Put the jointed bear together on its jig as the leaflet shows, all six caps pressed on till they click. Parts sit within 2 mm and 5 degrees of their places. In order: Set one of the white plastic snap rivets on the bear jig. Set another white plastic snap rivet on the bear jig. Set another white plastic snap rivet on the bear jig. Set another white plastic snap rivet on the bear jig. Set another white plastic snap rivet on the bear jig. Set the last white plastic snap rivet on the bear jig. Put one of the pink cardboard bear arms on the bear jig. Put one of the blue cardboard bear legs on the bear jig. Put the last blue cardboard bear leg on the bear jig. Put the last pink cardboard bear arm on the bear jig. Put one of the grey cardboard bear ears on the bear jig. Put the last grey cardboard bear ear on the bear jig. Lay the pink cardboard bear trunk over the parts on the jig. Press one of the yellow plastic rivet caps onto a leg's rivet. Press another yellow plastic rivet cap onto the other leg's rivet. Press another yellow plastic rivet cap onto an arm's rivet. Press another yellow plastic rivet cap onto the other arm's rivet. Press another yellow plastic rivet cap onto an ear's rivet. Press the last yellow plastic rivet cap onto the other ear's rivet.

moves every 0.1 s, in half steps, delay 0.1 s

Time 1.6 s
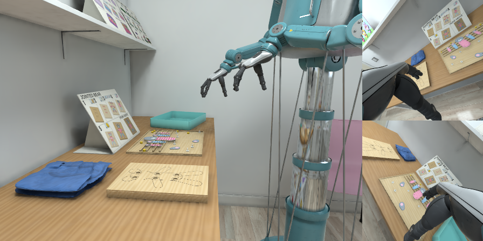C510 R545523570500600500402500480096t515488623i521606624m504606625e630450604 L568510490500600500598500520096t515512623i521394624m504394625e636467435

hold
L500500482
L498500454
L499500426
L497500408
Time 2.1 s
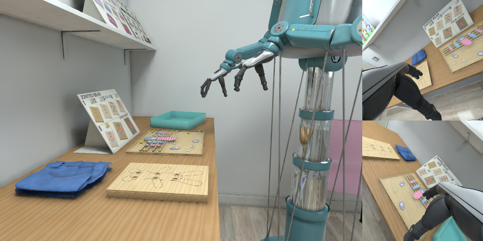C510 R545524570500600500402500480096t515488623i521606624m504606625e630450604 L568510484500600500598500520096t515512623i521394624m504394625e637467432

L497500398e517484414
L497500396e517478412
L497500394e519472414
L497500394
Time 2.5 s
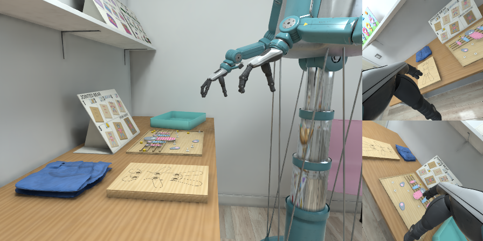C510 R545523570500600500402500480096t515488623i521606624m504606625e630450604 L567510462500600500598500520096t515512623i521394624m504394625e640464415

L497500394
L497500394
L497500394
L497500396e517448430
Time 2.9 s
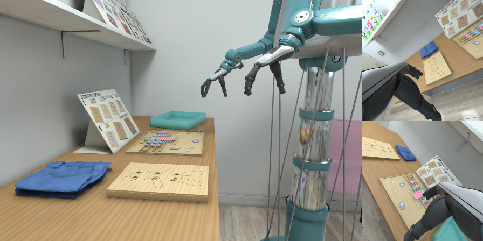C510 R545523570500600500402500480096t515488623i521606624m504606625e630450604 L567510440500600500598500520096t515512623i521394624m504394625e645456398

L497502396e513446434
L495500394e513444440
L495500394500498500500e515444446
L497500394
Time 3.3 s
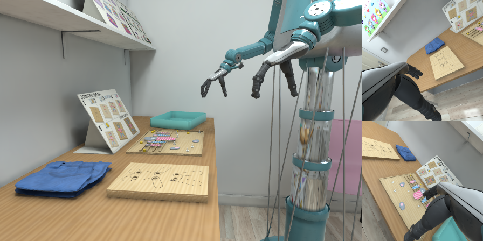C510 R545523569500600500402500480096t515488623i521606624m504606625e630450604 L566510418500600500598500520096t515512623i521394624m504394625e649445384

L497500396
L497500398
L497500410
L499498426
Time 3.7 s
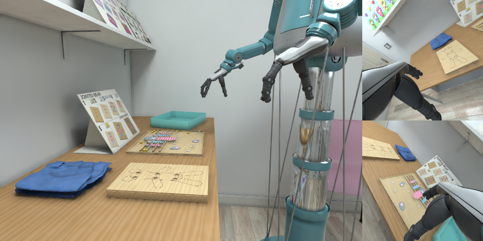C510 R545523570500600500402500480096t515488623i521606624m504606625e630450604 L565510396500600500598500521096t515512623i521394624m504394625e651434375

L499498452
L500500478
hold
hold
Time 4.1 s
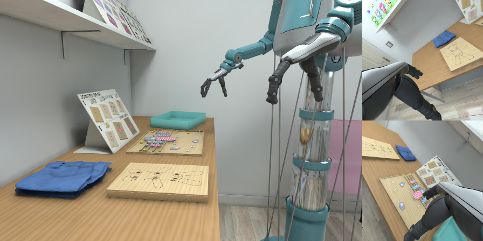C510 R545523570500600500402500480096t515488623i521606624m504606625e630450604 L565510387500600500598500521096t515512623i521394624m504394625e651429372

hold
Rm500498500
Ri498500500m500481499
Ri496500500m500456485
Ri495500500m501444462
Rm502457456
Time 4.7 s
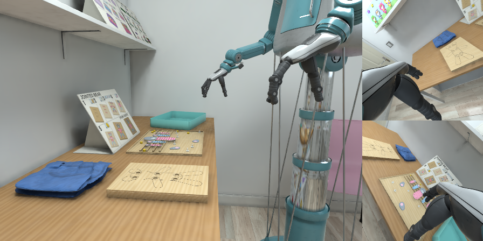C510 R545523570500600500402500480092t515488623i519606624m504585623e630450604 L565510387500600500598500521096t515512623i521394624m504394625e651429372

Ri498500500m502481468
hold
Rm501499493
Rm500500495
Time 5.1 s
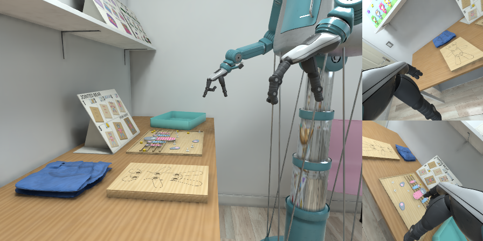C510 R545523570500600500402500480071t515488623i516605624m506544579e630450604 L565510387500600500598500521096t515512623i521394624m504394625e651429372

R486500502
R466500506
R440500511
R418500515 L498500500
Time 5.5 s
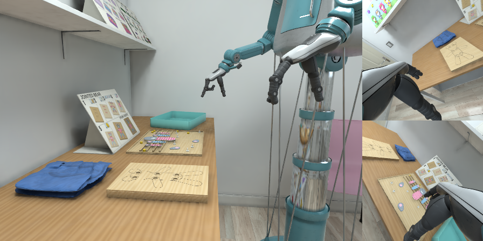C510 R542523570500600500402500480072t515488623i516605624m506544575e627450604 L565510387500600500598500521096t515512623i521394624m504394625e651429372

R402498517t500506501i499494501
R398498519t500511501i499489501
R404498517t500511501i500489501
R418498515t500511499i500488495
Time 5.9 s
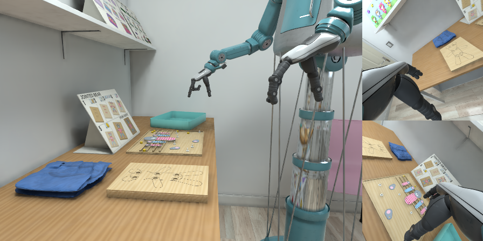C510 R523524574500600500402500479063t515493624i515599625m506544574e610451603 L565510387500600500598500521096t515512623i521394624m504394625e651429372

R446498509t500511494i500487488
R478500504t500512487i501486483
Rt500511484i501489487
Rt500509487i501490493
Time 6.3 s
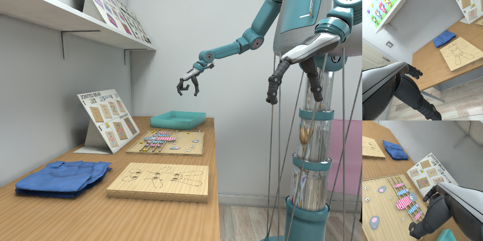C510 R511523576500600500402500479038t516509619i515581614m506544574e599450600 L565510387500600500598500521096t515512623i521394624m504394625e651429372

Rt501512493i501490498
Rt501510497i501489500
Rt502511499i501495500
Rt501508500i500495500 B503504500
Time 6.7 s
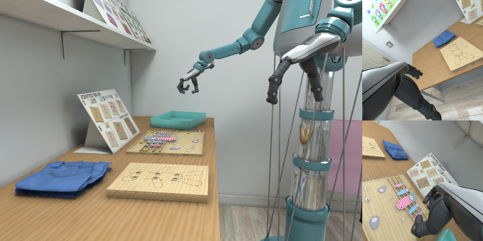C510 R511523576500600500402500479019t516522606i517568607m506544574e599450600 L565510387500600500598500521096t515512623i521394624m504394625e651429372

B510511501
Ri500499500 B519521501
Rt500502498i501492497m500500498 B528530501
Rt500499500i500498500m500499500 B534537502
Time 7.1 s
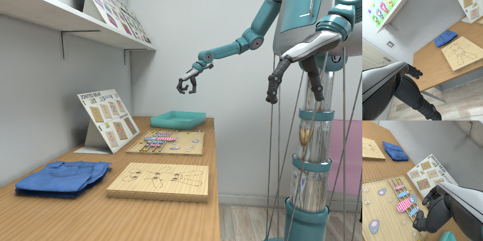C510 R508523571500600500402500479009t517530607i518564608m506544574e596450594 L563509383500600500598500521096t515512623i521394624m504394625e648429367

Rt500501499i500497499m500500501 B538542502
Rt501509497i501493497m500500498 B541545502
Rt500501501i499502501m500501500 B543546502
Rt500499501 B542545503
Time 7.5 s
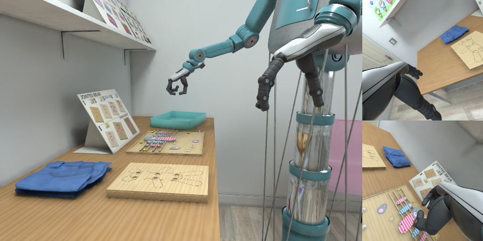C510 R495523549500600500402500479004t517532605i518559606m506543574e583450573 L550510361500600500598500522096t515512623i521394624m504394625e636429346

Ri499505502m500500502 B539543503
B535538502
B529531501
B521524501
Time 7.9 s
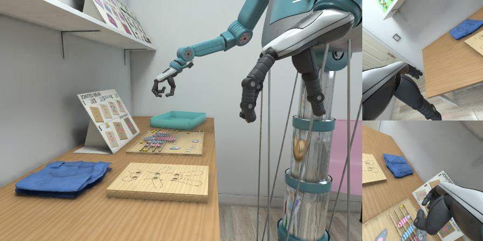C510 R481524525500600500402500478006t517532606i518562607m506543574e569450551 L538510337500600500597500522096t515512623i521394624m504394625e624429324

B513515501
B506506501
hold
hold
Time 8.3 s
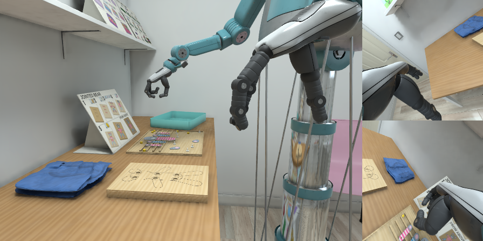C510 R476523516500600500403500478006t517531606i518562607m506543574e564450542 L533510328500600500597500523096t515512623i521394624m504394625e620429315

hold
hold
hold
hold
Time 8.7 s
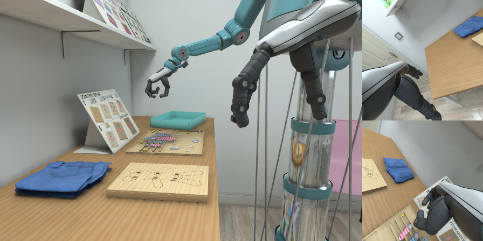C510 R476524517500600500403500478006t517531606i518562607m506543574e564450542 L534510329500600500597500523096t515512623i521394624m504394625e620429316

hold
hold
Re502508506 Le500502496
hold
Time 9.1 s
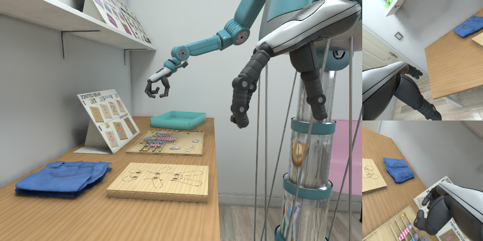C510 R476524517500600500403500478006t517531606i518562607m506543574e564450542 L534510329500600500597500523096t515512623i521394624m504394625e620429316

R500498500e504512508 L500498500e502506494
Re502512508 Le502506494
Re504516510 Le502508492
Re502516510 Le502506492
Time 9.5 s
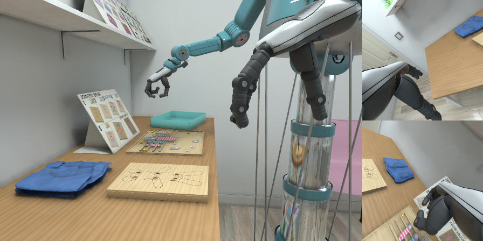C510 R476523517500600500403500478006t517531606i518562607m506543574e565453544 L534510329500600500597500523096t515512623i521394624m504394625e620430314

Re502518512 Le502508492
Re502518512 Le502508490
Re502520512 L500498500e500508490
Re502522514 Le500508490
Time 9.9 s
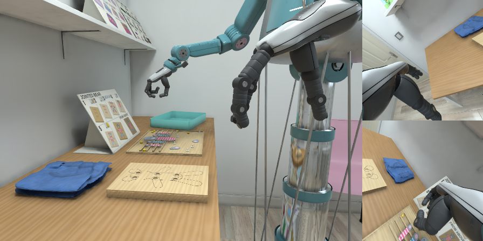C510 R476523517500600500403500478006t517531606i518562607m506543574e565456546 L534510329500600500597500523096t515512623i521394624m504394625e621432313

Re502522514 Le500508490
Re500524514 Le500510490
R500498500e500524516 Le500510490
Re498526516 Le500510490
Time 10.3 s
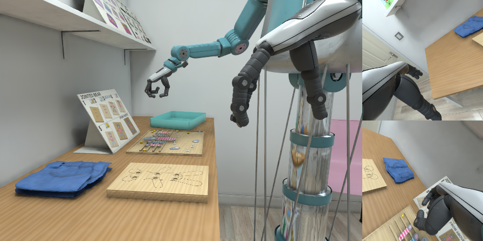C510 R476523517500600500402500478006t517531606i518562607m506543574e565461549 L533509329500600500597500523096t515512623i521394624m504394625e621433310

Re498526516 Le500510490
Re498526516 Le500510490
Re496526514 Le500508492
Re496524514 Le500508492
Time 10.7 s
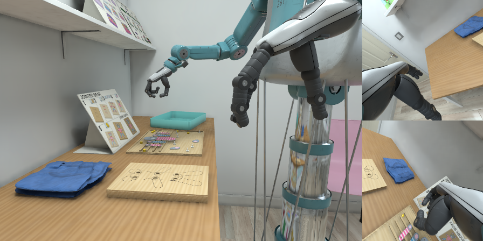C510 R476523517500600500403500478006t517531606i518562607m506543574e565467552 L534509329500600500597500523096t515512623i521394624m504394625e621436308

Re496524514 Le500508494
Re496524514 Le500506494
Re494524512 Le500506494
Re494524512 Le500506496
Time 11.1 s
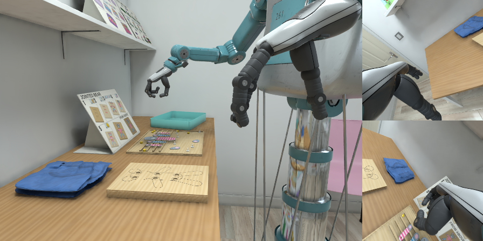C510 R476523517500600500402500478006t517531606i518562607m506543574e564472555 L534509329500600500597500523096t515512623i521394624m504394625e621437307

Re494524512 L500500500e500504496
Re492524512 Le500504498
Re492524512 Le500502498
Re492524512 Le500502500
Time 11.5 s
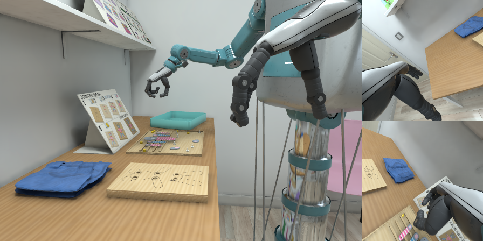C510 R476523517500600500402500478006t517531606i518562607m506543574e563477558 L534509329500600500597500523096t515512623i521394624m504394625e621438306

Re492524512 Le500502500
Re490522510 Le502500502
Re490522510 Le502500504
Re490522510 Le502498506
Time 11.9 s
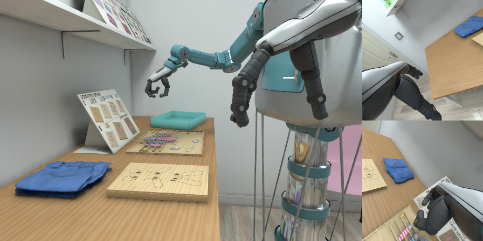C510 R476523517500600500402500478006t517531606i518562607m506543574e561482560 L534509329500600500597500523096t515512623i521394624m504394625e621438306

Re490522510 Le502498508
Re490522510 Le504498508
Re490522508 Le504500510
Re490522508 Le504500512
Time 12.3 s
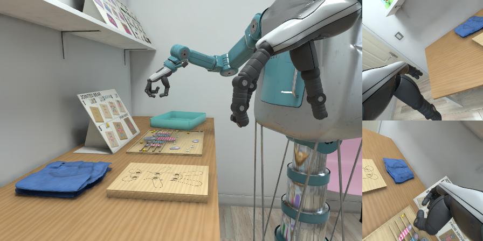C510 R476523517500600500402500478006t517531606i518562607m506543574e559487562 L534509329500600500597500523096t515512623i521394624m504394625e622438308

Re490522508 Le504500514
Re488522508 L500502500e506500516
Re490520506 Le506502514
R500502500e492516504 Le506504512
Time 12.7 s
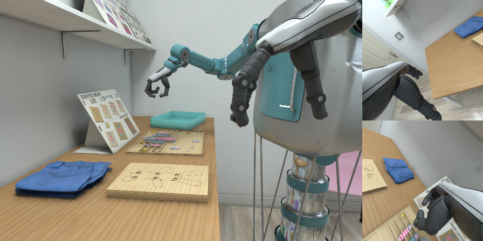C510 R476523517500600500402500478006t517531606i518562607m506543574e557492564 L534509329500600500597500523096t515512623i521394624m504394625e623438310

Re492514504 Le504504512
Re492514504 Le504504512
Re494512502 Le504504510
Re494510502 L500502500e504506508
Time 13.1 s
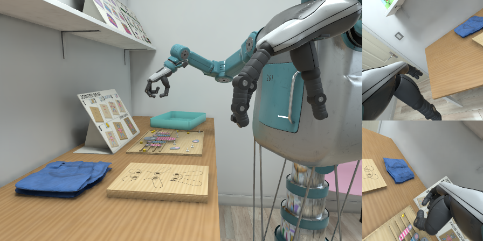C510 R476523517500600500403500478006t517531606i518562607m506543574e555495565 L534509329500600500597500523096t515512623i521394624m504394625e624439313

Re494510502 Le504506508
hold
R500502500e496506500 Le502504504
Re496506500
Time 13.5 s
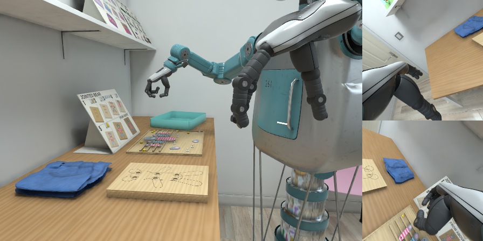C510 R476523517500600500403500478006t517531606i518562607m506543574e554497565 L534509329500600500597500523096t515512623i521394624m504394625e625440315

hold
hold
hold
hold
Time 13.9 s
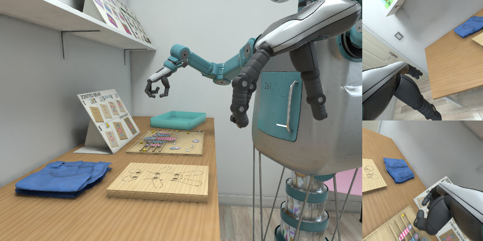C510 R476523517500600500402500478006t517531606i518562607m506543574e554498565 L534509329500600500597500523096t515512623i521394624m504394625e625440316

hold
R520504512502490502500
R544506528506480506500
R566516541508474508500
R580528543510470510500
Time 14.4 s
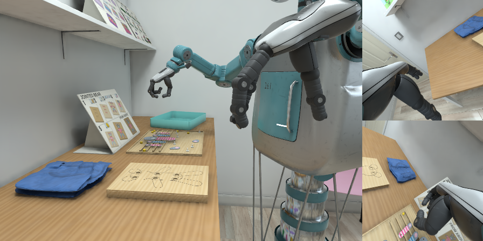C510 R480524519498600502404498471006t517531606i518562607m506543574e559502565 L533510329500600500597500523096t515512623i521394624m504394625e625441315

R584548525510468510500
R584568501510468510500
R572584485508472508500
R556596479506480506500
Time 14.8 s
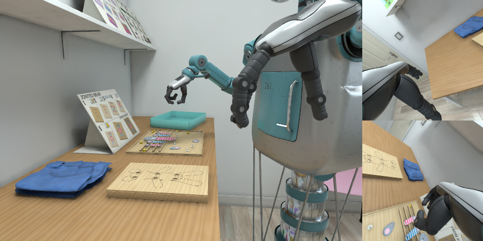C510 R497533525489599507414493450006t517531606i518562607m506543574e581519558 L534510329500600500597500523096t515512623i521394624m504394625e625441315

R540604480504486506500
R530608486502490504500e567530451
R520608492502492502500e548524457
R512604496e532518464
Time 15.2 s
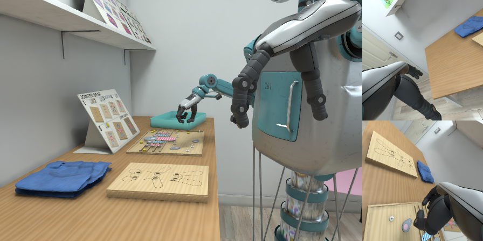C510 R506555521483598508420491440006t517531606i518562607m506543574e599527547 L534510329500600500597500523096t515512623i521394624m504394625e625441316

R506584498e518514474
R502562500e508512482
R500536500e502508490
R500518500e502502494
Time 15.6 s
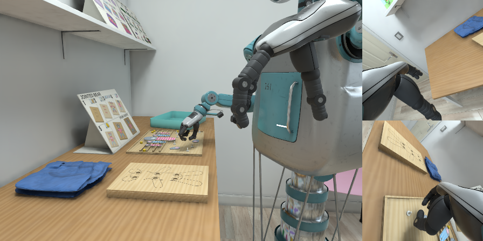C510 R508573520483598508422492438006t517531606i518562607m506543574e604530542 L534510329500600500597500523096t515512623i521394624m504394625e625441316

R500506500e500500498
R500502500
hold
hold
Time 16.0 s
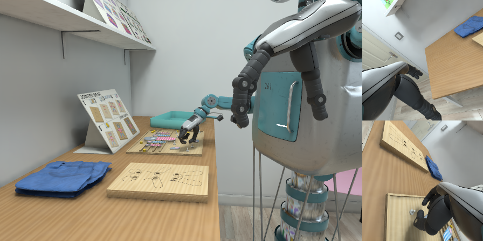C510 R508575520483598508422492438006t517531606i518562607m506543574e604531541 L534510329500600500597500523096t515512623i521394624m504394625e625441316

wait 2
R500512500
R500522502
R500526502
R500526500
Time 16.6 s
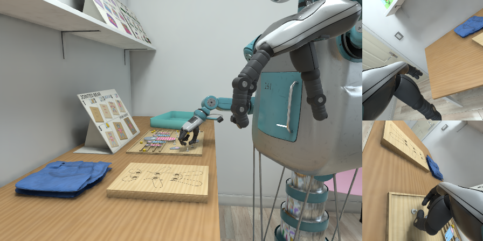C510 R508578520483598508422492438006t517531606i518562607m506543574e604531540 L534510329500600500597500523096t515512623i521394624m504394625e625441316

R500522500
R498518500
R500512500
R500508500
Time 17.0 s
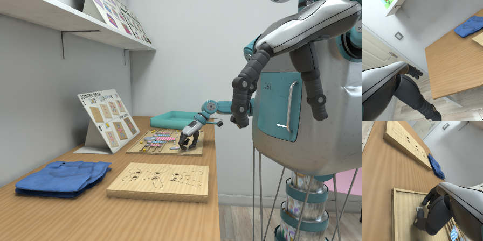C510 R508582521483598508422492438006t517531606i518562607m506543574e604532539 L534510329500600500597500523096t515512623i521394624m504394625e625441316

R500506500
R500506500
R500506500
R500506500
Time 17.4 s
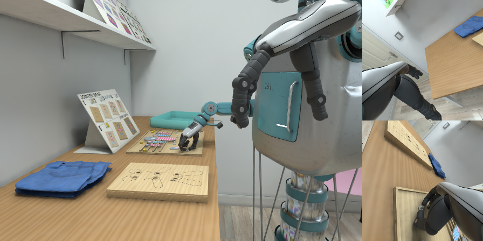C510 R508584521483598508422492438006t517531606i518562607m506543574e604532539 L534510329500600500597500523096t515512623i521394624m504394625e625441316

hold
hold
R498498500
R498494500t500500501
R498494500
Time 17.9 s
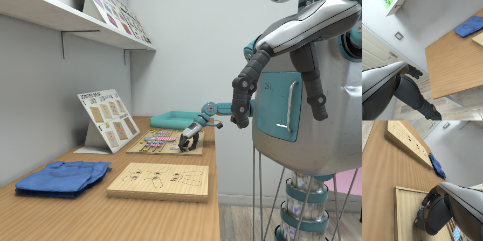C510 R508584521483598508422492438006t517531606i518562607m506543574e604532539 L534510329500600500597500523096t515512623i521394624m504394625e625441316

hold
hold
Rt500505500i500496501
hold
Ri500495500
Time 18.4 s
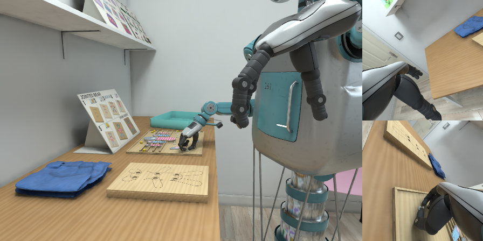C510 R508583521483598508422492438003t517533607i518561608m506543574e604532539 L534510329500600500597500523096t515512623i521394624m504394625e625441316

Rt500502500i501494500
Rt500497499i500499499
Rt501500498i501497498m500500499
Rt501503497i501496497m500500497
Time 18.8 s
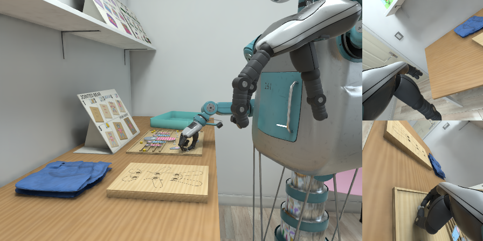C510 R508583521483598508422492438001t517534607i518557608m506543574e604532539 L534510329500600500597500523096t515512623i521394624m504394625e625441316

Rt501506498i501494497
Rm500500497
Rm500500497
Rt500506497i501494497m500500497
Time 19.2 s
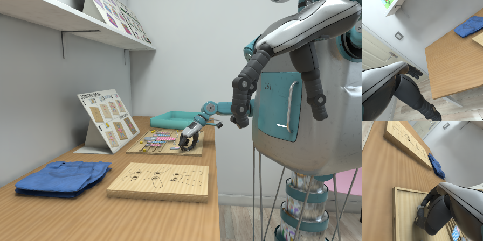C510 R508583521483598508422492438001t518534607i518557608m506543571e604532539 L534510329500600500597500523096t515512623i521394624m504394625e625441316

Rm500500497
hold
Rm500500497
hold
Rm500500497
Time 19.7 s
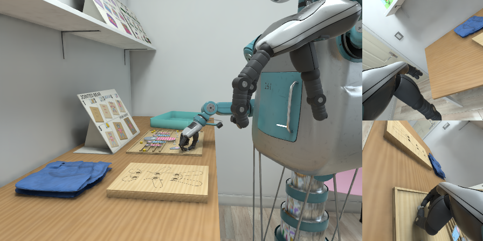C510 R508583521483598508422492438001t518534607i518557608m506544567e604532539 L534510329500600500597500523096t515512623i521394624m504394625e625441316

hold
hold
Rm500501498
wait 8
Rt500503499i500497499
Rt499500500i500499500
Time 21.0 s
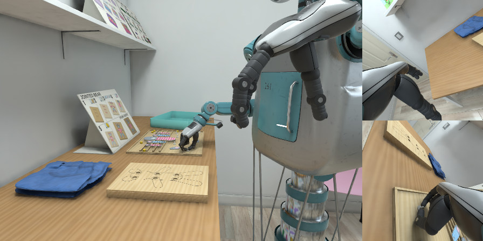C510 R508583521483598508422492438002t518534607i518557608m507544563e604532539 L534510329500600500597500523096t515512623i521394624m504394625e625441316

Rt500499500i500501500
Rt500498500i500502500
Rt501497501i500503500
Rt500499500i499504500m500499504
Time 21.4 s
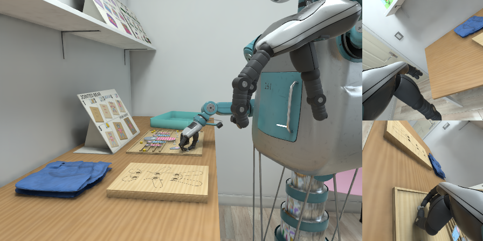C510 R508583521483598508422492438003t517533607i518558608m507544563e604532539 L534510329500600500597500523096t515512623i521394624m504394625e625441316

Rm500498507
Rt500501499m500498507
Rm500500506
Rm500501505
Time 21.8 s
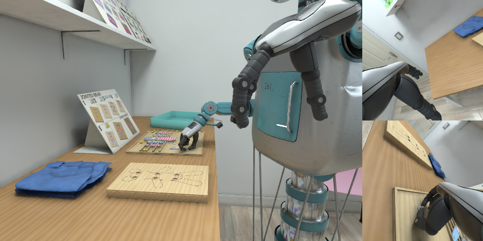C510 R508583521483598508422492438005t517532607i518561608m507542569e604532539 L534510329500600500597500523096t515512623i521394624m504394625e625441316

hold
hold
R500478500
R500460500t500499500i500501499
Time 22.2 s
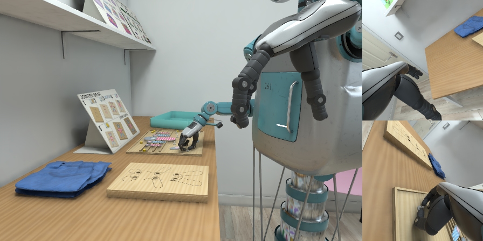C510 R508583521483598508422492438005t517532606i518562608m507543573e604532539 L534510329500600500597500523096t515512623i521394624m504394625e625441316

R502468500e502496504
R502486498e502502498
R500500498
R498504500
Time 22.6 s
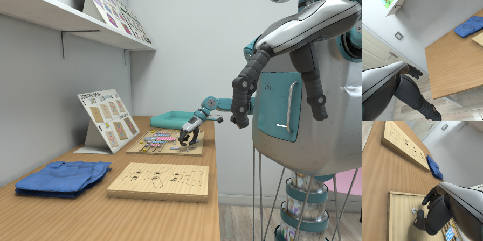C510 R508578520483598508422492438006t517532606i518563607m507543574e604531540 L534510329500600500597500523096t515512623i521394624m504394625e625441316

R500506500
R500504500
hold
hold
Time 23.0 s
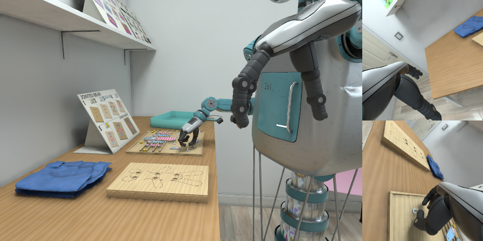C510 R508578520483598508422492438006t517531606i518563607m507543574e604531540 L534510329500600500597500523096t515512623i521394624m504394625e625441316

hold
hold
hold
R500500502
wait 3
R502510500
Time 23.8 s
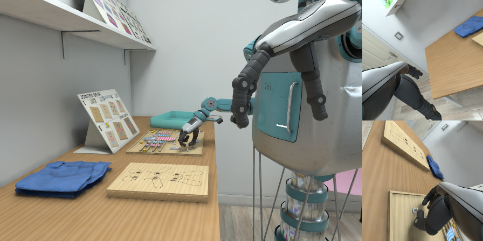C510 R508578521483598508422492438006t517531606i518563607m507543574e604531540 L534510329500600500597500523096t515512623i521394624m504394625e625441316

R502518500
R502520500
R500516500
R500512500
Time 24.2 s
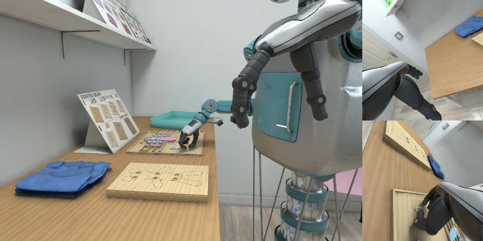C510 R508581521483598508422492438006t517531606i518563607m507543574e604532540 L534510329500600500597500523096t515512623i521394624m504394625e625441316

R500508500
hold
hold
Rt500503500i500498500
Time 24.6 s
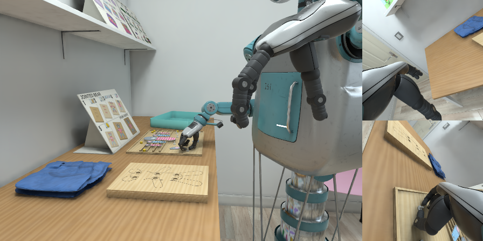C510 R508583521483598508422492438006t517531606i518563607m507543574e604532539 L534510329500600500597500523096t515512623i521394624m504394625e625441316

R500500500t500505500i500496500
Ri500496500
R500502500i500495500
Ri500495500
R500500500t500501500i500495500
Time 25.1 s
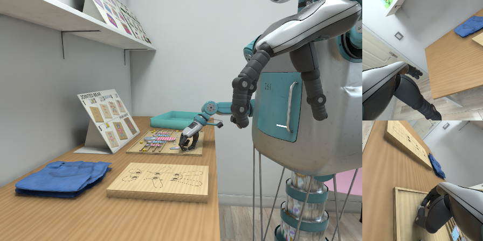C510 R508583521483598508422492438000t517536606i518559608m507543574e604532539 L534510329500600500597500523096t515512623i521394624m504394625e625441316

Rt500501500i500501500
Rt500498500i500499500
Rt501500499i501498499m500500499
Rt501503498i501494498m500500497
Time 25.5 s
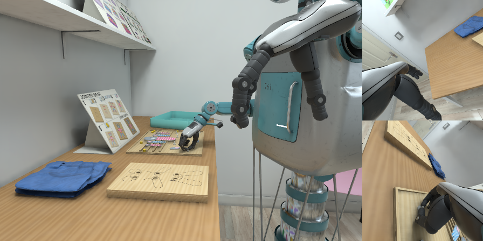C510 R508583521483598508422492438000t517537606i519557608m507543574e604532539 L534510329500600500597500523096t515512623i521394624m504394625e625441316

hold
Rt500505498i500495498m500500497
Rm500500497
Ri501496498m500500497
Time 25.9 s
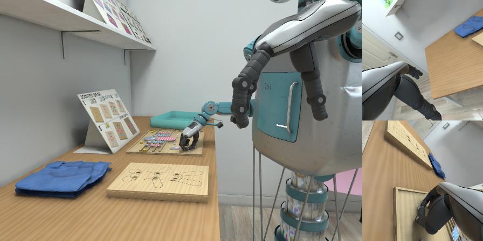C510 R508583521483598508422492438000t518537605i519553607m507543571e604532539 L534510329500600500597500523096t515512623i521394624m504394625e625441316

Rt501505498m500500497
Ri501496498m500500497
Rm500500497
R500496500
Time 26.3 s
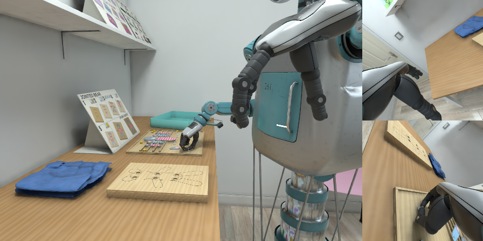C510 R508583521483598508422492438000t518538605i519553607m507544567e604532539 L534510329500600500597500523096t515512623i521394624m504394625e625441316

R500480498i500495498m500500497
R498460492
R496452468
R493454440m500501499
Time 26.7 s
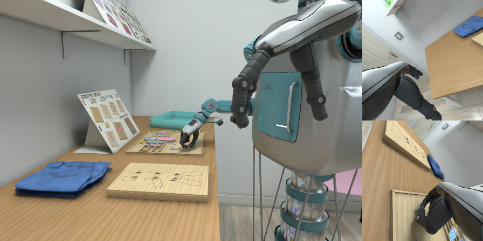C510 R508579520483598508422491438000t518538606i519553607m507544564e604531540 L534510329500600500597500523096t515512623i521394624m504394625e625441316

R487466416t500503498i501497498e474534466
R485478404t500502499i500498499m500501501e467544452
R485490398m500500502e465546442
R485496396m500500503e463544438
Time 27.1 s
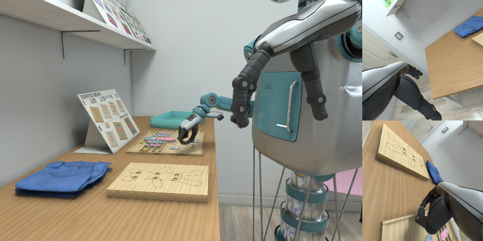C510 R506572504483598509422492439000t518537606i519553608m507545563e599538534 L534510329500600500597500523096t515512623i521394624m504394625e625441316

R485498396e463540432
R485498396t500503499e465536428
R485498396e459528440
R485500396i501497498m500500499e446518467
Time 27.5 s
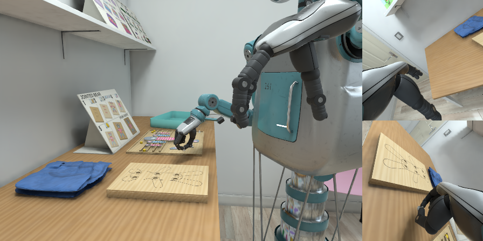C510 R502571482483598509421492439000t518537606i519553608m507545566e591546519 L534510329500600500597500523096t515512623i521394624m504394625e625441316

R485502398500498500500t501504499e440512475
R485500398t501504498i501496498m500500498e436510473
R485498396t501505498e428506473
R485500396i501495497e422502475
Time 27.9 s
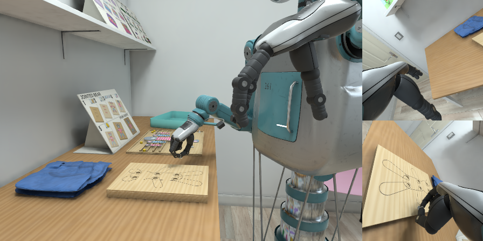C510 R499571460483598509422492438000t518538606i519553608m507545564e579550512 L534510329500600500597500523096t515512623i521394624m504394625e625441316

R487500402e420496475
R487502412t501506497m500501499e424494475
R491512438e452494481
R494522464e476496494
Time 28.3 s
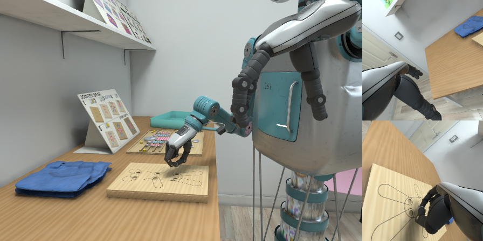C510 R496571439483598509422492438000t518538606i520553607m507545563e562549506 L534510329500600500597500523096t515512623i521394624m504394625e625441316

R498520486t500505498i500496498e492498502
R500514496t500503499i499497499e500500506
R502508500t500502499m500499502
Ri500498499m500499503
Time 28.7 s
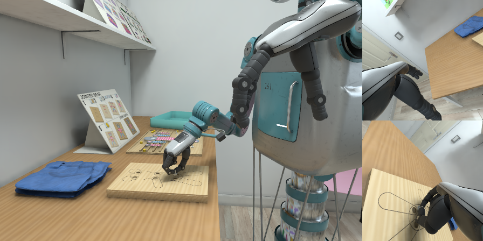C510 R495575434483598509422492438000t517538606i519553608m507545563e559549505 L534510329500600500597500523096t515512623i521394624m504394625e625441316

hold
Rm500500502
hold
hold
R502508500
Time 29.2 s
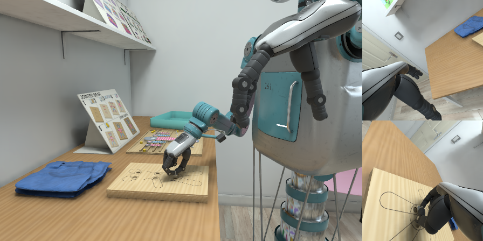C510 R495575434483598508422492438000t517537606i519553608m507544566e559549505 L534510329500600500597500523096t515512623i521394624m504394625e625441316

R504516498
R502514498
R498508498
R494506500
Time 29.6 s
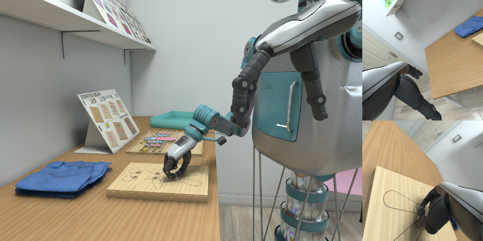C510 R496578434483598508422492438000t517537606i519553608m507545566e560549505 L534510329500600500597500523096t515512623i521394624m504394625e625441316

R494504500
R498504500
R500504500
R500506500
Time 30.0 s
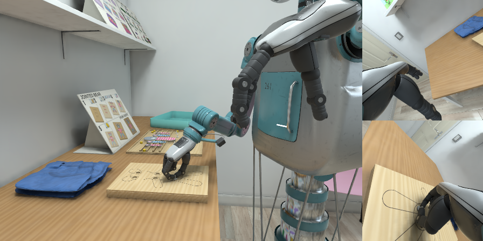C510 R495579434483598508422492438000t517537606i519553608m507545566e560549505 L534510329500600500597500523096t515512623i521394624m504394625e625441316

R502506500
hold
Rt501503499i500497499
R500504500t501504499
Ri501496498m500500499
Ri501497499
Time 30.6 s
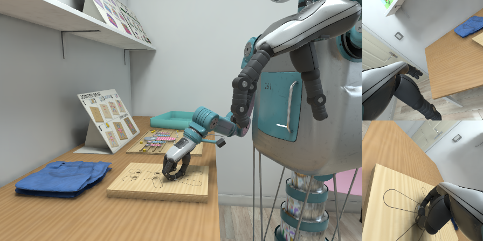C510 R495579434483598508422491438000t517537606i519553607m507545566e560549505 L534510329500600500597500523096t515512623i521394624m504394625e625441316

Rt500501499i500499499
Rt500499500i500501500m500500501
R500502500t500498500i499502500m500500501
Rt500497500i500502500
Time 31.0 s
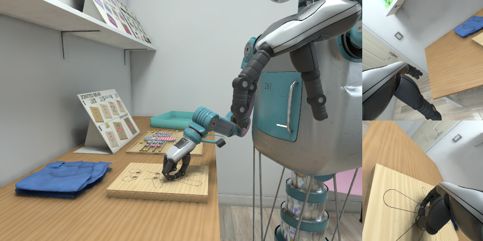C510 R495579434483598508422492438000t517537606i519554607m507545566e560549505 L534510329500600500597500523096t515512623i521394624m504394625e625441316

Rt500497500i499503500
Rt500494500i499507500m500500501
Rt501494501i499509500m500499503
Rt501494502i499506501m500499505
Rt501495502i500502500m499500506
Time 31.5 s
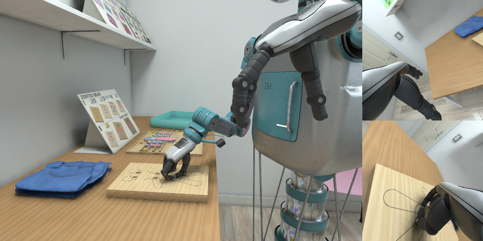C510 R495579434483598508422492438005t517532605i518560607m507544567e560549505 L534510329500600500597500523096t515512623i521394624m504394625e625441316

Rm499500505
Rt500497502i500499500m500500502
Rm500500502
hold
hold
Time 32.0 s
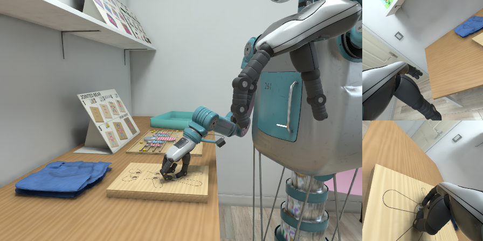C510 R495579434483598508422492438008t518529606i518562608m506543574e560549505 L534510329500600500597500523096t515512623i521394624m504394625e625441316

R502480508
R500458522t500500501i500501500
R493456554500502502500t500502499i500499499
R485470586t500505498i500497499m500500498
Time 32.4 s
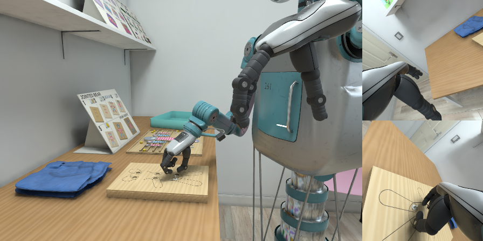C510 R495574437483598508422491438009t518528607i518563608m506544574e559548506 L534510329500600500597500523096t515512623i521394624m504394625e625441316

R481484602500504500500t500502499i500500501m500499500
R479494608t500501500i500501501m500500501
R479498610500504500500m500500501
R483500610500506500500
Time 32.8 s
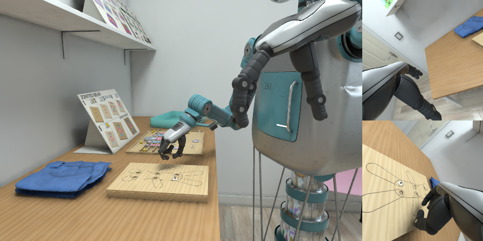C510 R491571459482598509421491440006t518531606i518562608m506543574e561545523 L534510329500600500597500523096t515512623i521394624m504394625e625441316

R489500610500506500500
R497500610500506500500
R507500610500508500500
R517502610500510500500
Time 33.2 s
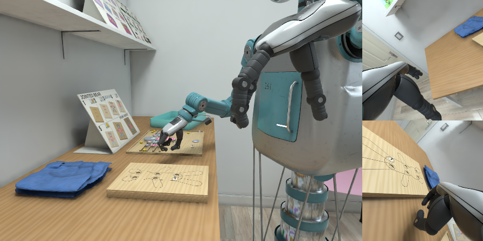C510 R490570482483598509418491444006t518531606i518563608m506543574e566536541 L534510329500600500597500523096t515512623i521394624m504394625e625441316

R529502606500510498500
R537500602502508500500
R545500598502510500500
R553500597500510500500
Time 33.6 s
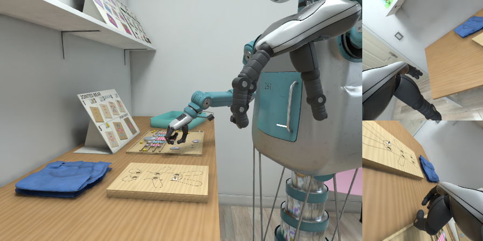C510 R496570505483598510414491449006t518531606i518563608m506543574e579521557 L534510329500600500597500523096t515512623i521394624m504394625e625441316

R557502597500510500500
R559502595502512498500
R557508591502512498500
R549516585502510500500e572472487
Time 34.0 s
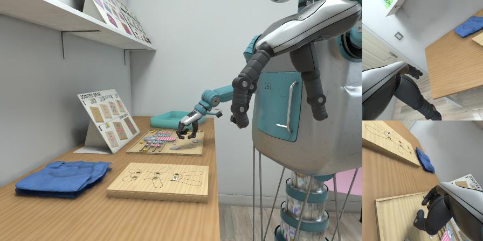C510 R508570525485598511411491456006t518531606i518563608m506543574e596507563 L534510329500600500597500523096t515512623i521394624m504394625e625441316

R531528560502508500500
R516536532
R506530512
R502516504
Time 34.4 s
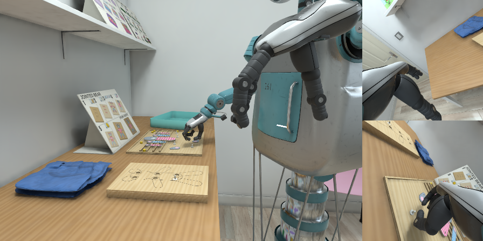C510 R514576536485598512409491460007t518531606i518563608m506543574e606503561 L534510329500600500597500523096t515512623i521394624m504394625e625441316

R500508500
R500504498500502500500
hold
hold
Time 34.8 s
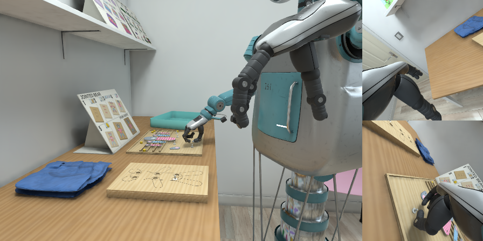C510 R514578536485598512409491461007t518531606i518563608m506543574e606505560 L534510329500600500597500523096t515512623i521394624m504394625e625441316

hold
R500510500
R500520498
R500522498
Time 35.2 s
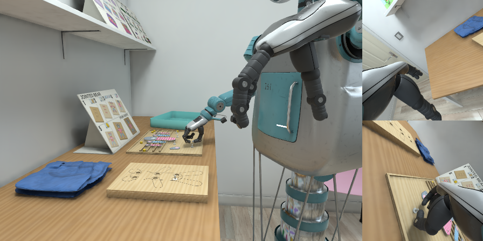C510 R514579536485598512409491461007t518531606i518563608m506543574e606505560 L534510329500600500597500523096t515512623i521394624m504394625e625441316

R500516500
R500512500
R500508500
hold
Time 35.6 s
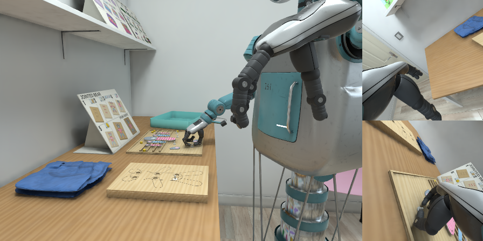C510 R514583536485598512408491461007t518531606i518563608m506543574e606507559 L534510329500600500597500523096t515512623i521394624m504394625e625441316

hold
R500500500t500503500i500497500
Rt500505500i500494500
hold
Ri501494499
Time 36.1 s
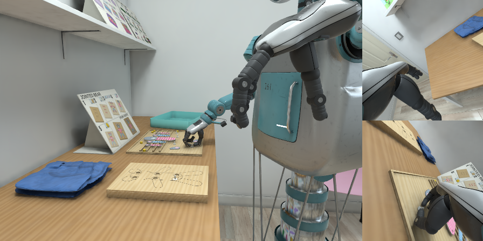C510 R514583536485598512408491461002t518534606i518559608m506543574e606508559 L534510329500600500597500523096t515512623i521394624m504394625e625441316

Ri501494499
Rt500501500i501495500
Rt500502500i500496500
Rt500499499i500499499
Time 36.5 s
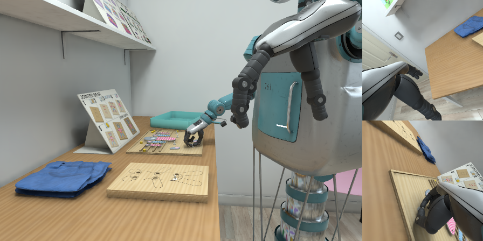C510 R514583536485598512408491461000t517536607i519553608m506543574e606508559 L534510329500600500597500523096t515512623i521394624m504394625e625441316

R500502500t500502498i500498498m500500498
Rt501503497i501497497m500500497
Rm500500497
Rt501504498i501496498m500500497
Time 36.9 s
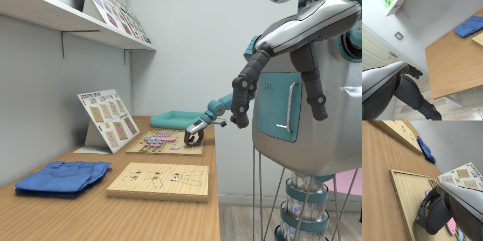C510 R514583536485598512409491461000t518537605i519552607m506543572e605508559 L534510329500600500597500523096t515512623i521394624m504394625e625441316

Rm500500497
Rm500500497
Rt500505498i500495498m500500497
Rm500500497
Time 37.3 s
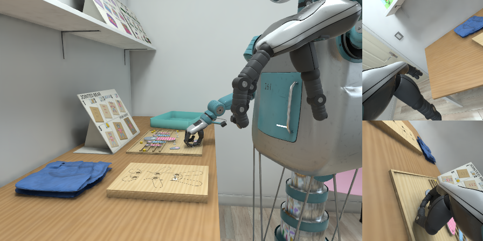C510 R514583536485598512408491461000t518537605i520552607m506543568e605508559 L534510329500600500597500523096t515512623i521394624m504394625e625441316

Ri501495498m500500497
R500496500
R500478498t501505498m500500497
R496460492
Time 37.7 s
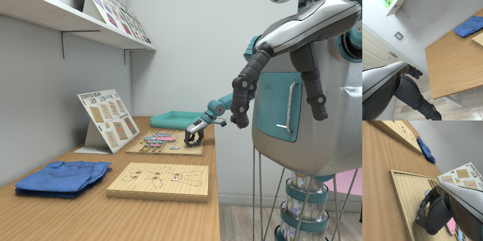C510 R514582535485598512408491461000t517537606i519552608m507543565e606508559 L534510329500600500597500523096t515512623i521394624m504394625e625441316

R484450470
R467452444m500502499
R453466425
R445480417
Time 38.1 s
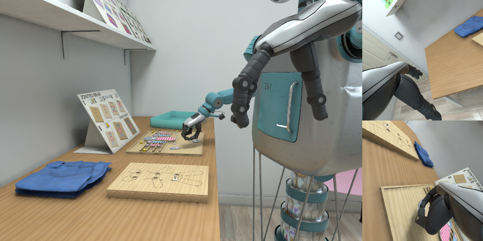C510 R510573527485598512408491461000t518537606i520552608m507545563e604509559 L534510329500600500597500523096t515512623i521394624m504394625e625441316

R441488411
R443494409
R449498407
R455500404
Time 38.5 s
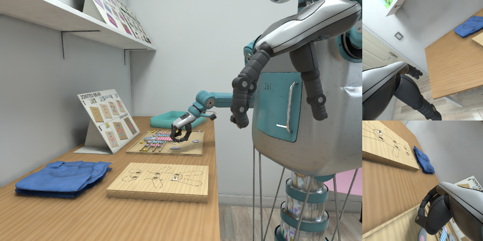C510 R497571509485598513408492461000t518537606i520552608m507545563e589524554 L534510329500600500597500523096t515512623i521394624m504394625e625441316

R463498400
R473498396
R487500394
R499500392
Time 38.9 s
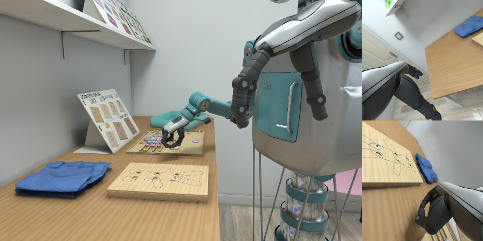C510 R490571487485598513408491461000t518537606i520552608m507545563e574538540 L534510329500600500597500523096t515512623i521394624m504394625e625441316

R509500394
R515500394
R521500396
R523500396t501506498i500494497
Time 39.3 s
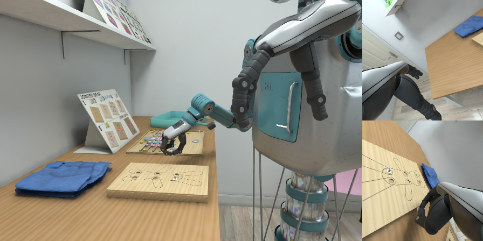C510 R492571464485598513408491461000t518537606i520552608m507545563e568547522 L534510329500600500597500523096t515512623i521394624m504394625e625441316

R521504400
R519510410e477504446
R513522438e476498478
R504532470e482496500
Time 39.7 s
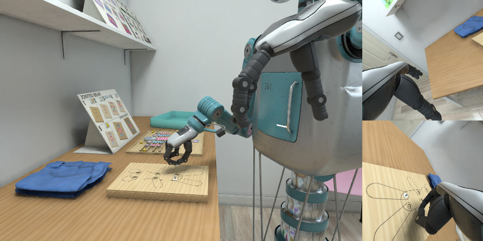C510 R497572444485598513408491461000t518537606i519552608m507545563e566550506 L534510329500600500597500523096t515512623i521394624m504394625e625441316

R500528488
R498516498
hold
R500504500
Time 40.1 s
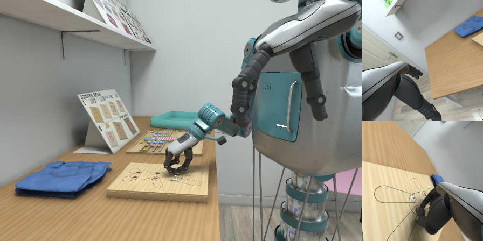C510 R497577442485598513408491461000t518537606i519552608m507545563e564550506 L534510329500600500597500523096t515512623i521394624m504394625e625441316

R500502500
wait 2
R502502500
R504504498
R500506498
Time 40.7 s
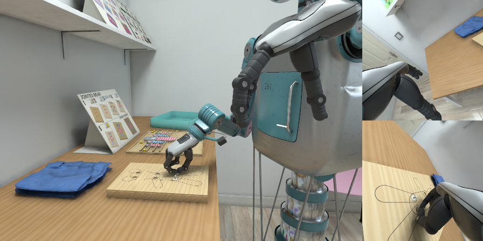C510 R497577442485598512408491461000t518537606i519552608m507545563e564550506 L534510329500600500597500523096t515512623i521394624m504394625e625441316

R496504500
R496504502
R496504502
R498504500
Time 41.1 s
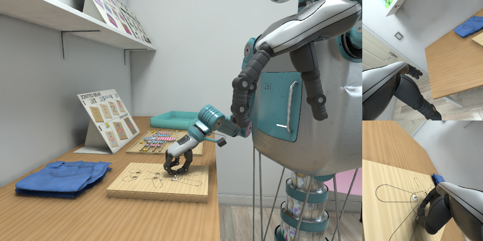C510 R497578442485598512409491461000t518537606i519552608m507545563e564550506 L534510329500600500597500523096t515512623i521394624m504394625e625441316

R500504500
R500506500
R500508500
hold
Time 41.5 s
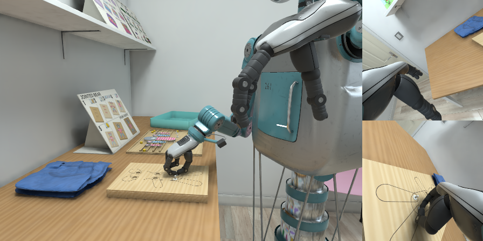C510 R497579442485598512409491461000t518537606i519551608m507545563e564550506 L534510329500600500597500523096t515512623i521394624m504394625e625441316

hold
Rt501503499i501497498
Rt500500501i500499500
Rt500499500i500501500
Rt500498500i500502500
Rt500497500i499503500
Rt500496501i499503501
Rt500492502i498510500m500500502
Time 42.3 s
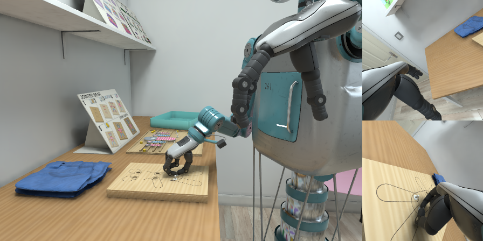C510 R497579442485598512408491461000t518535605i519553607m507545563e564550506 L534510329500600500597500523096t515512623i521394624m504394625e625441316

Rt500492502i498511500m500497505
Rt500492502i499510500m500498508
Ri500502500m500498508
Rt500495501i500498500m500500506
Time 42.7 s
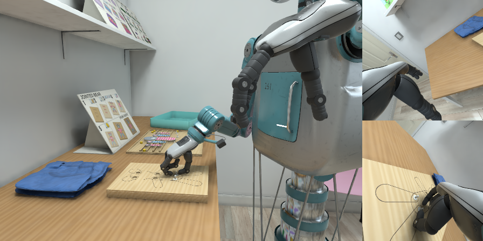C510 R496579442485598512408491461009t517529606i518565608m507543569e564550506 L534510329500600500597500523096t515512623i521394624m504394625e625441316

Rm500501504
hold
hold
Rt500498501
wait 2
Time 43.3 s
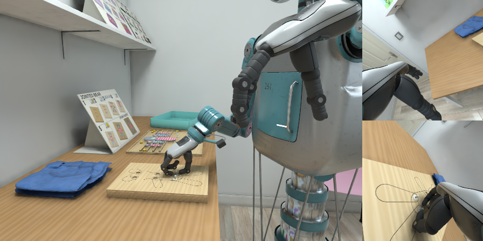C510 R496579442485598512408491461010t517528605i518562608m507544574e564550506 L534510329500600500597500523096t515512623i521394624m504394625e625441316

hold
Rt500499501
Rt500499502
hold
Rt500499502
hold
R502502502t501499502
R500486506
R498462516t500500501i500501500
R492456546500502500500i500499500
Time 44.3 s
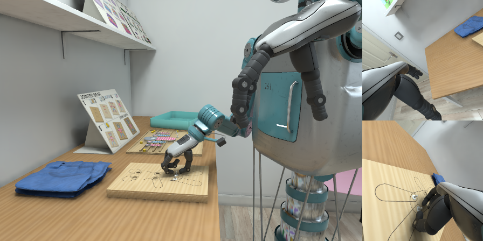C510 R496577443485598512408491461010t518528607i518562608m507544574e564550506 L534510329500600500597500523096t515512623i521394624m504394625e625441316

R485468580500506500500t500504498i501497499m500500499
R479484600500508500500t500501499i500499500m499500500
R475492606500508500500t500502499i500501500e503478580
R475498608502508500500t500501500m500500501e507472584
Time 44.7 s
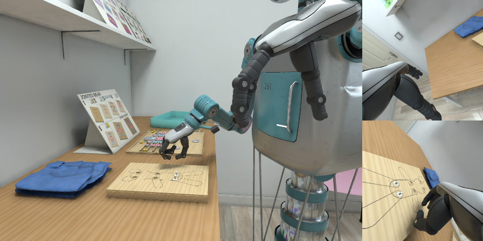C510 R493571460486598513407491464007t518530606i518561607m506544574e564548516 L534510329500600500597500523096t515512623i521394624m504394625e625441316

R477500608500508500500
R481500608500508500500
R485500610500508500500
R489500610500510500500
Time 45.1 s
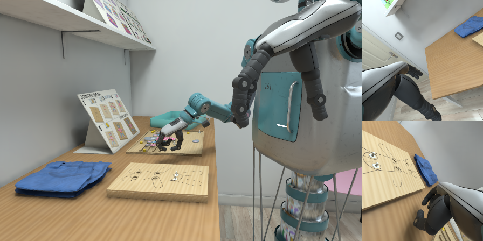C510 R489571483487598514405491470007t518531606i518562608m506544574e567541533 L534510329500600500597500523096t515512623i521394624m504394625e625441316

R493500610500510500500
R499500610502508500500
R503500610502508500500
R509500610500508500500
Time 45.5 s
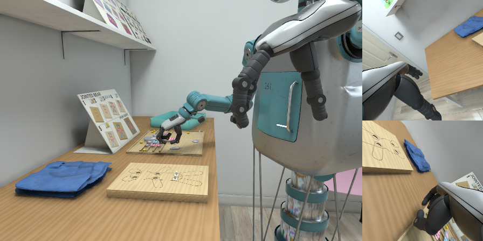C510 R488571506488598515403491476006t518531606i518562608m506544574e574531548 L534510329500600500597500523096t515512623i521394624m504394625e625441316

R513500610500508500500
R515500610502508500500
R517502608502508500500
R517506604500508500500
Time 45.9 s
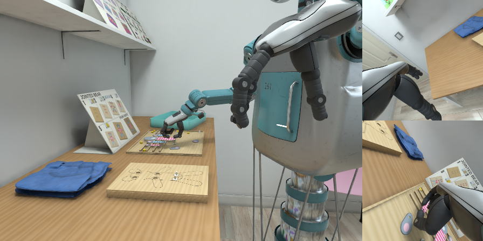C510 R491571530488598515402491481007t518531606i518562608m506544574e583518559 L534510329500600500597500523096t515512623i521394624m504394625e625441316

R515512598500508500500
R509524572502506500500
R504534542502504500500
R502530516
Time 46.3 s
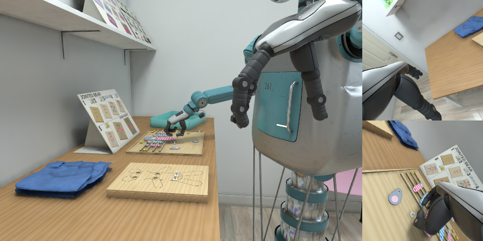C510 R493574547489598516401491486007t518531606i518562608m506544574e590511562 L534510329500600500597500523096t515512623i521394624m504394625e625441316

R500518504
R500508500
R500504500
hold
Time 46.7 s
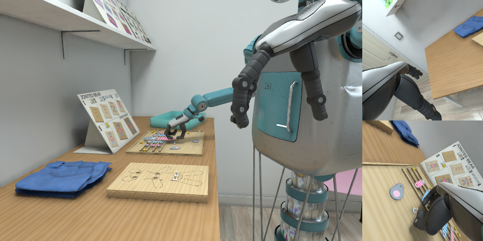C510 R493578549489598516401491486007t518531606i518562608m506544574e590512562 L534510329500600500597500523096t515512623i521394624m504394625e625441316

hold
hold
R498510500
R498520500
R498520500
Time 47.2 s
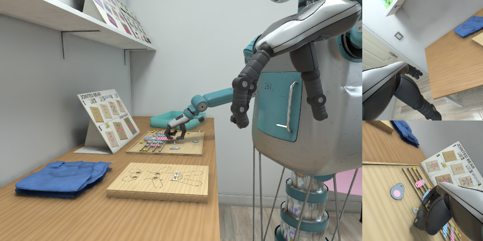C510 R493579549489598516401491486007t518531606i518562608m506544574e589513561 L534510329500600500597500523096t515512623i521394624m504394625e625441316

R500516500
R502512500
R500508500
hold
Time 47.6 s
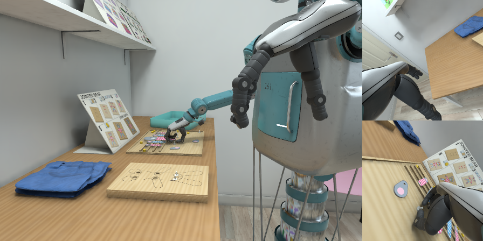C510 R493582549489598516401491486007t518531606i518562608m506544574e589515560 L534510329500600500597500523096t515512623i521394624m504394625e625441316

hold
hold
Rt500505500i500495500
R500502500
hold
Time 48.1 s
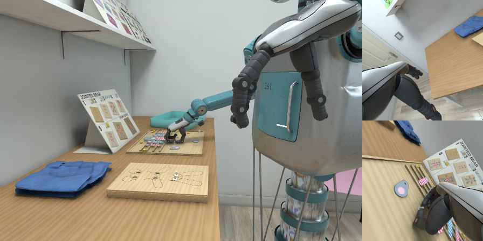C510 R493583549489598516401491486004t518533606i518560608m506544574e589515560 L534510329500600500597500523096t515512623i521394624m504394625e625441316

Ri501495500
Rt500501500i501495500
Rt500501500i501495500
Rt500502500i500496500
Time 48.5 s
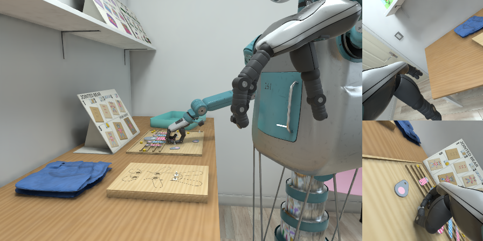C510 R493583549489598516401491486000t518536606i519555608m506544574e589515560 L534510329500600500597500523096t515512623i521394624m504394625e625441316

Rt500500499i500499499
Rt500502498i500498498m500500498
Rt501504497i501496497m500500497
Rm500500497
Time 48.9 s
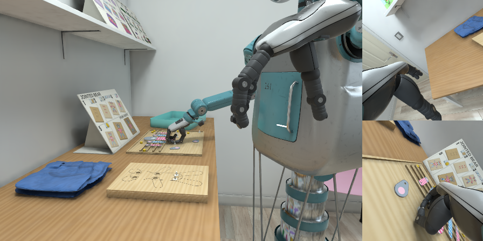C510 R493583549489598516401491486000t518537606i519553607m506544573e589515560 L534510329500600500597500523096t515512623i521394624m504394625e625441316

Rt501505498i501495498m500500497
Rm500500497
Rm500500497
Rt500505498m500500497
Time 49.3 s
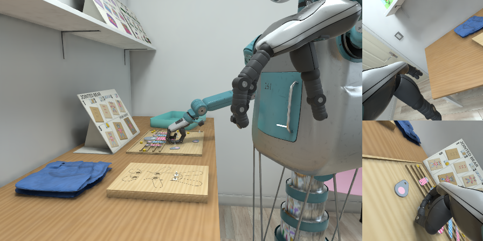C510 R493583549489598516401491486000t518537606i519552607m507544570e589515560 L534510329500600500597500523096t515512623i521394624m504394625e625441316

Ri501495497m500500497
hold
R500488498m500500497
R500468496
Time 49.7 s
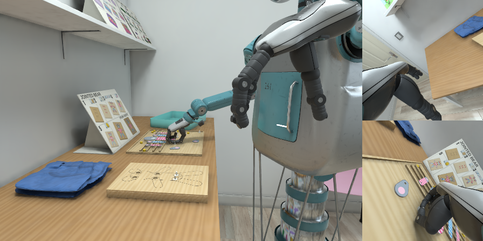C510 R493583549489598516401491486000t518537606i520552608m507544566e589515560 L534510329500600500597500523096t515512623i521394624m504394625e625441316

R498454480
R495450450m500501498e494498502
R491458422e482518492
R489474404
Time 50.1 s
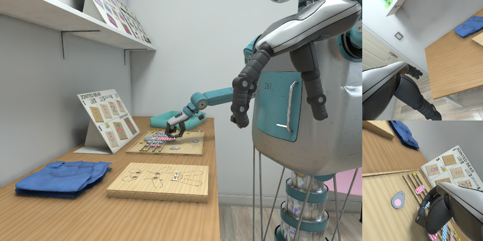C510 R492574541489598516401491486000t517537606i520552608m507545564e589513561 L534510329500600500597500523096t515512623i521394624m504394625e625441316

R489488394
R487494392
R487498392
R487498394
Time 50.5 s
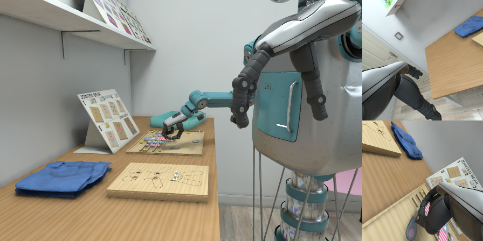C510 R490571519489598517401491487000t517537606i520552608m507545563e582523555 L534510329500600500597500523096t515512623i521394624m504394625e625441316

R489500392
R489500392
R489500392
R487500394
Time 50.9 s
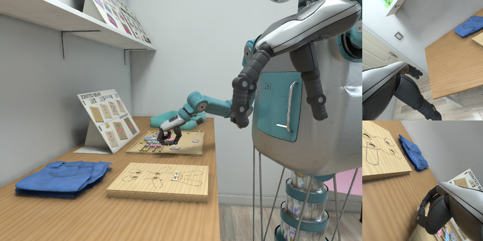C510 R487571496489598516401491486000t517537606i520552608m507545563e572536541 L534510329500600500597500523096t515512623i521394624m504394625e625441316

R487500394
R489500392
R489500392500498500500
R489500392e461516416
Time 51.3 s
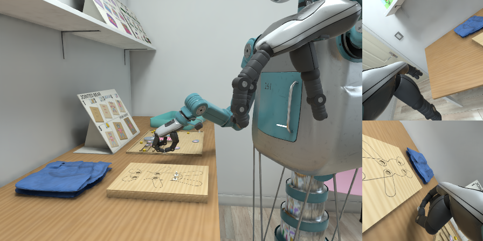C510 R485571473489598516401491486000t517537606i520552608m507545563e563545523 L534510329500600500597500523096t515512623i521394624m504394625e625441316

R489500394e463510416
R489500394e455500424
R489502394e441486441
R489506402e443482445
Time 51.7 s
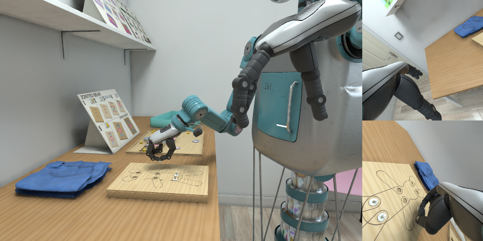C510 R482571451489598517401491486000t517537606i520552608m507545563e554547505 L534510329500600500597500523096t515512623i521394624m504394625e625441316

R491516424e467488452
R495528452
R498530478
R500520494
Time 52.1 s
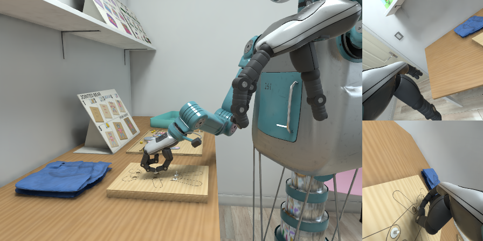C510 R480575436489598517401491486000t517537606i520552608m507545563e546545494 L534510329500600500597500523096t515512623i521394624m504394625e625441316

R500510498
R500504500
R500502500t502505498
hold
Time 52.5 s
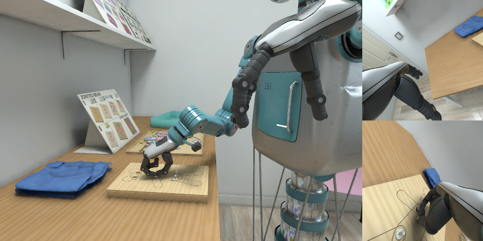C510 R480577436489598516401491486000t517537606i520552608m507545563e547545494 L534510329500600500597500523096t515512623i521394624m504394625e625441316

hold
hold
R502502500
R504504498
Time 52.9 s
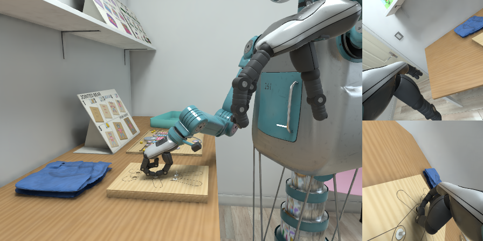C510 R480577436489598516401491486000t518537606i520552608m507545563e547545494 L534510329500600500597500523096t515512623i521394624m504394625e625441316

R502504498
R498504500
R496504502
R496504504
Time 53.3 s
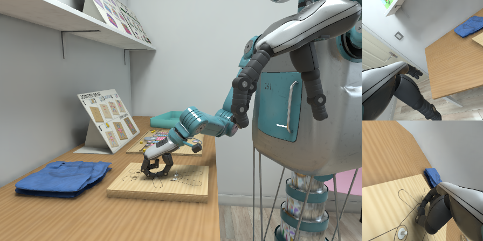C510 R480578436489598516401491486000t518537606i520552608m507545563e547545494 L534510329500600500597500523096t515512623i521394624m504394625e625441316

R498504502
R500504500
R502506498
R502506498
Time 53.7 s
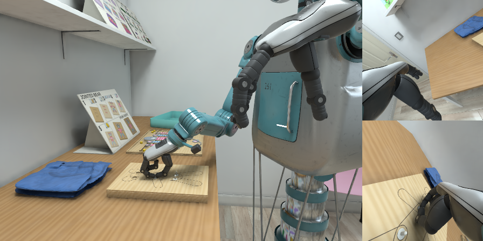C510 R480579436489598516401491486000t518537606i520552607m507545563e547545494 L534510329500600500597500523096t515512623i521394624m504394625e625441316

hold
hold
Rt500503499i500497499
Rt500500501i500499500
Rt500499500i500501500
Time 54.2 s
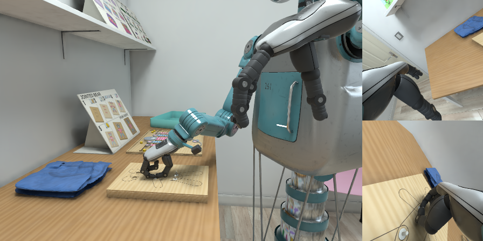C510 R480579436489598516401491486000t518537606i519552607m507545563e547545494 L534510329500600500597500523096t515512623i521394624m504394625e625441316

Rt500498500i500502500
R500502502t500497500i500503500
Rt501496500i500503500
Rt500493502i499508500m500499504
Rt500493502i499509500m500500506
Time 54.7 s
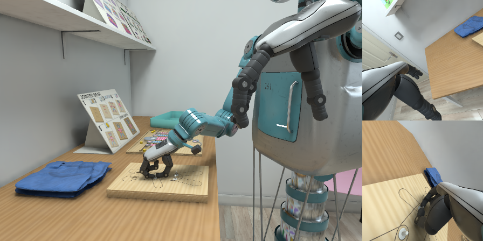C510 R480579436489598516401491486001t518534605i519556607m507545563e547545494 L534510329500600500597500523096t515512623i521394624m504394625e625441316

Ri499505500m500500506
Rt499495501m500500506
Rt499496501m500499505
Rm500499504
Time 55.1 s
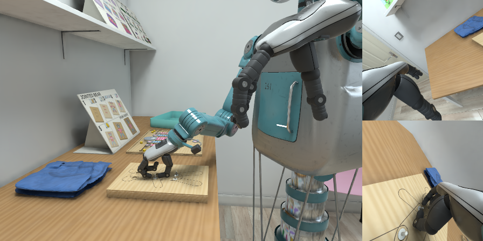C510 R480579436489598516401491486009t518529606i518562607m507544571e547545494 L534510329500600500597500523096t515512623i521394624m504394625e625441316

Ri500499500
Rt500498502
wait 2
R502480506t500499501
R502460518500502500500t500500501i499501501
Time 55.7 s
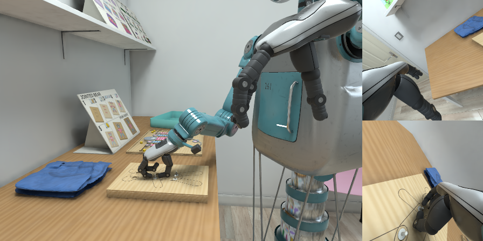C510 R480579436489598516401492486009t517528607i518562607m507543574e547545494 L534510329500600500597500523096t515512623i521394624m504394625e625441316

R499456550498508500500t500502499i500499500e488494540
R499470582500514500500t500504498i500497499m500500498e495496562
R497484600500516500500t500502499i500501500m500500501e509498570
R497494606500516500500e519498570
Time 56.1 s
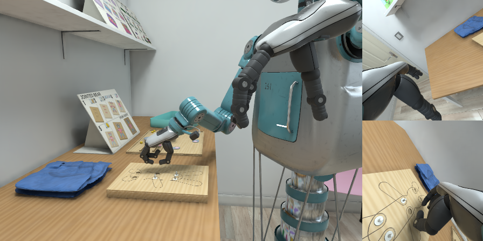C510 R480571449490598516401491492006t517530606i518560607m507543573e546544502 L534510329500600500597500523096t515512623i521394624m504394625e625441316

R497498606502516500500e521496570
R497500606502516500500e523492570
R497500606500516500500e523488570
R497500608500516500500
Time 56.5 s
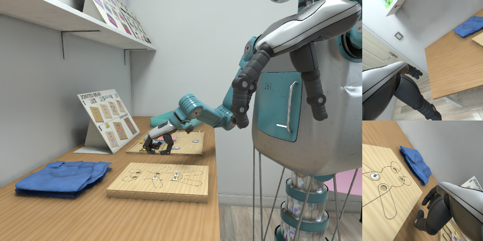C510 R480571471492598517400491504007t517531606i518563608m507543574e551544517 L534510329500600500597500523096t515512623i521394624m504394625e625441316

R499502608500514498500
R501500606500514500500
R505500606502512500500
R507500606502512500500
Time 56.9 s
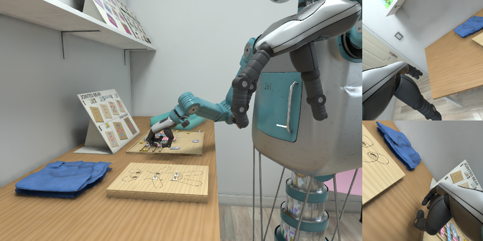C510 R480571494494598518401491514007t517531606i518563608m507543574e557540532 L534510329500600500597500523096t515512623i521394624m504394625e625441316

R509500606500512500500e535460568
R511500606500512500500
R513500606500510500500
R515500606502510500500
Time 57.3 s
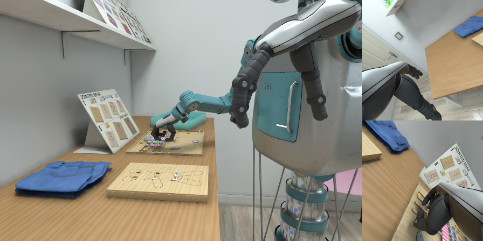C510 R482571517496598518403491522007t517531606i518563608m507543574e565532546 L534510329500600500597500523096t515512623i521394624m504394625e625441316

R519500606502510500500
R521500604500510500500
R523500604500508500500
R523500604502508500500
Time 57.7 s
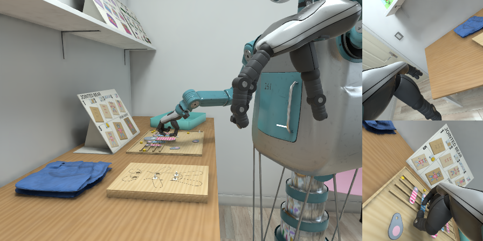C510 R486571539497598518405491529007t517531606i518563608m507543574e575522557 L534510329500600500597500523096t515512623i521394624m504394625e625441316

R525500604502508500500
R527500604500506500500e542464518
R527500604500506500500e538464516
R525502602502506500500
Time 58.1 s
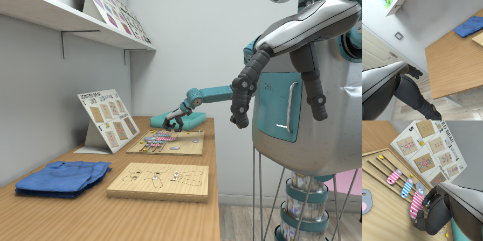C510 R492571562498598518406492533007t517531606i518563608m507543574e585514562 L534510329500600500597500523096t515512623i521394624m504394625e625441316

R523508598502504500500
R521516588500504500500
R513526560
R508534530
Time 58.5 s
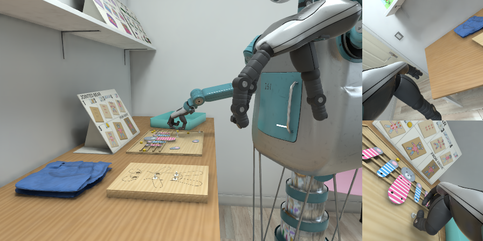C510 R497573581498598519407492536007t517531606i518563608m507543574e590508564 L534510329500600500597500523096t515512623i521394624m504394625e625441316

R502526512
R500516504
R500506500
R502504498
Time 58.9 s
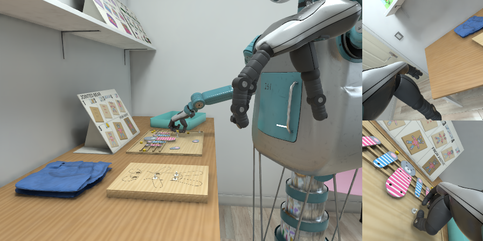C510 R497578584498598519407491536007t517531606i518563608m507543574e590510563 L534510329500600500597500523096t515512623i521394624m504394625e625441316

hold
hold
hold
R498510500
R498520500
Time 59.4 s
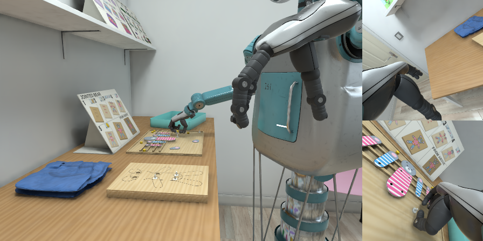C510 R497578584498598519407491537007t517531606i518563608m507543574e590510563 L534510329500600500597500523096t515512623i521394624m504394625e625441316

R500522500
R500518498
R500512500
R500508500
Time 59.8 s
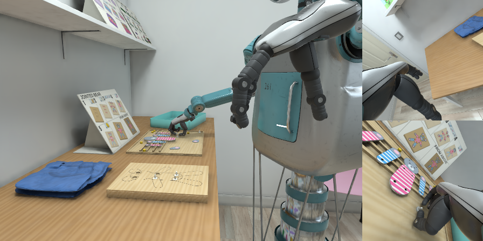C510 R497582583498598519407491537007t517531606i518563608m507543574e589512562 L534510329500600500597500523096t515512623i521394624m504394625e625441316

hold
hold
Rt500502500i500497500
Rt500504500i500495500
Rt500504500
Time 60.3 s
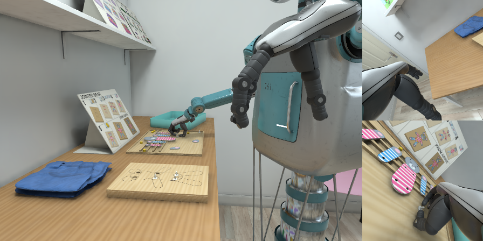C510 R497583583498598519407491537007t517531606i518562608m507543574e589513561 L534510329500600500597500523096t515512623i521394624m504394625e625441316

Rt500504500i501495500
Ri501495500
Ri501495500
Rt500502500i500495499
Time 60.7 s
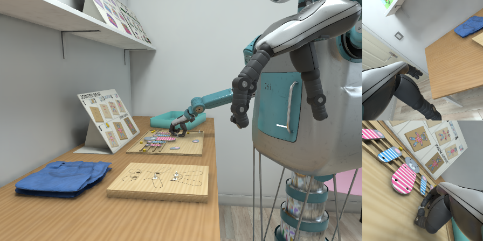C510 R497583583498598519407491537000t518536606i519556608m507543574e589513561 L534510329500600500597500523096t515512623i521394624m504394625e625441316

Rt500502500
Rt500499499i500499499
Rt501502498i501497498m500500498
Rt501504497i501495497m500500497
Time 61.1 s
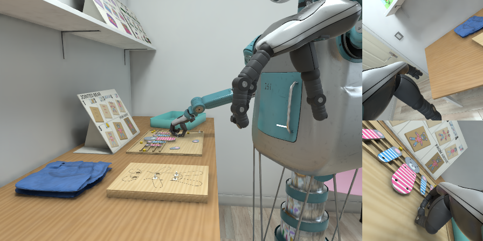C510 R497583583498598519407491537000t517536607i519553608m507543574e589513561 L534510329500600500597500523096t515512623i521394624m504394625e625441316

Rm500500497
Rt501505498m500500497
Ri501495498m500500497
Rm500500497
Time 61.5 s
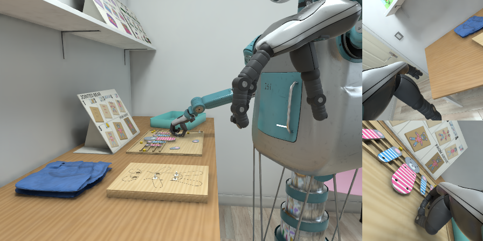C510 R497583583498598519407491537000t518537605i519552607m507544571e589513561 L534510329500600500597500523096t515512623i521394624m504394625e625441316

Rm500500497
Rm500500497
hold
Rt500506497m500500497
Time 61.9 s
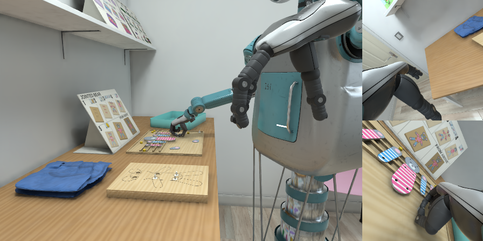C510 R497583583498598519407491537000t518537606i519552608m507544567e589513561 L534510329500600500597500523096t515512623i521394624m504394625e625441316

R500498500
R500478498e502484508
R498458490m500501498e506476512
R496450462e508486506
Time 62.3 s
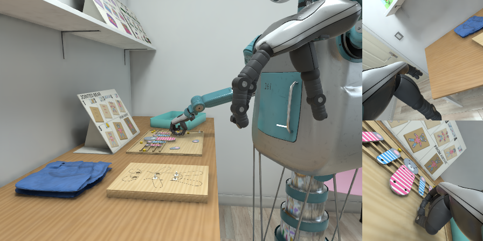C510 R497580583498598519407491536000t517537606i519552608m507544565e589512562 L534510329500600500597500523096t515512623i521394624m504394625e625441316

R493454432e506502498
R491466408e496516492
R489480396e486526488
R487492392e476530486
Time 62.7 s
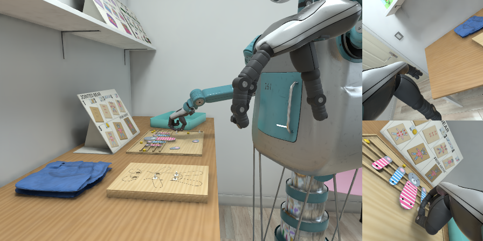C510 R495572568498598519407491537000t517537606i519552608m507545563e590511562 L534510329500600500597500523096t515512623i521394624m504394625e625441316

R487496390e466534484
R489500390e460538480
R489500390
R487500390
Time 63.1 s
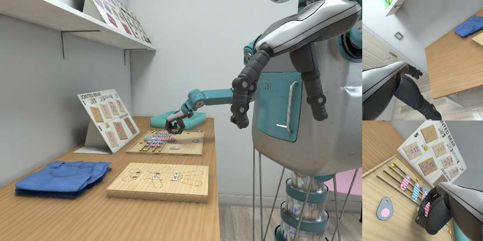C510 R493571544498598519407491537000t517537606i519552608m507545563e584519558 L534510329500600500597500523096t515512623i521394624m504394625e625441316

R487500390
R487500390
R489500392
R489500392
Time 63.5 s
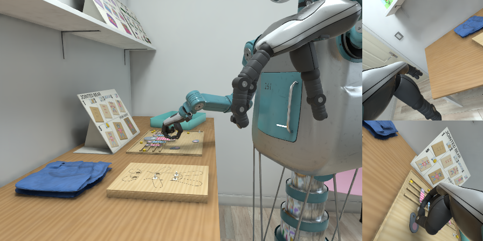C510 R490571521498598519407491537000t517537606i519552608m507545563e574530549 L534510329500600500597500523096t515512623i521394624m504394625e625441316

R487500390
R487502390e447540419
R489502390e449534417
R489500392e455528414
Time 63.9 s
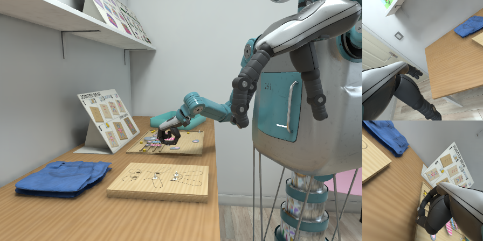C510 R487571498498598519407491537000t517537606i519552608m507545563e563541533 L534510329500600500597500523096t515512623i521394624m504394625e625441316

R487500390e457522408
R487500390e461514408
R489500390e463510408
R489500392e467502408
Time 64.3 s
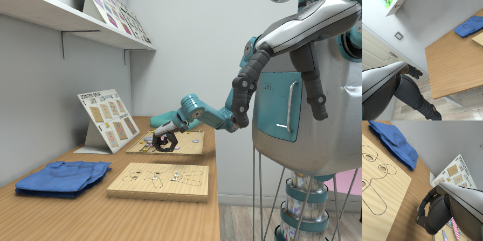C510 R485571474498598519407491537000t517537606i519552608m507545563e553545514 L534510329500600500597500523096t515512623i521394624m504394625e625441316

R489502392e471496408
R489504394e475490410
R491510404e481488420
R493522434
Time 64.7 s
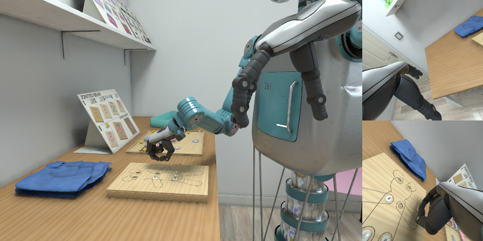C510 R482571452499598519407491537000t517537606i519552608m507545563e547545494 L534510329500600500597500523096t515512623i521394624m504394625e625441316

R496532466
R498526488
R500514496
R500506500
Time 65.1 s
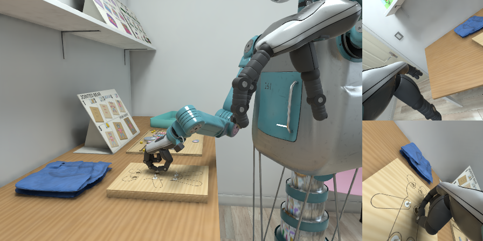C510 R482577445498598519407491537000t517537606i519552608m507545563e546544486 L534510329500600500597500523096t515512623i521394624m504394625e625441316

R500504500
hold
hold
Rt502505498
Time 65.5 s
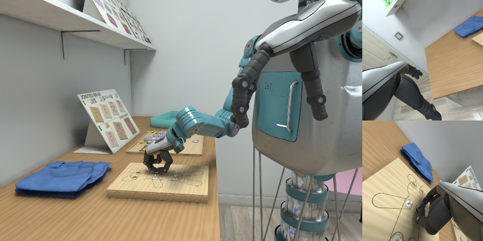C510 R482577444498598519407491537000t517537606i519552608m507545563e546544486 L534510329500600500597500523096t515512623i521394624m504394625e625441316

hold
hold
R502502498
hold
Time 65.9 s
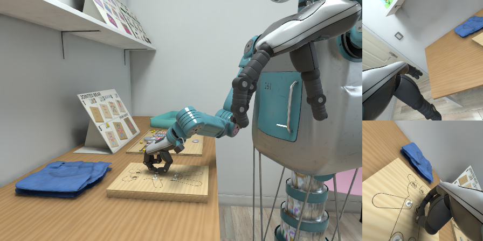C510 R482577444498598519407491537000t518537606i519552608m507545563e546544486 L534510329500600500597500523096t515512623i521394624m504394625e625441316

R500504498
R498504502
R498504504
R498504504
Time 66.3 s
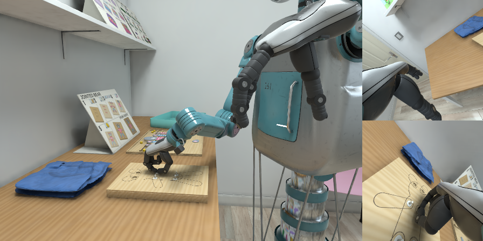C510 R482578444498598519407491537000t518537606i519552608m507545563e547544486 L534510329500600500597500523096t515512623i521394624m504394625e625441316

R500504502
R500506500
R500506498
R500506498
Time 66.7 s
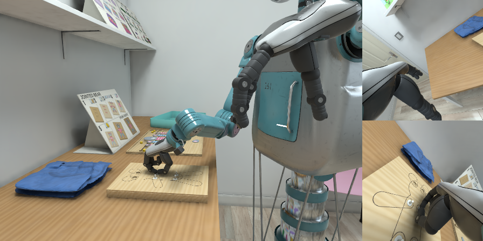C510 R482579445498598519407491537000t518537606i519552608m507545563e547544486 L534510329500600500597500523096t515512623i521394624m504394625e625441316

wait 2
Rt501504498i501496498
Rt500501499i500499499
R502502500t500499500i500501500
Rt500498500
Rt500498500i500502500
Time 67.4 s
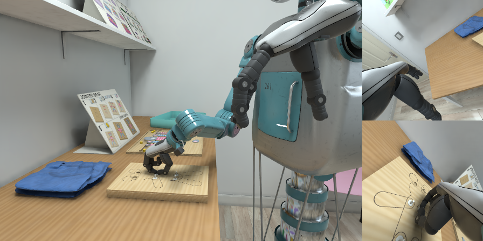C510 R482579444498598519407491537000t518536606i520552608m507545563e547544486 L534510329500600500597500523096t515512623i521394624m504394625e625441316

Rt500497500i499503500
Rt500494502i499508500m500500502
Rt500493502i498510500m500499506
Rt500493502i499507500
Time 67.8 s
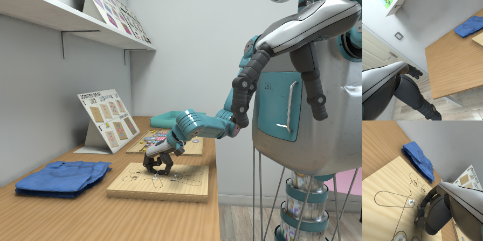C510 R482579444498598519407491537002t518533605i519556607m507545563e547544486 L534510329500600500597500523096t515512623i521394624m504394625e625441316

R500502500i500502500m499500506
Rt500495501i500499500m499500506
hold
Rm500500502
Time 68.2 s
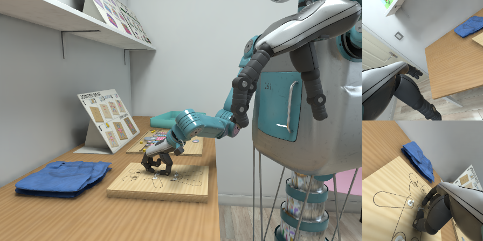C510 R481579445498598519407491537009t518529606i518562607m506544571e547544486 L534510329500600500597500523096t515512623i521394624m504394625e625441316

Rm500500501
Rt500498500m500500501
hold
Rt500499501
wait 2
Rt500499501
hold
R500492502t501499501
R500470510t501499502
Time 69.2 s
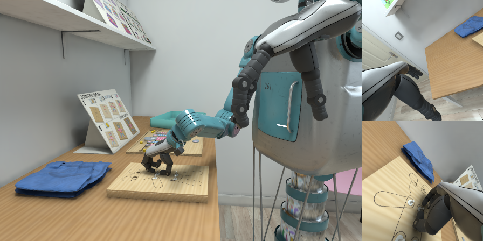C510 R482579445498598519407491537009t517529606i518562607m506543574e547544486 L534510329500600500597500523096t515512623i521394624m504394625e625441316

R500456530502502500500t500502501i500501500
R499460564500504500500t500502499i500498499m500500499
R499476592500506500500t500502499i500501500m500500501
R497488606500506500500t500502499e509506580
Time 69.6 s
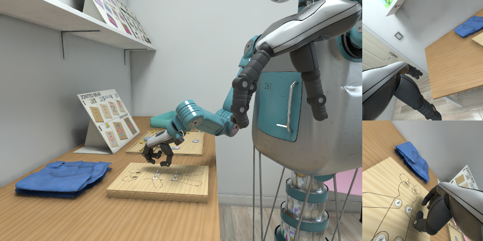C510 R482572451499598519408491538008t518529607i518562607m506543574e547545491 L534510329500600500597500523096t515512623i521394624m504394625e625441316

R495496606502506500500m500500501e509502582
R493500606502508500500t500501500e515498578
R495500608500510500500
R497500608500510500500
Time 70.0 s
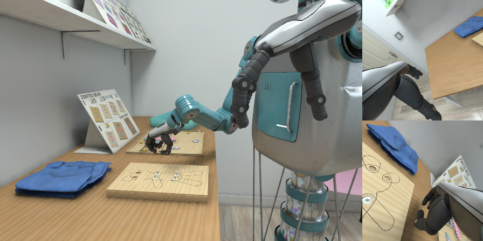C510 R481571474499598519410491542007t518531606i518563607m506543575e550545508 L534510329500600500597500523096t515512623i521394624m504394625e625441316

R497500608500510500500
R497500608502510500500
R499500608502512500500e523482566
R501500606500512500500e523478564
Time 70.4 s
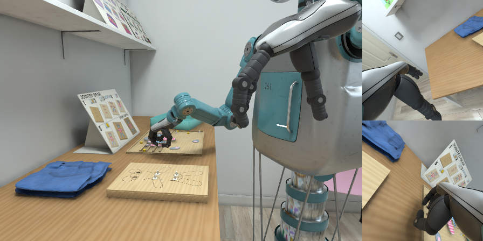C510 R480571497501598519413491548007t518531606i518563607m506543575e555543523 L534510329500600500597500523096t515512623i521394624m504394625e625441316

R503500606500514500500e527478560
R505500608500514500500
R509500608500514500500
R511500606502516500500
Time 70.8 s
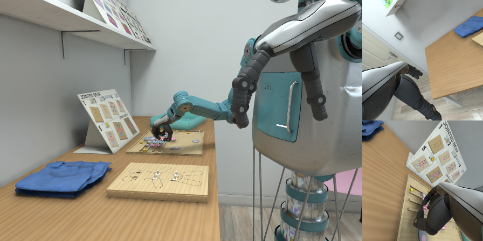C510 R481571520503598518418492557007t518531606i518563607m506543575e561539536 L534510329500600500597500523096t515512623i521394624m504394625e625441316

R511500606502516500500
R513500606500516500500
R517500606500518500500e528474536
R519500606502520500500e524474532
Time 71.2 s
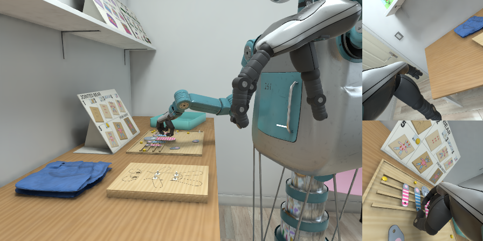C510 R484571542505598518425492566007t518531606i518563607m506543575e568534544 L534510329500600500597500523096t515512623i521394624m504394625e625441316

R519500606502520500500
R521500606500520500500
R521500606500520500500
R523500604502520500500
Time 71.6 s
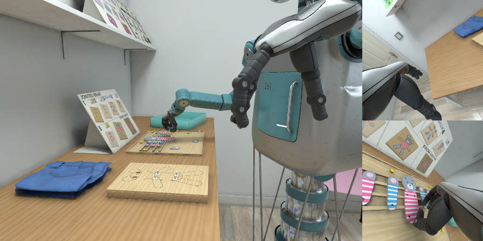C510 R488571565508598517435492576007t518531606i518563607m506543575e573529550 L534510329500600500597500523096t515512623i521394624m504394625e625441316

R523500604502522500500
R523500604502522500500e500480518
R521502602500522500500
R519508598500522500500
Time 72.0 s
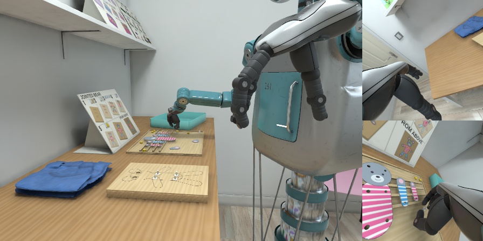C510 R493571587510598516448492585007t518531606i518563607m506543575e574525554 L534510329500600500597500523096t515512623i521394624m504394625e625441316

R515520578502520500500
R507530548502512500500
R504532522
R502524506
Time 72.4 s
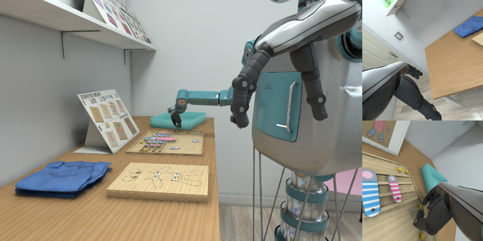C510 R496575604513598514460492591007t518531606i518563607m506543575e571524555 L534510329500600500597500523096t515512623i521394624m504394625e625441316

R500512500
R498504500
R500502500
hold
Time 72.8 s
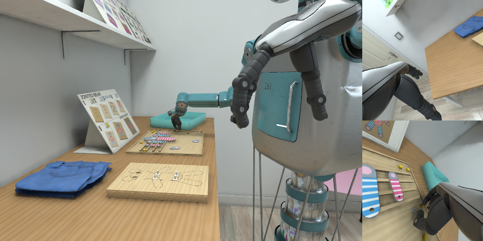C510 R496578605513598514460492591007t518531606i518563607m506543575e570524554 L534510329500600500597500523096t515512623i521394624m504394625e625441316

hold
R500500500500502500500
hold
hold
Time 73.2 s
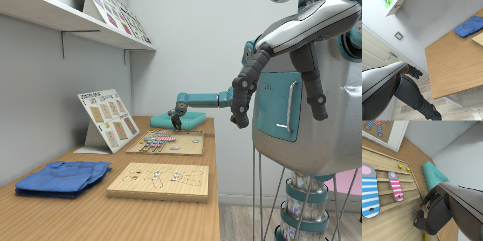C510 R496578605513598514461492592007t518531606i518563607m506543575e570525554 L534510329500600500597500523096t515512623i521394624m504394625e625441316

R500512500
R500520502
R500522502
R500516502
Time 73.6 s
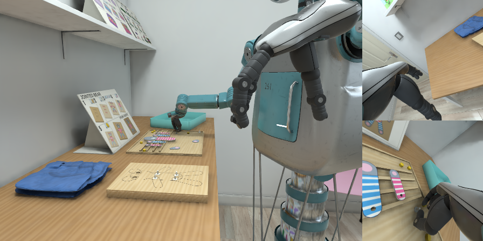C510 R496581605513598514461492592007t518531606i518563607m506543575e570525553 L534510329500600500597500523096t515512623i521394624m504394625e625441316

R500512500
R498508500
hold
hold
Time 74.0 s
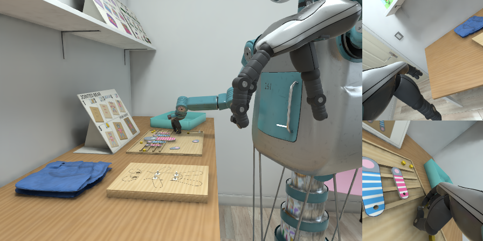C510 R496583605513598514461492592007t518531606i518563607m506543575e569526552 L534510329500600500597500523096t515512623i521394624m504394625e625441316

hold
Rt500505500i500495500
hold
R500502500
Ri501495500
Ri501495500
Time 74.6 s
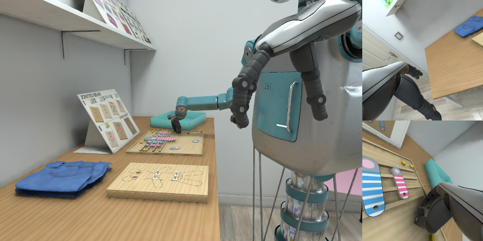C510 R496583605513598514461492592000t518535606i518559608m506543574e569526552 L534510329500600500597500523096t515512623i521394624m504394625e625441316

Rt500501500i501495500
Rt500502500i500495500
Rt500498500i499500500
Rt500501499i500499499m500500499
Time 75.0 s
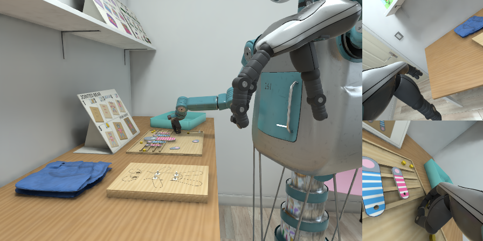C510 R496583605513598514461492592000t518536606i519554608m506543574e569526552 L534510329500600500597500523096t515512623i521394624m504394625e625441316

Rt501503497i501497497m500500497
Rt501505497i501495497
Rm500500497
Rt500504498m500500497
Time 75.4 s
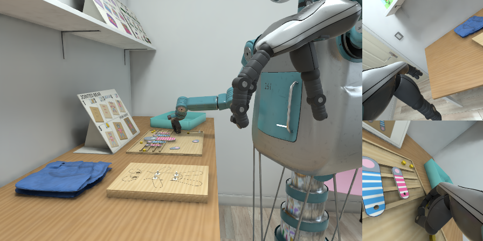C510 R496583605513598514461492592000t518537605i519553607m506543572e569526552 L534510329500600500597500523096t515512623i521394624m504394625e625441316

Rm500500497
Rm500500497
Rt501505498m500500497
Rm500500497
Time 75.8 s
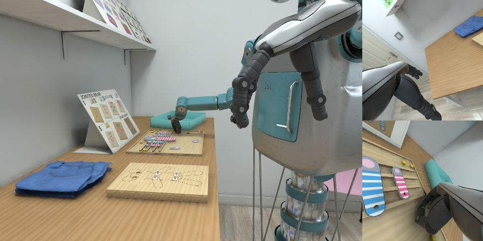C510 R496583605513598514461492592000t518537605i519553607m506543569e569526552 L534510329500600500597500523096t515512623i521394624m504394625e625441316

hold
Ri501496498m500500497
R500488500
R500466498
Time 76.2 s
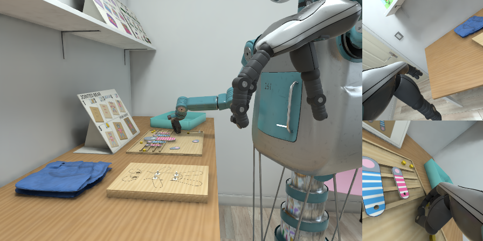C510 R496583605513598514461492592000t518537605i519553607m506543565e569526552 L534510329500600500597500523096t515512623i521394624m504394625e625441316

R496452480500496500500m500501499
R491450450500492500500e518492508
R487460422500490500500e516500502
R483472404500488500500
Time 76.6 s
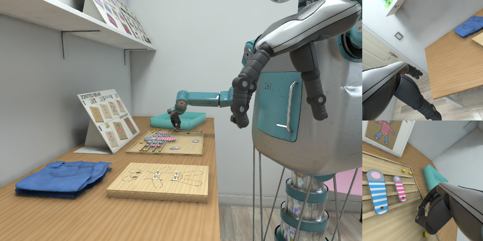C510 R495573598512598515457491590000t518537605i520553607m506544563e571525554 L534510329500600500597500523096t515512623i521394624m504394625e625441316

R481486396500486500500
R481494394500486498500
R481500394498486498500
R479500394498486500500
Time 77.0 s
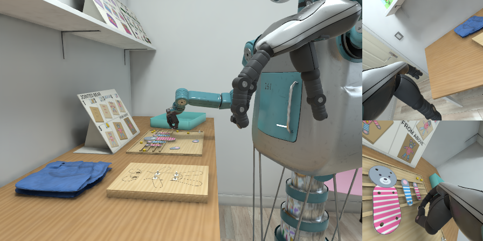C510 R491571576510598517448491585000t518537605i520553607m506544563e573528551 L534510329500600500597500523096t515512623i521394624m504394625e625441316

R479500392498486500500e480518480
R479500394500486500500e474516478
R479500394500486500500
R481502394498486500500
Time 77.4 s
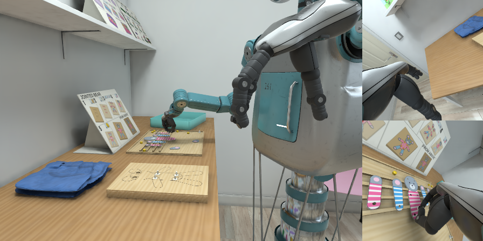C510 R486570554508598518440491579000t518537605i520553607m506544563e569532547 L534510329500600500597500523096t515512623i521394624m504394625e625441316

R481502394498486500500
R481500394498486498500
R479500394500486498500
R479500394500486500500e460518454
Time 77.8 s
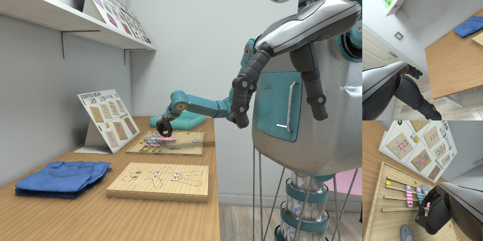C510 R482570531507598518432491573000t518537605i520553607m506544563e562537538 L534510329500600500597500523096t515512623i521394624m504394625e625441316

R481500396500486500500
R481500396498486500500
R481500394498486500500
R479500394498484500500
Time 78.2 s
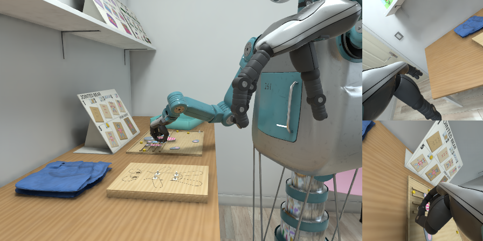C510 R478571509505598519425491565000t518537605i520553607m506544563e553541527 L534510329500600500597500523096t515512623i521394624m504394625e625441316

R481502394500484500500
R481502394500486500500
R481500394500486500500e465498436
R479498396500486500500e465494436
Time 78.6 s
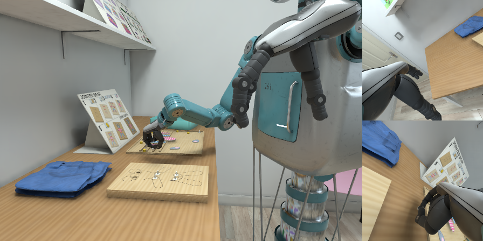C510 R473571486503598519418491557000t518537605i520553607m506544563e546543512 L534510329500600500597500523096t515512623i521394624m504394625e625441316

R479500396498486500500e469492432
R481500394498486500500e473490430
R481500394498486500500e475484428
R481500394500484500500e477480426
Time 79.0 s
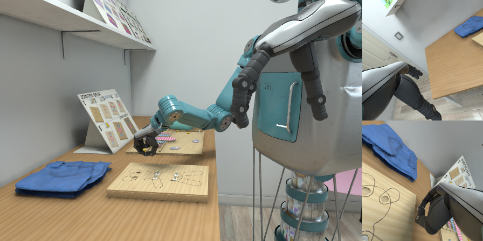C510 R469571463501598520413492548000t518537605i520553607m506544563e539541498 L534510329500600500597500523096t515512623i521394624m504394625e625441316

R481502396500484502500e479478428
R483508402498486502500e481474434
R487516422498490500500e478474454
R492528454498494500500e480480478
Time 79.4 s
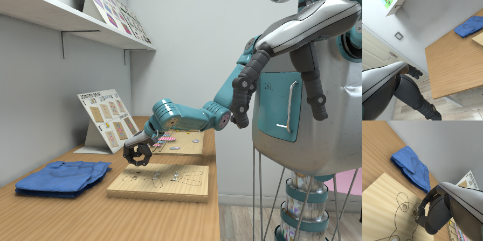C510 R465572442499598520408491539000t518537605i520553607m506544563e534536482 L534510329500600500597500523096t515512623i521394624m504394625e625441316

R496532480e488490498
R498522494e492494504
R500510500e494498506
R500504502
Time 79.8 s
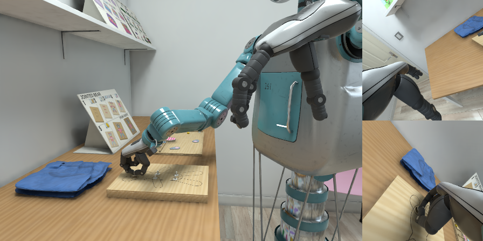C510 R464577438499598519408492537000t518537605i520553607m506544563e531533479 L534510329500600500597500523096t515512623i521394624m504394625e625441316

hold
hold
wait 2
R502502498
R502504496
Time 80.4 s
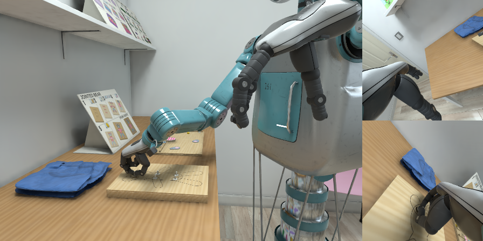C510 R464577438499598519408492537000t518537605i520553607m506544563e530533480 L534510329500600500597500523096t515512623i521394624m504394625e625441316

R500506498
R498504502
R498504504
R498504504
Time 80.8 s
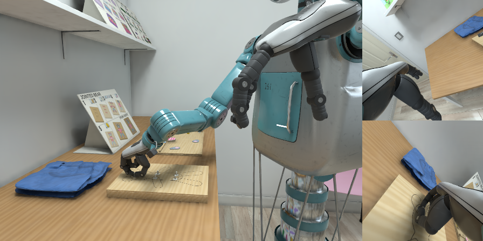C510 R464578438499598519408492537000t518537605i520553607m506544563e530533479 L534510329500600500597500523096t515512623i521394624m504394625e625441316

R500506502
R500506500
R500506500
R500504498
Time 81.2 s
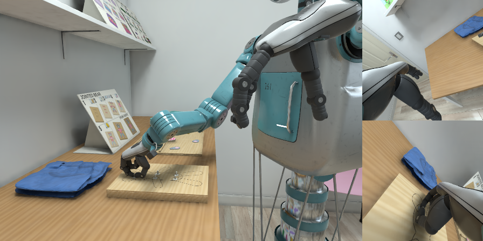C510 R464579438499598519408492537000t518537605i520553607m506544563e531533480 L534510329500600500597500523096t515512623i521394624m504394625e625441316

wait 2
R500504500
hold
Rt501504499i500497499m500501499
Rt500501500i500499500m500500499
R502502500t500499500i500501500m500499500
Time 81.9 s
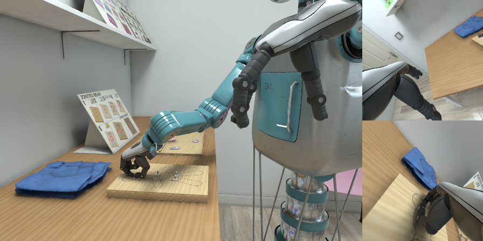C510 R464579438499598519408491537000t518537605i519553607m506545563e531533479 L534510329500600500597500523096t515512623i521394624m504394625e625441316

Rt500498500m500499501
Rt500498500i500502500
Rt500497501i500503500
Rt500495500i499505500
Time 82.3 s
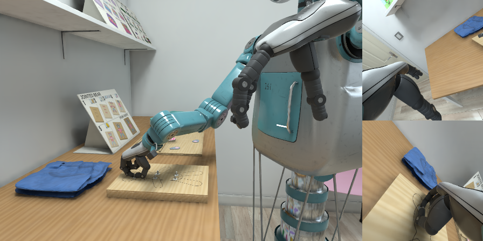C510 R464580438499598519408492537000t517536605i519554607m506544563e531533479 L534510329500600500597500523096t515512623i521394624m504394625e625441316

Rt500494501i499505500
Ri500503500
Rt500496501i500501500
R500502500
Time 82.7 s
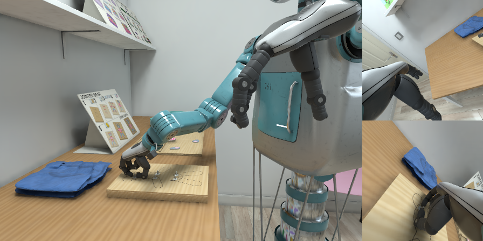C510 R464580438499598519408492538005t517532605i519559607m506544564e531533479 L534510329500600500597500523096t515512623i521394624m504394625e625441316

Rt501497501i500499500
Rt501498502
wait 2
R502478508500502500500
R506456520500506500500t501497502i500503501m500500502
R513454552502518500500t500500501i499504501m500500506
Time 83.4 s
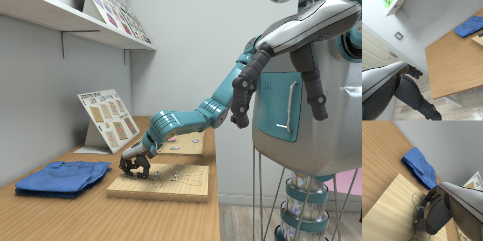C510 R464578438499598519408492538006t518530606i519558607m506544564e531533480 L534510329500600500597500523096t515512623i521394624m504394625e625441316

R525470584502530500500t500502500
R527484604500536500500m500500506
R527494610500536500500m500500505
R527500612502538500500m500500504e517514562
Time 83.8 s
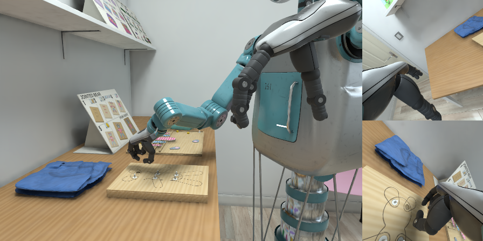C510 R469571454502598518416492554007t518531607i518562608m506544570e533537489 L534510329500600500597500523096t515512623i521394624m504394625e625441316

R527500610502538500500e534522542
R527500608500538500500e556532515
R529502610500538498500m500500501e562534499
R529502612502538498500e554526497
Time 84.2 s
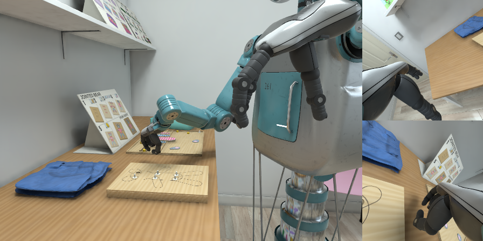C510 R475570477507598517434492575007t518531606i518562608m506544573e541542499 L534510329500600500597500523096t515512623i521394624m504394625e625441316

R529502612504538500500e544520500
R531502610502538500500e536516504
R533500610502538500500e530512508
R535500608502538500500e524508510
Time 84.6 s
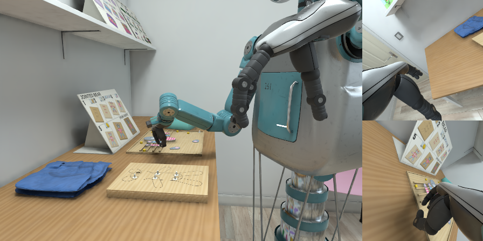C510 R481571501512598514457492590007t518531606i518562608m506543574e551547499 L534510329500600500597500523096t515512623i521394624m504394625e625441316

R535502608502538500500e518504514
R537502608502536498500e514502516
R539500606502536498500e510502520
R541500606502538500500e508500522
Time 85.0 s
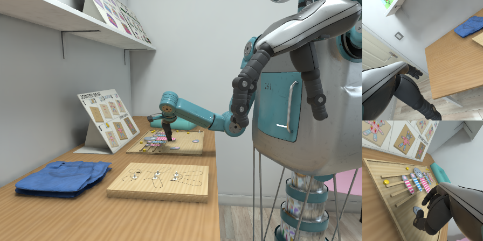C510 R489571524516598511483492598007t518531606i518562608m506543574e555548502 L534510329500600500597500523096t515512623i521394624m504394625e625441316

R543500606502538500500e504498526
R545500604500538500500e502496530
R547500603500536500500
R547500603502536500500
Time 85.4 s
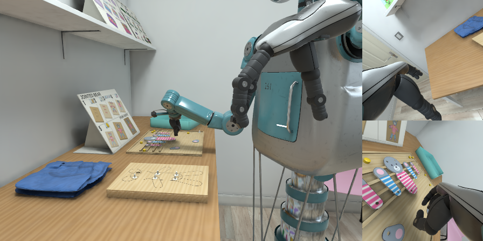C510 R499571546518598506511492599007t518531606i518562608m506543574e556547508 L534510329500600500597500523096t515512623i521394624m504394625e625441316

R549498605502538500500e486492518
R549498605502538500500e470490502
R551500601500536498500e460486498
R551500601502536498500e452480507
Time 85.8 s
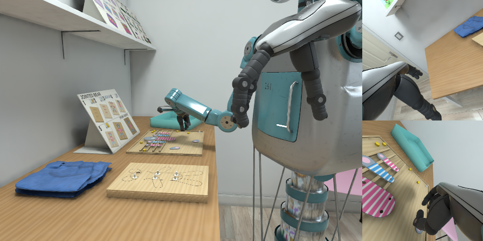C510 R509570568519598501538492592007t518531606i518562608m506543574e553546512 L534510329500600500597500523096t515512623i521394624m504394625e625441316

R553500601502536500500e448472517
R553500601502536500500e448464533
R551502599502536500500e461458558
R547506599502534498500e477456578
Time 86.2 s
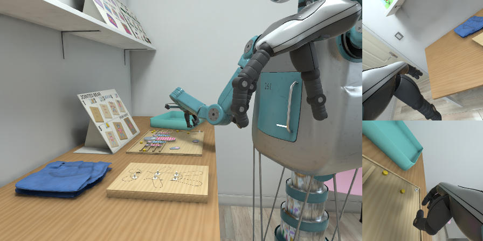C510 R520571589518598495561492579007t518531606i518562608m506543574e542540517 L534510329500600500597500523096t515512623i521394624m504394625e625441316

R543512590502532498500
R529526562502522500500
R514534534502512502500
R504528512
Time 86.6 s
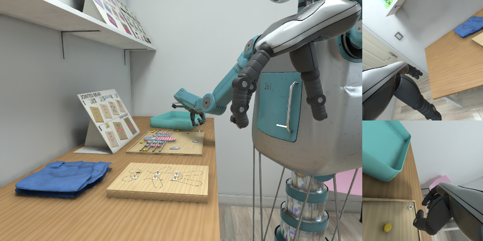C510 R529574607518598491577492563007t518531606i518562608m506543574e539531532 L534510329500600500597500523096t515512623i521394624m504394625e625441316

R502514504
R500506500
R500504500
hold
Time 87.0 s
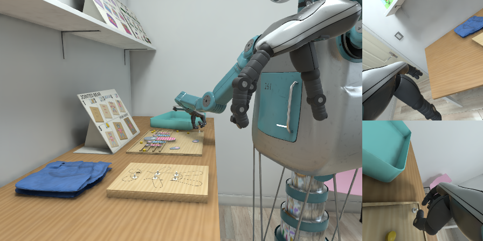C510 R530578609517598491579492561007t518531606i518562608m506543574e539530534 L534510329500600500597500523096t515512623i521394624m504394625e625441316

hold
hold
R502510500
R502520500
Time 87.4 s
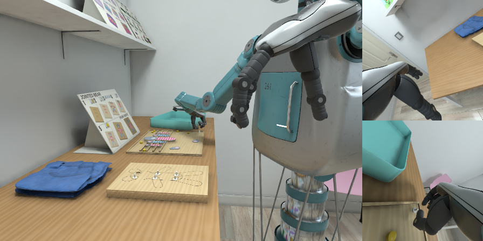C510 R530578609517598492578492562007t518531606i518562608m506543574e539530534 L534510329500600500597500523096t515512623i521394624m504394625e625441316

R502520500
R502516502
R500512500
R500508500
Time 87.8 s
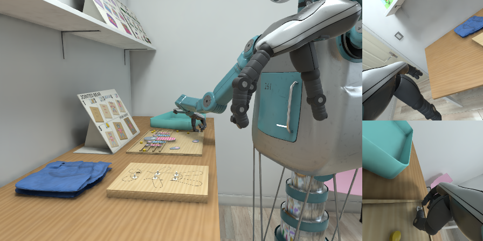C510 R531582609517598492578492561007t518531606i518562608m506543574e540530534 L534510329500600500597500523096t515512623i521394624m504394625e625441316

hold
hold
Rt499503500i500497500
Rt499505500i500495500
hold
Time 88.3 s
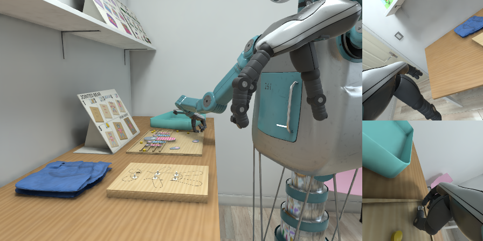C510 R530583609517598492578492562005t518532606i518561608m506543574e540530535 L534510329500600500597500523096t515512623i521394624m504394625e625441316

Rt500503500i501495500
R500502500i500495500
Rt500501500i500495500
Rt500502500i500495500
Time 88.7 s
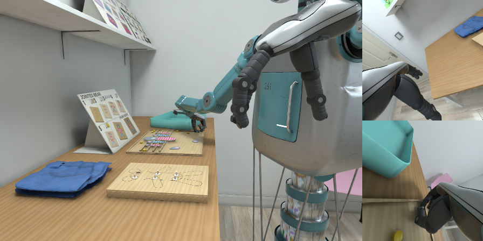C510 R530583609517598492578492562000t517536606i519555608m506543574e540530535 L534510329500600500597500523096t515512623i521394624m504394625e625441316

Rt500498500i500498500
Rt500501499i500499499
Rt501503497i501497497m500500497
Rt501506497i501496497
Rt501505498m500500497
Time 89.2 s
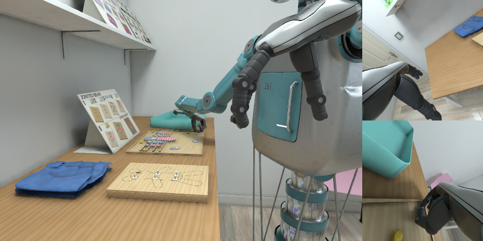C510 R530583609517598492578492562000t518536606i519553607m507544573e540530535 L534510329500600500597500523096t515512623i521394624m504394625e625441316

Ri501495498m500500497
Rm500500497
Rt501505498m500500497
Rm500500497
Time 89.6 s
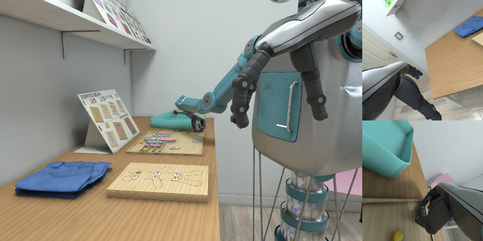C510 R530583609517598492578492562000t518537606i520552607m507544569e540530535 L534510329500600500597500523096t515512623i521394624m504394625e625441316

hold
R500496500m500500497
R498476498
R496458492500496500500m500500497
R488450472500484498500
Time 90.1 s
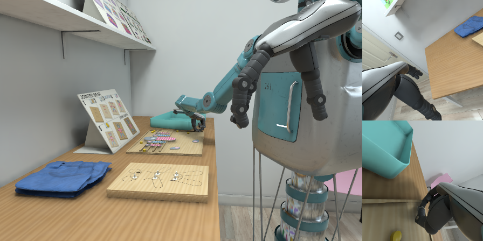C510 R530581609517598492578492562000t518537606i520552607m507544565e540530534 L534510329500600500597500523096t515512623i521394624m504394625e625441316

R481456448500472498500
R475468430500464500500m500501499
R471482424500462500500
R469492422498462498500
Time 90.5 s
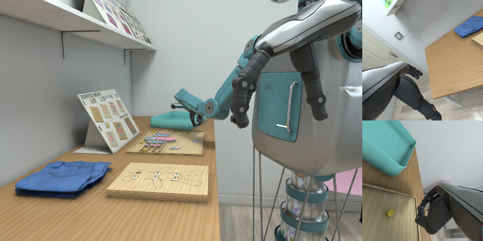C510 R527572600518598495566491574000t518537606i520552607m507544563e542537523 L534510329500600500597500523096t515512623i521394624m504394625e625441316

R469496422498462498500
R469498420500462500500
R469500418500460500500
R469502418498460500500
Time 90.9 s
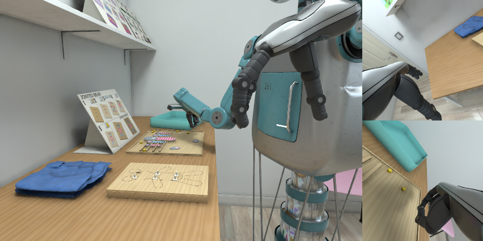C510 R520570583519598501543491590000t518537606i520552607m507545563e547544507 L534510329500600500597500523096t515512623i521394624m504394625e625441316

R467502416498462500500e539516446
R465500412500462500500e550516469
R465500410500462500500e560516491
R465502406498462500500e556514501
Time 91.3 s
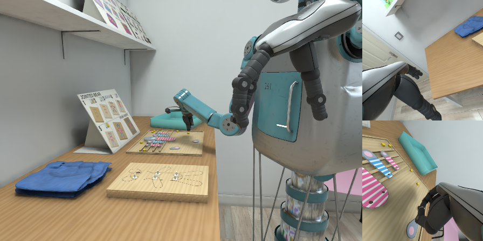C510 R513570565518598506515491598000t518537606i520552607m507545563e556548496 L534510329500600500597500523096t515512623i521394624m504394625e625441316

R463502404498462500500e546510502
R461502400498462500500e536506506
R459500398500464500500e524502502
R459500398500464500500e512500506
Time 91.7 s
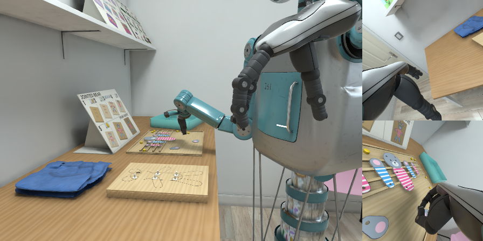C510 R505571544516598511486491599000t518537606i520552607m507545563e567551496 L534510329500600500597500523096t515512623i521394624m504394625e625441316

R459500398498464500500e504500498
R459502398498466500500e494500482
R459500396498468500500e486498486
R459500396500470500500e478496494
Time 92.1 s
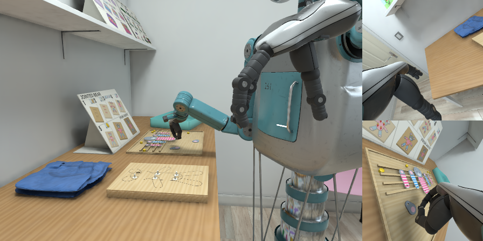C510 R496571523513598515461491592000t518537606i520552607m507545563e568551495 L534510329500600500597500523096t515512623i521394624m504394625e625441316

R459500398500472500500e474494486
R459500398498474500500e468494484
R459500398498474500500e462492486
R459500398498476500500e460490478
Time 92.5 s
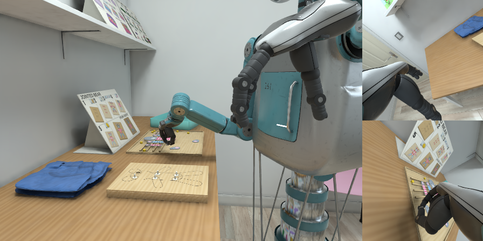C510 R487571500509598517443491581000t518537606i520552607m507545563e563550492 L534510329500600500597500523096t515512623i521394624m504394625e625441316

R459500398498478500500e454486478
R459500396498480502500e446482483
R459500398498480500500e442478481
R459500398498482500500e436470475
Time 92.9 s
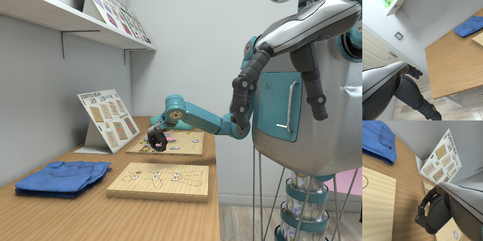C510 R478571478506598519430491571000t518537606i520552607m507545563e553547488 L534510329500600500597500523096t515512623i521394624m504394625e625441316

R459500398498484500500e432464475
R461504402498486500500e432458473
R465510410498488500500e438456471
R475522436e456466480
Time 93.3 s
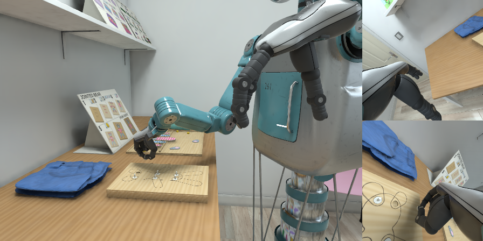C510 R470571457505598519422491562000t518537606i520552607m507545563e539539482 L534510329500600500597500523096t515512623i521394624m504394625e625441316

R486532466e476482492
R496528488498498500500e490492502
R498514498e494496508
R500506500e494498508
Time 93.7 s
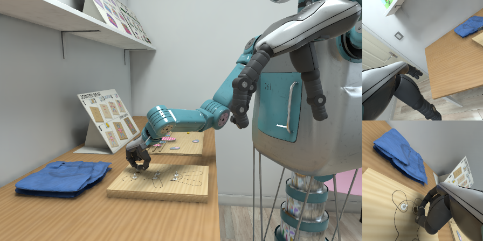C510 R466576448504598520420491559000t518537606i520552607m507545563e532534479 L534510329500600500597500523096t515512623i521394624m504394625e625441316

R500504500e494498508
Re496498504
hold
hold
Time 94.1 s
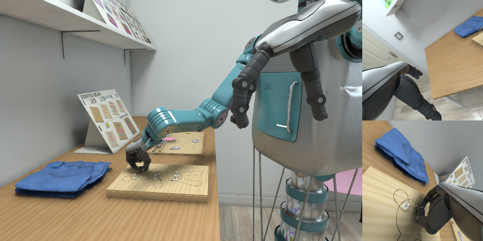C510 R466577448504598519420492559000t518537606i520552607m507545563e531534481 L534510329500600500597500523096t515512623i521394624m504394625e625441316

R500502498
R500504496
R500504498
R498504502
R498504506
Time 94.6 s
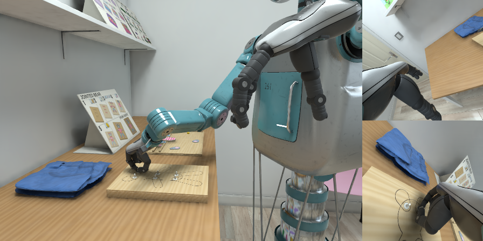C510 R466578447504598519420492559000t518537606i520552607m507545563e531533480 L534510329500600500597500523096t515512623i521394624m504394625e625441316

R498504506
R500504502
R500506498
R500508498
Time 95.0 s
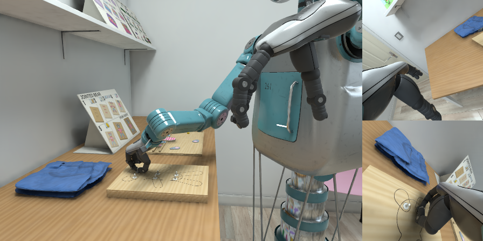C510 R466578448504598519420492559000t518537606i520552607m507545563e531534481 L534510329500600500597500523096t515512623i521394624m504394625e625441316

R500508500
R500504500
hold
hold
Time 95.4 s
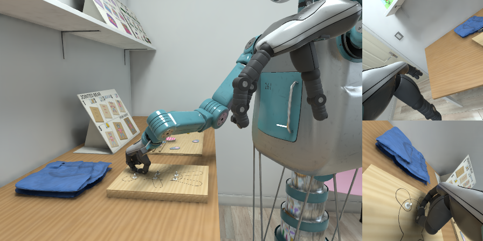C510 R466579448504598519420492559000t518537606i520552607m507545563e531534480 L534510329500600500597500523096t515512623i521394624m504394625e625441316

Rt501503499i500498499
R500502500t501500500i500499500
Rt500499500i500501500
Rt500498500i500502500
Rt500497500i500503500
Rt500497500i500503500
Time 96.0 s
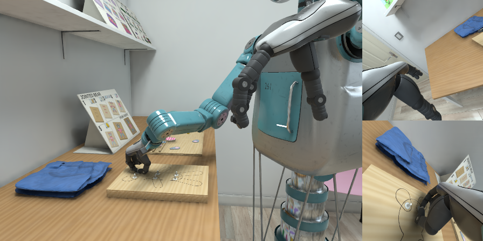C510 R466579448504598519420492559000t518536605i520554607m507545563e531534480 L534510329500600500597500523096t515512623i521394624m504394625e625441316

Rt500493502i499509500m500499504
Rt500493502i498509500m500498507
Rt500493502i498507501m500498508
Ri499501501m500500506
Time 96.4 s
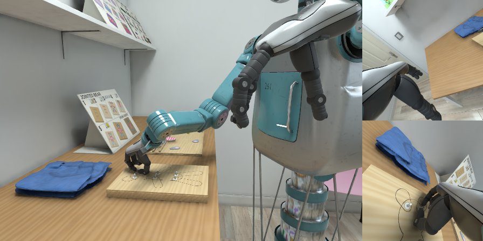C510 R466579448504598519420492559007t518531606i518562607m507543568e531534480 L534510329500600500597500523096t515512623i521394624m504394625e625441316

Rt500496502m500501505
hold
hold
R502484500
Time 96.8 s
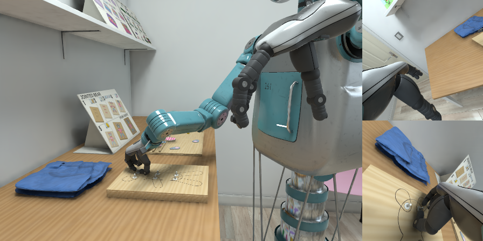C510 R465579448504598519420492559008t517530606i518562608m507543574e531534480 L534510329500600500597500523096t515512623i521394624m504394625e625441316

R502464500
R500450500t500501500
R500448500t500505499
R500466500
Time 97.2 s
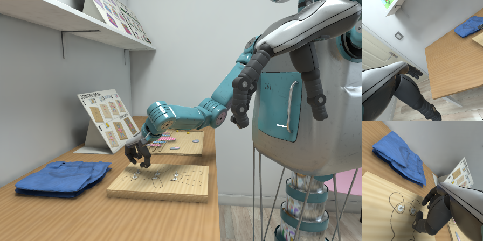C510 R466572448504598519420492559010t517528607i518562608m507544574e530533481 L534510329500600500597500523096t515512623i521394624m504394625e625441316

hold
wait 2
Rt500500501i500501502
Rt500493509i498509511
Rt501478517i497526517
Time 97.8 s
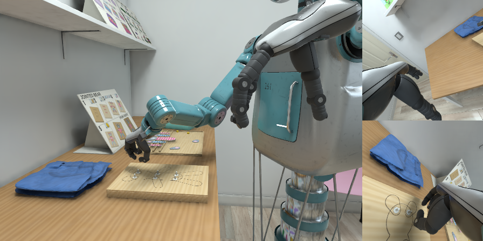C510 R466569448504598519420492559006t517532607i518563610m507544574e530532481 L534510329500600500597500523096t515512623i521394624m504394625e625441316

Rt499465516i498535513
Rt499466509i500530505
Rt499477501
Rt498488498i500508498
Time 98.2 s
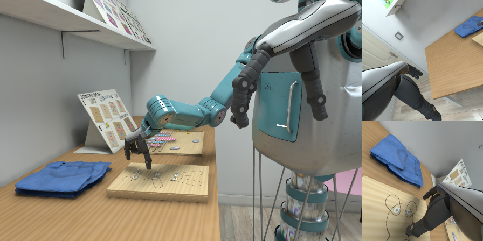C510 R466569448504598519420492559062t517495625i515601625m507544574e530532481 L534510329500600500597500523096t515512623i521394624m504394625e625441316

hold
hold
hold
R500482504500504500500
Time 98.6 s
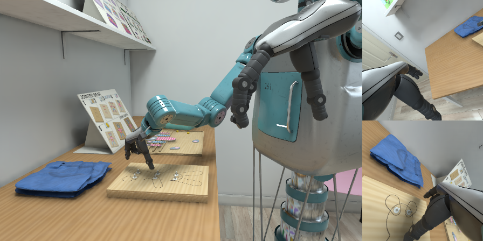C510 R466569448504598519420492559070t515488623i515603625m507544574e530532481 L534510329500600500597500523096t515512623i521394624m504394625e625441316

R500468514498508502500t500502501i500497501
R500474536496518502500t500508502i500491501
R499490556496530500500t500512501i500488500
R499498568494536502500t500513501i500490500e514514510
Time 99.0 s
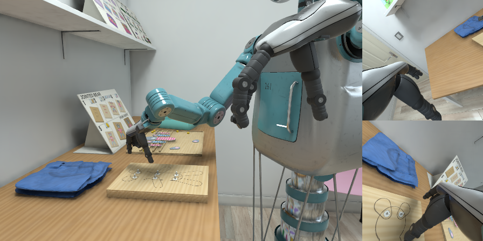C510 R466564453505599516426492567063t515492624i515596626m507544574e529532482 L534510329500600500597500523096t515512623i521394624m504394625e625441316

R501500572494536504500t500510500i500491499e528522498
R503502576494536502500i500489500e532522492
R503500580496536502500t500503498i500489500e526518494
R503500584496536504500t500507499i500488500e520514500
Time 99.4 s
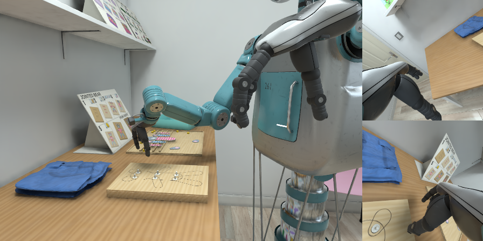C510 R466564468507599510446495584044t515504625i515583625m507544574e533536483 L534510329500600500597500523096t515512623i521394624m504394625e625441316

R503502588496538504500t500511500i500489500e514512506
R503500592496538504500t500511500i500495500e508508514
R503500598498536504500t500511500i500496500e504506520
R503500604498534506500t500510500
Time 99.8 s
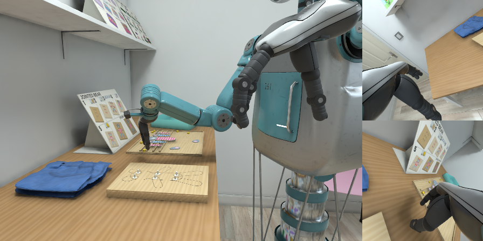C510 R467564487506600504472498596028t515515624i515572626m507544574e537539485 L534510329500600500597500523096t515512623i521394624m504394625e625441316

R503502606498532506500t500500499i500496500
R503500606498530504500t500503499i501492498m500500498
R503498606498528504500t500503500i500499500m499500500
R503502606500524504500t500504500i500498499
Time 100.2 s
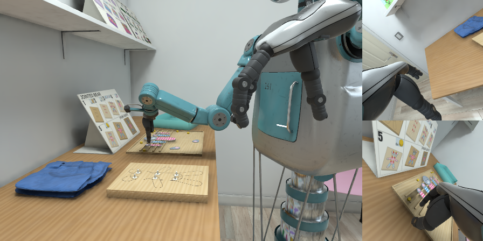C510 R468564510503600501495499600020t515520624i516566625m507544573e537539492 L534510329500600500597500523096t515512623i521394624m504394625e625441316

R503508606500520504500t500507499i500496499m500500499
R503518598500516504500t500499500i500502500m500500501
R503530584500512502500t499500501i499504501
R503540556500508502500
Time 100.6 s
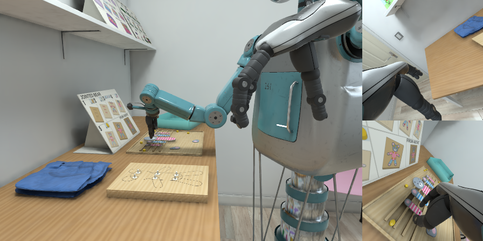C510 R468567531500600500509500600015t515524624i516566624m506543573e536539501 L534510329500600500597500523096t515512623i521394624m504394625e625441316

R502542526
R500530508i500501500
R500516500
hold
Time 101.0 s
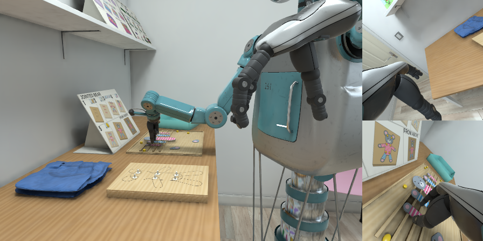C510 R468574537500600500511500599018t515524625i515569625m506544574e537540504 L534510329500600500597500523096t515512623i521394624m504394625e625441316

R500502500
hold
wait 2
R500512498
R500524498
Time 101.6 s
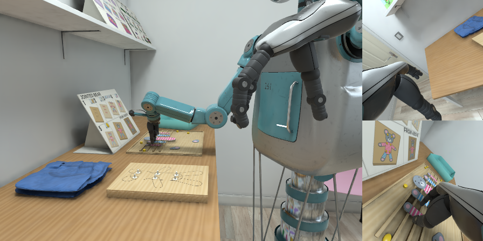C510 R468575537500600500511500599018t515524625i515570625m506544574e538540504 L534510329500600500597500523096t515512623i521394624m504394625e625441316

R500524498
R500518500
R500512500
R500508500
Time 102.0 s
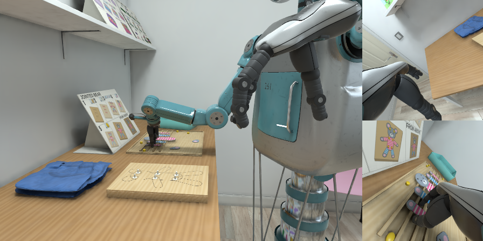C510 R468579536500600500511500599018t515524625i515570625m506544574e538540504 L534510329500600500597500523096t515512623i521394624m504394625e625441316

R500504500
Rt501500499
Rt501505499i500498500
Rt501506500i500496500
Rt500504500i500496500
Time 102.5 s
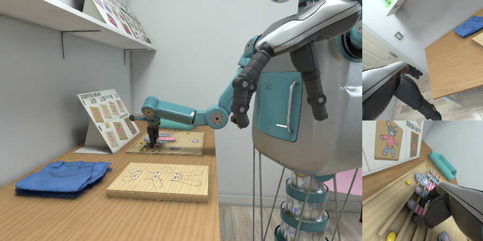C510 R468580537499600500511500599017t515524624i515569625m506544574e538540504 L534510329500600500597500523096t515512623i521394624m504394625e625441316

R500504498t500503500i500495500
Rt500504500i500495500
Ri500494500
Ri500493500
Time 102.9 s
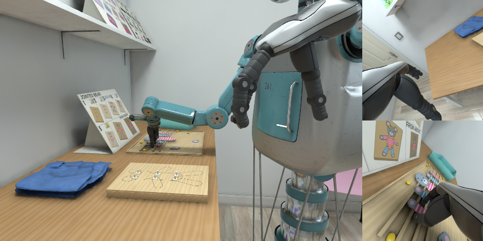C510 R468580537499600500511500599011t516529624i515567626m506544574e538540504 L534510329500600500597500523096t515512623i521394624m504394625e625441316

Rt500502499i501494498
Rt500507498i501490497m500500497
Rt500512496i502486495
Rt501513496m500500497
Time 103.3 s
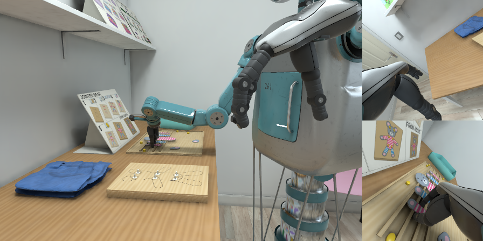C510 R468580537499600500511500599009t515530624i515565625m506544574e538540504 L534510329500600500597500523096t515512623i521394624m504394625e625441316

Rt501513496m500500497
Rm500500497
Rm500500497
hold
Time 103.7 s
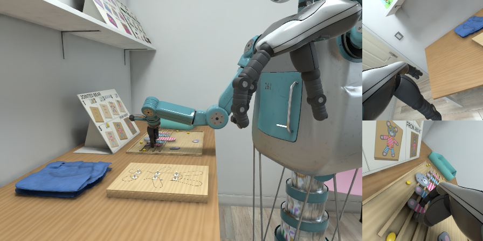C510 R468580537499600500511500599008t515531624i515565625m506544570e538540504 L534510329500600500597500523096t515512623i521394624m504394625e625441316

Rm500500497
hold
hold
R500480498m500500497
R502458494500496498500
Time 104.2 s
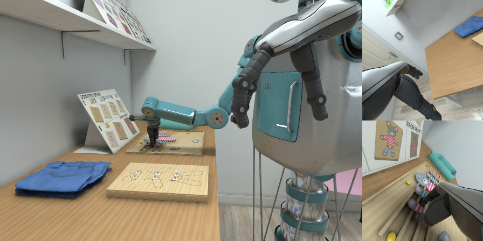C510 R469580536500600500511500599008t515531624i515565625m506544566e538540504 L534510329500600500597500523096t515512623i521394624m504394625e625441316

R502448482500484500500
R504458466500470500500m500501498e520510508
R506470456500462500500
R506482454500462498500
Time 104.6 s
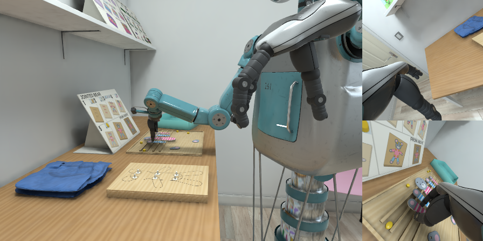C510 R469570531499600500496500600008t515531624i515565625m506544563e540541504 L534510329500600500597500523096t515512623i521394624m504394625e625441316

R507490452498462498500
R507492450498460500500
R507494450500460500500
R507496450500462500500
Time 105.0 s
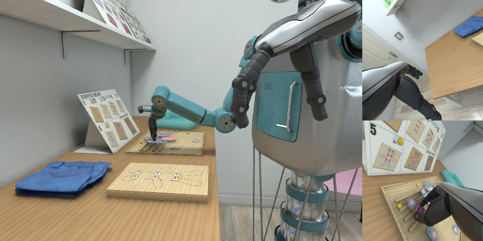C510 R471568521500600500467500595009t515531624i515565625m506545562e546544504 L534510329500600500597500523096t515512623i521394624m504394625e625441316

R507498448500462500500
R509500446500462500500
R509500444498460500500e520506516
R507500442498460500500e514500532
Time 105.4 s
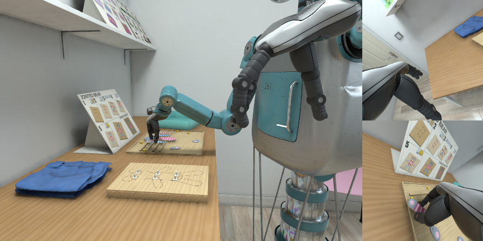C510 R472567510500600500442500582009t515531624i515565625m506545562e552547505 L534510329500600500597500523096t515512623i521394624m504394625e625441316

R507500442500462500500e512500528
R509500440500462500500
R509500438498462500500
R509500436498462500500 L500500500
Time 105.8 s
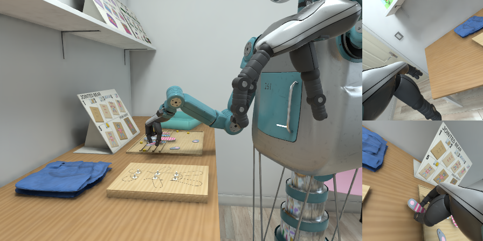C510 R474567497500600501421500562009t515531624i515565625m506545562e555547509 L534510329500600500597500523096t515512623i521394624m504394625e625441316

R509500432498460500500
R511500428500460500500
R511500424500462500500
R511500422500462500500
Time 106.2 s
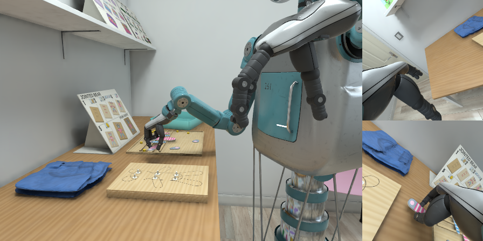C510 R476567482500600500407500537009t515531624i515565625m506545562e556547508 L534510329500600500597500523096t515512623i521394624m504394625e625441316

R511500416498460500500
R511500410498460500500e486498486
R513500402500462500500e472492492
R513500396500462500500e464488490
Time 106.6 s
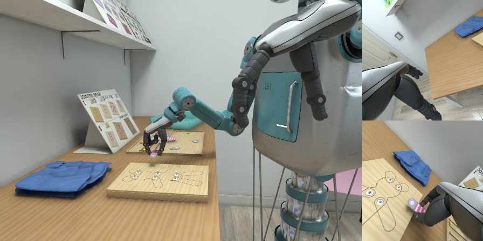C510 R478567464500600500400500509009t515531624i515565625m506545562e555547505 L534510329500600500597500523096t515512623i521394624m504394625e625441316

R513500392498464498500e458486482
R515500390498468498500e454484476
R515502392498472500500e448478475
R513506402498478500500e448474477
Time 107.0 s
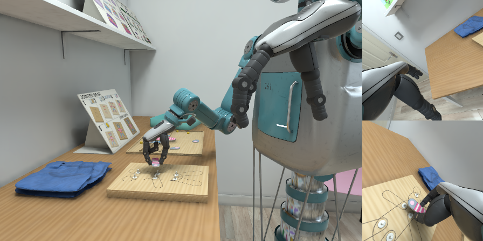C510 R481567440500600500401500483009t515531624i515565625m506545562e546545502 L534510329500600500597500523096t515512623i521394624m504394625e625441316

R509520432498486500500e468484482
R504530462e492496488
R502526486498498500500
R502514496
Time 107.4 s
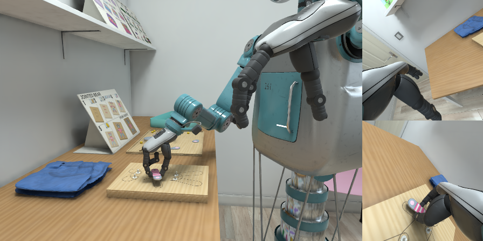C510 R483572428500600500403500475009t515531624i515565625m506545562e539541497 L534510329500600500597500523096t515512623i521394624m504394625e625441316

R500506500
hold
hold
R500502502
hold
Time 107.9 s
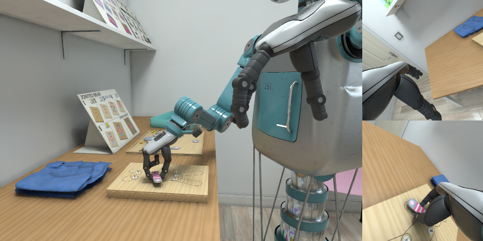C510 R483573428500600500403500474009t515531624i515565625m506545562e540542498 L534510329500600500597500523096t515512623i521394624m504394625e625441316

R500500500
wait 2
R502500500500498500500
hold
R502502500
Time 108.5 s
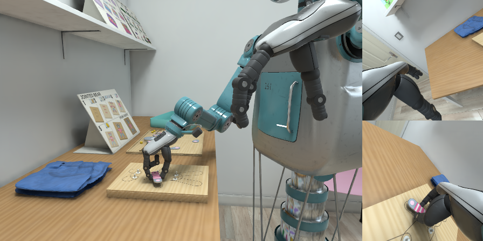C510 R483573428500600500403500474009t515531624i515565625m506545562e540542498 L534510329500600500597500523096t515512623i521394624m504394625e625441316

R500506500
R500506500
R500506500
R500506500
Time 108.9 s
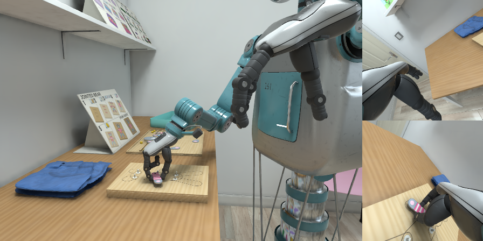C510 R483574428500600500404500474009t515531624i515565625m506545562e540542498 L534510329500600500597500523096t515512623i521394624m504394625e625441316

R500506500
R500504500
hold
hold
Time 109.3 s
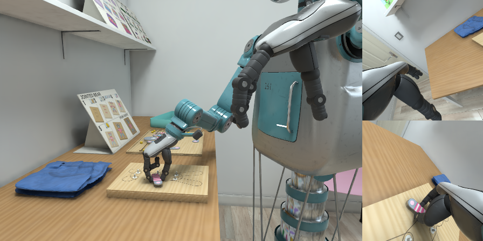C510 R483575428500600500404500474009t515531624i515565625m506545562e540542498 L534510329500600500597500523096t515512623i521394624m504394625e625441316

Rt501507499i501494499
Rt500499500i500499500
Ri500501500
R500502500t500499500i500502500
Rt500499500i500503500
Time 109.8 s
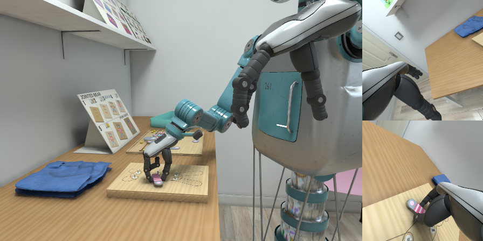C510 R483575428500600500404500474011t515529624i515565625m506545562e541542498 L534510329500600500597500523096t515512623i521394624m504394625e625441316

Rt500498500i500503500
Rt500496500i500504500
Rt500495500i500504500
Ri500504500
Rt500497500i500503500
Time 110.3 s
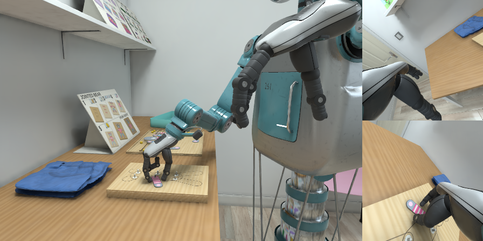C510 R483575428500600500404500474015t515527624i515569625m506545562e541542498 L534510329500600500597500523096t515512623i521394624m504394625e625441316

R500500500
R500498500i500502500
R500496500i500501500
Ri500499500m500499502
Ri500498500m500499506
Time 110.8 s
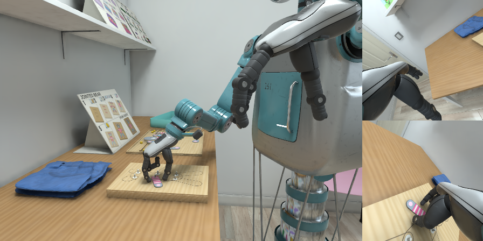C510 R483575428500600500404500474020t515524624i515572625m506545562e540542498 L534510329500600500597500523096t515512623i521394624m504394625e625441316

Rm500500507
Rm500501507
R500486502m500500506
R500464508500502500500m500500502
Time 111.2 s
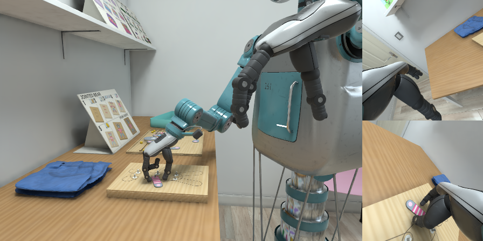C510 R483574428500600500404500474019t515524624i515571625m506544569e540542498 L534510329500600500597500523096t515512623i521394624m504394625e625441316

R498458532500512500500t500498500i500502500m500500502e484490518
R495472566500524500500m500500502e496494540
R493488592500532500500t500498500m500500502
R493498602502536498500
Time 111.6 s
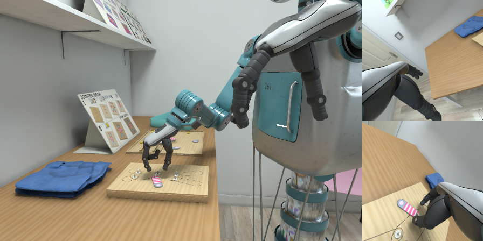C510 R483567435500600499402499482020t515523624i515572625m506544573e539541502 L534510329500600500597500523096t515512623i521394624m504394625e625441316

R495500604502538498500m500500501
R493500604500538500500
R493500604500538500500
R493502604502538500500e519496550
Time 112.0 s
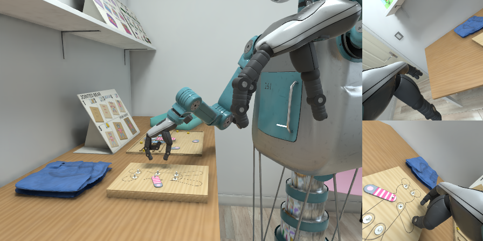C510 R481567457500600499400500509021t515522624i515573625m506544574e544542513 L534510329500600500597500523096t515512623i521394624m504394625e625441316

R493502604502538500500
R493500604502538500500
R495500604502538500500
R493500604500536500500
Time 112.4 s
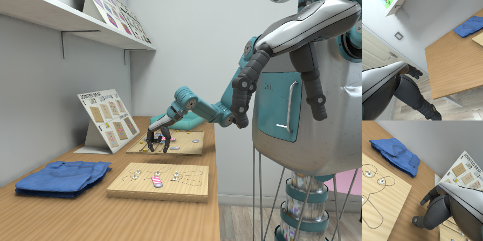C510 R480567479500600499407500536021t515522624i515573625m506544574e549541523 L534510329500600500597500523096t515512623i521394624m504394625e625441316

R493500604500536500500
R493500604502538500500e514486536
R493500602502538500500
R493500604502538500500
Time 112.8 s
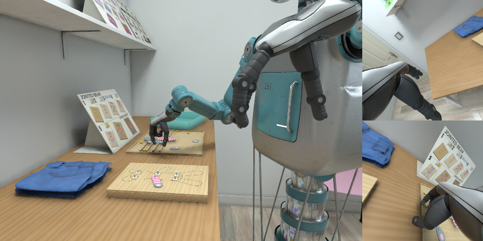C510 R479567501500600499420500560021t515522624i515573625m506544574e554539531 L534510329500600500597500523096t515512623i521394624m504394625e625441316

R495500604500536500500
R495500604500536500500
R493500604502538500500
R493500602502538498500e496486520
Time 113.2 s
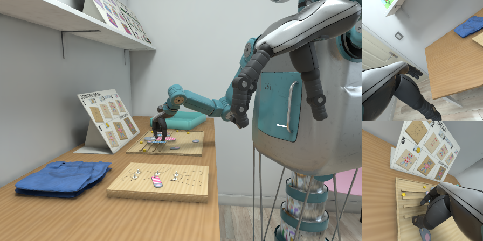C510 R477567523500600499439501579021t515522624i515573625m506544574e556537536 L534510329500600500597500523096t515512623i521394624m504394625e625441316

R493500602500538500500e492484520
R493500604500538500500
R493500604502536500500
R493498604502536500500
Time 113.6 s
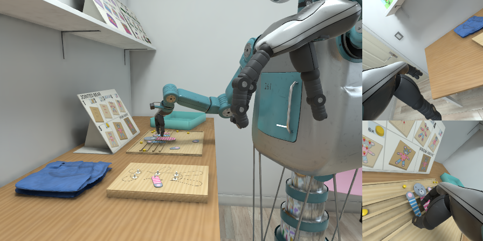C510 R476567545500600499464501593021t515522624i515573625m506544574e555534540 L534510329500600500597500523096t515512623i521394624m504394625e625441316

R493498602502538500500
R493500602502538500500
R493504600502536500500
R493510596502534502500
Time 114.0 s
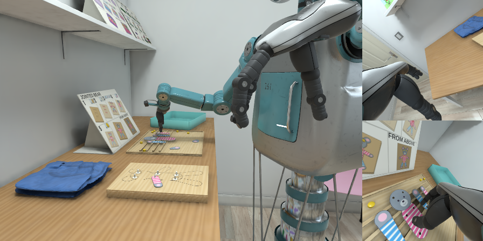C510 R475567567500600499491501600021t515522624i515573625m506544574e550530542 L534510329500600500597500523096t515512623i521394624m504394625e625441316

R495522576502526502500
R498534544502516500500
R498532520
R498522506
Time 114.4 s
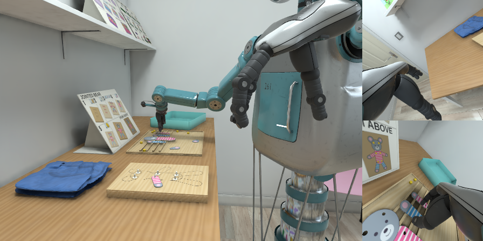C510 R474572583500600499511501599021t515522624i515573625m506544574e543526542 L534510329500600500597500523096t515512623i521394624m504394625e625441316

R500510500
R500506498
hold
hold
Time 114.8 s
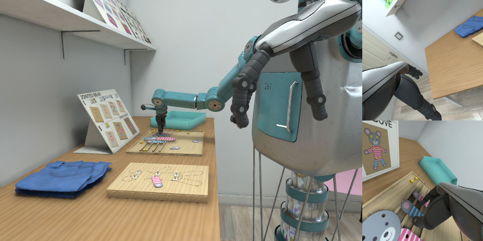C510 R474575584500600500511500599021t515522624i515573625m506544574e543526541 L534510329500600500597500523096t515512623i521394624m504394625e625441316

hold
hold
R500512498
R502522498
R502522498
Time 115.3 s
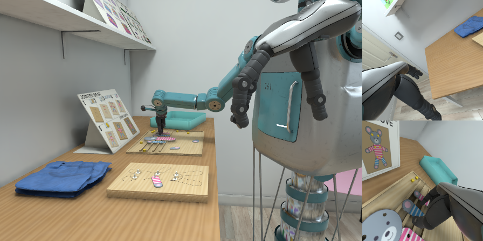C510 R474576584500600500511500599021t515522624i515573625m506544574e543527541 L534510329500600500597500523096t515512623i521394624m504394625e625441316

R500516500
R500512500
R500508500
hold
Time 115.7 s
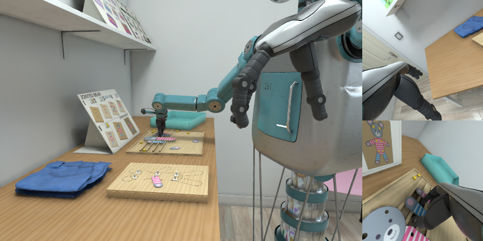C510 R474580584500600500511500599021t515522624i515573625m506544574e542527540 L534510329500600500597500523096t515512623i521394624m504394625e625441316

hold
Rt500502500i500498500
R500502500t500504500i500496500
hold
Rt500504500i500496500
Rt500504500i500496500
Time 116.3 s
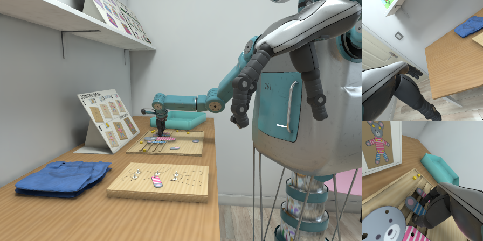C510 R474580584500600500511500599017t515525624i515570625m506544574e542527540 L534510329500600500597500523096t515512623i521394624m504394625e625441316

Ri500496500
Rt500504500i500495500
Rt500502499i500497499
Rt501506498i501492498m500500498
Rt501511497i502488497m500500497
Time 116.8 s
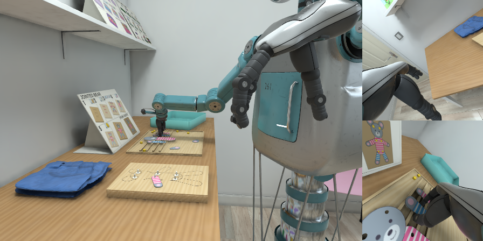C510 R474580584500600501511499599014t515527624i515568625m506544574e542527540 L534510329500600500597500523096t515512623i521394624m504394625e625441316

Rt501512497i502488497
Rm500500497
Rm500500497
Ri501488497m500500497
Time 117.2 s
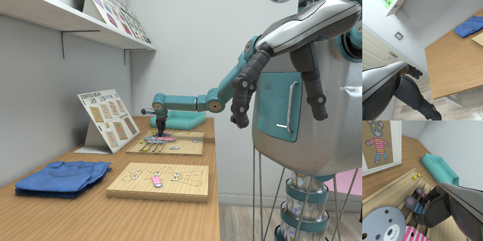C510 R474580584500600500511500599012t515528624i516567625m507544571e542527540 L534510329500600500597500523096t515512623i521394624m504394625e625441316

Rm500500497
hold
Rm500500497
R500498500e500494506
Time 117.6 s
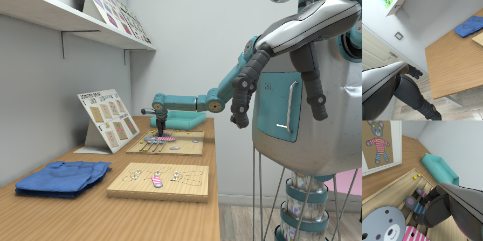C510 R474580584500600500511500599012t515528624i515567625m507544567e542527540 L534510329500600500597500523096t515512623i521394624m504394625e625441316

R500478498m500500497
R500456494500498500500
R506446472498486500500
R513452446500472500500m500501498
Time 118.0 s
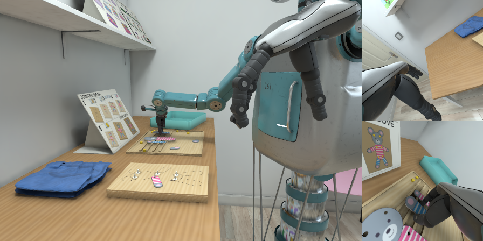C510 R474574582500600500509500600012t515528624i515567625m507544564e543526541 L534510329500600500597500523096t515512623i521394624m504394625e625441316

R515466432500464500500
R517480426500462500500
R517490424498460500500
R517496422498460498500e542508510
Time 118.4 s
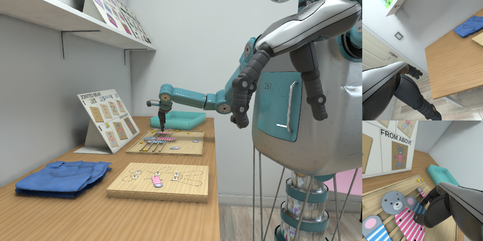C510 R477567568499600501483499599013t515528624i515567625m507545563e553530544 L534510329500600500597500523096t515512623i521394624m504394625e625441316

R515500422498460498500
R515500424500460500500
R515500424500460500500
R517500424498460500500
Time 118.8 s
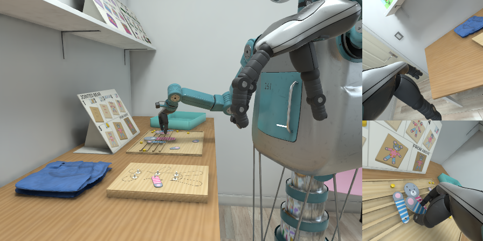C510 R480567551500600501455499589013t515528624i515567625m507545562e562532545 L534510329500600500597500523096t515512623i521394624m504394625e625441316

R517502424498462500500
R517502424498462500500
R515500424500460498500e514496508
R515500424500460498500e510494510
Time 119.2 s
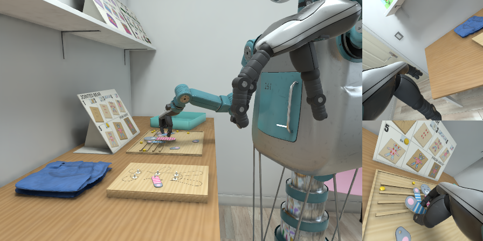C510 R484567535500600500431500573013t515528624i515567625m507545562e567533545 L534510329500600500597500523096t515512623i521394624m504394625e625441316

R515500424500462500500
R517500424498462500500
R517500424498460500500
R515500424498460500500
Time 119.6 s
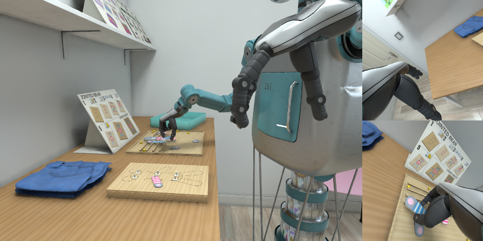C510 R487567519500600500413500550013t515528624i515567625m507545562e569532546 L534510329500600500597500523096t515512623i521394624m504394625e625441316

R515500424500460500500
R515500424500460500500
R517500426498460500500
R517500424498462500500e484498498
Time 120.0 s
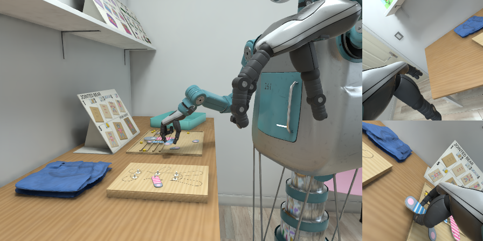C510 R491567503500600501403500522013t515528624i515567625m507545562e568532546 L534510329500600500597500523096t515512623i521394624m504394625e625441316

R515500424500462500500e480500494
R515500424500460500500e480506490
R517500424498460498500
R517500424498460498500
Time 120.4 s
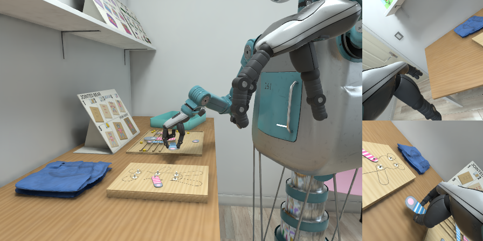C510 R494567486500600501400500493013t515528624i515567625m507545562e565533544 L534510329500600500597500523096t515512623i521394624m504394625e625441316

R515500424498462500500
R517500424498462500500
R517500426500460500500
R517500424500460500500
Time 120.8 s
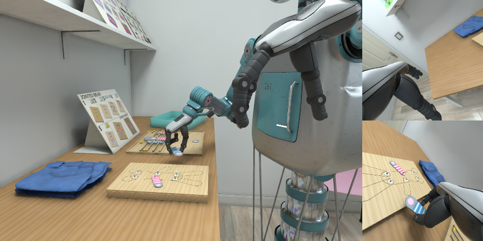C510 R498567470500600500406500466013t515528624i515567625m507545562e559536540 L534510329500600500597500523096t515512623i521394624m504394625e625441316

R515500424498460500500
R515500424498462498500
R517500426500462500500t499511497i502488497
R517498424500460500500
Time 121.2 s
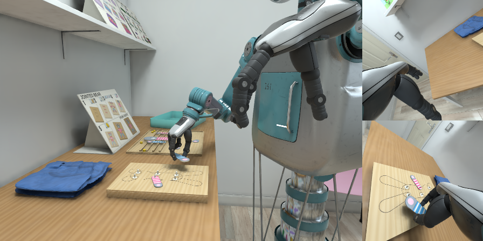C510 R501567454500600500420500440013t515528624i515567625m507545562e553538533 L534510329500600500597500523096t515512623i521394624m504394625e625441316

R517500424498460500500
R515500424498462500500
R515502426500462500500
R515506432500464500500t502511497
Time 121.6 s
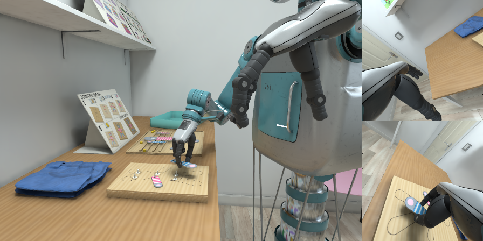C510 R504567438500600500440500420013t513528624i515567625m507545562e545539523 L534510329500600500597500523096t515512623i521394624m504394625e625441316

R511520452498474498500
R506530472498486498500
R502524488500494500500
R500514496
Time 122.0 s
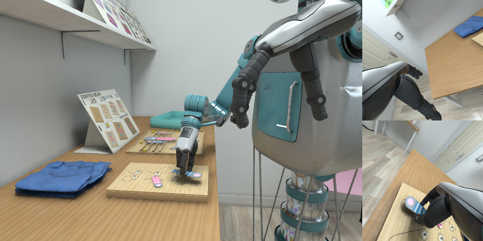C510 R506572429500600500455501411013t514528624i515567625m507545562e541539516 L534510329500600500597500523096t515512623i521394624m504394625e625441316

R500506500
R500504500498500500500
hold
hold
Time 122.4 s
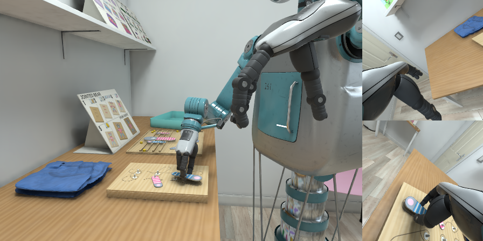C510 R506573429500600500455500411013t514528624i515567625m507545562e542540516 L534510329500600500597500523096t515512623i521394624m504394625e625441316

hold
R500502500500502500500
R500504500500504500500
R500504500500504500500
R500504500
R500506500
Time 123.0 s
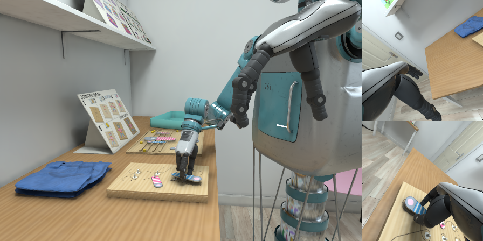C510 R506574429500600500453500412013t514528624i515567625m507545562e543540516 L534510329500600500597500523096t515512623i521394624m504394625e625441316

R500506500
R500506500
R500506500
hold
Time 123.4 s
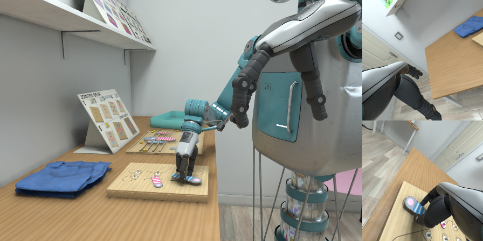C510 R506575429500600500453500412013t514528624i515567625m507545562e543540516 L534510329500600500597500523096t515512623i521394624m504394625e625441316

Rt503512497
R502504500
hold
hold
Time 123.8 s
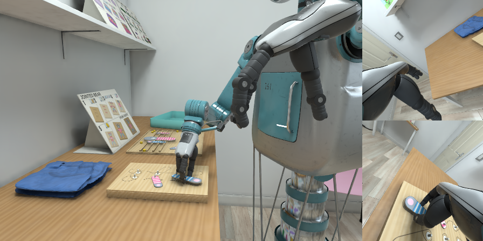C510 R506575429500600499453499412013t515528624i515567625m507545562e543540516 L534510329500600500597500523096t515512623i521394624m504394625e625441316

Rt501506499i501494499
Rt499500500i501500500
Rt500499500i500501500
Rt500498500i500502500
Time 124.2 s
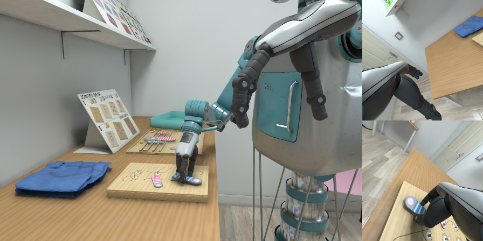C510 R506575428500600499453499412014t515527624i515567625m507545562e543541516 L534510329500600500597500523096t515512623i521394624m504394625e625441316

Rt500498500i500502500
Rt500497500i500503500
Rt500496500i500504500
hold
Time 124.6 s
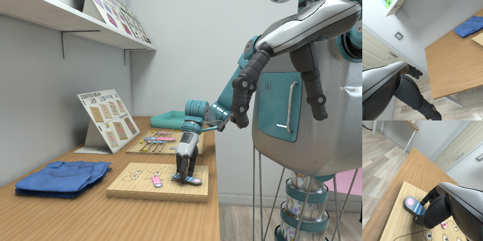C510 R506575428500600499453500412016t515526624i515569625m507545562e543541516 L534510329500600500597500523096t515512623i521394624m504394625e625441316

Rt500496500i499504500
hold
R500502502
R500498502i500502501
Rt501498501
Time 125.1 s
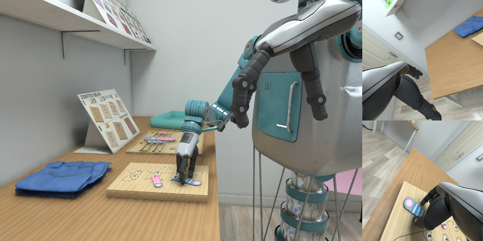C510 R506575428500600500453500412021t515522623i515572625m507545562e543541516 L534510329500600500597500523096t515512623i521394624m504394625e625441316

R498498500t501500500
Ri500499500m500499504
Rt500501500m500499507
Rt499500501m500498507
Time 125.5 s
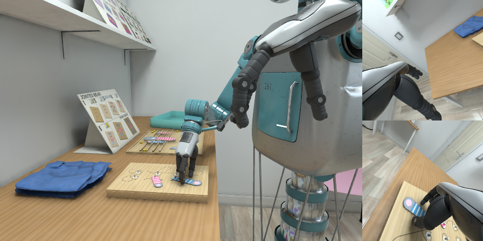C510 R506575429500600500453500412022t516522624i515573625m507544564e543540516 L534510329500600500597500523096t515512623i521394624m504394625e625441316

R500486502500502500500m500500506
R498464506500504500500t500499500m500500505
R492458520500514500500t500500499m500500504
R484472538500526500500t500500499
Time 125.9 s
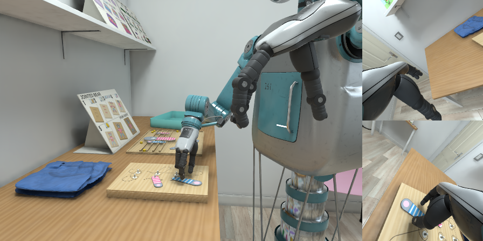C510 R506570430500600500451500413022t515521624i515573625m507544572e542540516 L534510329500600500597500523096t515512623i521394624m504394625e625441316

R477488552500534500500t500500501
R473496556500538500500t500500501
R473500556500540500500
R471500556502540500500
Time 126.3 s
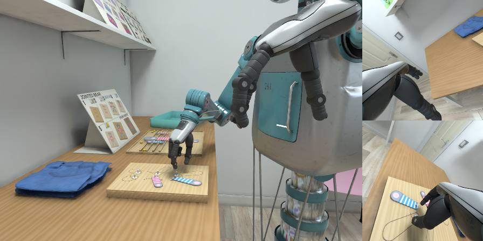C510 R501567440500600499431500428022t515521625i515573625m507543574e545540521 L534510329500600500597500523096t515512623i521394624m504394625e625441316

R471500556502538500500
R473502556500538500500
R473500556500538500500
R473500558502538500500
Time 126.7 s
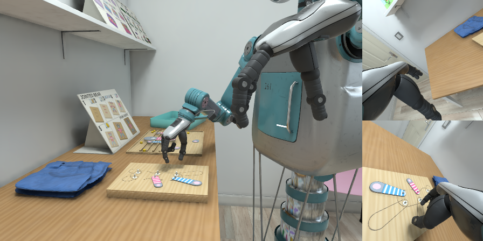C510 R495567452500600499413500451022t515521625i515573625m507543574e550540525 L534510329500600500597500523096t515512623i521394624m504394625e625441316

R473500556502538500500
R473500556500540500500
R473500556500538500500e508498510
R475502556502538500500e506498510
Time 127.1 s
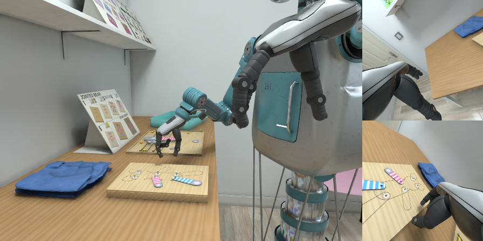C510 R489567464501600499403500477022t515521625i515573625m507543574e553540527 L534510329500600500597500523096t515512623i521394624m504394625e625441316

R475500558502538500500
R477500558500538500500
R479500558500538500500
R479500558502540502500
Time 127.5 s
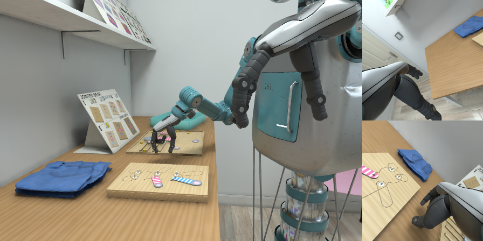C510 R484567477501600499400501505022t515521625i515573625m507543574e554540529 L534510329500600500597500523096t515512623i521394624m504394625e625441316

R479500558502540500500
R481500558500538500500
R483500558500538500500
R485500560502538500500
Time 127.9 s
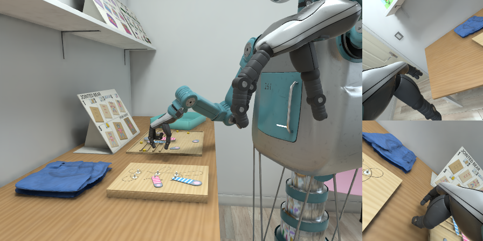C510 R480567489500600499406500534022t515521625i515573625m507543574e555541529 L534510329500600500597500523096t515512623i521394624m504394625e625441316

R485500560502538500500
R485500560502538500500
R485500560500540500500
R487500560500540500500e490496500
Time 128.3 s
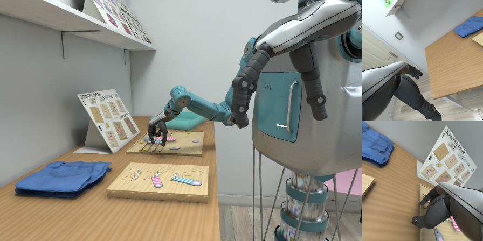C510 R477567502500600500419500559022t515521625i515573625m507543574e555541528 L534510329500600500597500523096t515512623i521394624m504394625e625441316

R489500560502538500500
R489500562502538500500
R489500562500538500500
R491500560500538500500
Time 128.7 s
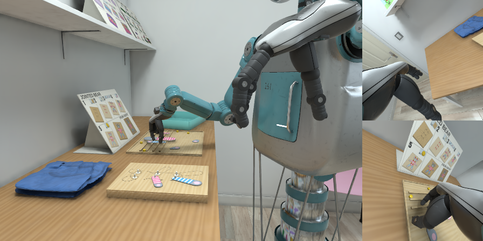C510 R475567515500600500439501579022t515521625i515573625m507543574e553540527 L534510329500600500597500523096t515512623i521394624m504394625e625441316

R491500560502538500500
R491500562502538500500
R491500562500538500500
R493498562500540500500
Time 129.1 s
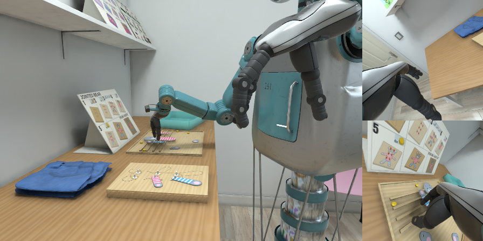C510 R473567528500600499464501593022t515521625i515573625m507543574e550540526 L534510329500600500597500523096t515512623i521394624m504394625e625441316

R493500562502540500500
R491502562502538500500
R489504560502536500500e472484504
R489510558502536500500e472482504
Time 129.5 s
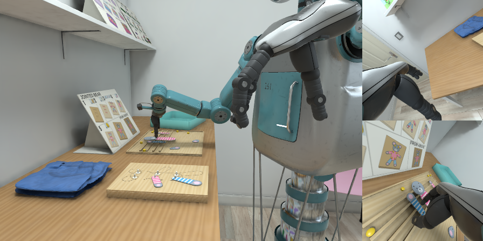C510 R471568541500600499492501600022t515521625i515573625m507543574e545538525 L534510329500600500597500523096t515512623i521394624m504394625e625441316

R491520548500530502500
R496530530500520502500
R498530514
R498520504502502500500
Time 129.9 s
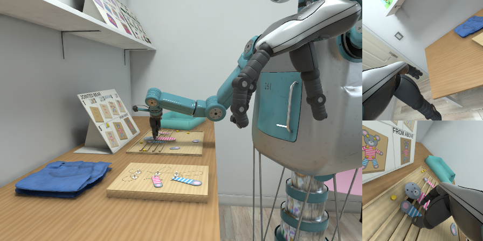C510 R470573550500600499511501599022t515521625i515573625m507543574e540535525 L534510329500600500597500523096t515512623i521394624m504394625e625441316

R500510500
R500506500500500500500
hold
hold
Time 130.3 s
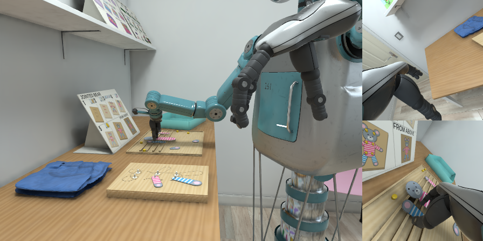C510 R470575550500600500511500599022t515521625i515573625m507543574e540535525 L534510329500600500597500523096t515512623i521394624m504394625e625441316

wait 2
R502512500
R504522500
R504522500
R500516500
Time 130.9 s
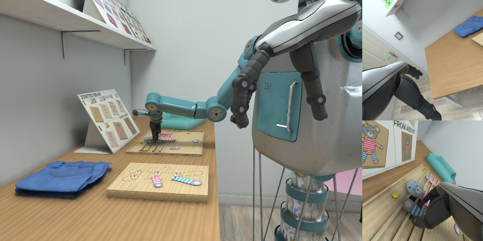C510 R470577550500600500511500599022t515521625i515573625m507543574e540536524 L534510329500600500597500523096t515512623i521394624m504394625e625441316

R500512500
R500508500
R500504500
hold
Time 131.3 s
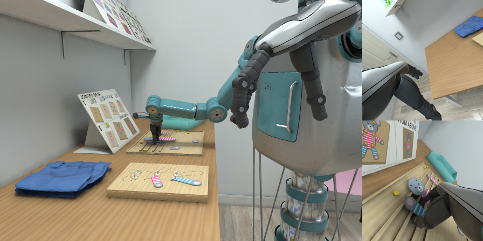C510 R470580550500600500511500599022t515521625i515573625m507543574e541536524 L534510329500600500597500523096t515512623i521394624m504394625e625441316

Rt500506500i500495500
R500504500
Rt500506500i500494500
Rt500506500i500494500
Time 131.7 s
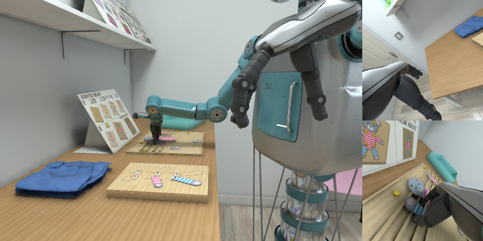C510 R470580550500600500511500599017t515525625i515570625m507543574e541536524 L534510329500600500597500523096t515512623i521394624m504394625e625441316

R500504500t500506499i500494500
Rt500503499i500498499
Rt501507498i502493498m499500499
Rt501511497i502489497m500500497
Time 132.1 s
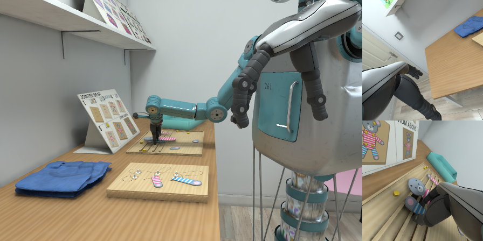C510 R470580551500600500511500599014t515527625i515568626m507543574e541536524 L534510329500600500597500523096t515512623i521394624m504394625e625441316

Rt501515496i502486496
Rm500500497
Rm500500497
Ri502487497m500500497
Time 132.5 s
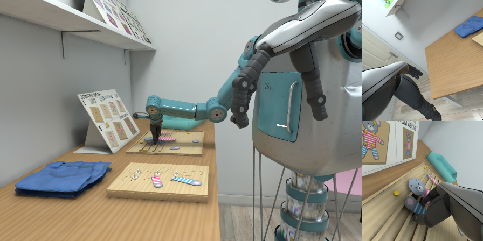C510 R470580551500600500511500599012t515528624i515567625m507543570e541536524 L534510329500600500597500523096t515512623i521394624m504394625e625441316

Rm500500497
hold
Rm500500497
hold
Rt502513497m500500497
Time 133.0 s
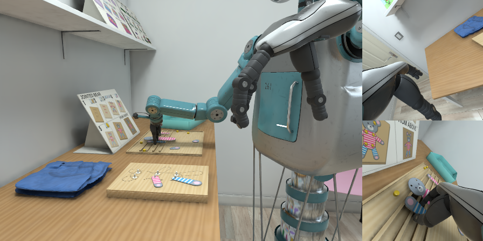C510 R470580550500600500511500599012t515528624i515567625m507543567e541536524 L534510329500600500597500523096t515512623i521394624m504394625e625441316

R500490500
R502468498500498500500
R502454494500490500500m500501499
R506460486500476500500
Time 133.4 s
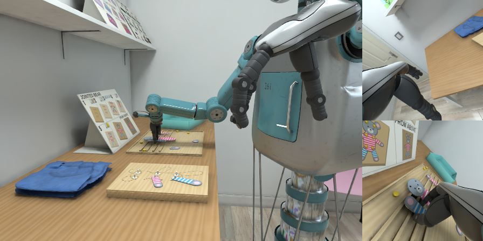C510 R470577550500600500511500599012t516528624i515567625m507543564e541536524 L533510329500600500597500523096t515512623i521394624m504394625e625441316

R508472480500466500500
R508482476500462500500
R508486474500462500500
R510490474500460498500e534500526
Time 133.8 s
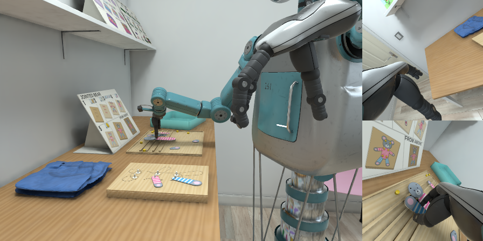C510 R472570546499600500489500599012t516528624i515567625m507544563e546537528 L534510329500600500597500523096t515512623i521394624m504394625e625441316

R510492474500460498500e532498528
R510494474498462500500e532500524
R508496474498462500500e532500522
R508496474500462500500e530496522
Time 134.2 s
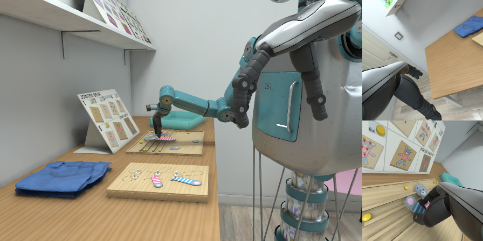C510 R474568541500600500461500592012t516528624i515567625m507544563e553537533 L534510329500600500597500523096t515512623i521394624m504394625e625441316

R510496474500462500500
R510498472498460500500
R510498472498460500500
R510498472500462500500
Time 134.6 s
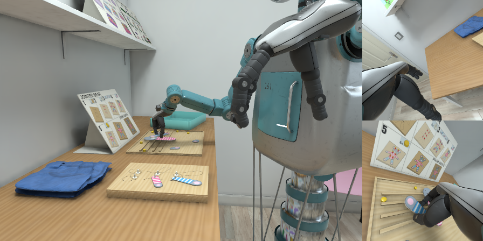C510 R476568535500600500436500577012t516528624i515567625m507544563e560536538 L534510329500600500597500523096t515512623i521394624m504394625e625441316

R510500472500462500500
R510500472500462500500
R510500472498462500500
R510500470498460500500
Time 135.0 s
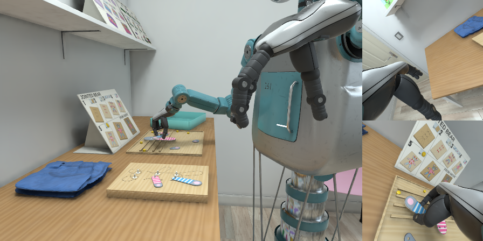C510 R478567529500600500417500556012t516528624i515567625m507544563e565535542 L534510329500600500597500523096t515512623i521394624m504394625e625441316

R510500470500460500500
R510498468500462500500
R510500468500462500500
R512500468498460500500e508476528
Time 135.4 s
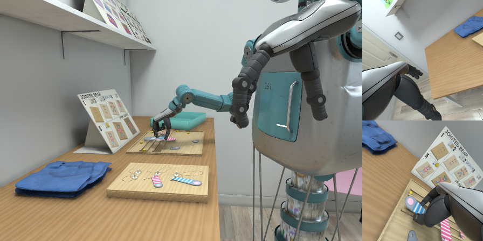C510 R480567522500600500404500530012t516528624i515567625m507544563e568531547 L534510329500600500597500523096t515512623i521394624m504394625e625441316

R512500468498460500500
R512500468500462500500
R510500468500462500500
R512500466498462500500
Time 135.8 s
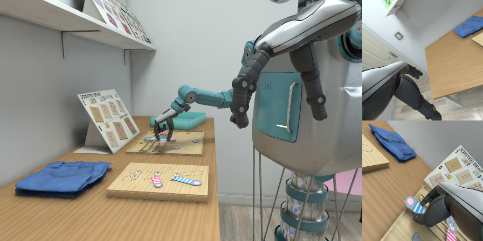C510 R483567515500600500400500501012t516528624i515567625m507544563e570527552 L534510329500600500597500523096t515512623i521394624m504394625e625441316

R512500466498462500500
R512500464500460500500
R512500464500460500500
R512500464500462500500
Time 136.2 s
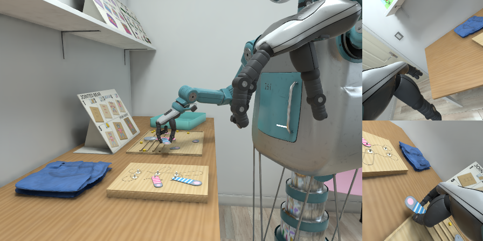C510 R485567508500600500404500472012t516528624i515567625m507544563e568522556 L534510329500600500597500523096t515512623i521394624m504394625e625441316

R512500462500462500500
R514500460498462498500
R514500460498460498500
R514500460500460500500
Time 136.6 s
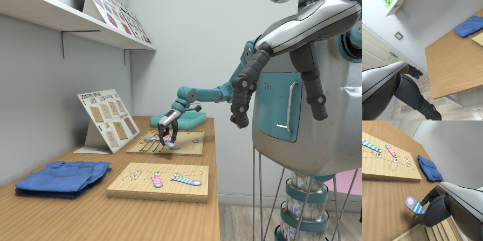C510 R488567500500600500416500446012t516528624i515567625m507544563e565518558 L534510329500600500597500523096t515512623i521394624m504394625e625441316

R514500456500462500500
R516500454498462500500
R516500454498460500500
R516500454500460500500
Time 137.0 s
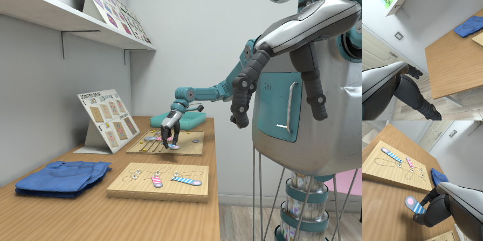C510 R491567491500600500434500424012t516528624i515567625m507544563e559517558 L534510329500600500597500523096t515512623i521394624m504394625e625441316

R517500452500462498500
R519500448500462498500
R519500446498462500500
R521500444498462500500
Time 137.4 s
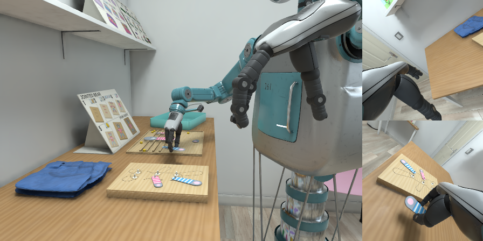C510 R495567480500600501459501409012t516528624i515567625m507544563e553519554 L534510329500600500597500523096t515512623i521394624m504394625e625441316

R521500440500460500500
R523498434500460500500
R525498430500462498500
R527500426500462500500
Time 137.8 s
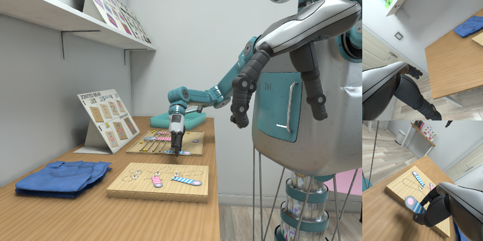C510 R499567467500600500487500401012t516528624i515567625m507544563e546524546 L534510329500600500597500523096t515512623i521394624m504394625e625441316

R529502418500462500500
R531504412500464500500
R527512424500472500500
R519524450500484500500
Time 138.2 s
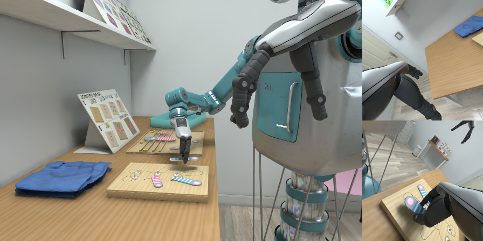C510 R505568450500600500515500401012t516528624i515567625m507544563e537530532 L534510329500600500597500523096t515512623i521394624m504394625e625441316

R510528476498492500500
R504520492
R500510498500500500500
R498504500
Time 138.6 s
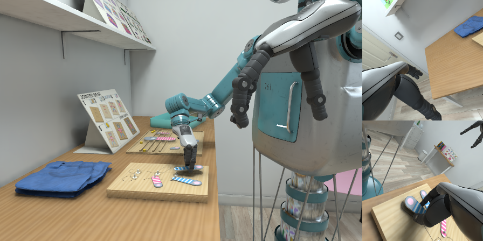C510 R508573443500600500523500403012t516528624i515567625m507544563e536532526 L534510329500600500597500523096t515512623i521394624m504394625e625441316

Rt500513497i502486496m500501499
hold
hold
hold
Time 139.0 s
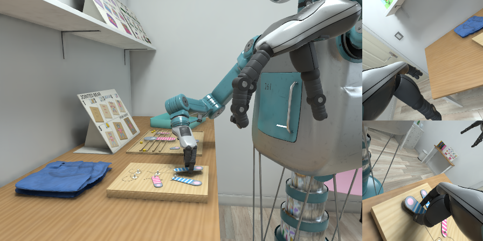C510 R508573443500600500523500403013t515528625i515566625m507545563e536533526 L534510329500600500597500523096t515512623i521394624m504394625e625441316

R500500500500498500500
R498500500500496500500
R498502500
R500506500
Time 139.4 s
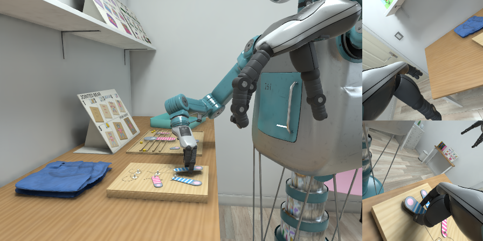C510 R508573443500600500524500403013t515528625i515566625m507545562e536532526 L534510329500600500597500523096t515512623i521394624m504394625e625441316

R500506500
R500506500
R500506500
R500508502
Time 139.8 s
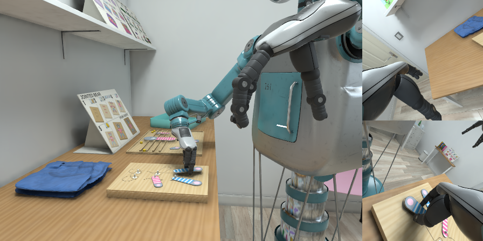C510 R507574443500600500524500403013t515528625i515566625m507545562e536533526 L534510329500600500597500523096t515512623i521394624m504394625e625441316

hold
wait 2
Rt501507498i501493498
Rt499500500i500499500
Rt500499500i500501500
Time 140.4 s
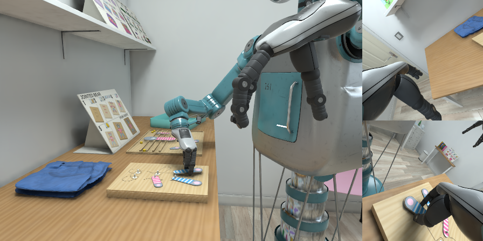C510 R507575444500600500524500403013t515528625i515566625m507545562e536533526 L534510329500600500597500523096t515512623i521394624m504394625e625441316

Rt500498500i500502500
Rt500498500i500502500
Rt500497500i500503500
Rt500493500i500506500m500499504
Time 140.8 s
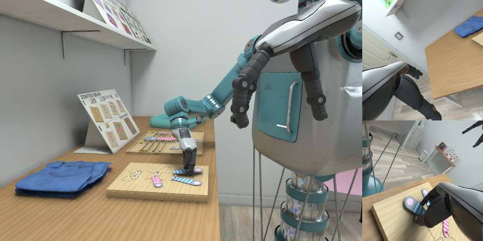C510 R507575444500600500524500403016t515526625i515568625m507545562e536533526 L534510329500600500597500523096t515512623i521394624m504394625e625441316

Rt500493500i500507500m500498507
Rt501493500i500507500m500499508
Rm500499507
R500500500m500500505
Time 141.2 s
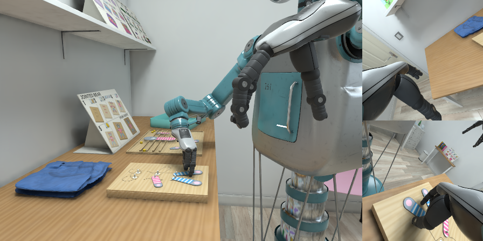C510 R507575444500600500524500403024t515520624i515574625m507543569e536533526 L534510329500600500597500523096t515512623i521394624m504394625e625441316

R500498500t500502500i500501500m500500504
R500496500t500509499i500494500m500500501
Rt500514498i501489499m500500497
Rt501514497i502487498
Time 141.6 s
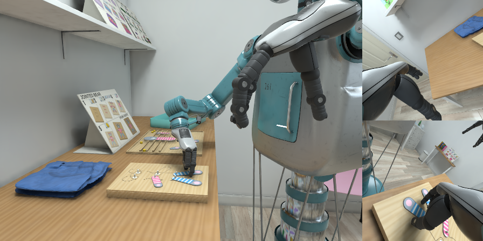C510 R508575444500600500524500403024t515520624i515575625m507543574e536533526 L534510329500600500597500523096t515512623i521394624m504394625e625441316

Rt500497500i500501500m500500501
Rt500491501i499506501
R500488502t499490502
R500464506500504500500
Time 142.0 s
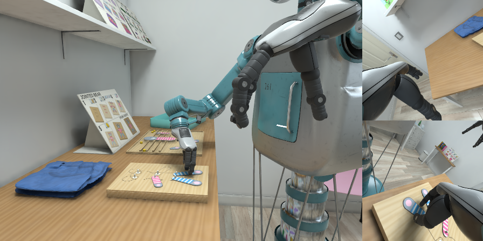C510 R507574444500600500524500403016t516526623i516570625m507543573e536533526 L534510329500600500597500523096t515512623i521394624m504394625e625441316

R496456520500514500500t500501500i500499500
R492470540500526500500t500507499i500494499m500500499
R489488554500534500500t500502500i500499500m499500500
R487498558500538500500t500505500i500496500e541490552
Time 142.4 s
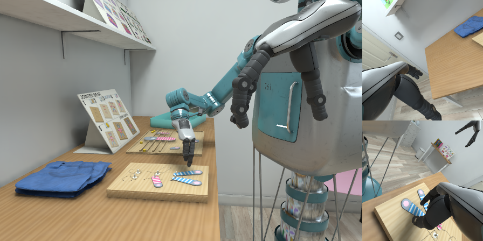C510 R507567448500600500514500401019t515523624i515571625m507543574e537530531 L534510329500600500597500523096t515512623i521394624m504394625e625441316

R487500560500540500500t500498501i500501501m500500501e545490550
R487500560500540500500t500503500i500496500
R487500560500538500500t500498500i500501500
R487502558500538500500
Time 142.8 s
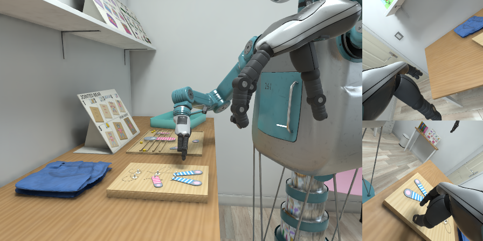C510 R504567461500600500485500401015t515525624i515569625m506543574e546528542 L534510329500600500597500523096t515512623i521394624m504394625e625441316

R487502558500538500500
R487500558500538500500
R487500560500540500500
R487500560500540500500
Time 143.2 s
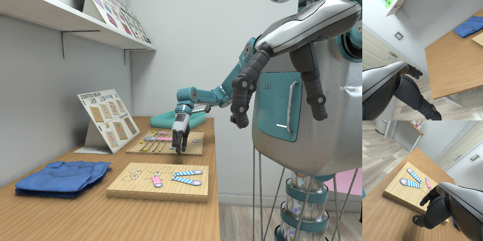C510 R501567473500600500458500409017t515524624i515570625m506543574e554523551 L534510329500600500597500523096t515512623i521394624m504394625e625441316

R487500558500538500500
R487500558500538500500
R487500560502538500500
R487500560502538500500e538492514
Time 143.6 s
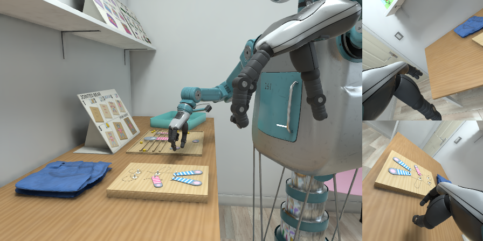C510 R499567486500600499434500425017t515524624i515570625m506543574e562517558 L534510329500600500597500523096t515512623i521394624m504394625e625441316

R487502560500540500500
R487502560500540500500
R487500560502538500500
R487500558502538500500
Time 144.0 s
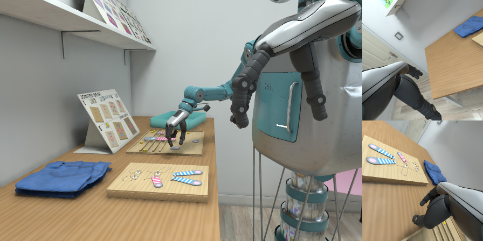C510 R496567499500600499415500447017t515524624i515570625m506543574e570516560 L534510329500600500597500523096t515512623i521394624m504394625e625441316

R487500558500538500500
R487500558500540500500
R489502560502540500500
R489502560502538500500
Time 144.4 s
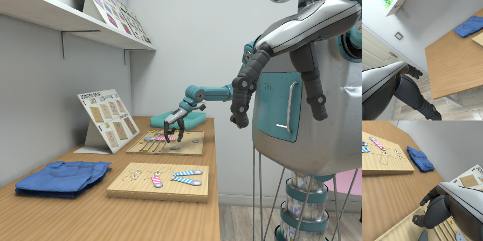C510 R493567511500600499404500473017t515524624i515570625m506543574e576517560 L534510329500600500597500523096t515512623i521394624m504394625e625441316

R487500558502538500500
R487500558502538500500
R487500558502540500500
R487500560500540500500
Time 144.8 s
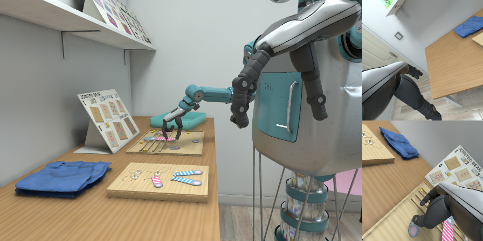C510 R491567524500600500400500501017t515524624i515570625m506543574e580521557 L534510329500600500597500523096t515512623i521394624m504394625e625441316

R487500560500538500500
R487500558502538500500
R487500558502538500500
R487500558502538500500
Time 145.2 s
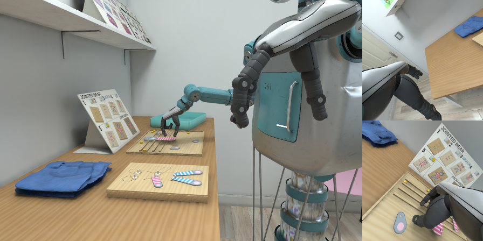C510 R488567537500600499404501530017t515524624i515570625m506543574e580524555 L534510329500600500597500523096t515512623i521394624m504394625e625441316

R487500560500540500500
R487500560500540502500
R487500558502538500500
R487500558502538500500
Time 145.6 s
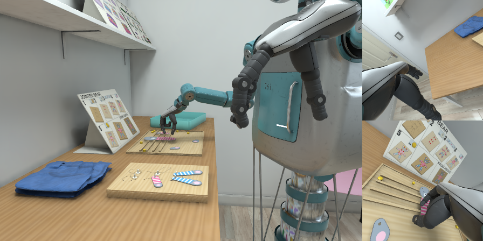C510 R486567549500600499417500556017t515524624i515570625m506543574e577527552 L534510329500600500597500523096t515512623i521394624m504394625e625441316

R487500558500538500500
R487500558500538500500
R485498560502540500500e466498498
R487500560502540500500
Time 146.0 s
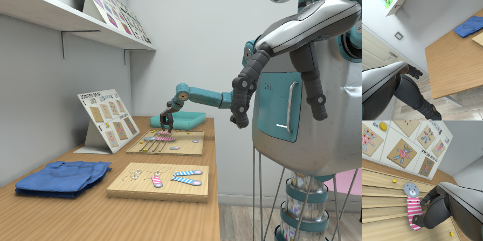C510 R483567562500600499436501577017t515524624i515570625m506543574e571529550 L534510329500600500597500523096t515512623i521394624m504394625e625441316

R487500558502538500500
R487500558500538500500
R487498560500538500500
R487498560502538500500
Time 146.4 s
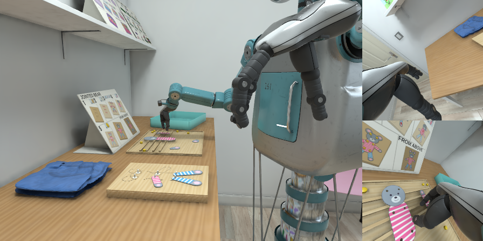C510 R480567574500600499461501592017t515524624i515570625m506543574e563528549 L534510329500600500597500523096t515512623i521394624m504394625e625441316

R487500558502538500500
R487502558502540500500
R487506558502538500500
R487512556500536500500
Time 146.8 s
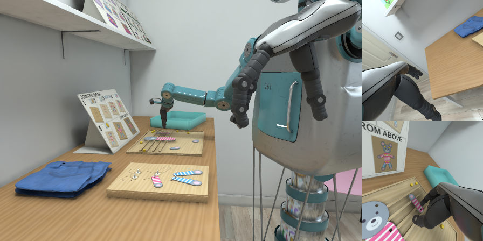C510 R478567587500600499489501599017t515524624i515570625m506543574e552526548 L534510329500600500597500523096t515512623i521394624m504394625e625441316

R490520546500530500500
R494530528502520500500
R498532514
R498522506502502502500
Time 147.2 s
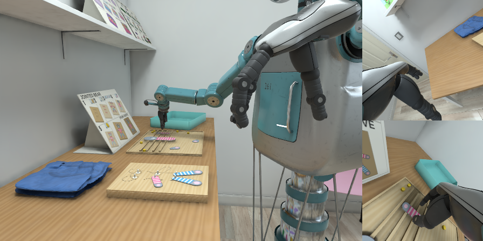C510 R476571596500600499510501599017t515524624i515570625m506543574e542522545 L534510329500600500597500523096t515512623i521394624m504394625e625441316

R498510502
hold
R502502498
hold
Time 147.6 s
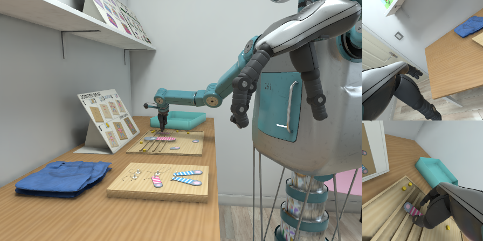C510 R475574597500600500511500599017t515524624i515570625m506543574e541522544 L534510329500600500597500523096t515512623i521394624m504394625e625441316

R500502500
hold
hold
hold
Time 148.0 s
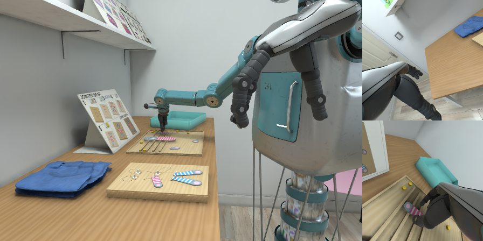C510 R475575597500600500511500599017t515524624i515570625m506543574e541522544 L534510329500600500597500523096t515512623i521394624m504394625e625441316

R500510500
R498522498
R498524498
R500518500
R500510502
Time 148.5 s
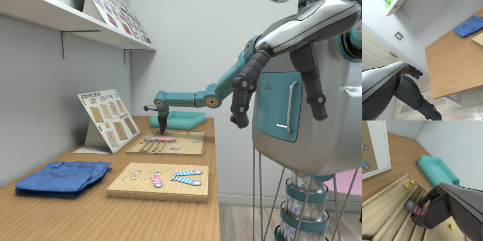C510 R475578597500600500511500599017t515524624i515570625m506543574e540523543 L534510329500600500597500523096t515512623i521394624m504394625e625441316

R500506500
R500504500
hold
hold
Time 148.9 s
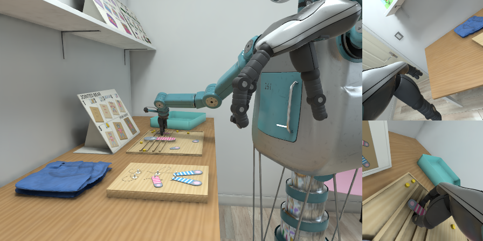C510 R475580597500600500511500599017t515524624i516570625m506543574e540523543 L534510329500600500597500523096t515512623i521394624m504394625e625441316

Rt500502500i500498500
R500502500t500504500i500496500
Rt500504500
Rt500504500i500495500
Rt500503500i500495500
Rt500503500i500495500
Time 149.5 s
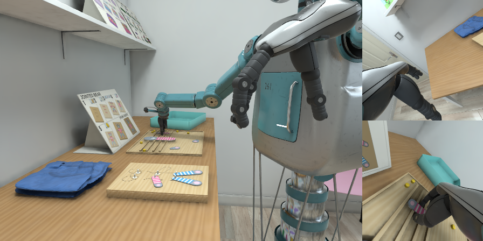C510 R475580597500600500511500599011t515528624i515567626m506543574e540523543 L534510329500600500597500523096t515512623i521394624m504394625e625441316

Rt500501500i500496500
Rt500503499i500495498m500500499
Rt500508498i501490497m500500497
Rt501513497i502487496
Rm500500497
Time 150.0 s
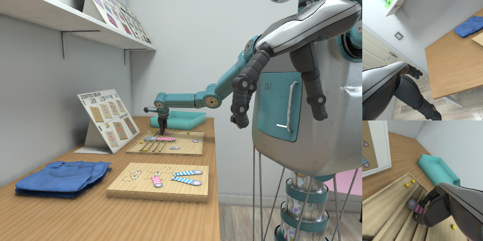C510 R475580597500600500511500599009t515529624i515564625m507543573e540523543 L534510329500600500597500523096t515512623i521394624m504394625e625441316

Rt501513496m500500497
Rm500500497
Ri502488496m500500497
Rm500500497
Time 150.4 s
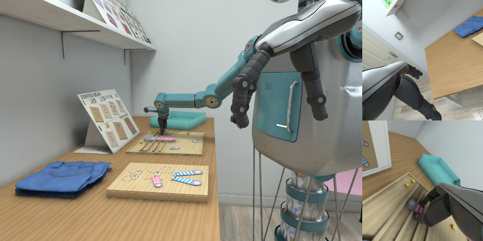C510 R475580597500600500511500599008t515530624i515564625m507543569e540523543 L534510329500600500597500523096t515512623i521394624m504394625e625441316

hold
Rt501512497m500500497
hold
R500498500
R500478498m500501498
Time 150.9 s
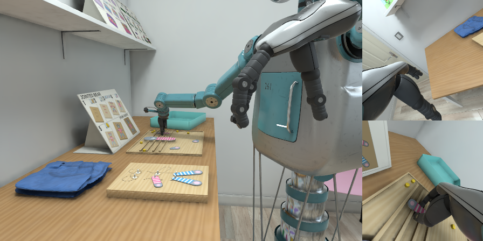C510 R475580597500600500511500599008t515530624i515564625m507544565e540523543 L534510329500600500597500523096t515512623i521394624m504394625e625441316

R500456496500496500500
R500450484500484500500
R502458468500470500500e546508522
R504472456500464498500e552510523
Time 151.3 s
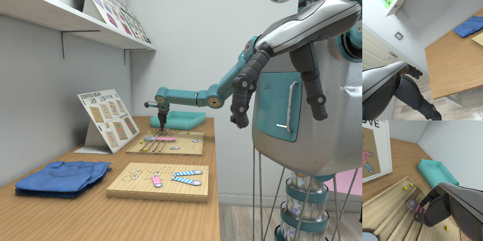C510 R475572595499600500503500600009t515530624i516564625m507545563e543523545 L534510329500600500597500523096t515512623i521394624m504394625e625441316

R504482454498462498500
R502488454498462500500
R502490454500460500500
R504496454500460500500
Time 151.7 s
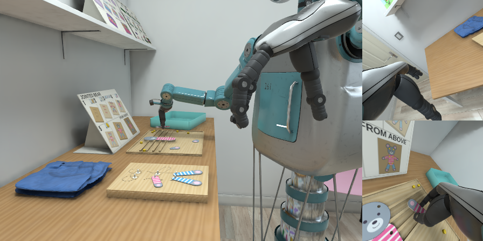C510 R476568585500600500476500597009t515530624i516564625m507545563e554525549 L534510329500600500597500523096t515512623i521394624m504394625e625441316

R504498456498462500500
R502498456498462500500
R502498454498462500500
R502498454500462500500
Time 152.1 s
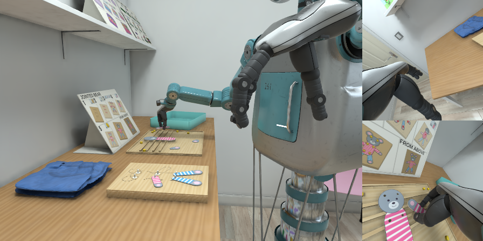C510 R477567575500600500449500586009t515530624i516564625m507545563e562526551 L534510329500600500597500523096t515512623i521394624m504394625e625441316

R502500454500462500500
R504500456500462500500
R504500456498462500500
R502500454498460500500
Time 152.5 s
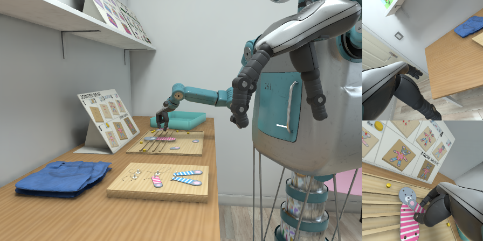C510 R478567565500600501427499568009t515530624i516564625m507545563e568526552 L534510329500600500597500523096t515512623i521394624m504394625e625441316

R502500454500460500500
R504500454500462500500
R504500456498462500500
R502500456498462500500e510480516
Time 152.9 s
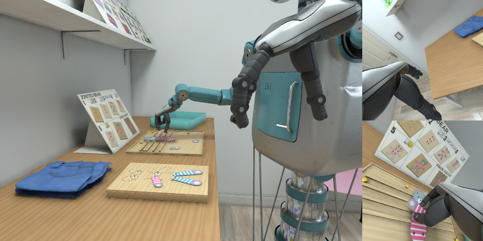C510 R478567555500600500411500545009t515530624i516564625m507545563e572524554 L534510329500600500597500523096t515512623i521394624m504394625e625441316

R502500454500462500500
R504500454500462500500
R502500454498462500500
R502500454498462500500
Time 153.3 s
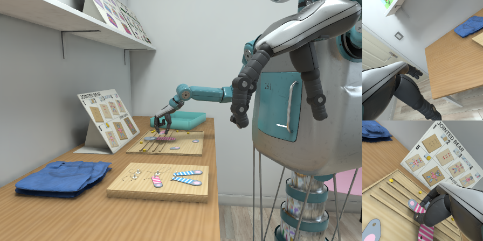C510 R479567546500600500402500518009t515530624i516564625m507545563e574521557 L534510329500600500597500523096t515512623i521394624m504394625e625441316

R502500456500460500500
R504500456500460500500
R504500456500462500500
R504500454498462500500
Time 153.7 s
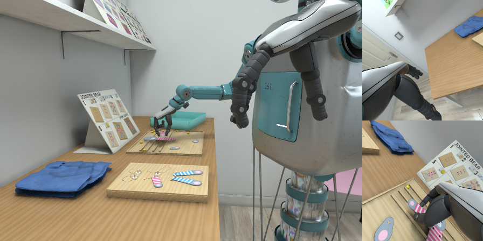C510 R480567536500600501401500489009t515530624i516564625m507545563e573517560 L534510329500600500597500523096t515512623i521394624m504394625e625441316

R502500454498462500500
R502500454500462500500
R502500454500462500500
R502500454498462500500
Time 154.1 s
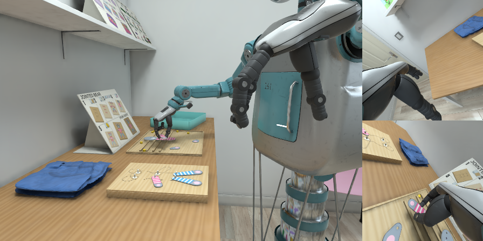C510 R480567526500600501408500462009t515530624i516564625m507545563e570513562 L534510329500600500597500523096t515512623i521394624m504394625e625441316

R502500456498462498500
R502500456500460498500
R504500454500460500500
R504500454498462500500
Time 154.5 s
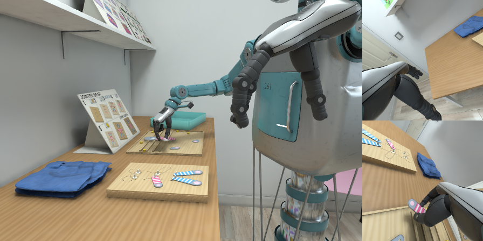C510 R481567517500600501423501437009t515530624i516564625m507545563e564510563 L534510329500600500597500523096t515512623i521394624m504394625e625441316

R504500454498462500500
R502500454500462500500
R502500454500462500500
R502498454500462500500
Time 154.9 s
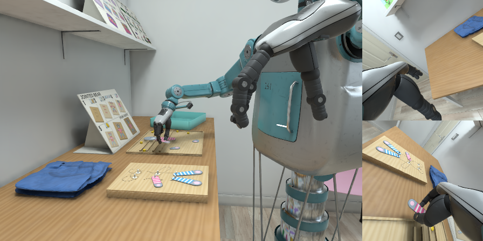C510 R482567507500600500443500418009t515530624i516564625m507545563e558512560 L534510329500600500597500523096t515512623i521394624m504394625e625441316

R504500454498462500500
R504500456500462500500
R504500454500462500500
R502500454500462500500t501513496i501489497m500501499
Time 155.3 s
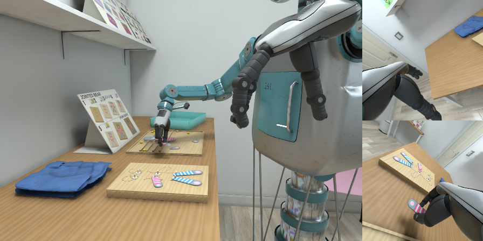C510 R483567497500600500469500405009t515530624i516564625m507545563e551516555 L534510329500600500597500523096t515512623i521394624m504394625e625441316

R502500454500462498500
R502500456500462498500
R502500454500462500500
R504500454500462500500
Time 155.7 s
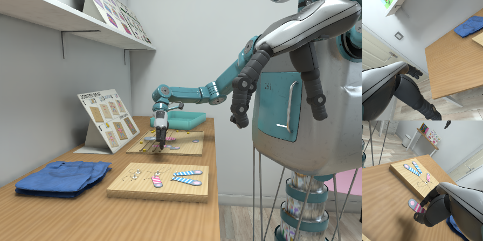C510 R483567488500600500497500400009t515531624i515564625m507545562e543520548 L534510329500600500597500523096t515512623i521394624m504394625e625441316

R504500454500460500500
R502498454500462500500
R502498454500462500500
R504500454500462500500
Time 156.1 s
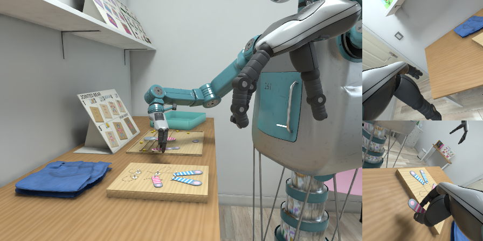C510 R484567478500600500525500403009t515531624i515564625m507545562e535522539 L534510329500600500597500523096t515512623i521394624m504394625e625441316

R504500454500462500500
R502500454500462500500
R502500454500462500500
R502500454500462500500
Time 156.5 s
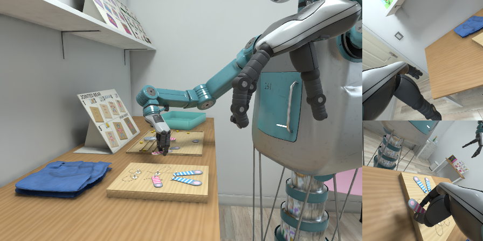C510 R484567468500600500551500414009t515531624i515564625m507545562e527522528 L534510329500600500597500523096t515512623i521394624m504394625e625441316

R504500454500462500500
R504500454500462500500
R502500454500462500500
R502504456500462500500
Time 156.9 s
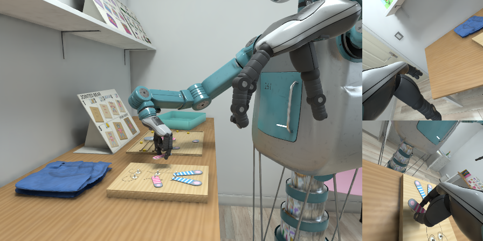C510 R485567458500600500573500432009t515531624i515564625m507545562e520521517 L534510329500600500597500523096t515512623i521394624m504394625e625441316

R502510460500466500500
R502520470500476500500
R502528482500486500500
R500522492500494502500
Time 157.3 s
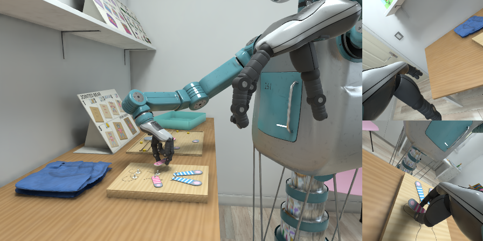C510 R486570451501600500586500450009t515531624i515564625m507545562e516519505 L534510329500600500597500523096t515512623i521394624m504394625e625441316

R500514498
hold
R500504500500500500500
hold
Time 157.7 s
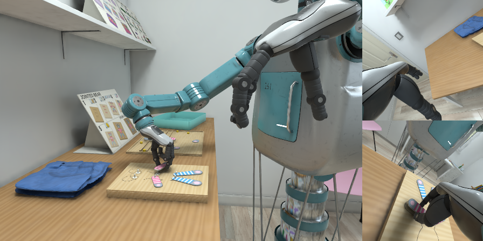C510 R486573450500600500587500451009t515531624i515564625m507545562e516520503 L534510329500600500597500523096t515512623i521394624m504394625e625441316

R500500500
hold
hold
R500500500500496500500
R500500502500494500500
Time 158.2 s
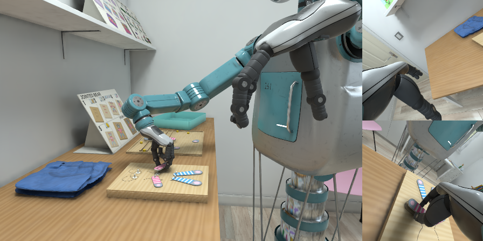C510 R486573450500600500587500451009t515531624i515564625m507545562e516520503 L534510329500600500597500523096t515512623i521394624m504394625e625441316

R500502500
R500506500
R500506500
R500506500
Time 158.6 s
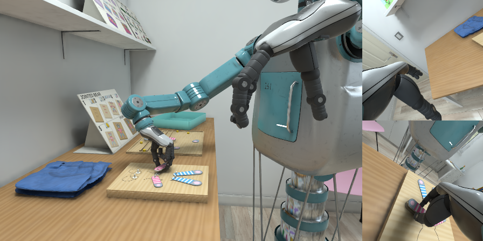C510 R486574450500600500589500453009t515531624i515564625m507545562e516520502 L534510329500600500597500523096t515512623i521394624m504394625e625441316

R500506500
R500506500
hold
hold
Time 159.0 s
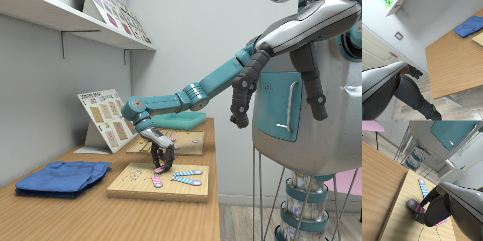C510 R486575450500600500589500453009t515531624i515564625m507545562e516520502 L534510329500600500597500523096t515512623i521394624m504394625e625441316

hold
Rt500506499i501494499
Rt500499500i500499500
Ri500501500
Rt500499500i500502500
Rt500499500i500503500
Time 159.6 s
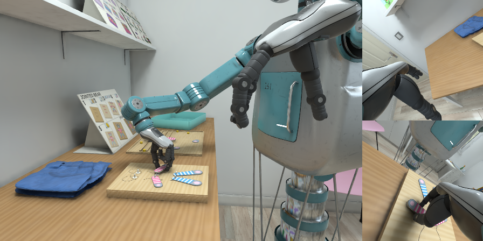C510 R486575450500600500589500453012t515528624i515565625m507545562e516520502 L534510329500600500597500523096t515512623i521394624m504394625e625441316

Rt500498500i500503500
Rt500497500i500504500
Ri500504500
hold
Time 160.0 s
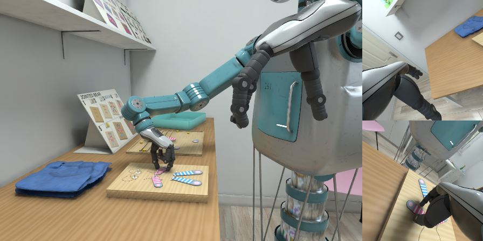C510 R486575450500600500588500453016t515526624i515569625m507545562e516520502 L534510329500600500597500523096t515512623i521394624m504394625e625441316

Ri500502500
hold
R500496500
hold
Rt500499500i500499500m500499504
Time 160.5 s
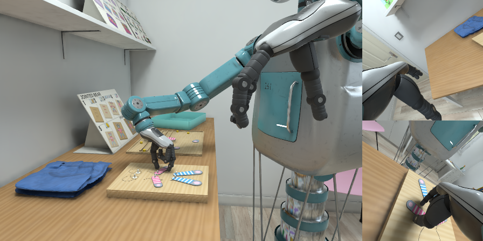C510 R486574450500600500589500453018t515526624i515571625m507545562e516520502 L534510329500600500597500523096t515512623i521394624m504394625e625441316

Rt500498500m500498507
Rm500499508
Rm499499507
R500494500m499500505
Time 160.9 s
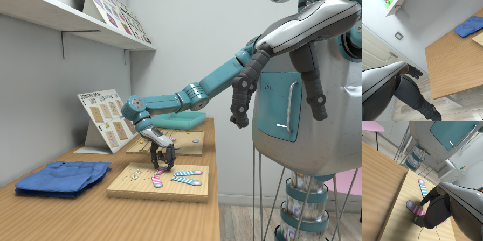C510 R486574450500600500588500453018t515524624i515570625m507544570e516520502 L534510329500600500597500523096t515512623i521394624m504394625e625441316

R500484500m500500502
R500476500m500500502
R500472500
R500478500
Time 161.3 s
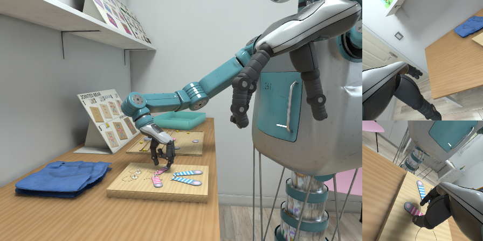C510 R486571450500600500589500453018t515524624i515570625m506543573e516519503 L534510329500600500597500523096t515512623i521394624m504394625e625441316

R500488500
hold
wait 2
Rt500498501i500502501
Rt500491502i499510502
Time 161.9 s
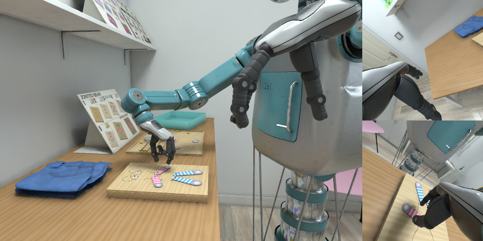C510 R486568450500600500588500453018t515524624i515570625m506543574e515519503 L534510329500600500597500523096t515512623i521394624m504394625e625441316

Rt500479502i499522501
Rt500471499i500526499
Rt501473497i501525497
hold
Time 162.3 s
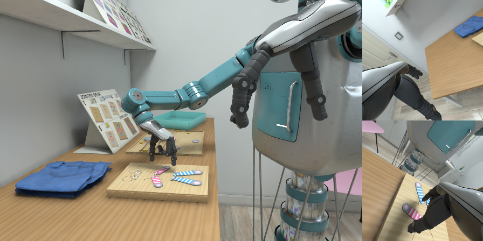C510 R486568450500600500588500453054t515500626i514595626m506543574e515519503 L534510329500600500597500523096t515512623i521394624m504394625e625441316

Rt500492498
hold
hold
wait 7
R500500508500508500500
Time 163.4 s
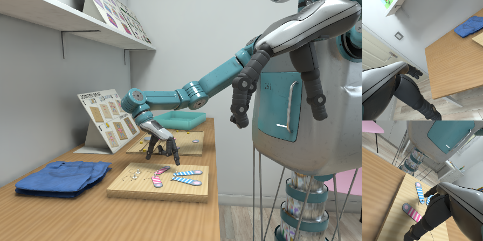C510 R486568450500600500588500453071t515488623i515605624m506543574e515519503 L534510329500600500597500523096t515512623i521394624m504394625e625441316

R502500514500518500500t500507501i500492501
R504500522500528500500t500512501i500486501
R502500526500534500500t500514500i500484496
R504502528500538500500t500512496i500486490
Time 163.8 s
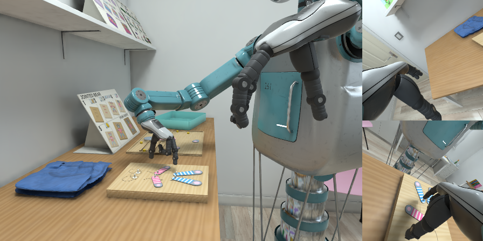C510 R486568454500600501580501441057t515497624i515594625m506543574e517520508 L534510329500600500597500523096t515512623i521394624m504394625e625441316

R504500528500540500500t500511489i501486483
R504500528498540500500t501512484i501489487
R504500528498538498500t500510486i500497492
R504500530500538498500t500505492i500497498
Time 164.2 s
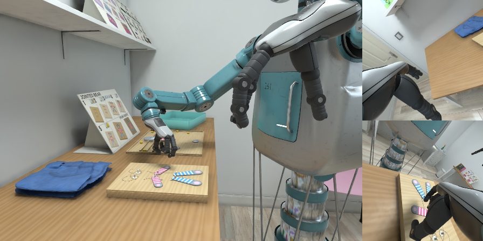C510 R487568460500600500560500420032t516513612i516577608m506543574e523524519 L534510329500600500597500523096t515512623i521394624m504394625e625441316

R504500530500538500500t500504497
R504502528500538500500t500500501i500499500
R504502528500538500500t500504499i500496499m500500499
R502500528500538500500t500502499i500499500m500501500
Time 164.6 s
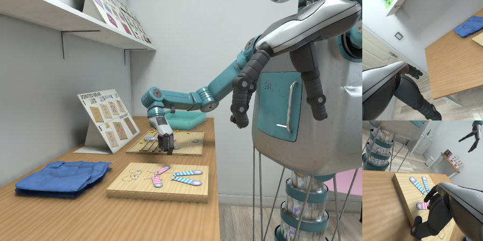C510 R488568466500600500535500406027t516517608i516575607m506543574e530525529 L534510329500600500597500523096t515512623i521394624m504394625e625441316

R504500528500538500500t500504498i500497499
R504500528500538500500t501500500i500501501m500500501
R504500528500538500500
R502500528500540500500
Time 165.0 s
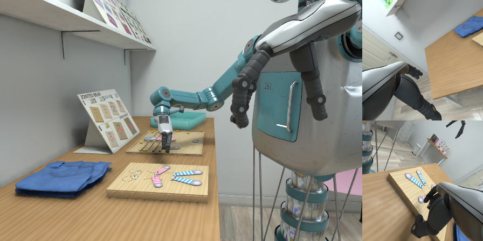C510 R488568472500600500507500400024t516520606i517573607m506544574e538526538 L534510329500600500597500523096t515512623i521394624m504394625e625441316

R504500530500540500500
R504500528500538500500
R504500528500538500500
R504502528500538500500
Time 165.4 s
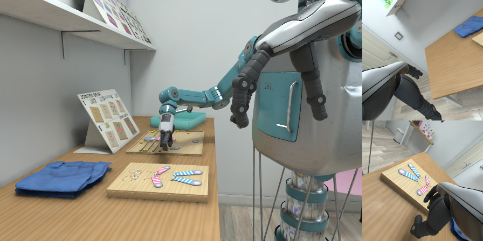C510 R489568478500600500478501402025t517519607i517574608m506544575e546525545 L534510329500600500597500523096t515512623i521394624m504394625e625441316

R504502528500538500500
R504500528500538500500
R504500528500538500500
R504500528500538502500
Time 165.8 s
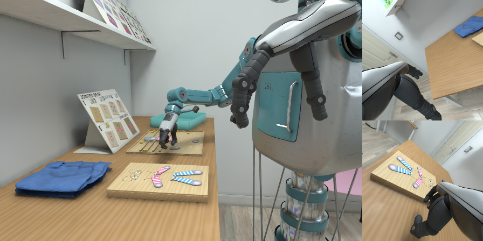C510 R490568484501600500452501412025t517519607i517574608m506544575e553523551 L534510329500600500597500523096t515512623i521394624m504394625e625441316

R504500528500538502500
R504500528500538500500
R504500528500540500500
R504500528500540500500
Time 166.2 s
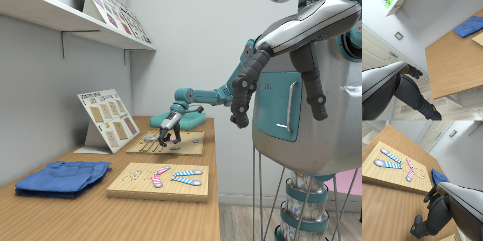C510 R491568490500600500429500430025t517519607i517574608m506544575e561522554 L534510329500600500597500523096t515512623i521394624m504394625e625441316

R504502528500538500500
R504502528500538500500
R504500528502538500500
R504500528502538500500
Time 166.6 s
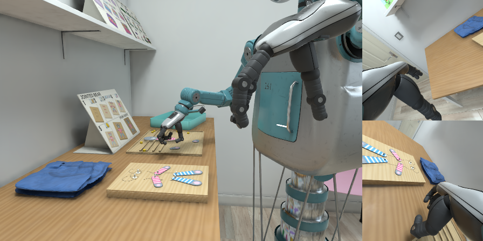C510 R491568496500600499412500453025t517519607i517574608m506544575e568525554 L534510329500600500597500523096t515512623i521394624m504394625e625441316

R504500528500538500500
R504500528500540500500
R504502528500540498500
R502500528500538500500
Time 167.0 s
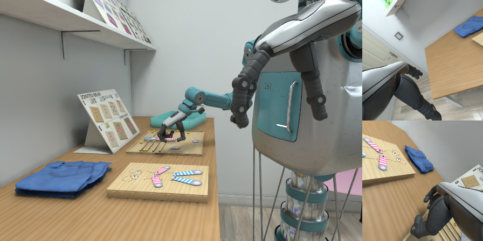C510 R492568502500600499402500480025t517519607i517574608m506544575e574529550 L534510329500600500597500523096t515512623i521394624m504394625e625441316

R504500528502538500500
R504500528502538500500
R504500528502538500500
R502502528500538500500
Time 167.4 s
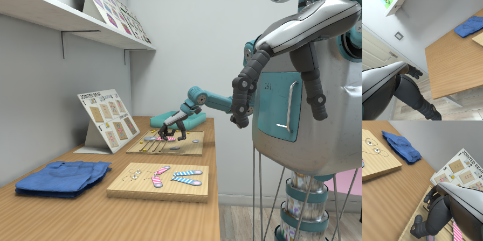C510 R493568508500600500400500508025t517519607i517574608m506544575e578533545 L534510329500600500597500523096t515512623i521394624m504394625e625441316

R502502528500538500500
R504502528500538500500
R504500528502540500500
R504502528502540500500
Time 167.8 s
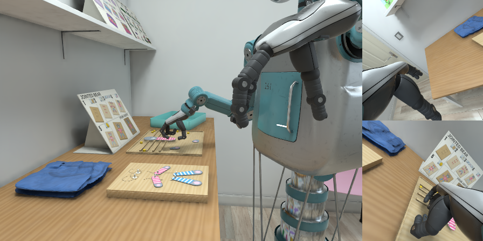C510 R493569514500600499407500536025t517519607i517574608m506544575e579538540 L534510329500600500597500523096t515512623i521394624m504394625e625441316

R504504528500538498500
R504504528500538498500
R502504528502538500500
R502504526502538500500e488512480
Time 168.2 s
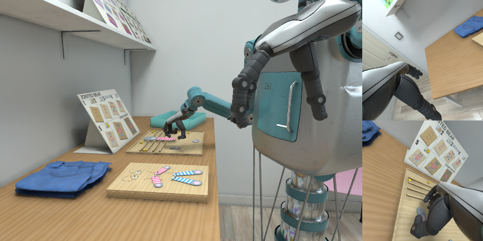C510 R494569520500600499421501561025t517519607i517574608m506544575e579541534 L534510329500600500597500523096t515512623i521394624m504394625e625441316

R504506526500538500500
R504508528500538500500
R504512528500538500500
R504516526502538500500
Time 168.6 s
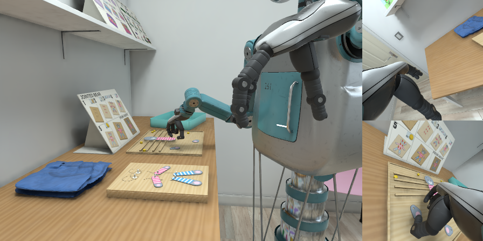C510 R495571526500600499441501581025t517519607i517574608m506544575e576544529 L534510329500600500597500523096t515512623i521394624m504394625e625441316

R502520524502534500500
R502530520500526500500
R502536512500516500500
R500526504
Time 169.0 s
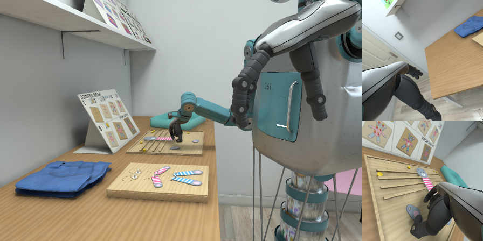C510 R495576531500600499461500592025t517519607i517574608m506544575e575546524 L534510329500600500597500523096t515512623i521394624m504394625e625441316

R500514500
R500506500
R500504500
hold
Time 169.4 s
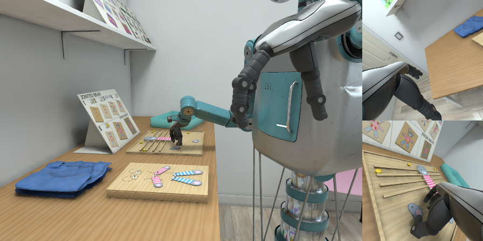C510 R495579531500600500462500592025t517519607i517574608m506544575e575546523 L534510329500600500597500523096t515512623i521394624m504394625e625441316

hold
hold
R502512500
R506524500e510498504
R504524500
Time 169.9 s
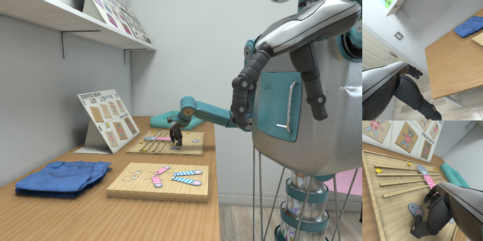C510 R495580531500600500462500592025t517519607i517574608m506544575e576547523 L534510329500600500597500523096t515512623i521394624m504394625e625441316

R502518500
R500512498
R500508500
R500504500
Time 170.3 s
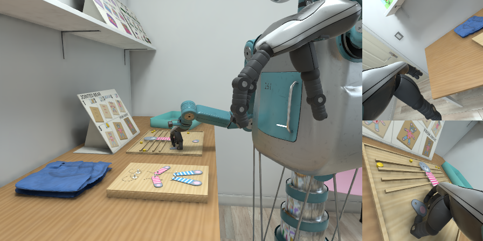C510 R496584531500600500462500592025t517519607i517574608m506544575e577546523 L534510329500600500597500523096t515512623i521394624m504394625e625441316

hold
Rt500502500i500497500
Rt500505500i500495500
R500504500
Ri501495501
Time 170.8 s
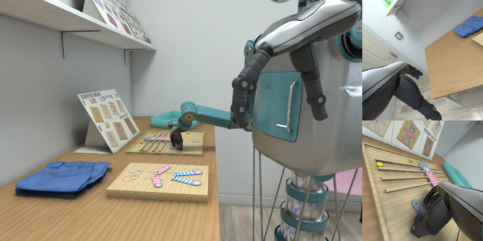C510 R496584531500600500462500592022t517521607i517572607m506544575e577546523 L534510329500600500597500523096t515512623i521394624m504394625e625441316

Rt500503500i500495501
Rt500500499i500499500
Rt500502499i500497499m500500498
Rt500504498i501496498m500500497
Rt500504499
Rt500504499i501495499m500500497
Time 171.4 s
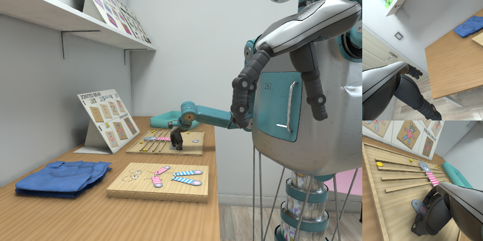C510 R496585531500600500462500592018t517523607i517569607m506544573e577546523 L534510329500600500597500523096t515512623i521394624m504394625e625441316

Rt500505499i501494499
Rm500500497
hold
R500500498t500507498i501493498m500500498
R500482498500498498500i501492497
R498460494500494500500t501508497i501491497m500500498
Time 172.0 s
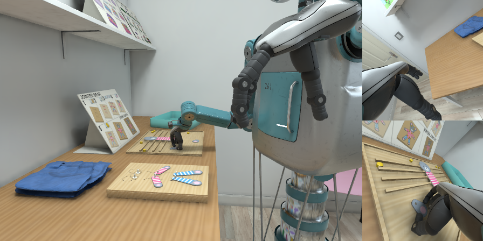C510 R496584531500600500462500592018t517523607i517569608m506544568e577546523 L534510329500600500597500523096t515512623i521394624m504394625e625441316

R490448480500484500500
R482452462500474500500t501510496i502490496
R479464452500466500500
R477476448500464500500t500511496i502489495m500501499
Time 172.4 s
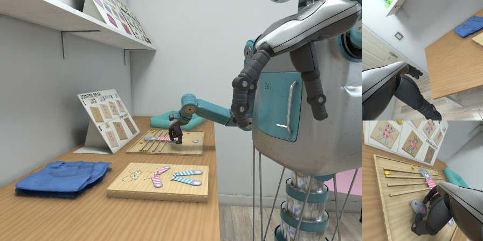C510 R494575526500600500452500588018t517523607i517569608m506544567e575546524 L534510329500600500597500523096t515512623i521394624m504394625e625441316

R477484446500464500500
R477490446500462500500e482494512
R477492448500462500500t501513496i502487495m500500498
R479494446498462500500
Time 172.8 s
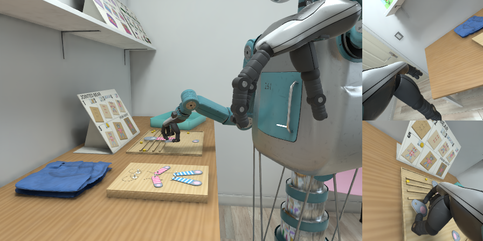C510 R489571515500600501430500572018t517523607i517569608m506545566e571545526 L534510329500600500597500523096t515512623i521394624m504394625e625441316

R479496446498462500500t501514495i502486494
R477498446498462500500
R477500448500464500500
R477500448500464500500t501512495i502488495m500501499
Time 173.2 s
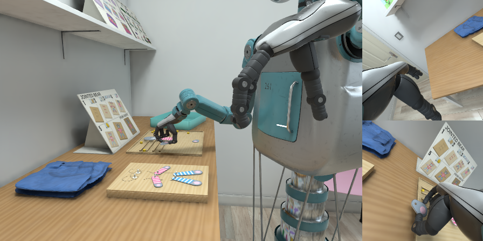C510 R484570504500600500413500549018t517523607i517569608m506544564e566544527 L534510329500600500597500523096t515512623i521394624m504394625e625441316

R477500446498462500500t500508497i501492497m500501498
R479500446498462500500t500507497
R479498446498462502500t500509496i501491496
R477500448500462502500i502490496
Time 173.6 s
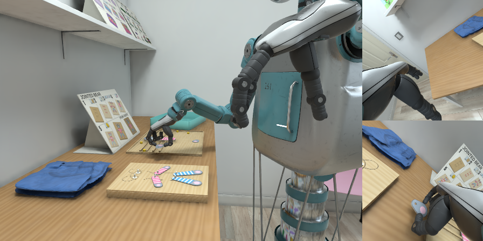C510 R480570492501600500403500524019t517523607i517569608m506545562e561543526 L534510329500600500597500523096t515512623i521394624m504394625e625441316

R477500448500464500500t501510496
R477500446498464500500t501511496i502489495
R477498446498462500500
R477498448500462500500t501512496i502488495
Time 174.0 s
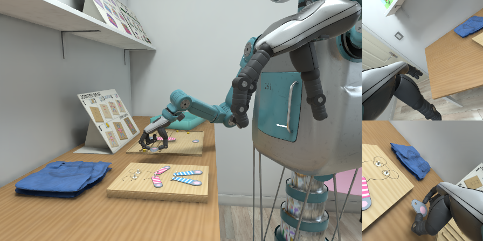C510 R475571481500600500400500497019t517523607i517569608m506545562e554542525 L534510329500600500597500523096t515512623i521394624m504394625e625441316

R479500448500462500500t500513495i502487494
R479500446498462500500t501514495i503486494
R477500446498464500500
R477498446498464500500
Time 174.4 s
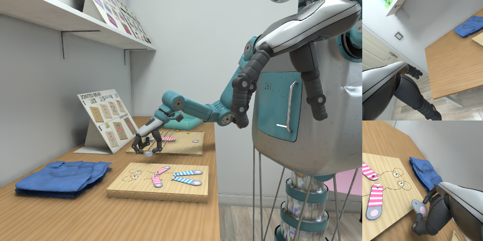C510 R470571469500600501405501469019t517523607i517569608m506545562e546540523 L534510329500600500597500523096t515512623i521394624m504394625e625441316

R477498446498462500500t501512495i501488494
R479500446500462502500t501513495i501487494
R479502450500464502500t501514494i501486493
R480506454498468500500
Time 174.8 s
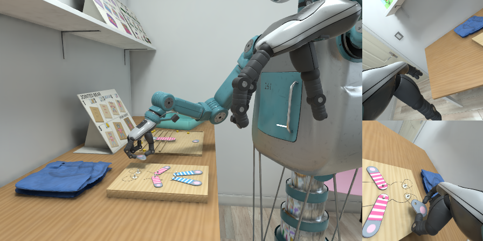C510 R465570458500600500417500444019t517523607i517569608m506545562e538537518 L534510329500600500597500523096t515512623i521394624m504394625e625441316

R484516466498476500500
R490524480500486500500t500512495i502488494
R496520492t500508497i501492497
R500512496t500507497i501493497
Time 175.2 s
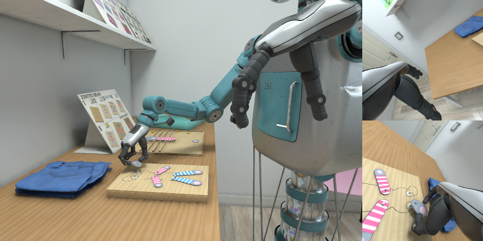C510 R461574450500600500429500430019t517523607i517569608m506545562e532534513 L534510329500600500597500523096t515512623i521394624m504394625e625441316

R502508500
hold
hold
hold
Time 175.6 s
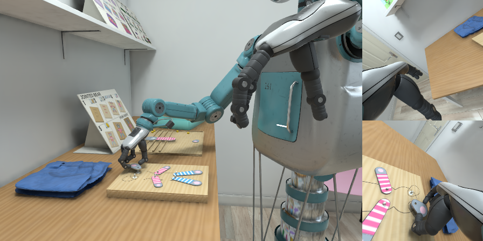C510 R462575450500600500429500430019t517523607i517569608m506545562e533535513 L534510329500600500597500523096t515512623i521394624m504394625e625441316

hold
R498502500500498500500
R498504498
R498504498500498500500
R500504500
R500506500
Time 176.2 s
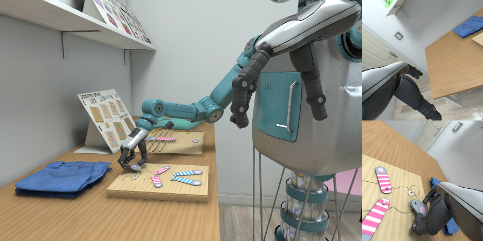C510 R461576450500600500430500429019t517523607i517569608m506545562e532535513 L534510329500600500597500523096t515512623i521394624m504394625e625441316

R500506500
R500506500
hold
hold
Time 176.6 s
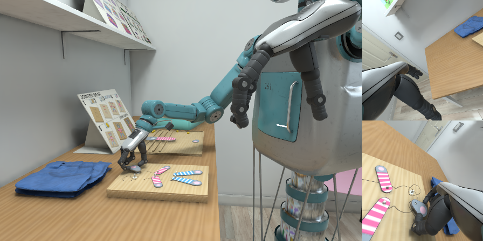C510 R461577450500600500430500429019t517523607i517569608m506545562e533535512 L534510329500600500597500523096t515512623i521394624m504394625e625441316

R500502500
hold
hold
hold
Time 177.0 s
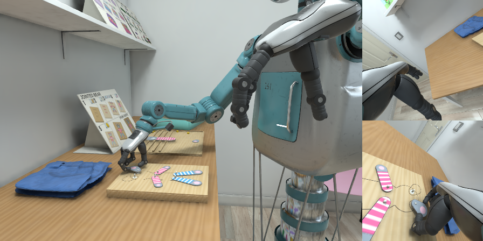C510 R461578450500600500430500429019t517523607i517569608m506545562e533535512 L534510329500600500597500523096t515512623i521394624m504394625e625441316

R500504500
R500508500
R500510500
R500508500t500505499i501494498
Rt500502499i500498499
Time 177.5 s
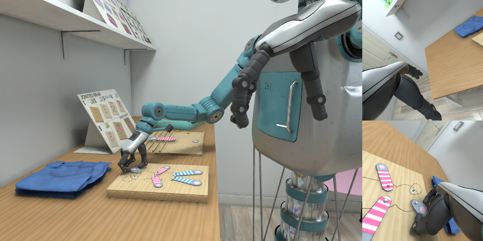C510 R461579450500600500430500429019t517523607i517569608m506545562e533535512 L534510329500600500597500523096t515512623i521394624m504394625e625441316

R500502500t500499500i500501500
Rt500498500i500502500
Rt500497500i500503500
Rt500497500
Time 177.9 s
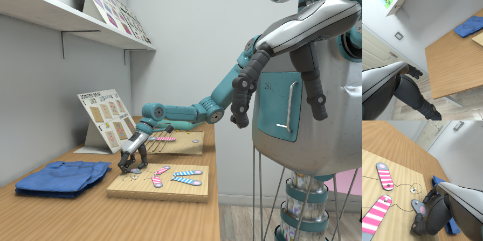C510 R461579450500600500430500429020t517522607i517569608m506545562e533535512 L534510329500600500597500523096t515512623i521394624m504394625e625441316

Rt499495500i499507500m500499502
Ri499508500m500498506
Rt498497500i499508500m500499508
Ri499505500m500499507
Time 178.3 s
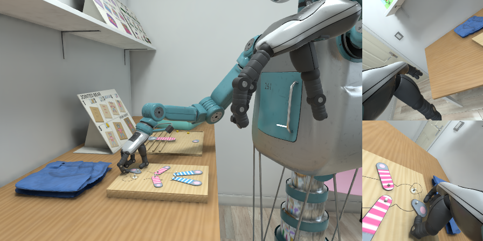C510 R461579450500600500430500429027t517517607i516575608m506544564e533535512 L534510329500600500597500523096t515512623i521394624m504394625e625441316

Rm500500506
R500498500m500500504
R500496500
Rt501500499i500498500
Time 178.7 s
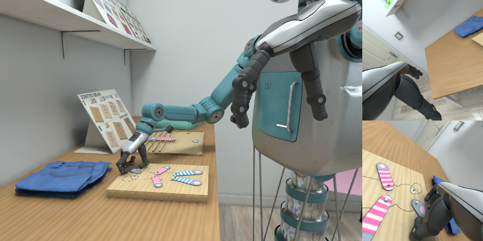C510 R461579450500600500430500429030t515516607i516580607m506543573e533535512 L534510329500600500597500523096t515512623i521394624m504394625e625441316

Rt501501499i500497500m500500501
hold
Ri500498500
R500496500
R504476506
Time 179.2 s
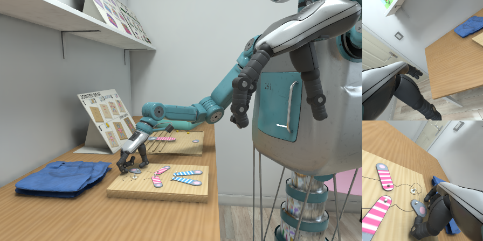C510 R461579450500600500430500429028t516517606i516577608m506543574e533535512 L534510329500600500597500523096t515512623i521394624m504394625e625441316

R508456520500502500500t500502500i500498500
R519460552500506500500t500503500i500497499
R529474580500510500500t500501500i500498500
R535490598500512500500t500503499i500496499m500500499
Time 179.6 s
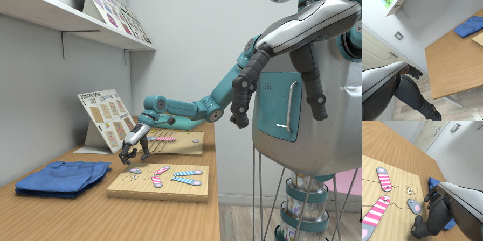C510 R463572455500600500428500430025t516519606i516575607m506543574e534534518 L534510329500600500597500523096t515512623i521394624m504394625e625441316

R535496604500514498500t500499500i500500501m500500501
R535500604500516498500t500499500i500501500m500500501
R537500604500518500500m500500501
R539502604500520500500
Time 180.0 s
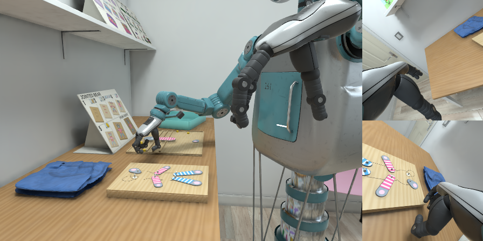C510 R471571476500600500422500438024t516520606i516574608m506543575e546533535 L534510329500600500597500523096t515512623i521394624m504394625e625441316

R539502602500522498500
R541500600500524498500
R545500598500526500500
R549500599502530500500
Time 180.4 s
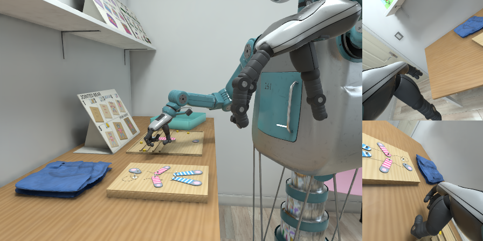C510 R479571498500600500413500451025t516519606i516575607m506543575e560526550 L534510329500600500597500523096t515512623i521394624m504394625e625441316

R553502597502532500500
R557502595500532498500
R559502593500534498500
R561502591502536498500
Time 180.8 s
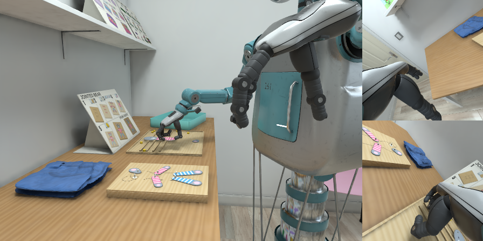C510 R491570519500600499404500472025t516519606i516575607m506543575e578519558 L534510329500600500597500523096t515512623i521394624m504394625e625441316

R563502589502538500500
R565502585500538500500
R563502583500538498500
R559504579502538498500
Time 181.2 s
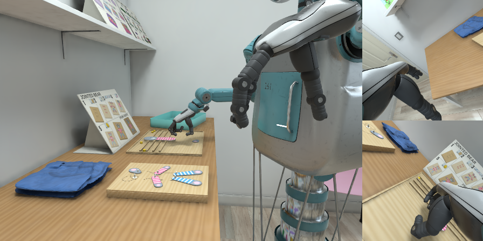C510 R504570538499600499400499499025t516519606i516575607m506543575e598517556 L534510329500600500597500523096t515512623i521394624m504394625e625441316

R557506575502538498500
R553512571502538500500
R547520563500534500500
R532532542500524500500
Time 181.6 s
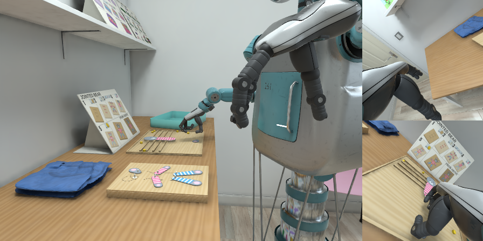C510 R516572554500600500404500526025t516519606i516575607m506543575e612517549 L534510329500600500597500523096t515512623i521394624m504394625e625441316

R516538522502512498500
R504530508502506498500
R500516502500502500500
R500508500
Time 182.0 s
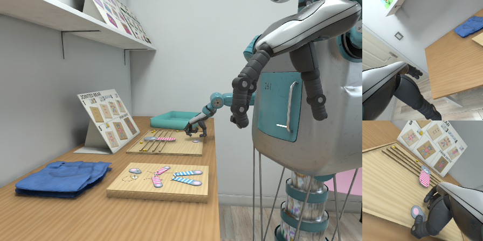C510 R520578560500600500407500538025t516519606i516575607m506543575e615520545 L534510329500600500597500523096t515512623i521394624m504394625e625441316

hold
hold
hold
hold
R500486500
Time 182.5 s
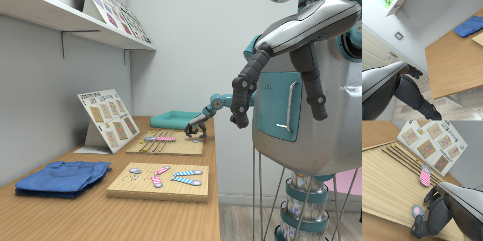C510 R520579560500600500407500538025t516519606i516575607m506543575e615521544 L534510329500600500597500523096t515512623i521394624m504394625e625441316

R502474500t500497501i500503500
R508476500500500498500t499491508i499509508
R514484502498500496500t499488514i499514516
R522494502496500492500t499487516i499510516
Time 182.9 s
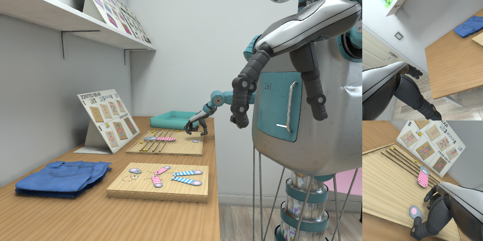C510 R522575560501600500407501538033t516514611i516581612m506543575e615519545 L534510329500600500597500523096t515512623i521394624m504394625e625441316

R528500504496500490500t500491511
R532502504496500490500t501496505i500502503
R532504504496500490500i500502501
R530504504496500490500t501499500e512496494
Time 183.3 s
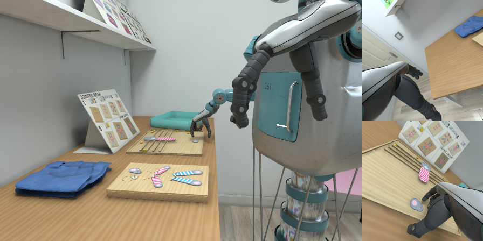C510 R528575561508600497408508538049t516503625i515590625m506543575e618515547 L534510329500600500597500523096t515512623i521394624m504394625e625441316

R526504504496500492500t499499500e510510484
R516508502498500494500e504512486
R506512500
R502514500
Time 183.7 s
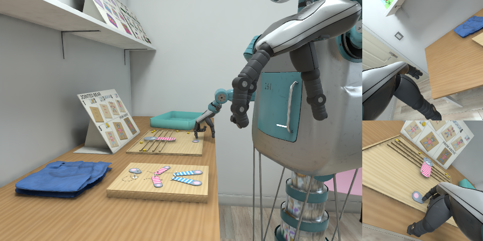C510 R532576561513599495408514538050t515502625i515591626m506543575e620516545 L534509329500600500597500523096t515512623i521394624m504394625e625441316

R500512500
R500508500
R498508500
R492508500
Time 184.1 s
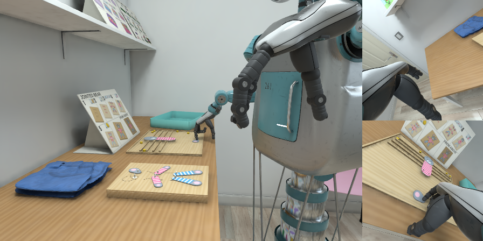C510 R532578561513599495408513538050t515502625i515591626m506543575e620516544 L534510329500600500597500523096t515512623i521394624m504394625e625440316

R486508500
R480508500i501504500
R478506502
R478506502i501506500
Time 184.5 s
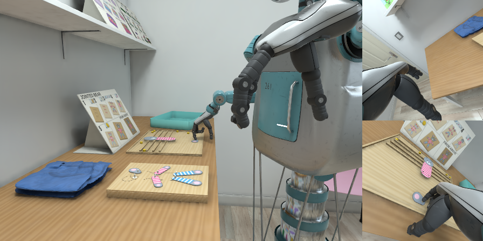C510 R529578561512599495408513538048t515502625i515588626m506543575e617518545 L534510329500600500597500523096t515512623i521394624m504394625e625441316

R482508502i501506499
R490508500i501506499
R494504500
R498496498
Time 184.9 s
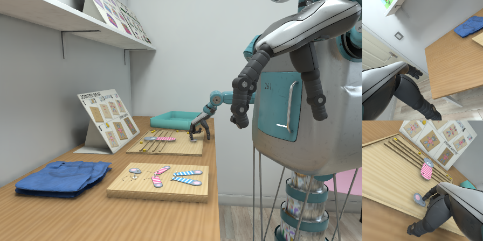C510 R526578562513599495408513538051t515502625i515592625m506543575e614519546 L534510329500600500597500523096t515512623i521394624m504394625e625441316

R498492498t500501500i500497498
R490490498502500504500t500504497i499489489
R480492498502500508500t500509490i500485483
R474494498502500508500t501511483i501488485
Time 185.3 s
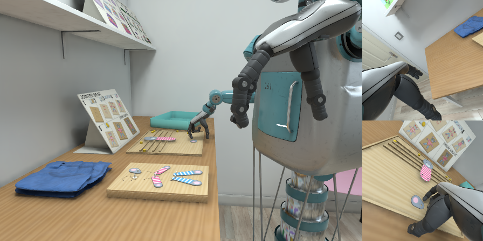C510 R524577561511599496408512538044t515505624i515585619m506543575e614519547 L534510329500600500597500523096t515512623i521394624m504394625e625440316

R474494498504500508500t501509485i501496493
R474494498504500508500t500507491i500496498
R474494498504500510500t500504496
R474494498504500510500t499500500i500499500m500500499
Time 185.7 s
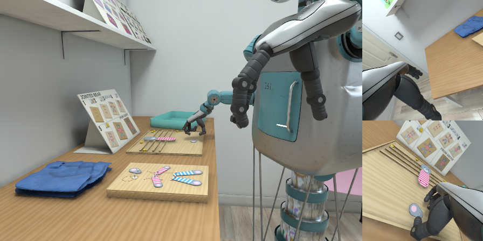C510 R519576561505600498408505538028t516517608i516576608m506543575e611521546 L534510329500600500597500523096t515512623i521394624m504394625e625440316

R476494496504500508500t500503499i501495499m500500498
R484496498t500501500i500499500m500500499
Rt501503499i501497499
Rt501501499i500502500m500500501
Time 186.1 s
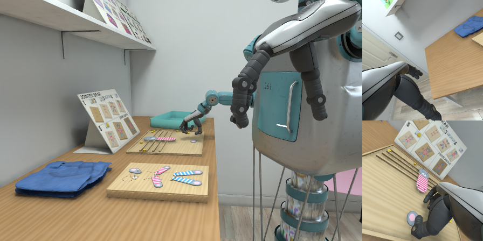C510 R514575560500600500407500538024t516519607i517573607m506543573e609524545 L534510329500600500597500523096t515512623i521394624m504394625e625440316

hold
R500502500
R500514500t500499500
R500524500
R500522498
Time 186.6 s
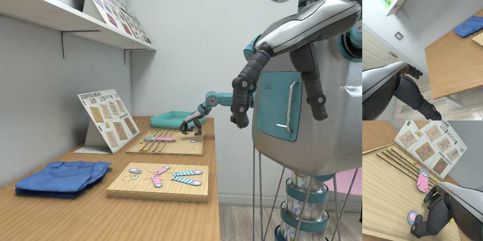C510 R514577561500600500408500538024t517519606i517574607m506543574e609524545 L534510329500600500597500523096t515512623i521394624m504394625e625440316

R500512498
R500506500
hold
hold
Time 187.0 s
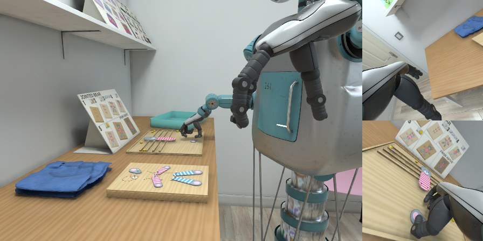C510 R514579560500600500407500538025t517519606i517574607m506543574e609525544 L534510329500600500597500523096t515512623i521394624m504394625e625440316

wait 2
R506500500
R514500500500502500500
R516500498
R514502498500502500500
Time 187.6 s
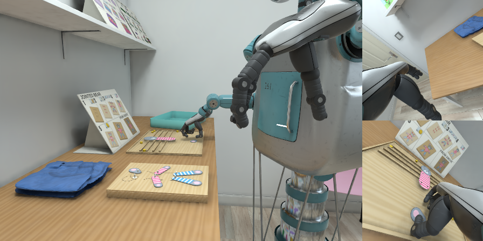C510 R516579560500600500408500539025t517519606i517574607m506543574e610525543 L534510329500600500597500523096t515512623i521394624m504394625e625440316

R508514498
R504524500
R500524500
R500518500
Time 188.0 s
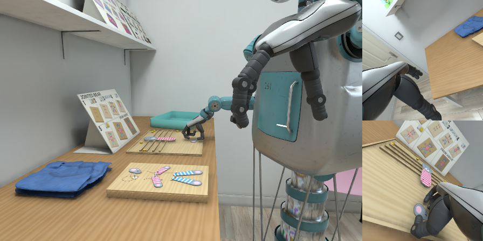C510 R518582560500600500408500539025t517519606i517574607m506543574e612526542 L534510329500600500597500523096t515512623i521394624m504394625e625441316

R500512500
R500508500
R500504500
Rt501500500
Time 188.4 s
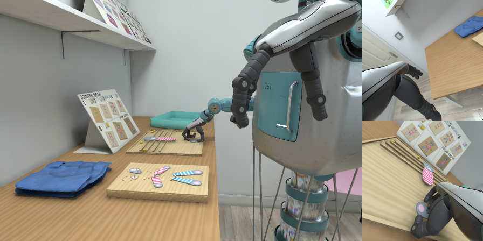C510 R518585560500600500408500539025t517519606i517574607m506543574e611526541 L534510329500600500597500523096t515512623i521394624m504394625e625440316

Rt500502501i500498501
Rt500504500i500495500
R500504500
Ri500495500
Rt500503500i500496500
Ri500496500
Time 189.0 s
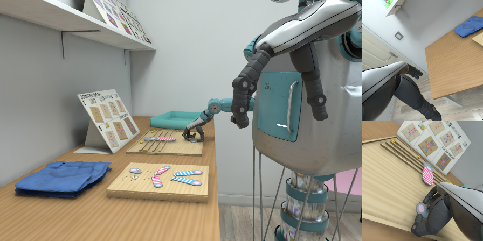C510 R518585560500600500408500539019t516522606i517569607m506543574e611527541 L534510329500600500597500523096t515512623i521394624m504394625e625440316

Rt501500500i500500501
Rt501504499i501496499m500500499
Rt501510497i502491497m500500497
Rt501513496i502488495
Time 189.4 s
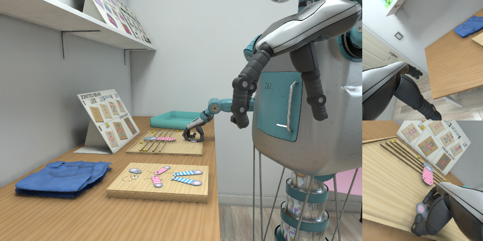C510 R518585560500600500408500539019t517522607i517568607m506543574e611527541 L534510329500600500597500523096t515512623i521394624m504394625e625441316

Rm500500497
Rt501514495i502486494m500500497
Rm500500497
Rm500500497
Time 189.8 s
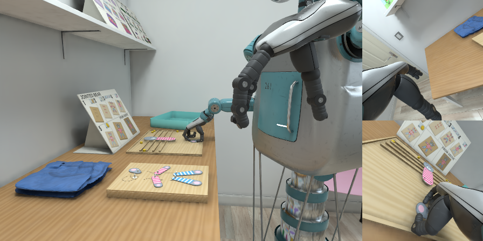C510 R518584560500600500408500539018t517523607i517568608m506544570e611527541 L534510329500600500597500523096t515512623i521394624m504394625e625441316

hold
Rm500500497
hold
R500500500m500500497
R500482498
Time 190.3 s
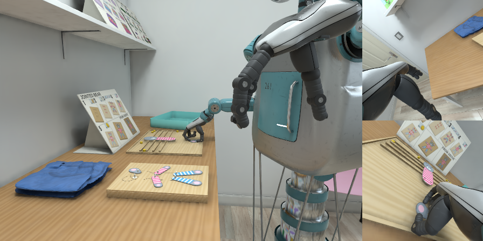C510 R518584560500600500408500539018t517523607i517568608m506544566e611526541 L534510329500600500597500523096t515512623i521394624m504394625e625441316

R496460492m500501498
R482446470500502500500t500510496i502490496m500501498
R467446444500504500500t500506497i501493497
R451458423500504500500m500501499
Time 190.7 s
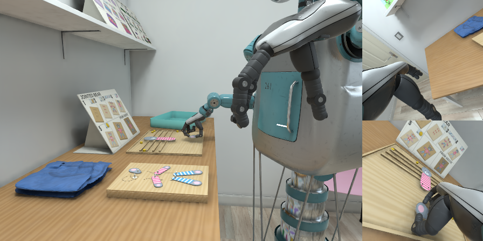C510 R515576556500600500408500540019t517523607i517568608m506545563e611526542 L534510329500600500597500523096t515512623i521394624m504394625e625440316

R443474413500506500500t500508497i501492497
R441486409500506500500t500509496i502490496
R441492407500508500500t500510496i502489496
R441498407500508500500t500512495i502488495
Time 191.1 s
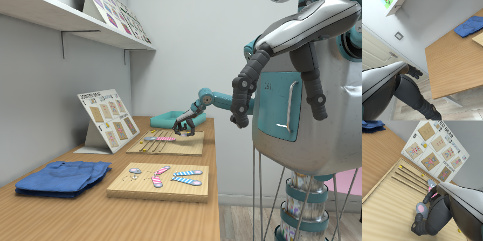C510 R503571537500600500410500544019t517523607i517569608m506545563e599535538 L534510329500600500597500523096t515512623i521394624m504394625e625440316

R441498407498508500500t500513495i502486494
R443500405498510500500
R443500405500510500500
R447500403500512500500e419526435
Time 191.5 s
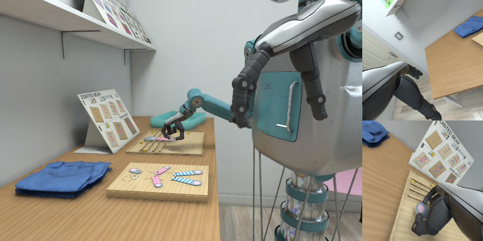C510 R491571517500600500414500551019t517523607i517569608m506545563e581544529 L534510329500600500597500523096t515512623i521394624m504394625e625440316

R449500401500512500500
R453500399500512500500
R455500398500514500500e433504419
R459500398498516500500e431494435
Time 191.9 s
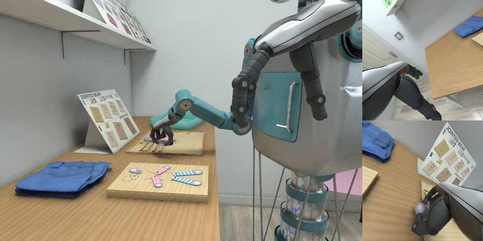C510 R480571496500600500419500558019t517523607i517569608m506545563e564548513 L534510329500600500597500523096t515512623i521394624m504394625e625441316

R461500398500516502500e433488435
R463500398500516502500
R465500394498516500500
R469500394498518500500
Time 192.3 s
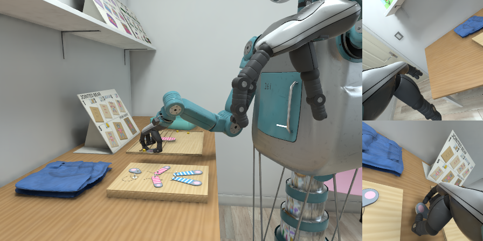C510 R472571475500600500427500568019t517523607i517569608m506545563e550546498 L534510329500600500597500523096t515512623i521394624m504394625e625441316

R469500394500518500500e441460425
R469500394500520500500e429448439
R469500396500520500500e427438439
R471502398498520500500e433426431
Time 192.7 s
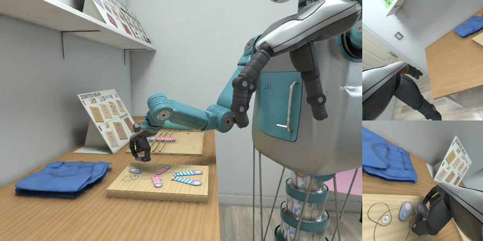C510 R465571452500600500437500578019t517523607i517569608m506545563e538538481 L534510329500600500597500523096t515512623i521394624m504394625e625440316

R473502408498520500500e443416427
R479514436498516500500e461430442
R488526466e476456462
R496524488500504500500e490480484
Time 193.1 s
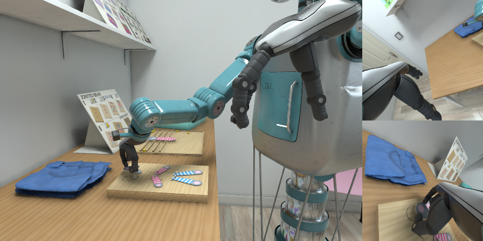C510 R460573435500600500448500585019t517523607i517569608m506545563e526522466 L534510329500600500597500523096t515512623i521394624m504394625e625440316

R498514498e496492496
R500508500t501512495i502488495e496498504
Rt500508497i501491497e496500506
R500502502t500506497i501493497
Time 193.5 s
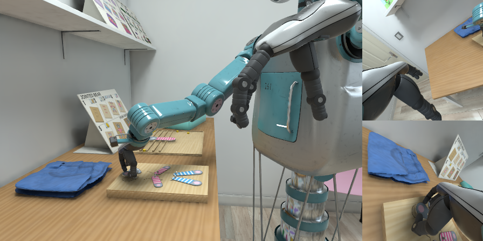C510 R460575434500600500448500586019t517523607i517569608m506545563e524519464 L534510329500600500597500523096t515512623i521394624m504394625e625441316

hold
hold
hold
R500502500500502500500
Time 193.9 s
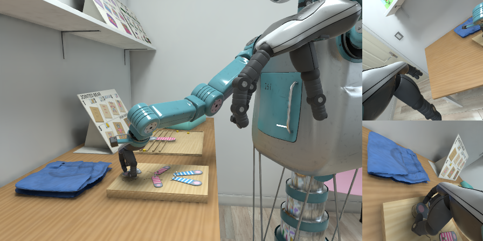C510 R460576434500600500448500586019t517523607i517569608m506545563e524519464 L534510329500600500597500523096t515512623i521394624m504394625e625441316

R498502500500504500500
R498502498e494488498
R498504500e492490502
R500506502e496494502
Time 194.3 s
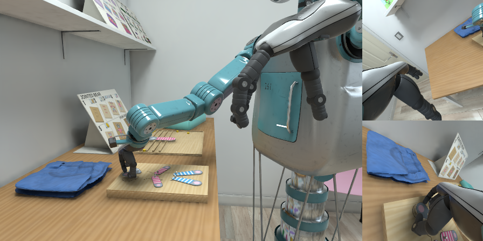C510 R459576434500600500450500587019t517523607i517569608m506545563e523518464 L534510329500600500597500523096t515512623i521394624m504394625e625441316

R500506500e498498502
R500504500e496498502
R500504500e496498502
R500502500e496496502
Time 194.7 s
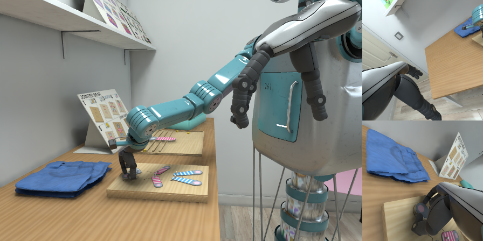C510 R459577434500600500450500587019t517523607i517569608m506545563e522517464 L534510329500600500597500523096t515512623i521394624m504394625e625441316

R500502500e496496502
hold
hold
hold
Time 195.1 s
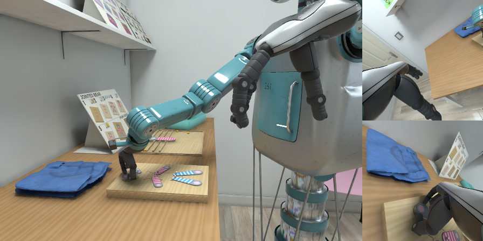C510 R459578434500600500450500587019t517523607i517569608m506545563e522516464 L534510329500600500597500523096t515512623i521394624m504394625e625441316

hold
hold
hold
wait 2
R500506500
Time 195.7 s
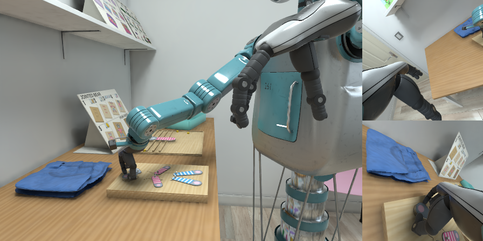C510 R459578434500600500450500587019t517523607i517569608m506545563e522516465 L534510329500600500597500523096t515512623i521394624m504394625e625441316

R500510500
R500510498
R500508500t500504498i501494498e496494500
Rt500501499i500498499
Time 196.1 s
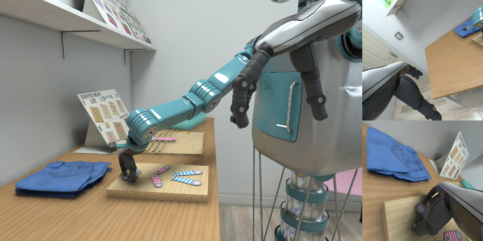C510 R459579434500600500450500587019t517523607i517569608m506545563e522516464 L534510329500600500597500523096t515512623i521394624m504394625e625441316

Rt500499500i500501500
Rt500498500
Rt500497500i500503500
Rt499497500i499504501
Rt498494500i499508500m500499502
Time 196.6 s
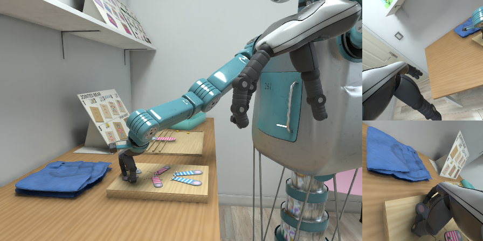C510 R459580434500600500450500587022t517521607i517570607m506545563e521515464 L534510329500600500597500523096t515512623i521394624m504394625e625441316

Rt498494500i499508500m500499505
Rt499496500i499508500m500500506
Rt500497500m500500506
Rt501498500i500500501m500500506
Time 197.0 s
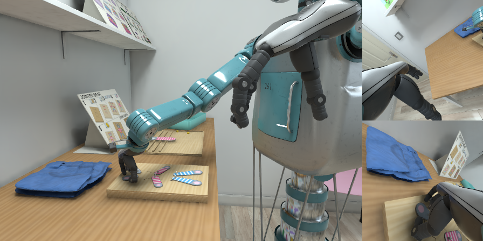C510 R459579434500600500450500587030t515516607i516579607m506545568e521515464 L534510329500600500597500523096t515512623i521394624m504394625e625441316

R500500498t501501500i500498500m500499506
R500498498t501506499i501493499m500499502
R502498498t501511498i501489497m500500497
Rt501512497i502489497m500500497
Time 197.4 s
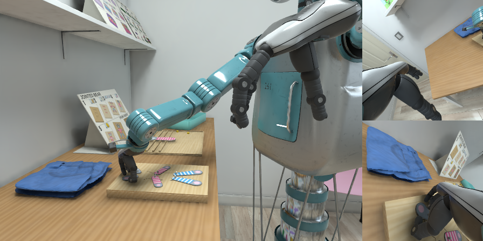C510 R459579434500600500450500587025t516519606i516575607m506544573e521515464 L534510329500600500597500523096t515512623i521394624m504394625e625441316

Rt500496500i499504501m500500502
hold
Rt500491502
R498496500
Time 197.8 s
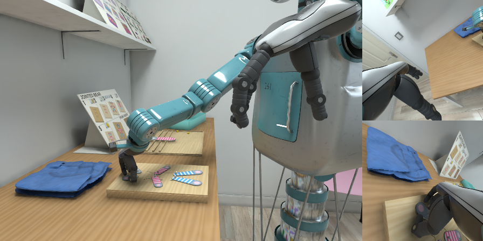C510 R459579434500600500450500587025t516519606i516575607m506544574e521515464 L534510329500600500597500523096t515512623i521394624m504394625e625441316

R498476500e486494516
R500456500e478490528
R500442502e474484530
R500442500e476476524
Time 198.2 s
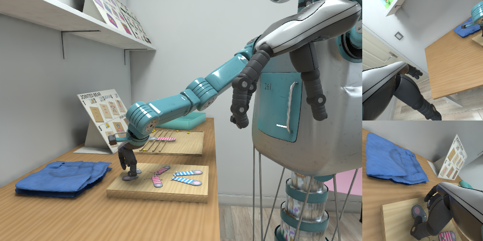C510 R459573434500600500450500587028t516517607i516577607m506544574e519514467 L534510329500600500597500523096t515512623i521394624m504394625e625441316

R500462500e484482514
hold
hold
hold
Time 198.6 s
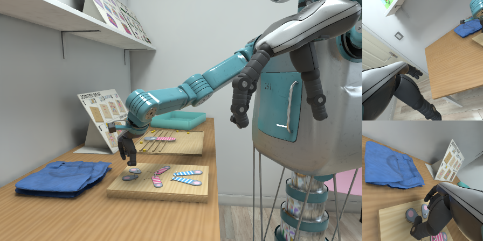C510 R459566434500600500450500587028t516517607i516577607m506544574e515511471 L534510329500600500597500523096t515512623i521394624m504394625e625441316

B498496502
B494486508
B490473516
B485460523
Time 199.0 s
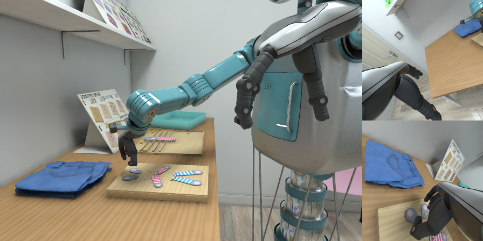C510 R460566435500600500448500586028t516517607i516577607m506544574e516511472 L536510331500600500597500524096t515512623i521394624m504394625e627441318

B482451528
B480446531
B480446532
B481449530
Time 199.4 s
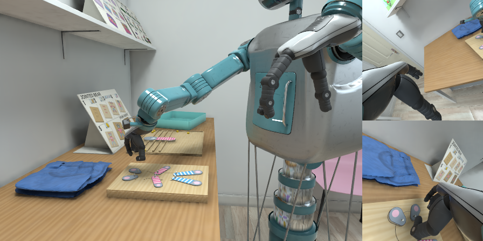C510 R464566446500600500441500581028t516517607i516577607m506544574e516511486 L549510350500600500595500533096t515512623i521394624m504394625e639441342

B484457526
B488468519
B493481511
hold
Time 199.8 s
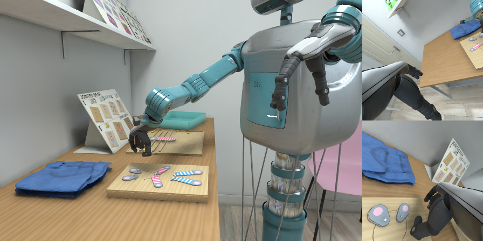C510 R466566455500600500436500577028t516517607i516577607m506544574e515511499 L558509365500600500592500539096t515512623i521394624m504394625e649441365

hold
hold
hold
hold
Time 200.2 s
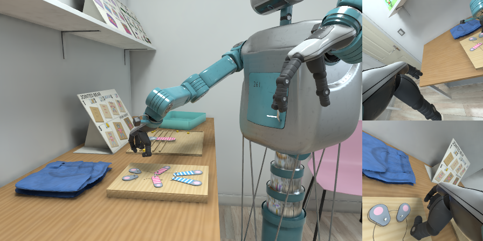C510 R466566454500600500435500576028t516517607i516577607m506544574e515511500 L558510364500600500592500539096t515512623i521394624m504394625e650441367

hold
hold
hold
hold
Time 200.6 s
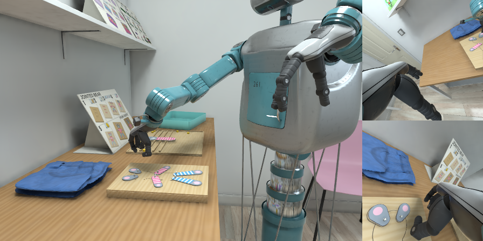C510 R466566455500600500435500576028t516517607i516577607m506544574e515511500 L558510364500600500592500539096t515512623i521394624m504394625e650441367

R498500526500494500500
R493500556500488500500t500498500i500502500
R487502584500482500500
R485500598500474500500
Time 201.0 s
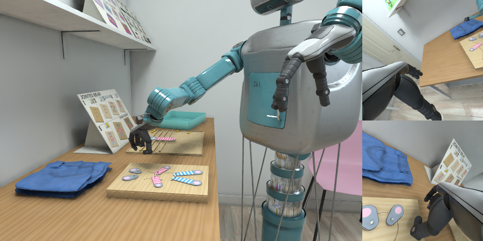C510 R465566462500600500431500572029t516516607i516578607m506544574e513514508 L558510364500600500592500539096t515512623i521394624m504394625e650441367

R485500606500468500500
R483500606500464498500t499500500e485502638
R485500600500462498500e493488632
R489502592500462498500e503484624
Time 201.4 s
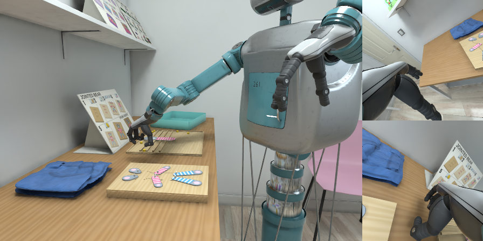C510 R462566484500600500416500554030t516516607i516579607m506544574e508518536 L558510364500600500592500539096t515512623i521394624m504394625e650441367

R491500584500462500500e511480614
R493500580500462500500e517474606
R495500574500462500500
R499500570500462500500
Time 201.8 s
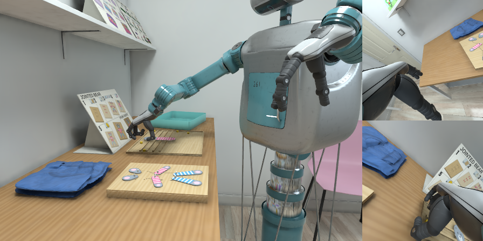C510 R460566502500600500404500528030t516516607i516579607m506544574e510514561 L558510364500600500592500539096t515512623i521394624m504394625e650441367

R499500566500462500500
R501500566500462500500
R503498562500462498500
R505498560500462498500
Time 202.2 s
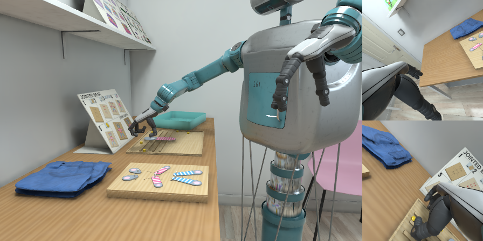C510 R460566516500600500400500500030t516516607i516579607m506544574e517506580 L558510364500600500592500539096t515512623i521394624m504394625e650441367

R505500558498462500500
R505502556498462500500
R505500554500460500500
R507500552500460500500
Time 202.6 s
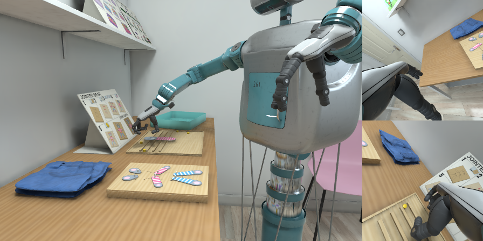C510 R462566529500600500404500471030t516516607i516579607m506544574e524497592 L558510364500600500592500539096t515512623i521394624m504394625e650441367

R509500550500462500500
R509500550500462498500
R509500548500462498500
R509500548500462500500
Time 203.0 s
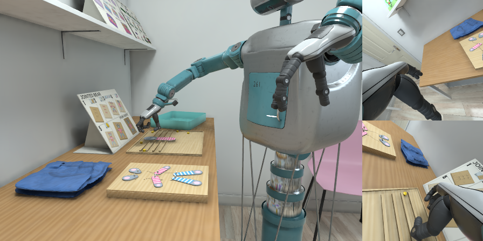C510 R464566539500600500416501445030t516516607i516579607m506544574e529488599 L558510364500600500592500539096t515512623i521394624m504394625e650441367

R510502546500460500500
R508502544500460500500
R508502544500460500500
R510502542500460500500
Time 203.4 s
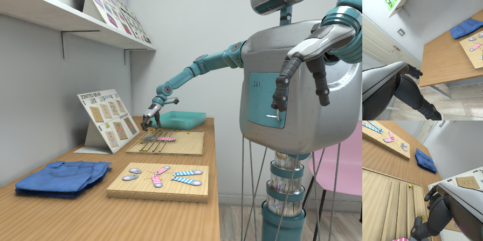C510 R465567549500600500435500424030t516516607i516579607m506544574e532484601 L558510364500600500592500539096t515512623i521394624m504394625e650441367

R510504540500460500500
R510506540500460500500
R510508540498460500500
R508510538498462500500
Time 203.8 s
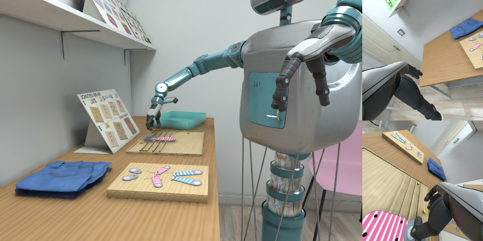C510 R467568558500600500459500409030t516516607i516579607m506544574e533484602 L558510364500600500592500539096t515512623i521394624m504394625e650441367

R506516536500462500500
R506522534502464500500
R504532526502474500500
R502538514500486500500
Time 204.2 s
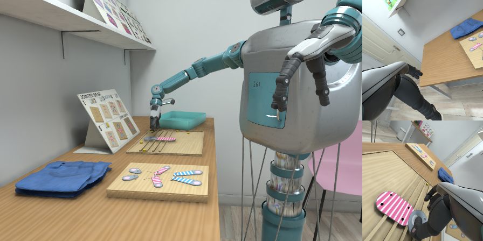C510 R469571566500600500484500401030t516516607i516579607m506544574e531488600 L558510364500600500592500539096t515512623i521394624m504394625e650441367

R500530506
R500516502
R500506500502500500500
R500504500
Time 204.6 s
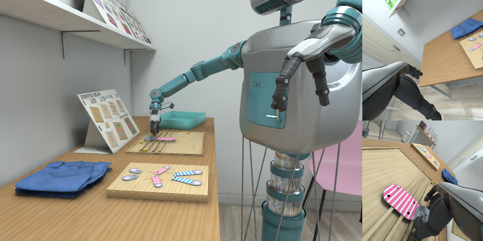C510 R469577567500600499488499401030t516516607i516579607m506544574e529493597 L558510364500600500592500539096t515512623i521394624m504394625e650441367

hold
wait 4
R500500498
hold
hold
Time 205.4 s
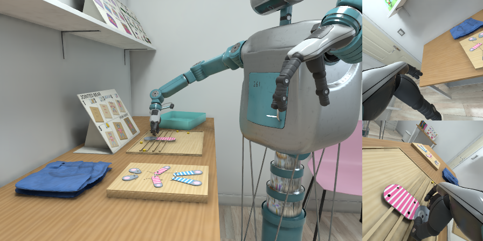C510 R469577567500600500488500401030t516516607i516579607m506544574e529493597 L558510364500600500592500539096t515512623i521394624m504394625e650441367

hold
R500512500
R500524500
R500524500
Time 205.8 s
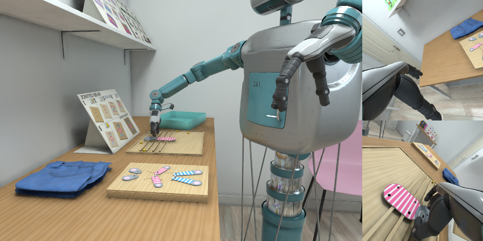C510 R469579567500600500488500401030t516516607i516579607m506544574e528493597 L558510364500600500592500539096t515512623i521394624m504394625e650441367

R500518500e490506492
R500512500
R500508500
hold
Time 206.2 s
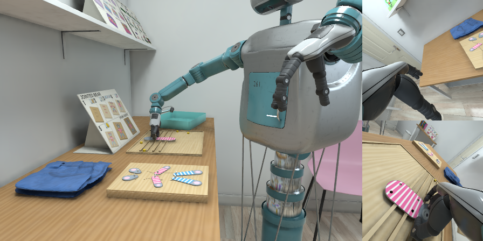C510 R469582567500600500488500401030t516516607i516579607m506544574e527495595 L558510364500600500592500539096t515512623i521394624m504394625e650440367

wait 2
Rt501502499i500497500
Rt501505499i500495500
R500506500
R500504500t501505500i501495500
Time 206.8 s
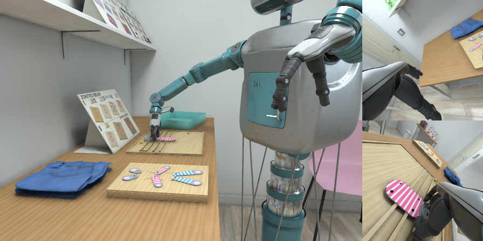C510 R469582567500600500488500401027t516518606i516576607m506544574e527495595 L558510364500600500592500539096t515512623i521394624m504394625e650440367

Rt501503500i500501500
Rt500502500i500497499m500500499
Rt500506499i501493498m500500497
Rt500508499i501490497
Rm500500497
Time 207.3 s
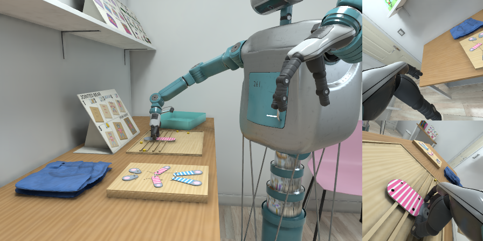C510 R469582567500600500488500401026t516519606i516576608m506544572e527495595 L558510364500600500592500539096t515512623i521394624m504394625e650440367

Rm500500497
Rm500500497
Rm500500497
hold
Rm500500497
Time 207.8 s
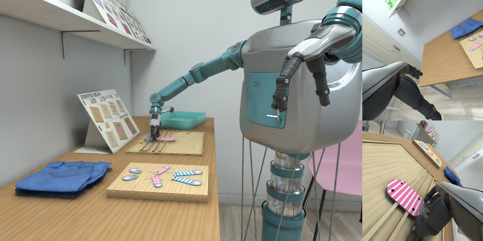C510 R469582567500600500488500401026t516519606i516576608m506544568e527495595 L558510364500600500592500539096t515512623i521394624m504394625e650440367

hold
R500500500
R502482498m500500497
R502460492
R502448464t501506498i501495499m500501498
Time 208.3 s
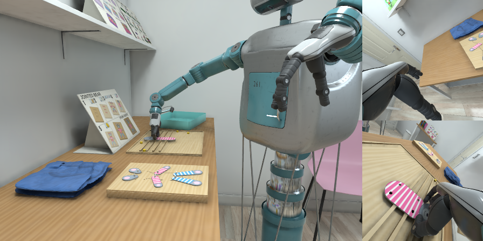C510 R469581566500600500488500401018t516524606i517569606m506544565e527494596 L558510364500600500592500539096t515512623i521394624m504394625e650440367

R505452432t501504499i500497500
R505468420t501496501i500499503m500500511
R503486452t501499502i500498503
R500498484t500501501i500498502
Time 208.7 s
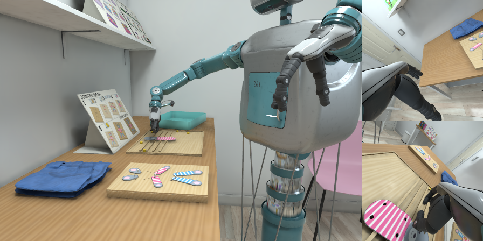C510 R470572555500600500488500401010t517529605i518565606m506544565e528490598 L558510364500600500592500539096t515512623i521394624m504394625e650440367

R500500500t500503501i500496501m500500503
R500500500t500504500i501495500
Rt500504500i501495500
Rt500504500i501495500
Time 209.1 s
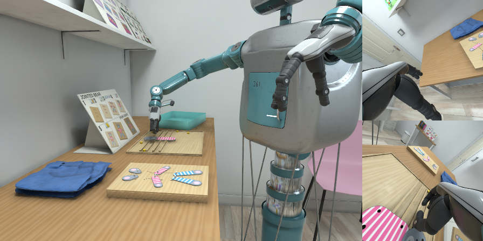C510 R470571553500600500488500401008t518529606i518561608m506544574e528490598 L558510364500600500592500539096t515512623i521394624m504394625e650440367

Rt500503500i500495500
Rt500503500i500495500
Rt500503500i500495500
Rt500503500i501496500
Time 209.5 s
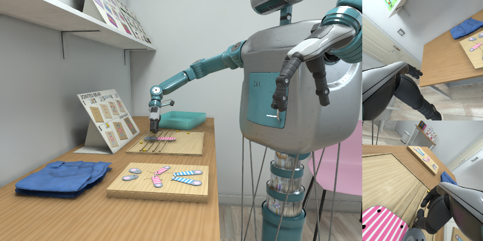C510 R470571553500600500488500401000t518534606i519555608m506543574e528490598 L558510364500600500592500539096t515512623i521394624m504394625e650440367

Rt500503500
R494500504t500504500
R480500514500498500500
R470500528500496500500t500497500i499507500
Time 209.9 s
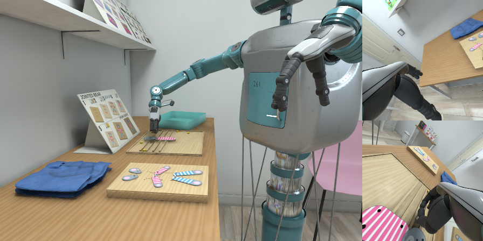C510 R469571553500600500488500401000t518537607i520552608m506543574e528490598 L558510364500600500592500539096t515512623i521394624m504394625e650440367

R468500544500494500500t500491501i498513500
R483502552500494500500t499486501i497517500
R515506550t498484500i497518499
R534514542502498500500t498485500i498515499
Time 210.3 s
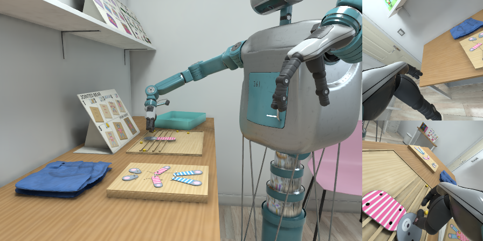C510 R464571561500600499492499400007t518531607i518563608m506543574e525493595 L558510364500600500592500539096t515512623i521394624m504394625e650440367

R528522526
R514526510
R504520502
R500510500
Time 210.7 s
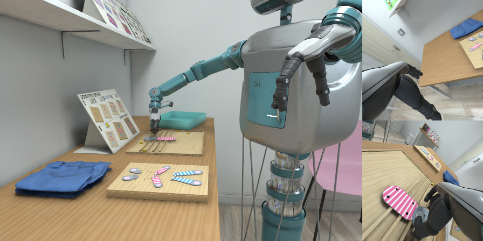C510 R469575567500600500493500400029t516516607i516578607m506543574e528492597 L558510364500600500592500539096t515512623i521394624m504394625e650440367

R500504500
hold
hold
hold
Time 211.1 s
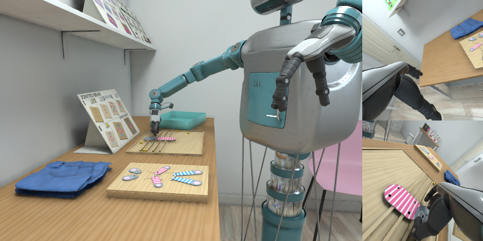C510 R469577567500600500493500400030t516516607i516578607m506543574e528493597 L558510364500600500592500539096t515512623i521394624m504394625e650440367

hold
R498514502
R498526502500502500500
R498526500
R500518500
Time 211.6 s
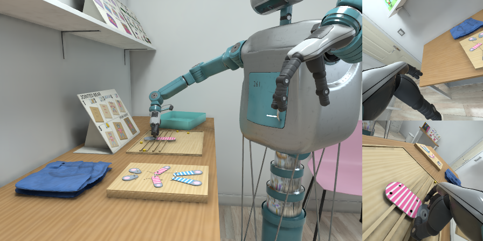C510 R469580568500600500492500400030t516516607i516578607m506543574e527495596 L558510364500600500592500539096t515512623i521394624m504394625e650440367

R500512498
R500508500
hold
hold
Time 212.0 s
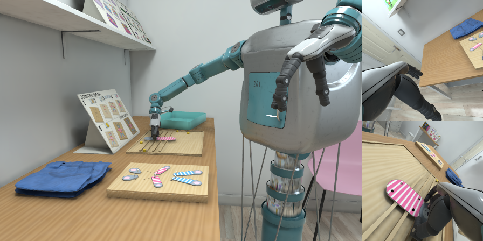C510 R469582568500600500492500400029t516516607i516578607m506543574e527497594 L558510364500600500592500539096t515512623i521394624m504394625e650440367

Rt500501499i500497500
R500502500t501503499i501495500
Rt501506499
Rt500502500i500498500
Rt500503499i500497499
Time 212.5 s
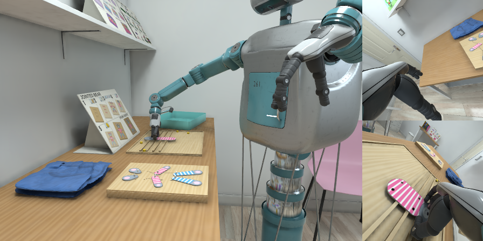C510 R469583568500600500492500400026t516518607i517575608m506543574e527497594 L558510364500600500592500539096t515512623i521394624m504394625e650440367

Rt500506499i500494498m500500497
Rt500509498i501491497
Rm500500497
Rt500509498m500500497
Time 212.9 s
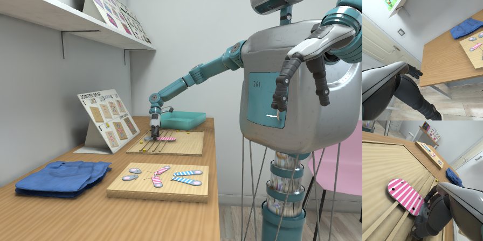C510 R469583568500600500492500400026t516518607i516576608m506544571e527497594 L558510364500600500592500539096t515512623i521394624m504394625e650440367

Rm500500497
Rm500500497
hold
Rm500500497
R500498500
R500480498
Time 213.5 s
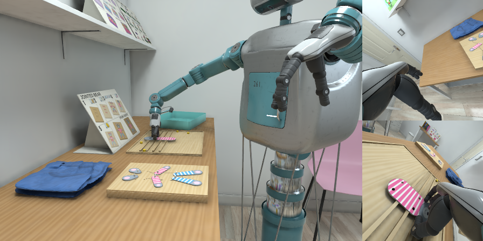C510 R469583568500600500492500400026t516518607i516576608m506544567e527497594 L558510364500600500592500539096t515512623i521394624m504394625e650440367

R500458490m500500497
R502448462
R505452432
R505466408m500501499
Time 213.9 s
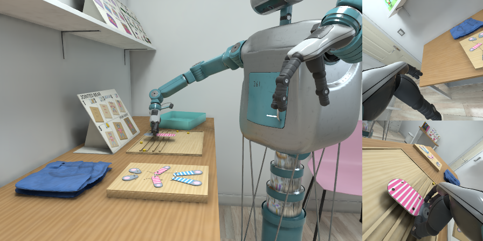C510 R469576564500600500492500400026t516518607i516576608m506544564e528492597 L558510365500600500592500539096t515512623i521394624m504394625e650440367

R507480396498502498500
R507490390e480506484
R507496390
R507498390
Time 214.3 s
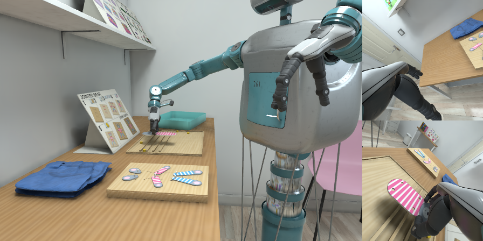C510 R471571543501600500491500400026t516518607i516576607m506545563e526492596 L558510364500600500592500539096t515512623i521394624m504394625e650440367

R509500390500502500500
R507500390
R507500390
R507500390
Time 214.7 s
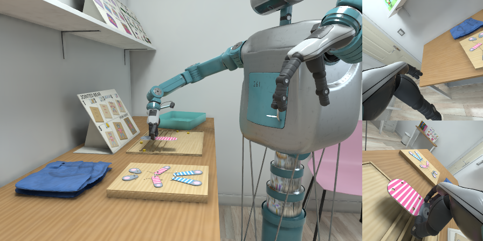C510 R472570520500600500490500400026t516518607i516576607m506545563e520496589 L558510364500600500592500539096t515512623i521394624m504394625e650440367

R507500390e463520444
R507500390500502500500e463516438
R507498390
R507498390498502502500
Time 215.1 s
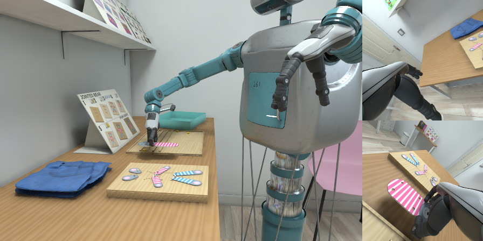C510 R473570496501600501490501401026t516518607i516576607m506545563e512501576 L558510364500600500592500539096t515512623i521394624m504394625e650440367

R507500390
R507500392500502500500
R507500392
R507500390
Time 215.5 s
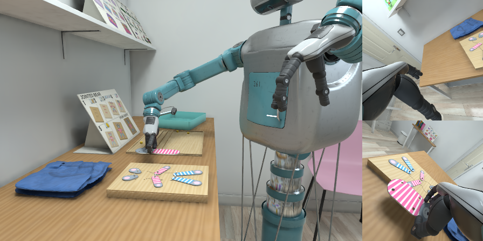C510 R475570473500600500489500401026t516518607i516576607m506545563e506506559 L558510364500600500592500539096t515512623i521394624m504394625e650440367

R507500390e487506406
R507500396498502502500e491502406
R505502404
R505514432
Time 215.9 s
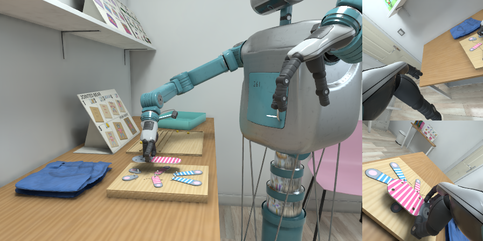C510 R476571450501600500488500401026t516518607i516576607m506545563e503508539 L558510364500600500592500539096t515512623i521394624m504394625e650440367

R504526462
R502524486
R500514496
R498506500
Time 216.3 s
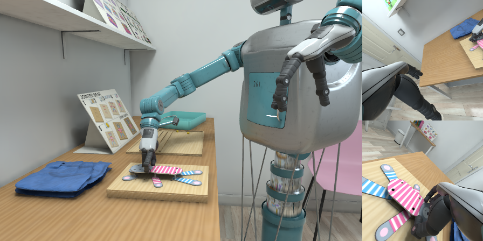C510 R477575440500600500488500401026t516518607i516576607m506545563e504510528 L558510364500600500592500539096t515512623i521394624m504394625e650440367

hold
R500502500
hold
R500500500
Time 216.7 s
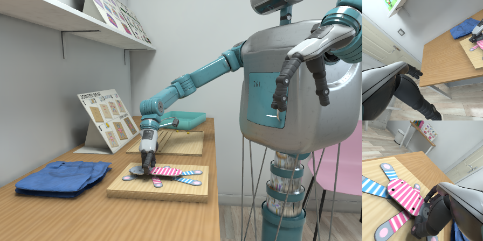C510 R477575440500600500488500401026t516518607i516576607m506545563e504510528 L558510364500600500592500539096t515512623i521394624m504394625e650440367

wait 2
R500500502500496500500
R500502502500494500500
R500504502
R500506500500498500500
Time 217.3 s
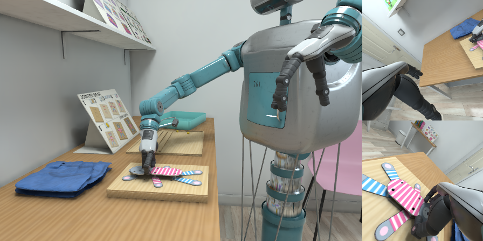C510 R477576440500600500490500401026t516518607i516576607m506545563e505511528 L558510364500600500592500539096t515512623i521394624m504394625e650440367

R500506500
R500506500
R500504500
R500504500
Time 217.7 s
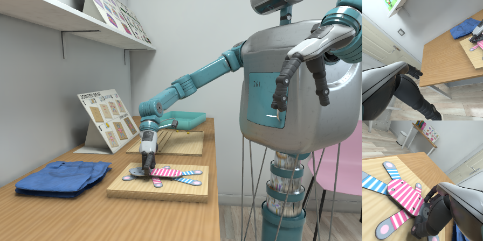C510 R477577440500600500491500400026t516518607i516576607m506545563e505511528 L558510364500600500592500539096t515512623i521394624m504394625e650440367

hold
hold
hold
R502502500
R502504498
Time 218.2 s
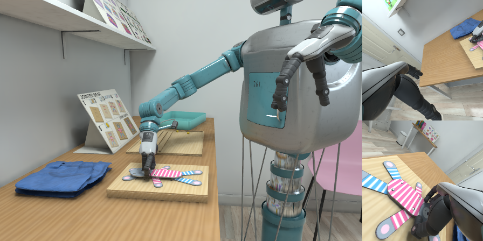C510 R477577440500600500491500400026t516518607i516576607m506545563e505511527 L558510364500600500592500539096t515512623i521394624m504394625e650440367

R500508498
R500508500t500507498i501493498
Rt500502499i500498499
Rt500499500i500501500
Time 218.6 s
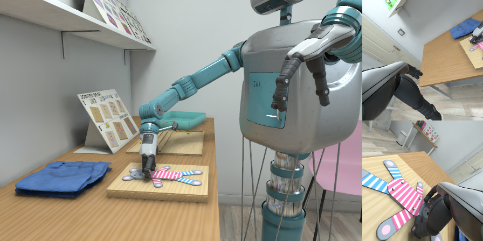C510 R477579440500600500491500400026t516518607i516576608m506545563e505512527 L558510364500600500592500539096t515512623i521394624m504394625e650440367

Rt499498500
Rt499497501i500502500
Rt499497502i499503502
Rt500497503i499503503m500500502
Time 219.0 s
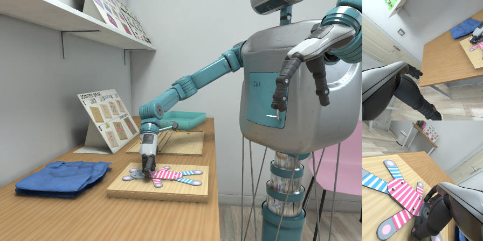C510 R477579440500600500491500400029t515516607i516577607m506545563e506512527 L558510364500600500592500539096t515512623i521394624m504394625e650440367

Rt500498502m500499506
Ri500501501
R500498500t500499500m500500506
R500496500m500500504
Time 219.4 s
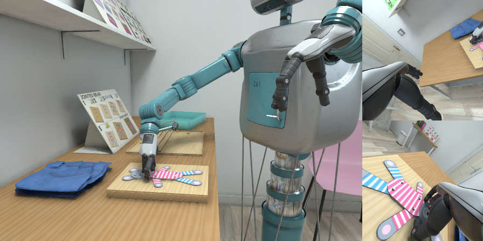C510 R477579440500600500491500400032t515514609i515580610m506544568e505512527 L558510364500600500592500539096t515512623i521394624m504394625e650440367

Rm500500504
R500498500m500500503
hold
Rm500500502
R498496502
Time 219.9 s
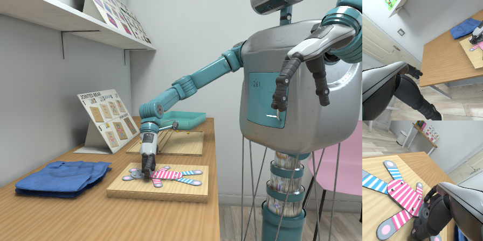C510 R477578440500600500491500400033t515514609i515580610m506544573e505512527 L558510364500600500592500539096t515512623i521394624m504394625e650440367

R498478508
R496460518500498500500t501502497i501498497
R489462550502496502500t501508497i501492497
R481476582502492504500t502512497i502489498e489480578
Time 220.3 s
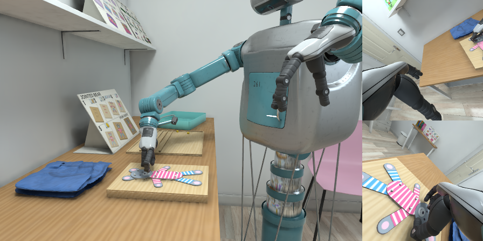C510 R476573443499600500492500400031t516515608i516579609m506544574e504510530 L558510364500600500592500539096t515512623i521394624m504394625e650440367

R477488600500490504500t501511499i501489500e495484588
R477496604500490504500t500500499i500499499e503490588
R477502604500492504500t500502499i500497498m500500498e509492584
R477502604500492504500t500498500i500498500m499500500
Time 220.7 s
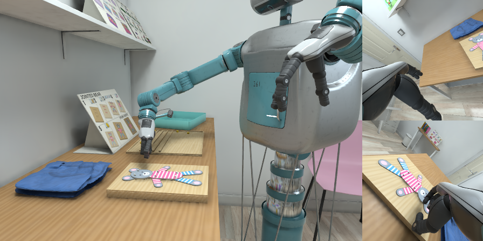C510 R471570464496600500498500400018t517524606i517569607m506544574e503507548 L558510365500600500592500539096t515512623i521394624m504394625e650440367

R477500604500490504500t500501501m500500501
R477500604500490506500t500501501i500501501m500500501
R477502604502492506500t501505499i501496499m500500499
R477500604502492504500t500502500i500499500m500501500
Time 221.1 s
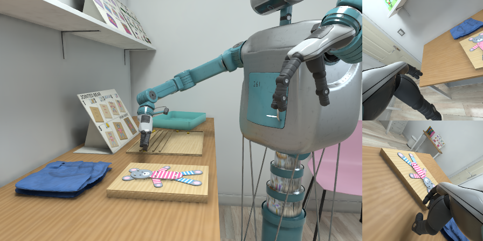C510 R466570486491600499505500400016t517525607i517568608m506543574e507505564 L558510364500600500592500539096t515512623i521394624m504394625e650440367

R477500604500490504500t500502499i500498499m500500499
R477504604500490504500t500500501i499501501m500500501
R477510600500492504500e520486538
R479518588500494504500
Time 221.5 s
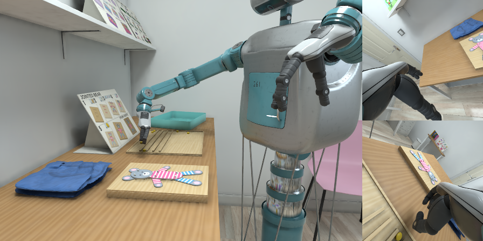C510 R461571508488599499511500401012t517527606i517566607m506544574e512503576 L558510364500600500592500539096t515512623i521394624m504394625e650440367

R485530560500496504500
R494538530
R498528510500498500500
R500514502
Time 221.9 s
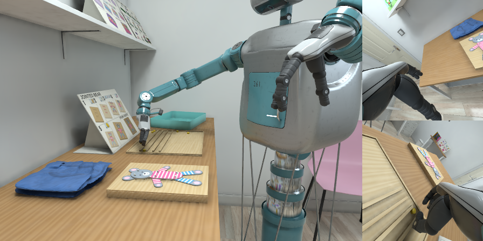C510 R459577519486599498514500401013t517527607i517566608m506544574e515503579 L558510364500600500592500539096t515512623i521394624m504394625e650440367

R500506500
R500504498
hold
hold
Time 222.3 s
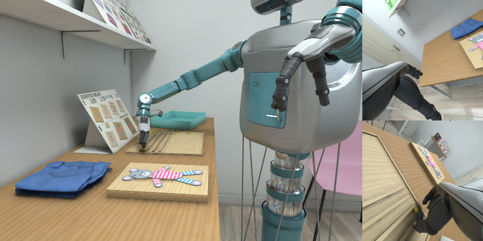C510 R459578519486599498515500401013t517527607i517566608m506544574e514504578 L558510364500600500592500539096t515512623i521394624m504394625e650440367

hold
R502510502t500501499i500499499
R502520502t501503499i501497499m500500499
R500522500t500502500i500498500m501500500
R498516500t500504499i500497499m500500499
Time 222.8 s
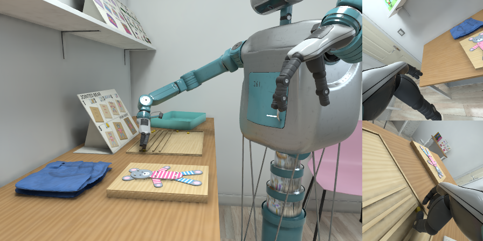C510 R459581519486599498515500401010t517529606i518565607m506543574e515506577 L558510364500600500592500539096t515512623i521394624m504394625e650440367

R500510500t501507497i501494497m500500497
R500508500t500499500i500501500m499500501
Rt500498501i500502501
Rm500500502
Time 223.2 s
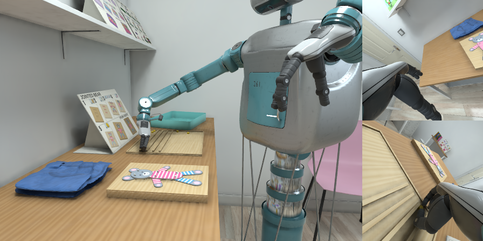C510 R459583519486599498515500401006t518532605i518562606m506543573e515507576 L558510364500600500592500539096t515512623i521394624m504394625e650440367

hold
Rt500504500i500496501
Rt500505500
Ri500495500
Ri500495500
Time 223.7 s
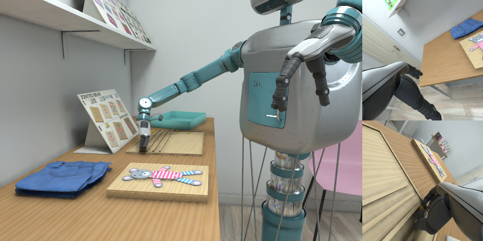C510 R459583519486599498515500401005t518533606i518562608m506543574e515507576 L558510364500600500592500539096t515512623i521394624m504394625e650440367

Ri501495500
Rt500497500i500499500
R500502500t501501498i501497497m500500499
Rm500500497
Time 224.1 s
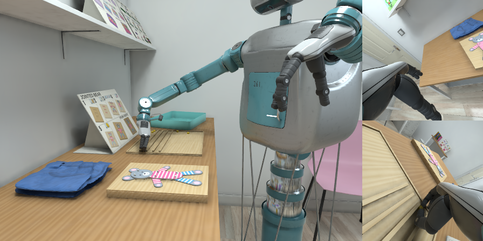C510 R459583519486599498515500401002t517533607i518558609m506543574e515507576 L558510364500600500592500539096t515512623i521394624m504394625e650440367

Rt500504498i500497498
Rm500500497
Rt500504499i501496499m500500498
Ri501495498m500500498
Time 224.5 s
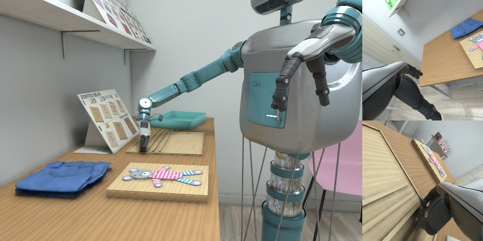C510 R459583519486599498515500401002t518534606i518558607m506543571e515507576 L558510364500600500592500539096t515512623i521394624m504394625e650440367

Rt500505498i501494498m500500498
hold
Rt501507497i501493497m500501498
R500490500
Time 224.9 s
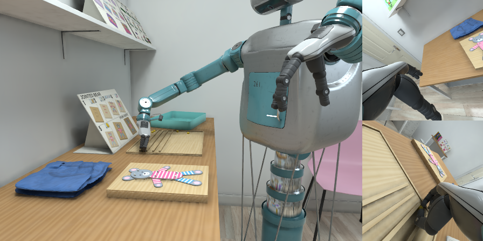C510 R459583519486599498515500401002t518534606i518558608m506543569e515507576 L558510364500600500592500539096t515512623i521394624m504394625e650440367

R502468498t501508496i502492496m500501498
R508450480500498500500
R521444452500496500500t501510496i502491495m500500498
R531452426500494500500
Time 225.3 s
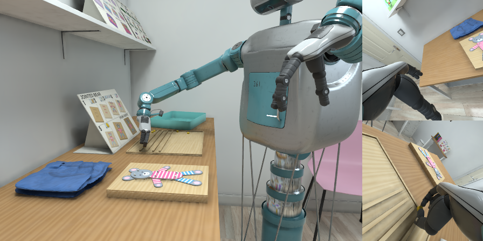C510 R460576516486599498515500401002t518534606i519557608m506545566e515504578 L558510365500600500592500539096t515512623i521394624m504394625e650440367

R539468408500492500500t501511495i501489494m500500498e482490480
R543484400500490500500e476498466
R543492398500490500500
R545496396500492500500t501511494m500500498
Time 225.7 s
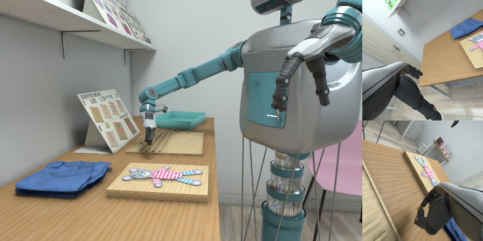C510 R469570497486599497521500402002t518534607i518557609m506545564e511502575 L558510364500600500592500539096t515512623i521394624m504394625e650440367

R545498396500492500500
R545500398498492500500
R543500398498490500500
R543500398500490500500e481510426
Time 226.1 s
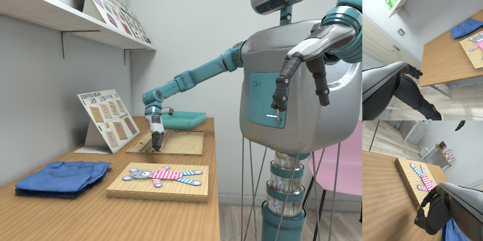C510 R478570475486599496527500404002t518534607i518557609m506545563e507506563 L558510364500600500592500539096t515512623i521394624m504394625e650440367

R543500398500492500500
R543498398500492500500
R545500400500492500500
R543498400498492500500
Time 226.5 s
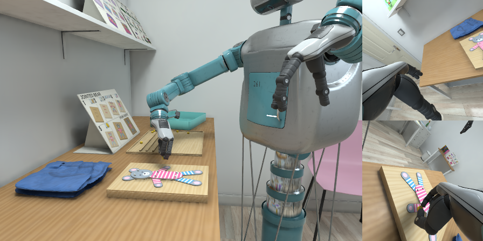C510 R487570453487599496534501406002t518534607i518557609m506545563e504508546 L558510364500600500592500539096t515512623i521394624m504394625e650440367

R541500404498492500500t501510495i502490494
R535504420500492500500t501508496i502491495e507500424
R525510446500494500500t501510495i502490494
R512512470
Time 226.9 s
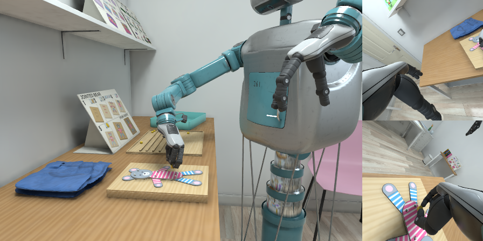C510 R495570435487599495539500408002t518534607i518557609m506545563e504510528 L558510364500600500592500539096t515512623i521394624m504394625e650440367

R506512488
R502508498
R500506502
Rt501507497i502492496m500501500
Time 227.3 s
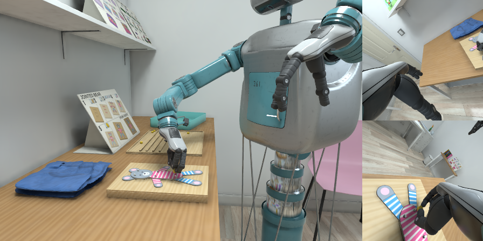C510 R496572432488599495539500408002t518534607i518557609m506545563e506511524 L558510364500600500592500539096t515512623i521394624m504394625e650440367

Rt500505497i501494496
R500500500
hold
hold
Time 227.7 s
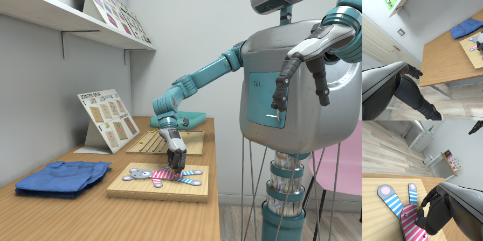C510 R496573432487599494539500408002t518534607i518557608m506545563e506511524 L558510364500600500592500539096t515512623i521394624m504394625e650440367

R500508498
R500514498
R500514500
R500508500
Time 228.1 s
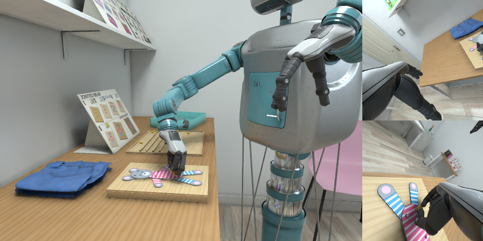C510 R496575432488599495540500408002t518534607i518557608m506545563e506512524 L558510364500600500592500539096t515512623i521394624m504394625e650440367

R500506500
R500506500
R500506500t501506497
R500504498i501495497
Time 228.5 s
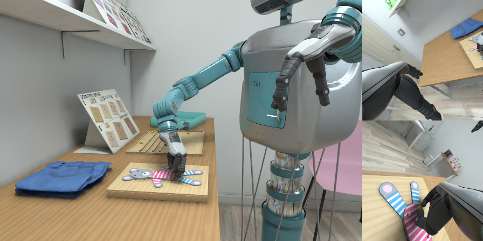C510 R496576432488599495540500408002t518534606i518557608m506545563e507513523 L558510364500600500592500539096t515512623i521394624m504394625e650440367

Rt501506498
R500504500i501494496
Rt501508497i502493496
Rt501509496i502492496
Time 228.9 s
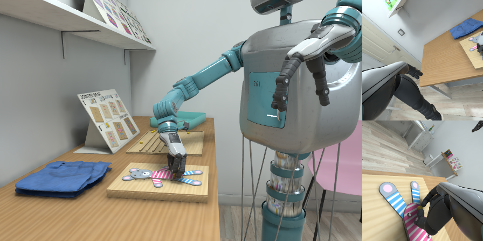C510 R496576432487599494540500408002t518534606i518557608m506545563e507513523 L558510365500600500592500539096t515512623i521394624m504394625e650440367

Rt501510495i502491495
Rt501511495i501489494
Rt502514493i502487492
R500508500t503521488i504481487m500499501
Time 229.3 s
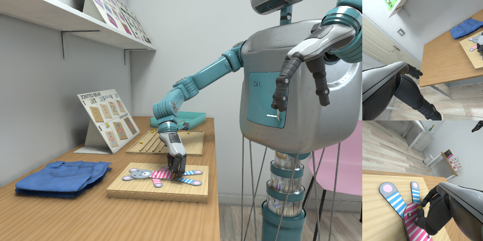C510 R496576432487599494540500408002t518534606i518557608m506545563e507513523 L558510365500600500592500539096t515512623i521394624m504394625e650440367

R500512500t503523486i505479485
R500516500
R500520500i505479484m500500499
R500524500
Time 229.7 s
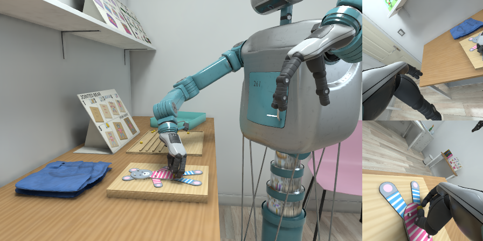C510 R496577432487599494539499408002t518534606i518557608m507544564e507513523 L558509365500600500592500539096t515512623i521394624m504394625e650440367

R500526500
R500528500
R500526500
R500520500
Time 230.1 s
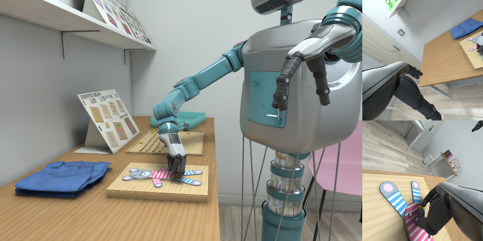C510 R496577432487599494539499408002t518534605i518558608m507545562e507513523 L558509365500600500592500539096t515512623i521394624m504394625e650440367

R500514500
R500510500
R500508498t502518490i504483489
Rt500506497i501494497
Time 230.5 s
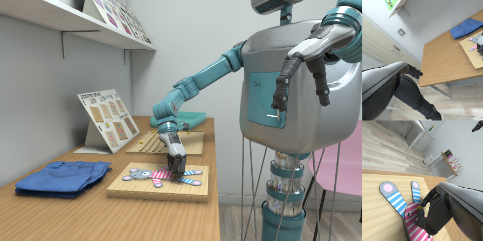C510 R496577432487599494540500408002t518534606i518557608m507545562e507513523 L558510365500600500592500539096t515512623i521394624m504394625e650440367

R500506498t500499500i500501500
Rt500498500
Rt500497501i500502500
Rt500497501i499503500
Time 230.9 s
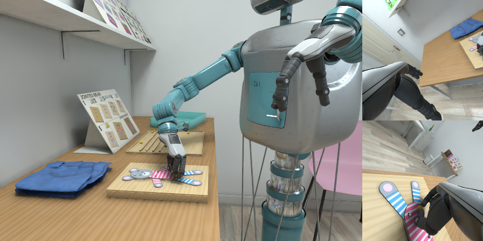C510 R496577432487599494540500408003t517533606i518558608m507545562e507513523 L558510364500600500592500539096t515512623i521394624m504394625e650440367

Rt500494501i499507500m500500502
Rm500499506
Rt500498500m500498507
R500496502t500501500m500499507
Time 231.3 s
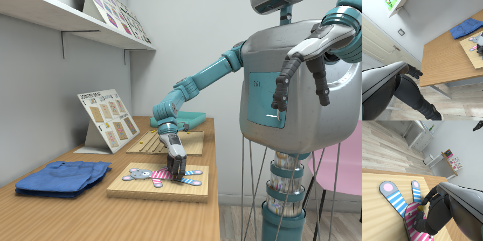C510 R496577432488599495540500408012t517527607i517565608m507544566e507513523 L558510364500600500592500539096t515512623i521394624m504394625e650440367

R498478508m500500506
R492462520500502500500t500499500i500501500
R479466552500506500500t500499500
R469480580500510500500m500500501e483484582
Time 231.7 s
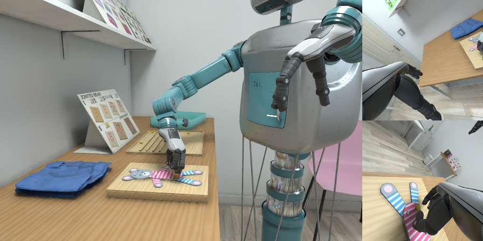C510 R495572435487599494539500408012t517528607i517566608m507543573e506512526 L558510364500600500592500539096t515512623i521394624m504394625e650440367

R463492596500512500500m500500501e489486594
R461498600500512500500e497488592
R463502602500514498500
R463500600500514498500
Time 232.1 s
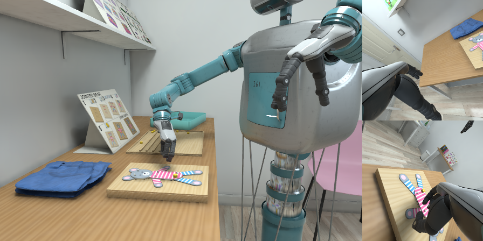C510 R487570456486599495530500405012t517527607i517566608m507543574e504509544 L558510364500600500592500539096t515512623i521394624m504394625e650440367

R461500600502512500500
R461502600502512500500
R461502600500512500500
R463500602500512500500
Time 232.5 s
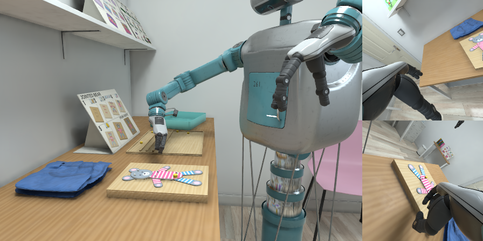C510 R479570477486599497521500402012t517527607i517566608m507543574e507506562 L558510364500600500592500539096t515512623i521394624m504394625e650440367

R461500602500512500500e521476562
R461500600500512500500
R461500600502514500500
R461502600502514500500
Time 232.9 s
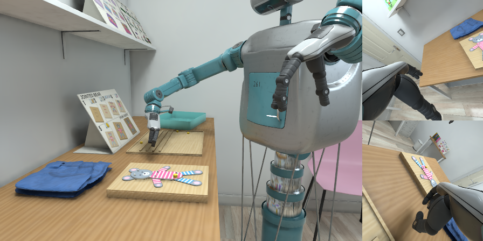C510 R471570498486599498512500401012t517527607i517566608m507543574e512502576 L558510364500600500592500539096t515512623i521394624m504394625e650440367

R461502600500512498500
R461500600500512500500
R463500600500512500500
R463500602500512500500
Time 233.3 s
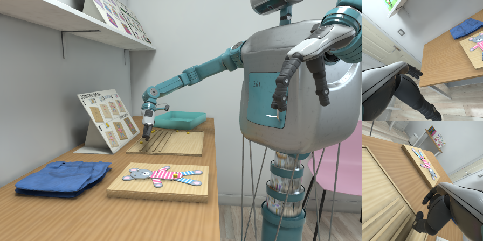C510 R463570520486599499502500400012t517527607i517566608m507543574e517499585 L558510364500600500592500539096t515512623i521394624m504394625e650440367

R461500602500514500500
R461502598502514500500e508488512
R463510594502512500500e502494504
R467518584500510500500
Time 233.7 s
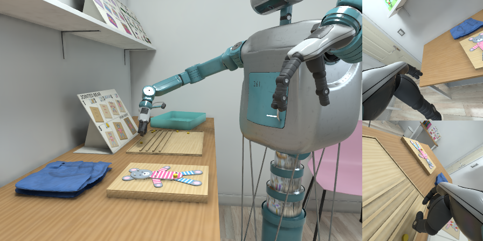C510 R455571541486599501493500400012t517527607i517566608m507543574e521497589 L558509364500600500592500539096t515512623i521394624m504394625e650440367

R479532558500508500500
R490536528
R496528510
R498516502
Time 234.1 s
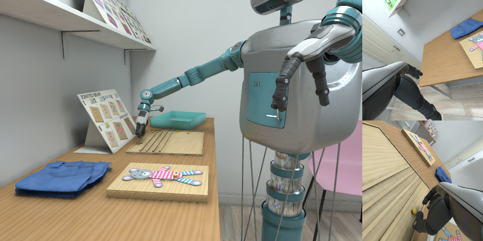C510 R451577552486599501489499401012t517527607i517566608m507543574e520499588 L558510364500600500592500539096t515512623i521394624m504394625e650440367

R500508500
R500504500
hold
hold
hold
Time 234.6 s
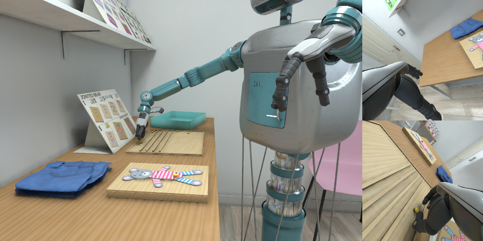C510 R451578552486599501488500401012t517527607i517566608m507543574e520501587 L558510364500600500592500539096t515512623i521394624m504394625e650440367

R498512500
R496522500
R498524500
R500516500
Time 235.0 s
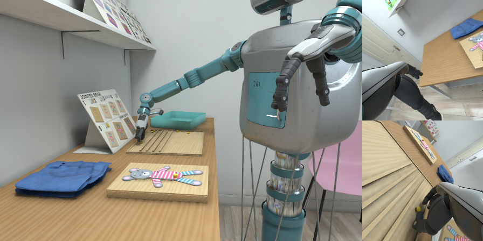C510 R450581552486599501489500401012t517527607i517566608m507543574e519502585 L558510364500600500592500539096t515512623i521394624m504394625e650440367

R500512500
R498508500
hold
hold
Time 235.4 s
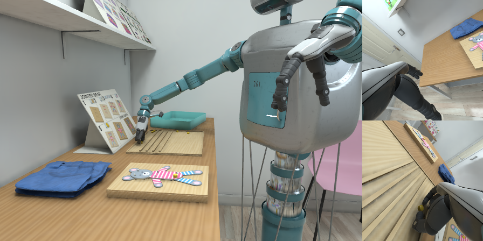C510 R450584552486599501488500401012t517527607i517566608m507543574e519504584 L558510364500600500592500539096t515512623i521394624m504394625e650440367

Rt500503500i500497500
R500500500t500505500i501494500
hold
Ri501494500
Rt500502500i500494500
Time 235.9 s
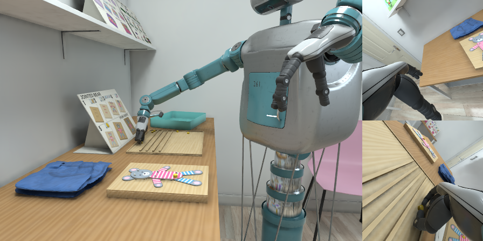C510 R450584552486599501488500401005t518531607i518561608m507543574e519504584 L558510364500600500592500539096t515512623i521394624m504394625e650440367

Ri500494500
Ri500499499
Rt501502498i501497497m500500499
R500502500t501507496i502493495m500500497
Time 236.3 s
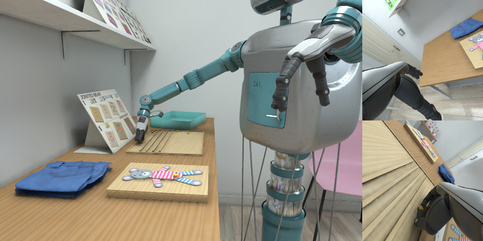C510 R450584552486599501488500401003t517532607i518557608m507543574e519504584 L558510364500600500592500539096t515512623i521394624m504394625e650440367

Rt501509495i502490495
Rm500500497
Rt501510495i502488494m500500497
Rm500500497
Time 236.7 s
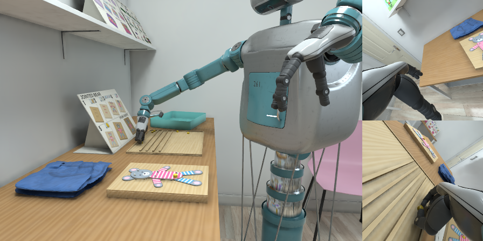C510 R450584552486599501488500401001t518534606i519557608m507543571e519504584 L558510364500600500592500539096t515512623i521394624m504394625e650440367

Rm500500497
hold
Rm500500497
hold
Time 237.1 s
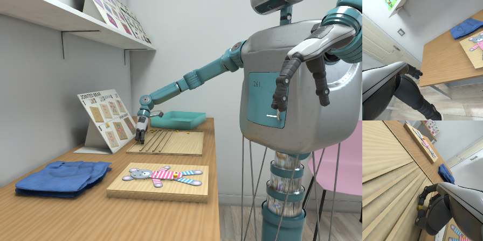C510 R450584552486599501488500401001t516534606i526556608m507543567e519504584 L558510364500600500592500539096t515512623i521394624m504394625e650440367

R502498500t504510494i495489493m500500497
R502480498
R504458492500502500500
R512444468500508500500m500501499
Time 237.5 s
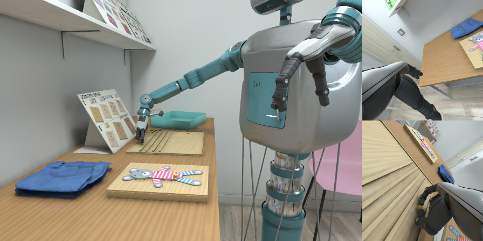C510 R451581551486599501488500401001t517534606i524556609m507543564e519503585 L558510364500600500592500539096t515512623i521394624m504394625e650440367

R527446438500512500500
R537460414500516500500e512462526
R541476402500520498500
R543488396500522498500
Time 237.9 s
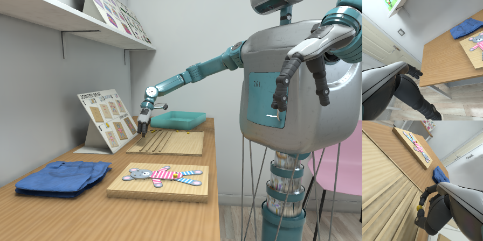C510 R456571537486599504479501402001t517534606i524556609m507544563e522495591 L558510364500600500592500539096t515512623i521394624m504394625e650440367

R545494396498522500500t504510495i497487492m500501499
R545498396498522500500
R545500396498522498500
R543500394498522500500t504510494i501489493
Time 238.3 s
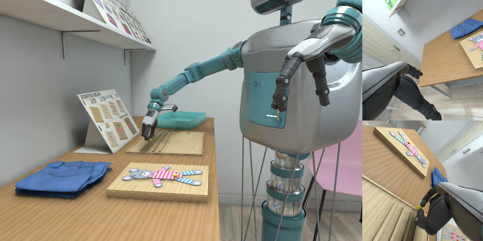C510 R466570515487599506464501407002t519534607i519556609m507545563e520495589 L558510364500600500592500539096t515512623i521394624m504394625e650440367

R543500396500522500500
R543498396500522500500
R543498396500522502500
R543500396500522502500e479552424
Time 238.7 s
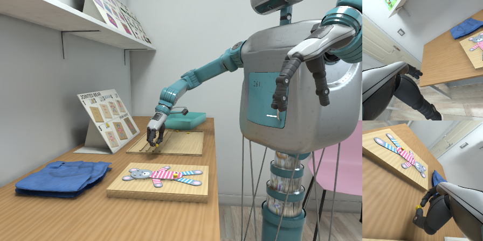C510 R475570493488599507449500414002t521533607i520556609m507545562e516504580 L558510364500600500592500539096t515512623i521394624m504394625e650440367

R543500396500522500500
R543500396500522500500
R543500398500522500500
R543500398500520500500
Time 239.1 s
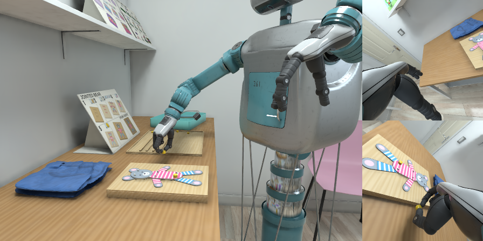C510 R484570471490599509436500423002t521533607i520556609m507545562e512515561 L558510364500600500592500539096t515512623i521394624m504394625e650440367

R545500396500520500500e503534388
R543502400500520502500e509526386
R539502408500518502500e515520394
R529506432500514500500t500510494
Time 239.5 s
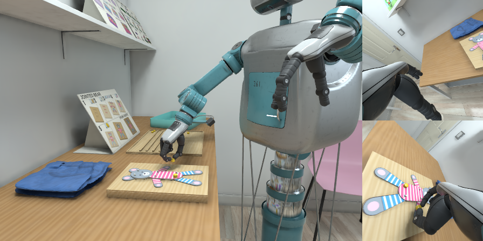C510 R493570450491599511425500434002t521533607i520556609m507545562e512523538 L558510364500600500592500539096t515512623i521394624m504394625e650440367

R518512458500508500500
R508514480498504500500
R504510494
R500506500
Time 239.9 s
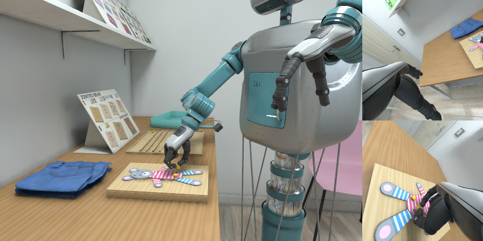C510 R497572442492599511422500438002t520533607i520556609m507545562e516526526 L558510364500600500592500539096t515512623i521394624m504394625e650440367

hold
R500502500
hold
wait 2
R496500502
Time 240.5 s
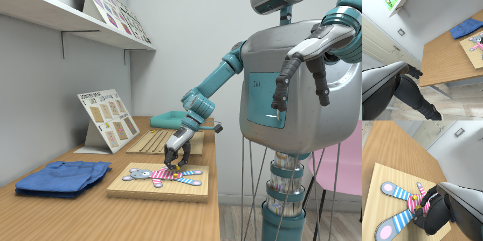C510 R497573442492599511422500438002t520533607i520556609m507545562e516526526 L558510364500600500592500539096t515512623i521394624m504394625e650440367

R494502504
R494506502
R498512500
R500512500
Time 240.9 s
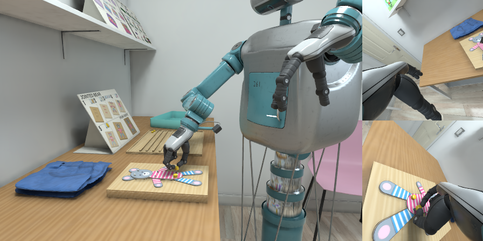C510 R496573442492599511422500438002t520533607i520556609m507545562e516526526 L558510364500600500592500539096t515512623i521394624m504394625e650440367

R500508500
R500506500
R500506500
R500506500
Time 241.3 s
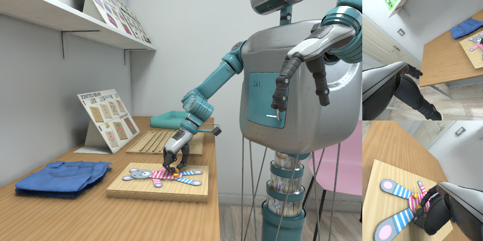C510 R496575442492599511422500438002t520533607i520556609m507545562e516527526 L558510364500600500592500539096t515512623i521394624m504394625e650440367

R500504500
hold
hold
hold
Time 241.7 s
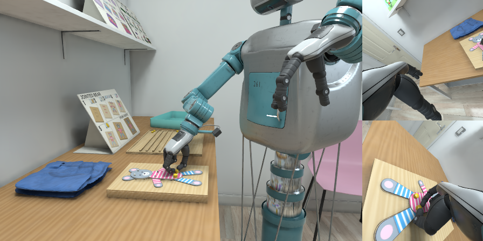C510 R496576442492599510422500438002t520533607i520556609m507545562e517527526 L558510364500600500592500539096t515512623i521394624m504394625e650440367

R500508500t501516491i502484488m500500501
R500512500t502521486i503479483
R500516502t502522486
R498518502i505479484
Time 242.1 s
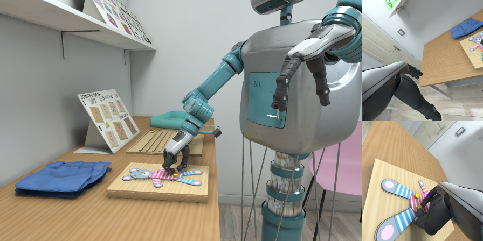C510 R496576442491599510422499438002t519534606i518556608m507545563e517527526 L558509365500600500592500539096t515512623i521394624m504394625e650440367

R498524502m500500499
R498526502
hold
hold
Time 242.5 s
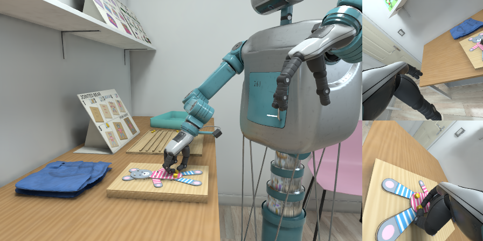C510 R496577442491599509422499438002t519534606i519556608m507545563e517527526 L558509365500600500592500539096t515512623i521394624m504394625e650440367

R498520502
R498514502
R498510502
R498508502t501517490i504483489
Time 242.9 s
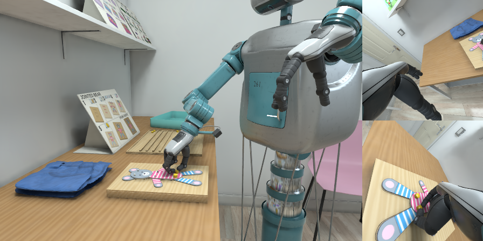C510 R496577442492599510422499438002t519534607i519556608m507545562e517527526 L558510365500600500592500539096t515512623i521394624m504394625e650440367

R498506502t500506497i501494497
Rt500499500i500501500
Rt500498500
Rt500497500i500502500
Rt500497501i499503500
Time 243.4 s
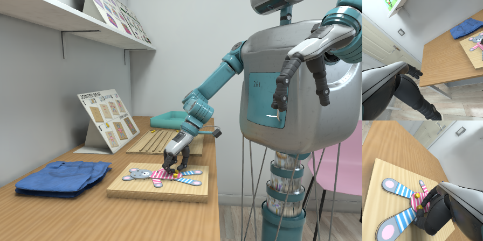C510 R496577442492599510422500438004t519532606i519557608m507545562e517527526 L558510364500600500592500539096t515512623i521394624m504394625e650440367

Rt500494501i499508500m500499502
Rt499495500m500499506
Rt499498500
Rt499502500m500500506
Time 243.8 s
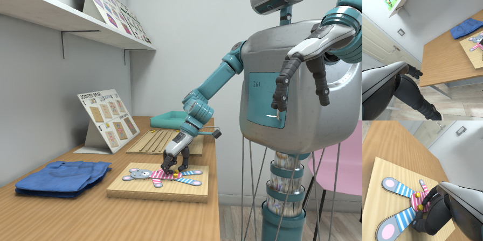C510 R496577442492599510422500438013t519526607i518564608m507544566e517528526 L558510364500600500592500539096t515512623i521394624m504394625e650440367

R500492500t499502500m500500506
R500480500
R498468500m500499504
R500464500e486484498
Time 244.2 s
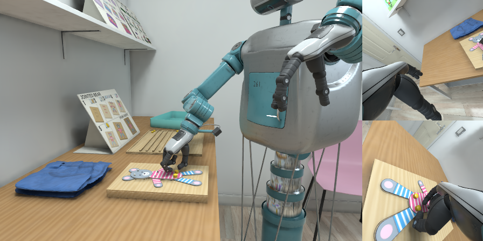C510 R496575442492599510422500438011t518528607i517565608m507544573e517527526 L558510364500600500592500539096t515512623i521394624m504394625e650440367

R500472500
R500486500
hold
hold
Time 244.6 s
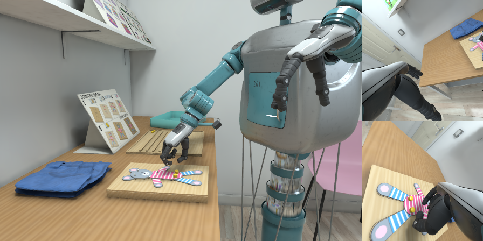C510 R496570442492599510422500438011t517528607i517565608m507543574e515525526 L558510364500600500592500539096t515512623i521394624m504394625e650440367

hold
Re512514496
R502500498e536536494
Re554550493
Re562552489
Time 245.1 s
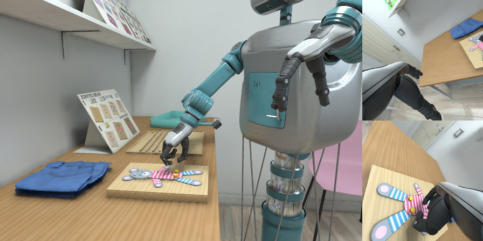C510 R496570442492599510422500438011t517528607i517565608m507543574e518528526 L558510364500600500592500539096t515512623i521394624m504394625e650440367

Re566550485
Re570544479
Re574538475
Re574532469
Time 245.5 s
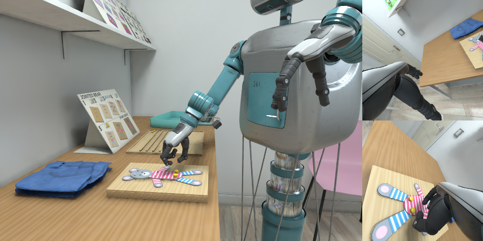C510 R496570442492599510422500438011t517528607i517565608m507543574e532538523 L558510364500600500592500539096t515512623i521394624m504394625e650440367

Re566524471
hold
R500500500
hold
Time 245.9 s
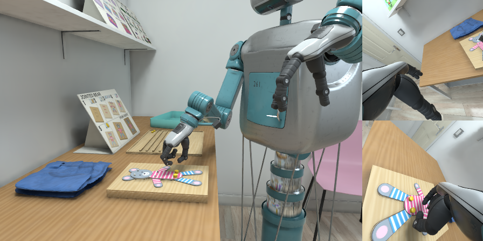C510 R496570442492599510422500438011t517528607i517565608m507543574e544543517 L558510364500600500592500539096t515512623i521394624m504394625e650440367

hold
R500500500
R498494508
R496482524500502500500e484498520
R491480550500504500500t500499500i500501500e469498548
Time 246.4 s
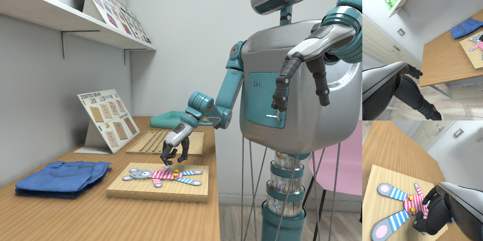C510 R496569443492599511422500438011t517528607i517565608m507543574e544543518 L558510364500600500592500539096t515512623i521394624m504394625e650440367

R481490580502506500500e473502574
R473500602502506500500
R469500608500508500500
R467500608500510500500
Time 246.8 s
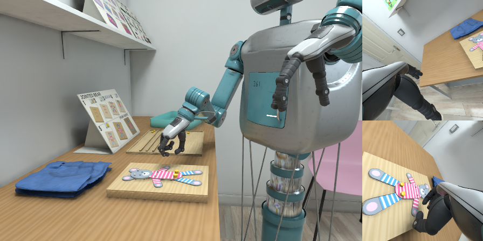C510 R492567458491599511419500441012t517528607i517566608m507543574e539544532 L558510364500600500592500539096t515512623i521394624m504394625e650440367

R465500608500510498500
R467500608500512498500
R469500608502512500500
R471500608502514500500
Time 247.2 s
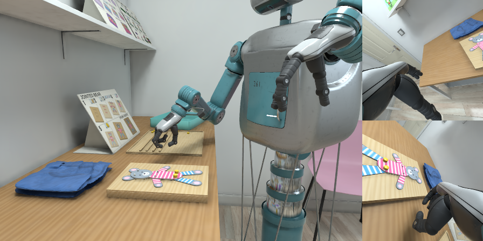C510 R485567481493599511415500447012t517528607i517566608m507543574e541544550 L558510364500600500592500539096t515512623i521394624m504394625e650440367

R475500610500514500500
R481502610500516500500
R485500612500518500500e525472580
R493500612500518500500
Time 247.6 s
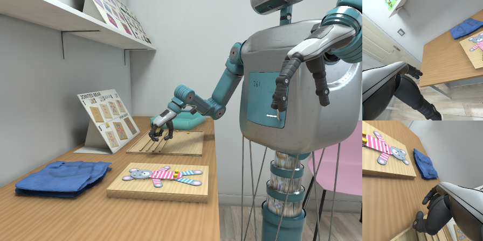C510 R480567505494599512410500456012t517528607i517566608m507543574e545540567 L558510364500600500592500539096t515512623i521394624m504394625e650440367

R501500612502520500500
R509500610502520500500
R515500610502522500500
R523502610500524500500
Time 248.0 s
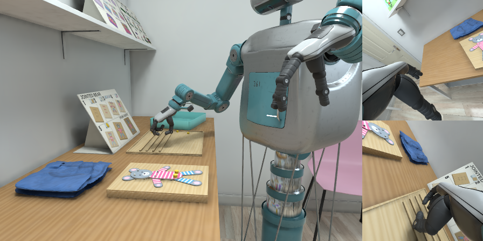C510 R480567528496599513405500469012t517528607i517566608m507543574e554533583 L558510364500600500592500539096t515512623i521394624m504394625e650440367

R531502608500524500500
R537500606502524500500
R543500602502524500500
R547502601502526500500
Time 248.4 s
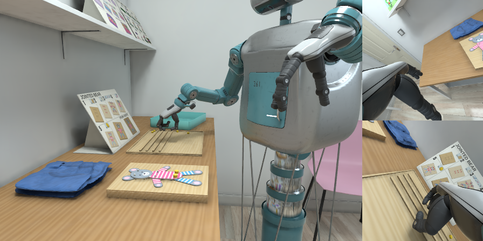C510 R486567552498599513401500486012t517528607i517566608m507543574e569526593 L558510364500600500592500539096t515512623i521394624m504394625e650440367

R551502601502526500500
R553500601502526500500
R555500599500528498500
R553504599500530498500
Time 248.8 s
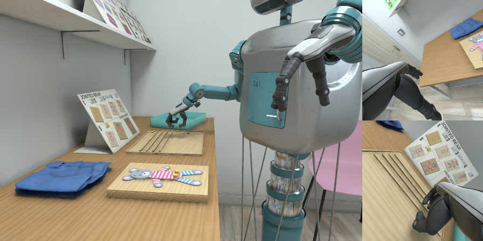C510 R497567573500599513400500505012t517528607i517566608m507543574e588520595 L558510364500600500592500539096t515512623i521394624m504394625e650440367

R553508599502530500500
R549516595502528500500
R543528590502528500500
R531538570502524500500
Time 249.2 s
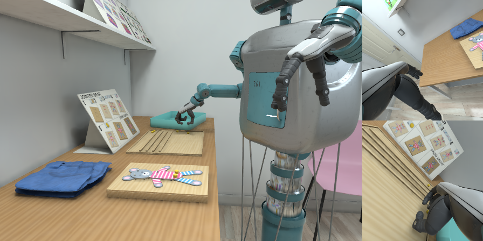C510 R509568594504599513403500526012t517528607i517566608m507543574e602516592 L558510364500600500592500539096t515512623i521394624m504394625e650440367

R516546540500514500500
R506540516
R502524504
R500510500
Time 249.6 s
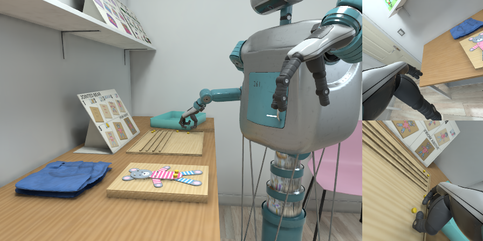C510 R513577604505599512407500537012t517528607i517566608m507543574e605518589 L558510364500600500592500539096t515512623i521394624m504394625e650440367

hold
R500502500
R500502500
hold
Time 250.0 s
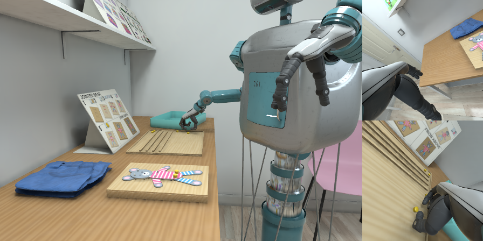C510 R513578604505599513407500537012t517528607i517566608m507543574e605519588 L558510364500600500592500539096t515512623i521394624m504394625e650440367

hold
R498510500
R498522500
R500524502
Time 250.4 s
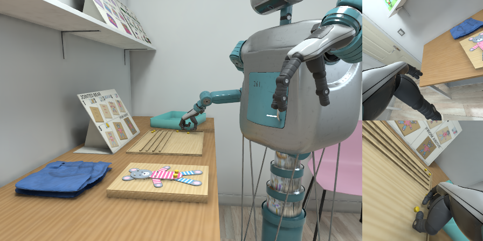C510 R513580604505599512407500537012t517528607i517566608m507543574e605520588 L558510364500600500592500539096t515512623i521394624m504394625e650440367

R500516502
R500510500
R500508498
hold
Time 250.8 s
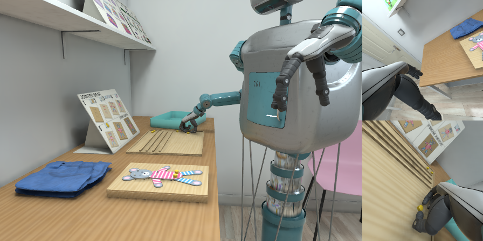C510 R513583604505599513407500537012t517528607i517566608m507543574e605521587 L558510364500600500592500539096t515512623i521394624m504394625e650440367

hold
hold
Rt500505500i500495500
hold
R500502502i501494500
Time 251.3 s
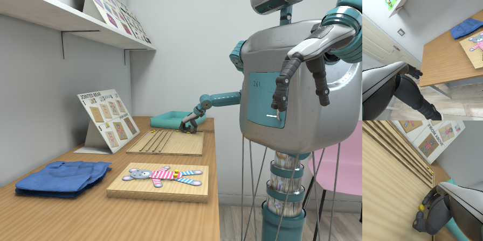C510 R513584604505599513407500537009t517530607i517564608m507543574e605521587 L558510364500600500592500539096t515512623i521394624m504394625e650440367

Ri501494500
R498500500t500501500i501494500
Rt500502500i500494500
Rt500500498i500498498
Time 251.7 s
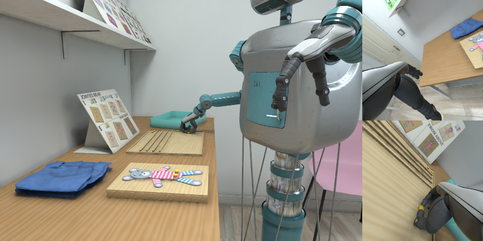C510 R513584604505599513407500537003t517532607i518558609m507543574e604521587 L558510364500600500592500539096t515512623i521394624m504394625e650440367

Rt501505496i501495496m500500497
Rt501509495i502492494
Rm500500497
Rt501510496i502489495m500500497
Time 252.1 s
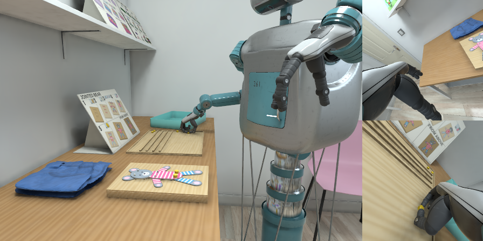C510 R513584604505599513407500537001t518534606i519557608m507543572e604521587 L558510364500600500592500539096t515512623i521394624m504394625e650440367

Rm500500497
Ri502489494m500500497
Rm500500497
hold
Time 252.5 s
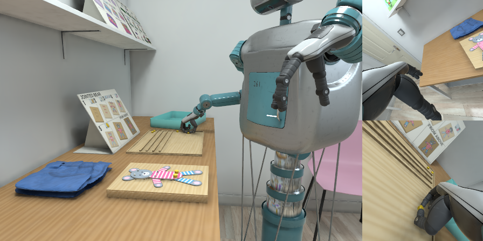C510 R513584604505599513407500537001t518534606i519557609m507543568e604521587 L558510364500600500592500539096t515512623i521394624m504394625e650440367

Rm500500497
hold
R500488498
R500468496m500501498e504484512
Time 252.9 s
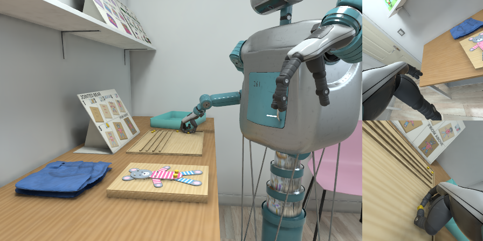C510 R513584604505599513407500537001t518534606i519557609m507543565e604521587 L558510364500600500592500539096t515512623i521394624m504394625e650440367

R494452480e500484514
R482446454500498500500
R471452428500496500500
R463468410500492500500
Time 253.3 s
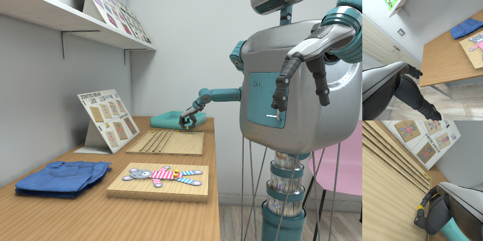C510 R510574598505599513407500536002t518534606i519557609m507544563e604519589 L558510364500600500592500539096t515512623i521394624m504394625e650440367

R457482402500492500500
R455492400500492498500
R453496399500490498500
R455500402500488500500
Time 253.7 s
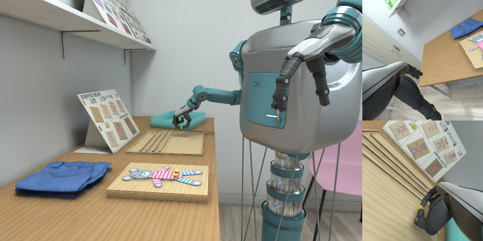C510 R501570577504599513405500530002t518534606i519557609m507544563e593527587 L558510364500600500592500539096t515512623i521394624m504394625e650440367

R455500400500488500500
R457500400500488500500
R459500400498486500500
R461500398498486500500
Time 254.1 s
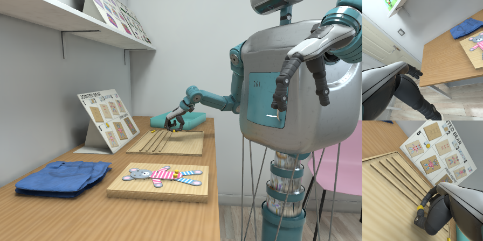C510 R492570556503599514402500522002t518534606i519557609m507544563e577536582 L558510364500600500592500539096t515512623i521394624m504394625e650440367

R465500396500484500500e428526455
R467500396500484500500
R471500394498482500500
R475500392498480500500
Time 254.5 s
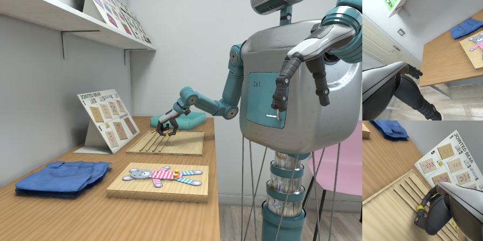C510 R484570533502599514401500511002t518534606i519557609m507544563e562542572 L558510364500600500592500539096t515512623i521394624m504394625e650440367

R479500394498480500500
R483500392498480500500
R489500390500480500500
R491500390500478500500
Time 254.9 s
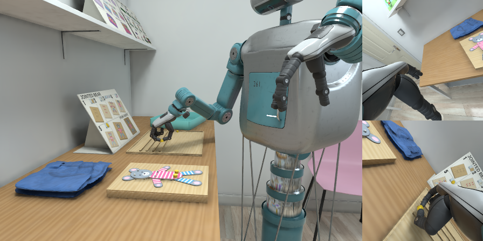C510 R480570510500599514400500496002t518534606i519557609m507544563e552545558 L558510364500600500592500539096t515512623i521394624m504394625e650440367

R495500392498478500500
R497498392498476500500
R501500390498476500500
R503500390498474502500e463486448
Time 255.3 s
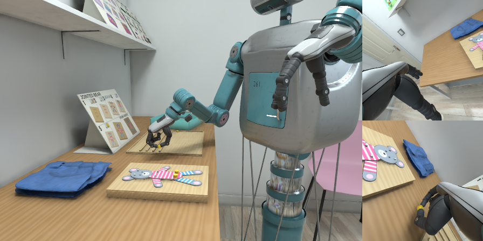C510 R479570487498599514402501479002t518534606i519557609m507544563e545546543 L558510364500600500592500539096t515512623i521394624m504394625e650440367

R505500390498474502500e444474463
R505498392498474500500e432464467
R505500394500472498500e442464455
R507500392500472500500e465472442
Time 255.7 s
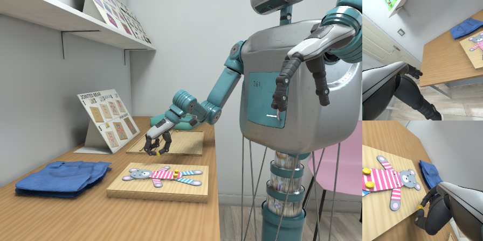C510 R479570463494599513408500461002t518534606i519557609m507544563e534541533 L558510364500600500592500539096t515512623i521394624m504394625e650440367

R507500394498472500500e481476434
R503500398498472498500
R501504414498476500500
R501510440498482500500i501489492m500501499
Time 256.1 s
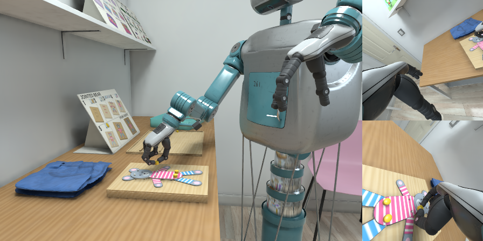C510 R480570441492599513418501443002t518534606i519557609m507544563e528535519 L558510364500600500592500539096t515512623i521394624m504394625e650440367

R498514470498490500500
R498512490
R500510498
R500506500498500500500
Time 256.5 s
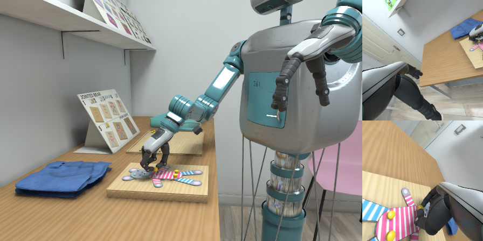C510 R480573435491599511421500438002t518534606i518557608m507545563e528533513 L558510364500600500592500539096t515512623i521394624m504394625e650440367

hold
hold
hold
hold
R500508502
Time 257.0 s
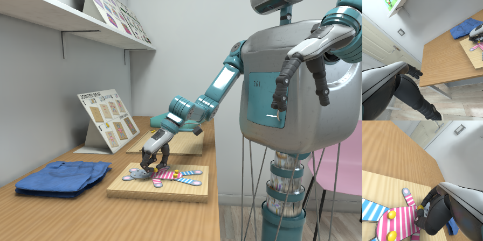C510 R480573435491599511421500438002t518534606i518557608m507545563e528533514 L558510364500600500592500539096t515512623i521394624m504394625e650440367

R500514502
R500514502
R500508500
R500506500
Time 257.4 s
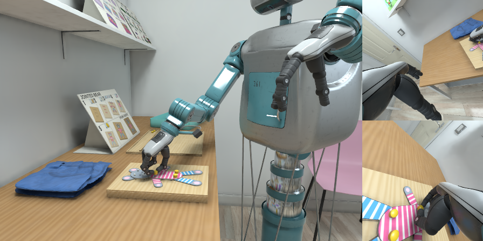C510 R480575436491599511421500438002t518534606i518557608m507545563e528534514 L558510364500600500592500539096t515512623i521394624m504394625e650440367

R500506500
R500506500
R500504500
R500502500
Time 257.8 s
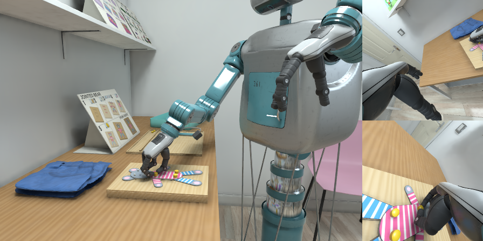C510 R480577436491599511421500438002t518534606i518557608m507545563e529534514 L558510364500600500592500539096t515512623i521394624m504394625e650440367

hold
hold
R500506500t502515492i504484488m500500501
R500510500t502521488i505479484
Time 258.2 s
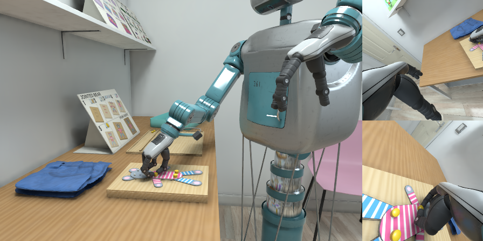C510 R480577436491599511421500438002t518534606i518557608m507545563e529534514 L558510364500600500592500539096t515512623i521394624m504394625e650440367

R500512500i505479483
R500516500t502522487i505478483
R502520502m500500499
R502524502
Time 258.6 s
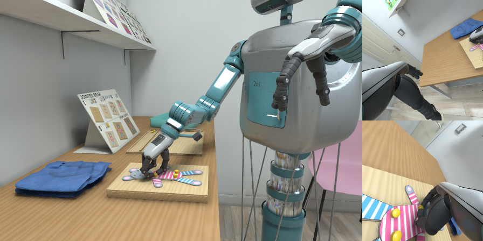C510 R480577435491599510422499438002t518534606i519557608m507545563e529534514 L558509365500600500592500539096t515512623i521394624m504394625e650440367

hold
Rt503523486i505478484
R502518502
R502512502
R502508502
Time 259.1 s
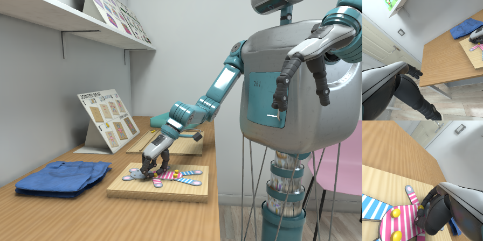C510 R480577435491599510422499438002t518534606i518557608m507545562e529534514 L558510365500600500592500539096t515512623i521394624m504394625e650440367

R502506502t502518490i504483489
R502504502t500506497i501493497
Rt500499500i500500499
Rt500498500i500501500
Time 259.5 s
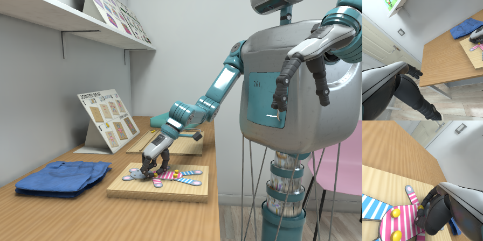C510 R480577435491599510422499438002t518534606i518557608m507545562e529534514 L558510364500600500592500539096t515512623i521394624m504394625e650440367

Rt500497501i500502500
R500502500t500497501i500502500
Rt500494500i499507499m500499502
Rt500495500i499509499m500499506
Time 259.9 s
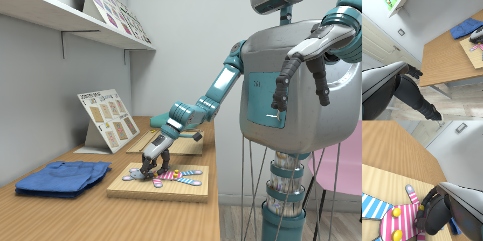C510 R480578436491599511421500438006t518531607i518559608m507545562e529534514 L558510364500600500592500539096t515512623i521394624m504394625e650440367

R500500500t500498500i499508500
Rt500501500i500502501m500500506
Rm499500506
R500496502i500498500
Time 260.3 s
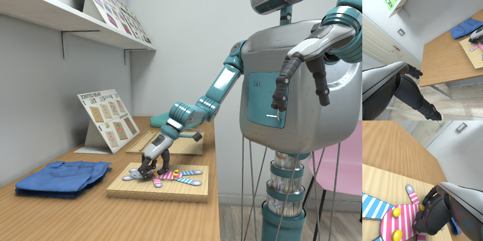C510 R480578436491599511421500438013t518528607i517567608m507544569e529534514 L558510364500600500592500539096t515512623i521394624m504394625e650440367

R500478510500502500500m500500504
R500460524500508500500t499499500i499501500
R499464556500520500500i500501500m500500501
R499478588500530500500e503520556
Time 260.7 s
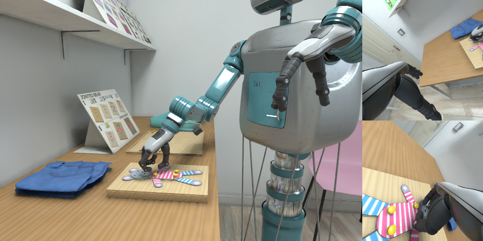C510 R480572439492599511419499441012t518528607i517566608m506544574e529534516 L558510364500600500592500539096t515512623i521394624m504394625e650440367

R499492606502536500500e509524568
R497498612502536500500e513522568
R497502612500536498500e517520568
R497500612500536498500e519514568
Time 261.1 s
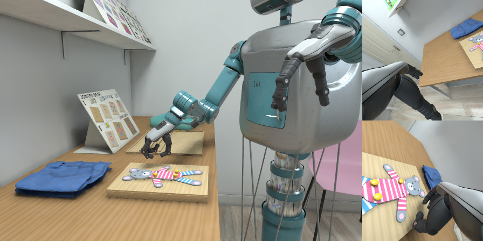C510 R480570462494599512407499463013t517527607i517567608m506544574e531539529 L558510364500600500592500539096t515512623i521394624m504394625e650440367

R497500612502534500500
R497502612502532500500
R497502612502532500500
R499500612502530500500
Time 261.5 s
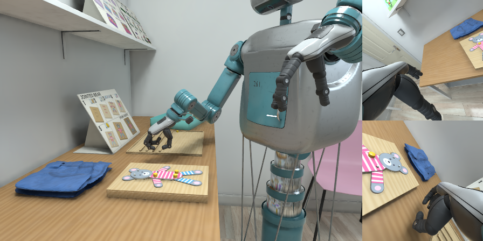C510 R480570485498599513401500487013t517527607i517567608m506544574e535542544 L558510364500600500592500539096t515512623i521394624m504394625e650440367

R501500612502528500500
R503502612502528498500e523492572
R503502610500528498500
R505500610500526500500
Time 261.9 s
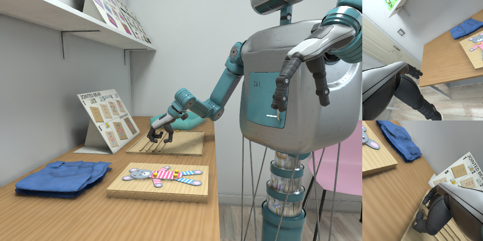C510 R480570509501599513400500508013t517527607i517567608m506544574e541541559 L558510364500600500592500539096t515512623i521394624m504394625e650440367

R507500612502524500500
R509500612502524500500
R511500610502522500500
R513500610502522500500e541466568
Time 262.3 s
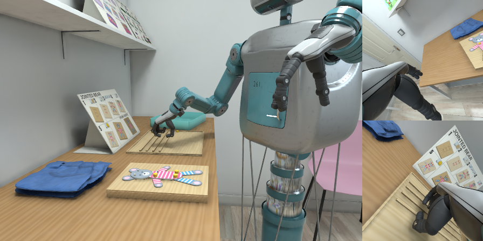C510 R482570533504599513403500526013t517527607i517567608m506544574e549538574 L558510364500600500592500539096t515512623i521394624m504394625e650440367

R517500610500520500500
R517500608500520500500
R519500608502518500500
R519500608502518500500
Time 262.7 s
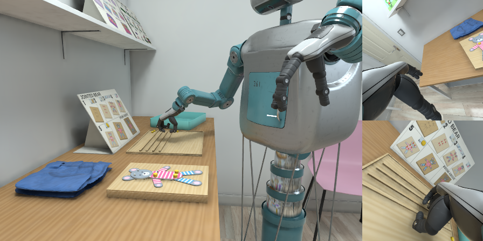C510 R485570556505599512408500540013t517527607i517567608m506544574e559530588 L558510364500600500592500539096t515512623i521394624m504394625e650440367

R521500610500516500500
R523500610500514500500
R523500610502514500500
R523502608502514500500
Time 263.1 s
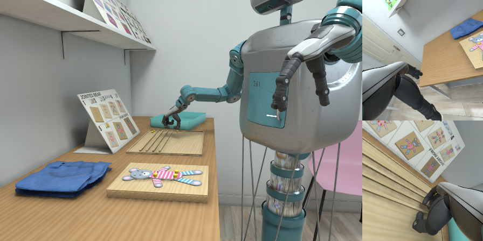C510 R490570580507599511413500550013t517527607i517567608m506544574e572523596 L558510364500600500592500539096t515512623i521394624m504394625e650440367

R523502608502512500500e546472516
R523502608502510500500
R521508604500510500500
R517516594500508500500
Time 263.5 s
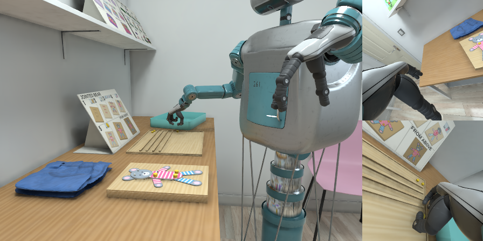C510 R495571603508599511418500557013t517527607i517567608m506544574e582517599 L558510364500600500592500539096t515512623i521394624m504394625e650440367

R511530564
R506538532502502500500
R502530510
R500516502
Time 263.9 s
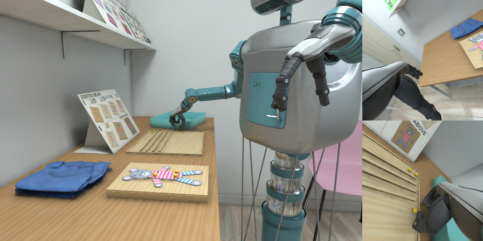C510 R497577614509599511420500559013t517527607i517567608m506544574e585517599 L558510364500600500592500539096t515512623i521394624m504394625e650440367

R500506500
hold
hold
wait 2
R500512502t500501499i500498499
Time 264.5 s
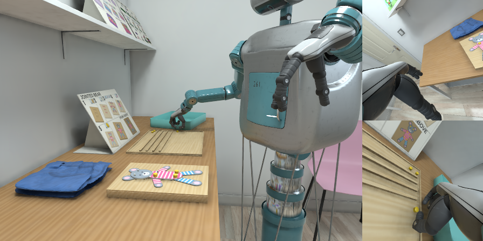C510 R497578614508599511420500560013t517527607i517567608m506544574e585517598 L558510364500600500592500539096t515512623i521394624m504394625e650440367

R500522502t501505498i501495498m500500498
R500524502t500502499i500498499m500499500e496502498
R500518502t501505499i501496499m500500498
R500512502t500499501i500501501m500500501
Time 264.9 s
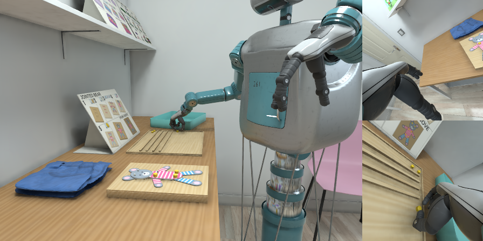C510 R497582615508599511420500560008t518530605i518564607m506544573e584518598 L558510364500600500592500539096t515512623i521394624m504394625e650440367

R500508500t500501500i500498500
Rt499498501i499502501
Rt500499501m500500501
Rt500502501i500498501
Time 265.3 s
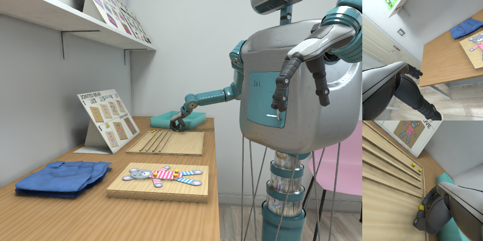C510 R497584615508599511420500560008t517531606i518564607m506543574e584519597 L558510364500600500592500539096t515512623i521394624m504394625e650440367

Rt500505500i500495500
R500502500i501495500
Ri501495500
Rt500501500i500497500
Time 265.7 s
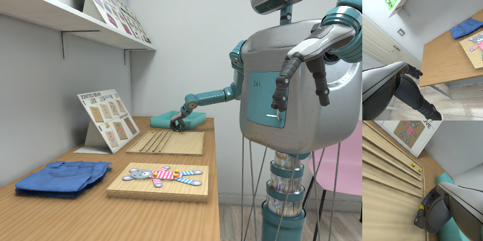C510 R497584615508599511420500560002t517534606i518560608m506543574e584519597 L558510364500600500592500539096t515512623i521394624m504394625e650440367

Rt500500499i500497498m500500499
Rt501505497i501494496m500500497
Rt501508495i502491494
Rm500500497
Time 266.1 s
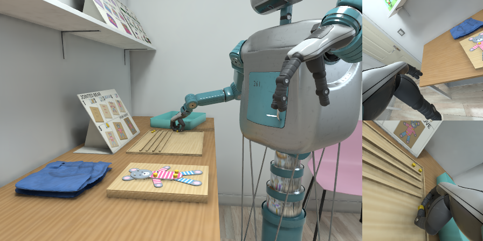C510 R497584615508599511420500560001t517534606i518558607m506543572e584519597 L558510364500600500592500539096t515512623i521394624m504394625e650440367

Rt502510495i502490495m500500497
Rm500500497
Rm500500497
Rm500500497
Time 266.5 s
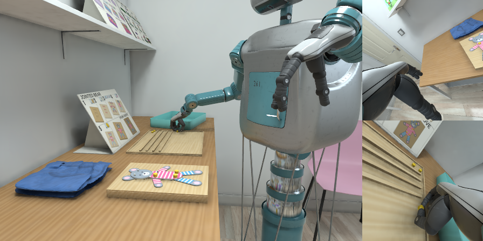C510 R497584615508599511420500560001t518534606i519558607m506544569e584519597 L558510364500600500592500539096t515512623i521394624m504394625e650440367

hold
Rt501510495m500500497
R500496500
R500478498
R500458492m500501498
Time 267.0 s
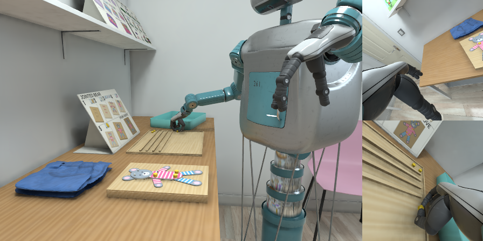C510 R497584615508599511420500560001t518534606i519558608m506544565e584519597 L558510364500600500592500539096t515512623i521394624m504394625e650440367

R496448466500498500500
R495448438500496500500
R493460414500494500500e488502502
R491476400500494500500e478510498
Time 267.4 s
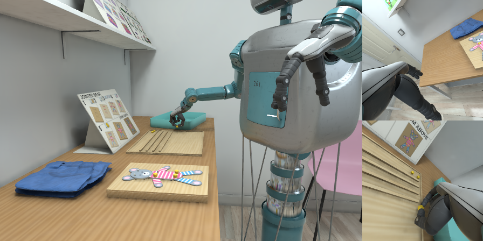C510 R496574608508599511419500558002t517534606i519558608m506545563e585517598 L558510364500600500592500539096t515512623i521394624m504394625e650440367

R489488394500492498500e468518494
R489494394500490498500e462522490
R491498394498490500500e458524488
R491500392498488500500
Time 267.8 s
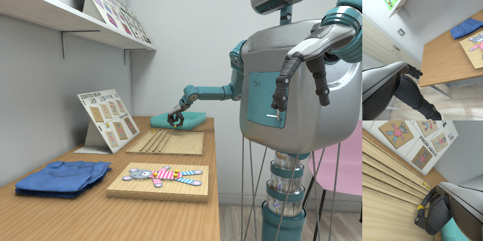C510 R494570586507599512416500554002t517534606i519558608m506545563e579520597 L558510364500600500592500539096t515512623i521394624m504394625e650440367

R491500392500488500500
R491500392500488500500
R491500392498486498500
R491500394498484498500
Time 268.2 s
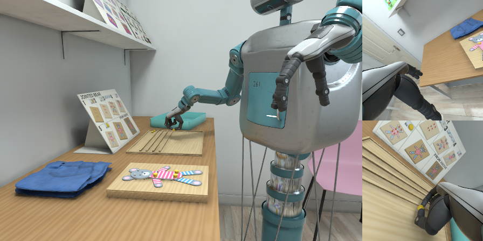C510 R492570563506599513411499546002t517534606i519558608m506545563e568527592 L558510364500600500592500539096t515512623i521394624m504394625e650440367

R489500394498484500500
R491500392498484500500
R491500392500482500500
R491500394500480500500e453528435
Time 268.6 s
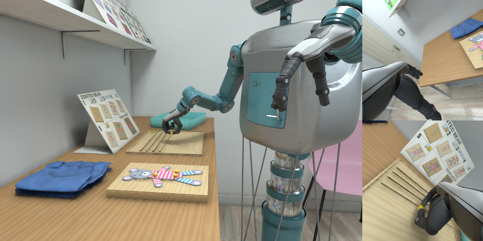C510 R490570540505599513407500536002t517534606i519558608m506545563e558536581 L558510364500600500592500539096t515512623i521394624m504394625e650440367

R491500394498480500500e455524434
R491502394498480500500e461522428
R491500392500480500500e465518426
R491500392500478500500e465512426
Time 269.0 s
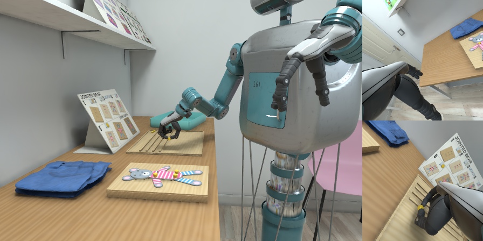C510 R488570518503599514402500522002t517534606i519558608m506545563e548542566 L558510365500600500592500539096t515512623i521394624m504394625e650440367

R491500392498476500500
R491500394498476500500
R491500394498476500500
R493500394498474500500
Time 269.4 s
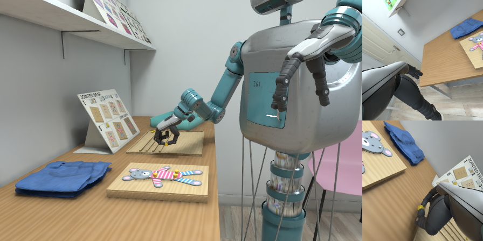C510 R486570495501599514400500506002t517535606i519558608m506545563e541544550 L558510364500600500592500539096t515512623i521394624m504394625e650440367

R493500392498472500500
R491500392500472500500
R491500394500472500500
R491500396498472500500e475478436
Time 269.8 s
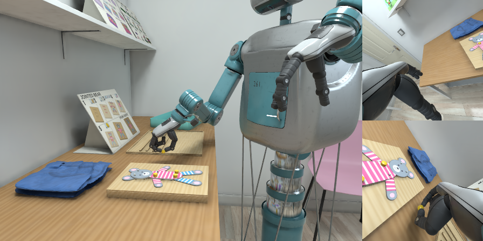C510 R484570472498599515401500486002t517535606i519558608m506545563e536542534 L558510364500600500592500539096t515512623i521394624m504394625e650440367

R491500398498472500500
R493500406498472500500
R495506430498478500500
R496512458498488500500
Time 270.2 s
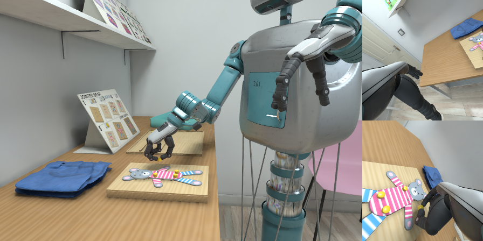C510 R482570450495599514406500466002t517535606i519558608m506545563e531537520 L558510364500600500592500539096t515512623i521394624m504394625e650440367

R498514482498494500500
R500512496
R500508502
hold
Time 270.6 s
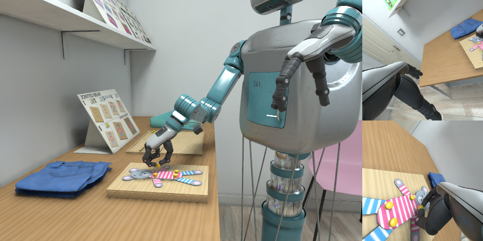C510 R482573444495599513408500460002t517535606i519558608m506545563e531536516 L558510364500600500592500539096t515512623i521394624m504394625e650440367

hold
hold
hold
R498510500
R498516500
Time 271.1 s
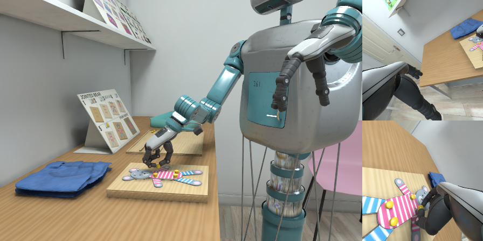C510 R482573444495599513408500460002t517535606i519558608m506545563e531536517 L558510364500600500592500539096t515512623i521394624m504394625e650440367

R498514500
R498508498
R500506500
R500506500t503510496
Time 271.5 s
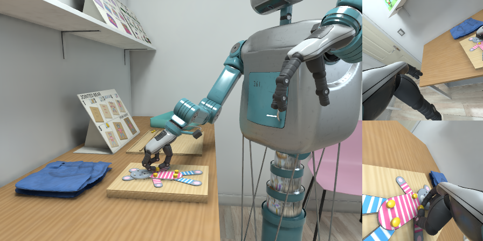C510 R481576444495599513408500460002t517535606i519558608m506545563e531536516 L558510364500600500592500539096t515512623i521394624m504394625e650440367

R500506500
R500504500
hold
R500502500
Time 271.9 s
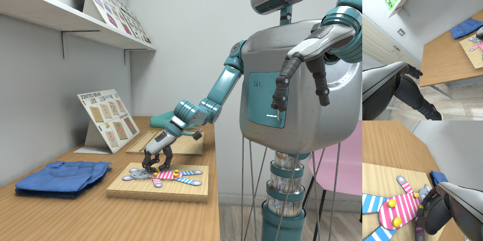C510 R481577444495599513408500460002t519535606i519558608m506545563e532537516 L558510364500600500592500539096t515512623i521394624m504394625e650440367

hold
hold
hold
R500506500t501512494i502488493
R500510500t502519489i504482488
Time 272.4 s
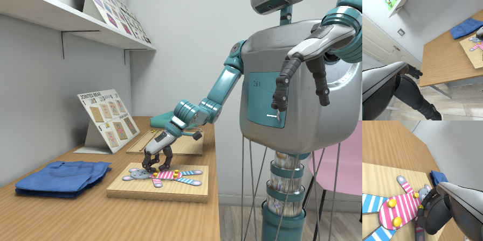C510 R481577444495599513408500460002t519535606i519558608m506545563e532537516 L558510364500600500592500539096t515512623i521394624m504394625e650440367

R500514500t503521487i505480486
R500520500t503522487i505479486
R500524502
R500528502t503522486
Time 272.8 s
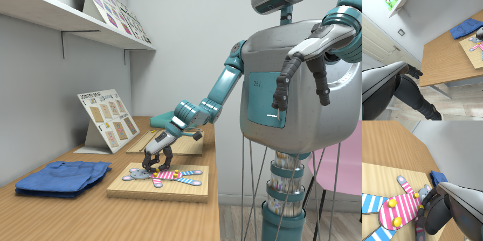C510 R481577444494599512408499460002t518535606i518558608m506545563e532537517 L558509365500600500592500539096t515512623i521394624m504394625e650440367

hold
hold
R500518502
R502512502
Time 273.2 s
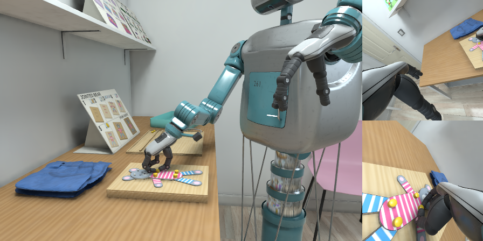C510 R481578444494599512408499460001t518535605i518558607m506545563e532537517 L558510365500600500592500539096t515512623i521394624m504394625e650440367

R500508500
R500506500t502517491i504484490
R500504500t500506497i501494497
Rt500499500i500500499
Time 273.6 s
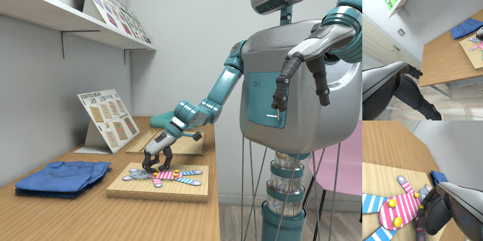C510 R481577444494599512408500460001t518535606i518558608m506545563e532537517 L558510365500600500592500539096t515512623i521394624m504394625e650440367

Rt500498500i500501500
Rt501497500i500502500
Ri500503500
Rt500495502i499506500m500500502
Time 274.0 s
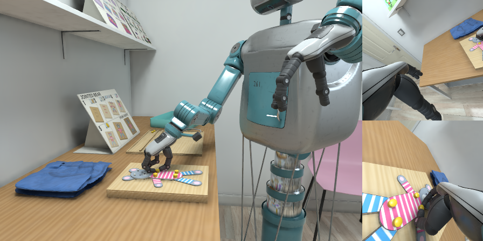C510 R481578444495599513408500460004t518532605i518559608m506545563e532537516 L558510364500600500592500539096t515512623i521394624m504394625e650440367

Rt499494502i499506500m500499506
Rt499497500i499506500m500498507
Rm500499507
Rt500501500i499503501m500500505
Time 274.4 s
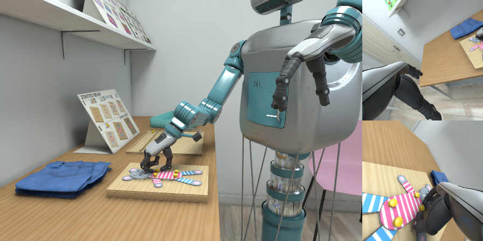C510 R481578444495599513408500460012t517527607i517566607m506543569e532537516 L558510364500600500592500539096t515512623i521394624m504394625e650440367

Rt500501500m500501504
Ri500501501
Ri500500501
hold
Ri500499501
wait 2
Ri500499500
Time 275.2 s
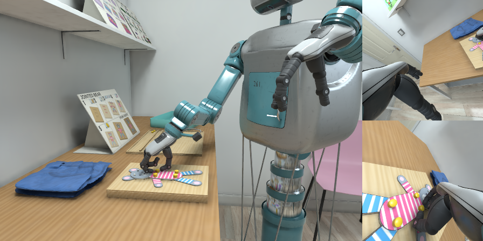C510 R481578444494599513408500460011t517529606i517566608m506544574e532537516 L558510364500600500592500539096t515512623i521394624m504394625e650440367

hold
hold
Ri500499500
hold
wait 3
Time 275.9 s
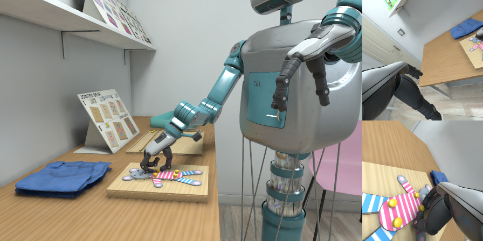C510 R481578444495599513408500460010t517529606i517565608m506544574e532537516 L558510364500600500592500539096t515512623i521394624m504394625e650440367

hold
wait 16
R500478510500502500500
R498458524500508500500t500498500i500501500
R491460554500518500500e492504532
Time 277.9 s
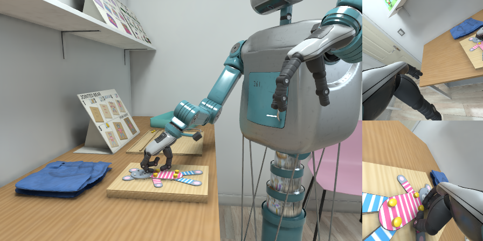C510 R481576445495599513408500461010t517529606i517565608m506544574e532537517 L558510364500600500592500539096t515512623i521394624m504394625e650440367

R487478586500528500500t500499500e495512552
R485492604500534500500i500501500
R485496608500534500500
R485498610502534500500
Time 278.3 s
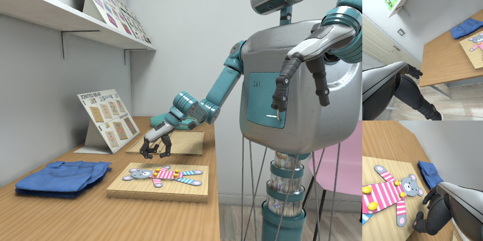C510 R479571461497599513402500478012t517527606i517566608m506544574e532539527 L558510365500600500592500539096t515512623i521394624m504394625e650440367

R485500610502536500500
R483502610502536500500
R483502610502536500500e509502558
R485500608502536500500e507498558
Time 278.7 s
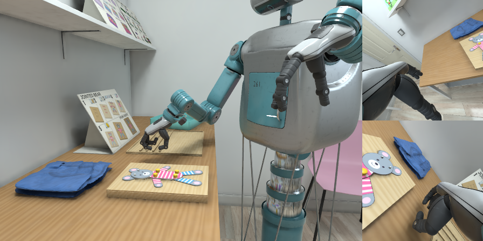C510 R476570484500599513400500503012t517528606i517567608m506544574e535542539 L558510364500600500592500539096t515512623i521394624m504394625e650440367

R485500608500534500500
R485500608500534500500
R485500610502536498500
R485500610502536498500
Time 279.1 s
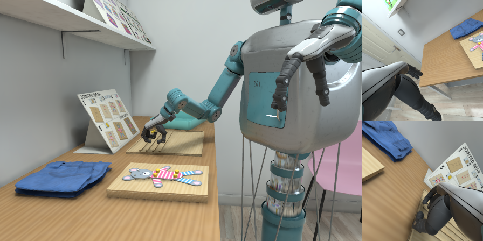C510 R473570508504599513404500529012t517528606i517567608m506544574e537541551 L558510364500600500592500539096t515512623i521394624m504394625e650440367

R485500610502534500500
R485500608500534502500
R485500608500534500500e508488544
R485500610502536500500e504486540
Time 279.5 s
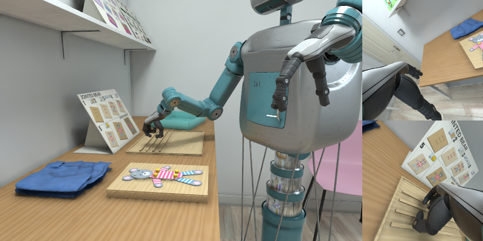C510 R470570531507599511415500552012t517528606i517567608m506544574e540540561 L558510364500600500592500539096t515512623i521394624m504394625e650440367

R485500610502536500500e504486536
R485500608500534500500
R485500610502534500500
R485500610502534500500
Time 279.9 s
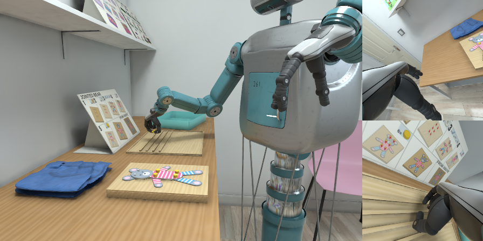C510 R467570554510599509431501573012t517528606i517567608m506544574e541537569 L558510364500600500592500539096t515512623i521394624m504394625e650440367

R485500610500536500500
R485500610500536500500
R485500610502534500500
R485500608502534500500e478474520
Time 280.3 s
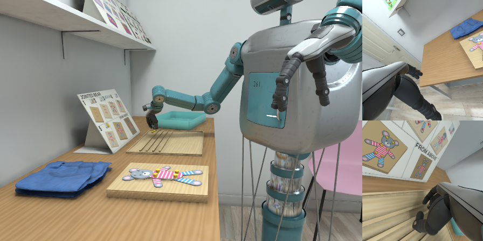C510 R464570578513599506452501588012t517528606i517567608m506544574e540534573 L558510364500600500592500539096t515512623i521394624m504394625e650440367

R485500608502534502500e474470520
R485506604502532502500
R489516594502530500500
R493530564502520500500
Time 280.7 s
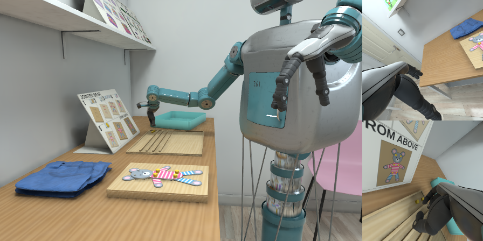C510 R461571600514599503475501597012t517528606i517567608m506544574e534528576 L558510364500600500592500539096t515512623i521394624m504394625e650440367

R496538532502510500500
R498530510
R498514502
R498506498500500502500
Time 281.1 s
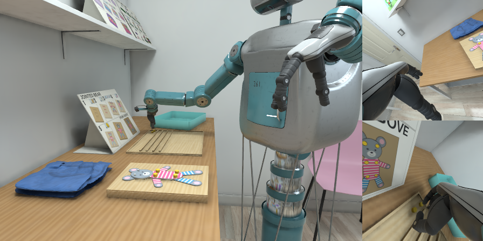C510 R460577610514599502486500599013t517528606i517567608m506544574e530526575 L558510364500600500592500539096t515512623i521394624m504394625e650440367

R500504498
hold
hold
hold
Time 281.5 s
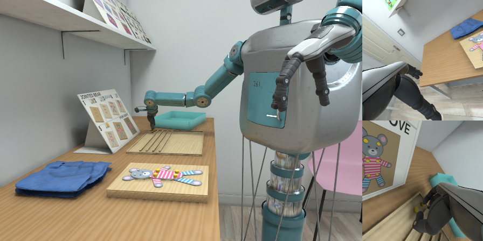C510 R460578609514599502486500599013t517528606i517567608m506544574e530526575 L558510364500600500592500539096t515512623i521394624m504394625e650440367

R502512500
R502522500
R502524500
R500518500
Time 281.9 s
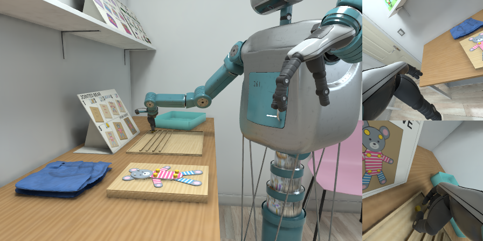C510 R460581609514599502486500599013t517528606i517567608m506544574e530527574 L558510364500600500592500539096t515512623i521394624m504394625e650440367

R500512500
R498506500
hold
R500502500
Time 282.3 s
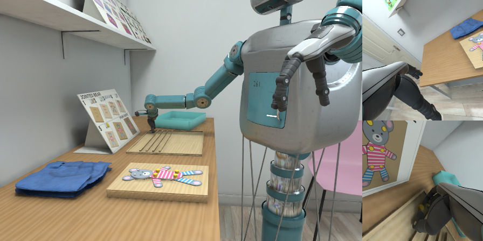C510 R460584609514599502486500599013t517528606i517567608m506544574e530527574 L558510364500600500592500539096t515512623i521394624m504394625e650440367

hold
Rt500505500i500495500
hold
Ri500495500
Ri501495500
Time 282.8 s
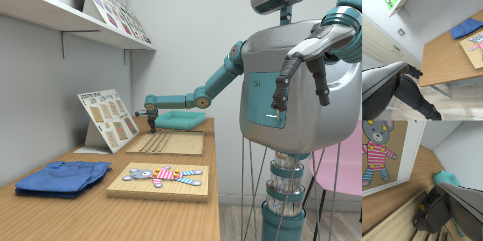C510 R460584609514599502486500599007t517531606i518563608m506544574e530527573 L558510364500600500592500539096t515512623i521394624m504394625e650440367

Ri500495500
Rt500501500i500495500
Rt500503500i500495500
Rt501501499i501498498
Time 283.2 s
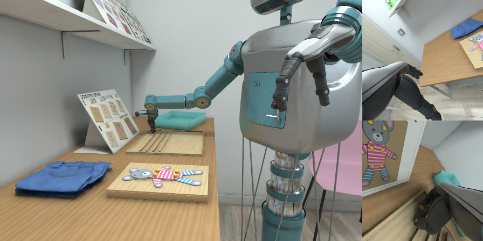C510 R460584609514599502486500599003t517533606i518558608m506544574e530527573 L558510364500600500592500539096t515512623i521394624m504394625e650440367

Rt501504497i501495496m500500498
Rt501507496i501492495m500500497
Rt501508496i501492496m500500497
Rt501509496i502491496m500500497
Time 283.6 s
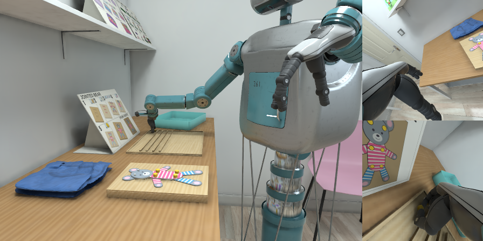C510 R460584609514599502486500599001t518534606i518557607m506544572e530527573 L558510364500600500592500539096t515512623i521394624m504394625e650440367

Rt501510496i502490495m500500497
Rm500500497
Rt501510495m500500497
Ri502489494m500500497
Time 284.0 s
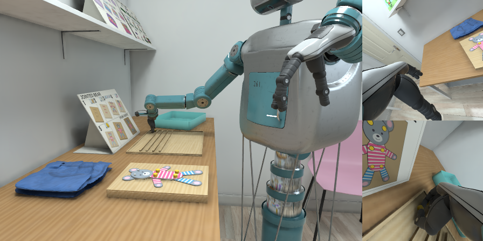C510 R460584609514599502486500599001t517534606i519557608m506544568e530527573 L558510364500600500592500539096t515512623i521394624m504394625e650440367

Rm500500497
R500490500m500500497
R500468498500498500500
R500450480500492500500
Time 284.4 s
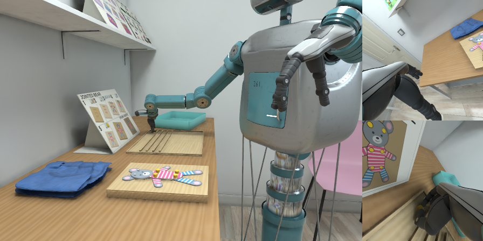C510 R460582609514599502486500599001t517534606i518557608m507544564e530527574 L558510364500600500592500539096t515512623i521394624m504394625e650440367

R503446450500482500500m500501498
R503454422500474498500
R503470404500468498500
R501484394500464500500e520518492
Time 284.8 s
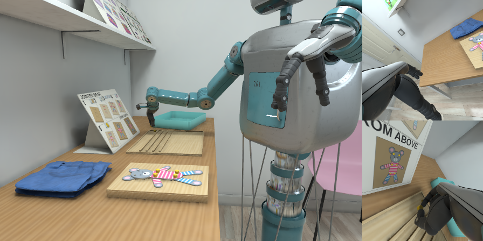C510 R460572597513599504471500596002t517534606i518557608m507545562e534529575 L558510364500600500592500539096t515512623i521394624m504394625e650440367

R503492390500462500500e516518490
R503496390498462498500e510516484
R503500390498462498500e506516480
R501500390498462500500
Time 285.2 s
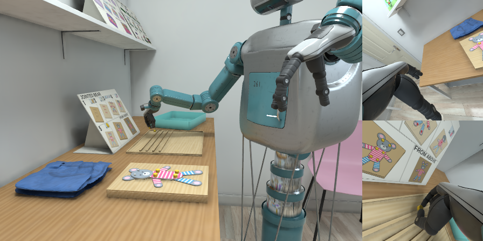C510 R461570575512599508446500584002t517534606i518557608m507545562e538533573 L558510364500600500592500539096t515512623i521394624m504394625e650440367

R501502390500462500500
R503502390500462500500
R503500392498462500500
R503500390498462498500
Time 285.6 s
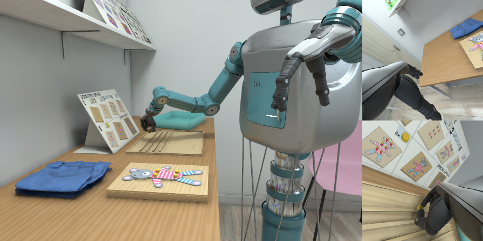C510 R461570551509599511425499566002t517534606i518557608m507545562e538536567 L558510364500600500592500539096t515512623i521394624m504394625e650440367

R501500390498462498500
R501500392500462500500e484504468
R503500392500462500500
R503500392498462500500
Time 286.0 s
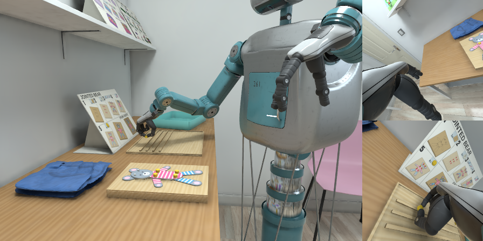C510 R461570528506599513409500542002t517534606i518557608m507545562e535538560 L558510364500600500592500539096t515512623i521394624m504394625e650440367

R503500392498464500500
R503500394498464500500
R503500392498462500500
R503500392500462500500
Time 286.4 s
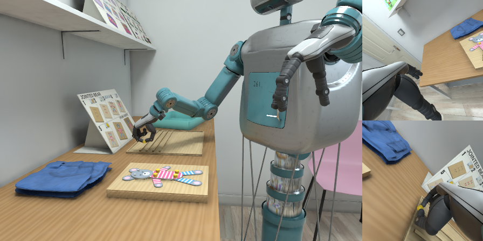C510 R462570505502599514401500516002t517534606i518557608m507545562e532539550 L558510364500600500592500539096t515512623i521394624m504394625e650440367

R503500392500462500500
R503500392498462500500e478490454
R503500392498462500500
R503500394498462500500
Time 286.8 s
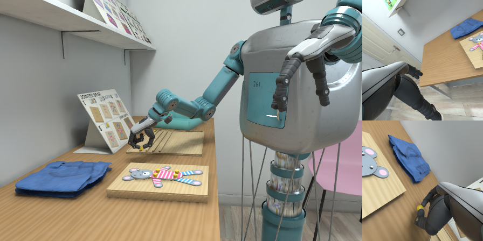C510 R462570482498599514401500488002t517534606i518557608m507545562e528537539 L558510364500600500592500539096t515512623i521394624m504394625e650440367

R503500392498462500500
R503500392498462500500
R503498392498462500500
R503498396498464500500
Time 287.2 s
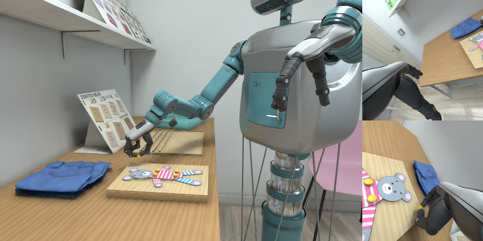C510 R463570459495599513408501461002t517534606i518557608m507545562e524534527 L558510364500600500592500539096t515512623i521394624m504394625e650440367

R503500400498464500500
R503504418498470502500
R503510444498480502500
R500514470500490500500
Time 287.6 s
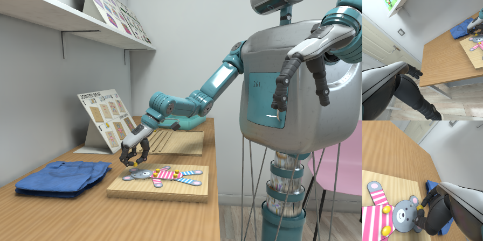C510 R463571440492599511419500441002t517534606i518557608m507545562e522528514 L558510364500600500592500539096t515512623i521394624m504394625e650440367

R500512488500496500500
R500508498
hold
R500504502
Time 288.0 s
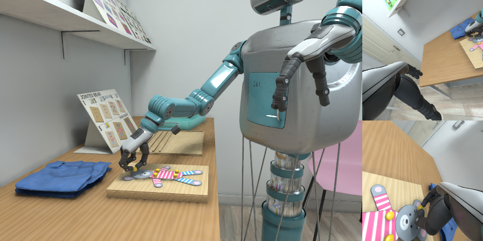C510 R463573437491599511421500438002t517534606i518557608m507545562e522527510 L558510364500600500592500539096t515512623i521394624m504394625e650440367

R500502500
hold
hold
R500508500
R500514502
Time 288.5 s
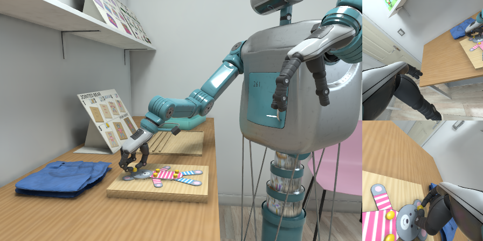C510 R463573437491599511421500438002t517534606i518557608m507545562e522527511 L558510364500600500592500539096t515512623i521394624m504394625e650440367

R500514502
R498508502
R500506500
R500506500
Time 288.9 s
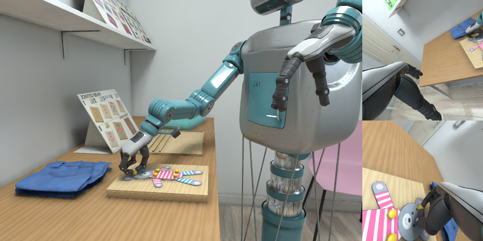C510 R463576437491599511421500438002t517534606i518557608m507545562e522527511 L558510364500600500592500539096t515512623i521394624m504394625e650440367

R500506500
R500504500
R500504500
hold
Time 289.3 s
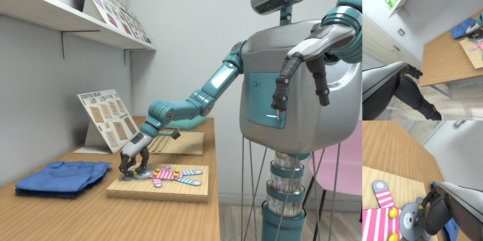C510 R463577437491599511421500438002t517534606i518557608m507545562e523527510 L558510364500600500592500539096t515512623i521394624m504394625e650440367

hold
hold
hold
R500506500t503516491i504485490m500500501
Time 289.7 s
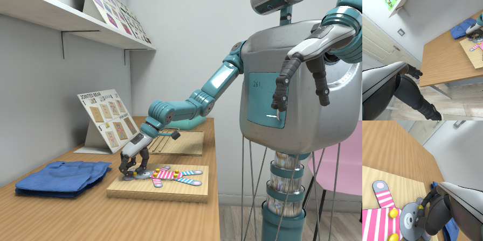C510 R463577437491599511421500438002t517534606i518557608m507545562e523527510 L558510364500600500592500539096t515512623i521394624m504394625e650440367

R500510500t504522486i505480485
R500514500
R500520500t504523486i505479485
R500524502
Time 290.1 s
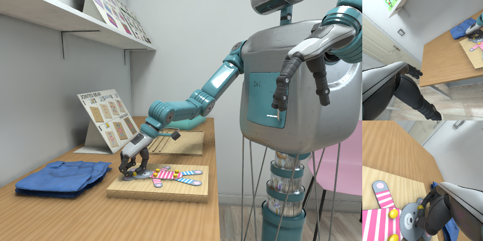C510 R463577437491599511421499438002t517534606i518557608m506545563e523527510 L558509365500600500592500539096t515512623i521394624m504394625e650440367

R500526502
hold
hold
R502518502
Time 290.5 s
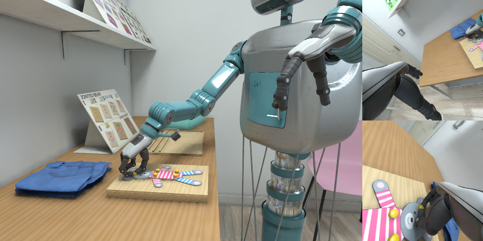C510 R463577437490599510421499438001t517534606i519557608m506545563e523527510 L558509365500600500592500539096t515512623i521394624m504394625e650440367

R502512502
R500508502
R500506502t503518490i504483490
R500504500t501506497i501494497
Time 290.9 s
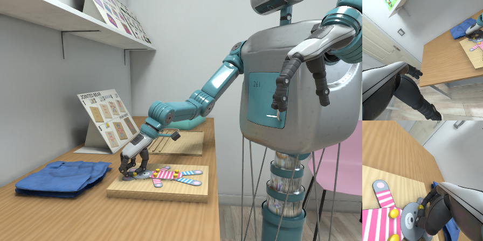C510 R463577437491599511421499438001t517534606i519557608m506545563e523528510 L558510364500600500592500539096t515512623i521394624m504394625e650440367

Rt500499500i500500499
Rt500498500i500501500
Rt500497500i500502500
Rt500497500i500502500
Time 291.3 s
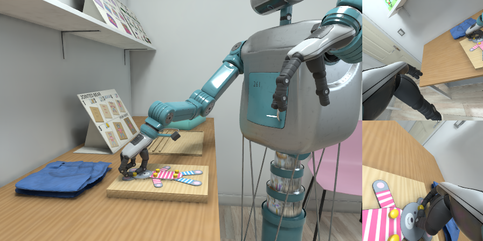C510 R463578437491599511421500438003t517533606i518558608m506545563e523527510 L558510364500600500592500539096t515512623i521394624m504394625e650440367

R500502502t500494501i499507500m500500502
Rt500495500i499508500m500499505
Rt500498500i498508500m500500506
R500496502t501501500i500502500m500500506
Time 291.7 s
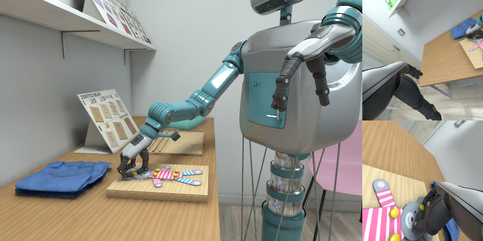C510 R463578437491599511421500438012t517527606i518565608m506544566e523527510 L558510364500600500592500539096t515512623i521394624m504394625e650440367

R500478508m500500506
R500460522t501500500i500499500m500499505
R499464556500504500500t500499500i500501500e489512558
R499480592500506500500i500501500
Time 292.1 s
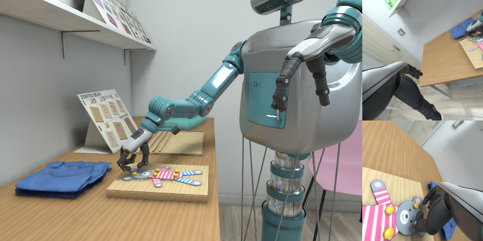C510 R463572441491599511421500439012t518528606i518566608m506544573e522528513 L558510364500600500592500539096t515512623i521394624m504394625e650440367

R497492608500508498500
R497498612500508498500
R497500612500508500500
R497502612500506500500
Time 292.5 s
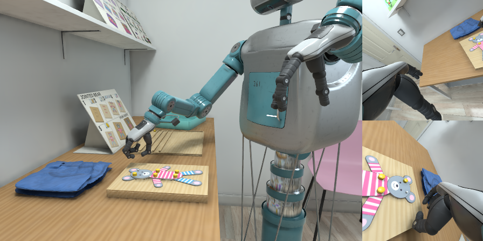C510 R463571464492599511418500443013t518527607i518567608m506543574e522533532 L558510364500600500592500539096t515512623i521394624m504394625e650440367

R497502612500506498500
R499500612502506498500
R499500612502506500500
R497500610500506500500
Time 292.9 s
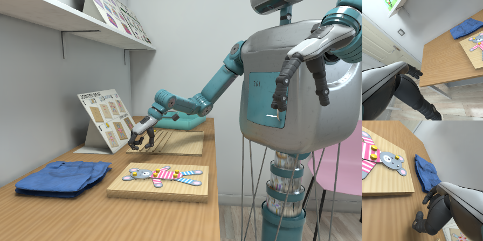C510 R463571487492599512415500447013t518527607i518567608m506543574e526534552 L558510364500600500592500539096t515512623i521394624m504394625e650440367

R497500612500506500500e521476592
R497500612500506500500e523468590
R497500612500506498500
R497500610500506498500
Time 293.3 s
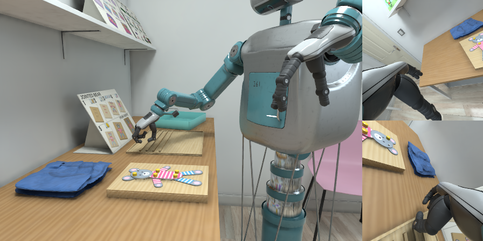C510 R462571511493599511413499450013t518527607i518567608m506543574e532530572 L558510364500600500592500539096t515512623i521394624m504394625e650440367

R499502610502506500500
R499502612502506500500
R497500612
R497500612500504500500
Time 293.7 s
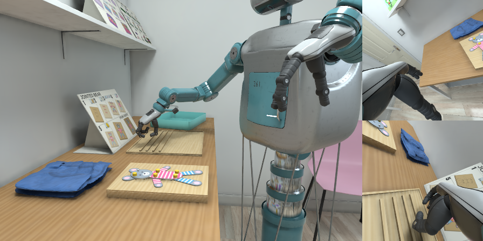C510 R462571535494599512411500454013t518527607i518567608m506543574e538520588 L558510364500600500592500539096t515512623i521394624m504394625e650440367

R497500612500504500500
R499500612500504500500
R499500612500504500500
R499502612500504500500
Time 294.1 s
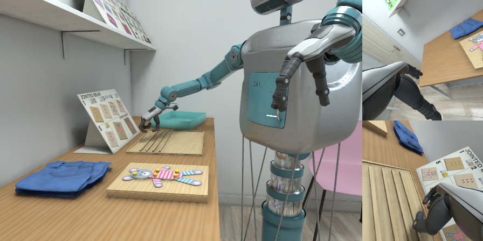C510 R462571559494599512410500456013t518527607i518567608m506543574e544505601 L558510364500600500592500539096t515512623i521394624m504394625e650440367

R497500610
R497500610502504500500
R497500612
R499502614502504498500
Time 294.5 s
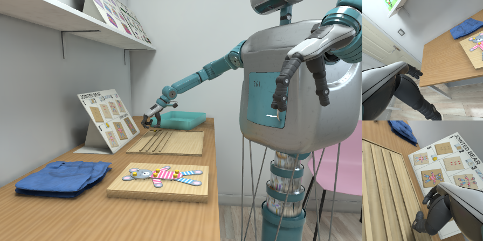C510 R461571582494599512409499458013t518527607i518567608m506543574e546492607 L558510364500600500592500539096t515512623i521394624m504394625e650440367

R499500612
R499502612500502500500
R497508608500502500500
R499516596
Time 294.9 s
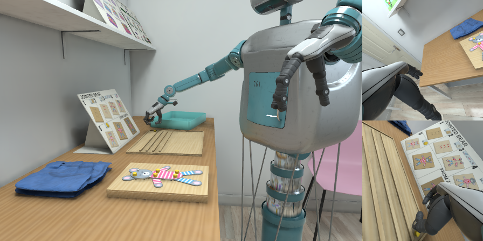C510 R461571606494599512408500460013t518527607i518567608m506543574e550494607 L558510364500600500592500539096t515512623i521394624m504394625e650440367

R499530564
R500538534
R500530512
R500516502
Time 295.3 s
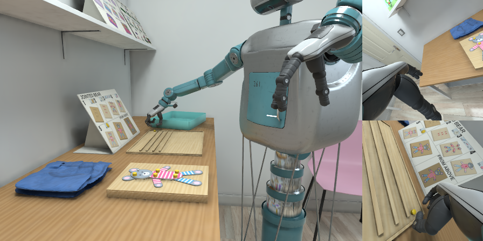C510 R460577618495599512408500460013t518527607i518567608m506543574e547502603 L558510364500600500592500539096t515512623i521394624m504394625e650440367

R500508500
hold
hold
hold
hold
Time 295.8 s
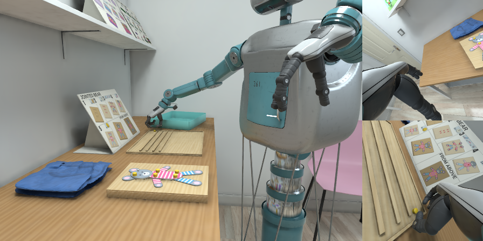C510 R460578618495599513408500460013t518527607i518567608m506543574e546504602 L558510364500600500592500539096t515512623i521394624m504394625e650440367

R504500502t500501500i500499500
R506502504t500505498i500496498m500500498
R504508502t500502499i500499499m499500500
R502516500t500505498i500495498m500500498
R500520500t500499501i500500501m500500501
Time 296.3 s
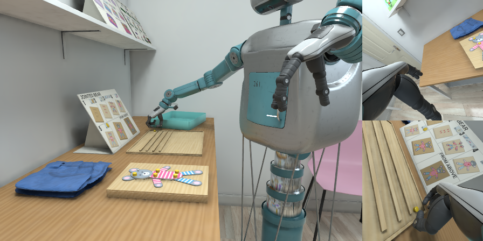C510 R461579619495599513408500460009t518530605i518564606m506543573e547504602 L558510364500600500592500539096t515512623i521394624m504394625e650440367

R500518500t500501500i500498500m501500500
R498510500t500498501i500502501m500500502
R500508500i500501501
hold
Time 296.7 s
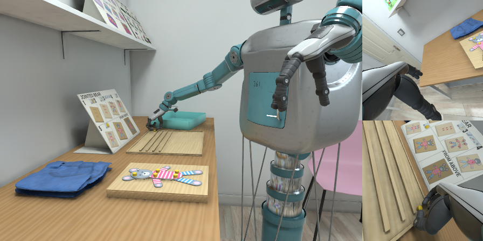C510 R461582619495599513408500460007t518531606i518563607m507543573e546507601 L558510364500600500592500539096t515512623i521394624m504394625e650440367

hold
hold
Rt500505500i500495500
hold
R500502500i500495500
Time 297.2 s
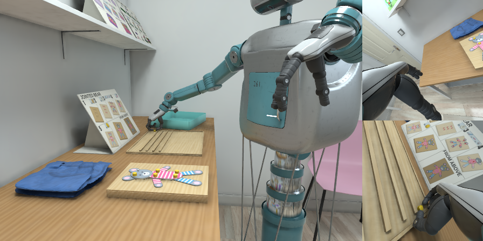C510 R461583619495599513408500460008t518530606i518564608m506543574e546508601 L558510364500600500592500539096t515512623i521394624m504394625e650440367

Ri501495500
Ri501495500
Rt500497500i500499499
Rt500501499i500497498m500500499
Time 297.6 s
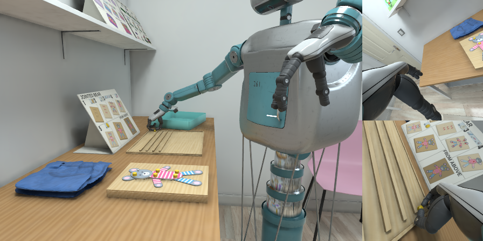C510 R461583619495599513408500460002t517534606i518558609m506543574e546508600 L558510364500600500592500539096t515512623i521394624m504394625e650440367

Rm500500497
Rt501503499i501496499
Rm500500497
Rt501504499i501495498m500500497
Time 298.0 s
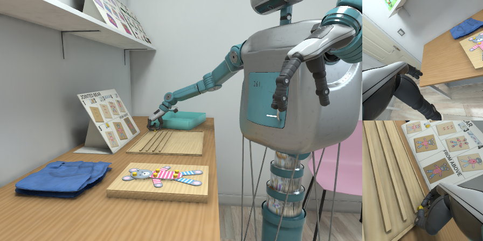C510 R461583619495599513408500460002t517534606i518558608m506543572e546508600 L558510364500600500592500539096t515512623i521394624m504394625e650440367

Ri501494497
Rt500504498m500500498
hold
hold
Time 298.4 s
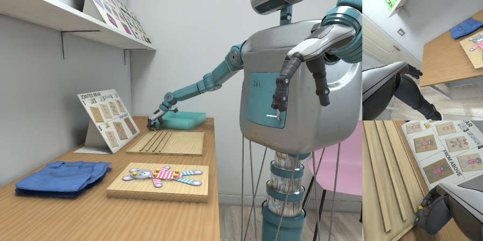C510 R461583619495599513408500460002t518534606i519557608m506543569e546508600 L558510364500600500592500539096t515512623i521394624m504394625e650440367

R500478500
R502456494
R502444468
R507448436500502500500t501505498i501494497m500500499
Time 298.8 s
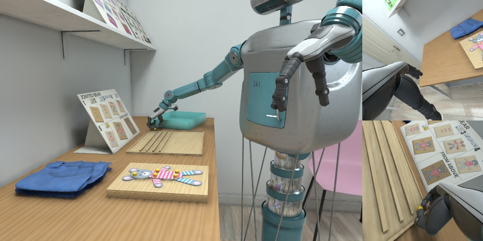C510 R461579618495599513408500460002t518534606i519557608m506543569e547504603 L558510365500600500592500539096t515512623i521394624m504394625e650440367

R511462410t501506497i501493496
R515478396
R517490392498502500500t500508496i501492496m500501498e516484508
R515494390e508510500
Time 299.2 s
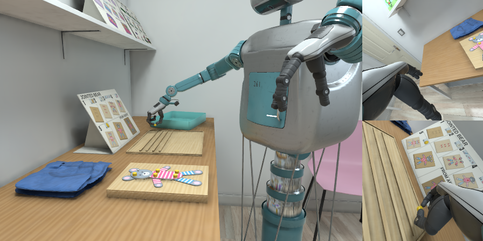C510 R463570601495599514408501461001t518534607i518557608m507543568e552492608 L558510364500600500592500539096t515512623i521394624m504394625e650440367

R515498392498504500500t501509495i502491495m500501498e504520496
R515498392e494518494
R517500394500504500500t501510495i502490494m500500498
R513500394500504500500
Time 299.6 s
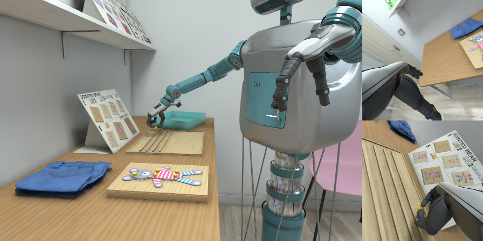C510 R467570578495599513407500463002t518534607i519557608m506545566e553495608 L558510364500600500592500539096t515512623i521394624m504394625e650440367

R511502394498504500500t501511494i502489493
R511502394498504500500
R511500392498504500500
R509500390500504500500t501512494m500501499
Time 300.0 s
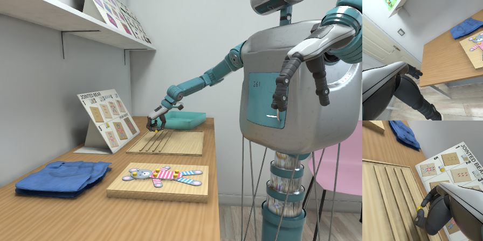C510 R469570556495599513406500466002t518534607i518557608m507544564e547502604 L558510364500600500592500539096t515512623i521394624m504394625e650440367

R505500390500504500500
R503500392
R501498392498504500500
R499498390
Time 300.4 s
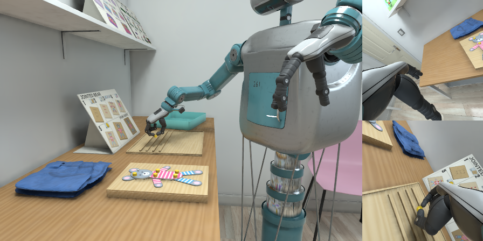C510 R471570532496599514405500469002t518534607i519557608m507545563e542520591 L558510364500600500592500539096t515512623i521394624m504394625e650440367

R497500390500504500500
R497500392500506500500
R495500392500506500500
R493500392500506500500
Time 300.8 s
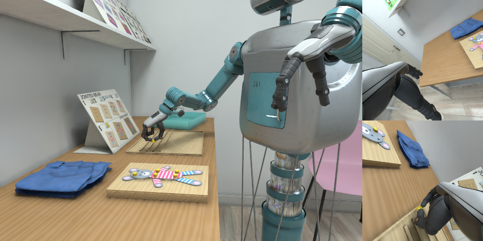C510 R470570509496599513404500472002t518534607i519557608m507545563e534533571 L558510364500600500592500539096t515512623i521394624m504394625e650440367

R493500392500506500500
R491500392500506500500
R491500392500506502500
R491500392498506502500
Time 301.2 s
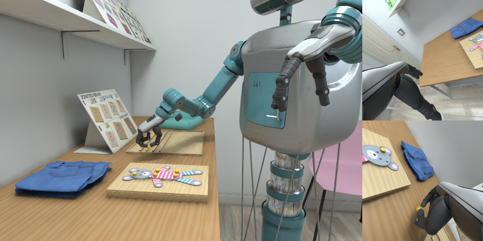C510 R469570486497599514403501477002t518534607i519557608m507545563e528537548 L558510364500600500592500539096t515512623i521394624m504394625e650440367

R491500392498506500500e477480402
R489500394500506500500e477470402
R489500398500506502500e485466402
R493500404498506502500
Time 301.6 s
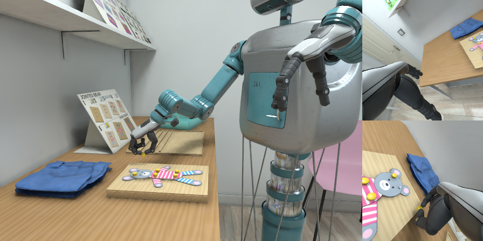C510 R466570463498599514402501481002t518534607i519556608m507545563e524534526 L558510364500600500592500539096t515512623i521394624m504394625e650440367

R497506428498506500500
R498514456
R498514482
R500510496
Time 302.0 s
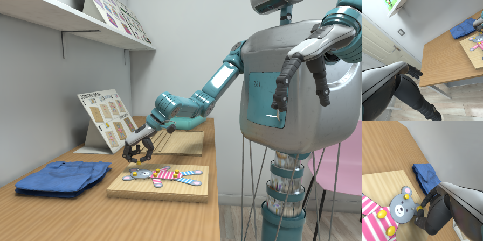C510 R465571447499599514401501486002t518534607i519556608m507545563e524528510 L558510364500600500592500539096t515512623i521394624m504394625e650440367

R500506500
R500504500
R500502500
hold
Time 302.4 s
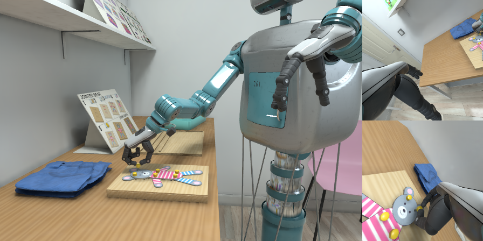C510 R465572447498599514401500485002t518534607i519556608m507545563e524528509 L558510364500600500592500539096t515512623i521394624m504394625e650440367

hold
hold
R498508502
R496514502
R496512502
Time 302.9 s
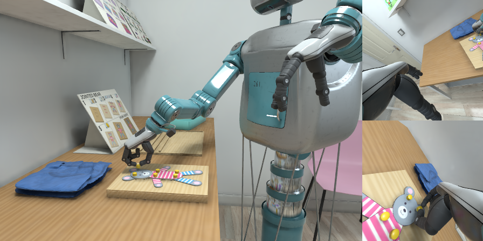C510 R465574447498599514401500485002t518534607i519556608m507545563e524528510 L558510364500600500592500539096t515512623i521394624m504394625e650440367

R498508500
R500506498
R500508500
R500510500
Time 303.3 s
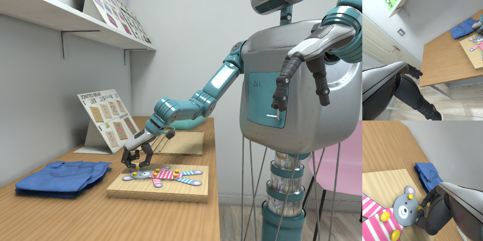C510 R464575447498599513401500485002t517534607i519557608m507545563e524528509 L558510365500600500592500539096t515512623i521394624m504394625e650440367

hold
R502512502
hold
hold
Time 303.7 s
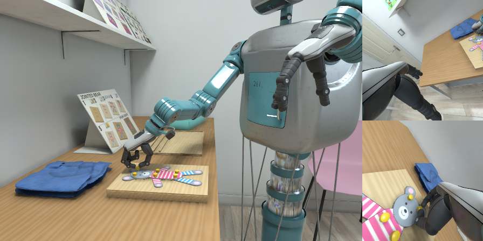C510 R464575447498599513401500485002t517534606i519557608m507545563e524528509 L558510365500600500592500539096t515512623i521394624m504394625e650440367

R500508502
R500506500
hold
R502504500e492496504
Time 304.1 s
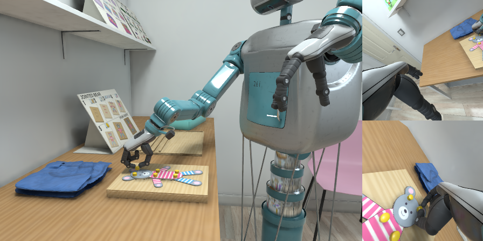C510 R464575447498599513401500485002t517534606i518557608m507545563e524528509 L558510365500600500592500539096t515512623i521394624m504394625e650440367

Re490494506
R502506500
R504506500
R504506502
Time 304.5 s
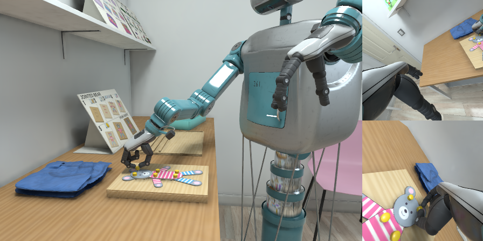C510 R464575447498599513401500485002t517534607i518557608m507545563e523527510 L558510365500600500592500539096t515512623i521394624m504394625e650440367

R502504504
hold
R498498502
hold
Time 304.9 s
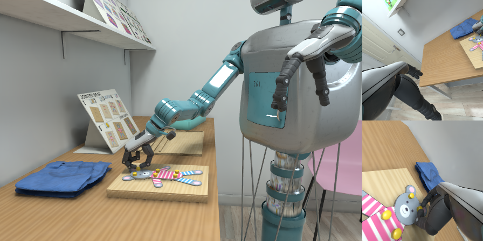C510 R465576447498599514401500485002t517534607i519557608m507545563e523528510 L558510364500600500592500539096t515512623i521394624m504394625e650440367

R496500502
R496500500t501512493i502490495m500500499
R498500498
hold
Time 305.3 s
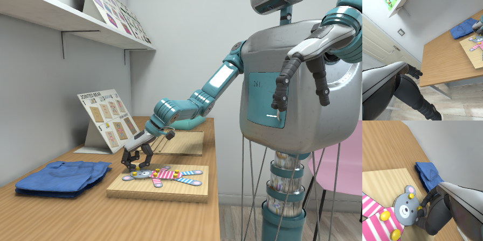C510 R464575447498599514401500485002t517534607i519557608m507545563e523527510 L558510364500600500592500539096t515512623i521394624m504394625e650440367

R500502498
R502504500t501508495i501492495
R502504500t502506496i501493496
hold
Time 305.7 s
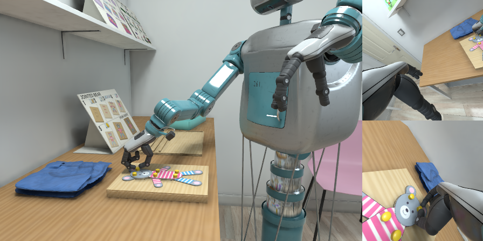C510 R465576447498599513401500485002t517534606i518557609m507545562e523527510 L558510364500600500592500539096t515512623i521394624m504394625e650440367

R500504502
Rt500508496i501492496
R500504500t500509495i501491495
Rt500510495i502490495
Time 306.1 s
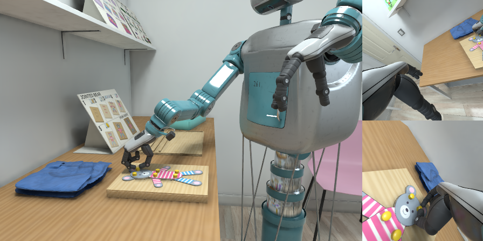C510 R465576447498599513401500485002t518534606i518557609m507545562e523527510 L558510364500600500592500539096t515512623i521394624m504394625e650440367

Rt501511494i502489494
Rt501514492i503487492m500500501
R500508502t502521487i504481486
R500514502t503523485i505479484
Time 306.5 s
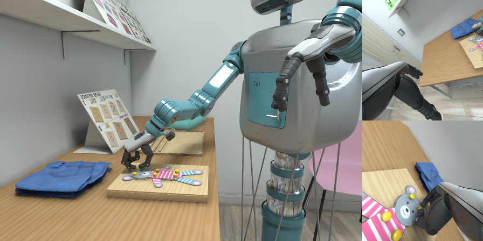C510 R464576447498599513401500485002t518534606i518557609m507545563e523527510 L558510364500600500592500539096t515512623i521394624m504394625e650440367

R500518502i505478484
R502522502
R502526502
R500530502
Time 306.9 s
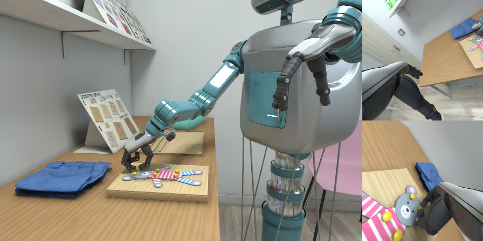C510 R464576447497599513401499485002t518534606i518557608m507545563e523527510 L558509365500600500592500539096t515512623i521394624m504394625e650440367

hold
hold
R500524502
R500516504
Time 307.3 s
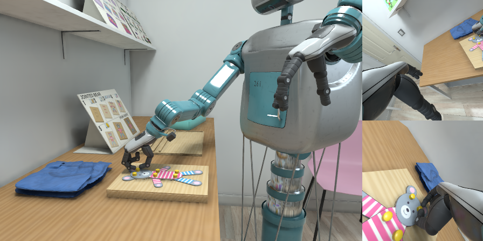C510 R465576447497599513401499485002t517534606i518557608m507545563e523527510 L558509365500600500592500539096t515512623i521394624m504394625e650440367

R500514502
R500512502t502518490i504483489e496496502
R500510502t500507497i501494497
R500508502t500500499i500501500
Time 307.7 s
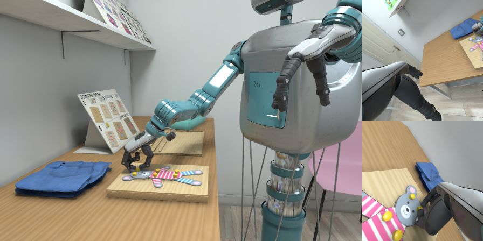C510 R465576447498599513401500485002t518534607i518557608m507545563e523527510 L558509365500600500592500539096t515512623i521394624m504394625e650440367

Rt500498499
Rt500497500i500503500
Rt500497501
Rt500494502i499508500m500499502
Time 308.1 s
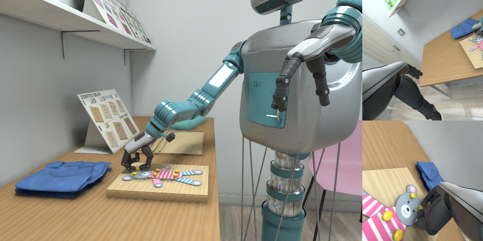C510 R465577447498599514401500485005t517532606i518559608m507545563e523527510 L558510364500600500592500539096t515512623i521394624m504394625e650440367

Rt500495500m500499505
Rt500498500i499505500m500498507
R500492500t500501499i500501500m500499507
R500472500m500500506
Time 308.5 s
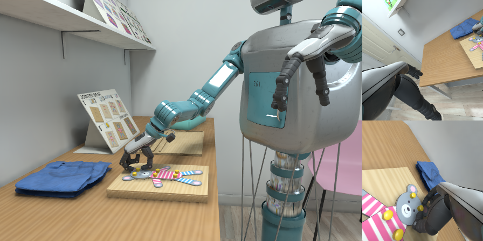C510 R465577447498599514401500485012t517527607i517566608m507544569e523527510 L558510364500600500592500539096t515512623i521394624m504394625e650440367

R504450504
R514432514500496500500
R530430528500492500500t499496500i499504499
R548440545502488500500
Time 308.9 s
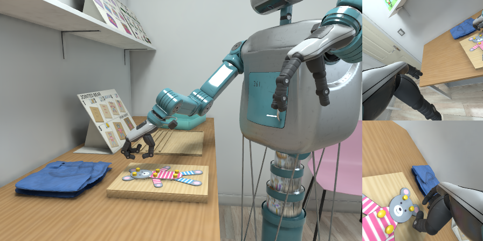C510 R467566449497599513401500483011t517528606i518565608m507544574e521527513 L558510364500600500592500539096t515512623i521394624m504394625e650440367

R563456557502486500500m500500501
R571470563502484498500e509528576
R575482567502484498500e511526578
R575492567502484498500e519524578
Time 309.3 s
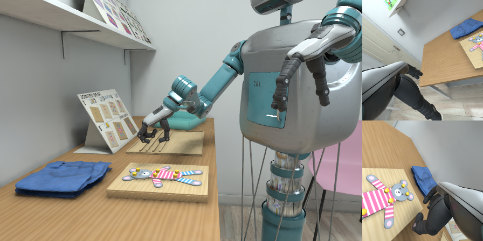C510 R480556461496599513404499473017t517525606i517569607m507544574e522532526 L558510364500600500592500539096t515512623i521394624m504394625e650440367

R575498569502482498500e525520580
R577500569502482498500e527516580
R575502567502484498500e527512578
R567502559500486498500
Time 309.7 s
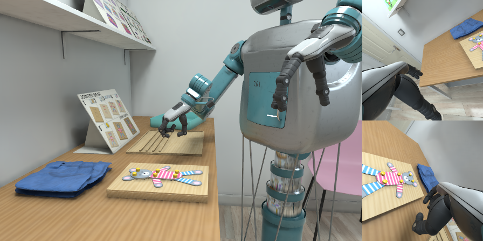C510 R496556475494599512408499461017t516525606i517569607m507544574e527537543 L558510364500600500592500539096t515512623i521394624m504394625e650440367

R555502551500486498500
R542504538502490498500
R528502524502494498500
hold
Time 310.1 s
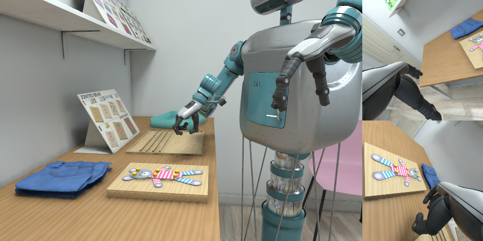C510 R507556485493599512412500453017t516525606i517569607m507544574e532537557 L558510365500600500592500539096t515512623i521394624m504394625e650440367

hold
R500502500
hold
hold
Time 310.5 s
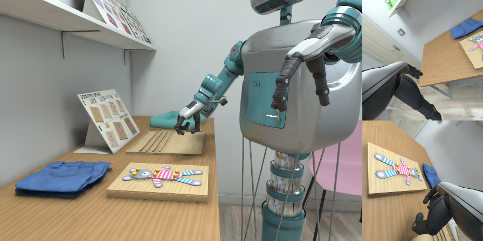C510 R508556485494599512412500453017t516525606i517569607m507544574e533537558 L558510364500600500592500539096t515512623i521394624m504394625e650440367

hold
hold
hold
hold
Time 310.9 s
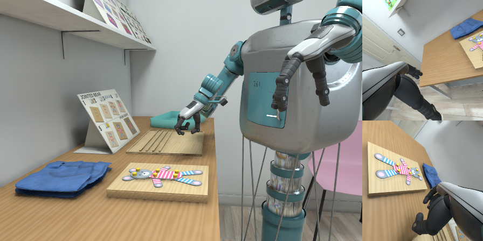C510 R508556485494599512412500453017t516525606i517569607m507544574e533537558 L558510364500600500592500539096t515512623i521394624m504394625e650440367

done
